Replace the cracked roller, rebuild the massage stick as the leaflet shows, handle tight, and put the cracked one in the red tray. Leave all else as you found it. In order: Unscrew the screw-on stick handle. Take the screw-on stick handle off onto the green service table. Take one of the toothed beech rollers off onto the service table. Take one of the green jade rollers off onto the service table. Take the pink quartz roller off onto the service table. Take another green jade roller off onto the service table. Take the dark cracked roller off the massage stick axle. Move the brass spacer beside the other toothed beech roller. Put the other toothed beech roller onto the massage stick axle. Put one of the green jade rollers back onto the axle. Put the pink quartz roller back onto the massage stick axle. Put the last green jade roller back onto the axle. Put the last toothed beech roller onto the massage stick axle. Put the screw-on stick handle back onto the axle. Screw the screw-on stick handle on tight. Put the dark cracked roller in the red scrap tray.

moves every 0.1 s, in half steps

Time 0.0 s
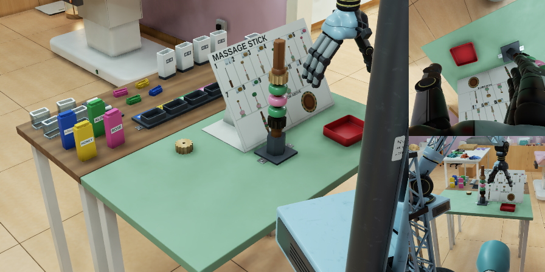C531 R587661593500600500404499472152t500408676i530590678m500590678r470590678e605525500

hold
Ri500503499r500503499
Ri500513494r500513494
Ri500520490r500520490
Ri500527483r500527483
Ri500521485r500521485
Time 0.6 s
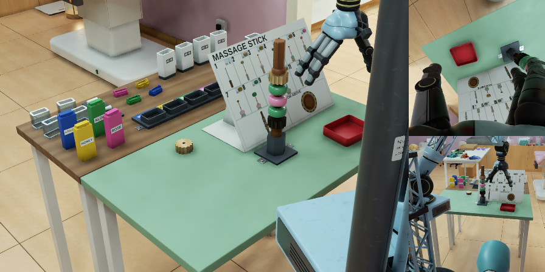C531 R587661593500600500404499472152t500407676i530615665m500590678r470615665e605525500

Ri500513490r500513490
Ri500507494r500507494
hold
hold
R502488500500508500500t500504500m500497500
R504470501500520500500t500507500m500493500
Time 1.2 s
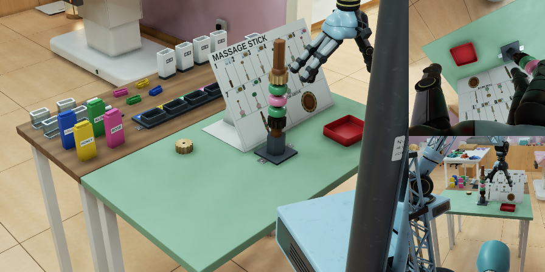C531 R587660593500600500403499474152t500409676i530625657m500589678r470625657e604524500

R511448502500536500500t500510500m500490500
R519430504500550500500t500510499m500490499
R517422505500554500500t500509499m500490499
R508428500500552500500t500508500m500490500
R483432495500552500500t500507500m500490500
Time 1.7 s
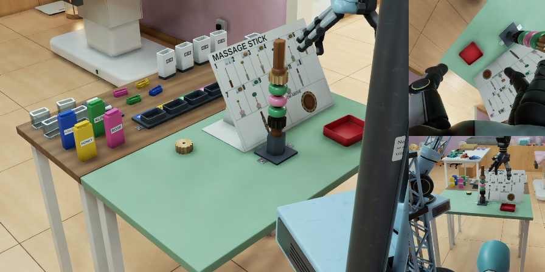C531 R590643593499600500401499516126t500423676i530625657m500573678r470625657e600519492

R455432489500558500500t500506500m500490500
R431434484500566500500t500507500m500489500
R417442483498570500500t500508500m500489500
R412452482498572500500t500508499m500489500
R410456480500570500500t500508500m500489500
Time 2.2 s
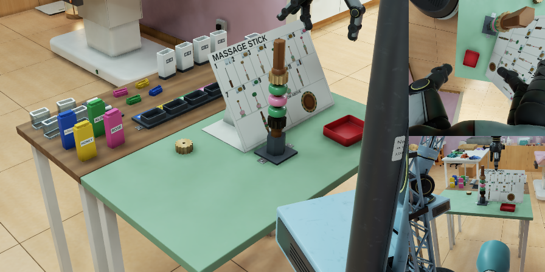C531 R573627590500600500428499569099t500433676i530625657m500556678r470625657e590514483

R408460479500568500500t500508500m500489500
R408462479498568500500t500509500m500489500
R412468482498566500500t500510500m500489500
R419472482500562502500t500510500m500495500
R433482483500550502500t500509500m500496500
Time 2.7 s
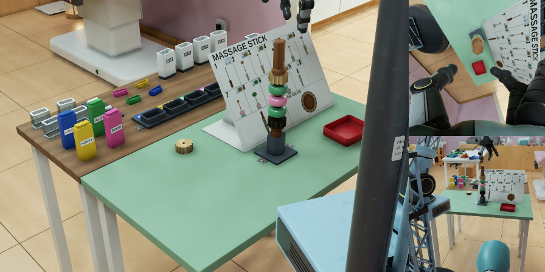C531 R549618584500600500482500598071t500446676i530625657m500541678r470625657e580512479

R455494489500532500500t500509500
R477502497500518500500t500510500m500498500
R492502500t500502499i500499501m500495499r500499501
Rt500511498i500495504m500480496r500495504
Rt500502500i500500501m500500501r500500501
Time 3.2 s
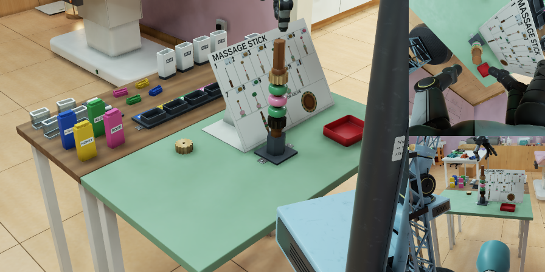C531 R543617583500600500498500600053t500456675i530623658m500532677r470623658e578512478

R500500500t500502500i500501499m500503501r500501499
Rt500501501m500510502
Rm500505500
hold
hold
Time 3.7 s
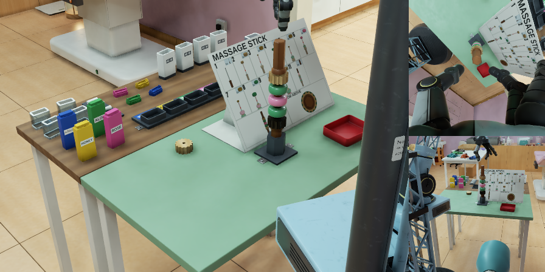C531 R543617583500600500498500600055t500460676i530624657m500538678r470624657e578512478

R500504500500536500500
R500510500500572500500
R500514500500586500500
R500514500500586502500
R500512500500586502500
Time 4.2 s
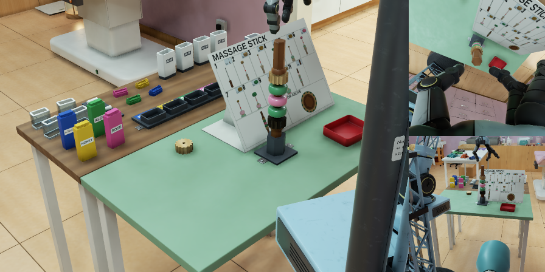C531 R543620583500600500553500585055t500460676i530624657m500538678r470624657e575512478

R500512498500586500500
R500514498500586500500
R500514500500586500500
R500512500500586500500
R500512500500586500500
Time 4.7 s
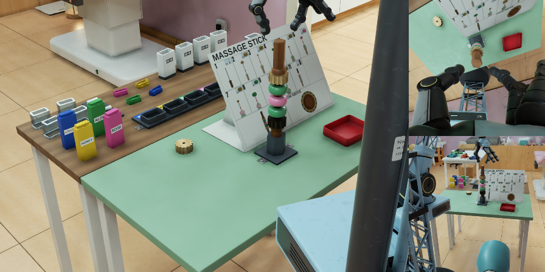C531 R543623583500600500598500521055t500460676i530624657m500538678r470624657e571513478

R500512500500580500500
R500510500500574500500
R498508500500554500500
R500504500502526500500
hold
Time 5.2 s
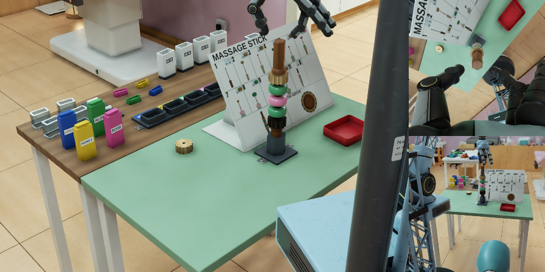C531 R543626583500600500594500466055t500460676i530624657m500538678r470624657e567513478

hold
hold
hold
R500510498500498500500t500504500m500497500
R500524498500496500500t500507500m500493500
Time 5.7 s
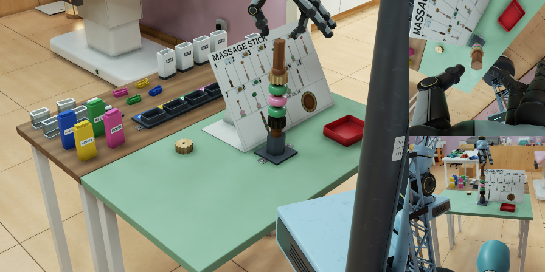C531 R543627583500600500595500468052t500462676i530624657m500537678r470624657e567513478

R500536500t500510500m500490500
R500540502t500511500m500489500
R502532500t500512500m500489500
R502522500t500504500m500497500
R500510500t500505498i500498502m500493498r500498502
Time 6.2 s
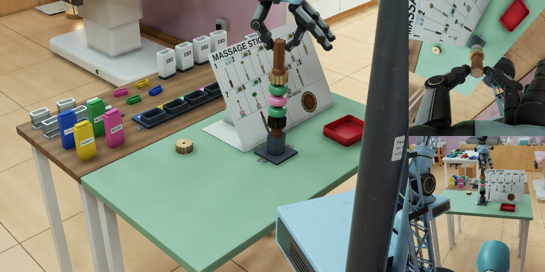C531 R543635583500600500595500468026t500474676i530624657m500524678r470624657e566515481

Rt500511496i500494505m500484494r500494505
Rt500517494i500493506m500475490r500493506
Ri500492506m500476490r500492506
Rt500516494i500492506r500492506
Ri500492506r500492506
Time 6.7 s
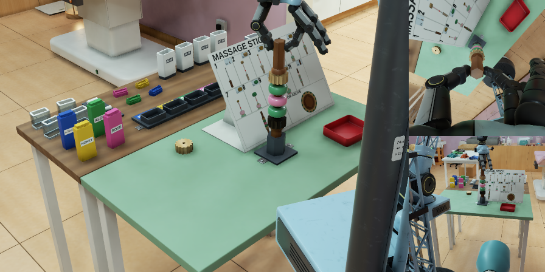C531 R543635583500600500595500468021t500476675i530613666m500521677r470613666e566515481

Ri500492505r500492505
R500498500500494500500i500492505r500492505
R500498500500464500500i500492505r500492505
R502498500500430500500i500492505r500492505
R502498500500412500500i500492504r500492504
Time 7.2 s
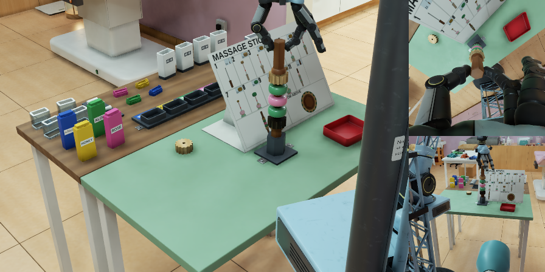C531 R543635583500600500600500502022t500476675i530601674m500522677r470601674e568515481

R500498500500410500500e526500509
R500498500500410500500
R500498500498408500500i500497501r500497501
R500498500500408500500
R500498500500410500500
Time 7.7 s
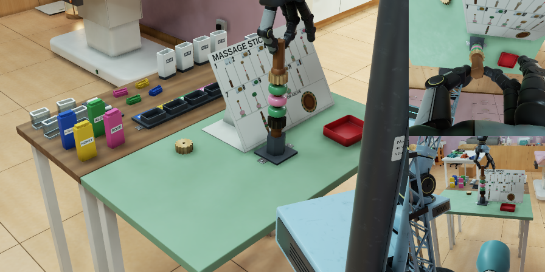C531 R543635583500600500566500575022t500476675i530595676m500522677r470595676e573515483

R500498500500410500500
R498498500500410500500
R500498500500410500500
R500498500500410500500
R500498500498410500500
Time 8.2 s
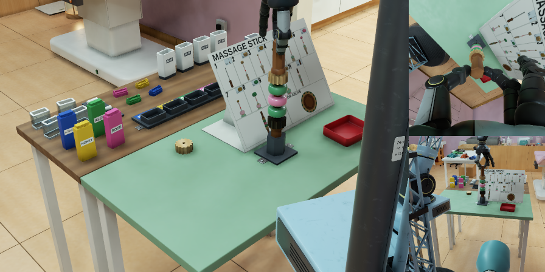C531 R543635583500600500488500599022t500476675i530595676m500522677r470595676e578515484

R500498500500410500500
R500498498500410500500
R500498498500412498500
R500500500500412498500
R500500500500410500500
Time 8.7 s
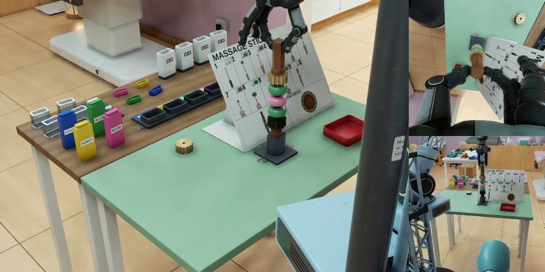C531 R543635583500600500419500559022t500476675i530595676m500522677r470595676e583516486

R502498500500410500500e529504510
R500498500500410500500
R500500500500410498500
R500498498500410498500
R500498498500410500500
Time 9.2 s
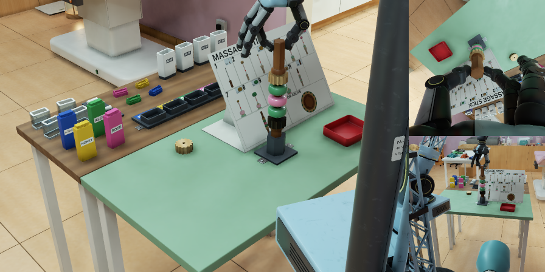C531 R543635583500600500402500480022t500476675i530595676m500522677r470595676e589517489

R502500500500410500500
R500500500500410500500
R500500500500410498500
R502500500500412498500
R502500500500410500500
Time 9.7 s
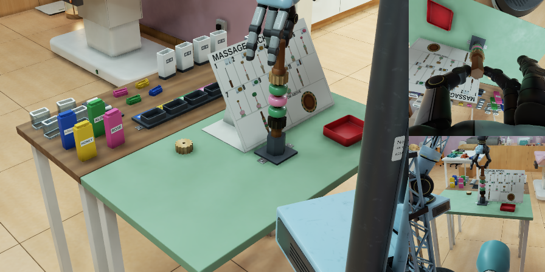C531 R543635583500600500449500414022t500476675i530595676m500522677r470595676e595518491

R500500500500408500500
R500500500500406500500
R500500500500406500500e539516518
R500500500500434500500
R502500500500472500500
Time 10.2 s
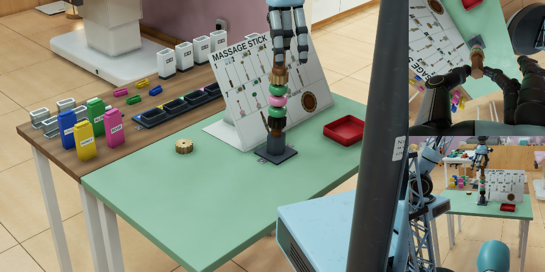C531 R543635583500600500519500402022t500476675i530595676m500522677r470595676e604521495

R500500500500494500500
hold
Rt500514495m500478492
R500498498t500506498m500490497
Rt500499500m500500501
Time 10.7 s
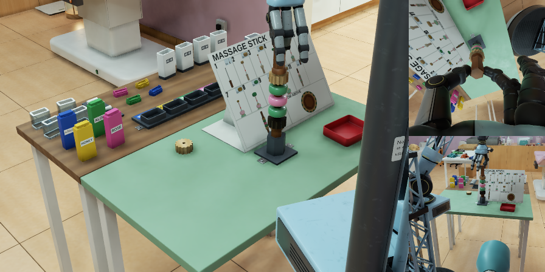C531 R543635583500600500520500402023t500476675i530595676m500522677r470595676e604521495

R500498500m500501500
hold
R500500500500510500500t500500499m500500499
R500500500500526500500t500498500m500501500
R500498500500552500500t500494500i500505497m500505500r500505497
R500498500500576500500t500493500i500516491m500506500r500516491
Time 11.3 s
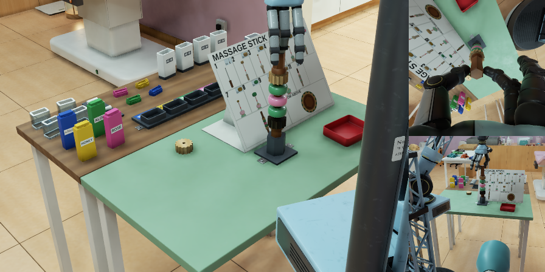C531 R543635583500600500500500400029t500472675i530596676m500525677r470596676e602520494

R500500498500588500500t500495500i500517491m500504500r500517491
R500500498500590500500t500498500i500520487r500520487
R500498500500592500500i500515489r500515489
R500500500500592500500i500511492m500501501r500511492
R500500500500592500500
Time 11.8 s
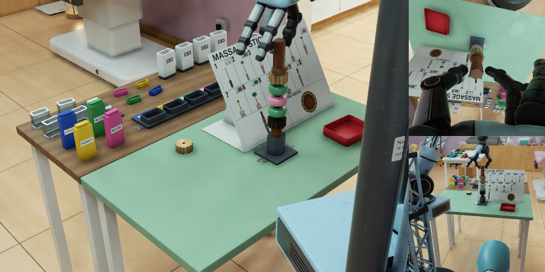C531 R543635583500600500426499433038t500468675i530622659m500529678r470622659e594518490

R500500500500592500500i500502498r500502498
R500498500500590500500i500501499r500501499
R498500500500590500500
R500500500500592500500
R500500500500592500500
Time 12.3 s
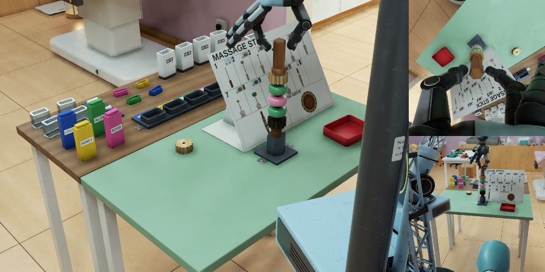C531 R543635583500600500401500512039t500468675i530625657m500530678r470625657e587516488

R500498500500590500500
R500498500500590500500
R500500500500590500500
R500500500500588500500
R500500500500588500500
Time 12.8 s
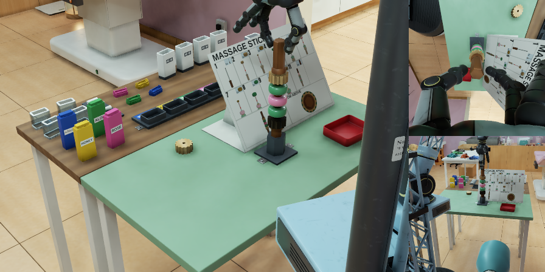C531 R543635583500600499442500581039t500468675i530625657m500530678r470625657e581515486

R500500500500588500500
R500500500502586500500
R500500500502586500500
R502498498500586500500
R500498498500588500500
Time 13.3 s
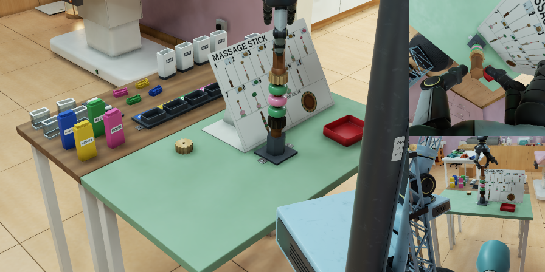C531 R543635583500600500519500598039t500468675i530625657m500530678r470625657e576515484

R500500500500588500500
R500500500500586500500
R500500500500586502500e491500496
R500500500500586500500
R500500498500588500500
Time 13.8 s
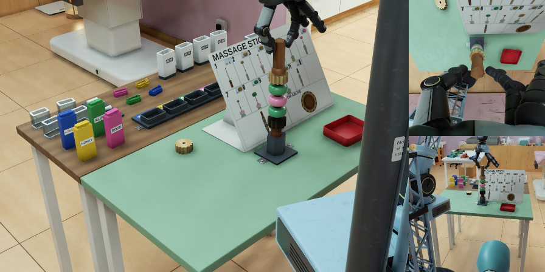C531 R543634583500600500584500554039t500468675i530625657m500530678r470625657e572515483

R500500500500588500500
R500500500500586500500
R500500500500586500500
R500500500500582500500
R500500498500554500500
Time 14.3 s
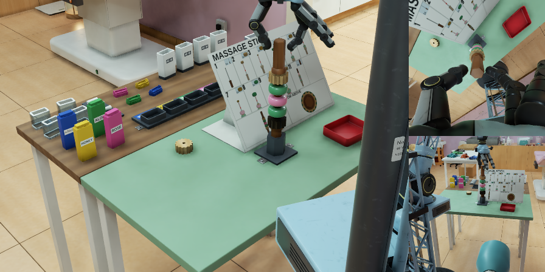C531 R543635583500600500597500477039t500468675i530625657m500530678r470625657e567515481

R502500500500522500500
hold
hold
Rm500498500
R500502500t500504501m500494500
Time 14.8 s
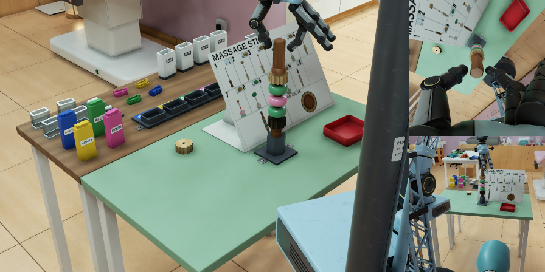C531 R543635583500600500595500468037t500468675i530625657m500529678r470625657e567515481

Rt500507501m500491500
Rt500510500m500494499
Rt500505500m500494500
R500498500500494500500t500501500m500499500
R500498500500462500500t500506498i500497503m500489496r500497503
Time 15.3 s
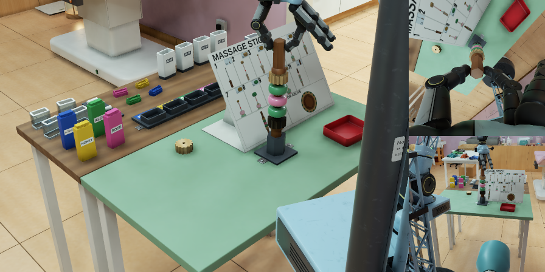C531 R543635583500600500596500472025t500474676i530625657m500523679r470625657e567515481

R500500500500430500500t500513495i500493506m500479491r500493506
R500500500500414500500t500518493i500493506m500473488r500493506
R500498500500410500500i500492506r500492506
R500498500500410500500i500492506r500492506
R500498500500410500500i500492506r500492506
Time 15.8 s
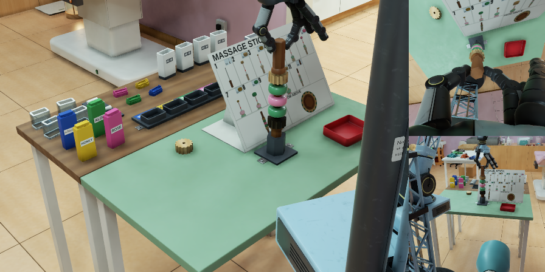C531 R543635583500600500587500549022t500476675i530614666m500521678r470614666e571515483

R500498500500410500500i500492505r500492505
R500498500500410500500i500492505r500492505
R500498500500410500500i500492505r500492505
R500498500500410500500i500492505r500492505
R500498500500410500500e526500507
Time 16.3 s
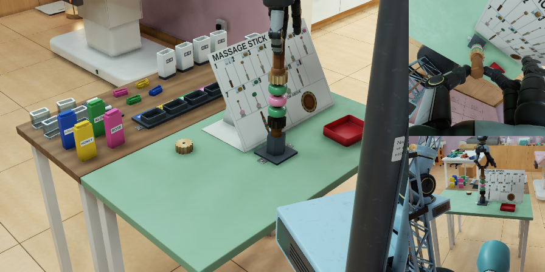C531 R543635583500600500522500598022t500476675i530601674m500521678r470601674e575515484

R500498500500410500500
R500498500500410500500
R498498498500410500500
R500498498500412500500
R500498500500412500500
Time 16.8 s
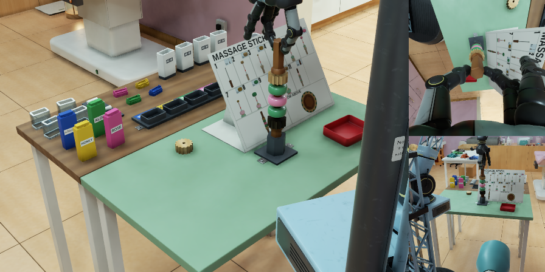C531 R543635583500600500443500582022t500476675i530599675m500521678r470599675e581515485

R500498500500410500500
R500498500500410500500
R500498498500410500500
R500498498500410498500
R500498500500410498500
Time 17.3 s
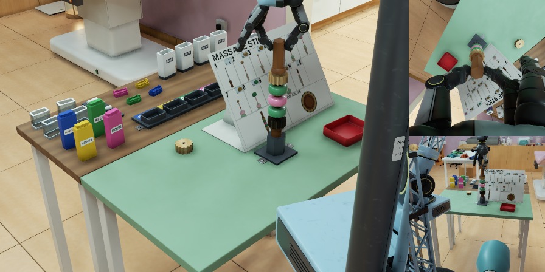C531 R543635583500600500401500513022t500476675i530599675m500521678r470599675e586516487

R500498500500410500500
R502498500500410500500e529506512
R502498500500410500500
R500498500500410500500
R500498500500410498500
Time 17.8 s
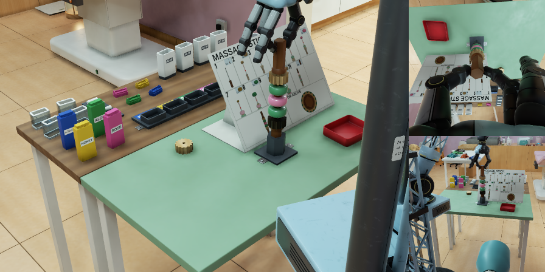C531 R543635583500600500424500435022t500476675i530599675m500521678r470599675e593517490

R500498500500412498500
R500498500500410500500
R502498498500408500500
R502498498500406500500
R500500500500406500500
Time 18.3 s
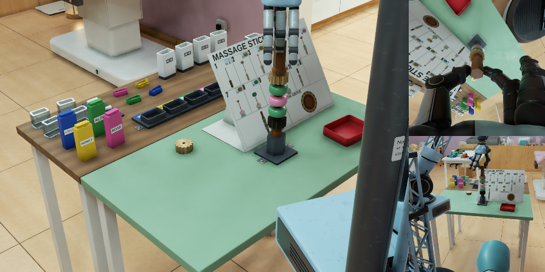C531 R543635583500600500498500400022t500476675i530599675m500521678r470599675e600520493

R500500500500434500500
R500498500500472500500
R500498500500494500500
hold
Rt500515495m500476491
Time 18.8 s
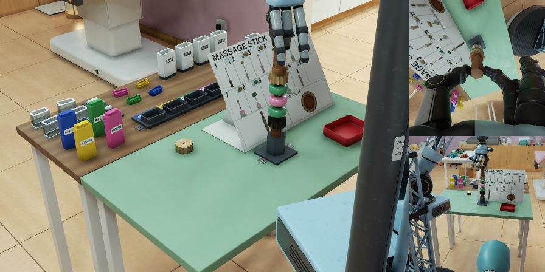C531 R543635583500600500520500402022t500476676i530599675m500521678r470599675e603521495

Rt500507498m500489497
Rt500499500m500500501
Rm500501500
R500498500
R500498500500510500500t500500499m500500499
R500498498500526500500t500498499m500501499
R500500498500552500500t500494500i500505497m500506500r500505497
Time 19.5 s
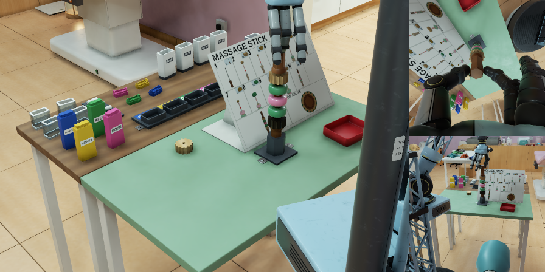C531 R543634583500600500507500400028t500473675i530599675m500524678r470599675e603520494

R500500498500574500500t500493500i500514491r500514491
R500500500500588500500t500496500i500515491r500515491
R498498500500592500500i500515490r500515490
R498500500500592500500i500512490r500512490
R500500500500592500500i500508493r500508493
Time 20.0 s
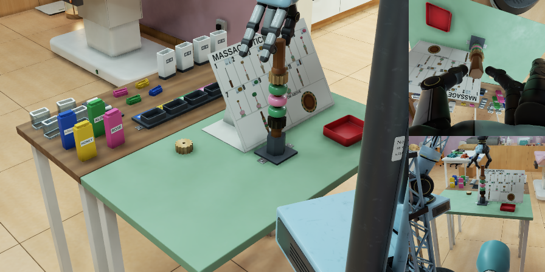C531 R543635583500600500432500427038t500468675i530620661m500529678r470620661e595518491

R500500500500592500500i500506495r500506495
R500498500500590500500
R500500500500590500500
R502500500500592500500
R502500500500592500500
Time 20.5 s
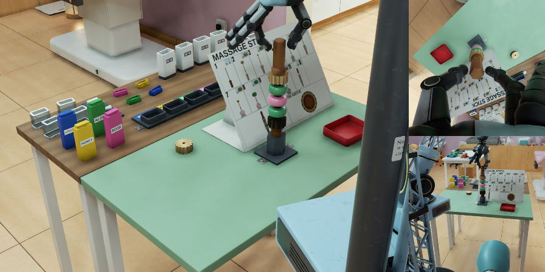C531 R543634583500600500400500503038t500468675i530624657m500529678r470624657e588516488

R500498500500592500500
R498498500500590500500
R500500500502590500500
R500500500502590500500e487498495
R500500500500588500500
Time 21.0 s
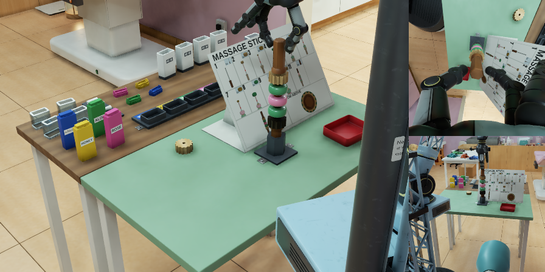C531 R543634583500600500436500577038t500468675i530624657m500529678r470624657e583515486

R500500500500588502500
R500500500500588502500
R500498498500586500500
R502498500500586500500
R500500500500588500500
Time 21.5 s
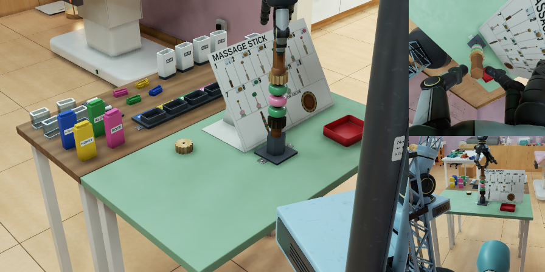C531 R543634583500600500511500599038t500468675i530624657m500529678r470624657e578515484

R502500500500588500500
R500500500500586500500
R500500500500586500500
R500500498500586500500
R500500500500586500500
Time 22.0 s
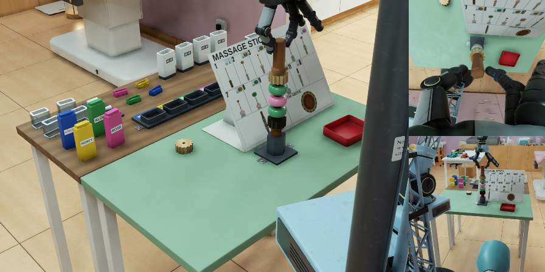C531 R543634583500600500580500561038t500468675i530624657m500529678r470624657e573515483

R500500500500588500500
R500500500500588500500
R500500498500586500500
R500500500500586500500
R502500500500584500500i500500499
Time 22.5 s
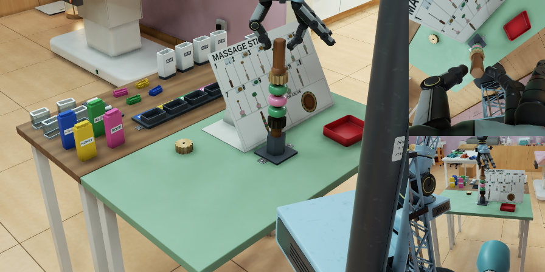C531 R543634583500600500599500484038t500468675i530624657m500529678r470624657e568515481

R500500500500554500500
R500500500500520500500i500502498
hold
hold
Ri500503497m500498500
Rt500504501i500502498m500495500
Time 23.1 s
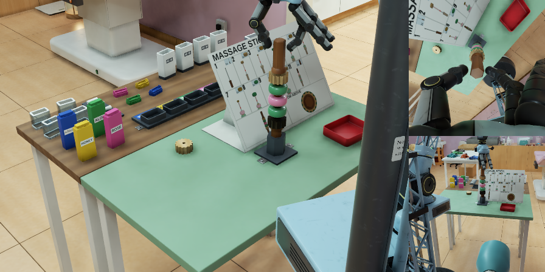C531 R543634583500600500595500468037t500468675i530623659m500529678r470624657e567515481

R500502500t500507501m500492500
Rt500510500m500495500
Rt500505500m500495500
R500498500500494500500t500501500m500499500
R500498500502464500500t500506498i500501499m500488496r500499501
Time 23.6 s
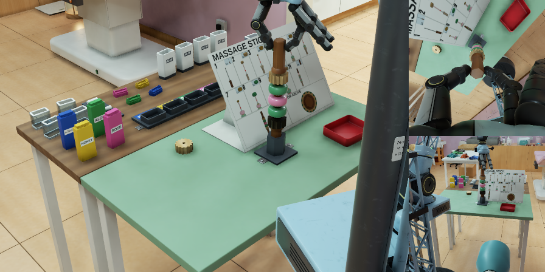C531 R543635583500600500595500470026t500475676i530622659m500524679r470624657e567515481

R500500500502430500500t500513495i500497502m500479492r500495504
R502500500500412500500t500517493i500494505m500473488r500491507
R500498500500410500500i500493506r500492506
R500498500500410500500t500517494i500495504m500473489r500492506
R500498500500410500500i500495503r500492505
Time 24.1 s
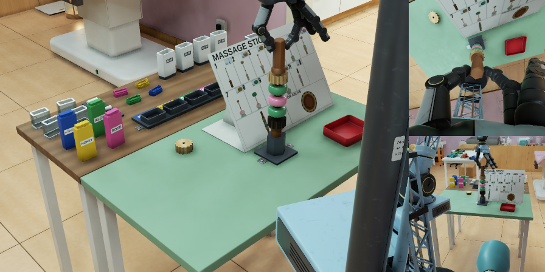C531 R543635583500600500591500542022t500476675i530613667m500522678r470615665e571515482

R500498502500410500500i500496503r500492505
R500498500500410500500i500497502r500492505e524500507
R500498500500412500500i500496502r500492505
R500498500500412500500i500498501r500492505
R500498500500410500500i500497501r500492504
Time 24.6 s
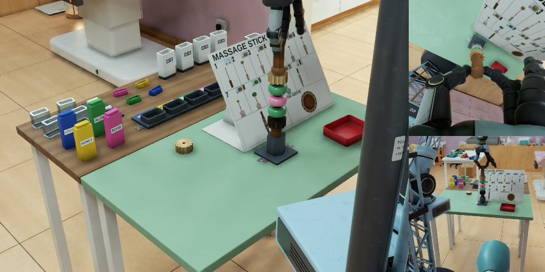C531 R543635583500600500530500595022t500476676i530606671m500522678r470602673e576515484

R500498500500410500500i500495503
R500498500500410500500
R500498498500410500500i500495503r500497501
R500498498500410498500
R500498500500410498500
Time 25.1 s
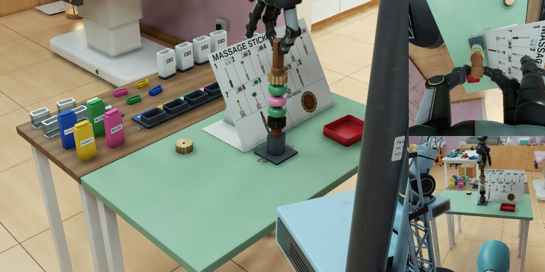C531 R543635583500600500450500586022t500476676i530600675m500522678r470595676e581515485

R500498500500410500500
R500498500500410500500
R502498500500410500500e527504511
R500498500500412500500
R502498500500412500500
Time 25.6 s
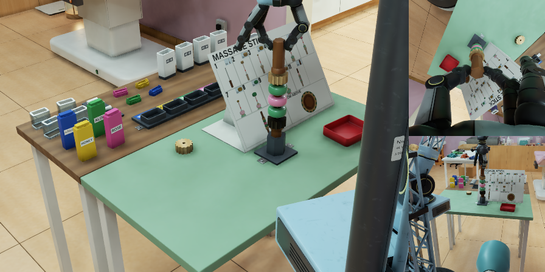C531 R543635583500600500402500521022t500476676i530600675m500521678r470594676e587516487

R500498498500410498500
R500498498500410498500
R500498500500410500500
R502498500500410500500
R500500500500410500500
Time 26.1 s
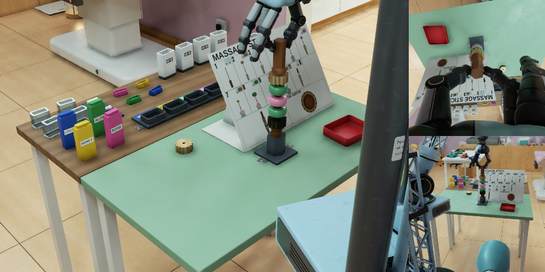C531 R543635583500600500419500442022t500476676i530600675m500521678r470594676e593517490

R500500500500410500500
R500498500500410498500
R502498500500408498500e534512515
R500500500500406500500
R502500500500408500500
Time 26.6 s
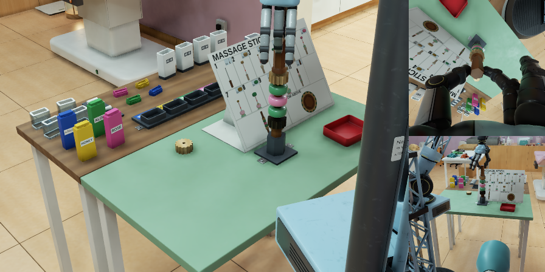C531 R543634583500600500490500401022t500476676i530599675m500521678r470594676e601520493

R500498500500434500500
R500500500500470500500
hold
hold
R502498500t500511496m500482493
Rt500503499m500496499
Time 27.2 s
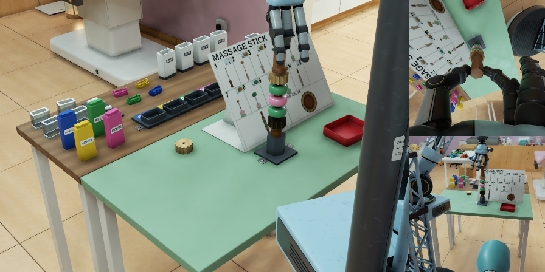C531 R543634583500600500520500402023t500475676i530599675m500522678r470594676e604521495

Rt500499500m500501500
R500498500500502500500
R500498500500516500500t500499500
R500498498500532500500m500500499
R500498498500558500500t500496500m500503500
R498500498500580500500t500493500i500510494m500507500r500513494
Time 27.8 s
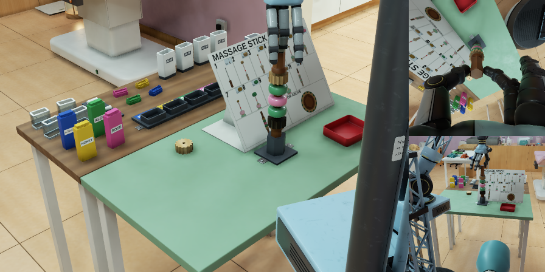C531 R543634583500600500496500400028t500473676i530599675m500524678r470594676e601520493

R498500500500590500500i500514491m500506500r500520489
R498498500500592500500t500497500i500515490r500519488
R500498500500592500500i500514490r500515490
R500500500500592500500i500512491r500511491
R500500500502592500500r500508494
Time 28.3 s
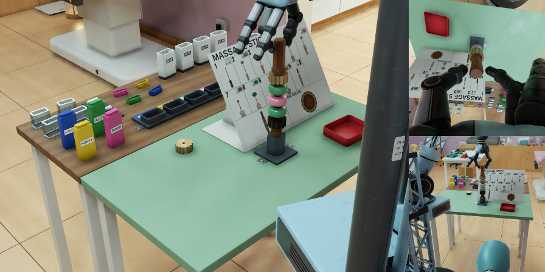C531 R543634583500600499422500437039t500467676i530621661m500530678r470620661e593518490

R500500500502592500500i500504497r500505496
R500500500500590500500
R500500500500590502500
R502498500500592502500
R500498498500592500500i500501499
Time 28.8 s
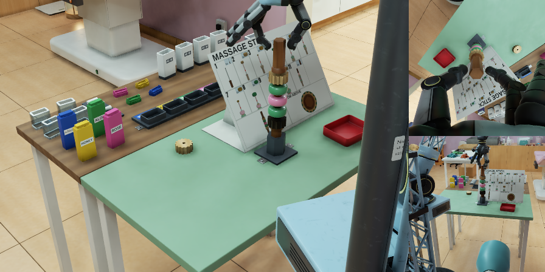C531 R543634583500600500401500517039t500467676i530624657m500530678r470625657e587516487

R500500500500590500500
R500502500500590500500
R500500500500590500500
R500498500500588500500
R500500500500586500500
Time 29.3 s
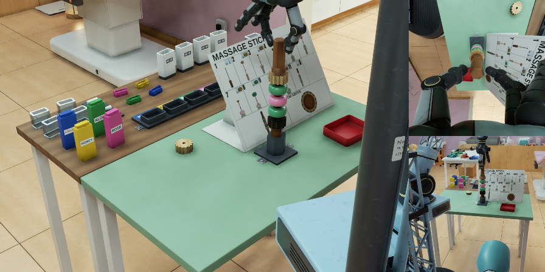C531 R543634583500600500446500584039t500467676i530625657m500530678r470625657e581515485

R502500500500586500500
R500500500500588500500
R500498500500588500500
R500498500502586500500
R500500500502586500500
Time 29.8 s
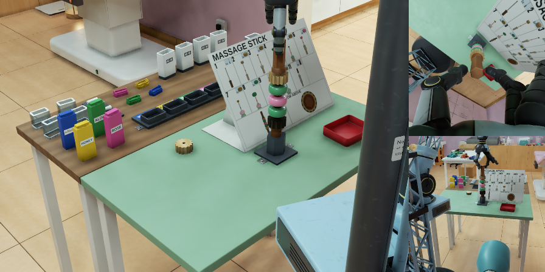C531 R543634583500600500524500597039t500467676i530625657m500530678r470625657e576515484

R500500500500588500500
R500500500500588502500
R502500500500586502500e491498496
R502500498500586500500
R500500500500586500500
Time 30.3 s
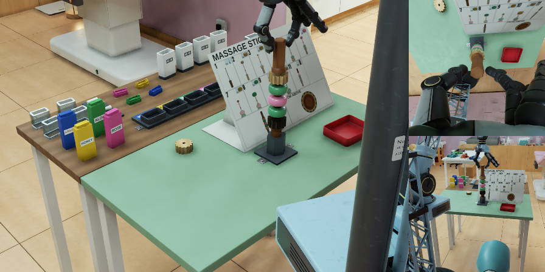C531 R543634583500600500587500550039t500467676i530625657m500530678r470625657e572515482

R498500500500586500500
R500500498500588500500
R500500498500588500500
R500500500500576500500
R500500500500544500500
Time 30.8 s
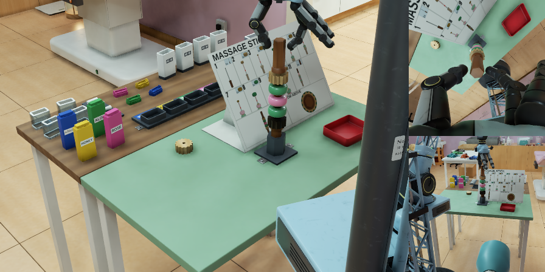C531 R543634583500600500597500474039t500467676i530625657m500530678r470625657e567515481

hold
hold
R500500500t500501500
Rt500505500m500496500
Rt500508500m500493500
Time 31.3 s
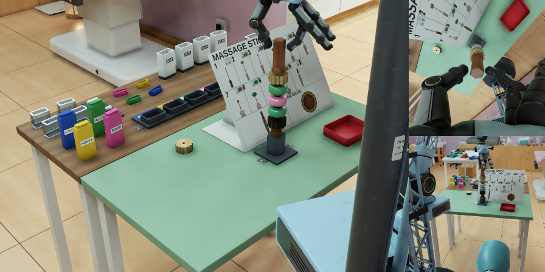C531 R543634583500600500595500468035t500470676i530625657m500528678r470625657e567515481

Rt500510500m500490500
Rt500505500m500495500
R500500500500494500500t500501500m500499500
R500500500500464500500t500506497i500497503m500490496r500498501
R500502500500430500500t500513495i500493506m500480492r500495504
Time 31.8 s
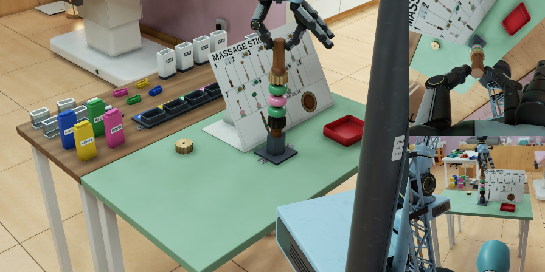C531 R543634583500600500599500485024t500475676i530624658m500523678r470623659e567515481

R502500502500412500500t500518493i500493506m500474489r500493506
R500498500500410500500i500492506r500492506
R500498500500410500500i500492506r500492506
R500498500500410500500i500492506m500475490r500492506
R500498500500410500500i500492505r500492505
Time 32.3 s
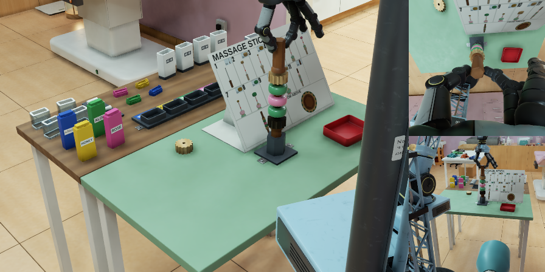C531 R543634583500600500582500557022t500476675i530612667m500522677r470613667e572515483

R500498500500410500500i500492505r500492505
R500498500500410500500i500492505r500492505
R500498500500410500500i500492505r500492505e526502507
R500500500500412500500
R500498500500412500500
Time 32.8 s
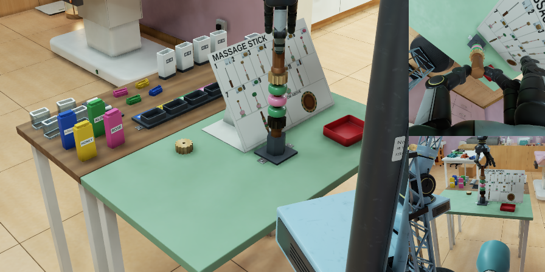C531 R543634583500600500506500600022t500476675i530600675m500522677r470600675e577515484

R500498500500410500500
R500500500500410500500
R500498500500410500500
R500498500500410500500
R500500500500410500500
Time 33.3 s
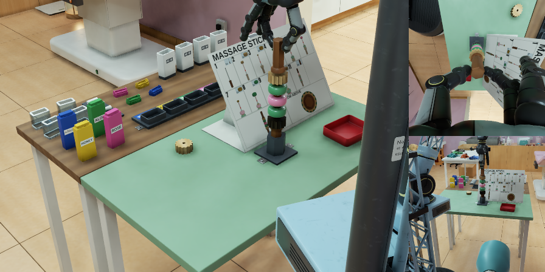C531 R543634583500600500430500571022t500476675i530599675m500522677r470599675e582515486

R500498498500410500500
R500498498500410498500
R500500500500410498500
R500500500500410500500
R500498500500410500500
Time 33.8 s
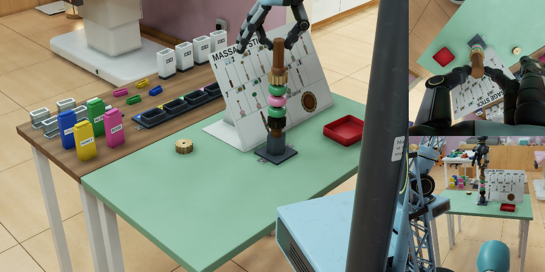C531 R543634583500600500400500496022t500476675i530599675m500522677r470599675e587516488

R500498500500410500500e529506510
R500500500500412500500
R502500500500412500500
R500500498500410498500
R500500500500410498500
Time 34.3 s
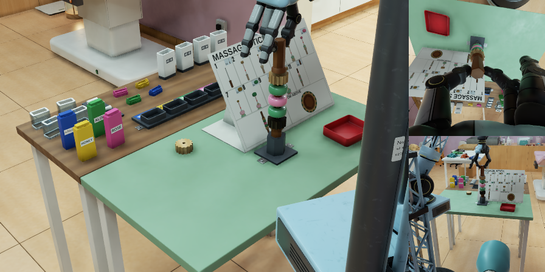C531 R543634583500600500429500429022t500476675i530599675m500522677r470599675e594518490

R502500500500410500500
R502500500500408500500
R500500500500406500500
R500500500500406500500
R502500500500434500500
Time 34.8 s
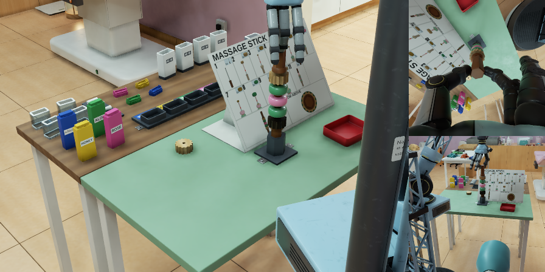C531 R543634583500600500514500401022t500476675i530599675m500522677r470599675e602520494

R502500500500470500500
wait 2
R500498500t500514495m500477491
Rt500507498m500489497
Rt500499500m500500501
R500498498500504500500m500501500
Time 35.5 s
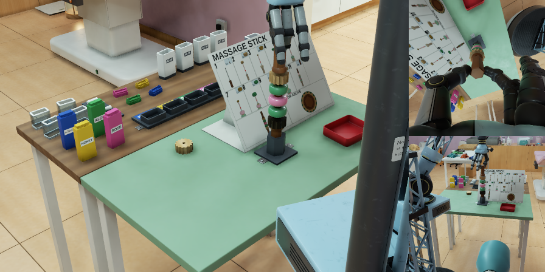C531 R543634583500600500520500402024t500475676i530599675m500523678r470599675e603521494

R500498498500516500500
R500500500500532500500t500500499m500500499
R500500500500558500500t500498499m500501499
R500500500500580500500t500494500i500505497m500505500r500505497
R500498498500590500500t500493500i500514491m500506500r500514491
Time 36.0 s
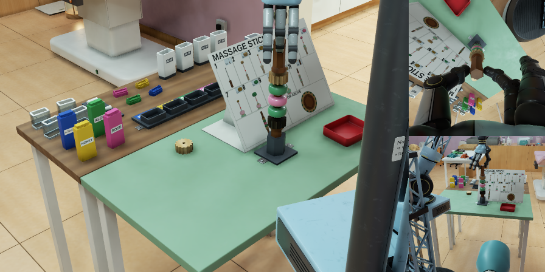C531 R543634583500600500480500402030t500472675i530600674m500526677r470600674e599519492

R500498500500592500500t500495501i500515490m500504501r500519487
R500500500500592500500t500498500i500515489r500515489
R500500500500592500500i500513490r500512491
R500498500500590500500r500507494
R500500500500590500500i500506495r500504496
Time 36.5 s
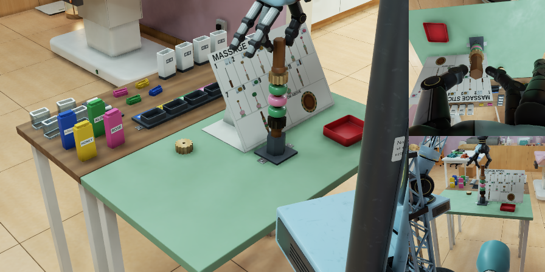C531 R543634583500600500413500451038t500468675i530622659m500530678r470622659e591517489

R500500500500592500500r500502498
R500500500500592500500
R500498500500592500500
R500500500500592500500
R500500500500590500500e484496493
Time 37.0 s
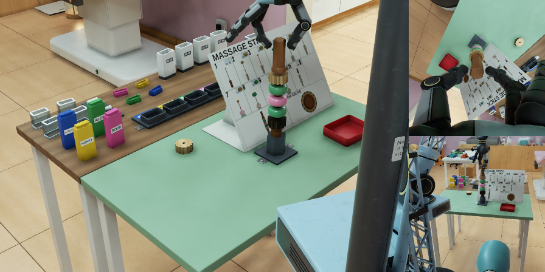C531 R543634583500600500406500533038t500468675i530624657m500530678r470625657e585516487

R500500500500590500500
R500500500500590500500
R500500500500588500500
R500498500502586500500
R500498500502586500500
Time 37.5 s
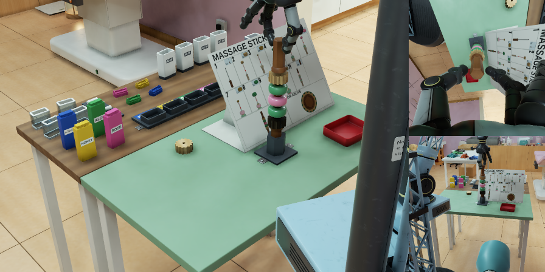C531 R543634583500600500460500592038t500468675i530624657m500530678r470624657e580515485

R500500498500586500500
R500500500500588500500
R502500502500588500500
R500500500500586502500
R500500498500586502500
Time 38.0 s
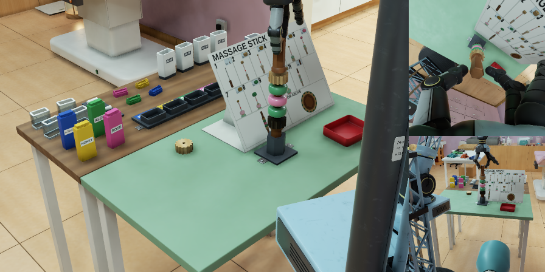C531 R543634583500600500539500592038t500468675i530624657m500530678r470624657e575515483

R500500498500588500500
R500500500500588500500
R500500500500586500500
R500500500500586500500
R500500498500586500500
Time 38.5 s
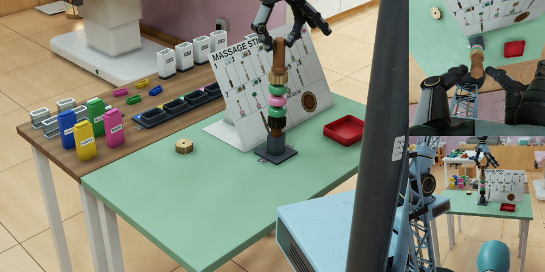C531 R543634583500600500594500535038t500468675i530624657m500530678r470624657e570515482

R500500500500586500500
R502500500500588500500e489500496
R500500500500576500500
R500500500500544500500
hold
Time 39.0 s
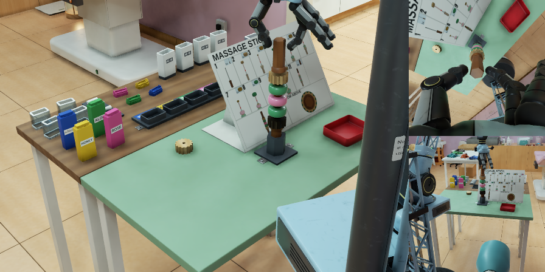C531 R543634583500600500595500468038t500468675i530624657m500530678r470624657e567515481

hold
R500500500m500499500
Rt500503501m500495500
Rt500507501m500492500
Rt500510501m500494500
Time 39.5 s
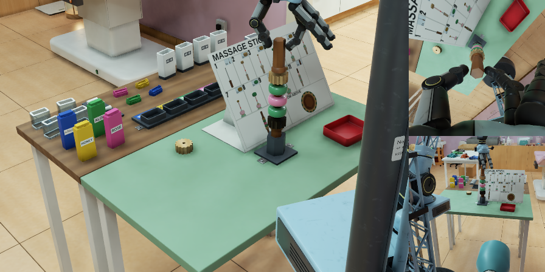C531 R543634583500600500595500468031t500471676i530624657m500526678r470624657e567515481

Rt500505500m500494500
R500500500500494500500t500501499m500498499
R500500500500464500500t500506497i500498502m500488496r500497502
R502500500500430500500t500513495i500493506m500479492r500493506
R502500500500412500500t500518493i500493506m500473488r500492506
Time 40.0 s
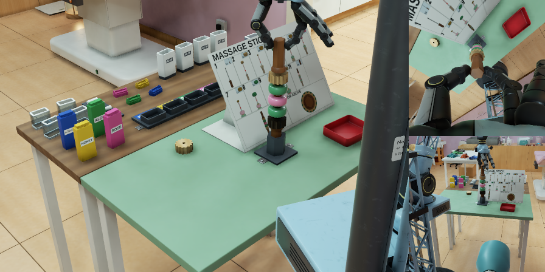C531 R543634583500600500600500494023t500475676i530622659m500522678r470621659e569515481

R500500500500410500500i500492506m500474489r500492506
R498500500500410500500i500492506r500492506
R500498500500410500500i500492506r500492505
R500498500500410500500i500492505r500492505
R500498500500410500500i500492505r500492505
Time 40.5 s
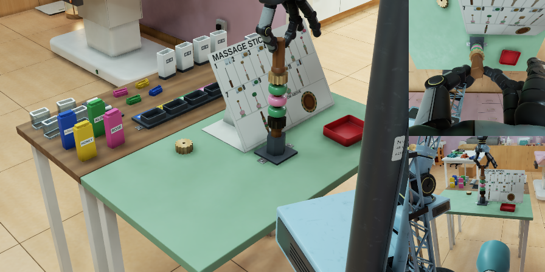C531 R543634583500600500572500570022t500476675i530610668m500521678r470609668e573515483

R500498500500410500500i500492505r500492504
R500498500500410500500i500492505r500492504
R500498500500412500500i500493504r500493504
R500498500500410500500
R500498500500410500500r500495503
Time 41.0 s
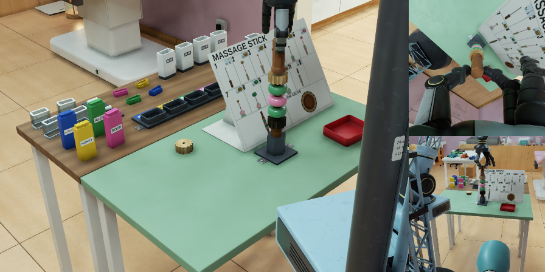C531 R543634583500600500497500600022t500476675i530599675m500521678r470598674e578515484

R500498500500410500500
R500498500500410500500e524502509
R500498498500410500500
R500498498500412498500
R500498498500412498500
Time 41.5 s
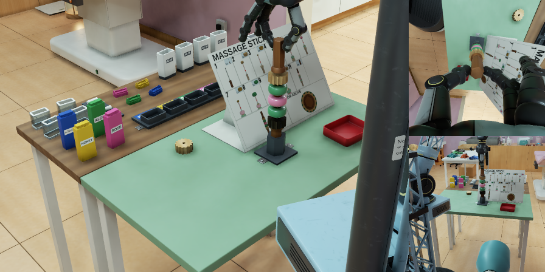C531 R543634583500600500424500565022t500476675i530598675m500521678r470595676e583515486

R500500500500410500500
R500500500500410500500
R500498500500410500500
R500498500500410500500
R500500500500410500500
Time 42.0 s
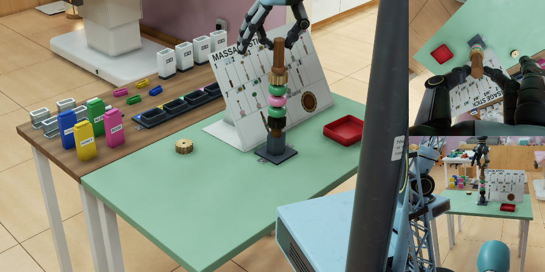C531 R543634583500600500401500488022t500476675i530598675m500521678r470595676e589516488

R500498500500410498500e529508512
R500498500500410498500
R502498500500410500500
R502496498500410500500
R500496498500410500500
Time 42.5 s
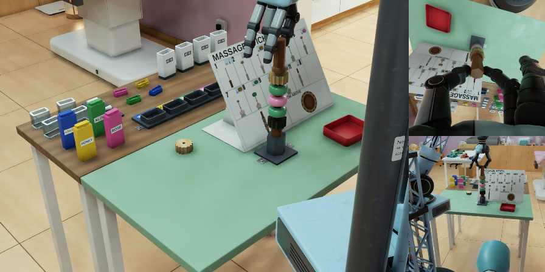C531 R543634583500600500442500418022t500475675i530598675m500521678r470595676e596518491

R500496500500410500500
R502498500500434500500
R500500500500470500500
hold
hold
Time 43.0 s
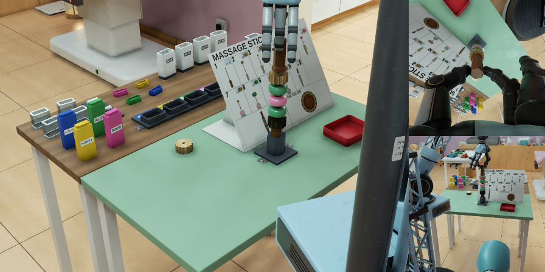C531 R543633583500600500486500401022t500476675i530598675m500521678r470595676e600519492

hold
R502478500500504500500
R498456498500510500500
R489446494500528500500
R472450494500546500500
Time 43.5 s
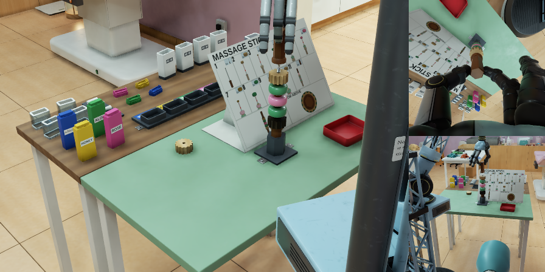C531 R542626582499600500476500403022t500476675i530598675m500521678r470595676e598517489

R450468488500560500500
R429488482500568500500
R423508482500572500500
R423520482500572500500
R424528481500572500500
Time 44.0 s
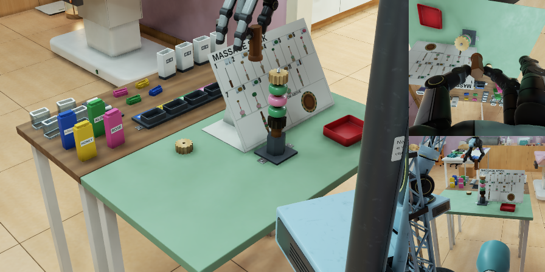C531 R525624578500600500424500435022t500476675i530598675m500521678r470595676e587516488

R424532481500572502500
R424536481500570502500
R428538480500572500500
R426540481500574502500
R426542481500574502500
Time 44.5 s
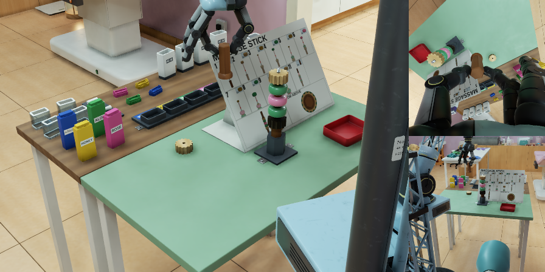C531 R505634573500600500400500496022t500476675i530598675m500521678r470595676e574519492

R429544482500574502500
R429548484500574502500
R431550482500576502500
R433554481500578502500
R433558483500578500500
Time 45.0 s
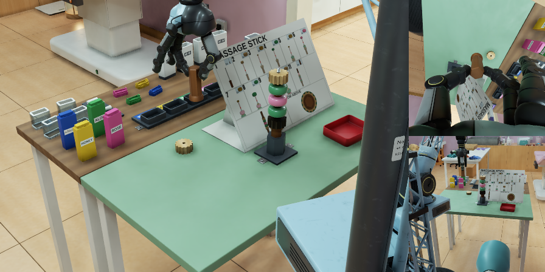C531 R487647569500600500421500561022t500476675i530598675m500521678r470595676e558525495

R436564485500578500500
R437568485502580502500
R443574483502582502500
R448580484500584502500
R453588489500586502500
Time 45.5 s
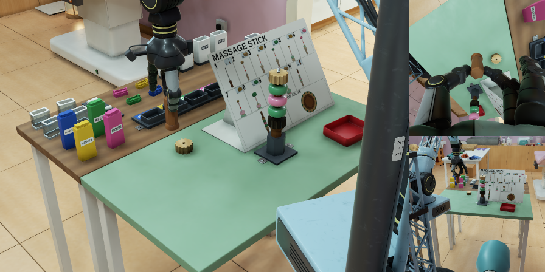C531 R471666565500600499484501599022t500476675i530598675m500521678r470595676e540533497

R459592490502588502500
R467596491502590502500
R476600493500592502500
R487592497500580502500
R493576497502560500500e458538507
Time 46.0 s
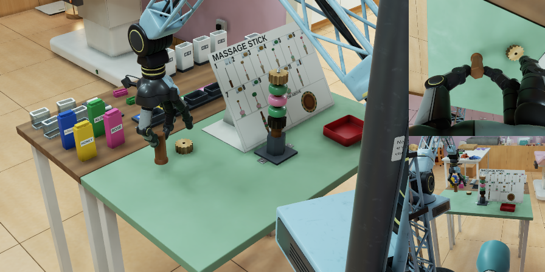C531 R463692563500600499560501580022t500476675i530598675m500521678r470595676e521546498

R498550498502536500500e475526507
R500530500e489514504
R502512500
R502502500500500502500
hold
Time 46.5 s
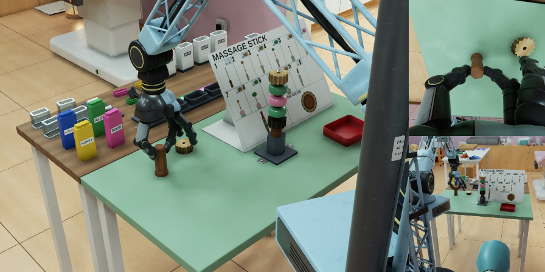C531 R463699563500600500573500569022t500476675i530598675m500521678r470595676e518550499

hold
R500500500t500515495i500499500m500476490
R500502500t500507498m500489496
Rt500499500i500501500m500500501
Ri500501500m500501500
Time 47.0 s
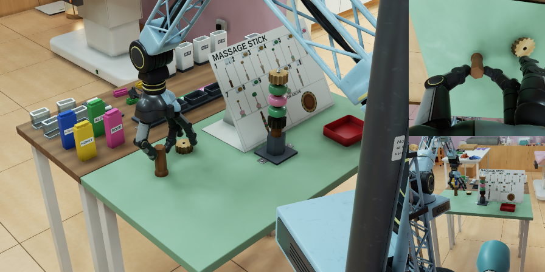C531 R463700563500600500573500569025t500474676i530599675m500523678r470595676e518550499

hold
R500496500t500499499m500500499
R500478500t500498500m500501500
R502456500t500494500i500505497m500506500r500505497
R508426500502506502500t500491500i500514491m500510500r500516491
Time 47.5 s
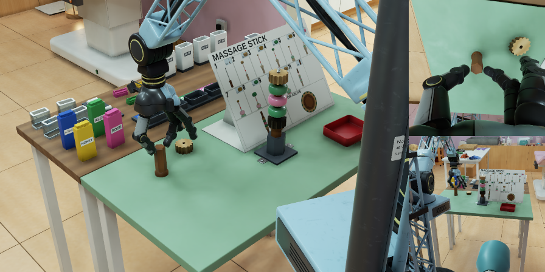C531 R463693563499600500573500569033t500470675i530601674m500527678r470597675e519548498

R517406503505514503500t500489501i500516490m500511500r500517491
R536396507507518505500t500488500i500516489m500511500r500516490
R552400512509518504500t500491500i500513490m500509500r500514490
R568410514507518505500i500509493r500512491
R577418516507518505500i500506495
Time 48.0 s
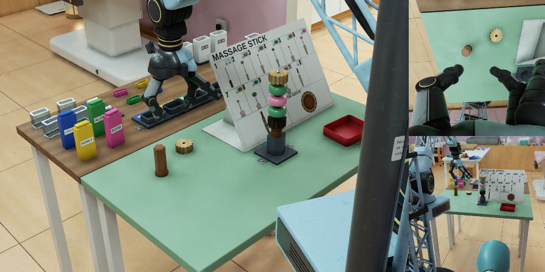C531 R475668565495600508583500556060t500457676i530623658m500541678r470623659e531531486

R588428520507518503500r500504497
R592434521509518502500
R595442523509518502500i500501499
R599446524509518502500
R603450525508518500500i500502498r500502498
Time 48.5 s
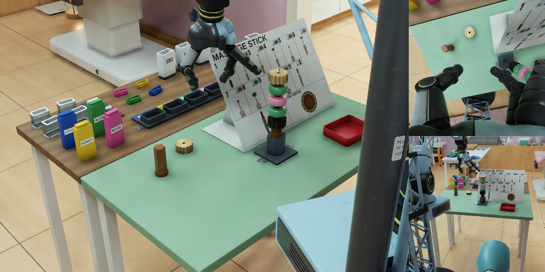C531 R500652572494598516591499541061t500457676i530623659m500541678r470623659e547518477

R603454523508518500500
R603460523508518500500
R605464525509518502500
R608472526509518502500
R608482526508518500500
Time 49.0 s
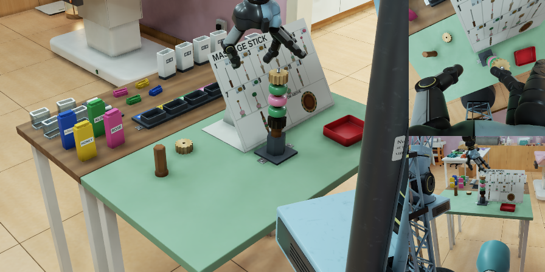C531 R528642578495597525597498526061t500457676i530623659m500541678r470623659e560512469

R593500523508516498500
R576520519508514498500
R547544511506512499500
R528558506506510499500
R511554504504506499500
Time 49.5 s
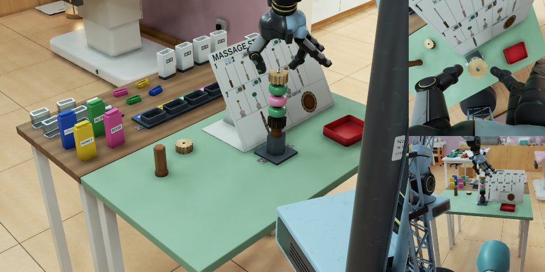C531 R543651582499595531599497515061t500457676i530623659m500541678r470623659e562512472

R502540500
R500522498
hold
hold
hold
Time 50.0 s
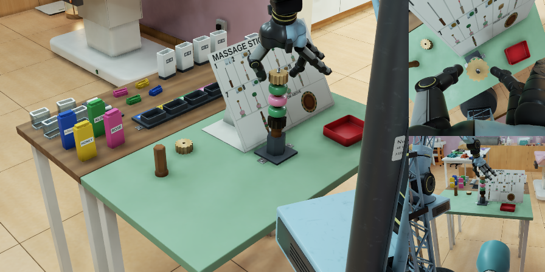C531 R543655582499595531599496514061t500457676i530623659m500541678r470623659e560513474

hold
R502498502t500501500i500502498m500498500r500502498
R504498501t500505500m500495500
Rt500508500m500491500
Rt500511500m500489500
Rt500504500m500498500
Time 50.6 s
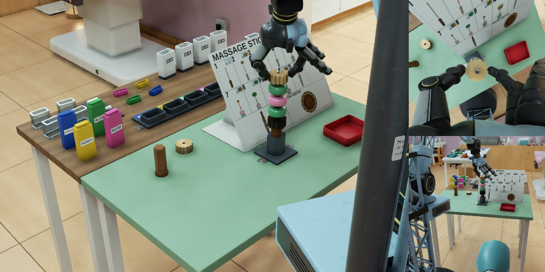C531 R543655582499595531599496514048t500463676i530622660m500534678r470622660e560513474

Rt500504499i500502498m500492498r500501499
Rt500510497i500498501m500480494r500498502
R500496500t500517495i500494505m500471490r500494505
R500478500i500493506r500492506
R500456500t500519495i500494504m500472491r500492506
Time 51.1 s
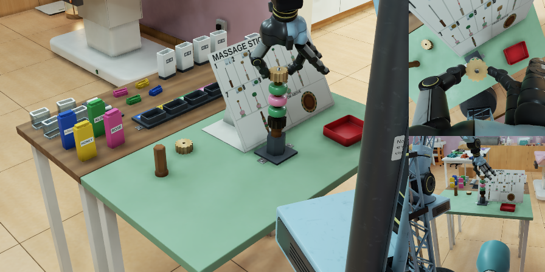C531 R543652582499595531599496514044t500464675i530613666m500532678r470613667e561513473

R500434498500498500500i500495503r500494504
R497426496500496500500i500495503
R489438488500494500500i500493504
R476462472500490500500i500492505r500503498
R458492454500486500500
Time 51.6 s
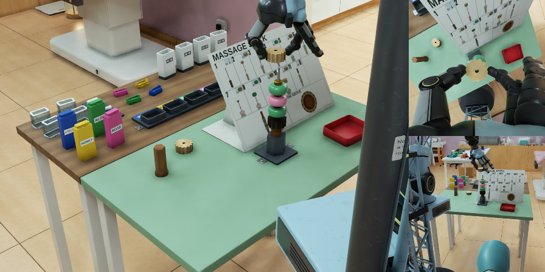C531 R539638578497595531598497520044t500465675i530603673m500532678r470605672e566509464

R444516438500484500500i500495503r500503498
R434540430498482500500
R434552428498480500500
R436560428500478500500
R436562428500478500500
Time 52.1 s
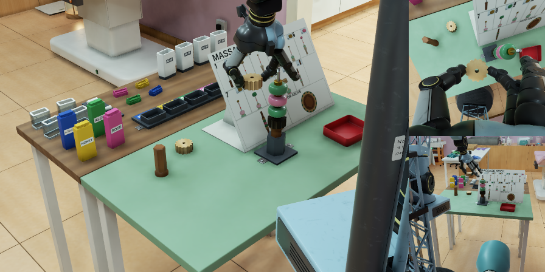C531 R523650559492595530593496537044t500465675i530600675m500532678r470604673e565508459

R436566430498480500500
R437570432498480500500
R441570433500478500500
R441570433500478502500
R441572435498480502500
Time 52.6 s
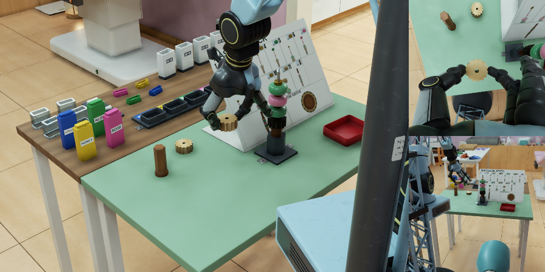C531 R506669542486595528584496554044t500465675i530600675m500532678r470604673e555511462

R442574437498480502500
R442578439500478500500
R446580438500478500500
R447582442500478502500
R452586445498478502500
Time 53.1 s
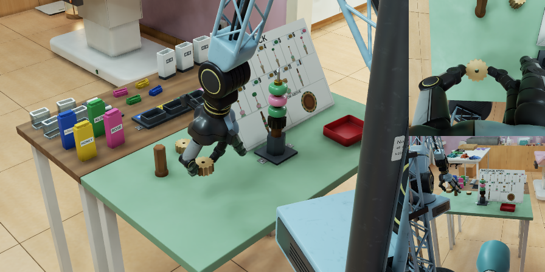C531 R493687527482595525573496568044t500465675i530600675m500532678r470604673e539519468

R457592452498480502500
R463594459500480500500
R476584472500484500500
R489568486500488502500
R498544498e476534530
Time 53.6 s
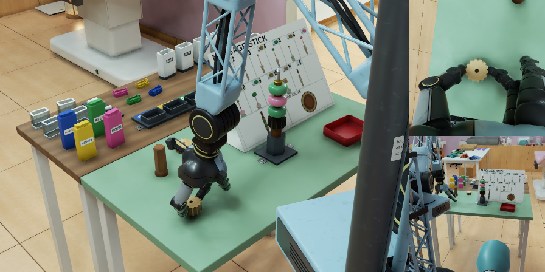C531 R485711518478595522561496579044t500465675i530600675m500532678r470604673e523533479

R500524500e485518515
Re495508507
hold
hold
R500500500
Rt500514497m500478494
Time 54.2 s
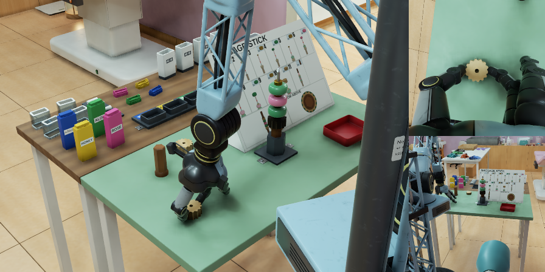C531 R485713518477595522561497579044t500465675i530600675m500532678r470604673e521535481

R500502500t500505499m500492498r500501499
Rt500499500m500500501r500501500
Rm500501500
Rt500499500r500502499
Rt500499500m500500499
R500498500t500497500i500502499m500502500r500501500
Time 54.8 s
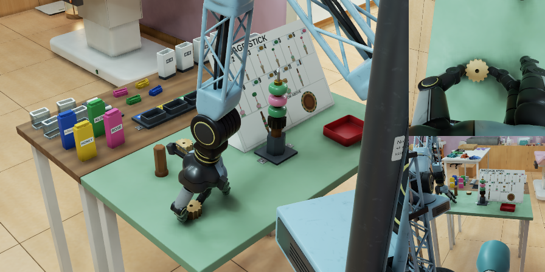C531 R485713518477595522561497579049t500463676i530600675m500535678r470605672e521535482

R500482500t500492500i500509494m500507500r500507495
R502462502t500493500i500514491r500508494
R512442508500506500500t500496500i500518487m500504500r500515489
R526432515500514500500i500515489
R542428526500520500500i500510492r500509493
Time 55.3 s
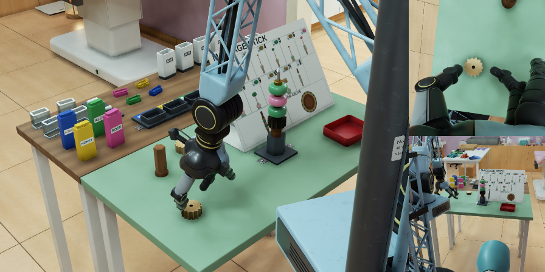C531 R486704519478595523563496577061t500457676i530616664m500541678r470613666e529527476

R558430535500522500500i500506495r500505495
R570434542498522498500r500506495
R575438546498524498500
R578442549500524498500i500501499
R578446549500524500500r500501499
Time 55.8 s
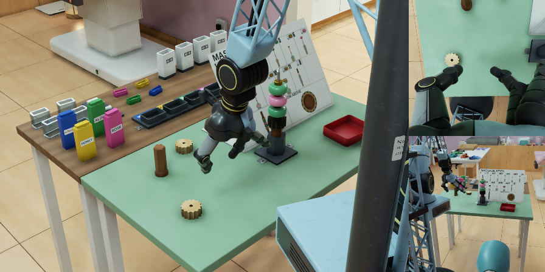C531 R505685530483595526579497561061t500457676i530624657m500541678r470624657e546516469

R578450551500524500500
R581450553500524498500e549478481
R579452553502524498500e545482482
R579454557502524498500e539486484
R576456562500524498500e530490489
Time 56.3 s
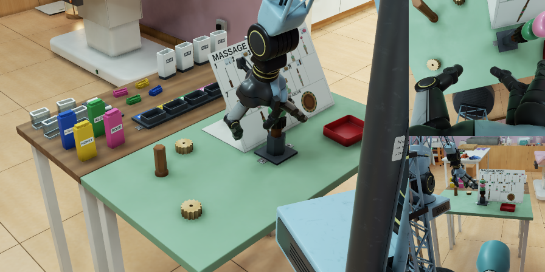C531 R526672544489595529591497542061t500457676i530624657m500541678r470625657e561510465

R573456564500524498500
R568462571500524500500
R561468577500524500500
R547476588500522498500
R531486590502520498500
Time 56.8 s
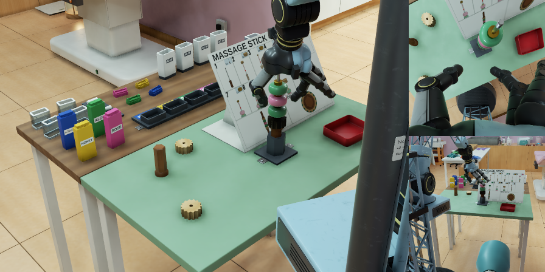C531 R542663563496595530597498522061t500457676i530624657m500541678r470625657e565510468

R512498587502516498500
R498508580502510500500
R494510560
R494506538
R497500517502500500500
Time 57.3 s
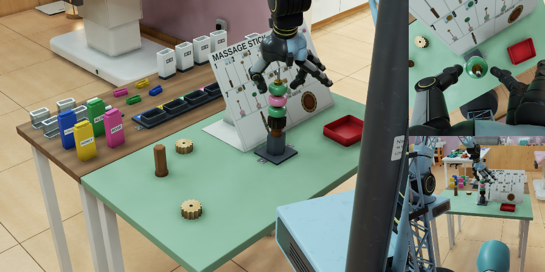C531 R543664582499595531599497514061t500457676i530624657m500541678r470625657e560516479

hold
hold
R500500500
hold
hold
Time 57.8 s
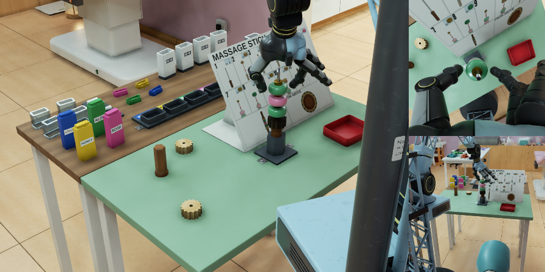C531 R543664582499595531599497514061t500457676i530624657m500541678r470625657e559516480

R500500498t500503500m500497500
R502502498t500507500m500493500
Rt500510500m500490500
Rt500511500m500489500
Rt500501500m500497500
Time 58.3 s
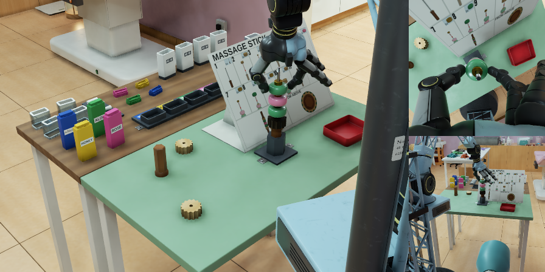C531 R543664582499595531599497514048t500463676i530624657m500534678r470625657e559516480

Rt500506498i500496504m500487496r500495504
Rt500513496i500493506m500476492r500493506
Rt500518495i500493506m500473491r500493506
Ri500492506r500492506
R500496500t500519495i500492506m500472491r500492506
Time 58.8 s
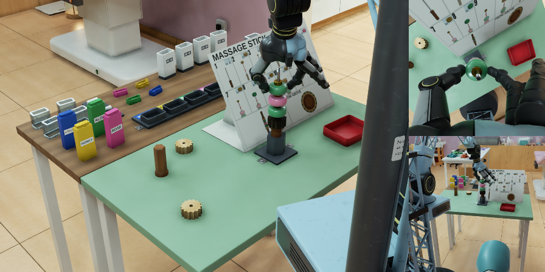C531 R543664582499595531599497514045t500464675i530617663m500532678r470617664e559516480

R500478500i500492506r500492506
R500456500i500492505r500492505
R500430498i500492505r500492505
R500414500i500493504r500493504
R500420498i500493504r500493504
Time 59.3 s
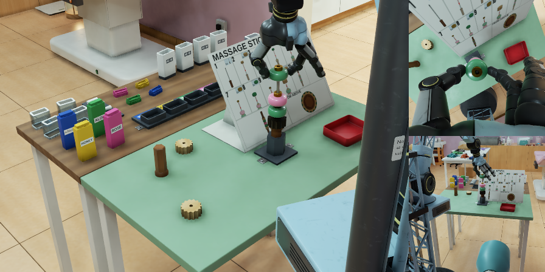C531 R543651582499595531599497514045t500464675i530605672m500532678r470604672e563512472

R497438496500496500500
R486460482500490500500i500495502r500496502
R474478465498484500500
R459496439500476500500i500497501r500497501
R445510424500470500500i500497501
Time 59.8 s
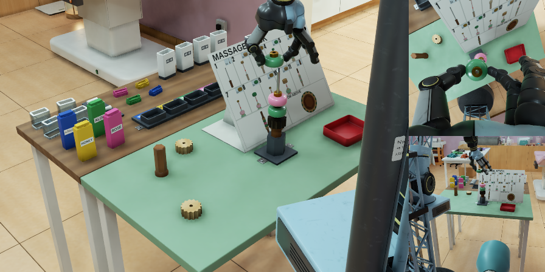C531 R538642575495595531597497525045t500464675i530597675m500532678r470598675e568508463

R439520413500466500500r500497501
R436526411500466500500
R439536413498464500500
R440542417498464500500
R445556424498464500500
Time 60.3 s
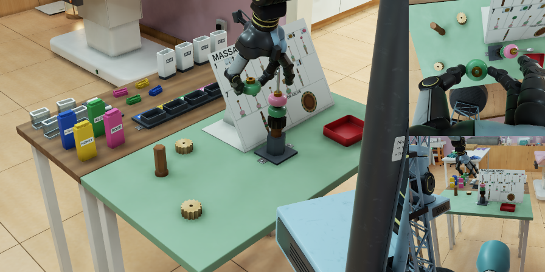C531 R521650552486595528584496554045t500464675i530595676m500532678r470595676e570506456

R451572431500464500500
R459586441498464500500
R465594452498466502500
R474596465498468502500
R480596474500468502500
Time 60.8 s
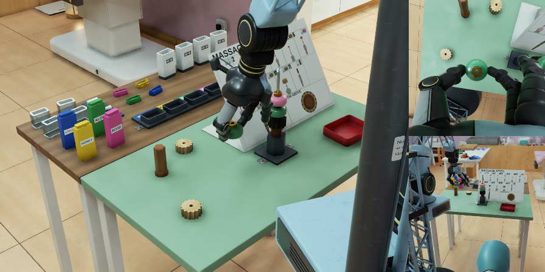C531 R511672537478595522562496578045t500464675i530595676m500532678r470595676e563511468

R486598481498468502500
R491602486498468500500
R494604489498468500500
R494604493500468502500
R498596498500470502500
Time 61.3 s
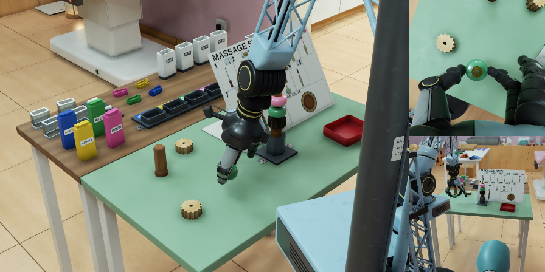C531 R508699533473595514536496593045t500464675i530595676m500532678r470595676e562526498

R500582500500476502500
R500560500500486502500
R502536502500494502500
R504516501
R502506500
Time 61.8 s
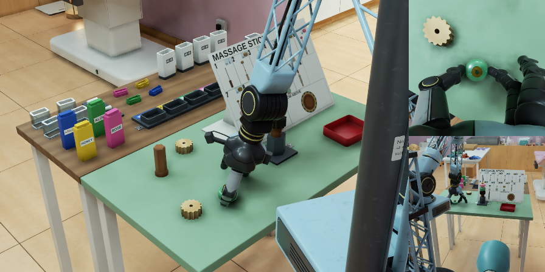C531 R507713533471595511525496597045t500464675i530595676m500532678r470595676e562537513

hold
hold
Rt500515496m500477493
R500504500t500506499m500491498
Rt500499500m500500501
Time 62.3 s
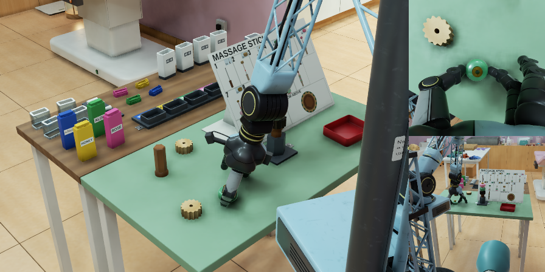C531 R508713533470595511525497597046t500464675i530595676m500534678r470595676e563538514

Rm500500499
Rt500499500m500500499
R500500500t500498500
R500482500t500496500m500501500
R502458500500504500500t500492500i500508496m500506500r500508496
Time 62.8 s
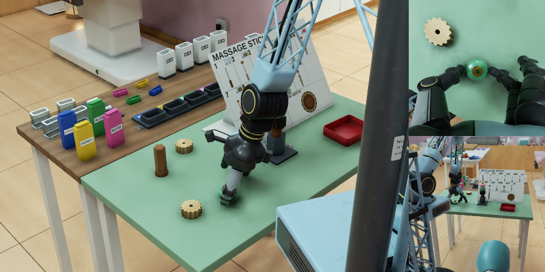C531 R508711533470595511525497597051t500462675i530595676m500536678r470595676e563537513

R509428502500520500500i500519490r500518490
R518410508500536500500t500496500i500520488r500520488
R533406520500546500500i500517488r500518488
R551410530500548498500t500500501i500512491r500512491
R566420539500550498500i500508494r500508494
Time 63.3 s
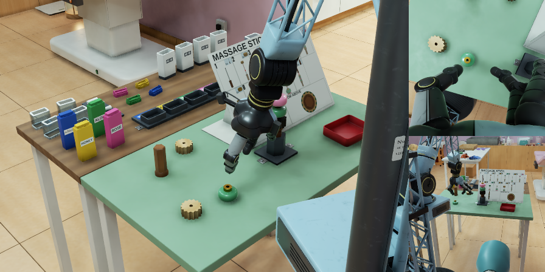C531 R516688538476595520557497582061t500457676i530622659m500541678r470621660e566519490

R573428546500550500500i500504496r500504496
R581438553500550500500r500502498
R586446558500550498500i500502498r500503497
R579454565500552498500r500503497
R571460577500552498500r500505496
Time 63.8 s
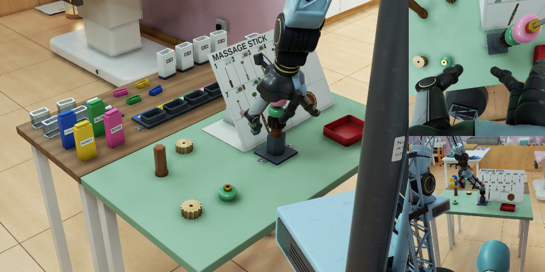C531 R535675550486595528586498552061t500457676i530622660m500541678r470622660e566511472

R558472592500550498500
R541482600502548498500r500503497
R519498602501540496500
R502508598501528496500
R494512577502514498500
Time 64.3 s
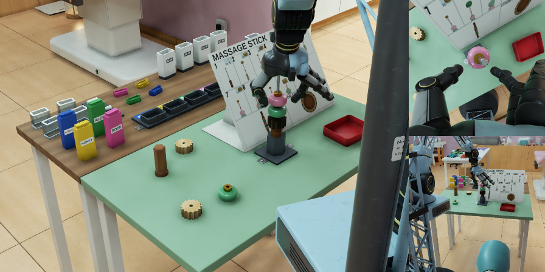C531 R544672577498595530599497515061t500457676i530623659m500541678r470625657e552518478

R494508550
R499504523
R500502508502500500500
hold
hold
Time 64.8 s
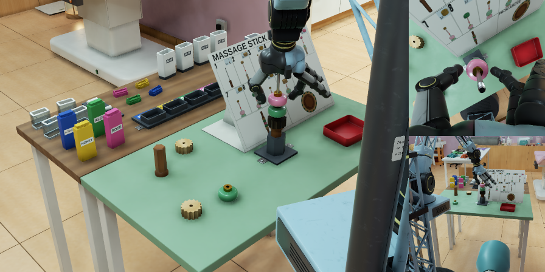C531 R543672582499595531599497514061t500457676i530623659m500541678r470625657e549521483

hold
hold
R502500500t500503500i500502498m500497500
Rt500507500m500494500
R502500500t500510500m500491500
Rt500511500m500489500
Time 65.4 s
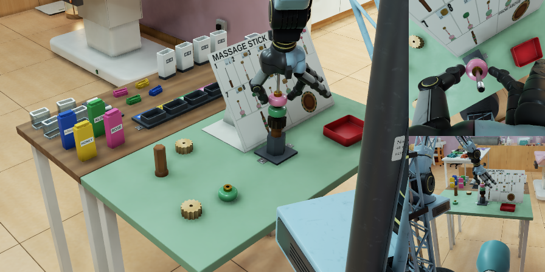C531 R543673582499595531599497514048t500463676i530622659m500535678r470625657e549521483

Rt500502500m500498500
Rt500507498i500500499m500489497r500496504
Rt500514495i500497503m500478493r500493506
Rt500518494i500494505m500473491r500493506
Ri500493505r500492506
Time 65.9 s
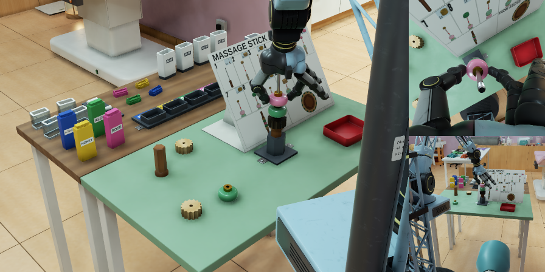C531 R543673582499595531599497514045t500466675i530617664m500534678r470618662e549521483

R500496500t500518495i500492506m500471491r500492506
R502478500i500493505r500492506
R502454500i500493504r500492505
R500430498i500496502r500492505
R500414498i500496502r500492505
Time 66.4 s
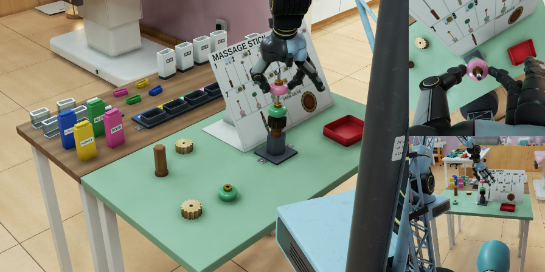C531 R543662582498595531599497514044t500466675i530606671m500534678r470606671e551518477

R500406500i500494503r500492504
R500406500i500493504
R496414499500498498500
R491424496500496498500i500495502r500495502
R475446487500494500500
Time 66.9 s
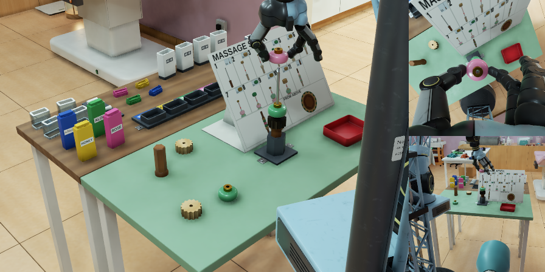C531 R542640581498595531599497516044t500466675i530597675m500534678r470597675e557511464

R456472477500492500500
R431502463500490500500i500498501
R415524455500486500500
R410540450500486500500
R412550451500486500500
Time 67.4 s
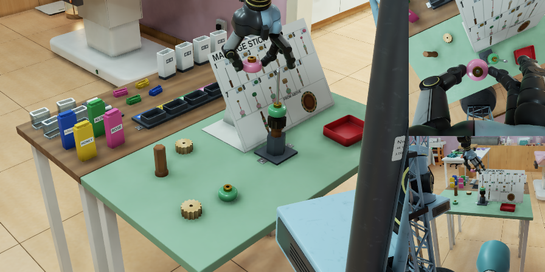C531 R525642572495595531597496525044t500466675i530595676m500534678r470595676e555510459

R412556451498486500500
R414558453498486500500
R417560454500484500500
R418562452500484502500
R419564454500486502500
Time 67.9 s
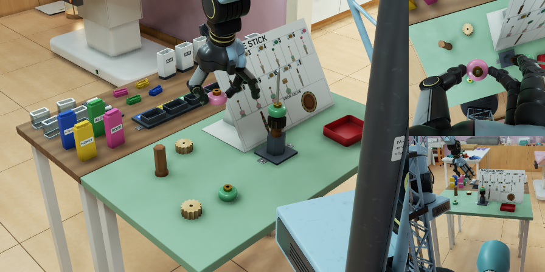C531 R500660558491595530592496539044t500466675i530595676m500534678r470595676e543514460

R421566455500486502500
R422570457500486500500
R424572459500484500500
R426576458500484502500
R433580461498486502500
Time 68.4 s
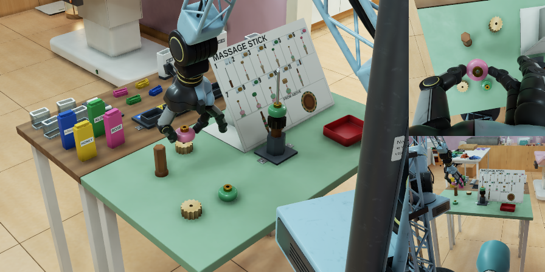C531 R480680547488595528586496551044t500466675i530595676m500534678r470595676e528523464

R439586464498486502500
R444592469500486502500
R454596475500486502500
R463596479500486502500
R479586488500488502500
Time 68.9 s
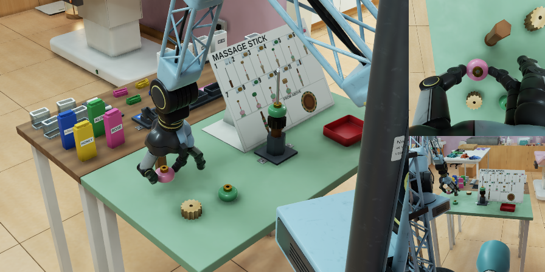C531 R467705540484595526579496561044t500466675i530595676m500534678r470595676e513537473

R491570496500492502500
R498544500
R502522502
R502506500
hold
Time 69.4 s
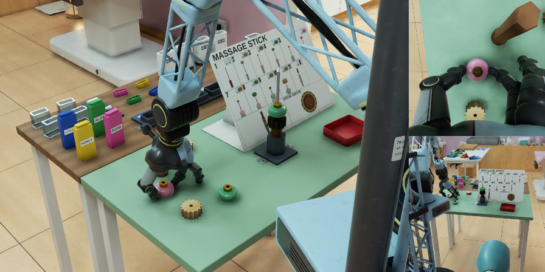C531 R466713539483595526577497563044t500466675i530595676m500534678r470595676e510544480

hold
R500500500t500509498m500485496
Rt500501500m500499500
Rt500499500m500501500
hold
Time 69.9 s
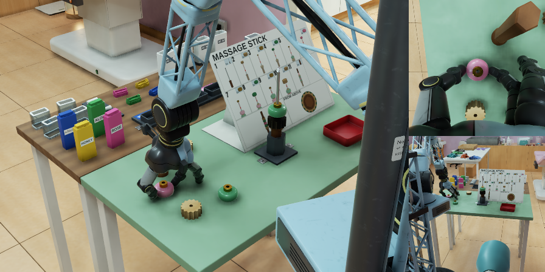C531 R466713539483595526577497563048t500464676i530595676m500536678r470595676e510544480

Rt500499500
R500498502t500499500m500501500
R500482502t500495500i500502499m500504500r500502499
R502464502t500492500i500515492m500507500r500515492
R515448501500504500500i500519489m500505500r500517491
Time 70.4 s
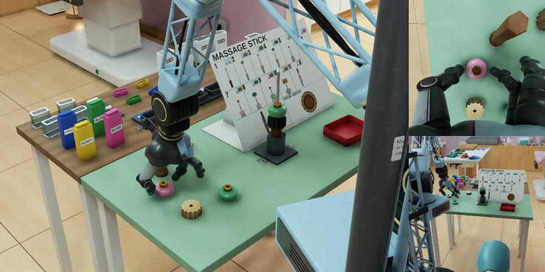C531 R466708540483595526578497563058t500459676i530603672m500541678r470603672e511541479

R529442504502508502500t500496500i500519488m500502500r500516490
R553440509502512502500i500515489r500515489
R577442515505516503500i500511491r500513490
R592450519505518503500i500507494
R598458518504516501500
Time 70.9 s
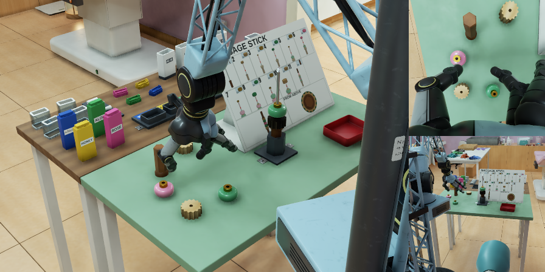C531 R484694543484593532585497552062t500457676i530623658m500542678r470623658e523529472

R601464522504516501500r500502498
R601468522504518501500i500501499
R601470522504518501500
R600472520504518501500
R603474523504518501500
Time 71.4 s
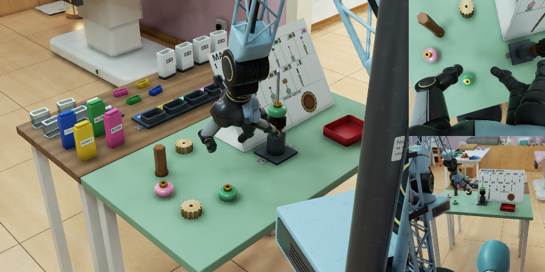C531 R508686548487592537592497540062t500456676i530624657m500542678r470624657e539520472

R604476527504518501500
R601478532504516501500
R598478539506516501500
R594480548506518501500
R584482558506518501500
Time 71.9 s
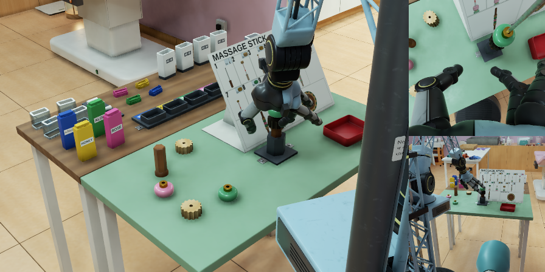C531 R537680559492590544597497523062t500456676i530624657m500542678r470625657e554515475

R565490568504516499500
R544498573504514499500
R518506576504510499500
R501510573502506500500
R496510558502504500500
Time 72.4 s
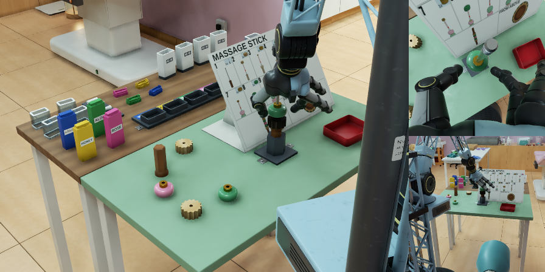C531 R544680576496589546599497514062t500456676i530624657m500542678r470625657e555519484

R494506538
R495502517
R499500506
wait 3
Rt500502500m500499500
R502502500t500505500m500495500
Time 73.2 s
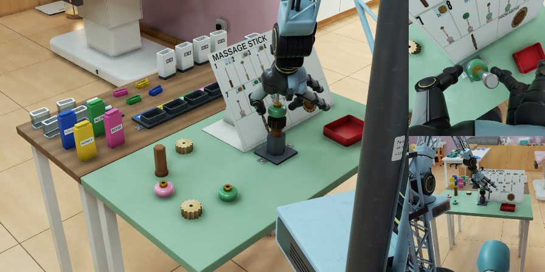C531 R543681582497588547599497514061t500457676i530624657m500542678r470625657e553522487

Rt500508500m500492500
Rt500511500m500489500
Rt500511500m500489500
Rt500504499i500499502m500494498r500499502
Rt500509497i500496504m500482495r500495504
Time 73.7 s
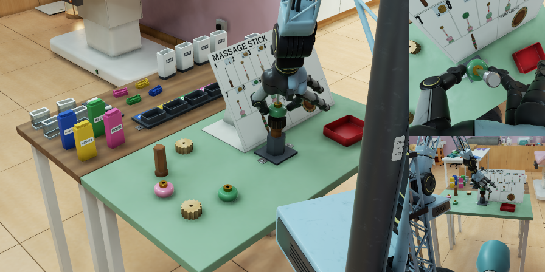C531 R544681581497588547599497514047t500464676i530624657m500535679r470624657e553522488

Rt500516494i500493506m500472490r500493506
Rt500517495i500493506r500492506
R500496500t500519495i500492506m500471491r500492506
R500478500i500492506r500492506
R500458500i500492506r500492505
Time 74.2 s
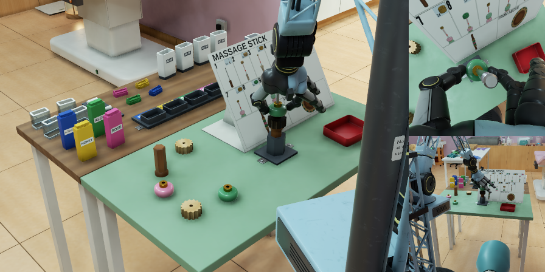C531 R544680582497588547599496514045t500465675i530614666m500533678r470613666e554521486

R500434498i500492505m500471490r500492505
R500416498i500492505r500492505e513466434
R500408498i500494504r500492505e516466431
R502408500i500494503r500492504
R500410500i500496502r500492504
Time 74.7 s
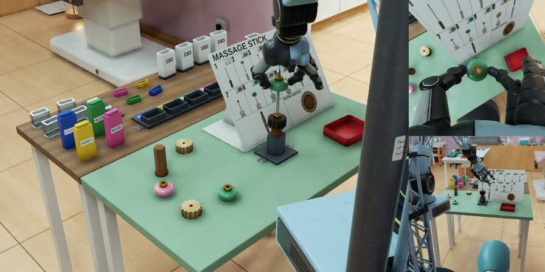C531 R543659581496588547599497514044t500465675i530603673m500533678r470601673e557513470

R500412500
R500428500i500497501r500496502
R493446497500496500500
R476468491500492500500i500497501
R459484478500490498500i500496501
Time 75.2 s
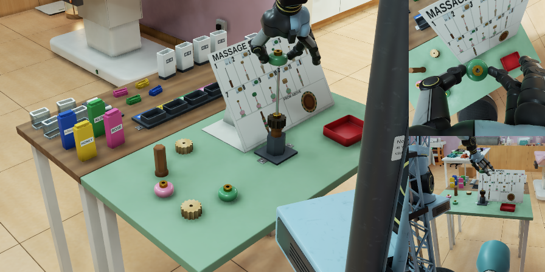C531 R541642580495588547599497516044t500465675i530597675m500533678r470595676e562508459

R433500465500484498500
R415514455500480500500
R410524451500478500500
R408530452500476500500
R410538451500476502500
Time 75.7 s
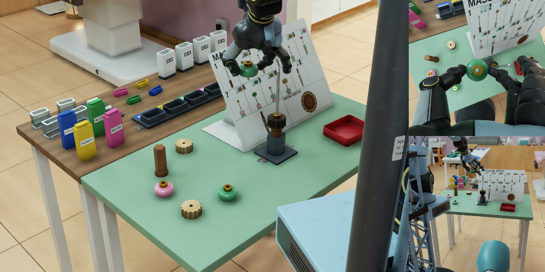C531 R520646569488588546594496534044t500465675i530594676m500533678r470595676e558508456

R417548454498476502500
R424562459498478502500
R433574465500478500500
R447582472500478500500
R461584478500478502500
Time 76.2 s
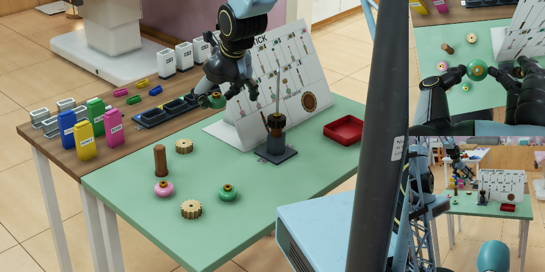C531 R501663559479588542585495552044t500465675i530594676m500533678r470595676e550513465

R472586485498480502500
R477584488498480502500
R480586490500480502500
R486596493500480502500
R491606494498478502500
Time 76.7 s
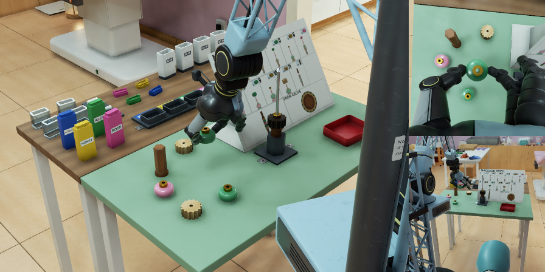C531 R494687556472588537574496567044t500465675i530594676m500533678r470595676e548523487

R494608499498478502500e501572610
R498600500500478502500e498572597
R500582498500482502500
R502562500500490502500
R504538501
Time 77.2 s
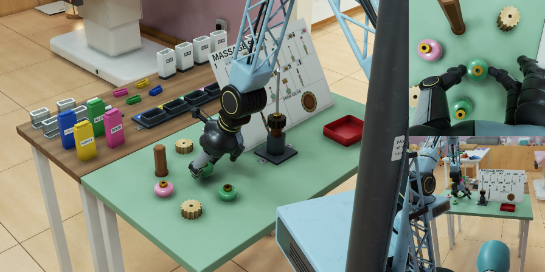C531 R493711555465588532562496578044t500465675i530594676m500533678r470595676e547540509

R502520500500498500500
hold
hold
hold
R500502502t500512497m500480494
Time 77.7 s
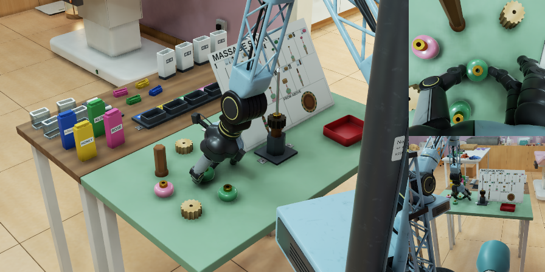C531 R493713555465588532562496579044t500465675i530594676m500533678r470595676e546542511

R500504502t500503499m500495499
Rt500499500m500501500
hold
Rt500499500
R500500500t500499500m500501500
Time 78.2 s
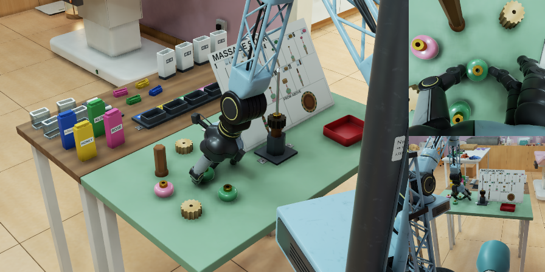C531 R493713555466588532562495579049t500463676i530594676m500535678r470595676e545542511

R500484500t500496500i500504498m500503500r500504498
R502462500498502502500t500492500i500514493m500507500r500512494
R510434498501506504500t500494500i500517491m500505500r500518490
R519416494503510505500i500520488r500517490
R537416490506510507500r500516489
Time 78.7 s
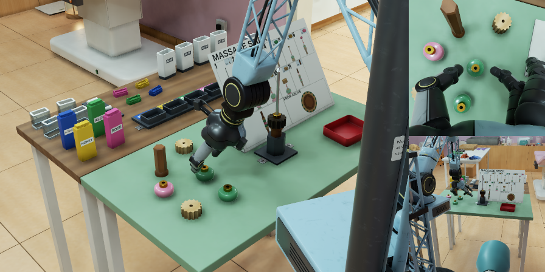C531 R495701555465587534565496576060t500457675i530612667m500541678r470612667e551533503

R558430484505512505500i500511492r500511491
R579450479505512505500i500507494r500507494
R593466476505512505500i500505496
R605478482506514507500r500502498
R607484492508514507500i500501499e559480488
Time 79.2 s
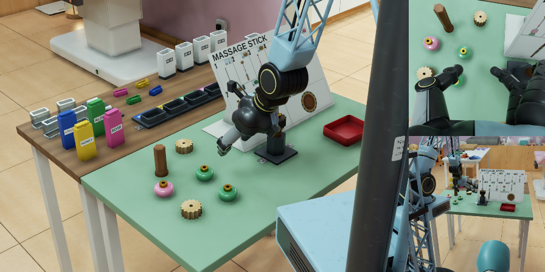C531 R513688550465584542572496569061t500457675i530624657m500541678r470624658e567521493

R602488511507514505500e556488492
R596486531507514505500i500501499e557492500
R589486555507514505500e557498506
R578484569507514505500e550502512
R564488579507512503500e539508518
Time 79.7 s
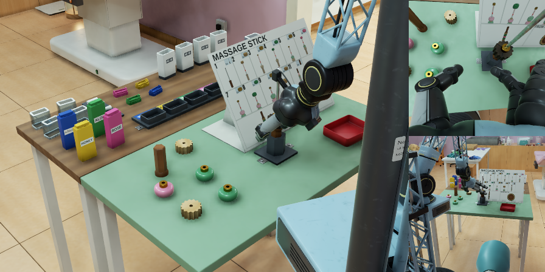C531 R540684560467578553582495558061t500457675i530623658m500541678r470624657e582519493

R551492579507512503500e529512522
R532500563505510503500e515516523
R514508548504508501500
R494518540
R482528539
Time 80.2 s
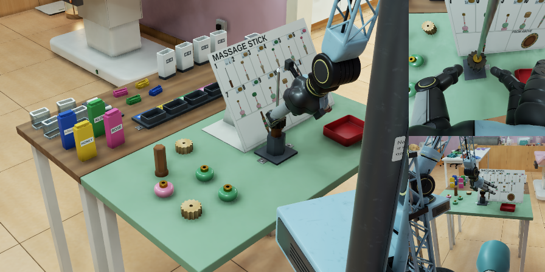C531 R547685576470576558586495551061t500457675i530624658m500541678r470624657e586524500

R480526533
R485518526
R492510512
hold
hold
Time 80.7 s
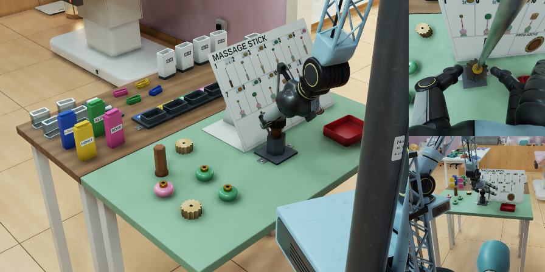C531 R544690581470576558586495551061t500457675i530624658m500541678r470624657e583528506

R500498500
hold
hold
hold
R500500500t500503500i500501499m500496500
R500502502t500507500m500493500
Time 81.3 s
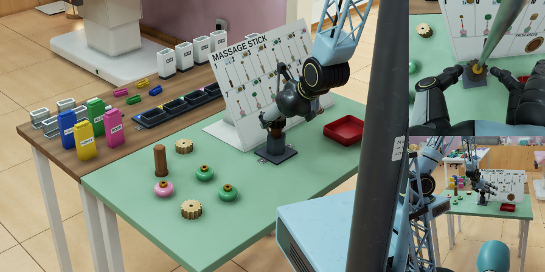C531 R544689581470575558586494551058t500458675i530623658m500539678r470624657e583528506

Rt500510500m500490500
Rt500511500m500489500
Rt500501500m500497499
Rt500504499i500499500m500491497r500496504
R500500500t500509497i500495504m500483494r500493506
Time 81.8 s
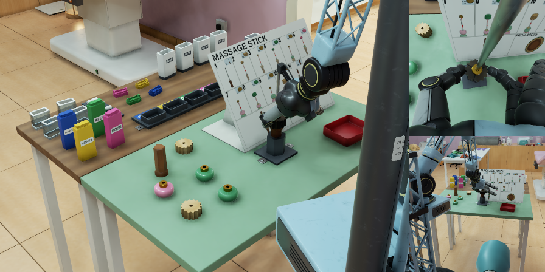C531 R544690582470575558586494551046t500463676i530620661m500533678r470623659e583528506

R500496500t500512497i500493506m500482495r500493506
R500478500498500500500t500513497i500494505m500481495r500492506
R500456500493500497500i500495504r500492506
R500430500486500493500i500495503r500492506
R498412500481502488500r500492505
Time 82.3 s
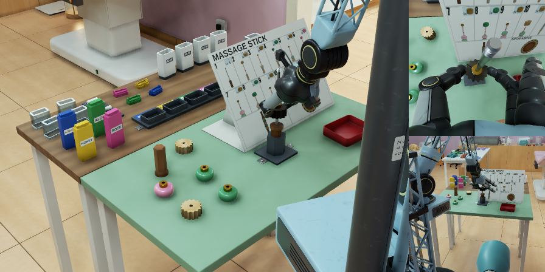C531 R544679582473580553586495551044t500464676i530607671m500532677r470611668e585522498

R498402502477502487500i500499501r500492505
R498402502474502485500
R501402504476500485500r500493504
R498402502479500488500
R500404500493500497500
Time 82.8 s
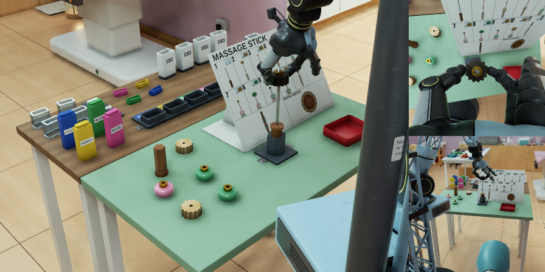C531 R544654582483591538586495551044t500464676i530607671m500532677r470600674e589512479

R502408498507500505500
R500422490509498506500t500513497i500501499r500498501
R498440482505496503500
R500472469502496502500
R500500453
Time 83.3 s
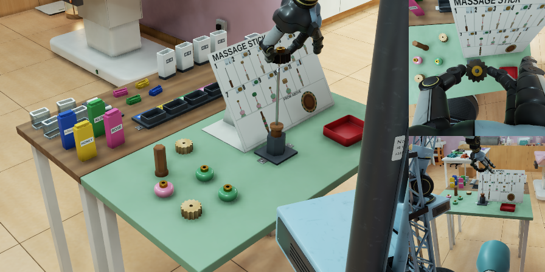C531 R544639577479588543585495552044t500464676i530603673m500532677r470599675e591507463

R501532436500496500500
R499556429498494500500
R501580434498494500500
R501592447500494500500
R500598461500494500500
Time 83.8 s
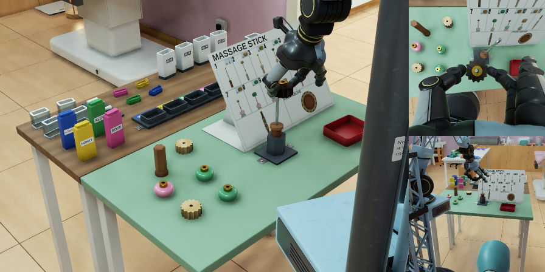C531 R544657561477588542582495557044t500464676i530603674m500532677r470598675e591507463

R500594471500494500500
R499598478
R500606482498496500500
R499610486500494500500e476550607
R502612491500494500500e472558610
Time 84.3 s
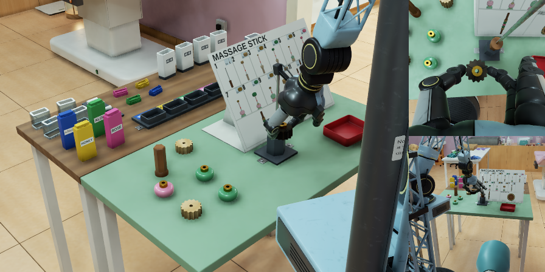C531 R544685556475588540579495561044t500464676i530603674m500532677r470598675e587516487

R500610492500494500500
R501608496500496500500
R502596498500496500500
R500580498500496500500
R500556498
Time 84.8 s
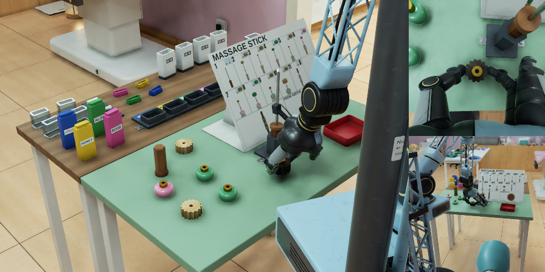C531 R544710555473588538577495564044t500464676i530603674m500532677r470598675e582534513

R502532500
R500514500
hold
hold
R500500500
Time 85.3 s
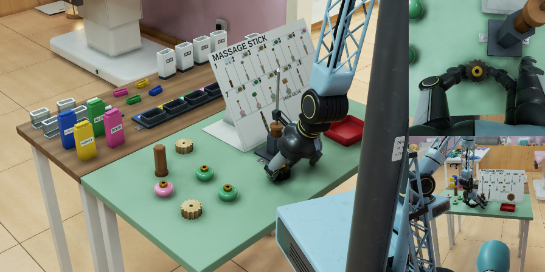C531 R544713555473588539577495564044t500465676i530603674m500532677r470598675e581538518

hold
R500502500t500506498i500503498m500491498
Rt500501500i500501500m500499500
R500502500t500499500m500501500
Rt500499500
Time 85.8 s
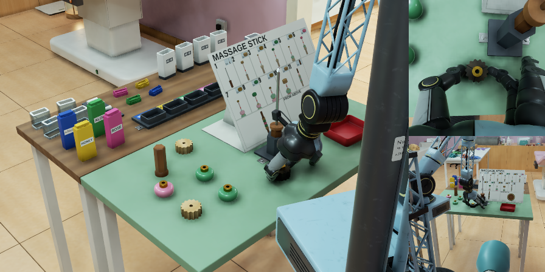C531 R544713554473588539577495564047t500463676i530603674m500534678r470599675e581538518

Rt500499500i500500501
Rt500498500m500501500r500502499
R500492500t500494500i500503498m500505500r500505497
R500476500t500491500i500512491m500508500r500508495
R500464500t500494500i500511493m500506500r500517489
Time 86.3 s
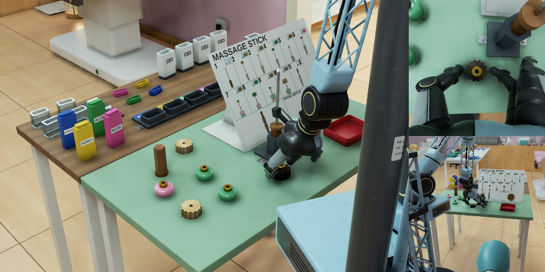C531 R544710555473588539577495564059t500457676i530606672m500540678r470605671e582536516

R500464500t500498500i500516488m500503500r500516489
R500474502i500511492r500515489
R500488500i500508494r500510492
Ri500507493
hold
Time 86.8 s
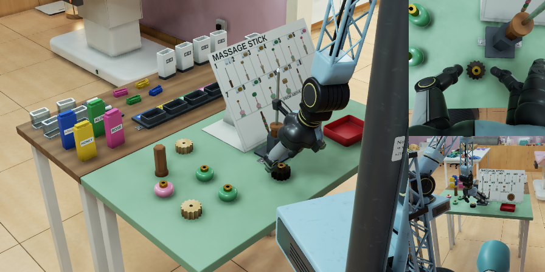C531 R544706555473588539577495564061t500456676i530620661m500541678r470623658e583532511

Ri500505496
Rt500498501m500503501
Rt500486505m500515504
Rt500468505i500504496m500532504
Rt500458500m500536500
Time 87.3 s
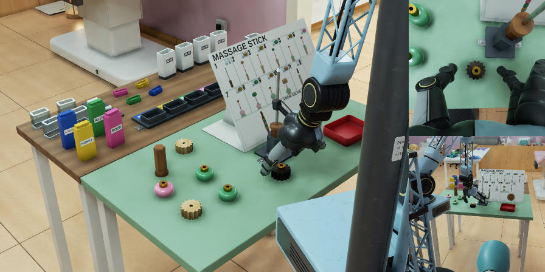C531 R544706555473588539577495564106t500436681i530622659m500565683r470624658e583532511

Rm500533496
Ri500503497
Rt500488496
Rt500493497
Rt500496498i500503497
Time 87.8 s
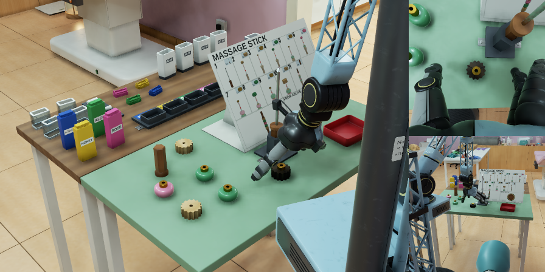C531 R544706555473588539577495564152t500409676i530621660m500590678r470624658e583532511

R501494494500492498500t500502500i500504496m500497500
R503484483497476496500t500506500i500504496m500493500
R502478473492460493500t500509500m500491500
R503478465492452491500t500510499m500490499
R502480459492450491500t500509499m500490499
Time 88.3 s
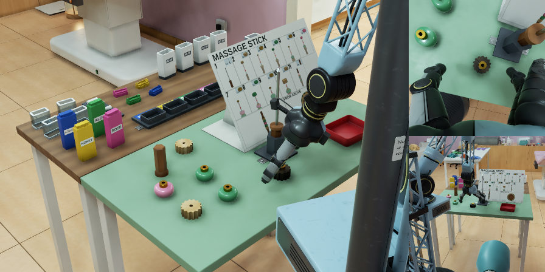C531 R544701548468591526555495584135t500419676i530620661m500577678r470624657e592528507

R503484454492450489500t500508500m500490500
R503486454492448489500t500507500m500490500
R501486455494448489500t500507500m500490500
R502484459494452489500t500507500m500489500
R499482465496456491500t500507499m500489500
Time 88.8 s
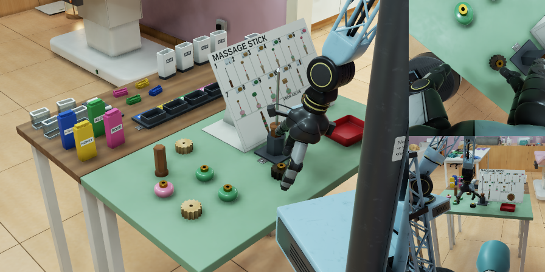C531 R544697536470595508512496599108t500430676i530620661m500561678r470624657e607527503

R498482482496458491500t500508499m500489500e555514501
R498482500496460491500t500508500m500489500e555520509
R498482521498458490500t500509500m500489498e551526518
R498482537500456490500t500509500m500489492e542532526
R498488547501452487500t500509500m500489488e531536532
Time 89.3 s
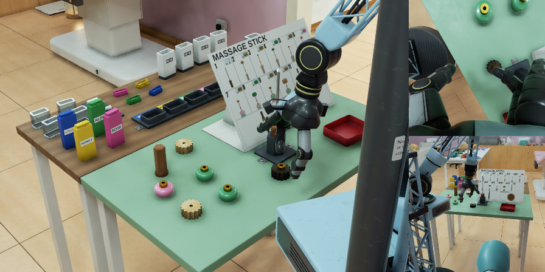C531 R544692540479598497472497596078t500441676i530620661m500543673r470624657e619532506

R497494552501450487500t500509500m500490485
R494500550503450487500t500509499m500490490
R496508548506450489500t500510495m500490495
R495520542506448489500t500511489m500497498
R497532535508448488500t500511485m500497499
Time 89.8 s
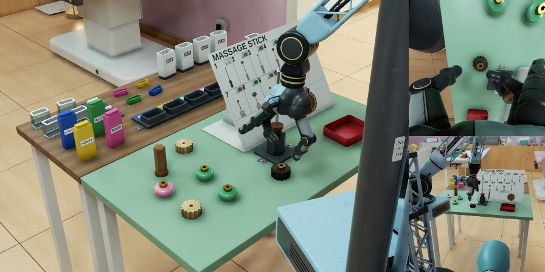C531 R543695552491599493431499572049t500457669i530620661m500530660r470624657e620542516

R498538527510450490500t500510487m500497500e480534539
R497542517511452492500t500509492
R500544508509456492500t500508497
R496538503509462494500t500500503m500499500
R498524500507474496500t500497504i500503497m500494498r500498502
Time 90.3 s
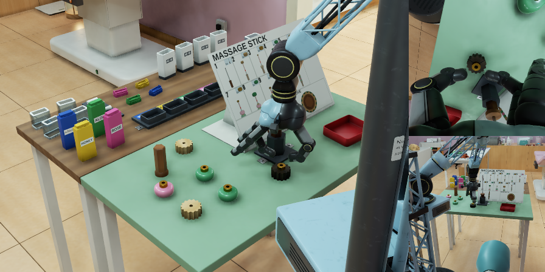C531 R543706555499600499408500539036t500467659i530620661m500527660r470624657e615550525

Rt500496500i500505496m500499500r500501499
Rt500502498m500501500
Rt500502498
hold
Rt500504499r500502498
Ri500501499m500497499r500502498
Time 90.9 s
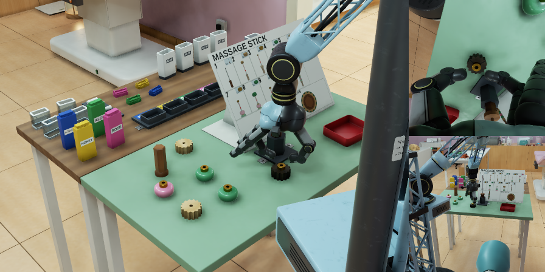C531 R543706555500600500407500537034t500469658i530623659m500526660r470622660e614550525

Rt500506498i500498502m500493497r500498501
Rt500501500i500502498m500500501r500503497
R498506500t500502500m500500501
R498518500t500500501i500503497m500500501
R498526500t500503499i500501499m500494498r500503497
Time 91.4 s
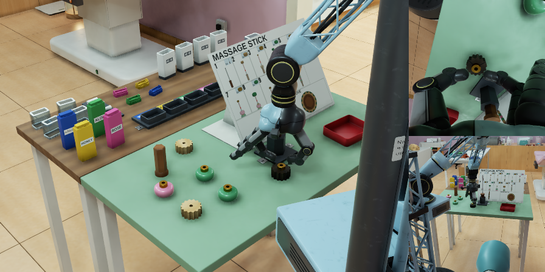C531 R543708555500600500407500537028t500472658i530622660m500523660r470621661e613551526

R498524500t500502500i500503497m500500501r500504496
R498516500t500502500i500505496m500502501r500503497
Rr500503497
Ri500503497
Rr500506495
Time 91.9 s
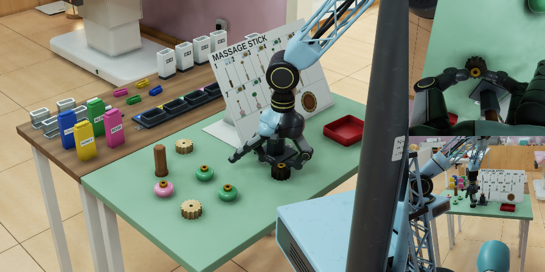C531 R542711556500600500407500538026t500474658i530625657m500523660r470618663e611553528

Rr500507494
Rt500504500m500496500
R500502500t500505500m500495500
Rt500505500m500495500
Rt500504500m500495500
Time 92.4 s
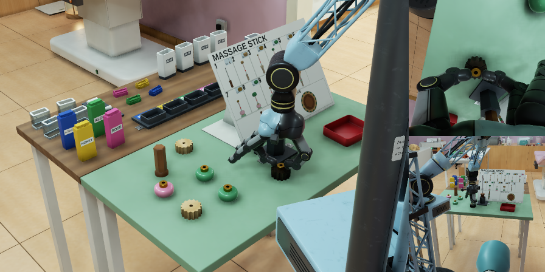C531 R542712556500600500407500538017t500478658i530625657m500519660r470625657e611553528

Rt500498500m500495500
Rm500495500
Rt500500499i500499501m500498499
Rt500503498i500495505m500497497r500497502
Ri500493506m500498498r500495505
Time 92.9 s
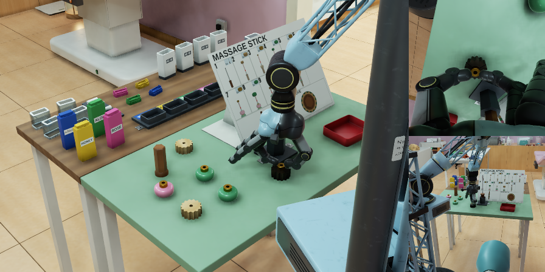C531 R542711556500600500407500538013t500478657i530622659m500515659r470622659e611553528

Rt500505499i500493506m500497499r500494505
Ri500493505m500496499r500492506
Rt500505499i500492506m500495498r500492506
R500498500t500505498i500492506m500493497r500492506
R500496500i500492505r500492505e506500499
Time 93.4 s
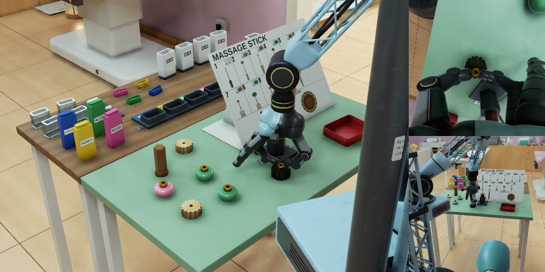C531 R542711556500600500407500538013t500479658i530611668m500515660r470611668e611553528

R500492500t500506498i500492505m500492497r500492505e507498496
R502488498i500494504r500492505e507496494
R495482503500504500500i500493504r500492505
R484472510500510500500
R460468523500520500500t500505497i500498501
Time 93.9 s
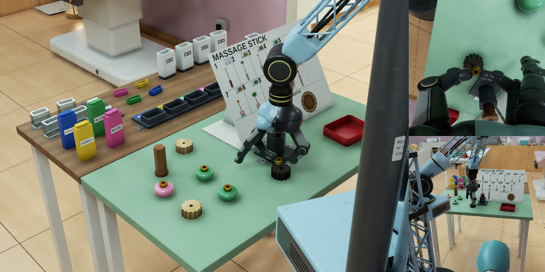C531 R540706557500600500409500542012t500479659i530600674m500515661r470600675e612551527

R434470536500530500500i500498501
R414478549500538500500e443514522
R405484555500540500500
R402488557500540500500
R400490558500542500500
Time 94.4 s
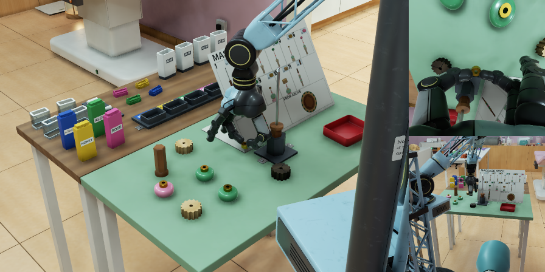C531 R517701570500600499429501571012t500479658i530599675m500515661r470599675e596555532

R400492558500542502500e423532524
R402496557502542502500e425536524
R402498557502540502500e423538520
R399500556502540502500e418542517
R405506555502540500500e417546515
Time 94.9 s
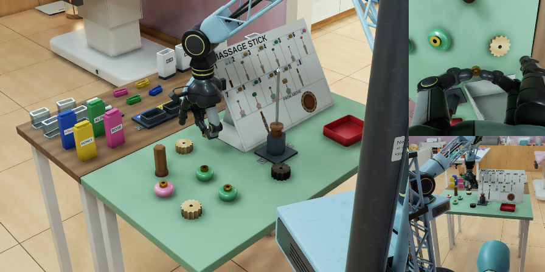C531 R491701586500600499461501592012t500479658i530599675m500515661r470599675e576565538

R413512551502538500500e421550515
R431518539502530502500
R458522525502520502500
R484518512502512502500
hold
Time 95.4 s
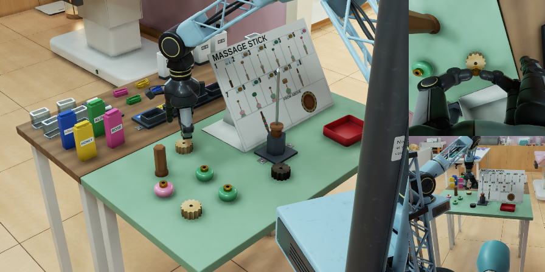C531 R478706593500600499482501598012t500479658i530599675m500515661r470599675e561576541

R500502500
hold
R500500500
hold
hold
hold
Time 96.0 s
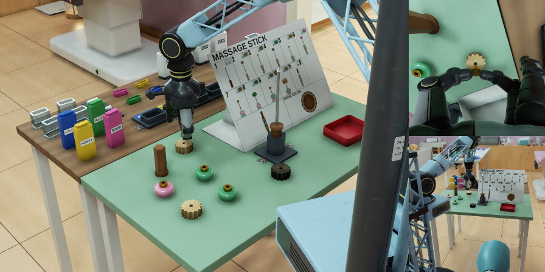C531 R478706593500600500482500598012t500479658i530599675m500515661r470599675e561575541

R498514498
R493528497
R493528497
R497518496
R502506498
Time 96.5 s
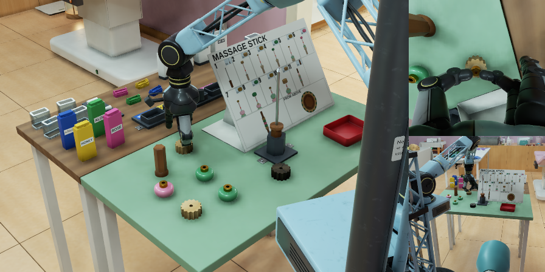C531 R477711592500600500482500598012t500479658i530599675m500515661r470599675e559578541

hold
R500500500
hold
Rt500504497i500499500m500494497
Rt500501499m500498499
Rt500499500i500501500m500501500
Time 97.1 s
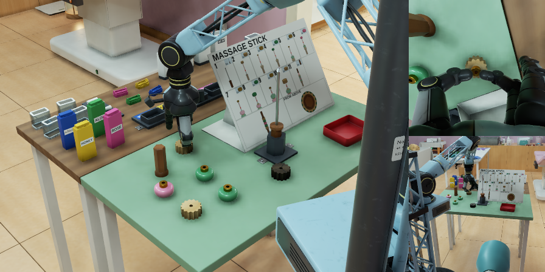C531 R477711592500600500482500598012t500479658i530598675m500515661r470599675e559578541

Ri500501500
Rt500498500m500502500
Rt500497500i500510494m500505500r500511494
Rt500494500i500517489m500508500r500515491
Rt500492500i500519487m500509500r500512492
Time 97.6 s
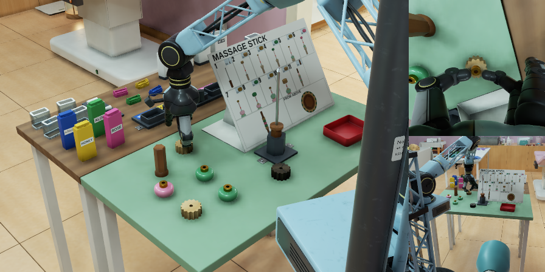C531 R477711592500600500482500598023t500475658i530611668m500522661r470611668e559578541

Rt500495500i500513490r500507495
Ri500509492r500505496
Ri500506495r500513489
Rr500511491
R500498500r500509492
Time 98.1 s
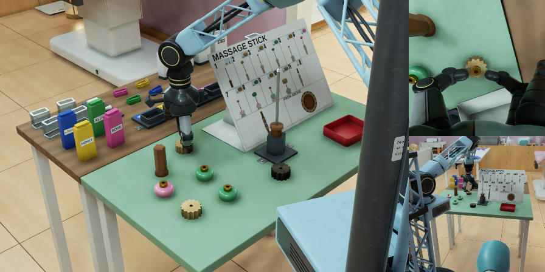C531 R477711592500600500482500598032t500471658i530624657m500526661r470620661e559578541

R500488500
R500474500
R500462500
R500458500e511480494
R500466500
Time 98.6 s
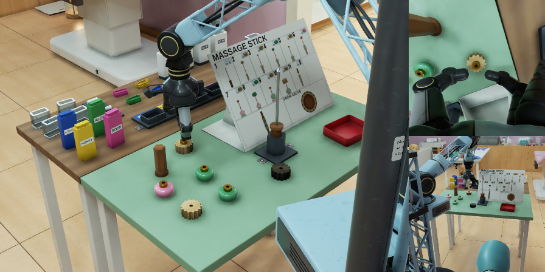C531 R477703592500600500482500598032t500471658i530624657m500526661r470625657e561574540

R502476500
R502490500
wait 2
R500500500
hold
Rt500493507m500508506
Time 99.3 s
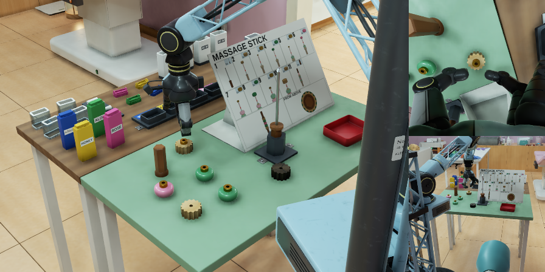C531 R477701592500600500482500598032t500471658i530624657m500526661r470625657e561573539

Rt500473519m500527517
Rt500454519m500549518
Rt500447510m500553509
Rt500465501
Rt500479496m500516497
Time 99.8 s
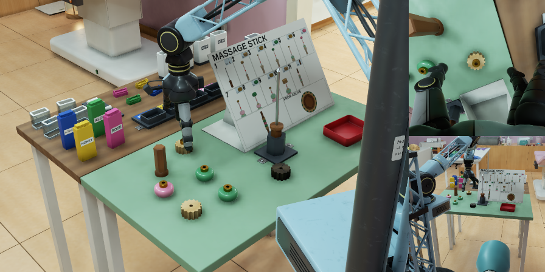C531 R477701592500600500482500598146t500416679i530624657m500586679r470625657e561573539

hold
hold
R500496500500500502500t500500499m500498500
R500494500501500504500t500504500m500494500
R502492500501500504500t500507500m500492500
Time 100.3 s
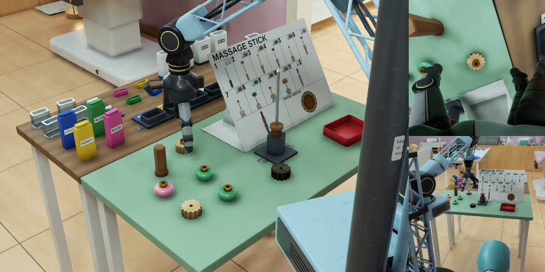C531 R477700592499600500482500598152t500411676i530624657m500587678r470625657e562572539

R502492500499500504500t500509500m500491500
R500492500499500504500t500510500m500490500
R500494500499500506500t500509500m500490500
R500500498t500508500m500490500
R502504498499500504500t500506500m500489500
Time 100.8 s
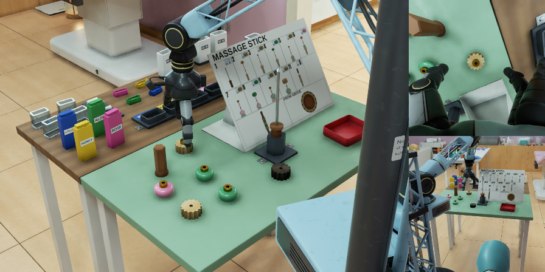C531 R477699592495600500482499598123t500424677i530624657m500571678r470625657e565571540

R502506500499500506500t500506499m500489500
R502506500t500507499m500489500
R502506500499500504500t500508499m500489500
R500508498499500504500t500508500m500489500
R502508500501500506500t500509500m500489500
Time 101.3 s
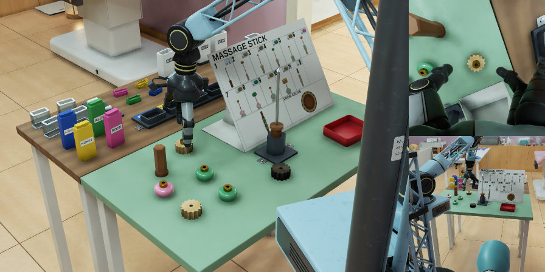C531 R477701592490600499482499598096t500434676i530624657m500554678r470625657e568572540

R502506500501500506500t500509500m500489500
R502506500499500506500t500509500m500495500
R502506500t500509500m500495500
R502508500499500504500t500509500m500496500
R500506498499500504500t500509500
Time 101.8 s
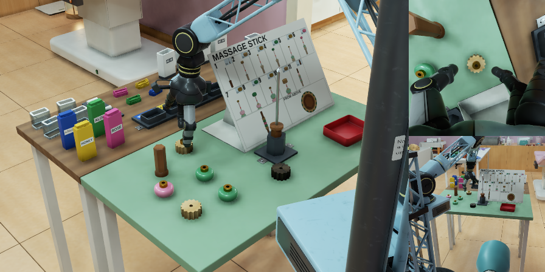C531 R477703592486599499482498598073t500447676i530624657m500543678r470625657e571573541

Rt500505500m500499500
R500500500500500502500i500499501m500494499r500498502
R500500500i500500499m500499500r500500501
Rt500504500
Rt500505500i500501499
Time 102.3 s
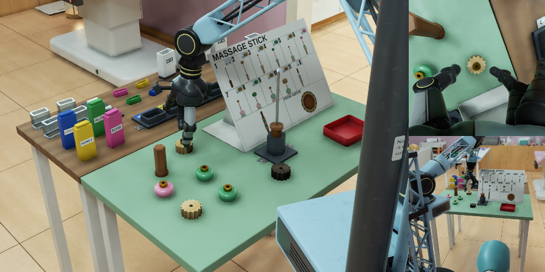C531 R477703592484599499482498598065t500452676i530623658m500540678r470625657e572573542

Rt500501500m500499500
Rt500503499i500498502m500494499r500499501
Rt500502500i500500501m500501500r500501499
R500502500
R500510500
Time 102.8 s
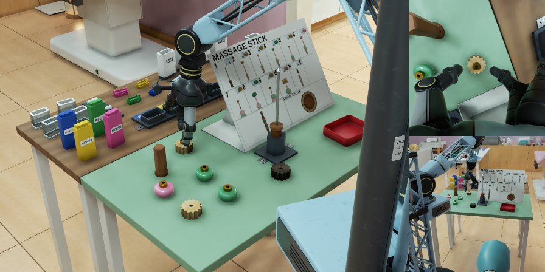C531 R477703592484599499482498598060t500456676i530624657m500540678r470623659e572573542

R500522500r500502498
R498534498e498524511
R498540498
R500534500r500503497
R500520500
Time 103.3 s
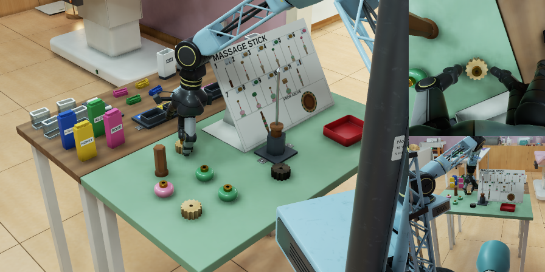C531 R477712592484599499482498598061t500456676i530624657m500541678r470623659e571578544

R500508500
hold
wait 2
Rt500504500m500496500r500502498
R500502500t500507500m500493500
Rt500510500m500490500
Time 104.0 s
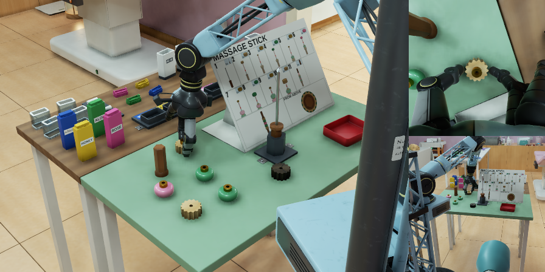C531 R477713592484599499482498598053t500460676i530624657m500536678r470622660e570579544

Rt500511500m500489500
Rt500503499m500496499
Rt500507498i500496504m500487496r500501499
Rt500514496i500493506m500477492r500497503
Rt500518495i500493506m500473491r500493505
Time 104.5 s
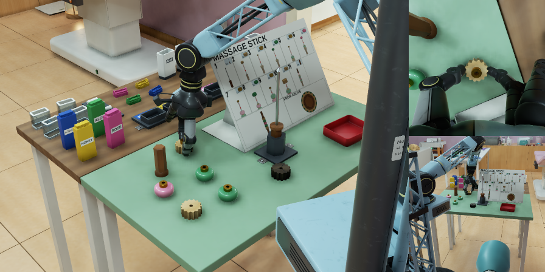C531 R477713592484599499482498598044t500464676i530621660m500532678r470620661e570579544

R500494500i500492506r500492506
R500484500t500519494i500492506m500473491r500492506
R502468500i500492506r500492505
R502452500i500492505r500492505
R500426500i500492505m500472491
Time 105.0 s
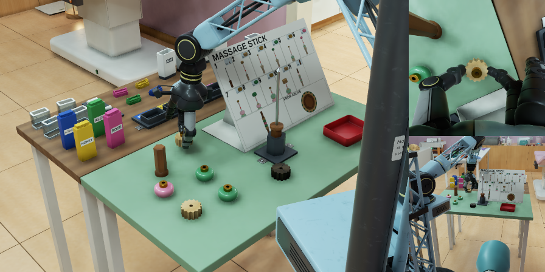C531 R477705592484599499482498598043t500465675i530607670m500532677r470606671e571575543

R500406498i500494504r500493504e518454480
R500394498i500494503e522450477
R502392500e519450475
R500390500i500498501r500497501e515450472
R500390500i500496502e513454473
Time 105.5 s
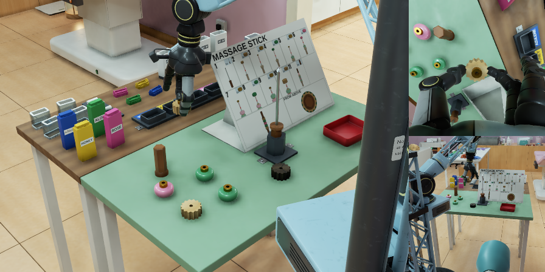C531 R477677592484599499482498598043t500465675i530601674m500532678r470599675e576561536

R500390500t500518495r500497501e512456471
R500392500500502500500i500497501r500496502e510456471
R506392499498510500500e511452467
R518394496498520500500i500498500e514446460
R537402492498524500500e525442454
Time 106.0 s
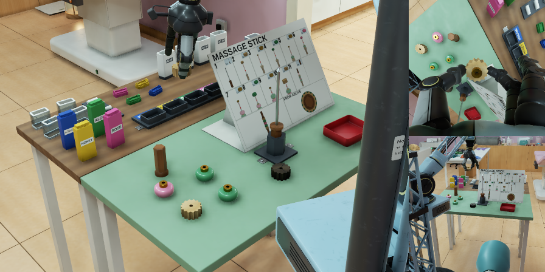C531 R480649591484599501492498600043t500465675i530596676m500532678r470595677e580548527

R554414487500522500500e538440449
R576432484500522498500e550440445
R592452481500524498500e557442441
R602472481498524500500
R608486479498524500500
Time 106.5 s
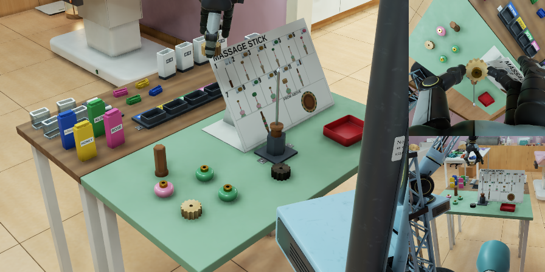C531 R502635587484599504513498599043t500465675i530595676m500532678r470595677e593532512

R608498479498524500500
R606506478498524498500
R608512479498524498500e544468446
R608514479500524498500e542472446
R608516479500524500500
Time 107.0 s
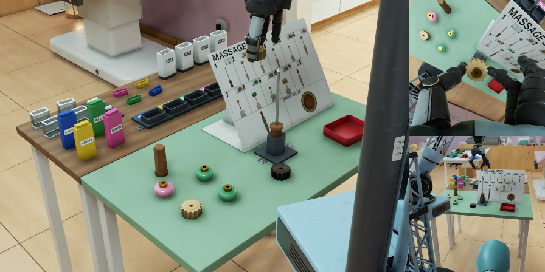C531 R531638581486599508535498594043t500465675i530595676m500532678r470595677e605522495

R602516481500522500500
R594518482498520498500
R583518485498518498500
R559516490500514500500
R534514495500510500500
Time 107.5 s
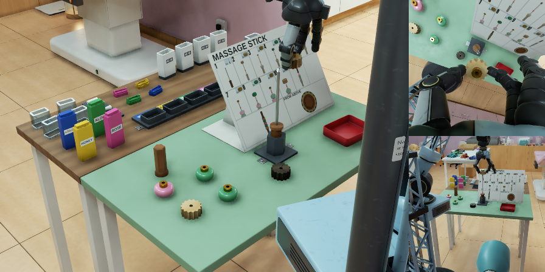C531 R551642577486599510550498587043t500465675i530595676m500532678r470595677e611517484

R512508499
hold
R502500500500500498500
hold
hold
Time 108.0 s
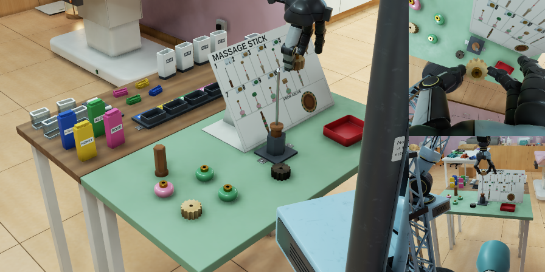C531 R552643578487599510551498586043t500465675i530595676m500532678r470595677e611517484

hold
hold
R487500507
R476500513
R465502520e496514529
R462504522
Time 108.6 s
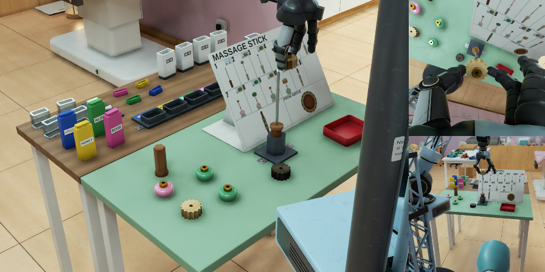C531 R547643580488599509551498586043t500465675i530595676m500532678r470595677e610518488

R467506519
R478506513
hold
hold
hold
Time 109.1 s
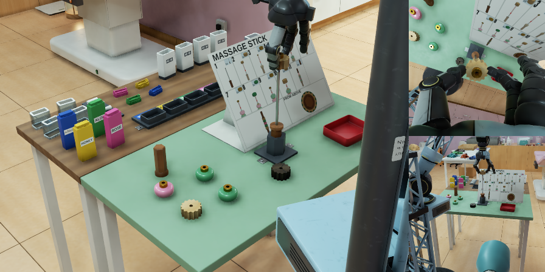C531 R543644583488599509551498586043t500465675i530595676m500532678r470595677e608520492

hold
R500502500
R500506500
R500510500
R500512500
R498512500500500498500
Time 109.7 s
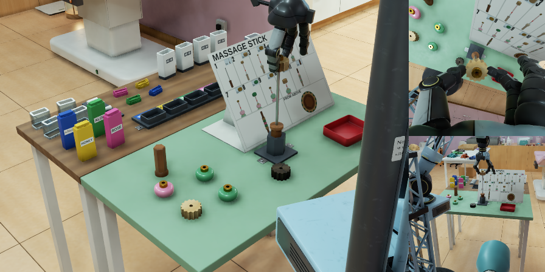C531 R543646583488599509551498586043t500465675i530595676m500532678r470595677e608521493

R496510503496500493500
R495508503494500489500
R495510503
R500512500
R504510497503500504500
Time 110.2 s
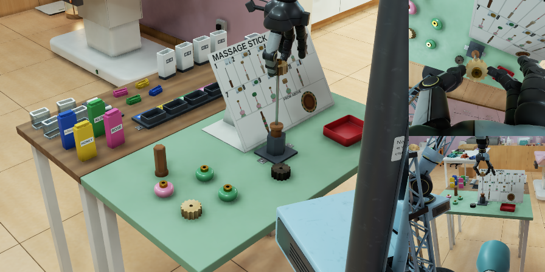C531 R543649583493600506551498586043t500465675i530595676m500532678r470595677e605523497

R504510497506500509500
R505510497506500511500
R504510497
R502512500
R500512500
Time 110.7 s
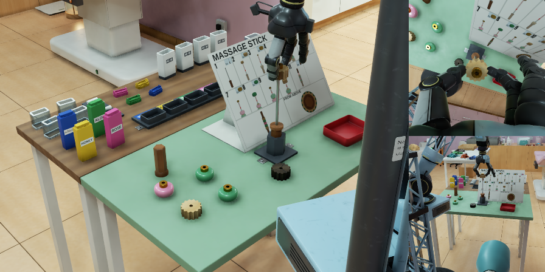C531 R543652583487599510551498586043t500465675i530595676m500532678r470595677e608522496

R500508500
hold
hold
R500500500
hold
R500506500500500502500t500517496i500499501m500474492
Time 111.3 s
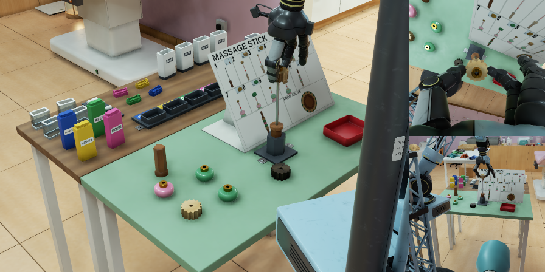C531 R543654583487599510551498586043t500465675i530595676m500532678r470595677e608523496

R502520500503500505500t500516496m500476493
R504536499506500511500t500515496m500477493
R504546497512500520500t500514497m500478494e544514507
R505548497516498527500m500479494e564520505
R507548496517498531500t500513497e573526507
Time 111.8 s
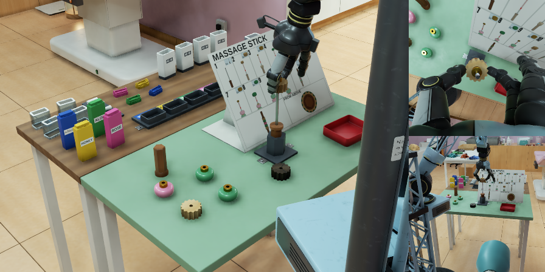C531 R543661583477596516551498586044t500465676i530594677m500532678r470595677e616526498

R508550498519500531500e580534512
R505552497519500531500e588546520
R505552497519500533500m500480494e595560525
R506550499517500533500
R506552499516500529500
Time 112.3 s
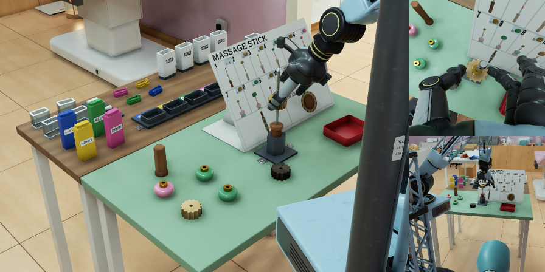C531 R544676582450581531551498586044t500465676i530594677m500532678r470595677e638539503

R506552499516500527500
R502550498
R500548500500500502500
R496540501496500493500
R498526500496500493500
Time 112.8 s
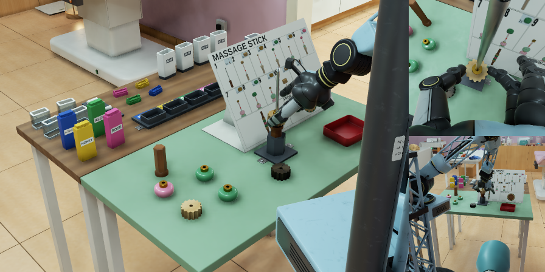C531 R544688582443574535551498586044t500465676i530594677m500532678r470595677e646551511

R502512500
hold
hold
hold
hold
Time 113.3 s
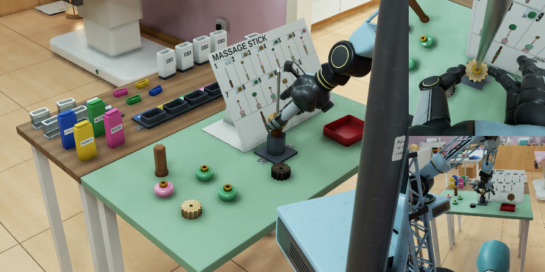C531 R544690582444575534551498586043t500465676i530594677m500532677r470595677e644551512

Rt500512497m500482495
R500502500t500506499m500491498
Rt500499500m500500501
R500504500m500501500
Rt500499500
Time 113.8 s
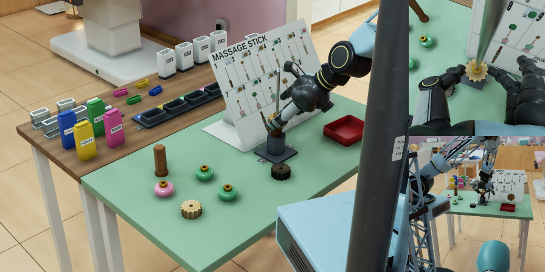C531 R544690582444575534551498586047t500463676i530594677m500533678r470595677e644551512

Rt500499500m500500499
R500496500t500499500m500501500
R500480500t500495500i500504498m500506500r500504498
R500458500t500492500i500516491m500508500r500517491
R498428500500498498500t500494500i500517491m500506500r500522486
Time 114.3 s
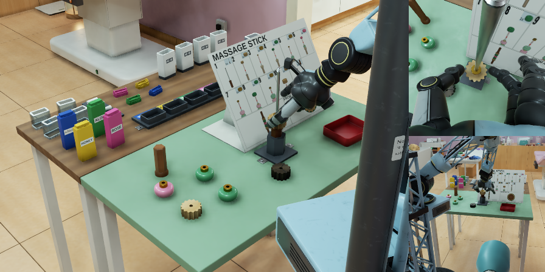C531 R544686582444575535551498586056t500459676i530599674m500538678r470601674e645549510

R498406498497498496500t500497500i500516490r500520486
R495394497497496496500i500514490r500514490
R491390496497496496500i500513490r500509493
R487390495497496495500e500456441
R478392490497494495500i500505496r500502498e495460446
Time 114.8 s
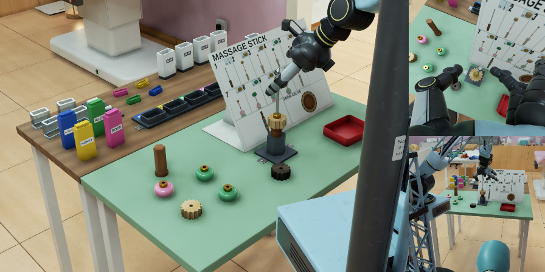C531 R543659581447578532549498587061t500456676i530623659m500541678r470623658e644535494

R468402484e486462452
R459414480497496496500r500501499e475462460
R447442472497496496500
R439472470499496496500
R429506464500496498500
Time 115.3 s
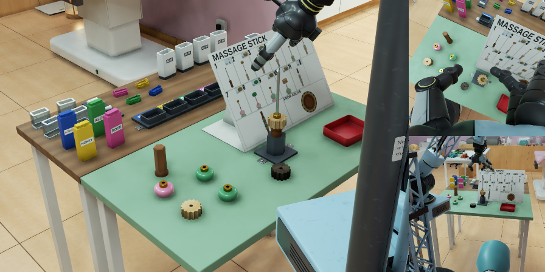C531 R531641575449581529546497589061t500456676i530625657m500541678r470624657e636525485

R422528459497496496500
R426542460497496496500e437492530
R431546465499496496500e437496530
R440546468e434494526
R445546471499498496500
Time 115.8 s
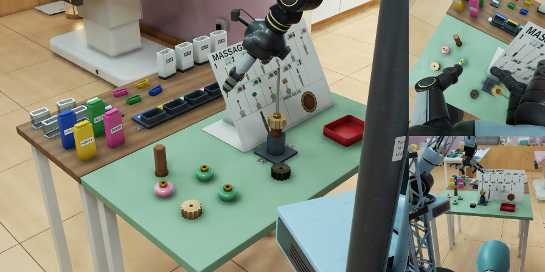C531 R513651566450583526543498590061t500456676i530625657m500541678r470624657e618522491

R450546474499498496500
R454548477499496496500
R459552478
R461554480499498496500
R465558481499498496500
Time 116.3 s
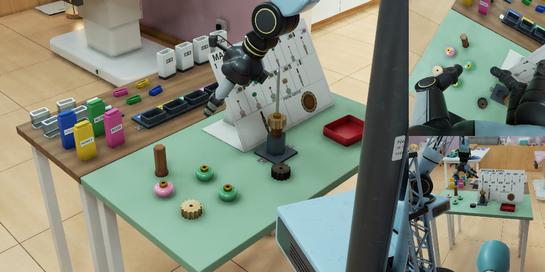C531 R501665560452585523540498591061t500456676i530625657m500541678r470624657e600523498

R470566484499498496500
R474574485499498496500
R479582488499498496500
R484590491499496494500
R489594494
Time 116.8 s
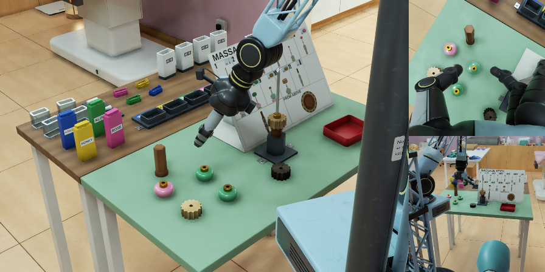C531 R495683556454586521538498592061t500456676i530625657m500541678r470624657e582530508

R491594496501498496500
R495580497501498496500
R498556500
R500530502500500498500
R500512500
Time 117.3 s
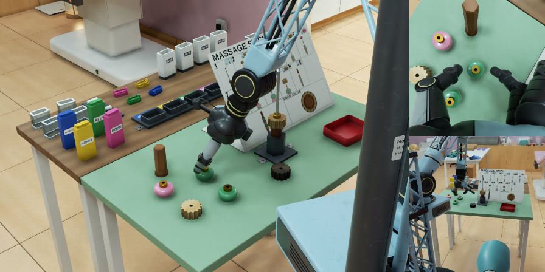C531 R493703556457588520536497593061t500456676i530625657m500541678r470624657e569539517

R500502498
hold
hold
hold
R502512500
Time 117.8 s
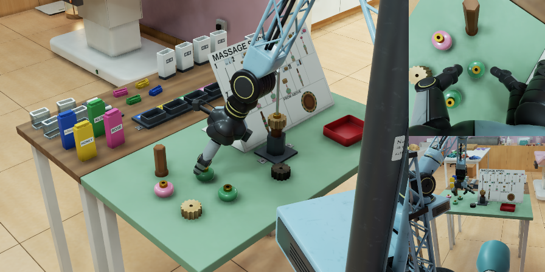C531 R493704556457588520536497593061t500456676i530625657m500541678r470624657e568539517

R502526500
R500538502
R498540502
R500534498
R500522500
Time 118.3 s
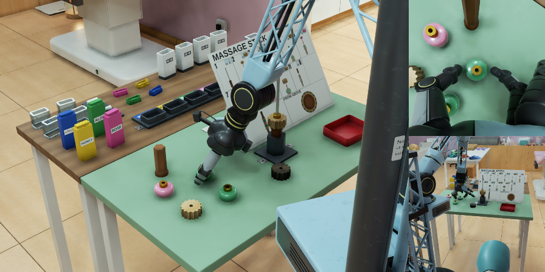C531 R493712556457588519536497593061t500456676i530625657m500541678r470624657e564545521

Re481504498
R500502500
hold
hold
Rt500502500m500499500
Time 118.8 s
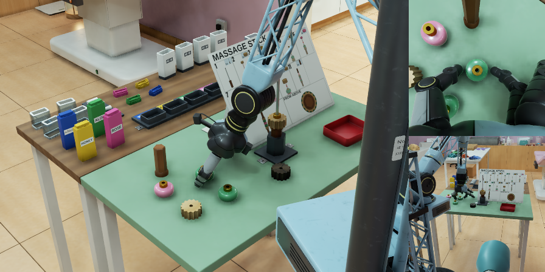C531 R493713555457588519536497593061t500456676i530625657m500541678r470624657e562545521

R500502500t500505500m500495500
Rt500509500m500492500
Rt500512500m500490500
Rt500512500m500490500
R502504502t500501500m500498500
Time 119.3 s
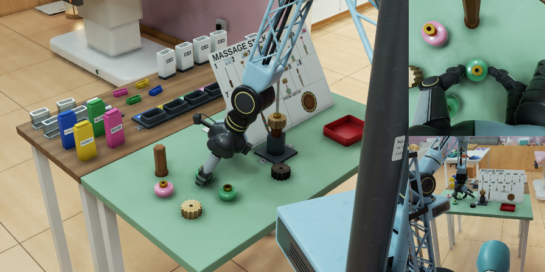C531 R493713555457588519536497593046t500464676i530625657m500534678r470624657e562545521

Rt500506498i500496503m500488497r500495504
R502504502502500498500t500513496i500493506m500478493r500493506
Rt500516495i500493506m500474491r500492506
R500502502t500520495i500492506m500472491r500492506
R502496502t500519495i500492506r500492506
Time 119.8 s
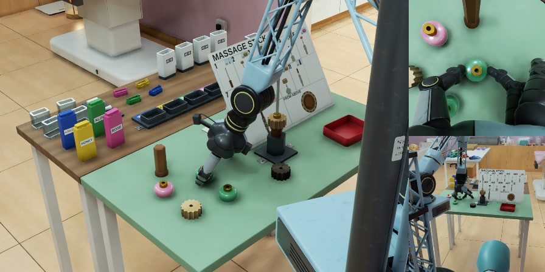C531 R493713555457588519536497593044t500464675i530615665m500531677r470615665e562545521

R502488502i500492506r500492505
R500470500502502500500i500492505r500492505
R500450500500506500500i500492505r500492505
R502424500500512500500i500493504r500492505
R506404499500516500500t500519495i500493504r500492504
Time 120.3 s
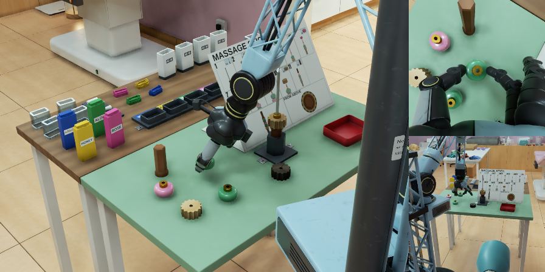C531 R494701556459588522542497591042t500465675i530604672m500531678r470602673e564538514

R510392498500516500500r500492504
R515390501500518500500
R521392502500518500500i500497501r500496502
R525392503500518500500
R534394505500518500500
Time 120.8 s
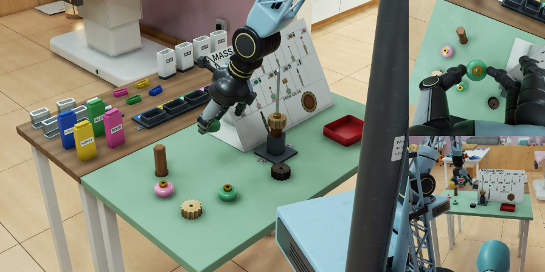C531 R499672556463588529556496583042t500465675i530597675m500531678r470595676e574519492

R540398506500518500500t500518495i500497501
R548406506500516500500
R557412508498516500500
R570420514498516500500e534470419
R579426514500518500500e516472413
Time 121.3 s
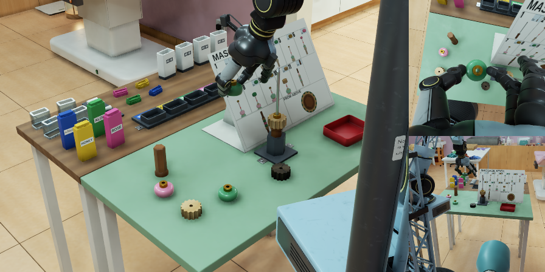C531 R514649559468588535569497573042t500465675i530595676m500531678r470595676e586509470

R584436513500518500500e514476419
R594446517500518500500e514482432
R601456524500518500500e511488445
R600464526500518498500e507492456
R592476528500516498500e507496476
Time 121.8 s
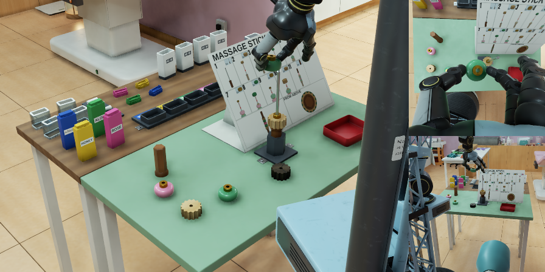C531 R539637564474588540580496560042t500465675i530595676m500531678r470595676e589504452

R580492532500514500500e510500498
R557512537500512500500e513506524
R532530536500512498500
R512536528500510498500
R500530518
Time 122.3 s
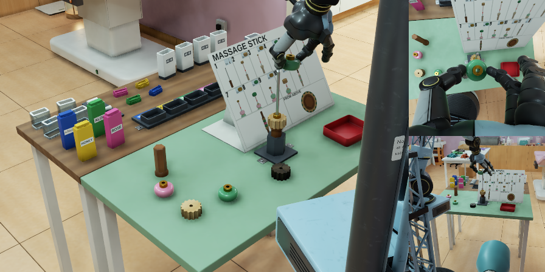C531 R549642572478588541585497552042t500465675i530595676m500531678r470595676e592505459

R498516509502504500500
hold
R500498498500500500500
R500498498
hold
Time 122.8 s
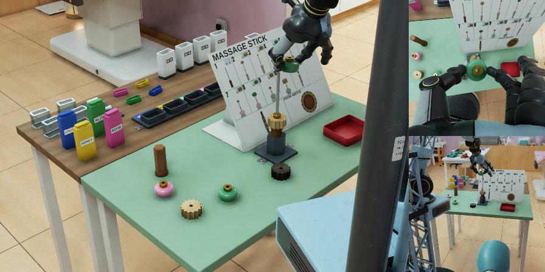C531 R549643573478588542586497551042t500465675i530595676m500531678r470595676e592506461

hold
hold
R494498511
R488498523
R480498533
R477496537
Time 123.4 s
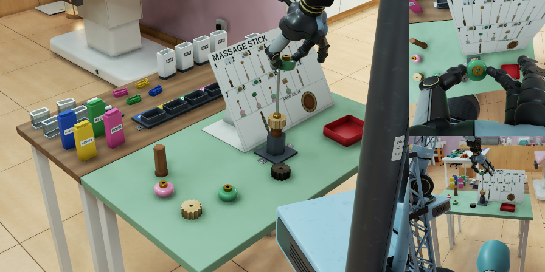C531 R547643577478588542586497551042t500465675i530595676m500531678r470595676e592507465

R480498531
R488502521
R495502507
hold
hold
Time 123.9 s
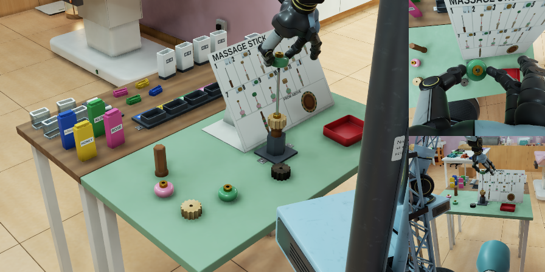C531 R544644582478588542586497552042t500465675i530595676m500531678r470595676e590509470

hold
R500502500
R500506500
R500510500
R500510500
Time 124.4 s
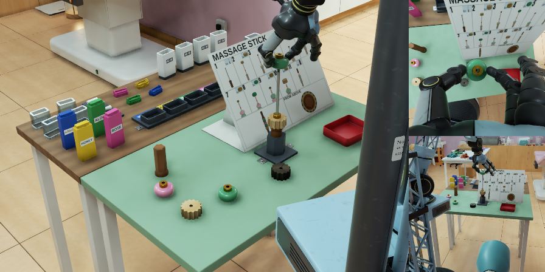C531 R544645582478588542586497551042t500465675i530595676m500531678r470595676e590509471

R500510500498500498500
R498510502493500495500
R495508507489502494500
R497510505493502495500
R500510500497500496500
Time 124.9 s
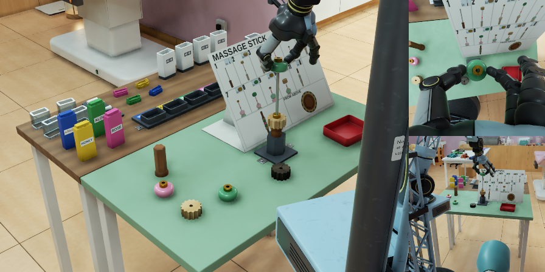C531 R543648583481591537586497551042t500465675i530595676m500531678r470595676e588510475

R501510496502500502500
R500498500500500500500
R500498502
hold
hold
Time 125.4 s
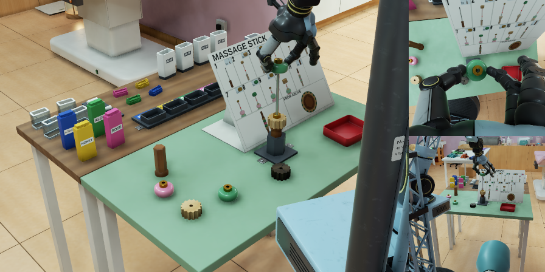C531 R543648583482591537586496551042t500465675i530595676m500531678r470595676e588510475

hold
hold
R500500500502500502500
R501500496513498501500
R500498490521498504500
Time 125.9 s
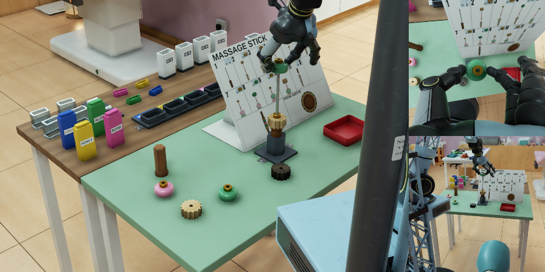C531 R543648583481589542585494552042t500465675i530595676m500531678r470595676e588510474

R499500488519498504500
R501504494511500502500
R500510500500500500500
R498512502492500502500
R502498500502500500500
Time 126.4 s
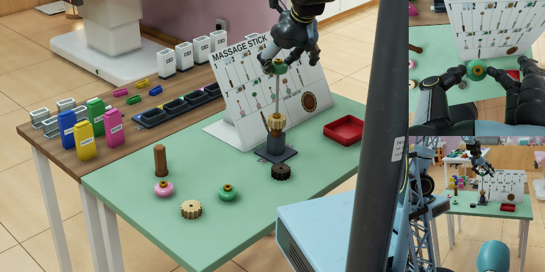C531 R543649582479586546586493551042t500465675i530595676m500531678r470595676e588509472

R502498498504500499500m500472490
hold
hold
hold
hold
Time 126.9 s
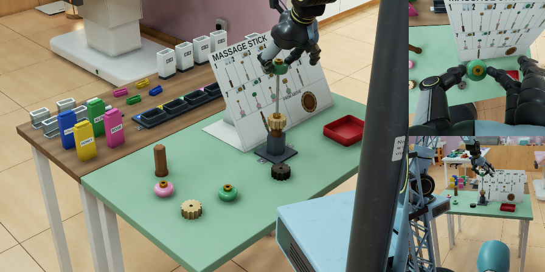C531 R543648581480586548585492551042t500465675i530595676m500531678r470595676e588509471

R502500500498500500500
R505500503493502506500
R505496505486502509500
R506494507484500512500e535508521
R503498505488498509500e525508519
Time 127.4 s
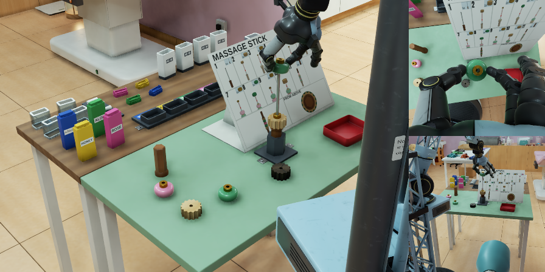C531 R544648582475588540586502551042t500465675i530595676m500531678r470595676e593510473

R500504502
R498510500
R495512497503500495500
R500500500500500500500
R502500502
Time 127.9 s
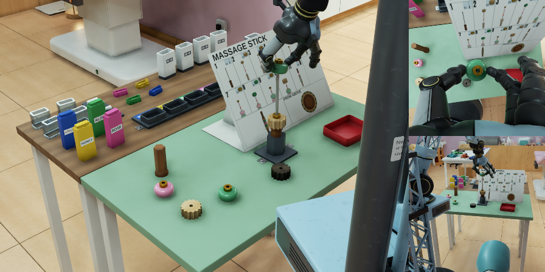C531 R544648582474588539586503551042t500465675i530595676m500531677r470595676e593510474

hold
hold
hold
hold
hold
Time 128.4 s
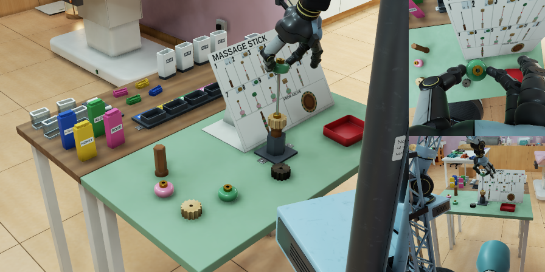C531 R544648583474588539586503551042t500465675i530595676m500531677r470595676e594510475

hold
R498502498501502494500
R494500499501502487500
R489498498503500483500e455496489
R492494500505500483500e461496490
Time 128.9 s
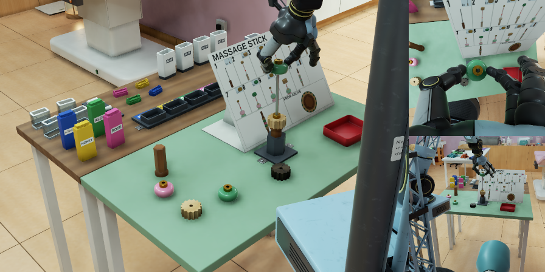C531 R543649582482590540586495551042t500465675i530595676m500531677r470595676e588510474

R498498498
R498506498
R500502500
R498500502
hold
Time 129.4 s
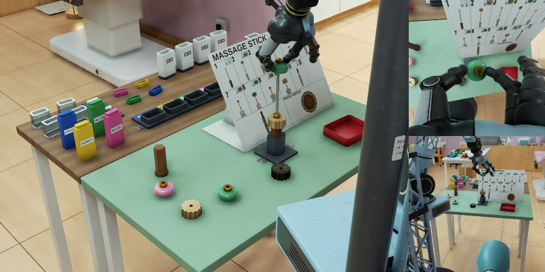C531 R543647583485590541586491551037t500467675i530595676m500527676r470595676e585509472

Rm500477492
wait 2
R498506500
R500506498502500508500
R503506495505498513500
R507508492507498515500
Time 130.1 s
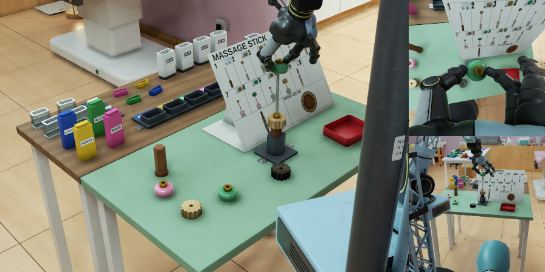C531 R543648582480588544586494551037t500467675i530595676m500527676r470595676e588509472

R505508493507498515500e535502501
R501512496504500511500
R500516498
R500500500500500500500
hold
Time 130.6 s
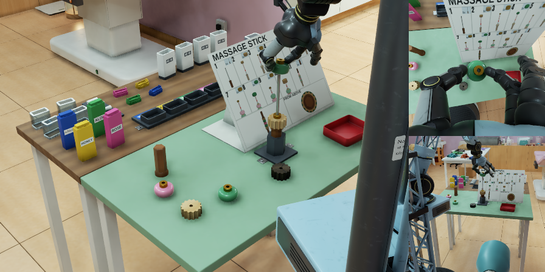C531 R544647582476585547586496551035t500468675i530595676m500527676r470595676e591509471

hold
Rt500517495m500475492
hold
hold
R498502502498500500500
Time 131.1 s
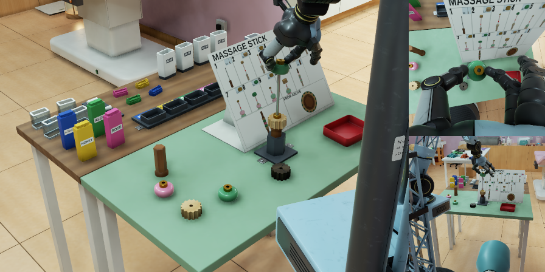C531 R544647582476585547586496551034t500469675i530595676m500527677r470595676e591509471

R499504506485500497500
R498504509472500496500
R498510509477500497500
R498516502
R500498498502500500500
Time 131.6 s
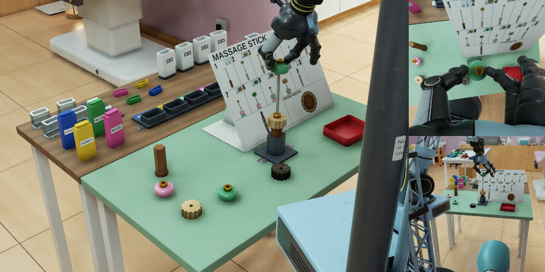C531 R544647583479591536586500551034t500470675i530595676m500528677r470595676e589510475

hold
hold
Rt500511497m500488496
Rm500496499
Rt500505499
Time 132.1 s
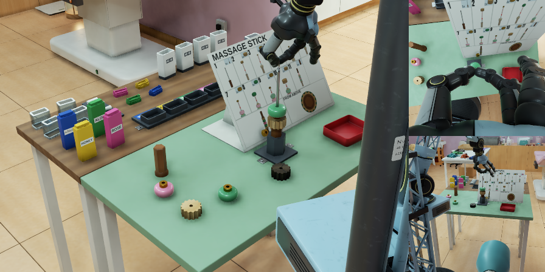C531 R544647583479590538586499551000t500485671i530595676m500504670r470595676e589510474

Rt500490505i500523486m500519508r500523486
R500502498504500499500t500486505m500522508
R499504494511500496500i500520487r500520487
R496506489517500492500i500511492r500511492
R496506491515500493500i500508494r500508494
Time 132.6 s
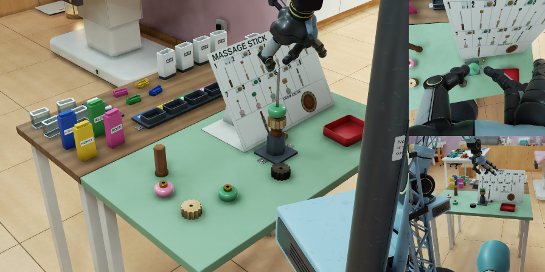C531 R543648582482588545586492551030t500472676i530621660m500526678r470621660e586509471

R497508495i500505496r500505496
R502512500500500500500
R504514501493500506500r500501499
R503510504490500510500i500501499
R502510502
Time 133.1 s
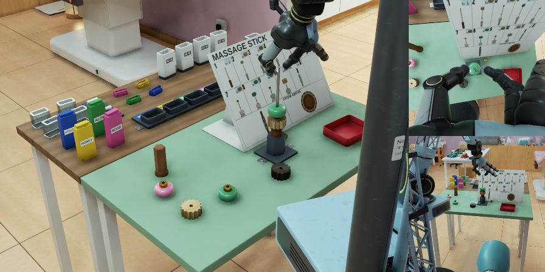C531 R544651582479588542586496551031t500471676i530623658m500526678r470625657e588510473

R500512500
R496512499
R500510500
hold
hold
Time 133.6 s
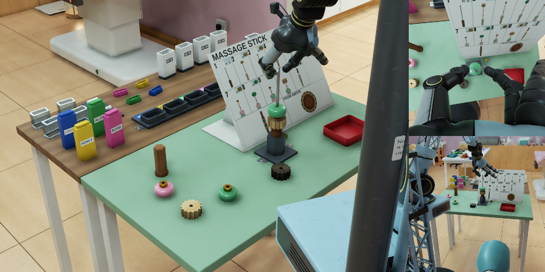C531 R543653582478588542586497551031t500471676i530623658m500526678r470625657e589511476

hold
hold
R500488502
R502478502
R502482502
hold
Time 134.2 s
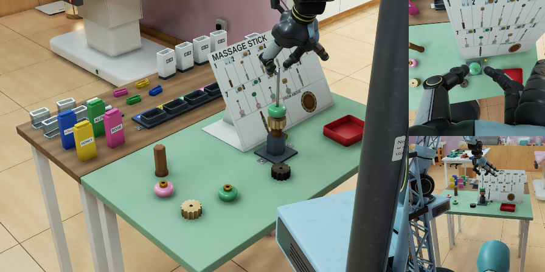C531 R544650582478588542586497551031t500471676i530623658m500526678r470625657e589510474

hold
hold
hold
R500514500t500496500m500504500
R500528500500502500500t500493500m500507500
R500542500500504500500t500490500m500510500
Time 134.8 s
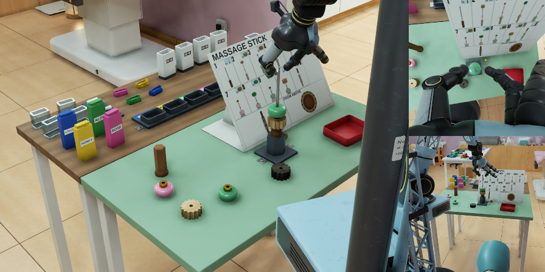C531 R544653582479588542586497551038t500468676i530623658m500529678r470625657e589511476

R498550498500506500500t500489500m500511500
R500560498500506500500t500491500m500509500
R500568500500506500500
R500568500500506500500
R500564498500506500500
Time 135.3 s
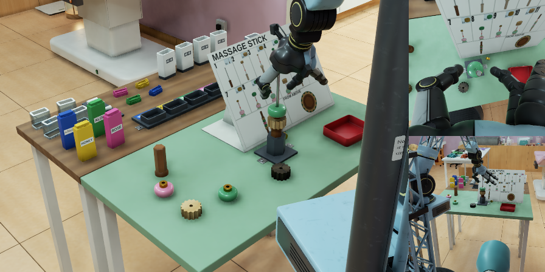C531 R544669582481588543589497546060t500457676i530623658m500541678r470625657e583516487

R500556498500506500500
R500548498500506500500
R500536498
R500524498502502500500
R502512500
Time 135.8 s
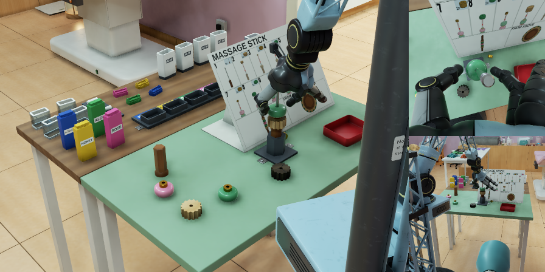C531 R544680582482588543590497543061t500457676i530623658m500541678r470625657e578520495

R500504500
hold
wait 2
R500500500t500502500m500498500
R500502500t500505500m500495500
Rt500509500m500492500
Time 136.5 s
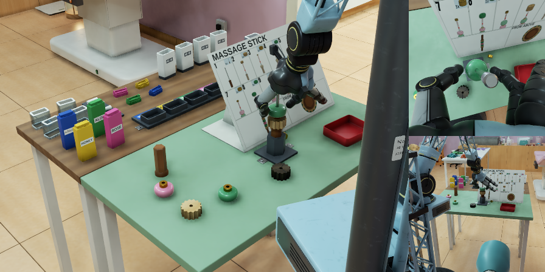C531 R544681582482588544590497543058t500458676i530623658m500539678r470625657e577521495

Rt500511500m500490500
Rt500503500m500498500
Rt500504499i500500499m500492498r500498502
Rt500511497i500497503m500481495r500493506
Rt500518494i500494505m500472490r500493506
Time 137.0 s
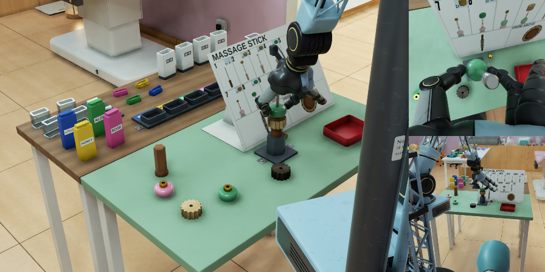C531 R543681582482588544590497543045t500464676i530620661m500533678r470622659e577521495

Ri500493506m500473491r500492506
R500496500t500519495i500492506m500472491r500492506
R500478500t500519495i500493505r500492506
R500456500i500495503r500492505
R502430500r500492505
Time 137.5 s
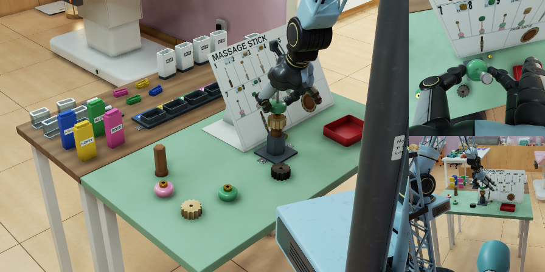C531 R543677582482588544590497543043t500466675i530607671m500533678r470610668e578519492

R502414500r500492505
R502406500i500504497r500492505
R500406500
R500408500
R502408500e520476439
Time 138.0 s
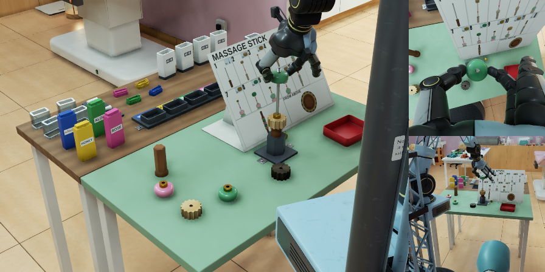C531 R544653582482588544590497542043t500466675i530602674m500533678r470600675e582510474

R497410496498498500500
R489418494500494500500
R470440486500492500500
R452464475500492500500
R431490465500490500500
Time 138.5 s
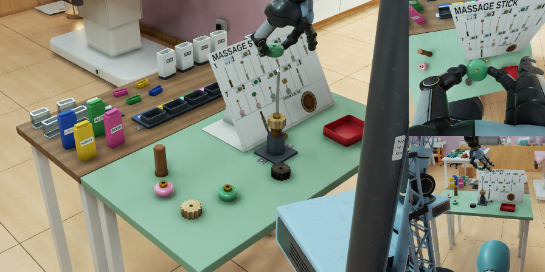C531 R540636579481588543589497546043t500466675i530602674m500533678r470599675e584506461

R415512457500488500500
R406532452500486500500
R408544452498486500500
R413554455498486500500
R420564458500486502500
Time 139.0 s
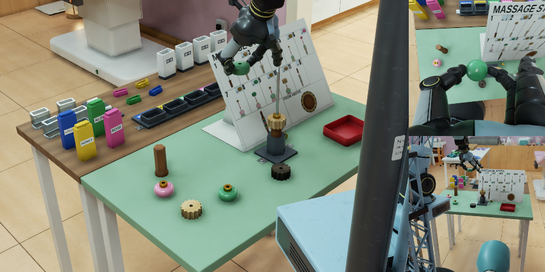C531 R515644567476588540582497557043t500466675i530602674m500533678r470599675e577507464

R429576462500486502500
R438586468500488500500
R447596472500488500500
R456602475500486502500
R467604480500486502500
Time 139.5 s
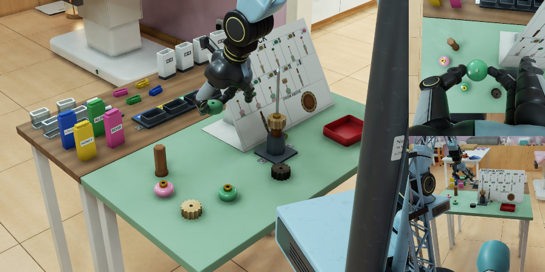C531 R500664559472588537576497565043t500466675i530602674m500533678r470599675e563514477

R475606487500488500500
R478610490500488500500
R484612493500486500500e442562574
R493612495500486502500e446568575
R495608495500488502500e452570571
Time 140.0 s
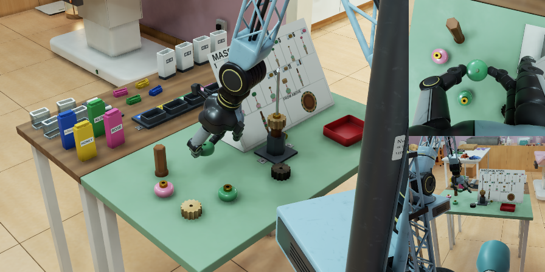C531 R493696555467588533566497575043t500466675i530602674m500533678r470599675e547529496

R498590498500492502500e462564561
R500568500500494500500e473552547
R502542500502496500500
R502524500
hold
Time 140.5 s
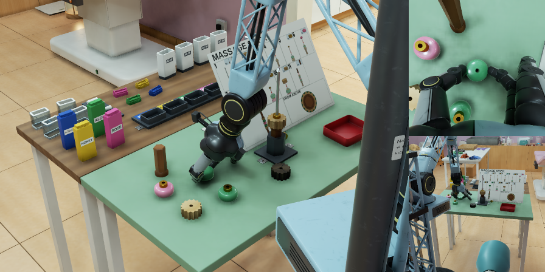C531 R493713555465588531562497579043t500466675i530602674m500533678r470599675e540541507

hold
hold
hold
R500502500t500509498i500503498m500485496
Rt500501500i500501500m500499500
R500502500t500499500m500501500
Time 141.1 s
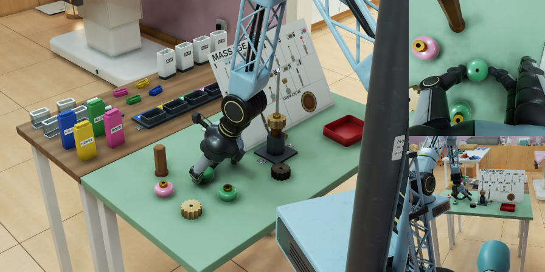C531 R493713555465588532562496578046t500465676i530602674m500535678r470600675e539541507

hold
Rt500499500
R500498500t500499500m500501500r500502499
R500482500t500495500i500505497m500504500r500506497
R504462499498500500500t500491500i500513491m500508500r500516489
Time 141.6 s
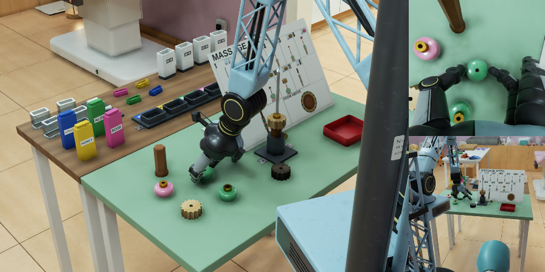C531 R493711555465588532562497578052t500461676i530606672m500537678r470604673e540540506

R513446495498504498500t500493500i500511493m500505500r500518487
R527444490495506497500t500496500i500513490r500516488
R549446481495508495500t500499500r500510492
R574452474492512493500i500507494r500506495
R591462467492512493500i500506495
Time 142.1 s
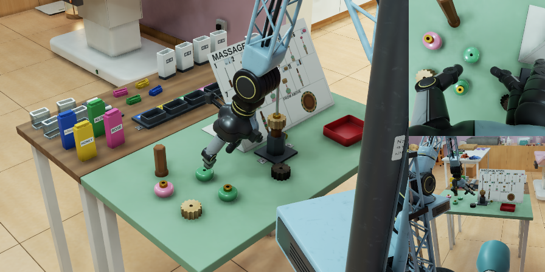C531 R506697550471591530568497573061t500457676i530621660m500541678r470623658e551528497

R597474463492512491500
R598482463490512492500r500501499
R598484463490512492500
R602486468491514494500
R603488476491512494500
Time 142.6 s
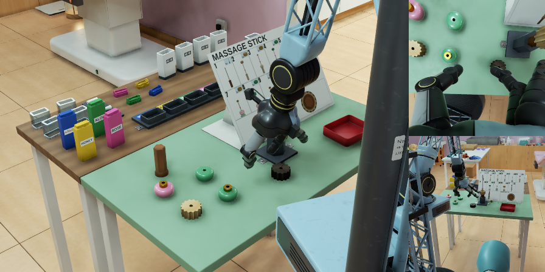C531 R532692541479594526576498565061t500457676i530624657m500541678r470624657e566519490

R596488490491510494500
R587488504492510493500
R577490516492510493500
R570488532492510493500
R569488547493510495500
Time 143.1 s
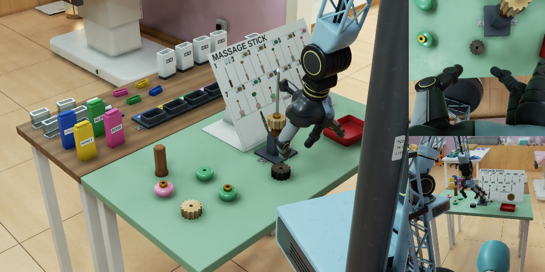C531 R553689545486597522581498558061t500457676i530624657m500541678r470624657e583516488

R564488562491510496500e546508517
R560488579491512494500e536514525
R548486594491512494500e525520533
R541488600491512494500
R532490604491514496500
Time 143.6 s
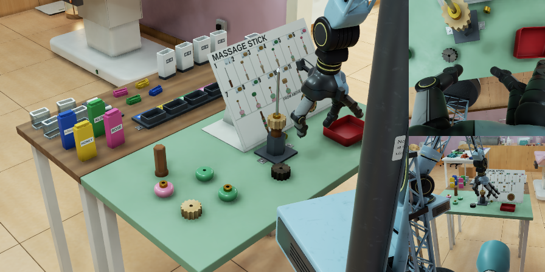C531 R567686567492599514587500549061t500457676i530624657m500541678r470624657e593521496

R525492607491514496500
R517496609491512496500
R510502608491512494500
R499512600493512495500e488554568
R484522589493512495500e483558567
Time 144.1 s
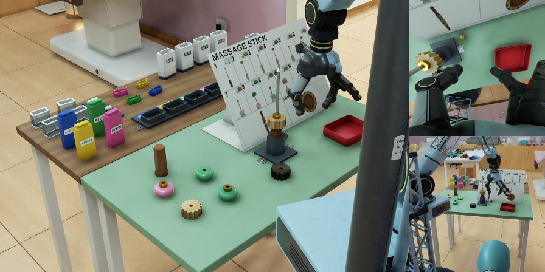C531 R569687595497600505592501539061t500457676i530624657m500541678r470624657e592532512

R465532569493510497500
R449542548495508497500
R436548524495508497500
R431552504495508497500
R441544494
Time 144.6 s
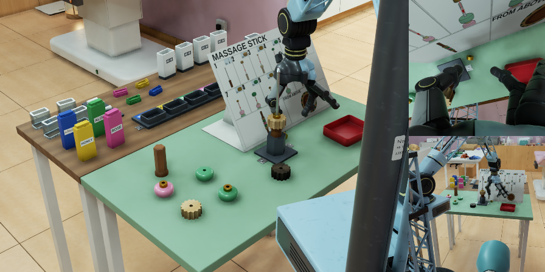C531 R555699603500600499595501531061t500457676i530624657m500541678r470624657e582546526

R460528494
R483512495
hold
R500502498
hold
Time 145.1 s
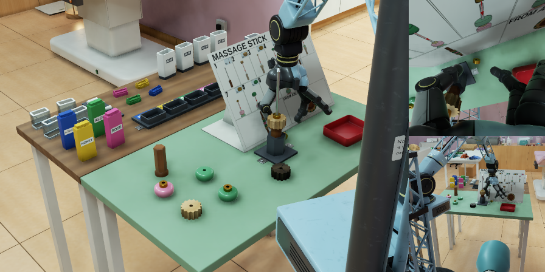C531 R551702602500600500595500531061t500457676i530624657m500541678r470624657e578549527

Rt500505500i500502498m500496500r500498502
Rt500506500m500497500r500495504
R500498500i500501499m500497500r500495504
Rt500505500i500499501m500497500r500495504
Rt500505500m500497500r500495504
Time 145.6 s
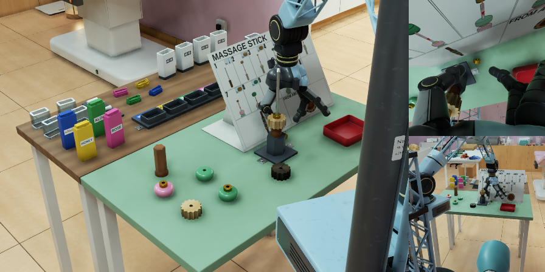C531 R551702602500600500595500532051t500463676i530625656m500537678r470619662e578548527

Rt500505500m500497500r500495504
Rt500505500i500500499m500497500r500495504
Rt500505500i500501499m500497500r500495504
Rt500505500i500499500m500497500r500495504
Ri500500501m500497500r500495504
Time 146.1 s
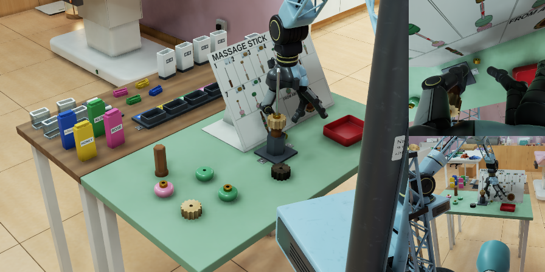C531 R551702602500600500595500532039t500470676i530624657m500533678r470611668e578549527

Rm500497500r500495503
Ri500499501m500497500r500495503
Ri500500501m500497500r500495503
R500500500m500497500r500494503
R500504500m500497500r500494503
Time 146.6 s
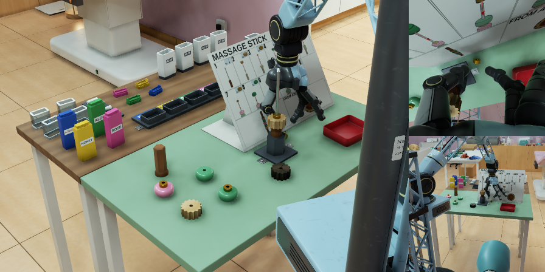C531 R551702602500600500595500532034t500471676i530624657m500528678r470602673e578549527

R500510500i500502498r500494503
R500514500i500502498r500494503
R500514500r500494503
R500512500r500494503
R500510500r500494503
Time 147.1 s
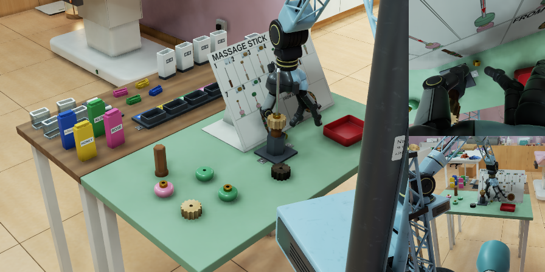C531 R551705602500600500595500531032t500471676i530624658m500527678r470594677e577550528

R500508500r500494502
R500508500r500494502
R500506498r500494502
Rr500494502
R500500500r500494502
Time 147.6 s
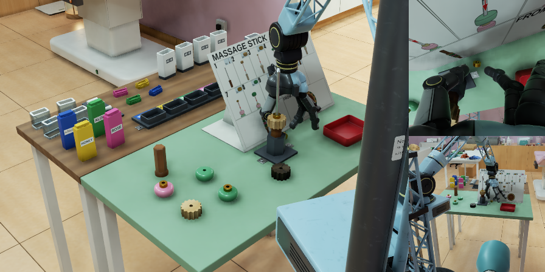C531 R551707602500600500595500532032t500471676i530624658m500527678r470584680e577551529

Rr500494502
Rr500494502
R500502500r500494502
R500506500r500494502
R500508500r500494502
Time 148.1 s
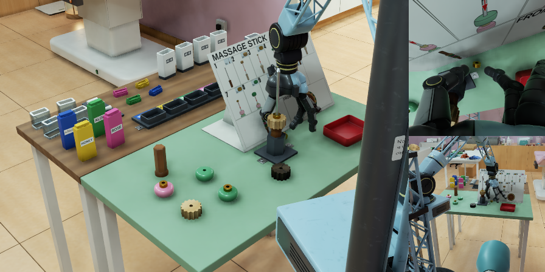C531 R551708602500600500595500531032t500471676i530624658m500527678r470576683e577552529

R500508500r500494501
R500506500
R500506500r500497501
R498508500r500496501
R498508500r500497500
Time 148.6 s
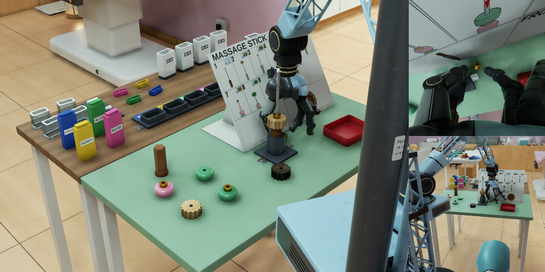C531 R551710602500600500595500532032t500471676i530624658m500527678r470569685e577553530

R500508500r500499500
R502508500r500499500
R500508500r500498500
R500508500r500498500
R500508500r500498500
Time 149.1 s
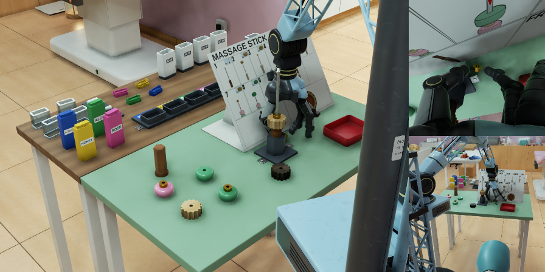C531 R551712602500600500595500532032t500471676i530624658m500527678r470566685e576554531

R502508500r500498500
R500508500
R500500500r500498500
Rr500498500
Rt500499501
Rr500498500
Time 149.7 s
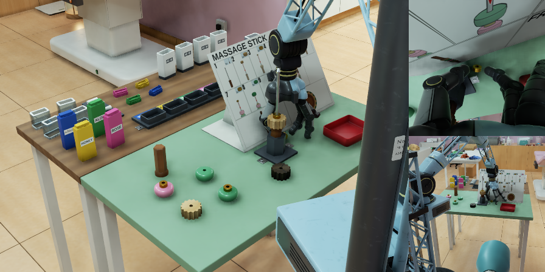C531 R551712602500600500595501531032t500471676i530624658m500527678r470563685e576555532

hold
Rr500498500
Rt500499500r500502499
Rt500502500r500494501
Rt500503499r500494501
Rt500505499
Rt500505499r500495500
Rt500501500
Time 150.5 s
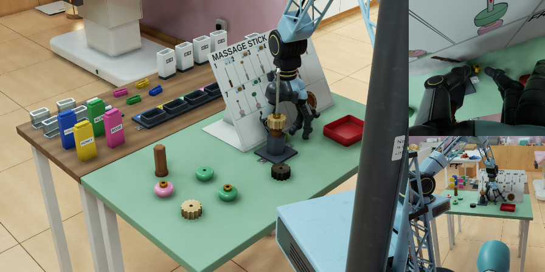C531 R551712602500600500595500532028t500476675i530624658m500527678r470555685e576555532

Rt500499500r500497500
Rt500498500r500497500
Rr500497500
hold
Rr500498500
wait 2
R500500500500502500500
R500500500500510500500
R500500500500516500500
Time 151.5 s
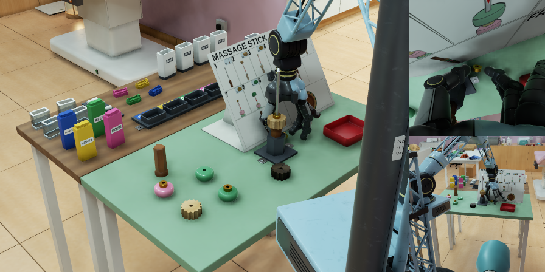C531 R551712602500600500596500529029t500474675i530624658m500527678r470551685e576555531

R500502500
R500504500
R500508500
R500500500
hold
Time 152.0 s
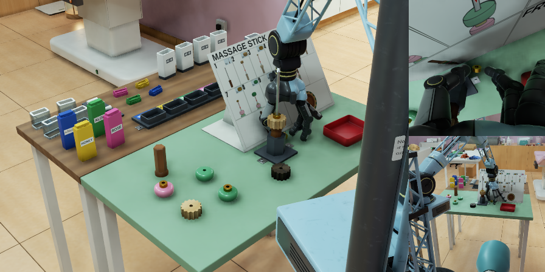C531 R551713602500600499597500524029t500474675i530624658m500527678r470550685e574555531

hold
hold
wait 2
Rr500506500
Rr500504500
Rr500506500
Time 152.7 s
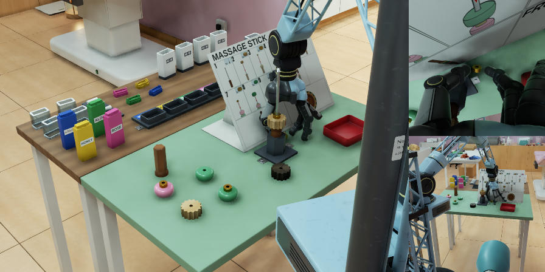C531 R551713603500600500597500524029t500474675i530624658m500527678r470554685e575555531

Rr500506500
Rr500506500
Rr500506499
Rr500506499
Rr500506499
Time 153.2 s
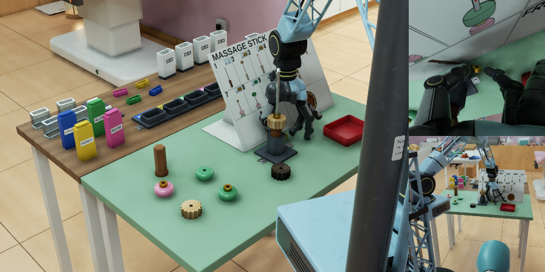C531 R551713603500600500597500524029t500474675i530624658m500527678r470563685e575555531

Rr500506499
Rr500506499
Rr500506499
Rr500506499
Rr500506499
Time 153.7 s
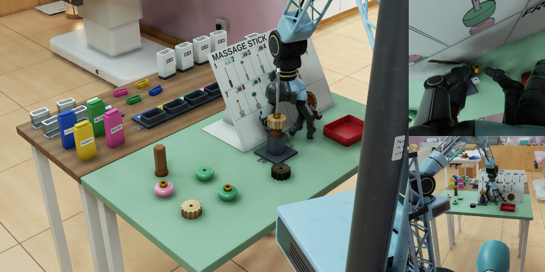C531 R551713603500600500597500524029t500474675i530624658m500527678r470572683e575555531

Rr500506499
Rr500506498
Rr500506498
Rr500506498
Rr500506498
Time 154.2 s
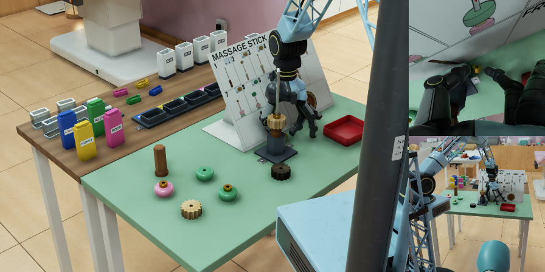C531 R551713603500600500597500524029t500474675i530624658m500527678r470581681e575555531

Rr500506498
Rr500506498
Rr500506498
Rr500505498
R500502498r500504499
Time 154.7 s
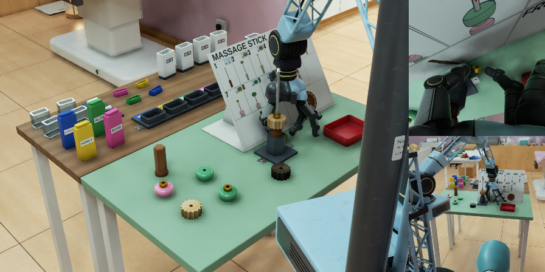C531 R551713603500600500597500524029t500474675i530624658m500527678r470589678e575555531

R500504498r500503499
R500504500r500502499
R500504500t500499501r500503499
R500504500r500502500
Rr500501500
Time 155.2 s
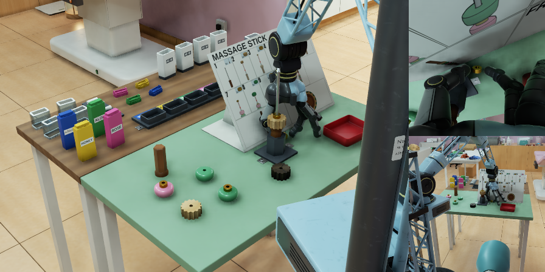C531 R551714602500600500597500524030t500474676i530624658m500527678r470593677e575555532

R500502500r500502499
Rt500499500
R500502500
hold
Rt500498500
Rt500499500m500498501
Rt500503501
hold
Rm500498500
Rm500498501
hold
Rt500501501
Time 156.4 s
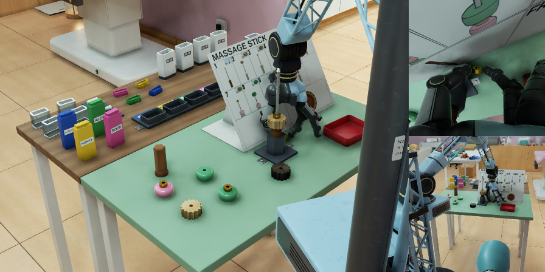C531 R551714602500600500597500524024t500476677i530624658m500524679r470595676e575556532

Rm500499500
hold
hold
Rm500499500
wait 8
R500498500
R500492500
R502482500t500501500
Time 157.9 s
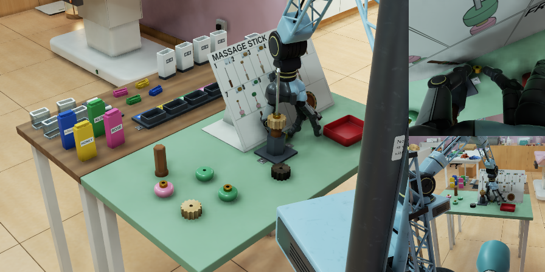C531 R551713602500600500597500524022t500477678i530624658m500523680r470595676e575555532

R506474499
R508470500
R508468500
R508470500
R506476501
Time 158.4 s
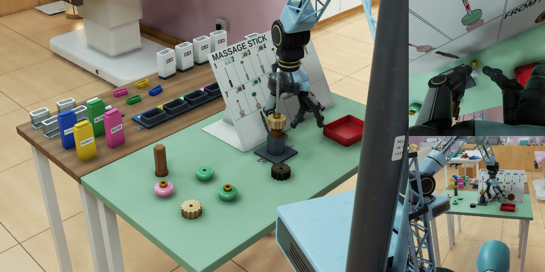C531 R553705602500600500597500524021t500478677i530624658m500523680r470595676e576550528

hold
R500496500
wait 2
Rt500497499m500502499r500498501
hold
Rt500497499
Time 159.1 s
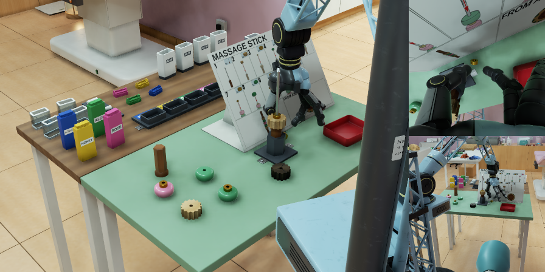C531 R553704602500600500597500524025t500476677i530624658m500524679r470594676e576549528

Rt500497499m500502499
Rm500502499
Rm500503500
Rm500503500
hold
hold
Rm500501500
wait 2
R494518499500502500500
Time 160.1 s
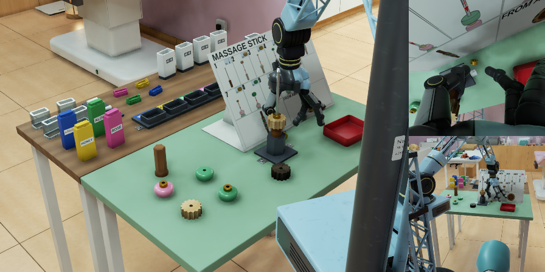C531 R553704603500600500597500524031t500473676i530624658m500528678r470594677e576549528

R487536499
R487544499500502500500
R496538499
R500526500
R500516500
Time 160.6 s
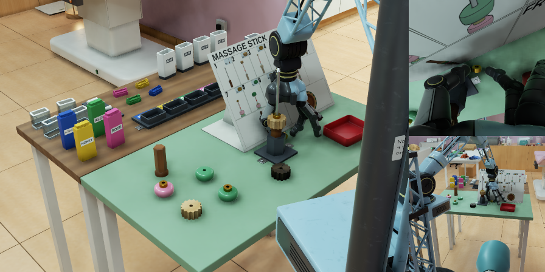C531 R551714602500600499597500523031t500473676i530624658m500528678r470594677e574555531

hold
hold
R500500500t500501500i500501499m500498500r500531480
Rt500505500m500495500
Rm500492500
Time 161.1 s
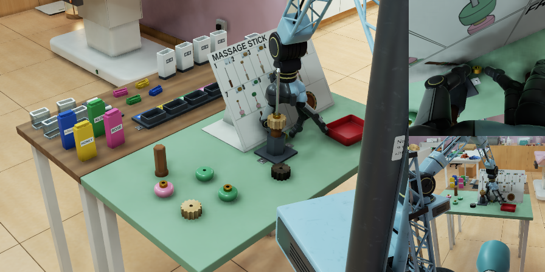C531 R551714602500600500597500523026t500476676i530623659m500525678r470620660e574556532

Rt500505500m500494500
Rt500504500m500495500
Rm500495500
Rt500504499i500501499m500493498r500499502
Rt500509496i500497502m500486494r500495505
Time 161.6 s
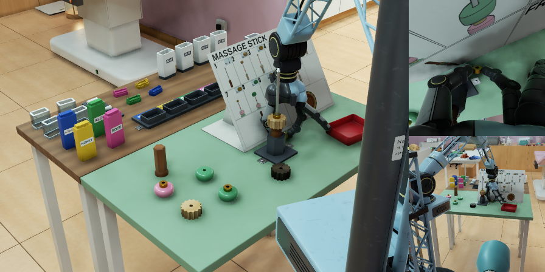C531 R551714602500600500597500523016t500480676i530622659m500519678r470624657e574555532

Rt500512495i500493506m500481492r500493506
Rt500512495i500492506r500493506
Rt500513495i500494505m500481492r500492506
Ri500495504r500492506
Ri500493504r500492506
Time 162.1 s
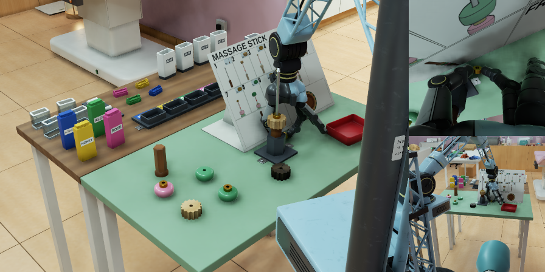C531 R551714602500600500597500523014t500481675i530611668m500519677r470612667e574556532

Ri500496502r500492505
hold
hold
Rr500495503
R500494500r500494503
R502486500
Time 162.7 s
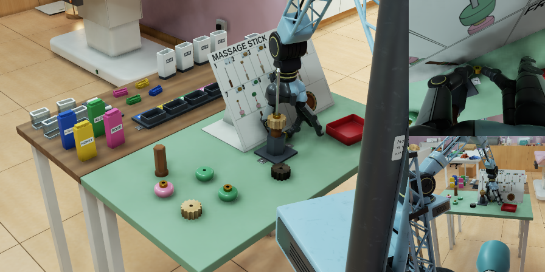C531 R551713602500600500597500523014t500481675i530602674m500519677r470601674e574555532

R504472499
R508464498r500496502e515478485
R508464498
R508470500
R502484500
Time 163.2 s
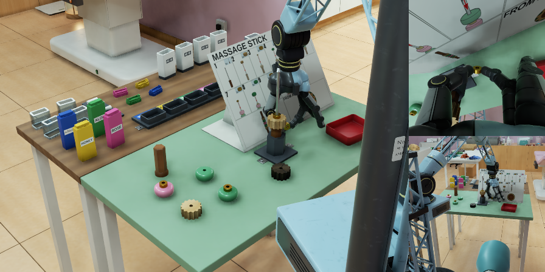C531 R553705602500600500597500523014t500481675i530602674m500519677r470596676e576550528

hold
R500500500
hold
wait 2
R519496502
R538494504
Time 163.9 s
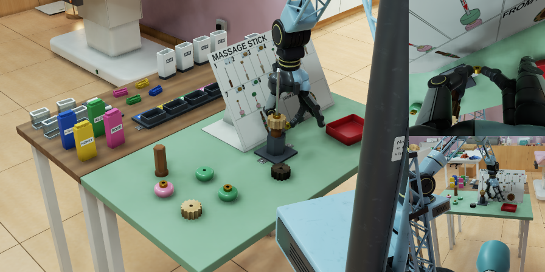C531 R554705602500600500597500523014t500481675i530602674m500519677r470596676e577550528

R550492506
R552494505
R554494505
R553494501
R540494496502492500500
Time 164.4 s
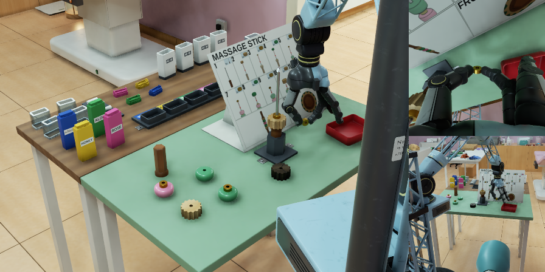C531 R568703604500600500597500523014t500481675i530602674m500519677r470596676e585548527

R525496493504482499500
R514498491504472499500
R512500491506466499500e527490492
R510500490506464499500
R508500488506462501500
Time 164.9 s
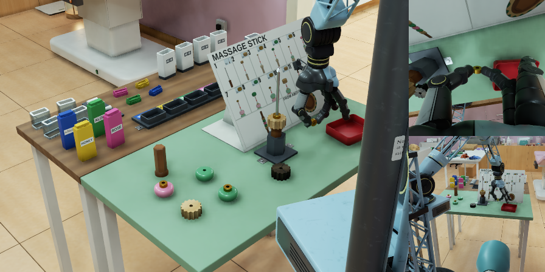C531 R572703601500600504588498547014t500481675i530602674m500519677r470596676e591546525

R508500488506462501500
R508500488506464501500
R508500488507464503500
R505500487507462503500
R508500488505462503500
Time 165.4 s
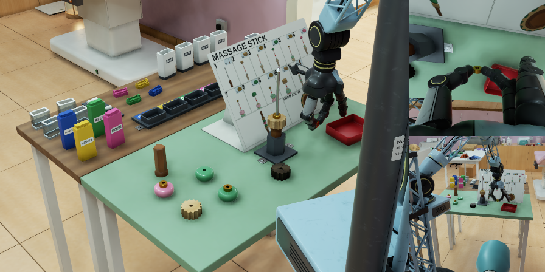C531 R574703598496599510567496574014t500481675i530602674m500519677r470596676e599543523

R506500489505464503500
R506502489505464503500
R505502487505462503500e554504493
R508502488505462505500
R508504488505462505500
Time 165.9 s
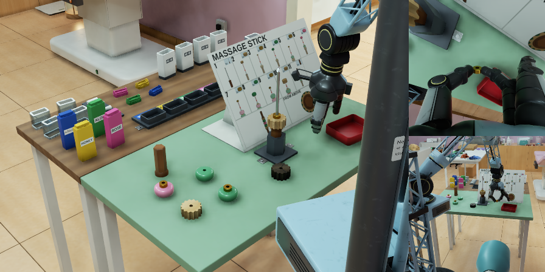C531 R575703595489599512538493592014t500481675i530602674m500519677r470596676e611544521

R505504487506462507500
R503504487504464509500
R508506488505466513500
R508508490504468520500
R508510488503468522500
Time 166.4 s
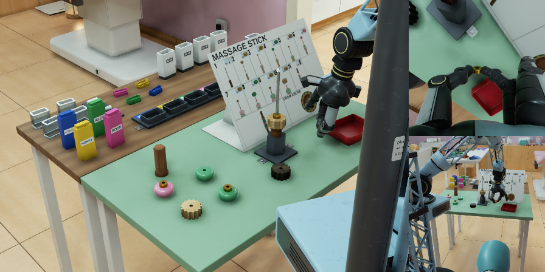C531 R576704592476596511507490599014t500481675i530602674m500519677r470596676e631550519

R508508490503468524500
R504510491503468524500
R507510492501468524500e618594485
R507510492499466525500e610604487
R505510493499466523500e594608490
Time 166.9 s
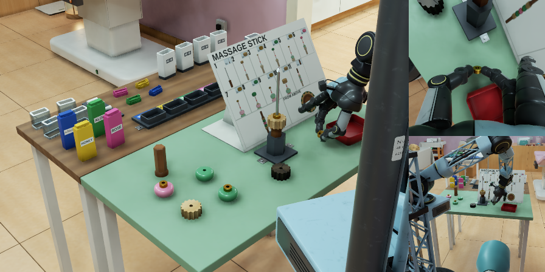C531 R577706590455589502478486597014t500481675i530602674m500519677r470596676e660571516

R503512493497466523500e576608494
R503514493495466524500e559606500
R503514495494468522500e542600505
R501514496494472520500
R499522496495482513500
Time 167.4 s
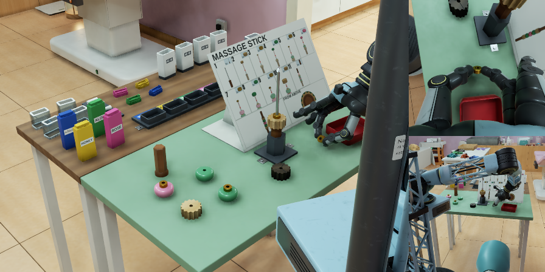C531 R577709588440579484454483587014t500481675i530602674m500519677r470596676e674596516

R500530498
R498524498500498500500
R500514500
R500510500
hold
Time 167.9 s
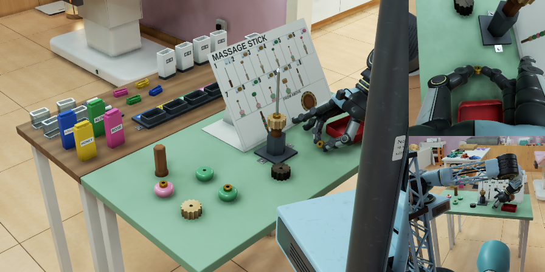C531 R577713587439577481451483585014t500482675i530602674m500519678r470596676e674602518

hold
R500504502t500506498i500503498m500489496
R500500502t500501500i500501500m500499500
R500500500t500499500m500501500
R500500500i500501499
R500498500t500499500
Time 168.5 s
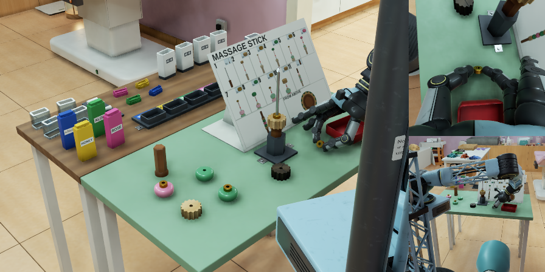C531 R577713587439577481451483585018t500481675i530602674m500522678r470596676e674601517

Rt500498500i500498501m500500499
Rt500493500i500505497m500503499r500505497
R500496500t500488501i500513491m500509500r500516491
R500484500t500488501i500514490m500509501r500521487
R502474500t500491501i500513490r500517489
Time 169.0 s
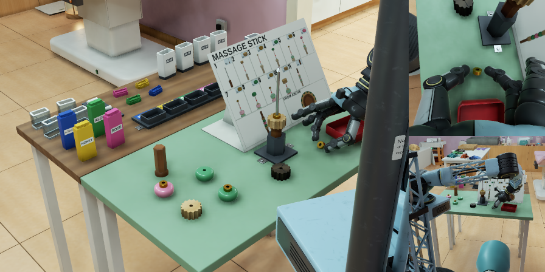C531 R577711588439577481451482585034t500471675i530611667m500529678r470610668e674600517

R502474500503502493500i500512491r500513490
R500484500505502485500t500498500i500509493m500501500
R496490501509504476500r500505495
R496494499512504471500
R496492499514504468500i500502498r500502498e436404507
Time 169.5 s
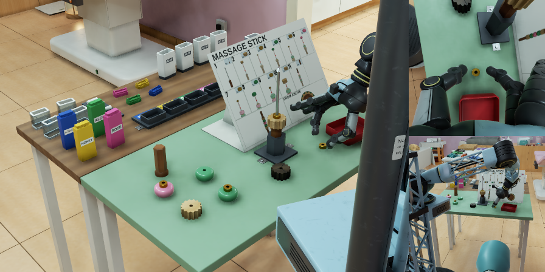C531 R578708588452587488451485586041t500467676i530623659m500531678r470623658e667584518

R498492498513504467500e424404510
R498492498513504467500
R496492499513504467500
R496496499514504468500
R496496501514504468500
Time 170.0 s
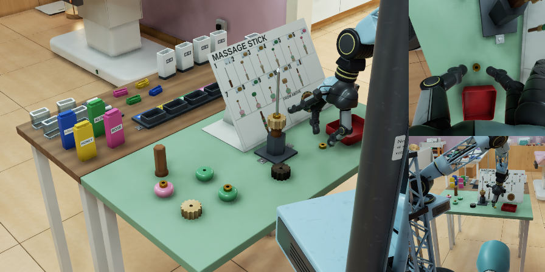C531 R578707588478598500451489586041t500467676i530623659m500531678r470625657e644560520

R498496500512502471500
R496496501511502475500
R498498498507502484500
R500498500
hold
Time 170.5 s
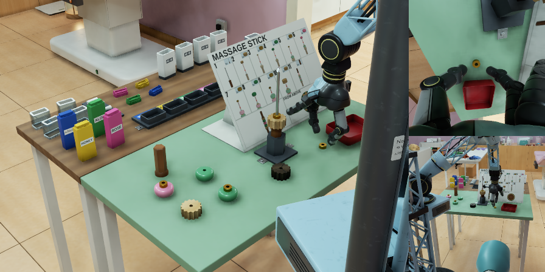C531 R577706588495600508451491587041t500467676i530623659m500531678r470625657e625549521

hold
hold
hold
Rt500491503m500508502
Rt500472506m500527505
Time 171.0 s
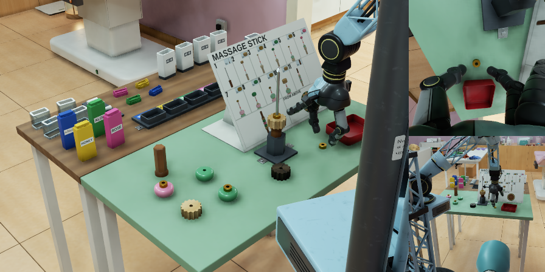C531 R578706588495600508451491587045t500465676i530623659m500533679r470625657e625549521

Rt500454504m500542503
Rt500451497m500548497
Rm500533495
hold
Rt500491497
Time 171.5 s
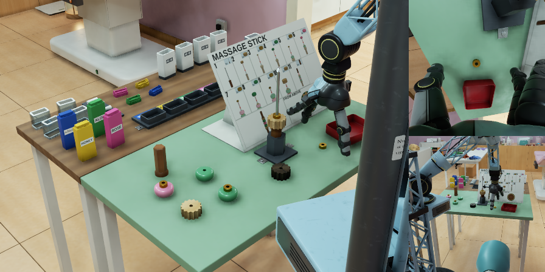C531 R578706588495600508451491587152t500410677i530623659m500589679r470625657e625549521

Rt500496498m500502499
Rt500500499i500502498m500499499
R500498500t500504500m500495500
Rt500507500m500492500
R500496500t500509500m500491500
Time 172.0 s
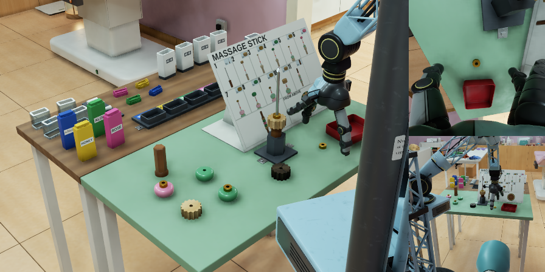C531 R578706588495600508451491587145t500414676i530622660m500583679r470625657e625549521

R500496500500502500500t500510500m500491500
R500496500t500509500m500490500
Rt500507500m500490500
R500496500t500506499m500489499
R500496500500502500500t500506499m500489499
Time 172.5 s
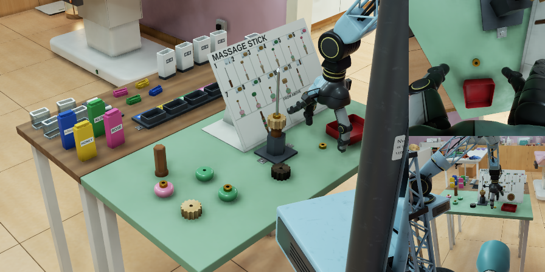C531 R578705588495600508452491587116t500426676i530622660m500566678r470625657e625549521

R500502502t500507500m500489500
R498508502500502500500t500508500m500489501
R498510502500502500500t500509500m500489501
R498508502500504500500t500509500m500489500
R500508502t500509500m500489495
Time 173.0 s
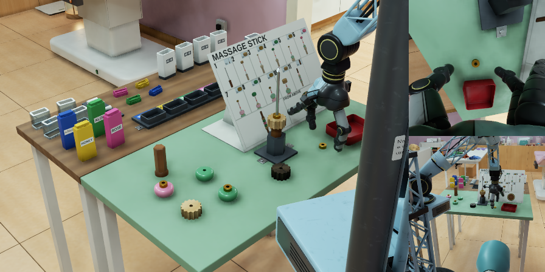C531 R577707589495600508454491588088t500437676i530622660m500549678r470625657e624550522

R500510502500502500500t500509500m500489490
R500510500500502500500t500509500m500489486
R498510502500504500500t500509500m500490487
R500508502t500509498m500491492
R500508500t500510492m500491496e501506504
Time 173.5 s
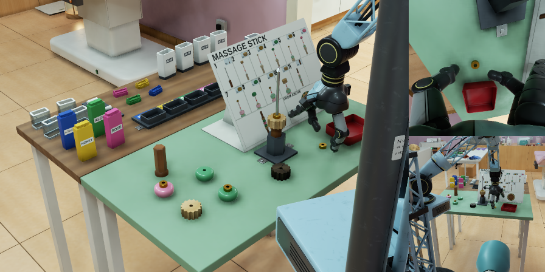C531 R578710589496600508456491589057t500450675i530622660m500531661r470625657e623551523

R500506500500502500500t500511488m500498499e501506504
R500506500t500511484m500497499e499504504
R500506500500502500500t500510489m500498500e496502503
R500506500t500509494e496504503
R500506500500502498500t500507498e497504505
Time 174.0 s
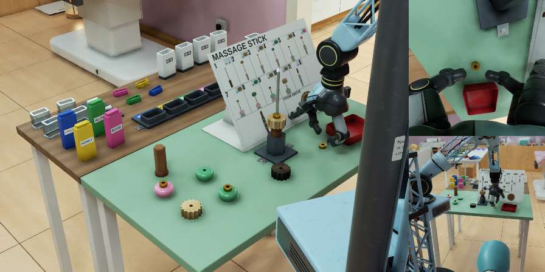C531 R578711589496600508457491590036t500468658i530622660m500527660r470625657e623552524

R500506500t500495504i500502498m500497499r500499501e497502505
R500504500500502500500t500497503i500499500m500493497r500495504
Rt500503500i500504496m500501500r500501500
Ri500505496m500502501
Rt500505498i500508493r500502498
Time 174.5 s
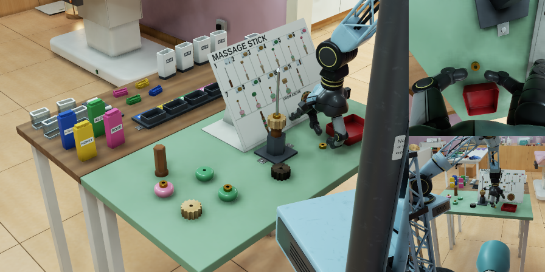C531 R578712589496600508458491591033t500470659i530623659m500526660r470625657e623553525

Ri500504496
Ri500501499
hold
hold
R498514498t500503500m500498500
R498526498t500502499i500498501m500497499r500499501
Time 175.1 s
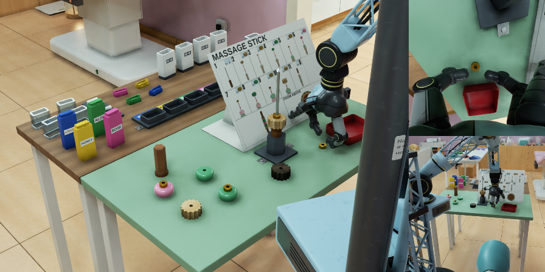C531 R577713589496600508459491591031t500471658i530625657m500526660r470624657e622553525

R498528500t500501500i500499500m500499500r500501500
R498518500t500501499m500498499r500500501
R500510500t500504498i500497503m500494497r500495505
Rt500500499i500501500m500499500r500499501
Rt500502499i500499502m500497499r500499501
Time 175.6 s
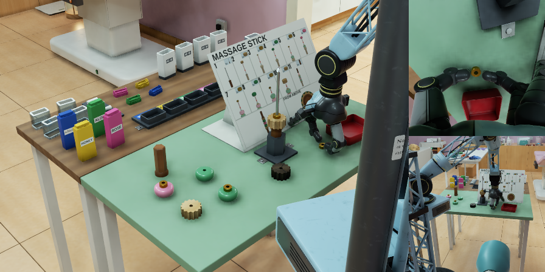C531 R577718589496600507458492591023t500474657i530623658m500521658r470622659e621556528

Rt500500501i500502499m500503502r500503497
Rm500500502r500502498
Rt500504501m500497502
R500502500t500505500
Rt500505500m500495500
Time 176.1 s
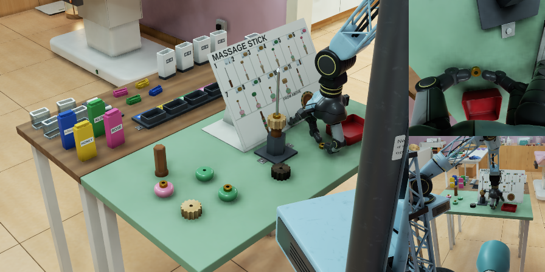C531 R577718589496600508458492591019t500477658i530624657m500519660r470623659e621556528

Rt500504500m500495499
Rt500503500m500495499
Rt500499500i500499501m500498499r500502498
Rt500501498i500495504m500496497r500499501
Ri500493506r500497503
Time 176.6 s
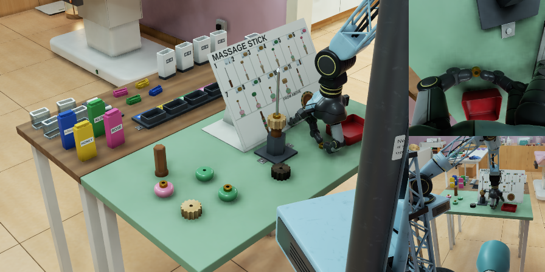C531 R577718589496600508458491591014t500479658i530624657m500516660r470622659e621556528

Rt500503498i500492506m500495498r500496503
Ri500492506r500495504
Rt500504498i500492506m500494498r500494505
Rt500505498i500492505r500492506
R500496500i500492505m500493497r500493505
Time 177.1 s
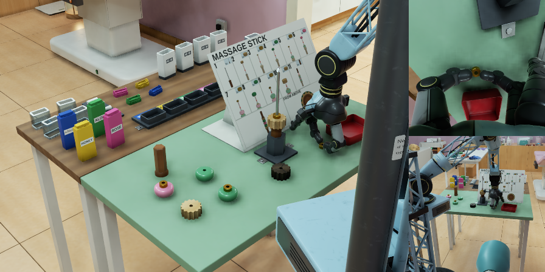C531 R577718589496600508458492591013t500479657i530611668m500516660r470614666e621556528

R500492500i500492505
R500488500i500492505m500492497r500495503
R500484498t500505498i500492505r500495503
R500470498i500494503r500495503
R499454494500504500500r500495503
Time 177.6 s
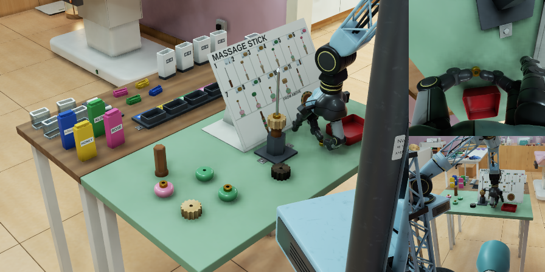C531 R577714589496600508458492591013t500479658i530599675m500515660r470605671e621553526

R493446477500512500500
R484450454500516500500i500497501r500497502e481446459
R474460426500522500500e466438454
R468468405500526500500e449436451
R464478395500526500500r500501499
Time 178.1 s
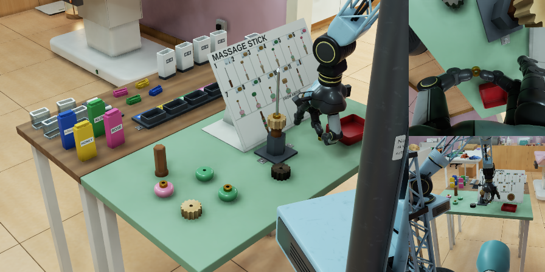C531 R572702574498600509474491596012t500479658i530595676m500515660r470602674e614538515

R463488393498526500500
R463494393498526500500
R461498394498528500500r500498501
R452498398498526500500e434470467
R445500405498526500500e452480475
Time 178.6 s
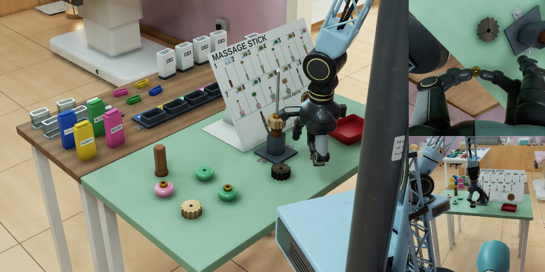C531 R562700546499600509499491600012t500479658i530595676m500515660r470601674e593525503

R437500423498524500500r500498501e454488485
R426500440498522500500e440492488
R412500461498524500500e431500494
R400500482500526500500e433508504
R391498507500526500500r500498500e442518516
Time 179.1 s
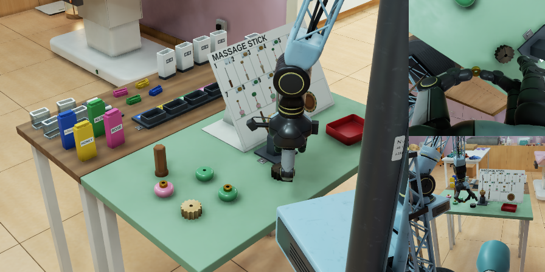C531 R541700533502600509521491597012t500479658i530595676m500515660r470599675e576524500

R391498527498526500500
R395498545498526500500r500498501
R399500552500526502500r500497501
R399502556500526502500
R401504556500526502500
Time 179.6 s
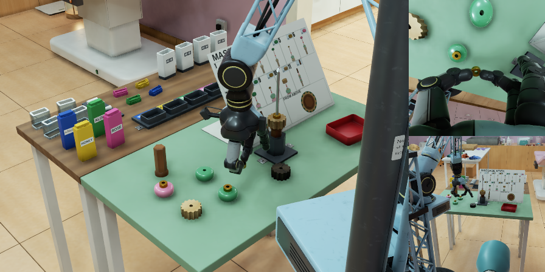C531 R514700543504600507545492589012t500479658i530595676m500515660r470595676e563532508

R407510554500524502500e450544533
R414516549502524502500e450548533
R436522536502520502500
R462524522502512502500
R484518510502506500500
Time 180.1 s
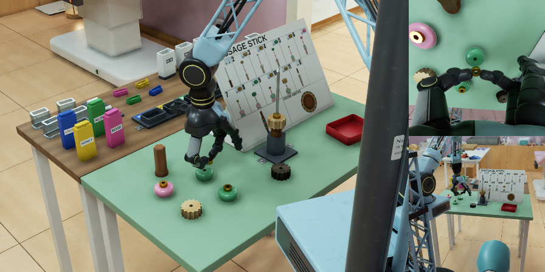C531 R495705554505600506561492579012t500479658i530595676m500515660r470594676e552543515

hold
R500500500500500502500
hold
hold
hold
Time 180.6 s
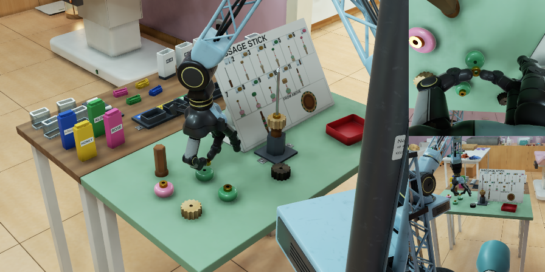C531 R494705555505600507562492578012t500479658i530595676m500515660r470594676e551544516

R495514505
R490528510
R489530508
R495520505
R500510500502500500500
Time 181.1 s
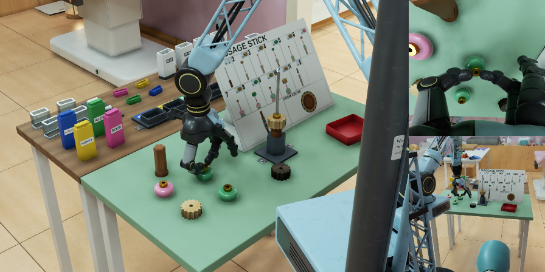C531 R492711556505600507562492578012t500479658i530595676m500515660r470594676e548548518

hold
hold
hold
hold
hold
Rt500502499m500496498
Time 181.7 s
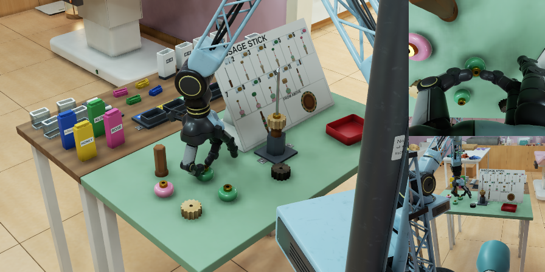C531 R492711556505600507562491578012t500479658i530595676m500515660r470594676e547548518

Rt500501500m500499500
Rt500499500m500501500
hold
Rt500498500m500502500
Rt500496500i500514493m500506500r500513493
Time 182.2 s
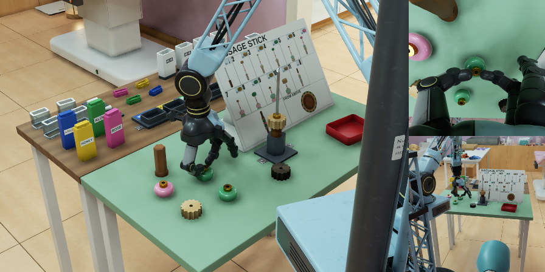C531 R492711556505600507562491578014t500479658i530595676m500516661r470594676e547548518

Rt500493500i500520489m500508500r500517491
Rt500493500i500522486m500509500r500521488
Ri500515489r500517489
Rt500498500i500510492r500512491
Ri500506495r500507494
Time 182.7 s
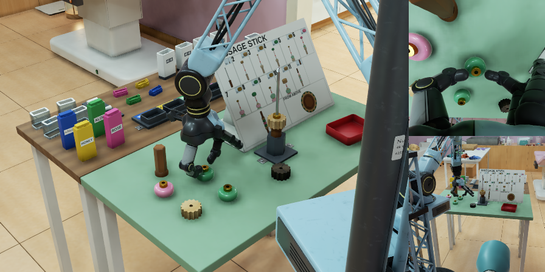C531 R492711556505600507562491578032t500471658i530621660m500526661r470620661e547548518

Ri500504497m500500499
R500492500r500502498
R500482500
R500468500r500501499
R500460500
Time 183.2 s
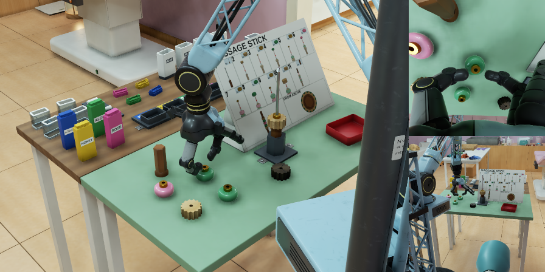C531 R492708556505600507562491578032t500471658i530625657m500526660r470624657e549546517

R500460500e523480491
R500470498
R500484500
hold
hold
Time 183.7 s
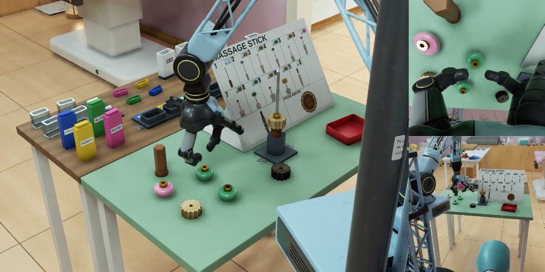C531 R492701556505600507561491578032t500471658i530625657m500526660r470624657e552542515

hold
Rt500498503m500503503
Rt500486513m500516513
Rt500463521m500539520
Rt500449516m500548515
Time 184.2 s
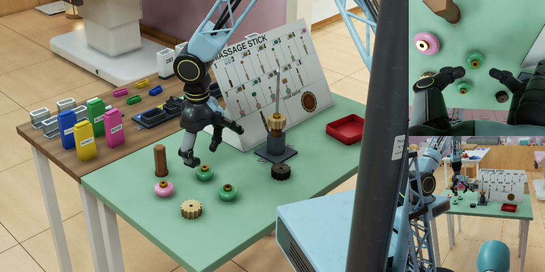C531 R492701556505600507562491578065t500456671i530625657m500545674r470624657e552542515

Rt500452505m500540505
Rm500527498
Rt500485496
Rt500495498
hold
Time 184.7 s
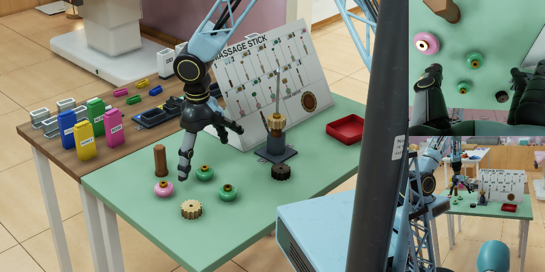C531 R492701556505600507562491578152t500409676i530625657m500590678r470624657e552542515

R502496500500498502500t500502500m500497500
R502494500504492507500t500506500m500493500
R504492499507486513500t500509500m500491500
R504492497507484515500t500510499m500490499
R504494497507486515500t500509499m500490499
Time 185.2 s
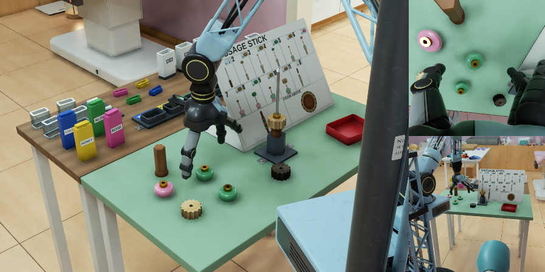C531 R493700556497599511555492583138t500418676i530625657m500579679r470624657e556539513

R502498498507488515500t500508499m500490499
R502502498507486515500t500507500m500490500
R502504500507488515500t500506500m500490500
R504504499505488513500t500507500m500489500
R504504497505488513500t500508500m500489500
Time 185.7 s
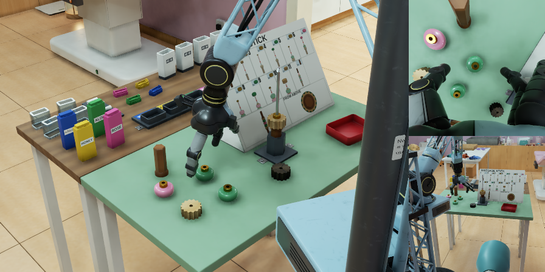C531 R493700556484597516547493588114t500427676i530625657m500565678r470624657e560536512

R504508497505486515500t500508500m500489500
R502508500506486517500t500508500m500489500
R504510499503486516500t500508500m500489500
R504508501503486516500t500509499m500489500
R504508499503488516500t500509499m500495500
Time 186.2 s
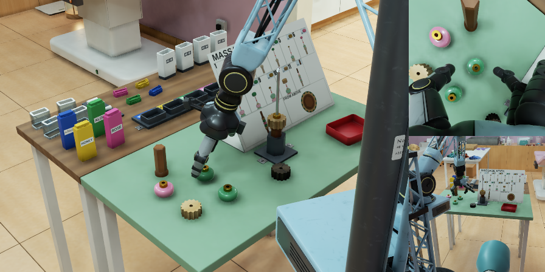C531 R493702556468593517535495594083t500440676i530625657m500546678r470624657e565537514

R502506500503488514500t500510500m500495500
R502508502502490512500t500509500
R504508501502490512500t500510500
R502506500502492510500t500501500m500497500
R502502500501496506500t500503500i500498502m500492499r500497503
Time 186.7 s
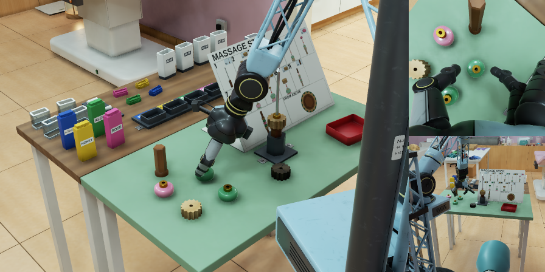C531 R493704556456589516526496596066t500452676i530625657m500541678r470624657e570540518

Rt500502500i500500499m500500501r500501500
Rt500505500m500502500
Ri500502498r500501499
Ri500505496m500502500
hold
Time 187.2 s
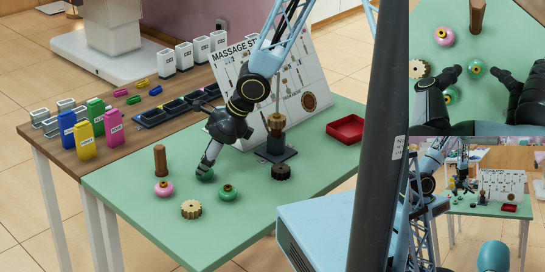C531 R493704556456588515526496596062t500455676i530622659m500541678r470624658e571540518

Ri500502498
Rr500502498
R500506500
R498516500
R496528499
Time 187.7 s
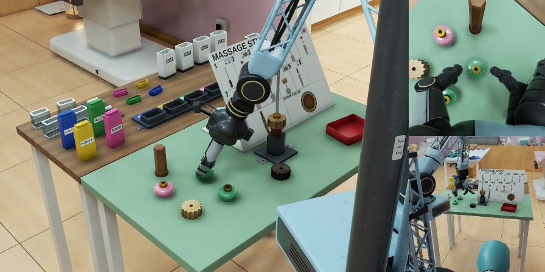C531 R493705556456588516526496596062t500456676i530624657m500541678r470623659e569541519

R498538498
R500538500
R500526500
R500514498
hold
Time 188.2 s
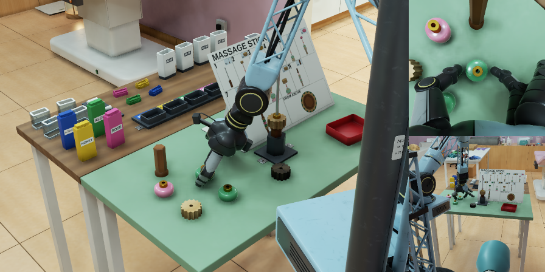C531 R493713556455588515526496596062t500456676i530624657m500541678r470623659e561545521

R502502500
hold
R500500500
Rt500503500m500496500r500502498
R500502500t500507500m500493500
Rt500510500m500490500
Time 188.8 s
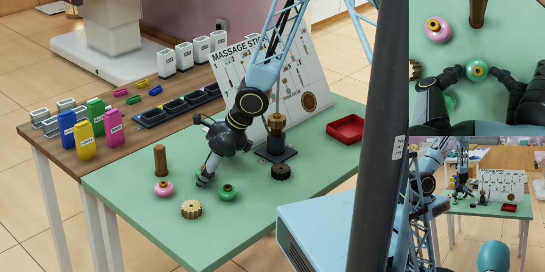C531 R493713555456588515526496596057t500458676i530624657m500538678r470622659e561545521

Rt500512500m500489500
Rt500504500m500499500
Rt500503499i500498502m500493498r500501499
Rt500510497i500494505m500482494r500498502
Rt500516495i500493506m500472490r500494505
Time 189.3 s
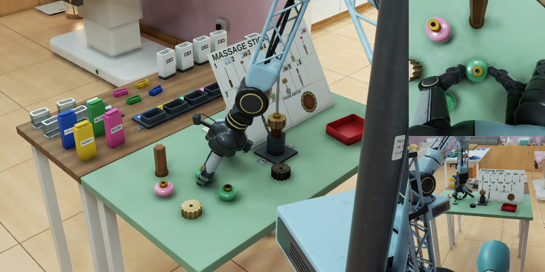C531 R493713555455588515526497596046t500463676i530622659m500532678r470621661e562545521

Rt500517495i500492506m500474491r500492506
R500502502t500519495i500492506m500473491r500492506
R500498502i500492506r500494504
R500492502i500492505
R500476502500502500500i500492505
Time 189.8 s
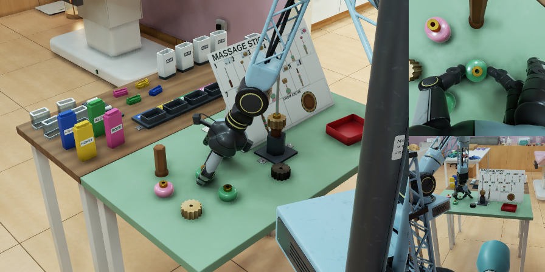C531 R493713556456588515526497596044t500464675i530610669m500531677r470606672e562545521

R502456500500508500500i500492505r500503498
R504432499500514500500i500492505
R503406495500520500500
R508390498500524500500
R516386499500524500500
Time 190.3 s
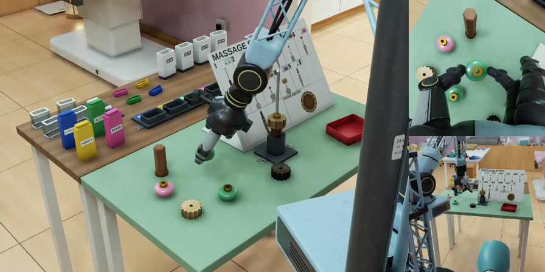C531 R494694555458588522540497592044t500464675i530600675m500531677r470605672e569531508

R522388499500524500500
R530390498500524500500e565440421
R539392500500526500500e567446419
R551398501500526500500e562450413
R566408501498524500500e552454407
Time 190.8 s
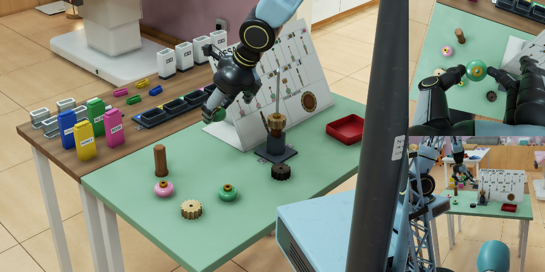C531 R503665556465588531560496580044t500464675i530599675m500531677r470606672e584515485

R578420500498524500500e541458405
R590436501500524500500e531464406
R601452503500526500500e520470410
R608464506498526500500e510478420
R611472511498524500500e500482431
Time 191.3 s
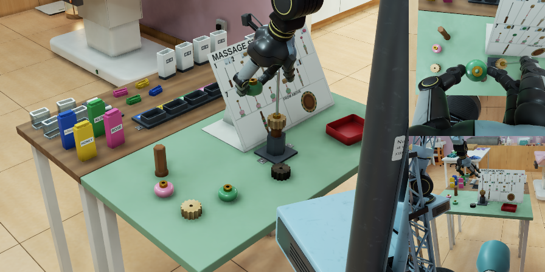C531 R527649556472588538577497564044t500464675i530599675m500531677r470606672e591506461

R605474521500524500500
R595476533500524498500
R573480546500522498500
R543484556500518498500
R516490556500514498500
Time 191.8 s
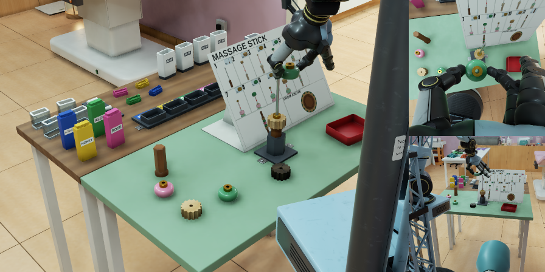C531 R549644566480588542588497547044t500464675i530599675m500531677r470606672e591505456

R497494546502510500500
R492498528502508500500
R495498513
hold
hold
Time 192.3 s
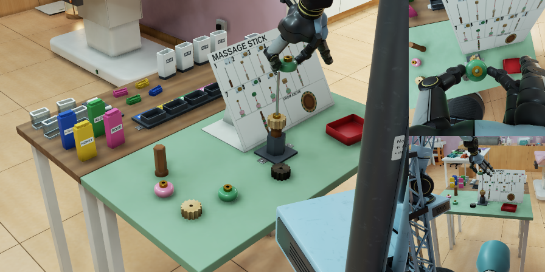C531 R548643573483588544591497542044t500464675i530599675m500531677r470606672e590506461

hold
hold
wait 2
R496500511
R489500525
R483502536
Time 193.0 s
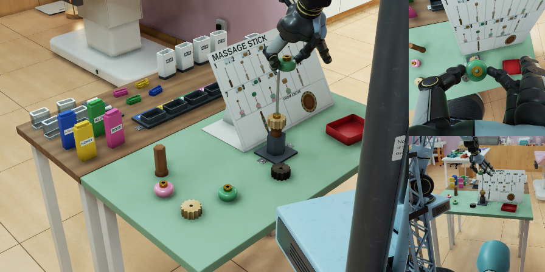C531 R547644575483588544591497542044t500464675i530599675m500531677r470606672e589506463

R482500539
R486502532
R490504520
R496502509
R498500502
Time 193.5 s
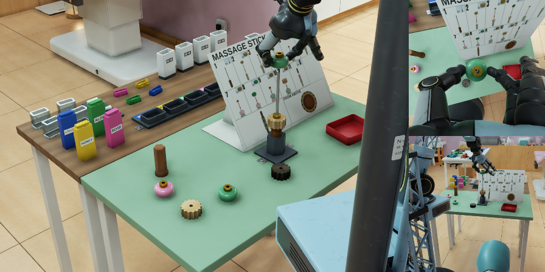C531 R544645582483588543591497542044t500464675i530599675m500531677r470606672e588508470

hold
hold
R502502500
R502506500
R500510500
R500510498
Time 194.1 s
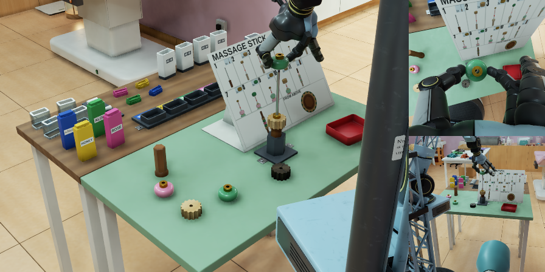C531 R544646582483588544591497542044t500464675i530599675m500531677r470606672e588509471

R498510500498500498500
R499508504491500496500
R497508507489500494500
R499510504
R500510500498500498500
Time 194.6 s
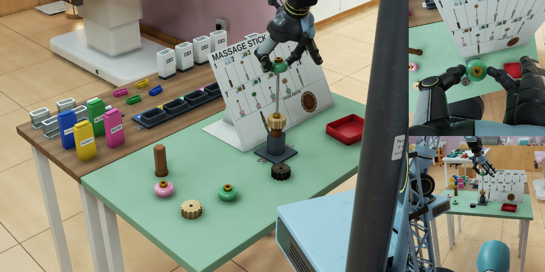C531 R543649583485591539590496543044t500464675i530599675m500531677r470606672e587510475

R501510496504500501500
R501512494511500504500
R501510494511500506500
R499510496
R500510500
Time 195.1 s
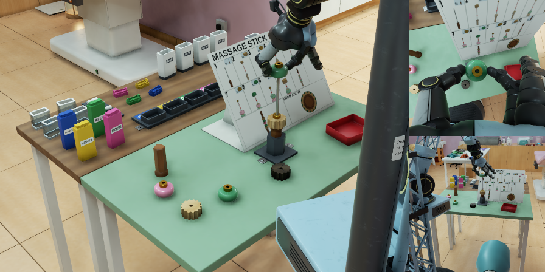C531 R543652582483588544591496542044t500464675i530599675m500531677r470606672e587510475

R500510500
R502508500
hold
hold
hold
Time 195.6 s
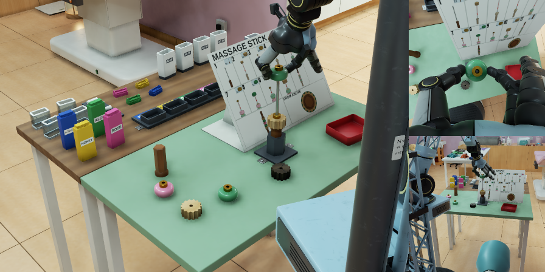C531 R543654582483588544591496542044t500464675i530599675m500531677r470606672e586511476

R500514500
R502532500
R500554500
R502566498
R500576498
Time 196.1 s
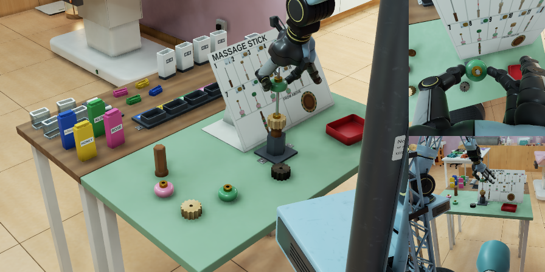C531 R544664582483588544591497542044t500464675i530599675m500531677r470606672e583514483

R500576498
R500566498
R500552498
R500532498
R500518498
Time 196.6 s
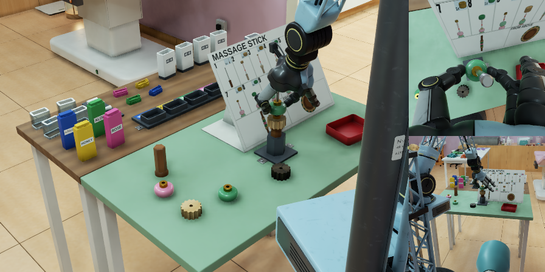C531 R543680582483588544591497542044t500464675i530599675m500531677r470606672e576520494

hold
hold
hold
hold
R500500500t500514496m500480495r500501499
R500502500t500505499m500493499r500501500
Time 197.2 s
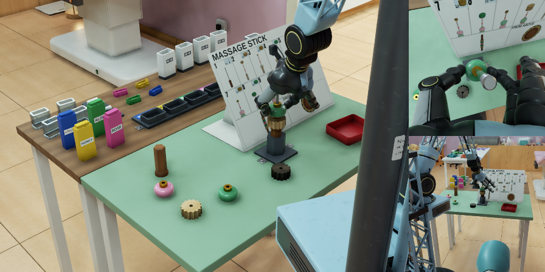C531 R543681582483588544591496542045t500464675i530599675m500532678r470605672e575520494

Rt500499500m500499500r500501500
Rm500500499
R502500500t500499500m500500499
R502500498t500499500
R509496484t500497500m500502500
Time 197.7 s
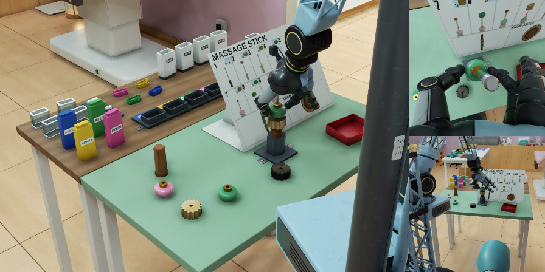C531 R544681581483588544591496542049t500462676i530599675m500534677r470605672e575521494

R517492466t500493500i500508495m500507500r500507495
R524488440500498500500t500494500i500514491m500508500
R527488425498496500500t500497500i500519487m500505500r500513490
R514492419496494499500i500515489r500511492
R494498422496494499500i500511491m500501501
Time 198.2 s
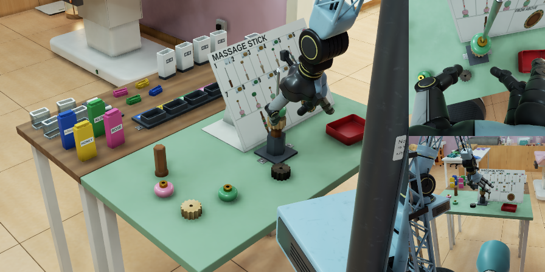C531 R548678564482589542589497545061t500457675i530619662m500541677r470614666e579515485

R462508428495494497500i500507495r500512490
R439514435495494497500
R421520447495494497500i500502498r500505496e443504490
R416522458495494497500r500504496e442510498
R405526465493492497500i500501499
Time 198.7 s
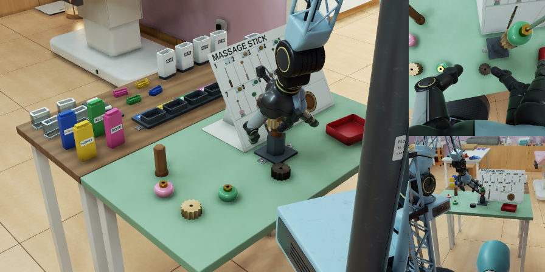C531 R531683550482591538587496550062t500457675i530624657m500542678r470623658e567514480

R396528471493492497500
R399526478496492499500
R403526484496492499500e429524505
R405526485495492497500e427526501
R403528486495494497500e419530495
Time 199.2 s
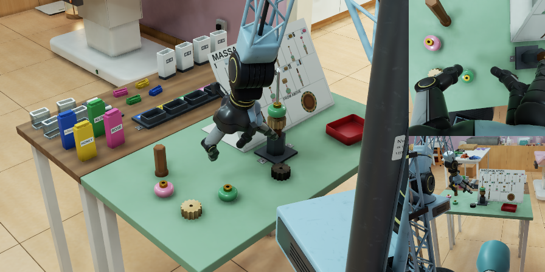C531 R505690545482593533583496556062t500457675i530625657m500542678r470625657e546520480

R401528484496492499500
R401528486498492498500
R401530488497492496500
R399530486497494496500e420542480
R405530487498494498500e432540488
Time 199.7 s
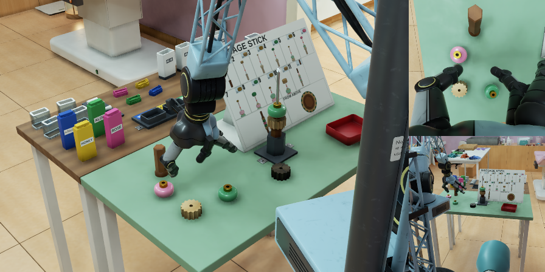C531 R480698541483594528579496561062t500457675i530625657m500542678r470625657e524530475

R410532488498494498500
R426530489498494498500
R458522493498496500500
R484512499
hold
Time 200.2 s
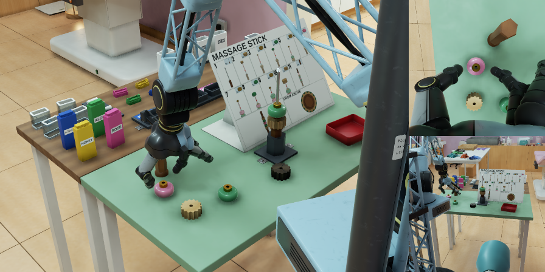C531 R466704539483595526577497564062t500457675i530625657m500542678r470625657e512538473

R498500498500500500500
R502498500
hold
hold
hold
hold
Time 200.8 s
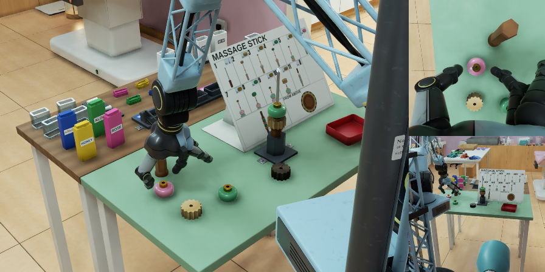C531 R466704539483595526577497564062t500457675i530625657m500542678r470625657e512538473

R500502500
R500520502
R500538502
R500546502
R500536500
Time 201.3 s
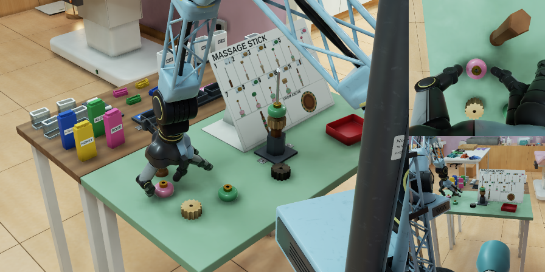C531 R466711540483595526577496563062t500457675i530625657m500542678r470625657e510542477

R502520500
R500506500
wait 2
Rt500501501m500498500
R500502500t500505501m500494500
Rt500508500m500491500
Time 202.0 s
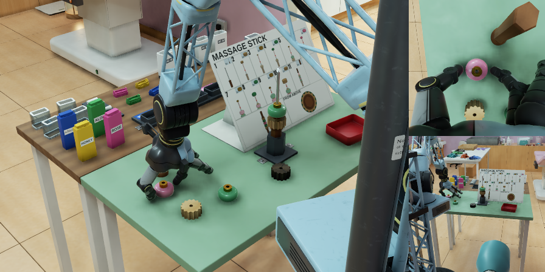C531 R466713540483595526577497564059t500458676i530625657m500540678r470625657e509544479

Rt500511500m500489500
Rt500508500m500498500
R502500500t500504499i500498502m500492498r500498502
Rt500510497i500495505m500481494r500494505
Rt500517495i500493506m500471490r500493506
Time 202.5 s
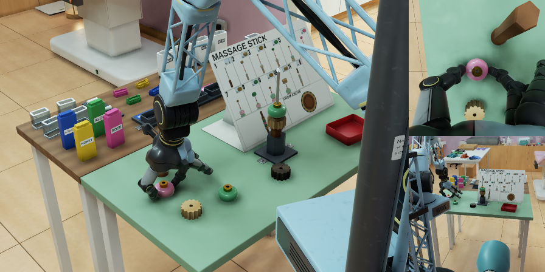C531 R466713540483595526577497564046t500464676i530623658m500533678r470623659e509544480

Rt500517495i500492506r500492506
R500498500t500519494i500492506m500471490r500492506
R500494500i500492506r500492506
R502486502i500492505m500471491r500492505
R509472504500502500500i500492505r500492505
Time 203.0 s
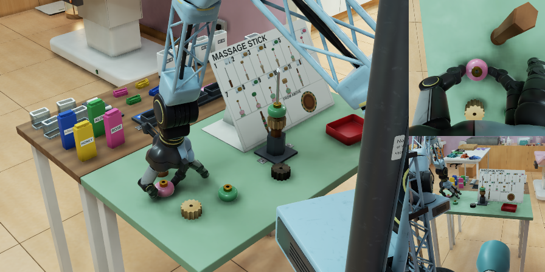C531 R467712540483595526577497564044t500465676i530610668m500533678r470610668e510543479

R520458508500506500500i500492505r500492505
R542442514500510500500i500492505m500471490r500492505
R561432520500512500500i500492504r500492504
R575430527500516500500
R580432530500516498500t500518495i500496502r500495502
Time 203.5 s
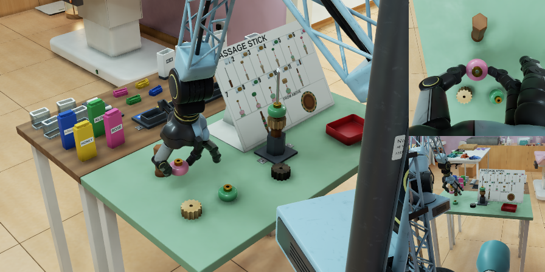C531 R479697544485595527583497556044t500465675i530598675m500533678r470598675e519532473

R580434530500516498500i500496501r500496502
R584434529500516498500
R586436531500516500500
R584438531500516498500
R586438531500516498500
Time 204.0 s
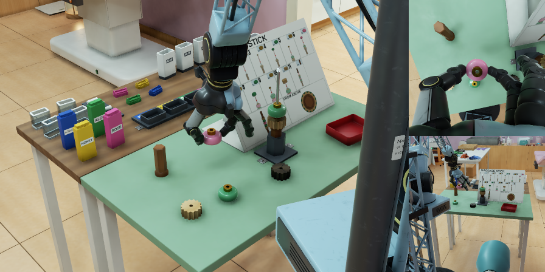C531 R501680552489595529590497544044t500465675i530594676m500533678r470594677e533521467

R584438531500516498500
R585436533500516498500
R585438533500516498500
R583438534502516498500
R583436534502516498500
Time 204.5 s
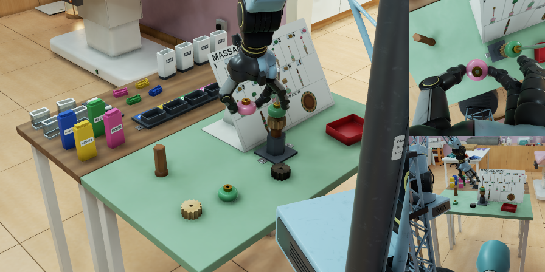C531 R523664560494595530595497530044t500465675i530594676m500533678r470594677e545514461

R581434536500516500500
R579434536500516500500
R571436538500516498500
R558442535500514498500
R537454529500510498500
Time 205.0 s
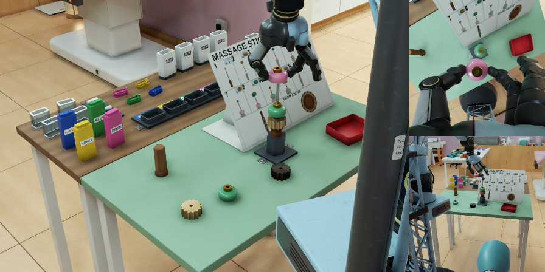C531 R542647569497595531599497517044t500465675i530594676m500533678r470594677e554510458

R521470520500506498500
R504484511
hold
hold
hold
hold
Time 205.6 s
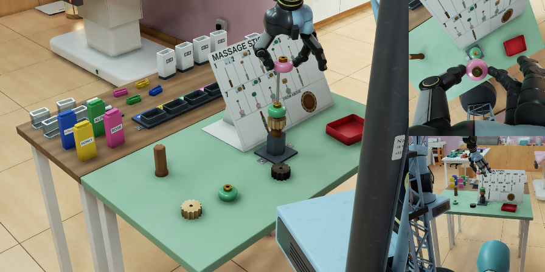C531 R545643572499595531599496514044t500465675i530594676m500533678r470594677e554510457

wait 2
R501500512
R497502525
R494504538
R495504542
R497504533
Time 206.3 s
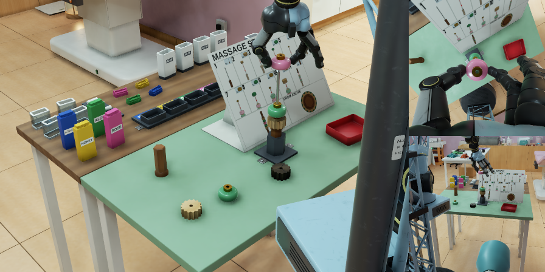C531 R544644579499595531599496514044t500465675i530594676m500533678r470594677e550512463

R498506521
R498502511
hold
hold
hold
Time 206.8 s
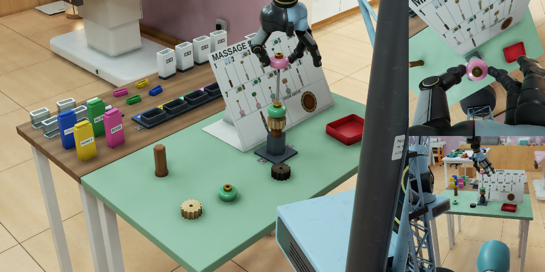C531 R543645582499595531599496514044t500465675i530594676m500533678r470594677e549513465

hold
hold
R500504498
R500508498
R502512500
R502510500
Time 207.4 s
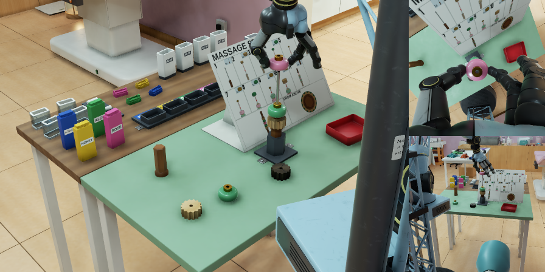C531 R543647582499595531599496514044t500465675i530594676m500533678r470594677e549514466

R500510502496500499500
R499508506487500499500
R499510506487500499500
R501510504
R500510498502500500500
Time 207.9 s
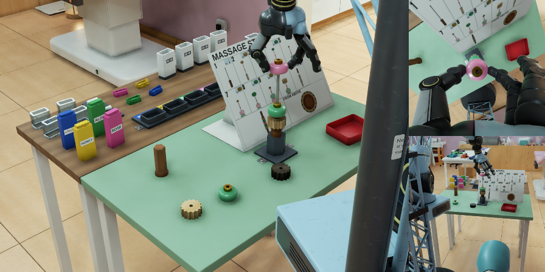C531 R543650583500597524599496514044t500465675i530594676m500533678r470594677e546516471

R501510496509500502500
R501512494513500503500
R503510493511500502500
R500510498
R498510500
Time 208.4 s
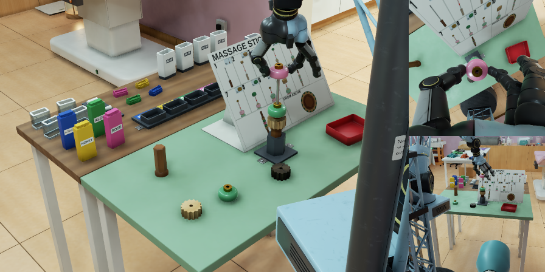C531 R543653582499595531599497514044t500465675i530594676m500533678r470594677e547515469

R500510500
hold
hold
hold
hold
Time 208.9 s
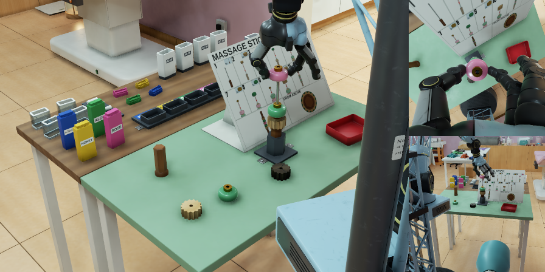C531 R543654582499595531599497514044t500465675i530594676m500533678r470594677e547516470

R502514500
R502534500
R502554500
R500566500
R502562500
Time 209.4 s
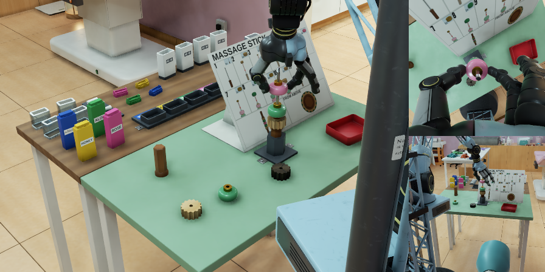C531 R543666582499595531599496514044t500465675i530594676m500533678r470594677e544519476

R502552500
R502532498
R502518498
hold
R500500500
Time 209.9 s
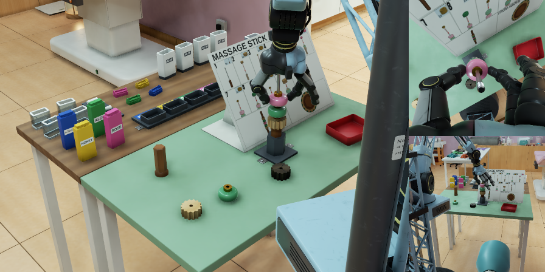C531 R544673582499595531599496514044t500465675i530594676m500533678r470594677e544522481

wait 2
R500502500t500514496m500477493
Rt500505499m500492498
Rt500499500m500500501
Rm500501500
Rt500499500
R502502498t500499500m500500499
R505498483t500497500i500504498m500502500r500504498
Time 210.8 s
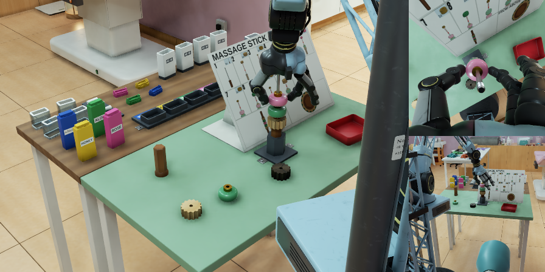C531 R544673582499595531599496514049t500463676i530594676m500535678r470594677e544522481

R506494462500498500500t500493500i500512494m500507500r500513494
R509488435500490500500t500493500i500516491r500519489
R509488416500478500500t500496500i500520488m500504500r500516490
R502494403500466500500i500514491r500514490
R492504402500458500500i500510493r500512491
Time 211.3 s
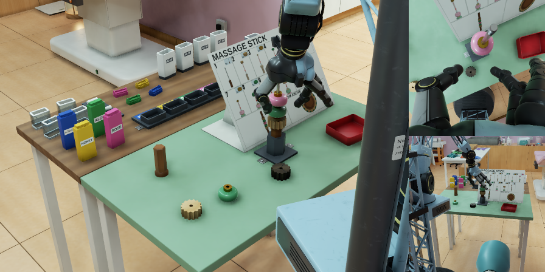C531 R545671564494595531596496528061t500457676i530616664m500541678r470615665e554514472

R476516413498456500500i500508494r500509493
R467524429498460500500
R459532441498460500500i500504497r500502498e528500515
R448542446498458500500e517510533
R437550454498458500500r500501499e515518552
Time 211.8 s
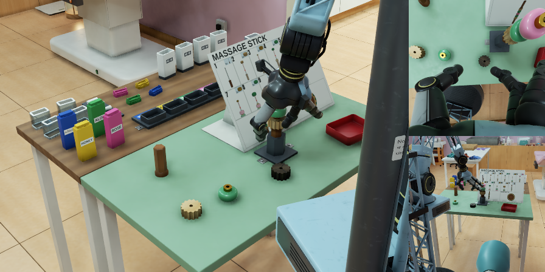C531 R535678545484595527578496562061t500457676i530625657m500541678r470623659e565512472

R433556465498458502500r500503497e517526570
R430558470498456502500
R426562471500452502500
R427564474500452502500
R434558477498458502500
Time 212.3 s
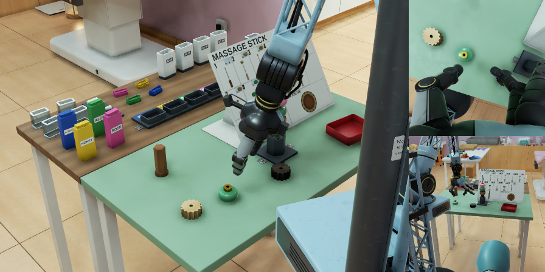C531 R518694536475595518547495588061t500457676i530625657m500541678r470622659e568521493

R440556478498462502500
R456546485498470502500
R476532493500480502500
R491514498
R496504501
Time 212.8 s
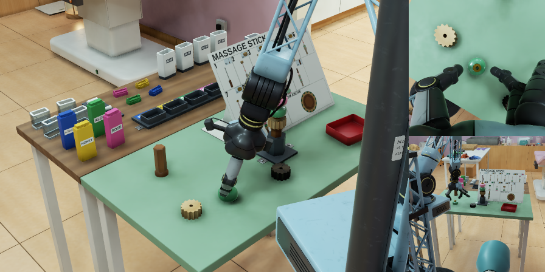C531 R508704532471595511525496597061t500457676i530625657m500541678r470622659e567530507

hold
hold
hold
R502512502
R503524504
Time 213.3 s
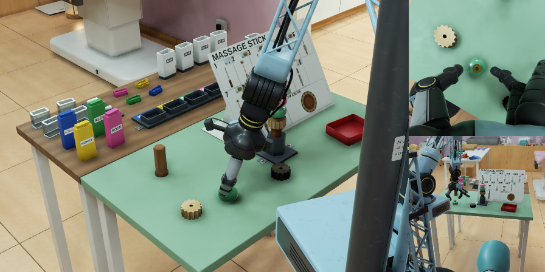C531 R508705533471595511525496597061t500457676i530625657m500541678r470622659e568531508

R501534504
R500538502
R500532500
R500522500
hold
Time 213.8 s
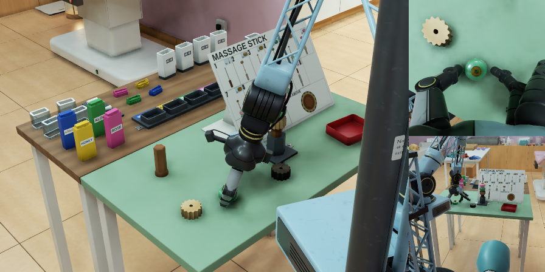C531 R508712533471595511525496597061t500457676i530625657m500541678r470622659e570539517

hold
R502500500
hold
Rt500501500m500498500r500502498
Rt500505500m500495500
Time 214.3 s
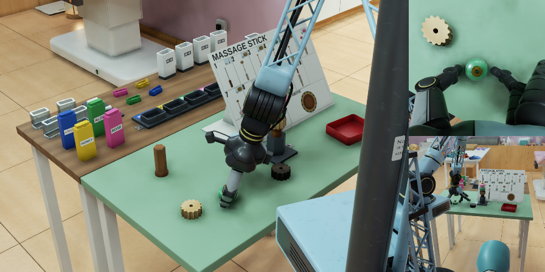C531 R508713533471595511525496597060t500457676i530625657m500540678r470622660e570540518

R500502500t500508500m500491500
Rt500511500m500489500r500503497
R500502502t500508500m500494500
Rt500504499i500499501m500493498r500503498
Rt500510497i500495504m500482494r500499500
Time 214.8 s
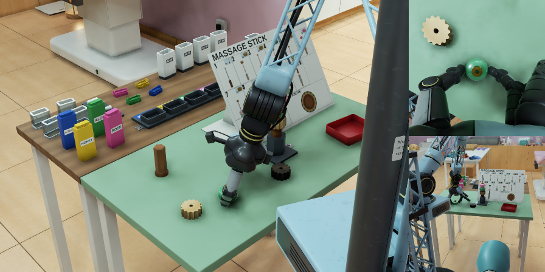C531 R508713533471595511525497597047t500463676i530624658m500533678r470622660e570540518

Rt500517495i500492507m500473490r500495504
Ri500492506m500474491r500492506
Rt500519495i500492506m500473491r500492506
Ri500492506r500492506
R500496502i500492505r500492505
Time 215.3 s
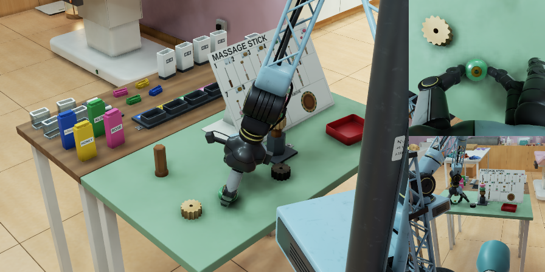C531 R508713533471595511525497597044t500464675i530612668m500532677r470611668e570540518

R500486502i500492505r500492505
R500466500500506500500i500493504r500492505
R502450500500516500500i500493504r500492505
R505440503500522500500
R509438506500522500500i500495503
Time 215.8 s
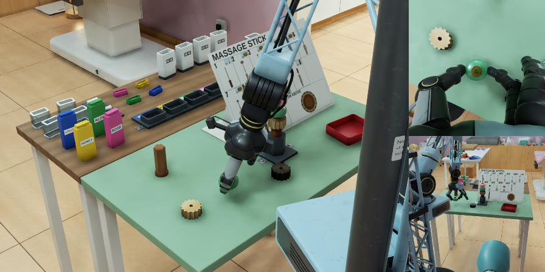C531 R509702534472595514536497593044t500464675i530601674m500532677r470600675e568531507

R510438508500522500500
R510442510500522500500
R513446514500522498500
R518450517500520498500
R518448517500520500500
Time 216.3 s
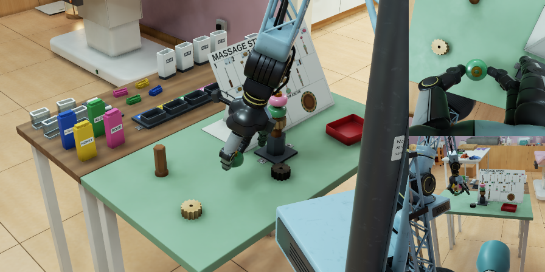C531 R512688538475595519554497584044t500464675i530599675m500532677r470599675e560519486

R523446520500522500500e474472424
R528444525500526498500e481474428
R531440530500528498500e490476433
R540434536502532498500e499478439
R549430547502536498500e509480445
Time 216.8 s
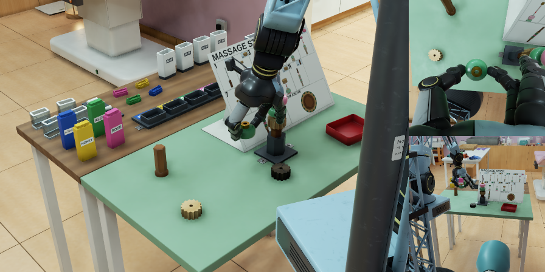C531 R521672545481595525574497568044t500464675i530598675m500532677r470599675e558512468

R556428554500540498500e515482454
R561428559500542498500e510488461
R562428563502542498500
R560430563502542498500
R558432563500542498500
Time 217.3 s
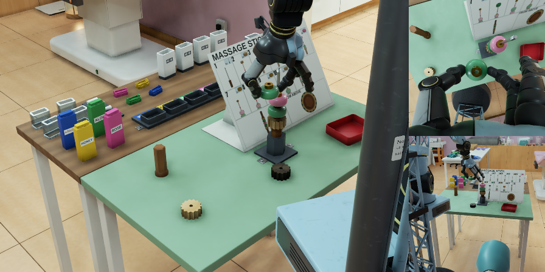C531 R536653561491595530593497536044t500464675i530598675m500532677r470599675e561508458

R554436564500540498500
R543448556502532498500
R527468543502522498500
R514484528502514498500
R507494515
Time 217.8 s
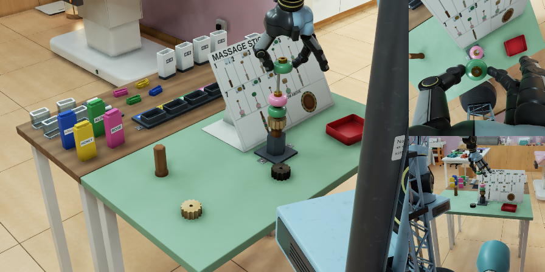C531 R545644572499595531599497514044t500464675i530598675m500532677r470599675e559509458

hold
hold
hold
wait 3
R498500511
R495500526
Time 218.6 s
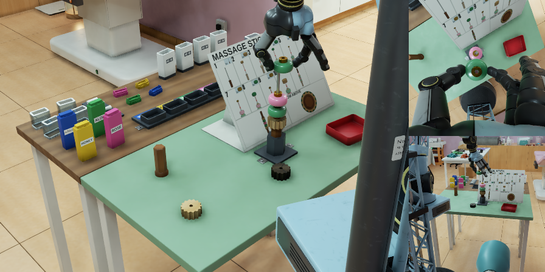C531 R545644573499595531599496514044t500464675i530598675m500532677r470599675e558509459

R494502538
R495500542
R497502533
R497504523
hold
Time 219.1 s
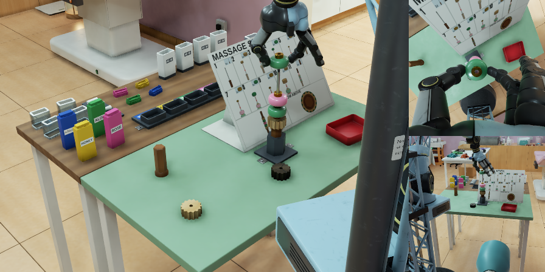C531 R543645582499595531599496514044t500464675i530598675m500532677r470599675e553512466

R501500504
hold
hold
R500500498t500519495m500474492
R500504498
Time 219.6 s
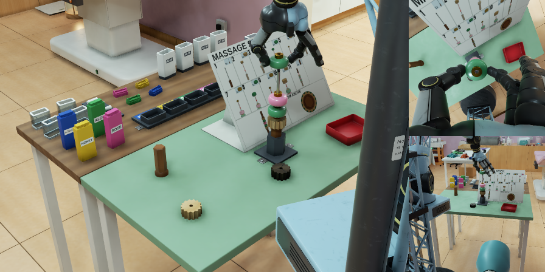C531 R543645582499595531599496514044t500464675i530598675m500532677r470599675e553512466

R500508500
R500510500
R500510500498500500500
R500510502494500499500
R499510506487500499500
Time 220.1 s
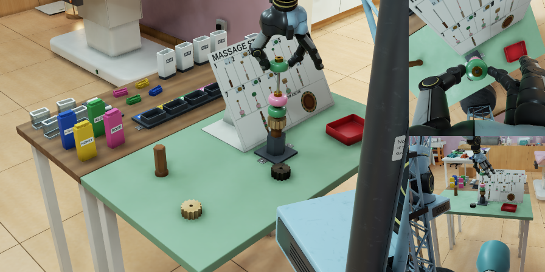C531 R543648582500596528599496514044t500464675i530598675m500532678r470599675e552514468

R499510506487500499500
R501508504
R502510498502500502500
R501510496509500502500
R501510494513500501500
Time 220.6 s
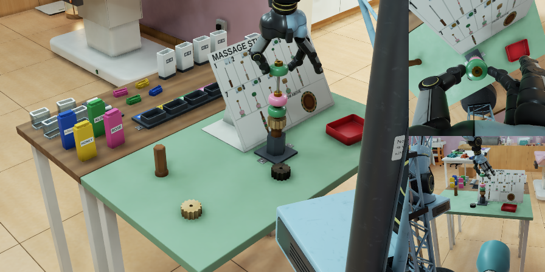C531 R543651582499596528599497514044t500465675i530598675m500532678r470599675e551515471

R501510494511500502500
R501510496
R500510500
R500510500
R500506500
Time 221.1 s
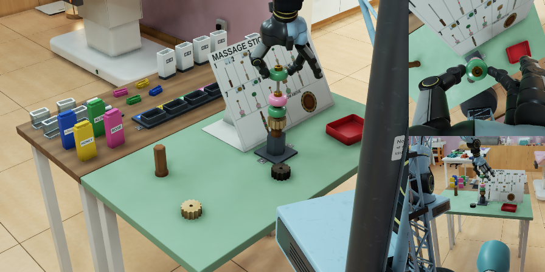C531 R543654582499595531599497514044t500465675i530598675m500532678r470599675e551515471

hold
hold
R500514500
R500530500
R500542500
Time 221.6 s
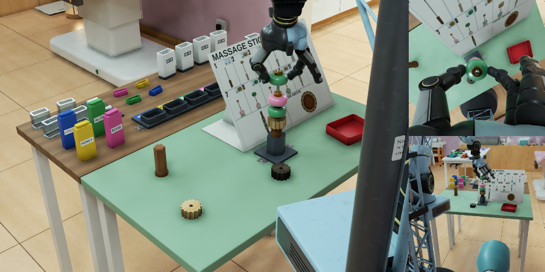C531 R543658582499595531599497514044t500465675i530598675m500532678r470599675e550516473

R500542498
R502530498
R500518498
hold
hold
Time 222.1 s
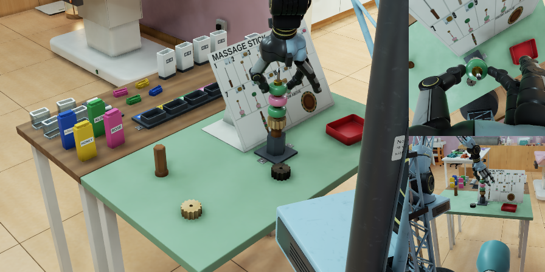C531 R543664582499595531599497514044t500465675i530598675m500532678r470599675e548518477

hold
R500502500t500514496m500479494
Rt500505499m500493499
Rt500499500m500500501
Rm500501500
Rt500499500
R502502498t500499500m500500499
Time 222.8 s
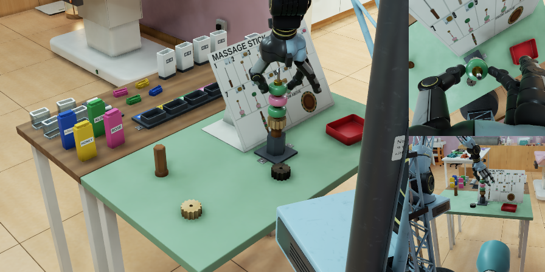C531 R543664582499595531599497514048t500463675i530598675m500535678r470599675e548518477

R505498483t500497500m500502500
R506494462t500493500i500509495m500507500r500508495
R505490438500496500500t500493500i500515491r500514491
R502492422500490500500t500496500i500519487m500504500r500519487
R488502413500482500500i500516488r500516489
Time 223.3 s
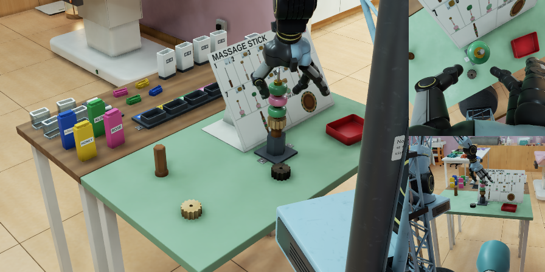C531 R544663570497595531598497517061t500457675i530612667m500541678r470612667e553513468

R469514410500478498500r500511491
R452528416498476498500i500506494r500506495
R439536423498476500500i500504497r500504497
R434542430498476500500
R427544436500476500500
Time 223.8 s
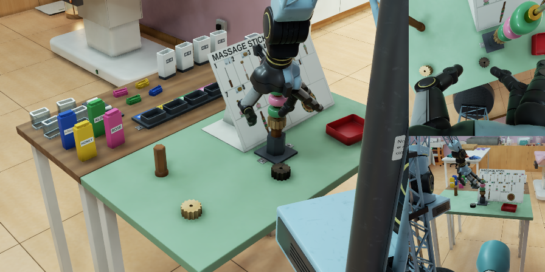C531 R532670549492595530593496537061t500457675i530625657m500541678r470624657e555511462

R422548441500474500500
R423550445498474502500r500502498
R424548449498476502500r500502498
R422548451498476502500
R420550451500474502500
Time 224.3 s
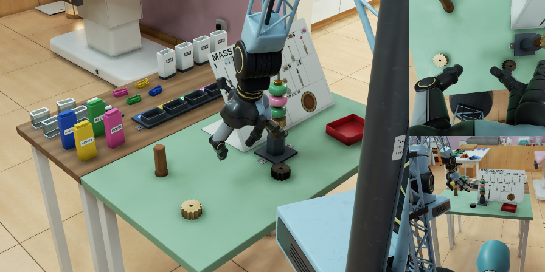C531 R511683534485595527582496558061t500457675i530625657m500541678r470623659e547515467

R421552453500474502500r500503497
R420554451498474500500
R423554453498476500500
R430552458500478502500
R439546462500480502500
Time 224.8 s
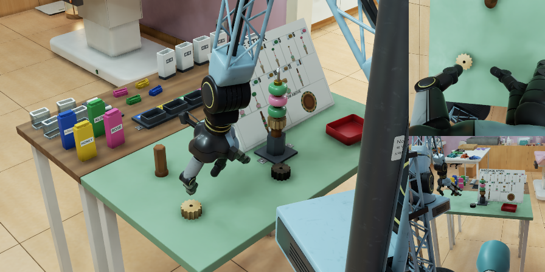C531 R491698522480595523567496574061t500457675i530625657m500541678r470622659e534524475

R456536475498484502500
R475526487498490502500
R493514495
hold
hold
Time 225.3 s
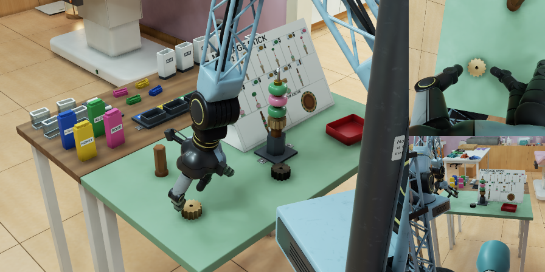C531 R484704517478595521561497579061t500457675i530625657m500541678r470622659e530528480

hold
hold
hold
R500520502
R502538502
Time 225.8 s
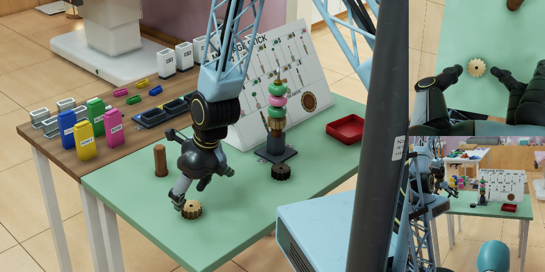C531 R484705518477595521561497579061t500457675i530625657m500541678r470622659e529529481

R502546502
R500534500
R500520500
hold
hold
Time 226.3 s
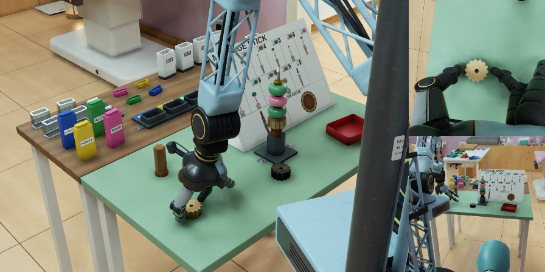C531 R485713518477595521561497579061t500457675i530625657m500541678r470622659e526535488

hold
hold
Rt500501500m500498500r500502498
R500502500t500505500m500495500
Rt500508500m500492500
Rt500511500m500490500r500503497
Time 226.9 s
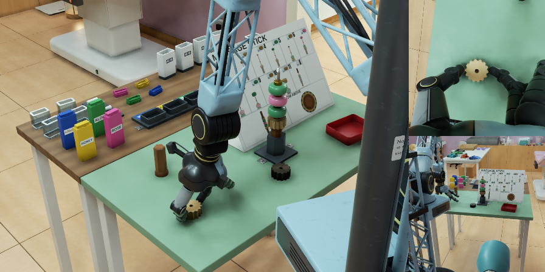C531 R485713518477595521561497579053t500460676i530625657m500537678r470621660e526535488

Rt500511500m500490500
Rt500503499i500498501m500493498r500503498
Rt500509497i500495504m500482494r500499500
R502498500t500516495i500493506m500472490r500495504
R502494500i500492506r500492506
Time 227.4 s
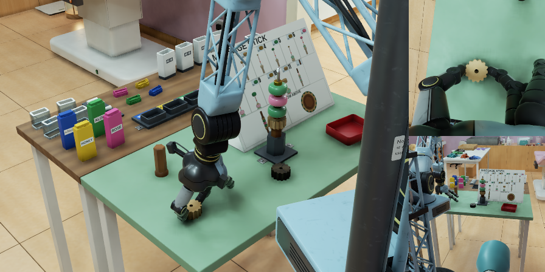C531 R485713518477595521561497579044t500464675i530619662m500532677r470619662e526535488

R502486502t500519495i500492506m500472491r500492506
R505474505500504500500i500492506r500492506
R513460512500508500500i500492505r500492505
R530444524500512500500i500492505r500492505
R545434538500518500500i500492505r500492505
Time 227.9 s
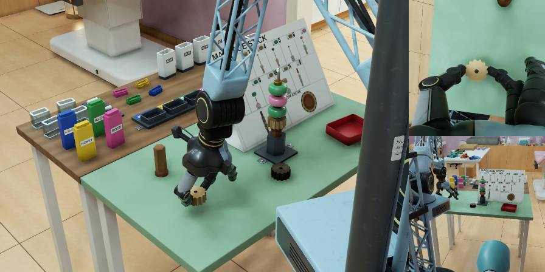C531 R489702522479595523566497575044t500464675i530606670m500532677r470606671e531529482

R557430545500522500500i500492505r500492505
R559428549500522498500i500492504r500493504
R562430552500522498500
R562432552500522498500
R563434554502522500500i500497501
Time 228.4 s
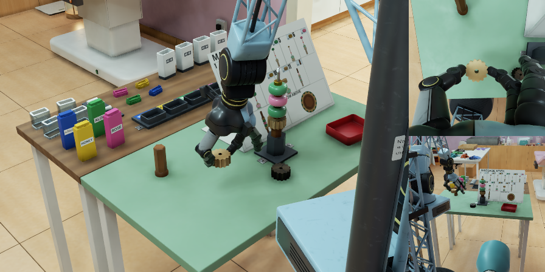C531 R505684535483595526580497560044t500465675i530597675m500532677r470598675e543517470

R563432554502524500500
R565434556500524498500
R565434556500522498500e524482466
R565436556500522498500e525484472
R565436558502524498500e521486475
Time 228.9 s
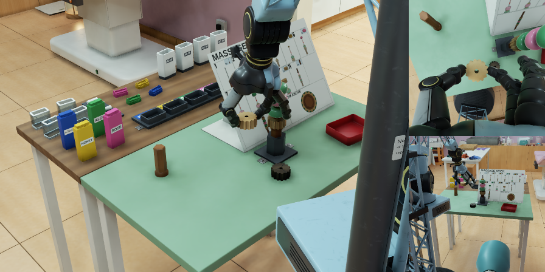C531 R522666549489595529591498542044t500465675i530595676m500532677r470598675e552511460

R563436556502524498500e518490478
R563436558500522498500e517492482
R563436558500522498500
R561436559502522498500
R555442556502522498500
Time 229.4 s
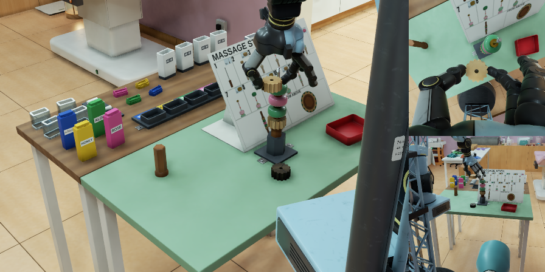C531 R538650564496595531597497523044t500465675i530595676m500532677r470598675e557509456

R550450551500518498500
R535466542500514498500
R520480528500510500500
R505492513
hold
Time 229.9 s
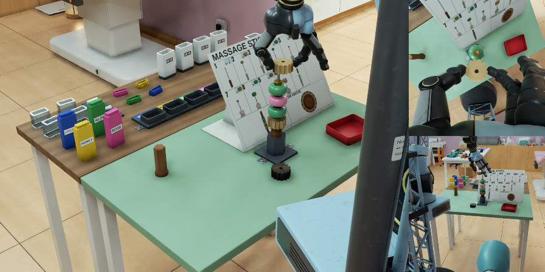C531 R545643572498595530599497514044t500465675i530595676m500532677r470598675e557509458

hold
R500500500
hold
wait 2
R499500513
R498500527
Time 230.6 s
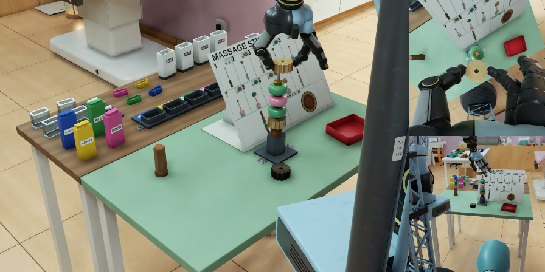C531 R545643573499595531599497514044t500465675i530595676m500532677r470598675e557509458

R496502540
R495504544
R497504535502500500500
R497506523
hold
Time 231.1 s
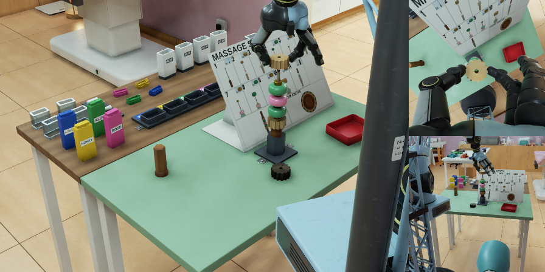C531 R543644582499595531599497514044t500465675i530595676m500532677r470598675e552513465

hold
R502500500
hold
hold
R500504500
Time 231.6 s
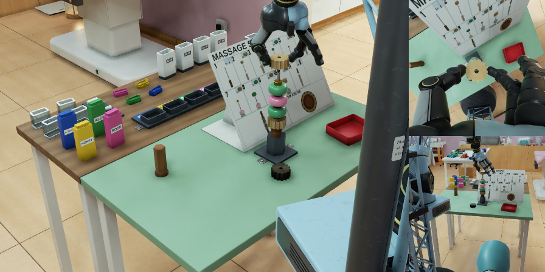C531 R544644582499595531599497514044t500465675i530595676m500532677r470598675e552513466

R500508500
R500512500
R500512500
R500510502494500499500
R499510506487500499500
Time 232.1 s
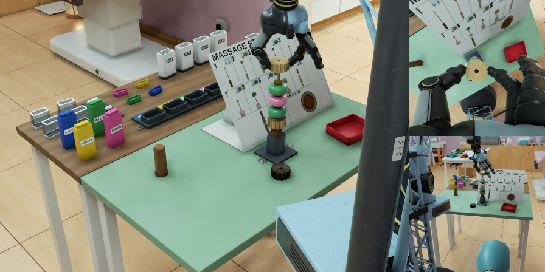C531 R544647583499596529599497514044t500465675i530595676m500532677r470598675e551514468

R499510506487500499500
R499510504
R502510500500500500500
R502510498508500500500
R501510494513500501500
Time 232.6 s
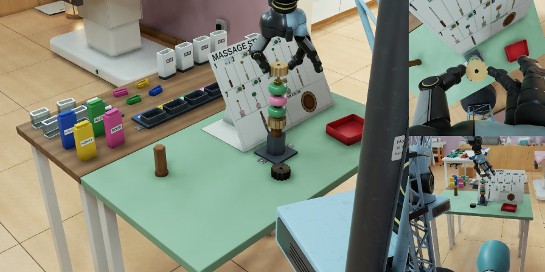C531 R543650583500596528599496514044t500465675i530595676m500532677r470598675e549516471

R500506492511500502500
hold
hold
hold
R500510500
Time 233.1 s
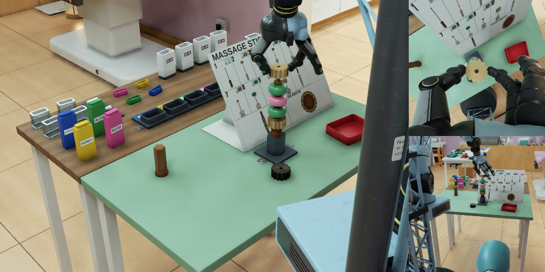C531 R543651582499595531599497514044t500465675i530595676m500532677r470598675e550515469

R500522498
R500524498
R500514498
R502506500
hold
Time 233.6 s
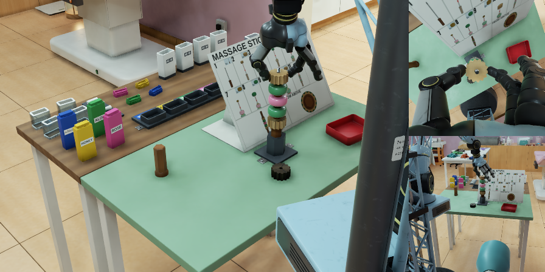C531 R544655582499595531599497514044t500465675i530595676m500532677r470598675e549516471

R500500500
hold
Rt500514496m500479494r500499500
R500500500t500505499m500493499
R500502500t500499500m500500501r500501500
Rm500500499r500501500
Rt500499500m500500499
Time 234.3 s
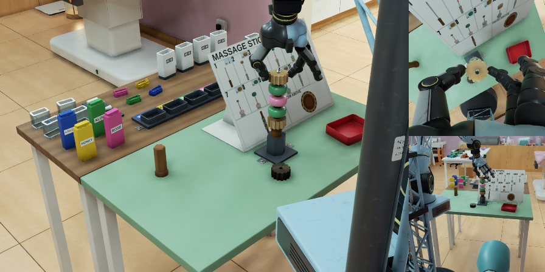C531 R543655582499595531599497514047t500463676i530595676m500534678r470599675e549516471

Rt500499500m500500499
R502496500t500497500m500502500
R502480500t500493500i500510495m500507500r500509495
R500462500500498500500t500493500i500517491m500507500r500515491
R491446498498496500500t500496500i500517490r500519487
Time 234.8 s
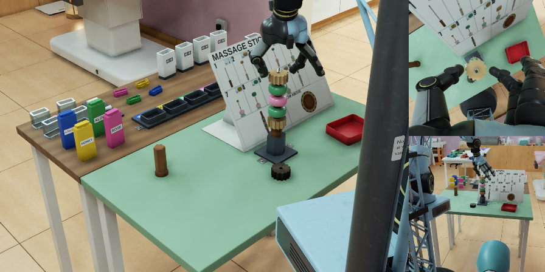C531 R543651582499595531599497514058t500458676i530604672m500540678r470606671e550515469

R478442494496492499500i500516489r500516488
R455452489494488499500i500513490r500511491
R433470483492486500500i500510493r500507494
R412490482492484500500i500506495
R401506478491484498500
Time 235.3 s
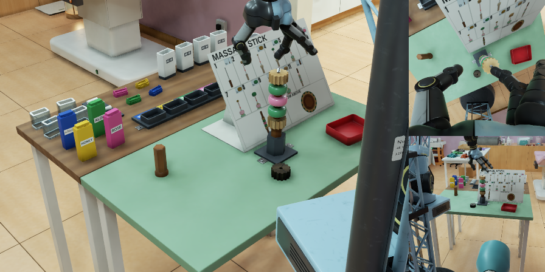C531 R530641579496597526597497525061t500457675i530623658m500542678r470624658e550513464

R395518475491482498500
R397526475489482498500
R399532476489482498500
R401534476492482500500
R401538476492482500500
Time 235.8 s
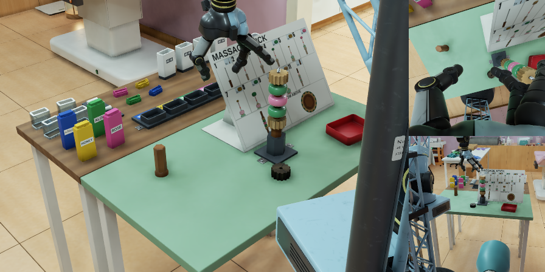C531 R503648572495598517591497540061t500457675i530624657m500542678r470624657e538519467

R405542477491484498500
R406548479491484498500
R405552477491482498500
R412558480491482498500
R419566482491482498500
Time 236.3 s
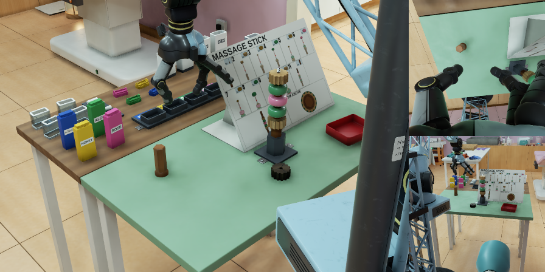C531 R478661566497600508584498554061t500457675i530624657m500542678r470624657e524529473

R427578483493482497500
R436584485493482497500
R453586489493484497500e451556531
R470582494493486497500e459552529
R485562497496490499500
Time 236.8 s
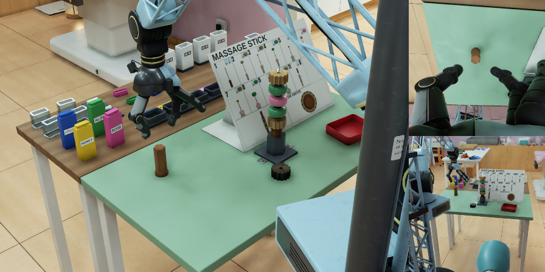C531 R463683563500600501575499567061t500457675i530624657m500542678r470624657e510544482

R496540499498494500500
R500516502
hold
hold
hold
hold
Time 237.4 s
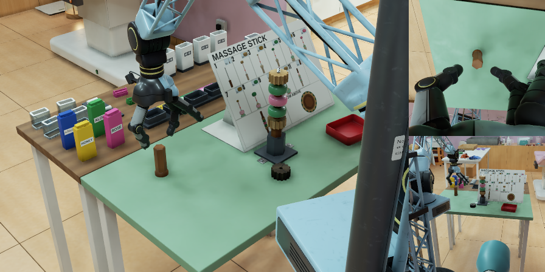C531 R462688563500600500573500569061t500457675i530624657m500542678r470624657e508547484

R500512500500510500500t500503500m500497500
R500526502500520500500t500507500m500494500
R500540502500516500500t500510500m500491500
R500542502t500511500m500489500
R502536500500502500500t500511500m500489500
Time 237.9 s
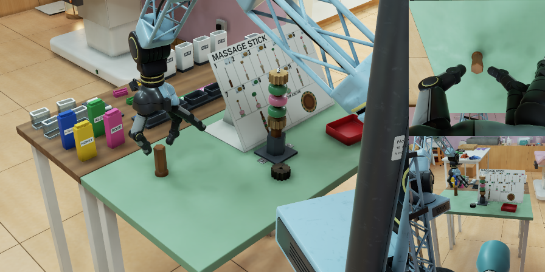C531 R462696563500600500579500561044t500465676i530624657m500533678r470624657e505551485

R500526500t500511500m500489500
R500512500t500511500m500489500
R500504500t500504499i500499501m500494499r500499501
Rt500509497i500495504m500486495r500494505
Rt500514494i500493506m500477490r500493506
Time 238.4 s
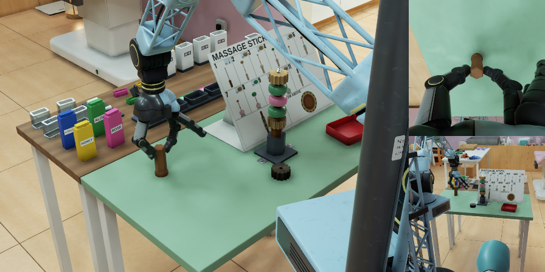C531 R462699563500600500579500561023t500475675i530623658m500522678r470622659e504553487

Rt500516494i500492506m500476490r500492506
Rt500516494i500492506m500476490r500492506
Ri500492506r500492506
Ri500492505r500492505
Ri500492505r500492505
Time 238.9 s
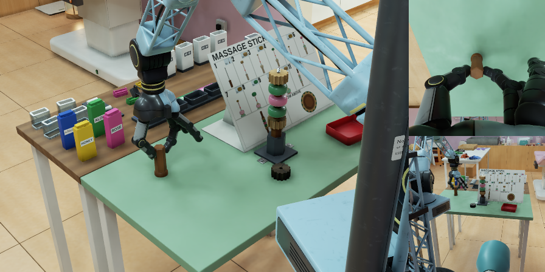C531 R462699563500600500579500561021t500476675i530612667m500521677r470611667e504553487

Ri500492505r500492505
Ri500492505r500492505
Ri500492504r500492504
R500494500i500492504r500495502
R502486500500498500500
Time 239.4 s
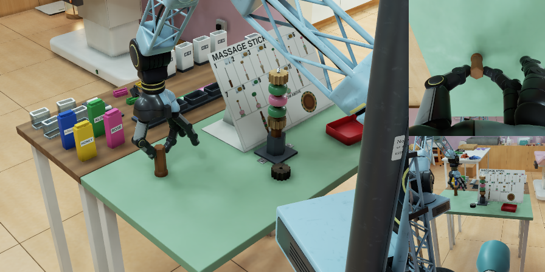C531 R462699563500600500579500561021t500476675i530598675m500521677r470598675e505553486

R504470501500484500500r500497501
R511456504500466500500
R524440509500440500500
R541430512500420500500
R552428516500412500500
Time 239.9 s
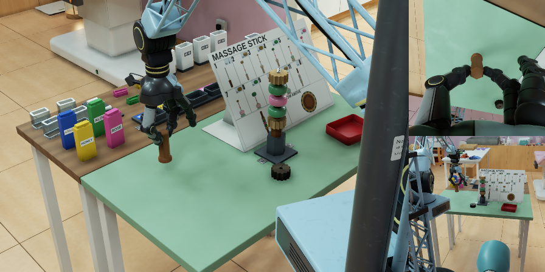C531 R467687564500600500549500587021t500476675i530595676m500521677r470595676e514544487

R557432517500410498500
R559438518500410498500
R563440517500412498500
R563440519498414500500
R561442520498414498500
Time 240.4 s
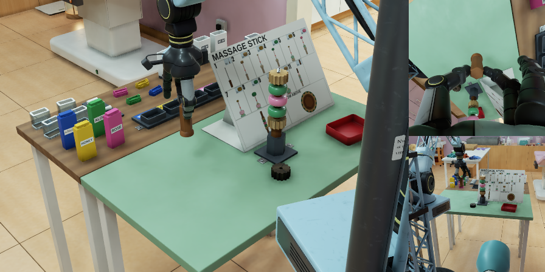C531 R483670569500600501469499595021t500476675i530595676m500521677r470595676e535532491

R561446520500416498500
R561450518500418498500
R561450518500420498500
R563450517498420498500
R563452517498420500500
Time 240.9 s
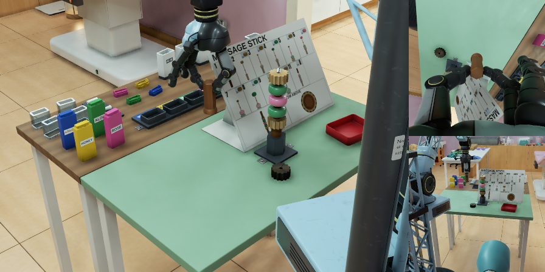C531 R499656574500600500412500547021t500476675i530595676m500521677r470595676e553524492

R561452518500420500500
R559454518500422498500
R559454518500422498500
R561454518500422498500
R561454518500424498500
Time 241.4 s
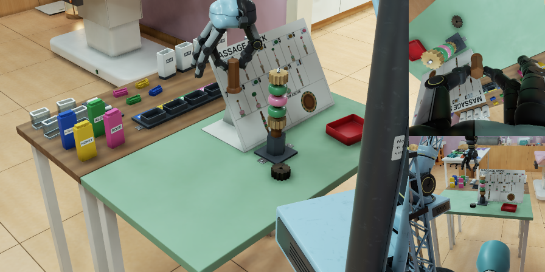C531 R515644578500600500403500476021t500476675i530595676m500521677r470595676e568519491

R559456516500424498500
R559458518498426498500
R561458518498426500500
R561458518500424500500
R555464517500432500500
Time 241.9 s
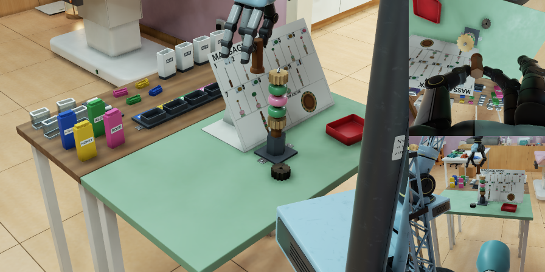C531 R530633583500600500441500419021t500476675i530595676m500521677r470595676e580517489

R544476513500448498500e519496494
R529488510500466498500
hold
hold
hold
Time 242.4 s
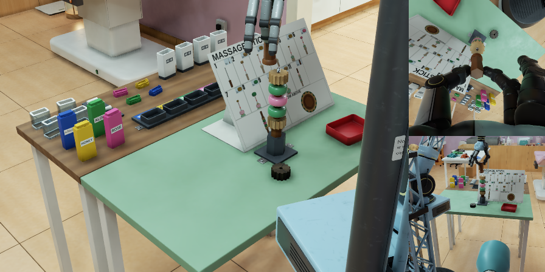C531 R537629585500600500465500406021t500476675i530595676m500521677r470595676e583516488

R500500500500500500500
hold
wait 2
R513502493
R526506488
R530508488
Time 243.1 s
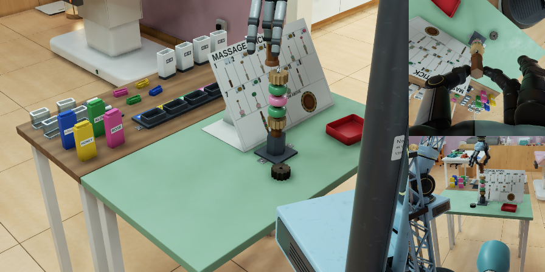C531 R539630584500600500465500406021t500476675i530595676m500521677r470595676e584516487

R523508491
R511506496
hold
hold
R500500500
hold
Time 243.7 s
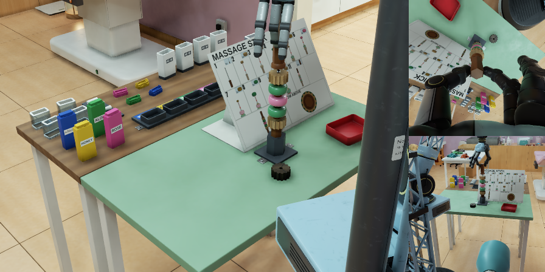C531 R542631583500600500465500406021t500476675i530595676m500521677r470595676e585515486

R500504500
R500510500
R500512500
R500512500
R500510500
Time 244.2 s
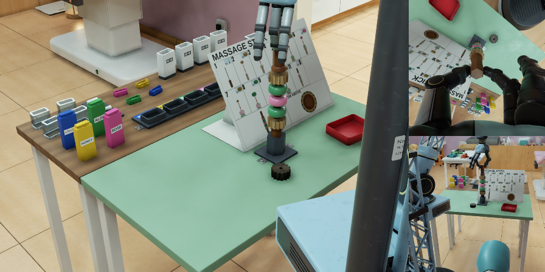C531 R542634583500600500465500406021t500476675i530595676m500521677r470595676e585515487

R500512500
R500500500
hold
R500500500
hold
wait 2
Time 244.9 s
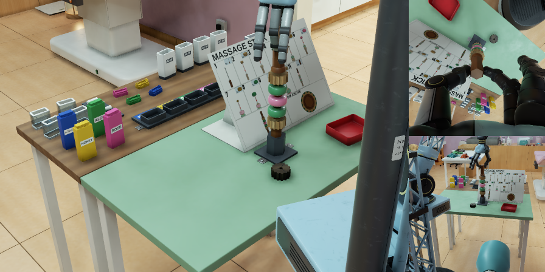C531 R542634583500600500465500406021t500476675i530595676m500521677r470595676e585515487

R500500500500536500500
R500500500500574500500
R498500500500590500500
R500500500502590500500
R500500500502590500500
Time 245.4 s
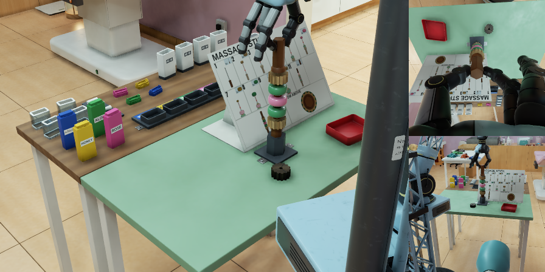C531 R542634583500600500414500448021t500476675i530595676m500521677r470595676e581515485

R500500498500590502500
R500500500500590502500
R500500500500590500500
R500500500500590500500
R500500500500590500500
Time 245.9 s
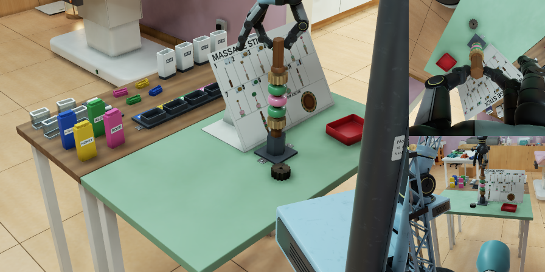C531 R542634583500600500404500529021t500476675i530595676m500521677r470595676e576515484

R500500500500590500500
R500500500500588500500
R500500500500588502500
R500500500500590502500
R500500498500590500500
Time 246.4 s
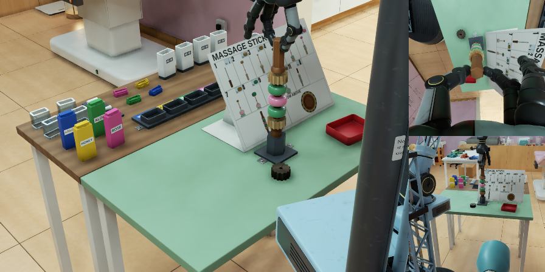C531 R542634583500600500457500590021t500476675i530595676m500521677r470595676e572515482

R500500500500590500500
R500500500500590500500
R500500500500590500500
R500500500500588500500
R500500500500588502500
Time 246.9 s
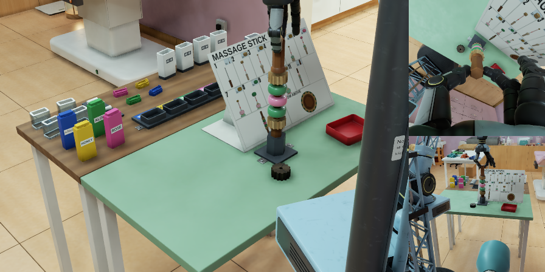C531 R542634583500600500529500596021t500476675i530595676m500521677r470595676e567515481

R500500500500590502500
R500500498500590500500
R500500498500590500500
R500500500500590500500
R500500500500590500500
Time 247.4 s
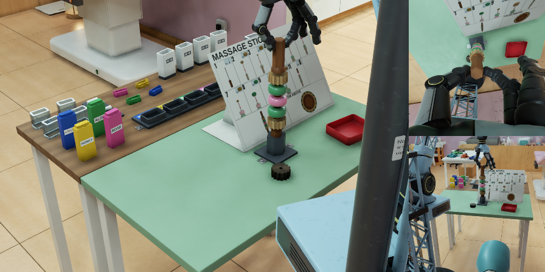C531 R543634583500600500594500535021t500476675i530595676m500521677r470595676e562515480

R500500500500590500500
R500500498500590500500
R500498500500590500500
R500498500500588500500
R500498500500588500500e470506492
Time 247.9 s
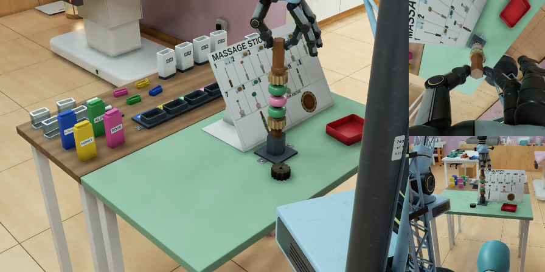C531 R543634583500600500589500455021t500476675i530595676m500521677r470595676e556516478

R500496500500590500500
R498496500500570500500
R500496500500534500500
hold
hold
hold
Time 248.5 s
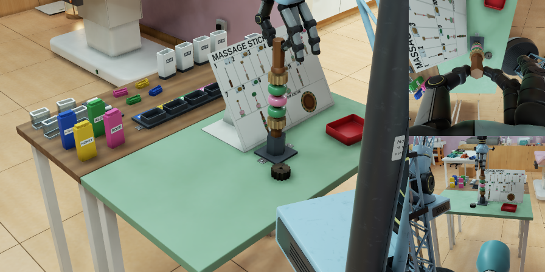C531 R543634583500600500564500424021t500476675i530595676m500521677r470595676e551517477

hold
R502494500500502500500t500508498m500487496
R502492498t500501500m500499500
Rt500499500m500501500
R500496500502498502500
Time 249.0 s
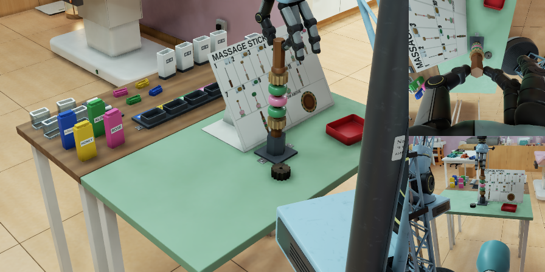C531 R543633583500600500564500423025t500475676i530595676m500523678r470595676e551517477

R500500500500486500500t500499499m500500499
R502500500500468500500m500500499
R500500500500442500500t500495500i500502499m500504500r500502499
R502500500500420500500t500494500i500515492m500506500r500515492
R500500500500408500500t500494501i500517491r500517491
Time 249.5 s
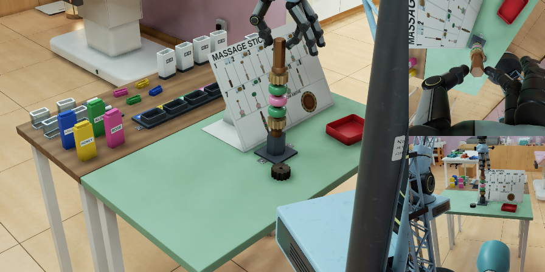C531 R543633583500600500592500462035t500470675i530604672m500528677r470604672e555516478

R500500500500408500500t500497501i500516490m500503501r500516490
R500498500500408500500i500515489r500515489
R500498500500408500500i500512490r500512491
R500500500500410500500i500508493r500509493
R502500500500412500500i500504496
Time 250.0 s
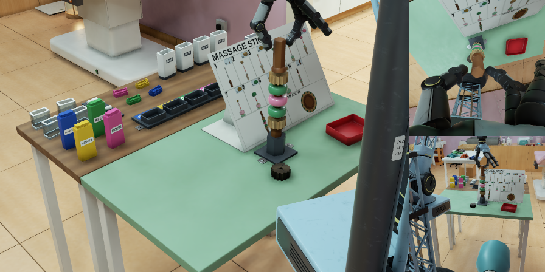C531 R543633583500600500593500537039t500468676i530622659m500530678r470623659e561515479

R500500500500414500500
R500500500500414500500
R500498500500414500500i500501500
R502498502500412500500
R500500500500412500500
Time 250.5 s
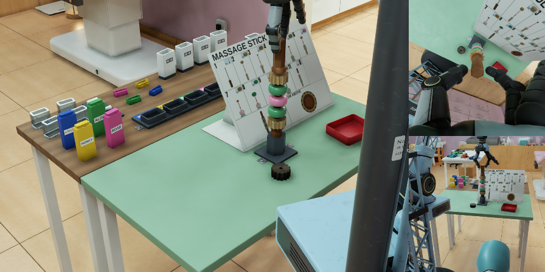C531 R543633583500600500530500595039t500468676i530625656m500530678r470624657e566515480

R500500500500414500500
R500500500500414500500
R502500500500414500500
R502500500500412498500
R500500500500412500500
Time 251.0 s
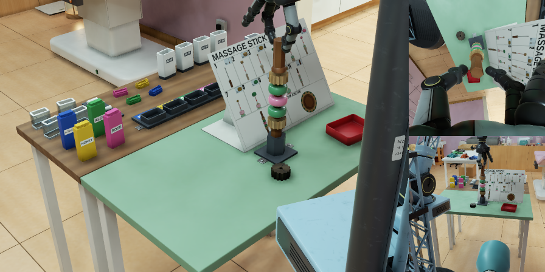C531 R543633583500600500451500587039t500468676i530625657m500530678r470624657e571514482

R500500500500414500500
R502500500500414500500
R500500500500414498500
R500500500500412498500
R500500500500412500500
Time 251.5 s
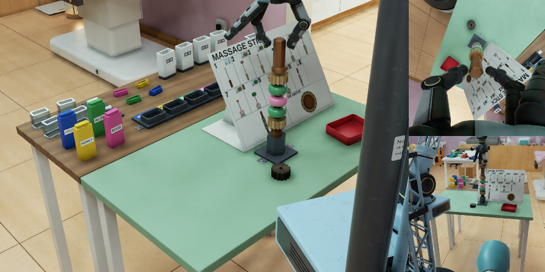C531 R542633583500600500403500525039t500468676i530625657m500530678r470624657e575514483

R500500500500414500500
R500500500500414500500
R500500500500414500500
R502500500500412500500
R502498500500412498500
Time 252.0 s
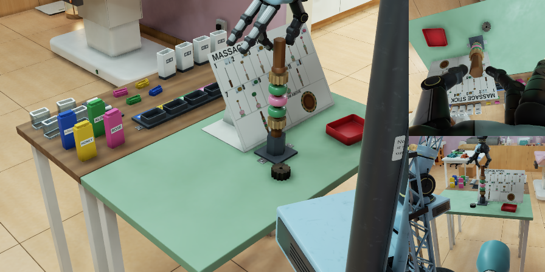C531 R543633583500600500411500454039t500468676i530625657m500530678r470624657e580515484

R500500500500414498500
R498500500500414500500
R500500500500416500500
R500500500500442500500
R500500500500476500500
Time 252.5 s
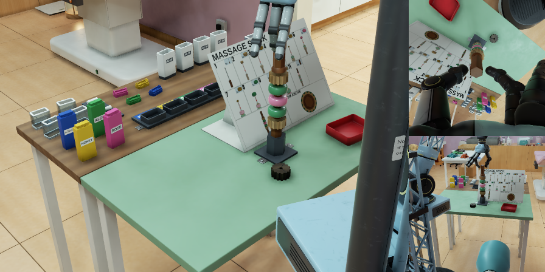C531 R543633583500600500465500406039t500468676i530625657m500530678r470624657e585515486

hold
hold
Rt500503500m500497500
R500502500t500507500m500493500
Rt500510500m500490500
Rt500505500m500494500
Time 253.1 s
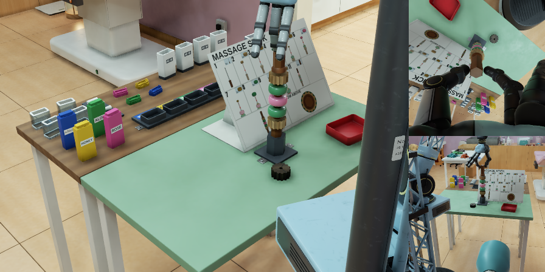C531 R543633583500600500465500406027t500473676i530625657m500524678r470624657e585515486

Rt500505500m500495500
R500500500500506500500t500504499m500493498
R500500500500536500500t500510496i500496503m500483493r500495504
R500500498500570500500t500516494i500492506m500475489r500493506
R500500498500588500500t500517493i500493506m500474488r500492506
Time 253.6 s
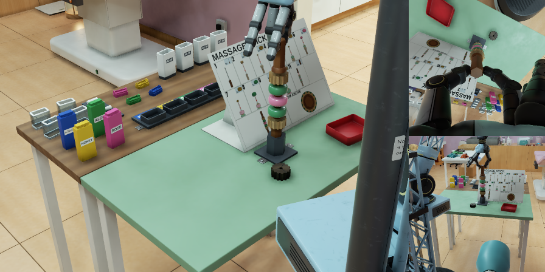C531 R543633583500600500443500418022t500476676i530620661m500521678r470620661e583515486

R500498500500590502500t500518493i500492506m500473488r500492506
R500498500500590502500i500492506m500474489r500492506
R500498500500590500500i500492506r500492505
R500498500500590500500i500492505r500492505
R500498500500590500500i500492505r500492505
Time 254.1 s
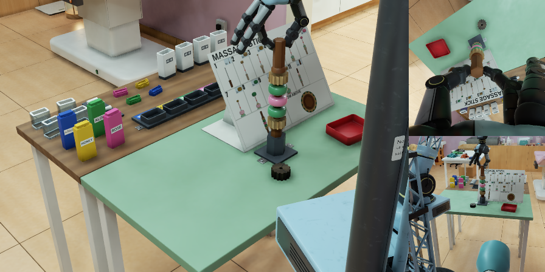C531 R543633583500600500401500488021t500476676i530609669m500521678r470608669e578515484

R500498498500590500500r500492505
R498498498500590500500i500495503r500492505
R500498500500590502500
R500498500500590502500
R500498500500590500500
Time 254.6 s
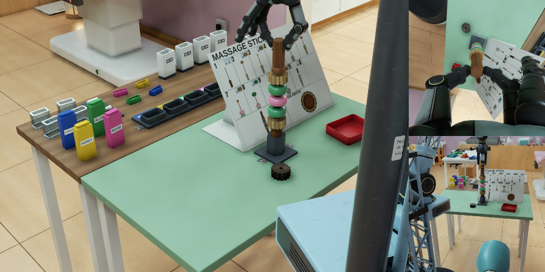C531 R543633583500600500424500565021t500476676i530601674m500521678r470598676e574514483

R500498500500588500500
R500498498500588500500i500499500r500501499
R500498498500590500500
R500498500500590500500i500498501r500500499
R500498500500590502500i500497501r500498501
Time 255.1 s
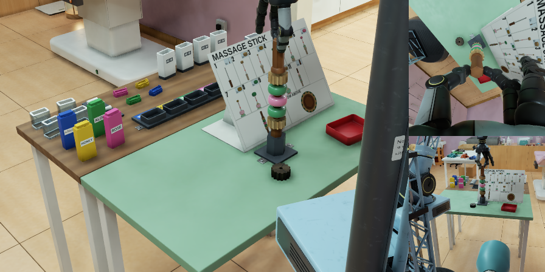C531 R543633583500600500497500600021t500476676i530600674m500521678r470598675e569515482

R500498500500590502500r500497501
R500498500500590500500
R500498500500590500500i500497501r500498501e474502491
R500498498500590500500
R500498498500590500500
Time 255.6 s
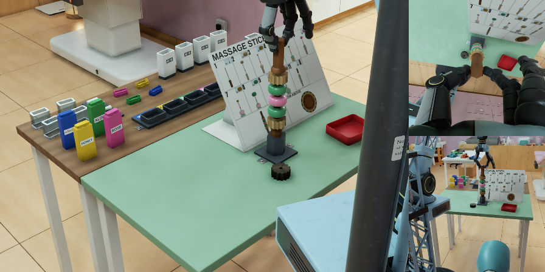C531 R543634583500600500572500570021t500476676i530595676m500521678r470595676e563515480

R500498500500590500500
R500498500500588500500
R500498500500588500500
R500498500500590500500
R500498500500590500500
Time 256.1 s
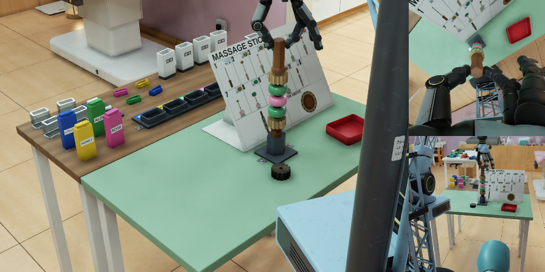C531 R543634583500600500600500503021t500476676i530595676m500521678r470595677e558516478

R500498498500590500500
R500498498500590500500
R500498498500590500500
R500498500500570500500
R500498500500534500500
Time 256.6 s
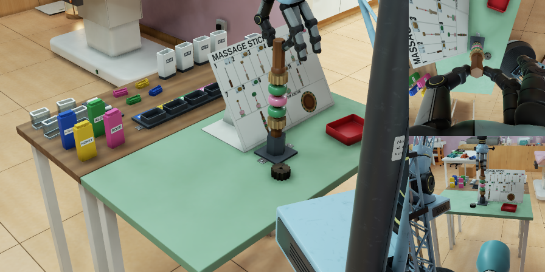C531 R543634583500600500570500429021t500476676i530595676m500521678r470595677e552517477

hold
hold
hold
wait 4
R500496498t500509497m500486495
R500494498t500501500m500499500
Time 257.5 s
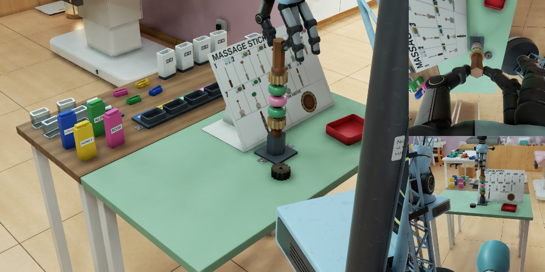C531 R543633583500600500564500423022t500476676i530595676m500522678r470595677e551517477

Rt500499500m500501500
R502496500500498500500
R502498500500486500500t500499499m500500499
R500500500500468500500m500500499
R500500500500442500500t500495500i500502499m500504500r500502499
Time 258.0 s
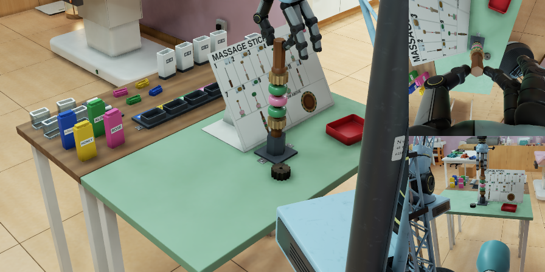C531 R543633583500600500572500431026t500474676i530595676m500524678r470595677e552517477

R502500500500420500500t500492500i500515492m500507500r500516491
R502500500500410500500i500517491r500519489
R500498500500408500500t500497500i500516490m500503500r500519488
R498498500500408500500i500515490r500515489
R500500502500408500500t500501500i500512491r500511492
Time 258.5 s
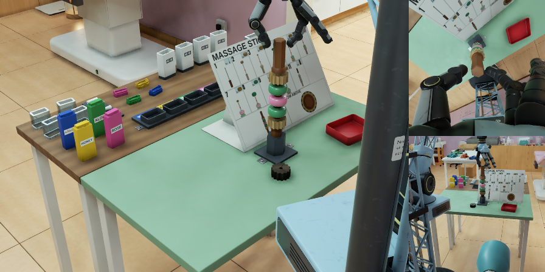C531 R543633583500600500599500512039t500467676i530619662m500530678r470619661e559516478

R502500502500410500500i500509493r500507494
R502500500500412500500
R500500500500414500500i500504496
R500500500500414500500i500502498r500501499
R500498500500414500500i500502498
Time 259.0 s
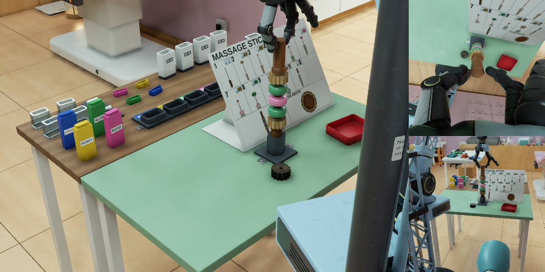C531 R543633583500600500559500581039t500468676i530622659m500530678r470624657e564515480

R500498500500412500500
R500500500500412500500
R500500500500414500500
R500500500500414500500
R502500500500414500500
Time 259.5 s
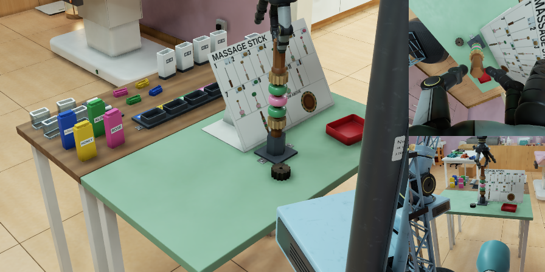C531 R543633583500600501482499598039t500468676i530623659m500530678r470624657e569514481

R502500500500414500500
R500500500500412500500
R500500500500412498500
R500500500500414498500
R500500500500414500500
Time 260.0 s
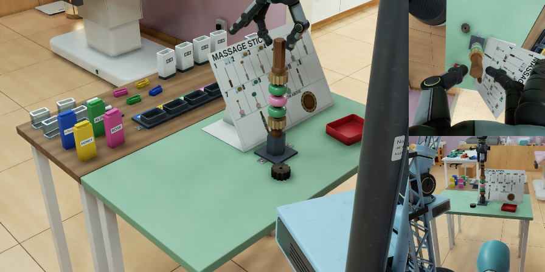C531 R542633583500600500417500555039t500468676i530623659m500530678r470624657e574514482

R502500500500412500500
R502500500500412500500
R500500500500414498500
R500500500500414498500
R500500500500414500500
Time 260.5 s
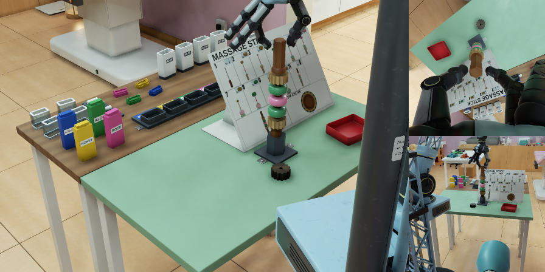C531 R542633583500600500403500477039t500468676i530623659m500530678r470624657e578515484

R500500500500414500500
R500498500500412500500
R500500500500412498500
R502500500500414498500
R500500500500416500500
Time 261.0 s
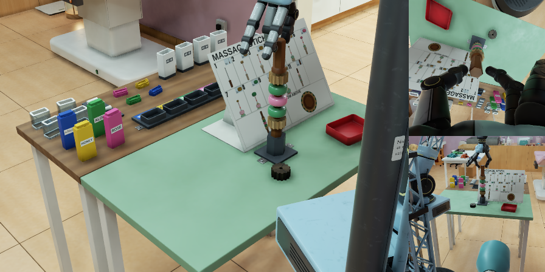C531 R543633583500600500449500414039t500468676i530623659m500530678r470624657e583515485

R500498500500442500500
R500500500500476500500
hold
hold
hold
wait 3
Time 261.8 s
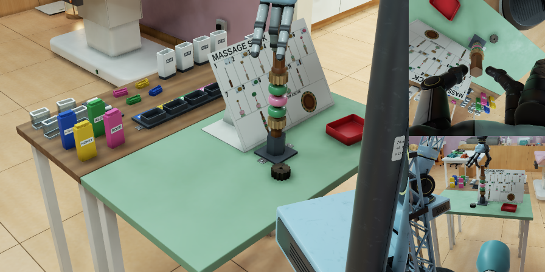C531 R543633583500600500465500406039t500468676i530623659m500530678r470624657e585515486

hold
R500502500t500502500i500502498m500497500
Rt500506500m500494500
R500502500t500509500m500491500
Rt500509500m500495500
Rt500504500m500495500
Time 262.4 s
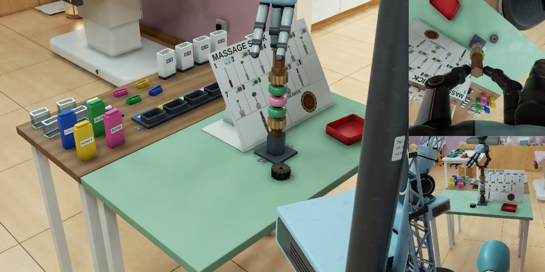C531 R543633583500600500465500406025t500475676i530622660m500524678r470624657e585515486

R500500500500506500500t500502499m500494498
R500500500500536500500t500507497i500499500m500484494r500495505
R500500500500570500500t500514494i500496504m500476490r500493506
R500500500500588502500t500516493i500493506m500475489r500493506
R500500500500590502500t500517494i500493505m500475490r500490508
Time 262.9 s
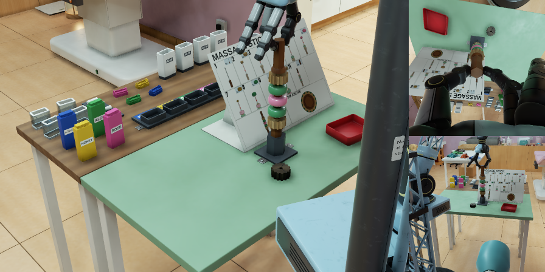C531 R543634583500600500424500435021t500476675i530616665m500521677r470615665e582515485

R500498500500590500500i500493505r500494505
R500498498500590500500i500493504r500495503
R500498498500590500500i500493504r500497502
R500500498500590500500t500516494i500493504r500496502
R500500500500590500500i500492505m500475489r500495503
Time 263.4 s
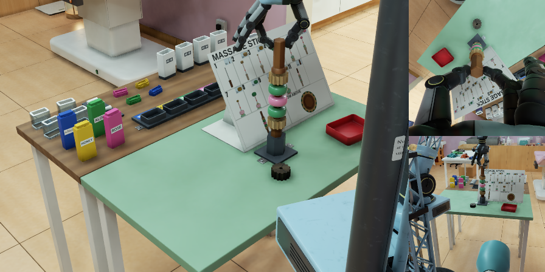C531 R543634583500600500401500513021t500476675i530604672m500521678r470607671e577515484

R500498500500590502500
R500500500500590502500i500495502r500495503
R500500500500590500500
R498500498500590500500
R500500500500588500500i500497501
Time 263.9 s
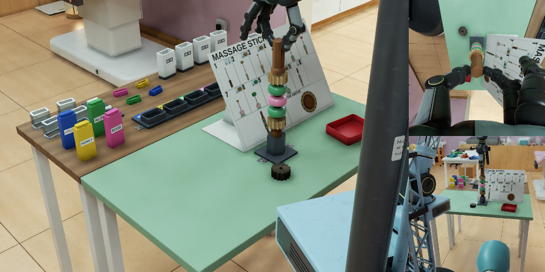C531 R543634583500600500443500582021t500476675i530598675m500521678r470601674e573515482

R500500500500588500500
R500500500500590500500
R500500498500590502500e476500491
R500500498500590502500
R500498500500590500500
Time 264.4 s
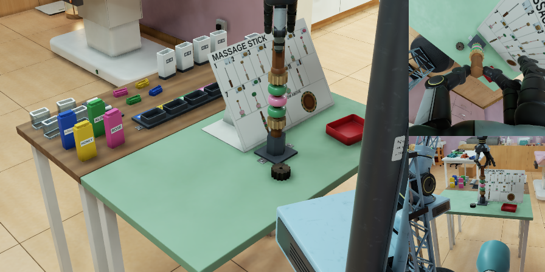C531 R543634583500600500522500598021t500476675i530595676m500521678r470601674e567515481

R500500500500590500500
R500500500500590500500
R500498498500590500500
R500500500500590500500
R500500500500590500500
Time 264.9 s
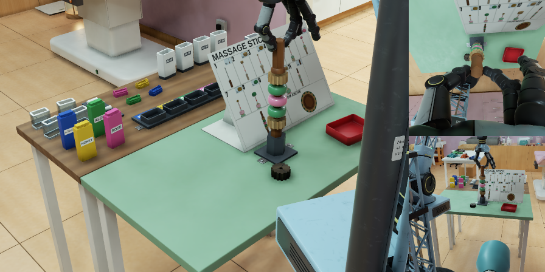C531 R543634583500600500587500550021t500476675i530595676m500521678r470601674e562515479

R500500500500588500500
R500500500500588500500
R500500500500590500500
R500500500500590500500
R500500498500590500500
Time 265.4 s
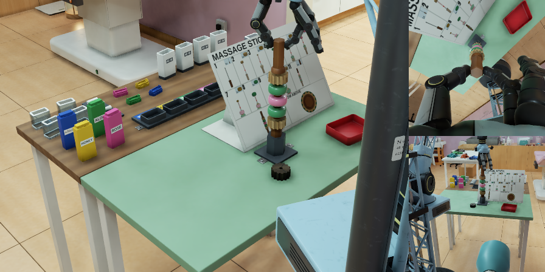C531 R543634583500600500595500470021t500476675i530595676m500521678r470601674e556516478

R500500498500590500500
R500500500500590500500
R500500500500570500500
R500500500500534500500
hold
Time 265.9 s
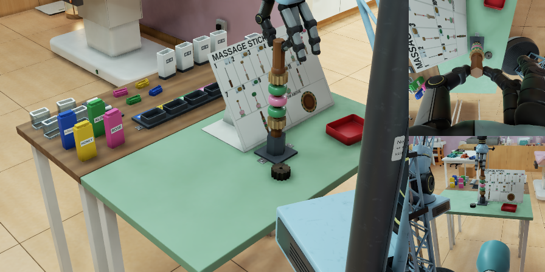C531 R543634583500600500564500423021t500476675i530595676m500521678r470601674e551517477

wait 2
R500498500t500508498m500487496
Rt500501500m500499500
Rt500499500m500501500
R500498500500498500500
R500498500500486500500t500499499m500500499
R500498500500468500500m500500499
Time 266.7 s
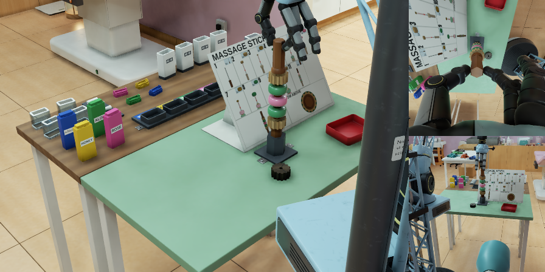C531 R543633583500600500565500424026t500474676i530595676m500523678r470601674e551517477

R502500500500442500500t500495500i500502499m500504500r500502499
R502500500502420500500t500493500i500515492m500507500r500512492
R500500500500410500500i500517491r500513491
R500498500500408500500t500498500i500516490m500503500r500513491
R500500500500408500500i500515489r500513490
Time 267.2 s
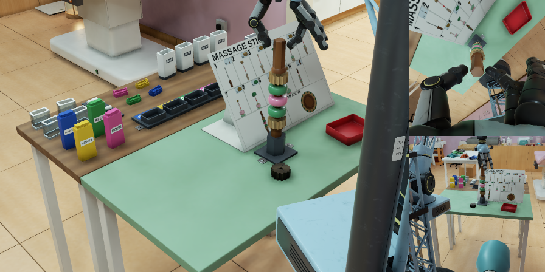C531 R543633583500600500599500487039t500468675i530611667m500530678r470614666e557516478

R502500500500408500500i500512491r500510492
R500500500500410500500i500509493
R500500502500412500500r500503497
R500500500500414500500
R500498500500414500500r500501499
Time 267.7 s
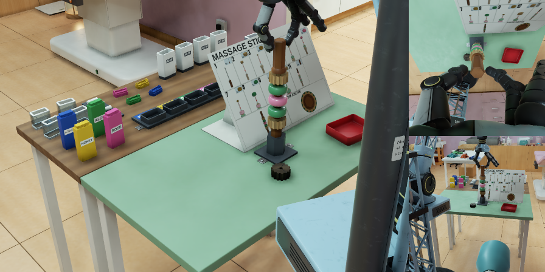C531 R543633583500600500577500564038t500468675i530624657m500530678r470624657e563515480

R500498500500412500500
R502500500500412500500
R502500500500414500500
R500500500500414500500
R500500500500414500500
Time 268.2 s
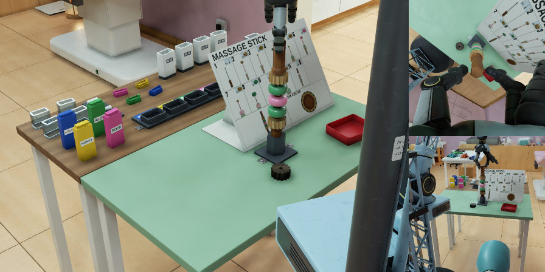C531 R543633583500600500506500600038t500468675i530624657m500530678r470625657e568515481

R500500500500412500500
R500500500500412498500
R500500500500414498500
R500500500500414500500
R502500500500414500500
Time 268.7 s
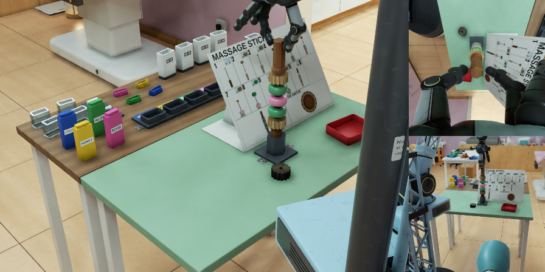C531 R542633583500600500432500573038t500468675i530624657m500530678r470625657e573514482

R502498500500414500500
R500500500500412498500
R500500500500412498500
R500500500500414500500
R500500500498414500500
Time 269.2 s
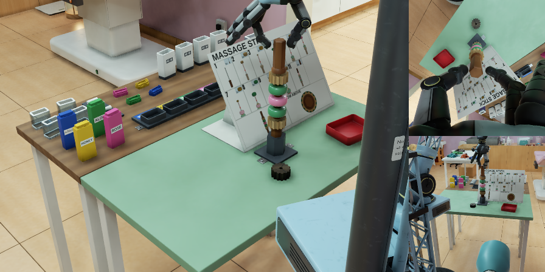C531 R543633583500600500400500509038t500468675i530624657m500530678r470625657e577515484

R500500500500412500500
R500500500500412500500
R502498498500414500500
R502500500500414498500
R500500500500414498500
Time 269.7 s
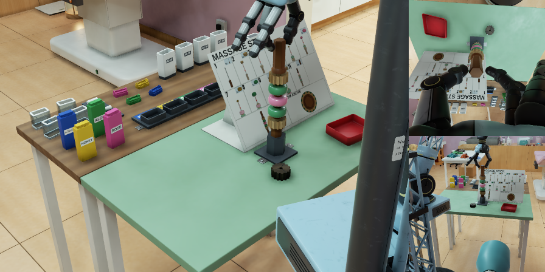C531 R543633583500600500430500429038t500468675i530624657m500530678r470625657e582515485

R498500500500416500500
R500500500500442500500
R502500500500476500500
hold
R500500500
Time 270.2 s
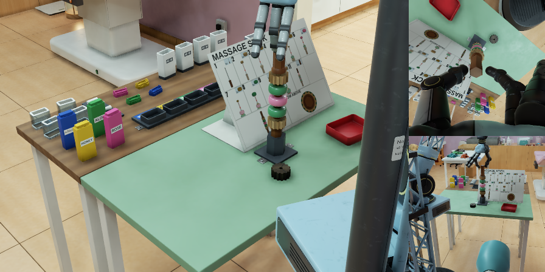C531 R543633583500600500466500406038t500468675i530624657m500530678r470625657e585515486

hold
Rt500503500m500496500
R500502500t500507500m500493500
Rt500510500m500490500
Rt500502500m500496499
Rt500507498i500497503m500488496r500495505
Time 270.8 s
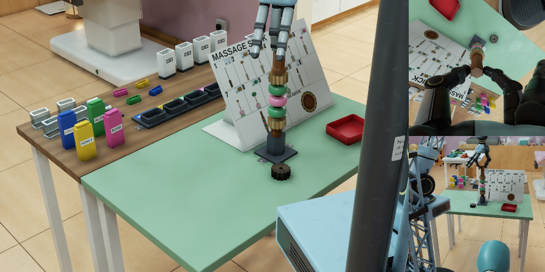C531 R543634583500600500465500406025t500475675i530624657m500523678r470625657e585515486

R500500500500502500500t500512496i500493506m500479492r500493506
R500500500500530500500t500516494i500493506m500477490r500493506
R500498500500564500500t500517494i500492506m500477491r500490508
R500498498500586502500i500492506r500494505
R500498500500590502500i500492506r500495503
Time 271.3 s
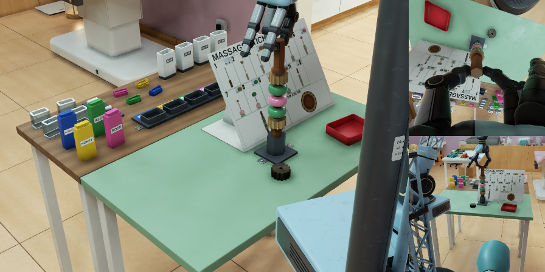C531 R543634583500600500432500427022t500476675i530614666m500521677r470612668e583515486

R500498500500590500500i500492505r500497502
R498500500500590500500i500493504r500496502
R500498498500590500500i500495503r500495503
R500498498500590500500i500494503
R500500500500590500500i500494503r500495503
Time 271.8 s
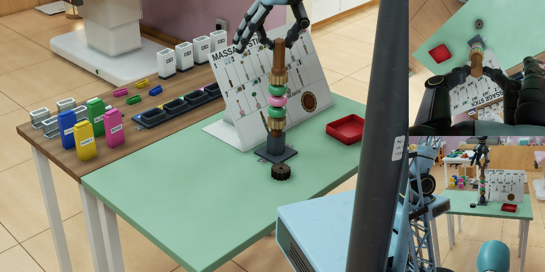C531 R543634583500600500400500501022t500476675i530604672m500521677r470605672e578515484

R500498500500590500500
R500498500500590500500i500495502
R500500500500588500500
R500500498500588502500i500495502r500499500
R500498498500590500500
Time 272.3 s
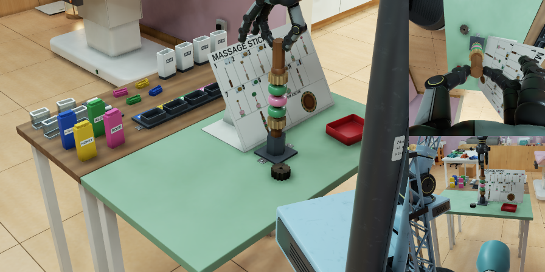C531 R543634583500600500433500574022t500476675i530596675m500521677r470601674e573515483

R500498500500590500500i500498501r500498500e474500491
R500500500500590500500r500497501
R500500498500590500500r500496502
R502500500500590500500
R500500500500590500500
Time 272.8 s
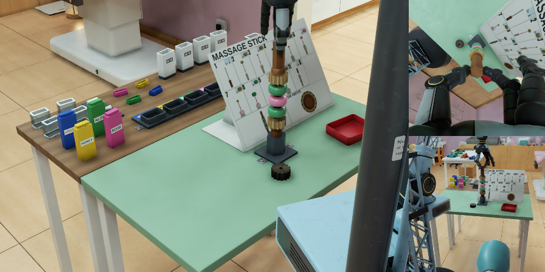C531 R543634583500600500510500599022t500476675i530594676m500521677r470597676e567515481

R500498500500590500500
R500498500500590500500
R500500500500590500500
R500500498500590500500
R500500498500590500500
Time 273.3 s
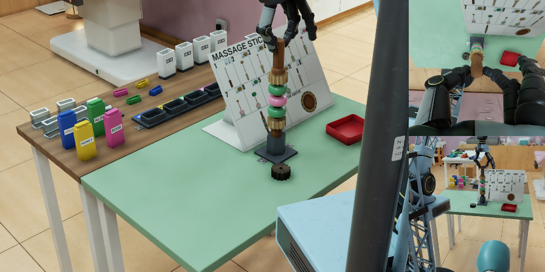C531 R543634583500600500580500559022t500476675i530594676m500521677r470596676e562515480

R500500500500588500500
R500500500500588500500
R500500500500590502500
R500500498500590500500
R500500498500590500500
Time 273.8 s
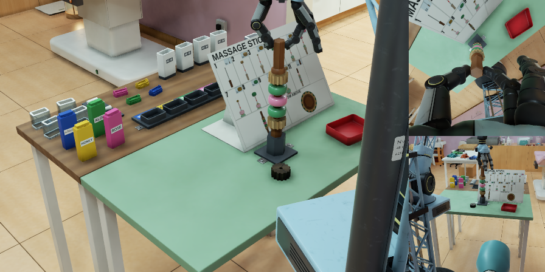C531 R543634583500600500598500481022t500476675i530594676m500521677r470596676e556516478

R498500500500590500500
R500500500500590500500
R500500500500576500500
R500500500500542500500
hold
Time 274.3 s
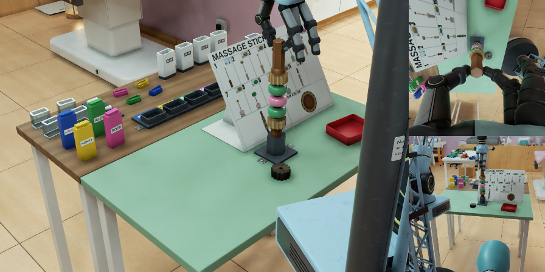C531 R543634583500600500564500423022t500476675i530594676m500521677r470596676e551517477

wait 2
R500498500t500510497m500485495r500499500
Rt500502499m500497499r500499500
Rt500499500m500501500r500501500
R500498498500498500500r500501500
R500498500500486500500t500499500
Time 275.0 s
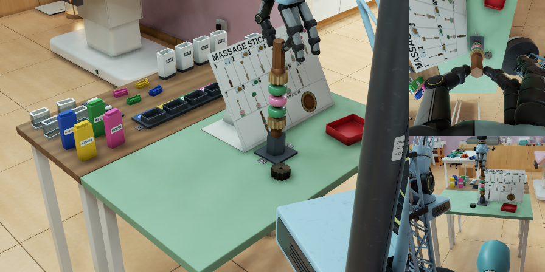C531 R543634583500600500564500424025t500474675i530594676m500523678r470596676e551517477

R500498500500468500500m500500499
R502500500500442500500t500496500m500503500
R502500500500420500500t500494500i500514493m500506500r500513493
R500500500500410500500t500494500i500517491m500506500r500520488
R500498500500408500500t500497500i500517490m500504500r500520487
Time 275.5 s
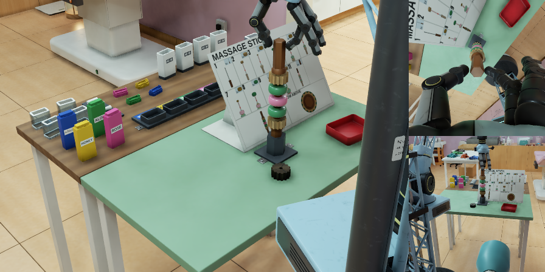C531 R543634583500600500595500470036t500469675i530605671m500528677r470607670e556516478

R500498500500408500500i500516489r500514490
R502500500500408500500i500513490r500510492
R500500500500408500500i500509493r500506495
R500500500500408500500m500500501r500503497
R500500500500410502500i500505496
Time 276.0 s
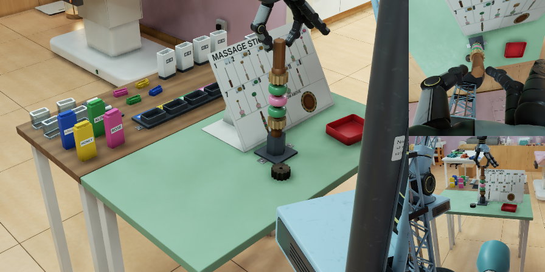C531 R543634583501600500585500552038t500468675i530622660m500530678r470623659e562515479

R500500502500412500500i500503497r500502498
R500498500500414500500r500504496
R500498500500414500500r500504496
R502500500500414500500
R502500500500412500500r500504496
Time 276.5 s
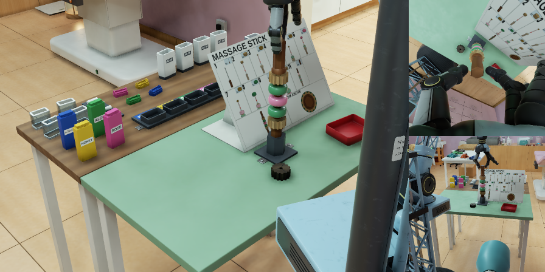C531 R543634583500600500521500598038t500468675i530625657m500530678r470622660e567515481

R500500500500412500500
R500500500500414500500
R500500500500414498500
R500500500500414498500
R500500500500412500500
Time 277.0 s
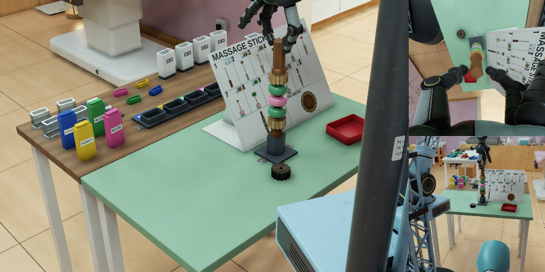C531 R542634583500600500444500583038t500468675i530625657m500530678r470622660e572515482

R502500500500412500500
R502500500500414500500
R500500500500414498500
R500500500500414498500
R500500500500412500500
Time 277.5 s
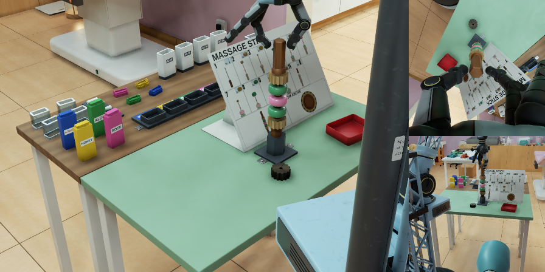C531 R542634583500600500401500516038t500468675i530625657m500530678r470622660e576515483

R500500500498412500500
R500500500500414500500
R500500500500414500500
R502498498500414500500
R502500500500412498500
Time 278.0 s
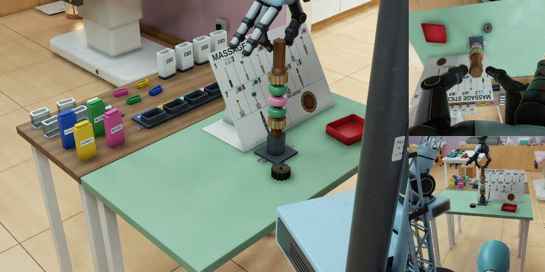C531 R542633583500600500420500440038t500468675i530625657m500530678r470622660e581515485

R500500502500412498500
R500500500500418500500
R500500500500446500500
hold
hold
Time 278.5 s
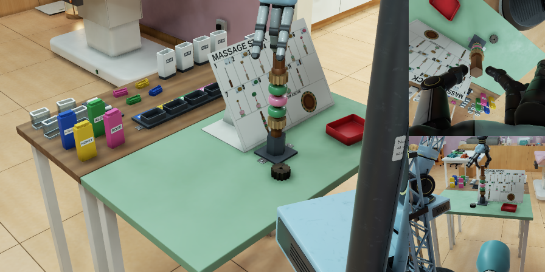C531 R543634583500600500466500406038t500468675i530625657m500530678r470622660e585515487

hold
R502500500m500498500r500503497
R500502500t500504501m500494500
Rt500507501m500491500
Rt500510500m500494499
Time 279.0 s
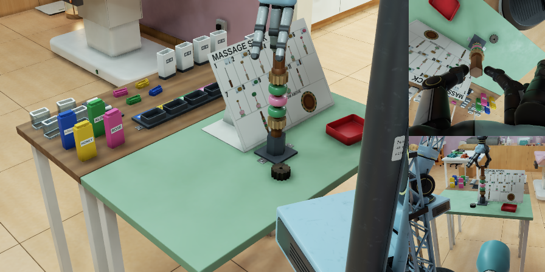C531 R542634583500600500465500406030t500471676i530625657m500525678r470621660e585516487

Rt500506500m500494500
R500500500500506500500t500501499m500498499
R500500500500536500500t500506498i500497503m500488496r500502498
R500500500500570502500t500513495i500493506m500478491r500498501
R500500500500588502500t500518493i500493506m500473488r500495504
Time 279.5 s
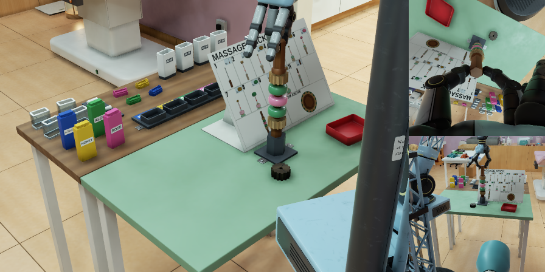C531 R542634583500600500442500418023t500475676i530622659m500521678r470619662e583515486

R500498500500592500500i500492506m500475489r500494505
R500498500500592500500i500492506m500474489r500495503
R500498498500592500500i500492506r500496502
R500498498500590500500i500492505r500496502
R500498500500588500500i500492505r500492505
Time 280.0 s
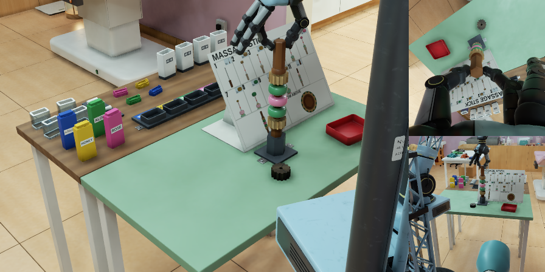C531 R543634583500600500401500489022t500475676i530610669m500521678r470609669e578515485

R500498500500588500500i500492505r500492505
R500498498500588500500i500492505r500492504
R500498498500590500500
R500498500500588500500i500497501r500497501
R500498500500588502500r500496502
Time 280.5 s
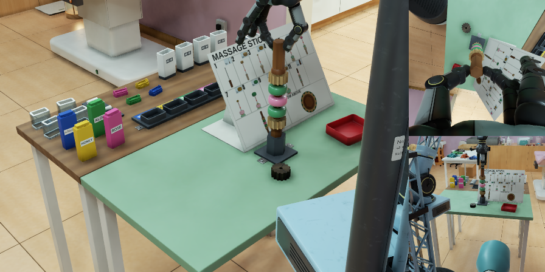C531 R543634583500600500424500565022t500475676i530599675m500521678r470599675e573515483

R500498498502586502500e476498491
R500498498500586500500i500497501r500497501
R500498498500588500500
R500498500500590500500i500496502
R502498500500592500500
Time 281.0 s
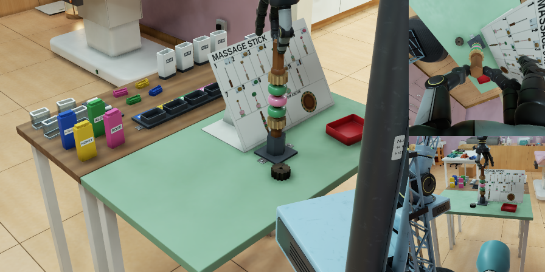C531 R543634583500600500495500600022t500476675i530596676m500521678r470595676e568515481

R500498500500592500500
R500498500500592500500
R500498498500590500500
R500498498500590500500
R500498500500590500500
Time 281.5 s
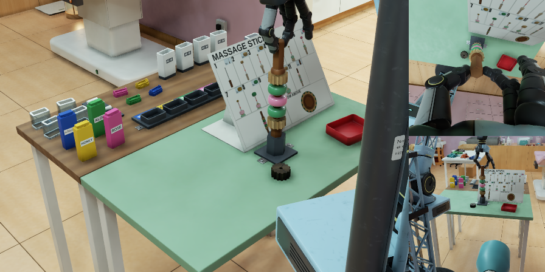C531 R543634583500600500572500570022t500476675i530594677m500521678r470595676e563515480

R500498500500592502500
R500498500500592502500
R500498498500576500500
R500498500500548500500
R500498500500528500500
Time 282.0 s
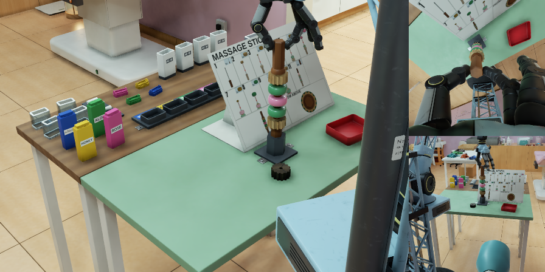C531 R543634583500600500600500507022t500476675i530594677m500521678r470595676e558516479

R500498500500520500500
R498498500500516500500
R498498500500512500500
R500498500500510500500
R500498500500508500500
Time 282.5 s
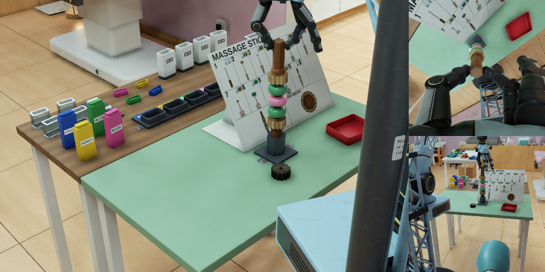C531 R543634583500600500600500495022t500476675i530594677m500521678r470595676e557516479

R500498500500508500500
R500498500500508500500
R498498500500508500500
R498498500500508502500
R500498500500508502500
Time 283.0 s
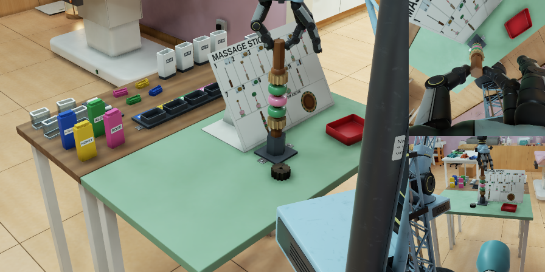C531 R543634583500600500599500488022t500476675i530594677m500521678r470595676e557516479

R500498498500508500500
R498498498500510500500
R500500500500500500500
hold
hold
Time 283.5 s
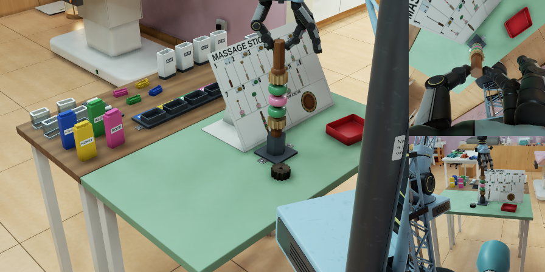C531 R543634583500600500599500487022t500476675i530594677m500521678r470595676e557516479

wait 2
Rt500516494m500475489
Rt500508498m500488496
R500502498t500499500m500499500
Rm500501500
Rt500499500
Rt500499500
R500498500t500498500m500500499
R500482500t500494500i500504498m500505500r500504498
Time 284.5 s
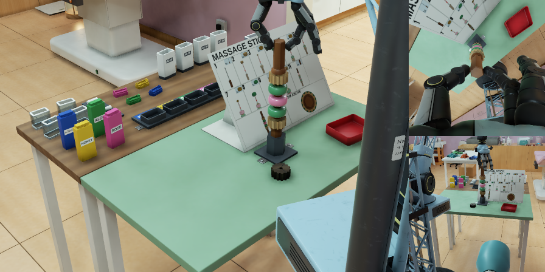C531 R543634583500600500599500486028t500473676i530595677m500525678r470595676e557516478

R500466500t500491500i500516491m500510500r500515492
R502464498t500489500i500519489m500513500r500517491
R500476492500502500500t500488500i500519488m500511500r500516490
R500498480500508500500t500490500i500514490m500509500r500514490
R500518461500512500500t500494500i500510492m500505500r500512491
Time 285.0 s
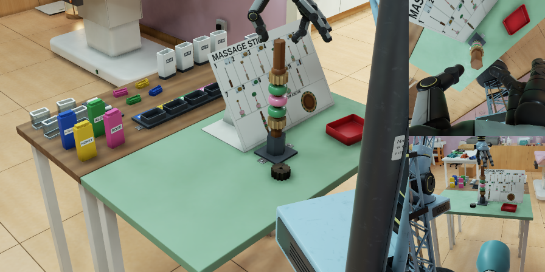C531 R543629580500600500598500483058t500458676i530619662m500540678r470618662e559514475

R500542443500518500500i500506495r500509493
R500558431500522500500i500504497
R499572429498524500500i500502498
R500580433498526500500i500501499
R501590445500526500500
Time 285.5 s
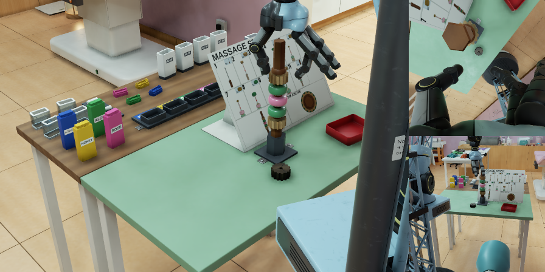C531 R543647562500600500593500462061t500457676i530624657m500541678r470624657e559512468

R499594455500526500500
R499600467500526500500
R499604478500526500500
R499604486500524500500
R500604492500524500500
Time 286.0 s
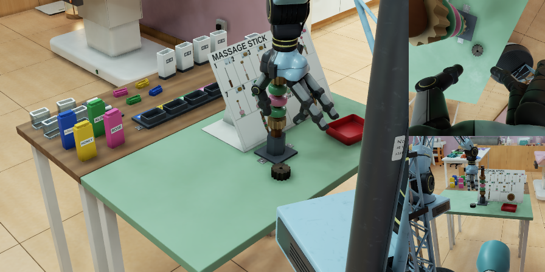C531 R543671556500600500582500443061t500457676i530625657m500541678r470624657e550517477

R501606496500516500500
R500604498500508502500
R500596500
R500586500
R500562498
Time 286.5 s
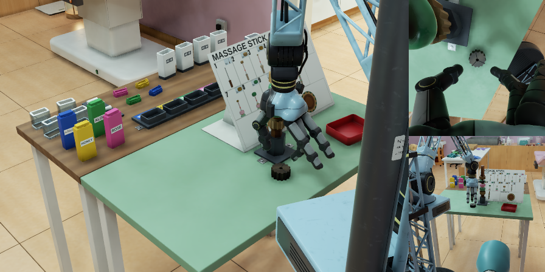C531 R543699555500600499577500437061t500457676i530625657m500541678r470624657e542530494

R500538498
R500516500
hold
R500500500
hold
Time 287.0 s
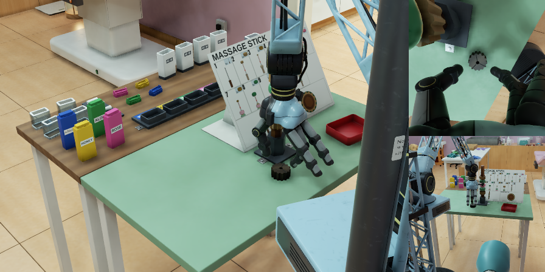C531 R543703555500600500578500437061t500457676i530625657m500541678r470624657e541533498

hold
hold
R502510502
R504522501
R504534501
R504538501
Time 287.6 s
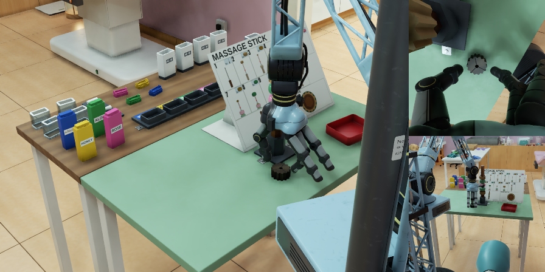C531 R543708555500600500578500437061t500457676i530625657m500541678r470624657e541535501

R502532502
R502522500
hold
hold
hold
R498502500t500504500m500496500
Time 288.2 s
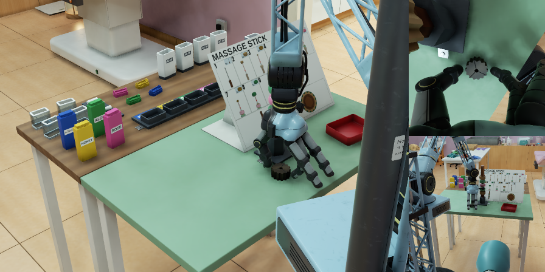C531 R544712555500600500578500437061t500457676i530625657m500541678r470624657e541538505

Rt500507500m500493500
R500502500t500510500m500490500
Rt500511500m500489500
Rt500502499m500496499
Rt500507498i500495504m500486496r500497503
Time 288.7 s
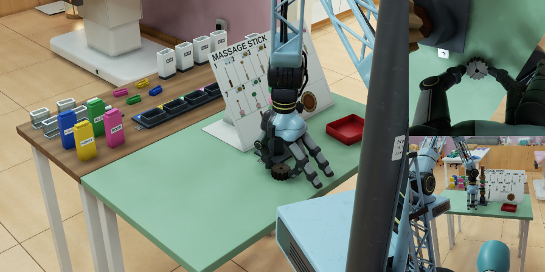C531 R544712555499600500578500437047t500464676i530625657m500535679r470624657e541538505

Rt500514496i500493506m500476492r500493506
Rt500518495i500492506m500473491r500493506
R500494500t500520494i500492506m500472491r500492506
R500486500500498500500i500492506r500492506
R502470500500496500500i500492505r500492506
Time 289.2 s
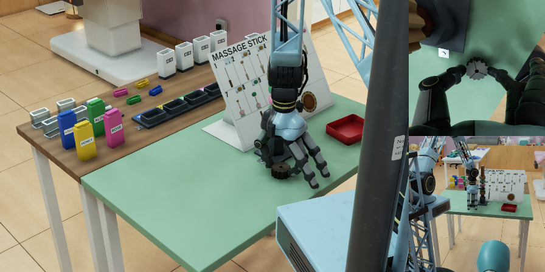C531 R544711555499600500578500437045t500465675i530613666m500533678r470614666e541538504

R504456501502494500500t500519495i500492505r500492505
R517438503500490498500i500492505r500493505
R531430504500486498500i500492505r500495503
R549440508500484500500i500492505r500496502
R566458511500484500500i500492504r500499500
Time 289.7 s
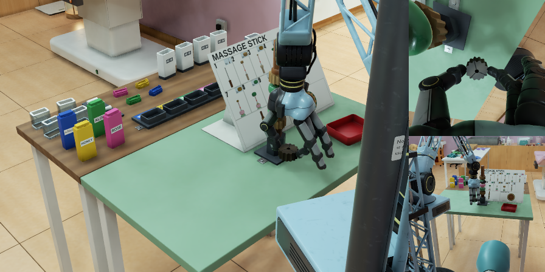C531 R550696556500600500584500446044t500465675i530601673m500533678r470604673e547528495

R586480519498482500500r500498501
R596494527500480500500r500496502e565496529
R597502543500482500500e564506540
R592504556500482498500e554516544
R580506569500480498500i500499500r500497501e547524547
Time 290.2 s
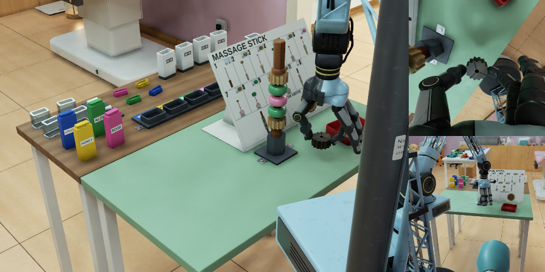C531 R573694565500600500592500461044t500465675i530596676m500533678r470600674e563528502

R574504578500480500500e543528548
R567502586500480500500r500497501e539532549
R559504588500480500500r500497501
R556504590502480500500
R556506590502482500500
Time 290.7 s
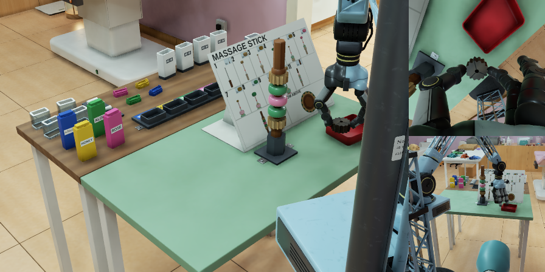C531 R590695588500600499598500479044t500465675i530595676m500533678r470595676e573537516

R551508585502484500500
R542512575502484500500
R532514553502488500500
R519512531502492500500
R507508513
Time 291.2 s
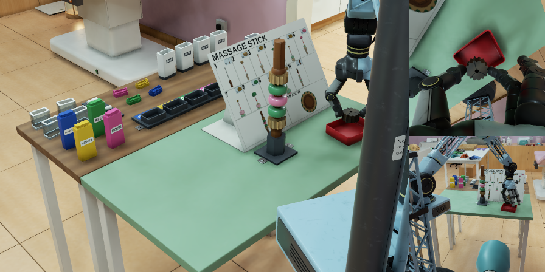C531 R600698604500600499600500491044t500465675i530595676m500533678r470595676e580547526

hold
hold
hold
hold
R507508505500506500500
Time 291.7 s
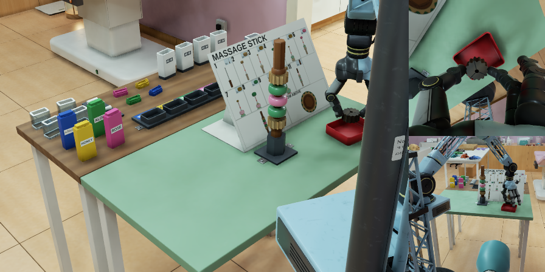C531 R600699605500600500600500491044t500465675i530595676m500533678r470595676e580547526

R514518509500512500500
R512534508500510500500
R505542503
R500542500
R500536500
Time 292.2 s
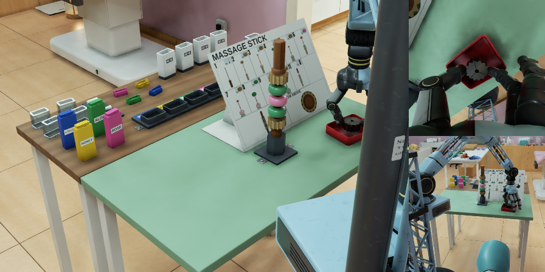C531 R602708606500600500599500486044t500465675i530595676m500533678r470595676e580553531

R500524500
R500514500
R500506500
hold
hold
R500500500t500514497m500478494
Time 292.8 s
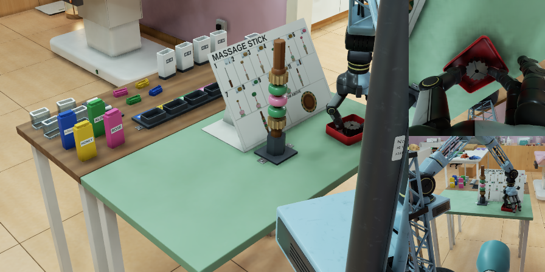C531 R602711606500600500599500486044t500465675i530595676m500533678r470595676e581555532

R500502500t500505499m500492498
Rt500499500m500500501
Rm500501500
Rt500499500
R500498500t500499500m500500499
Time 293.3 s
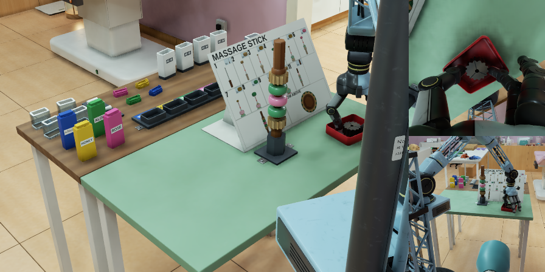C531 R602711606500600500599500486049t500463676i530595676m500535678r470595676e581555532

R500484500t500497500m500502500
R500464498t500495500i500510495m500505500r500510495
R499438496i500517491r500519489
R501422494i500517490m500503500r500520488
R501410484t500499500i500516490m500501500r500518488
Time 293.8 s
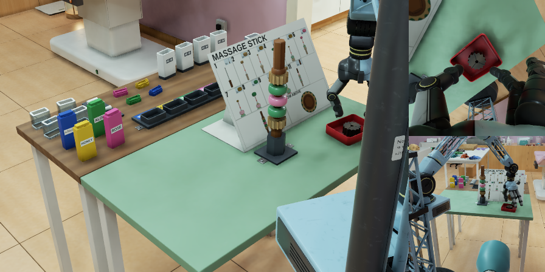C531 R602700606500600500599500486058t500458676i530609668m500540678r470611667e580548527

R498410472i500513491r500511492
R497418464i500509492r500507494
R496434462i500505496
R498454470i500503497
R498470480i500505496r500502499
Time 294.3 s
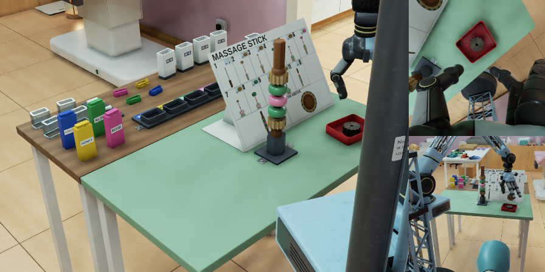C531 R602680597500600501599500486058t500458676i530621660m500540678r470624658e579534513

hold
R500496498i500503497
Ri500501499
hold
hold
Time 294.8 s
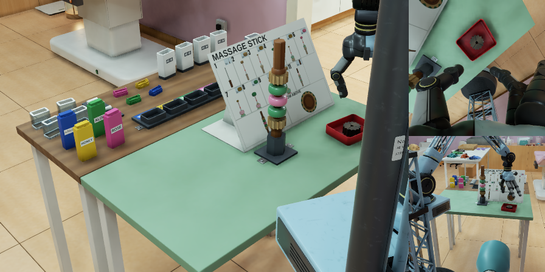C531 R602679596500600500599500486058t500458676i530625657m500540678r470625657e578533512

hold
hold
hold
hold
hold
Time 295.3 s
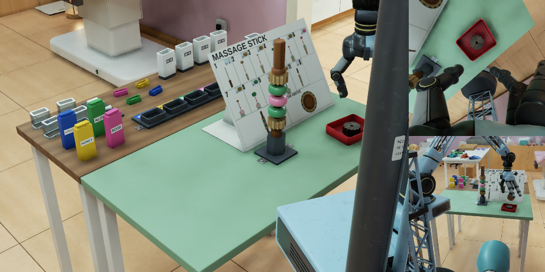C531 R602679596500600500599500486058t500458676i530625657m500540678r470625657e578533512

done
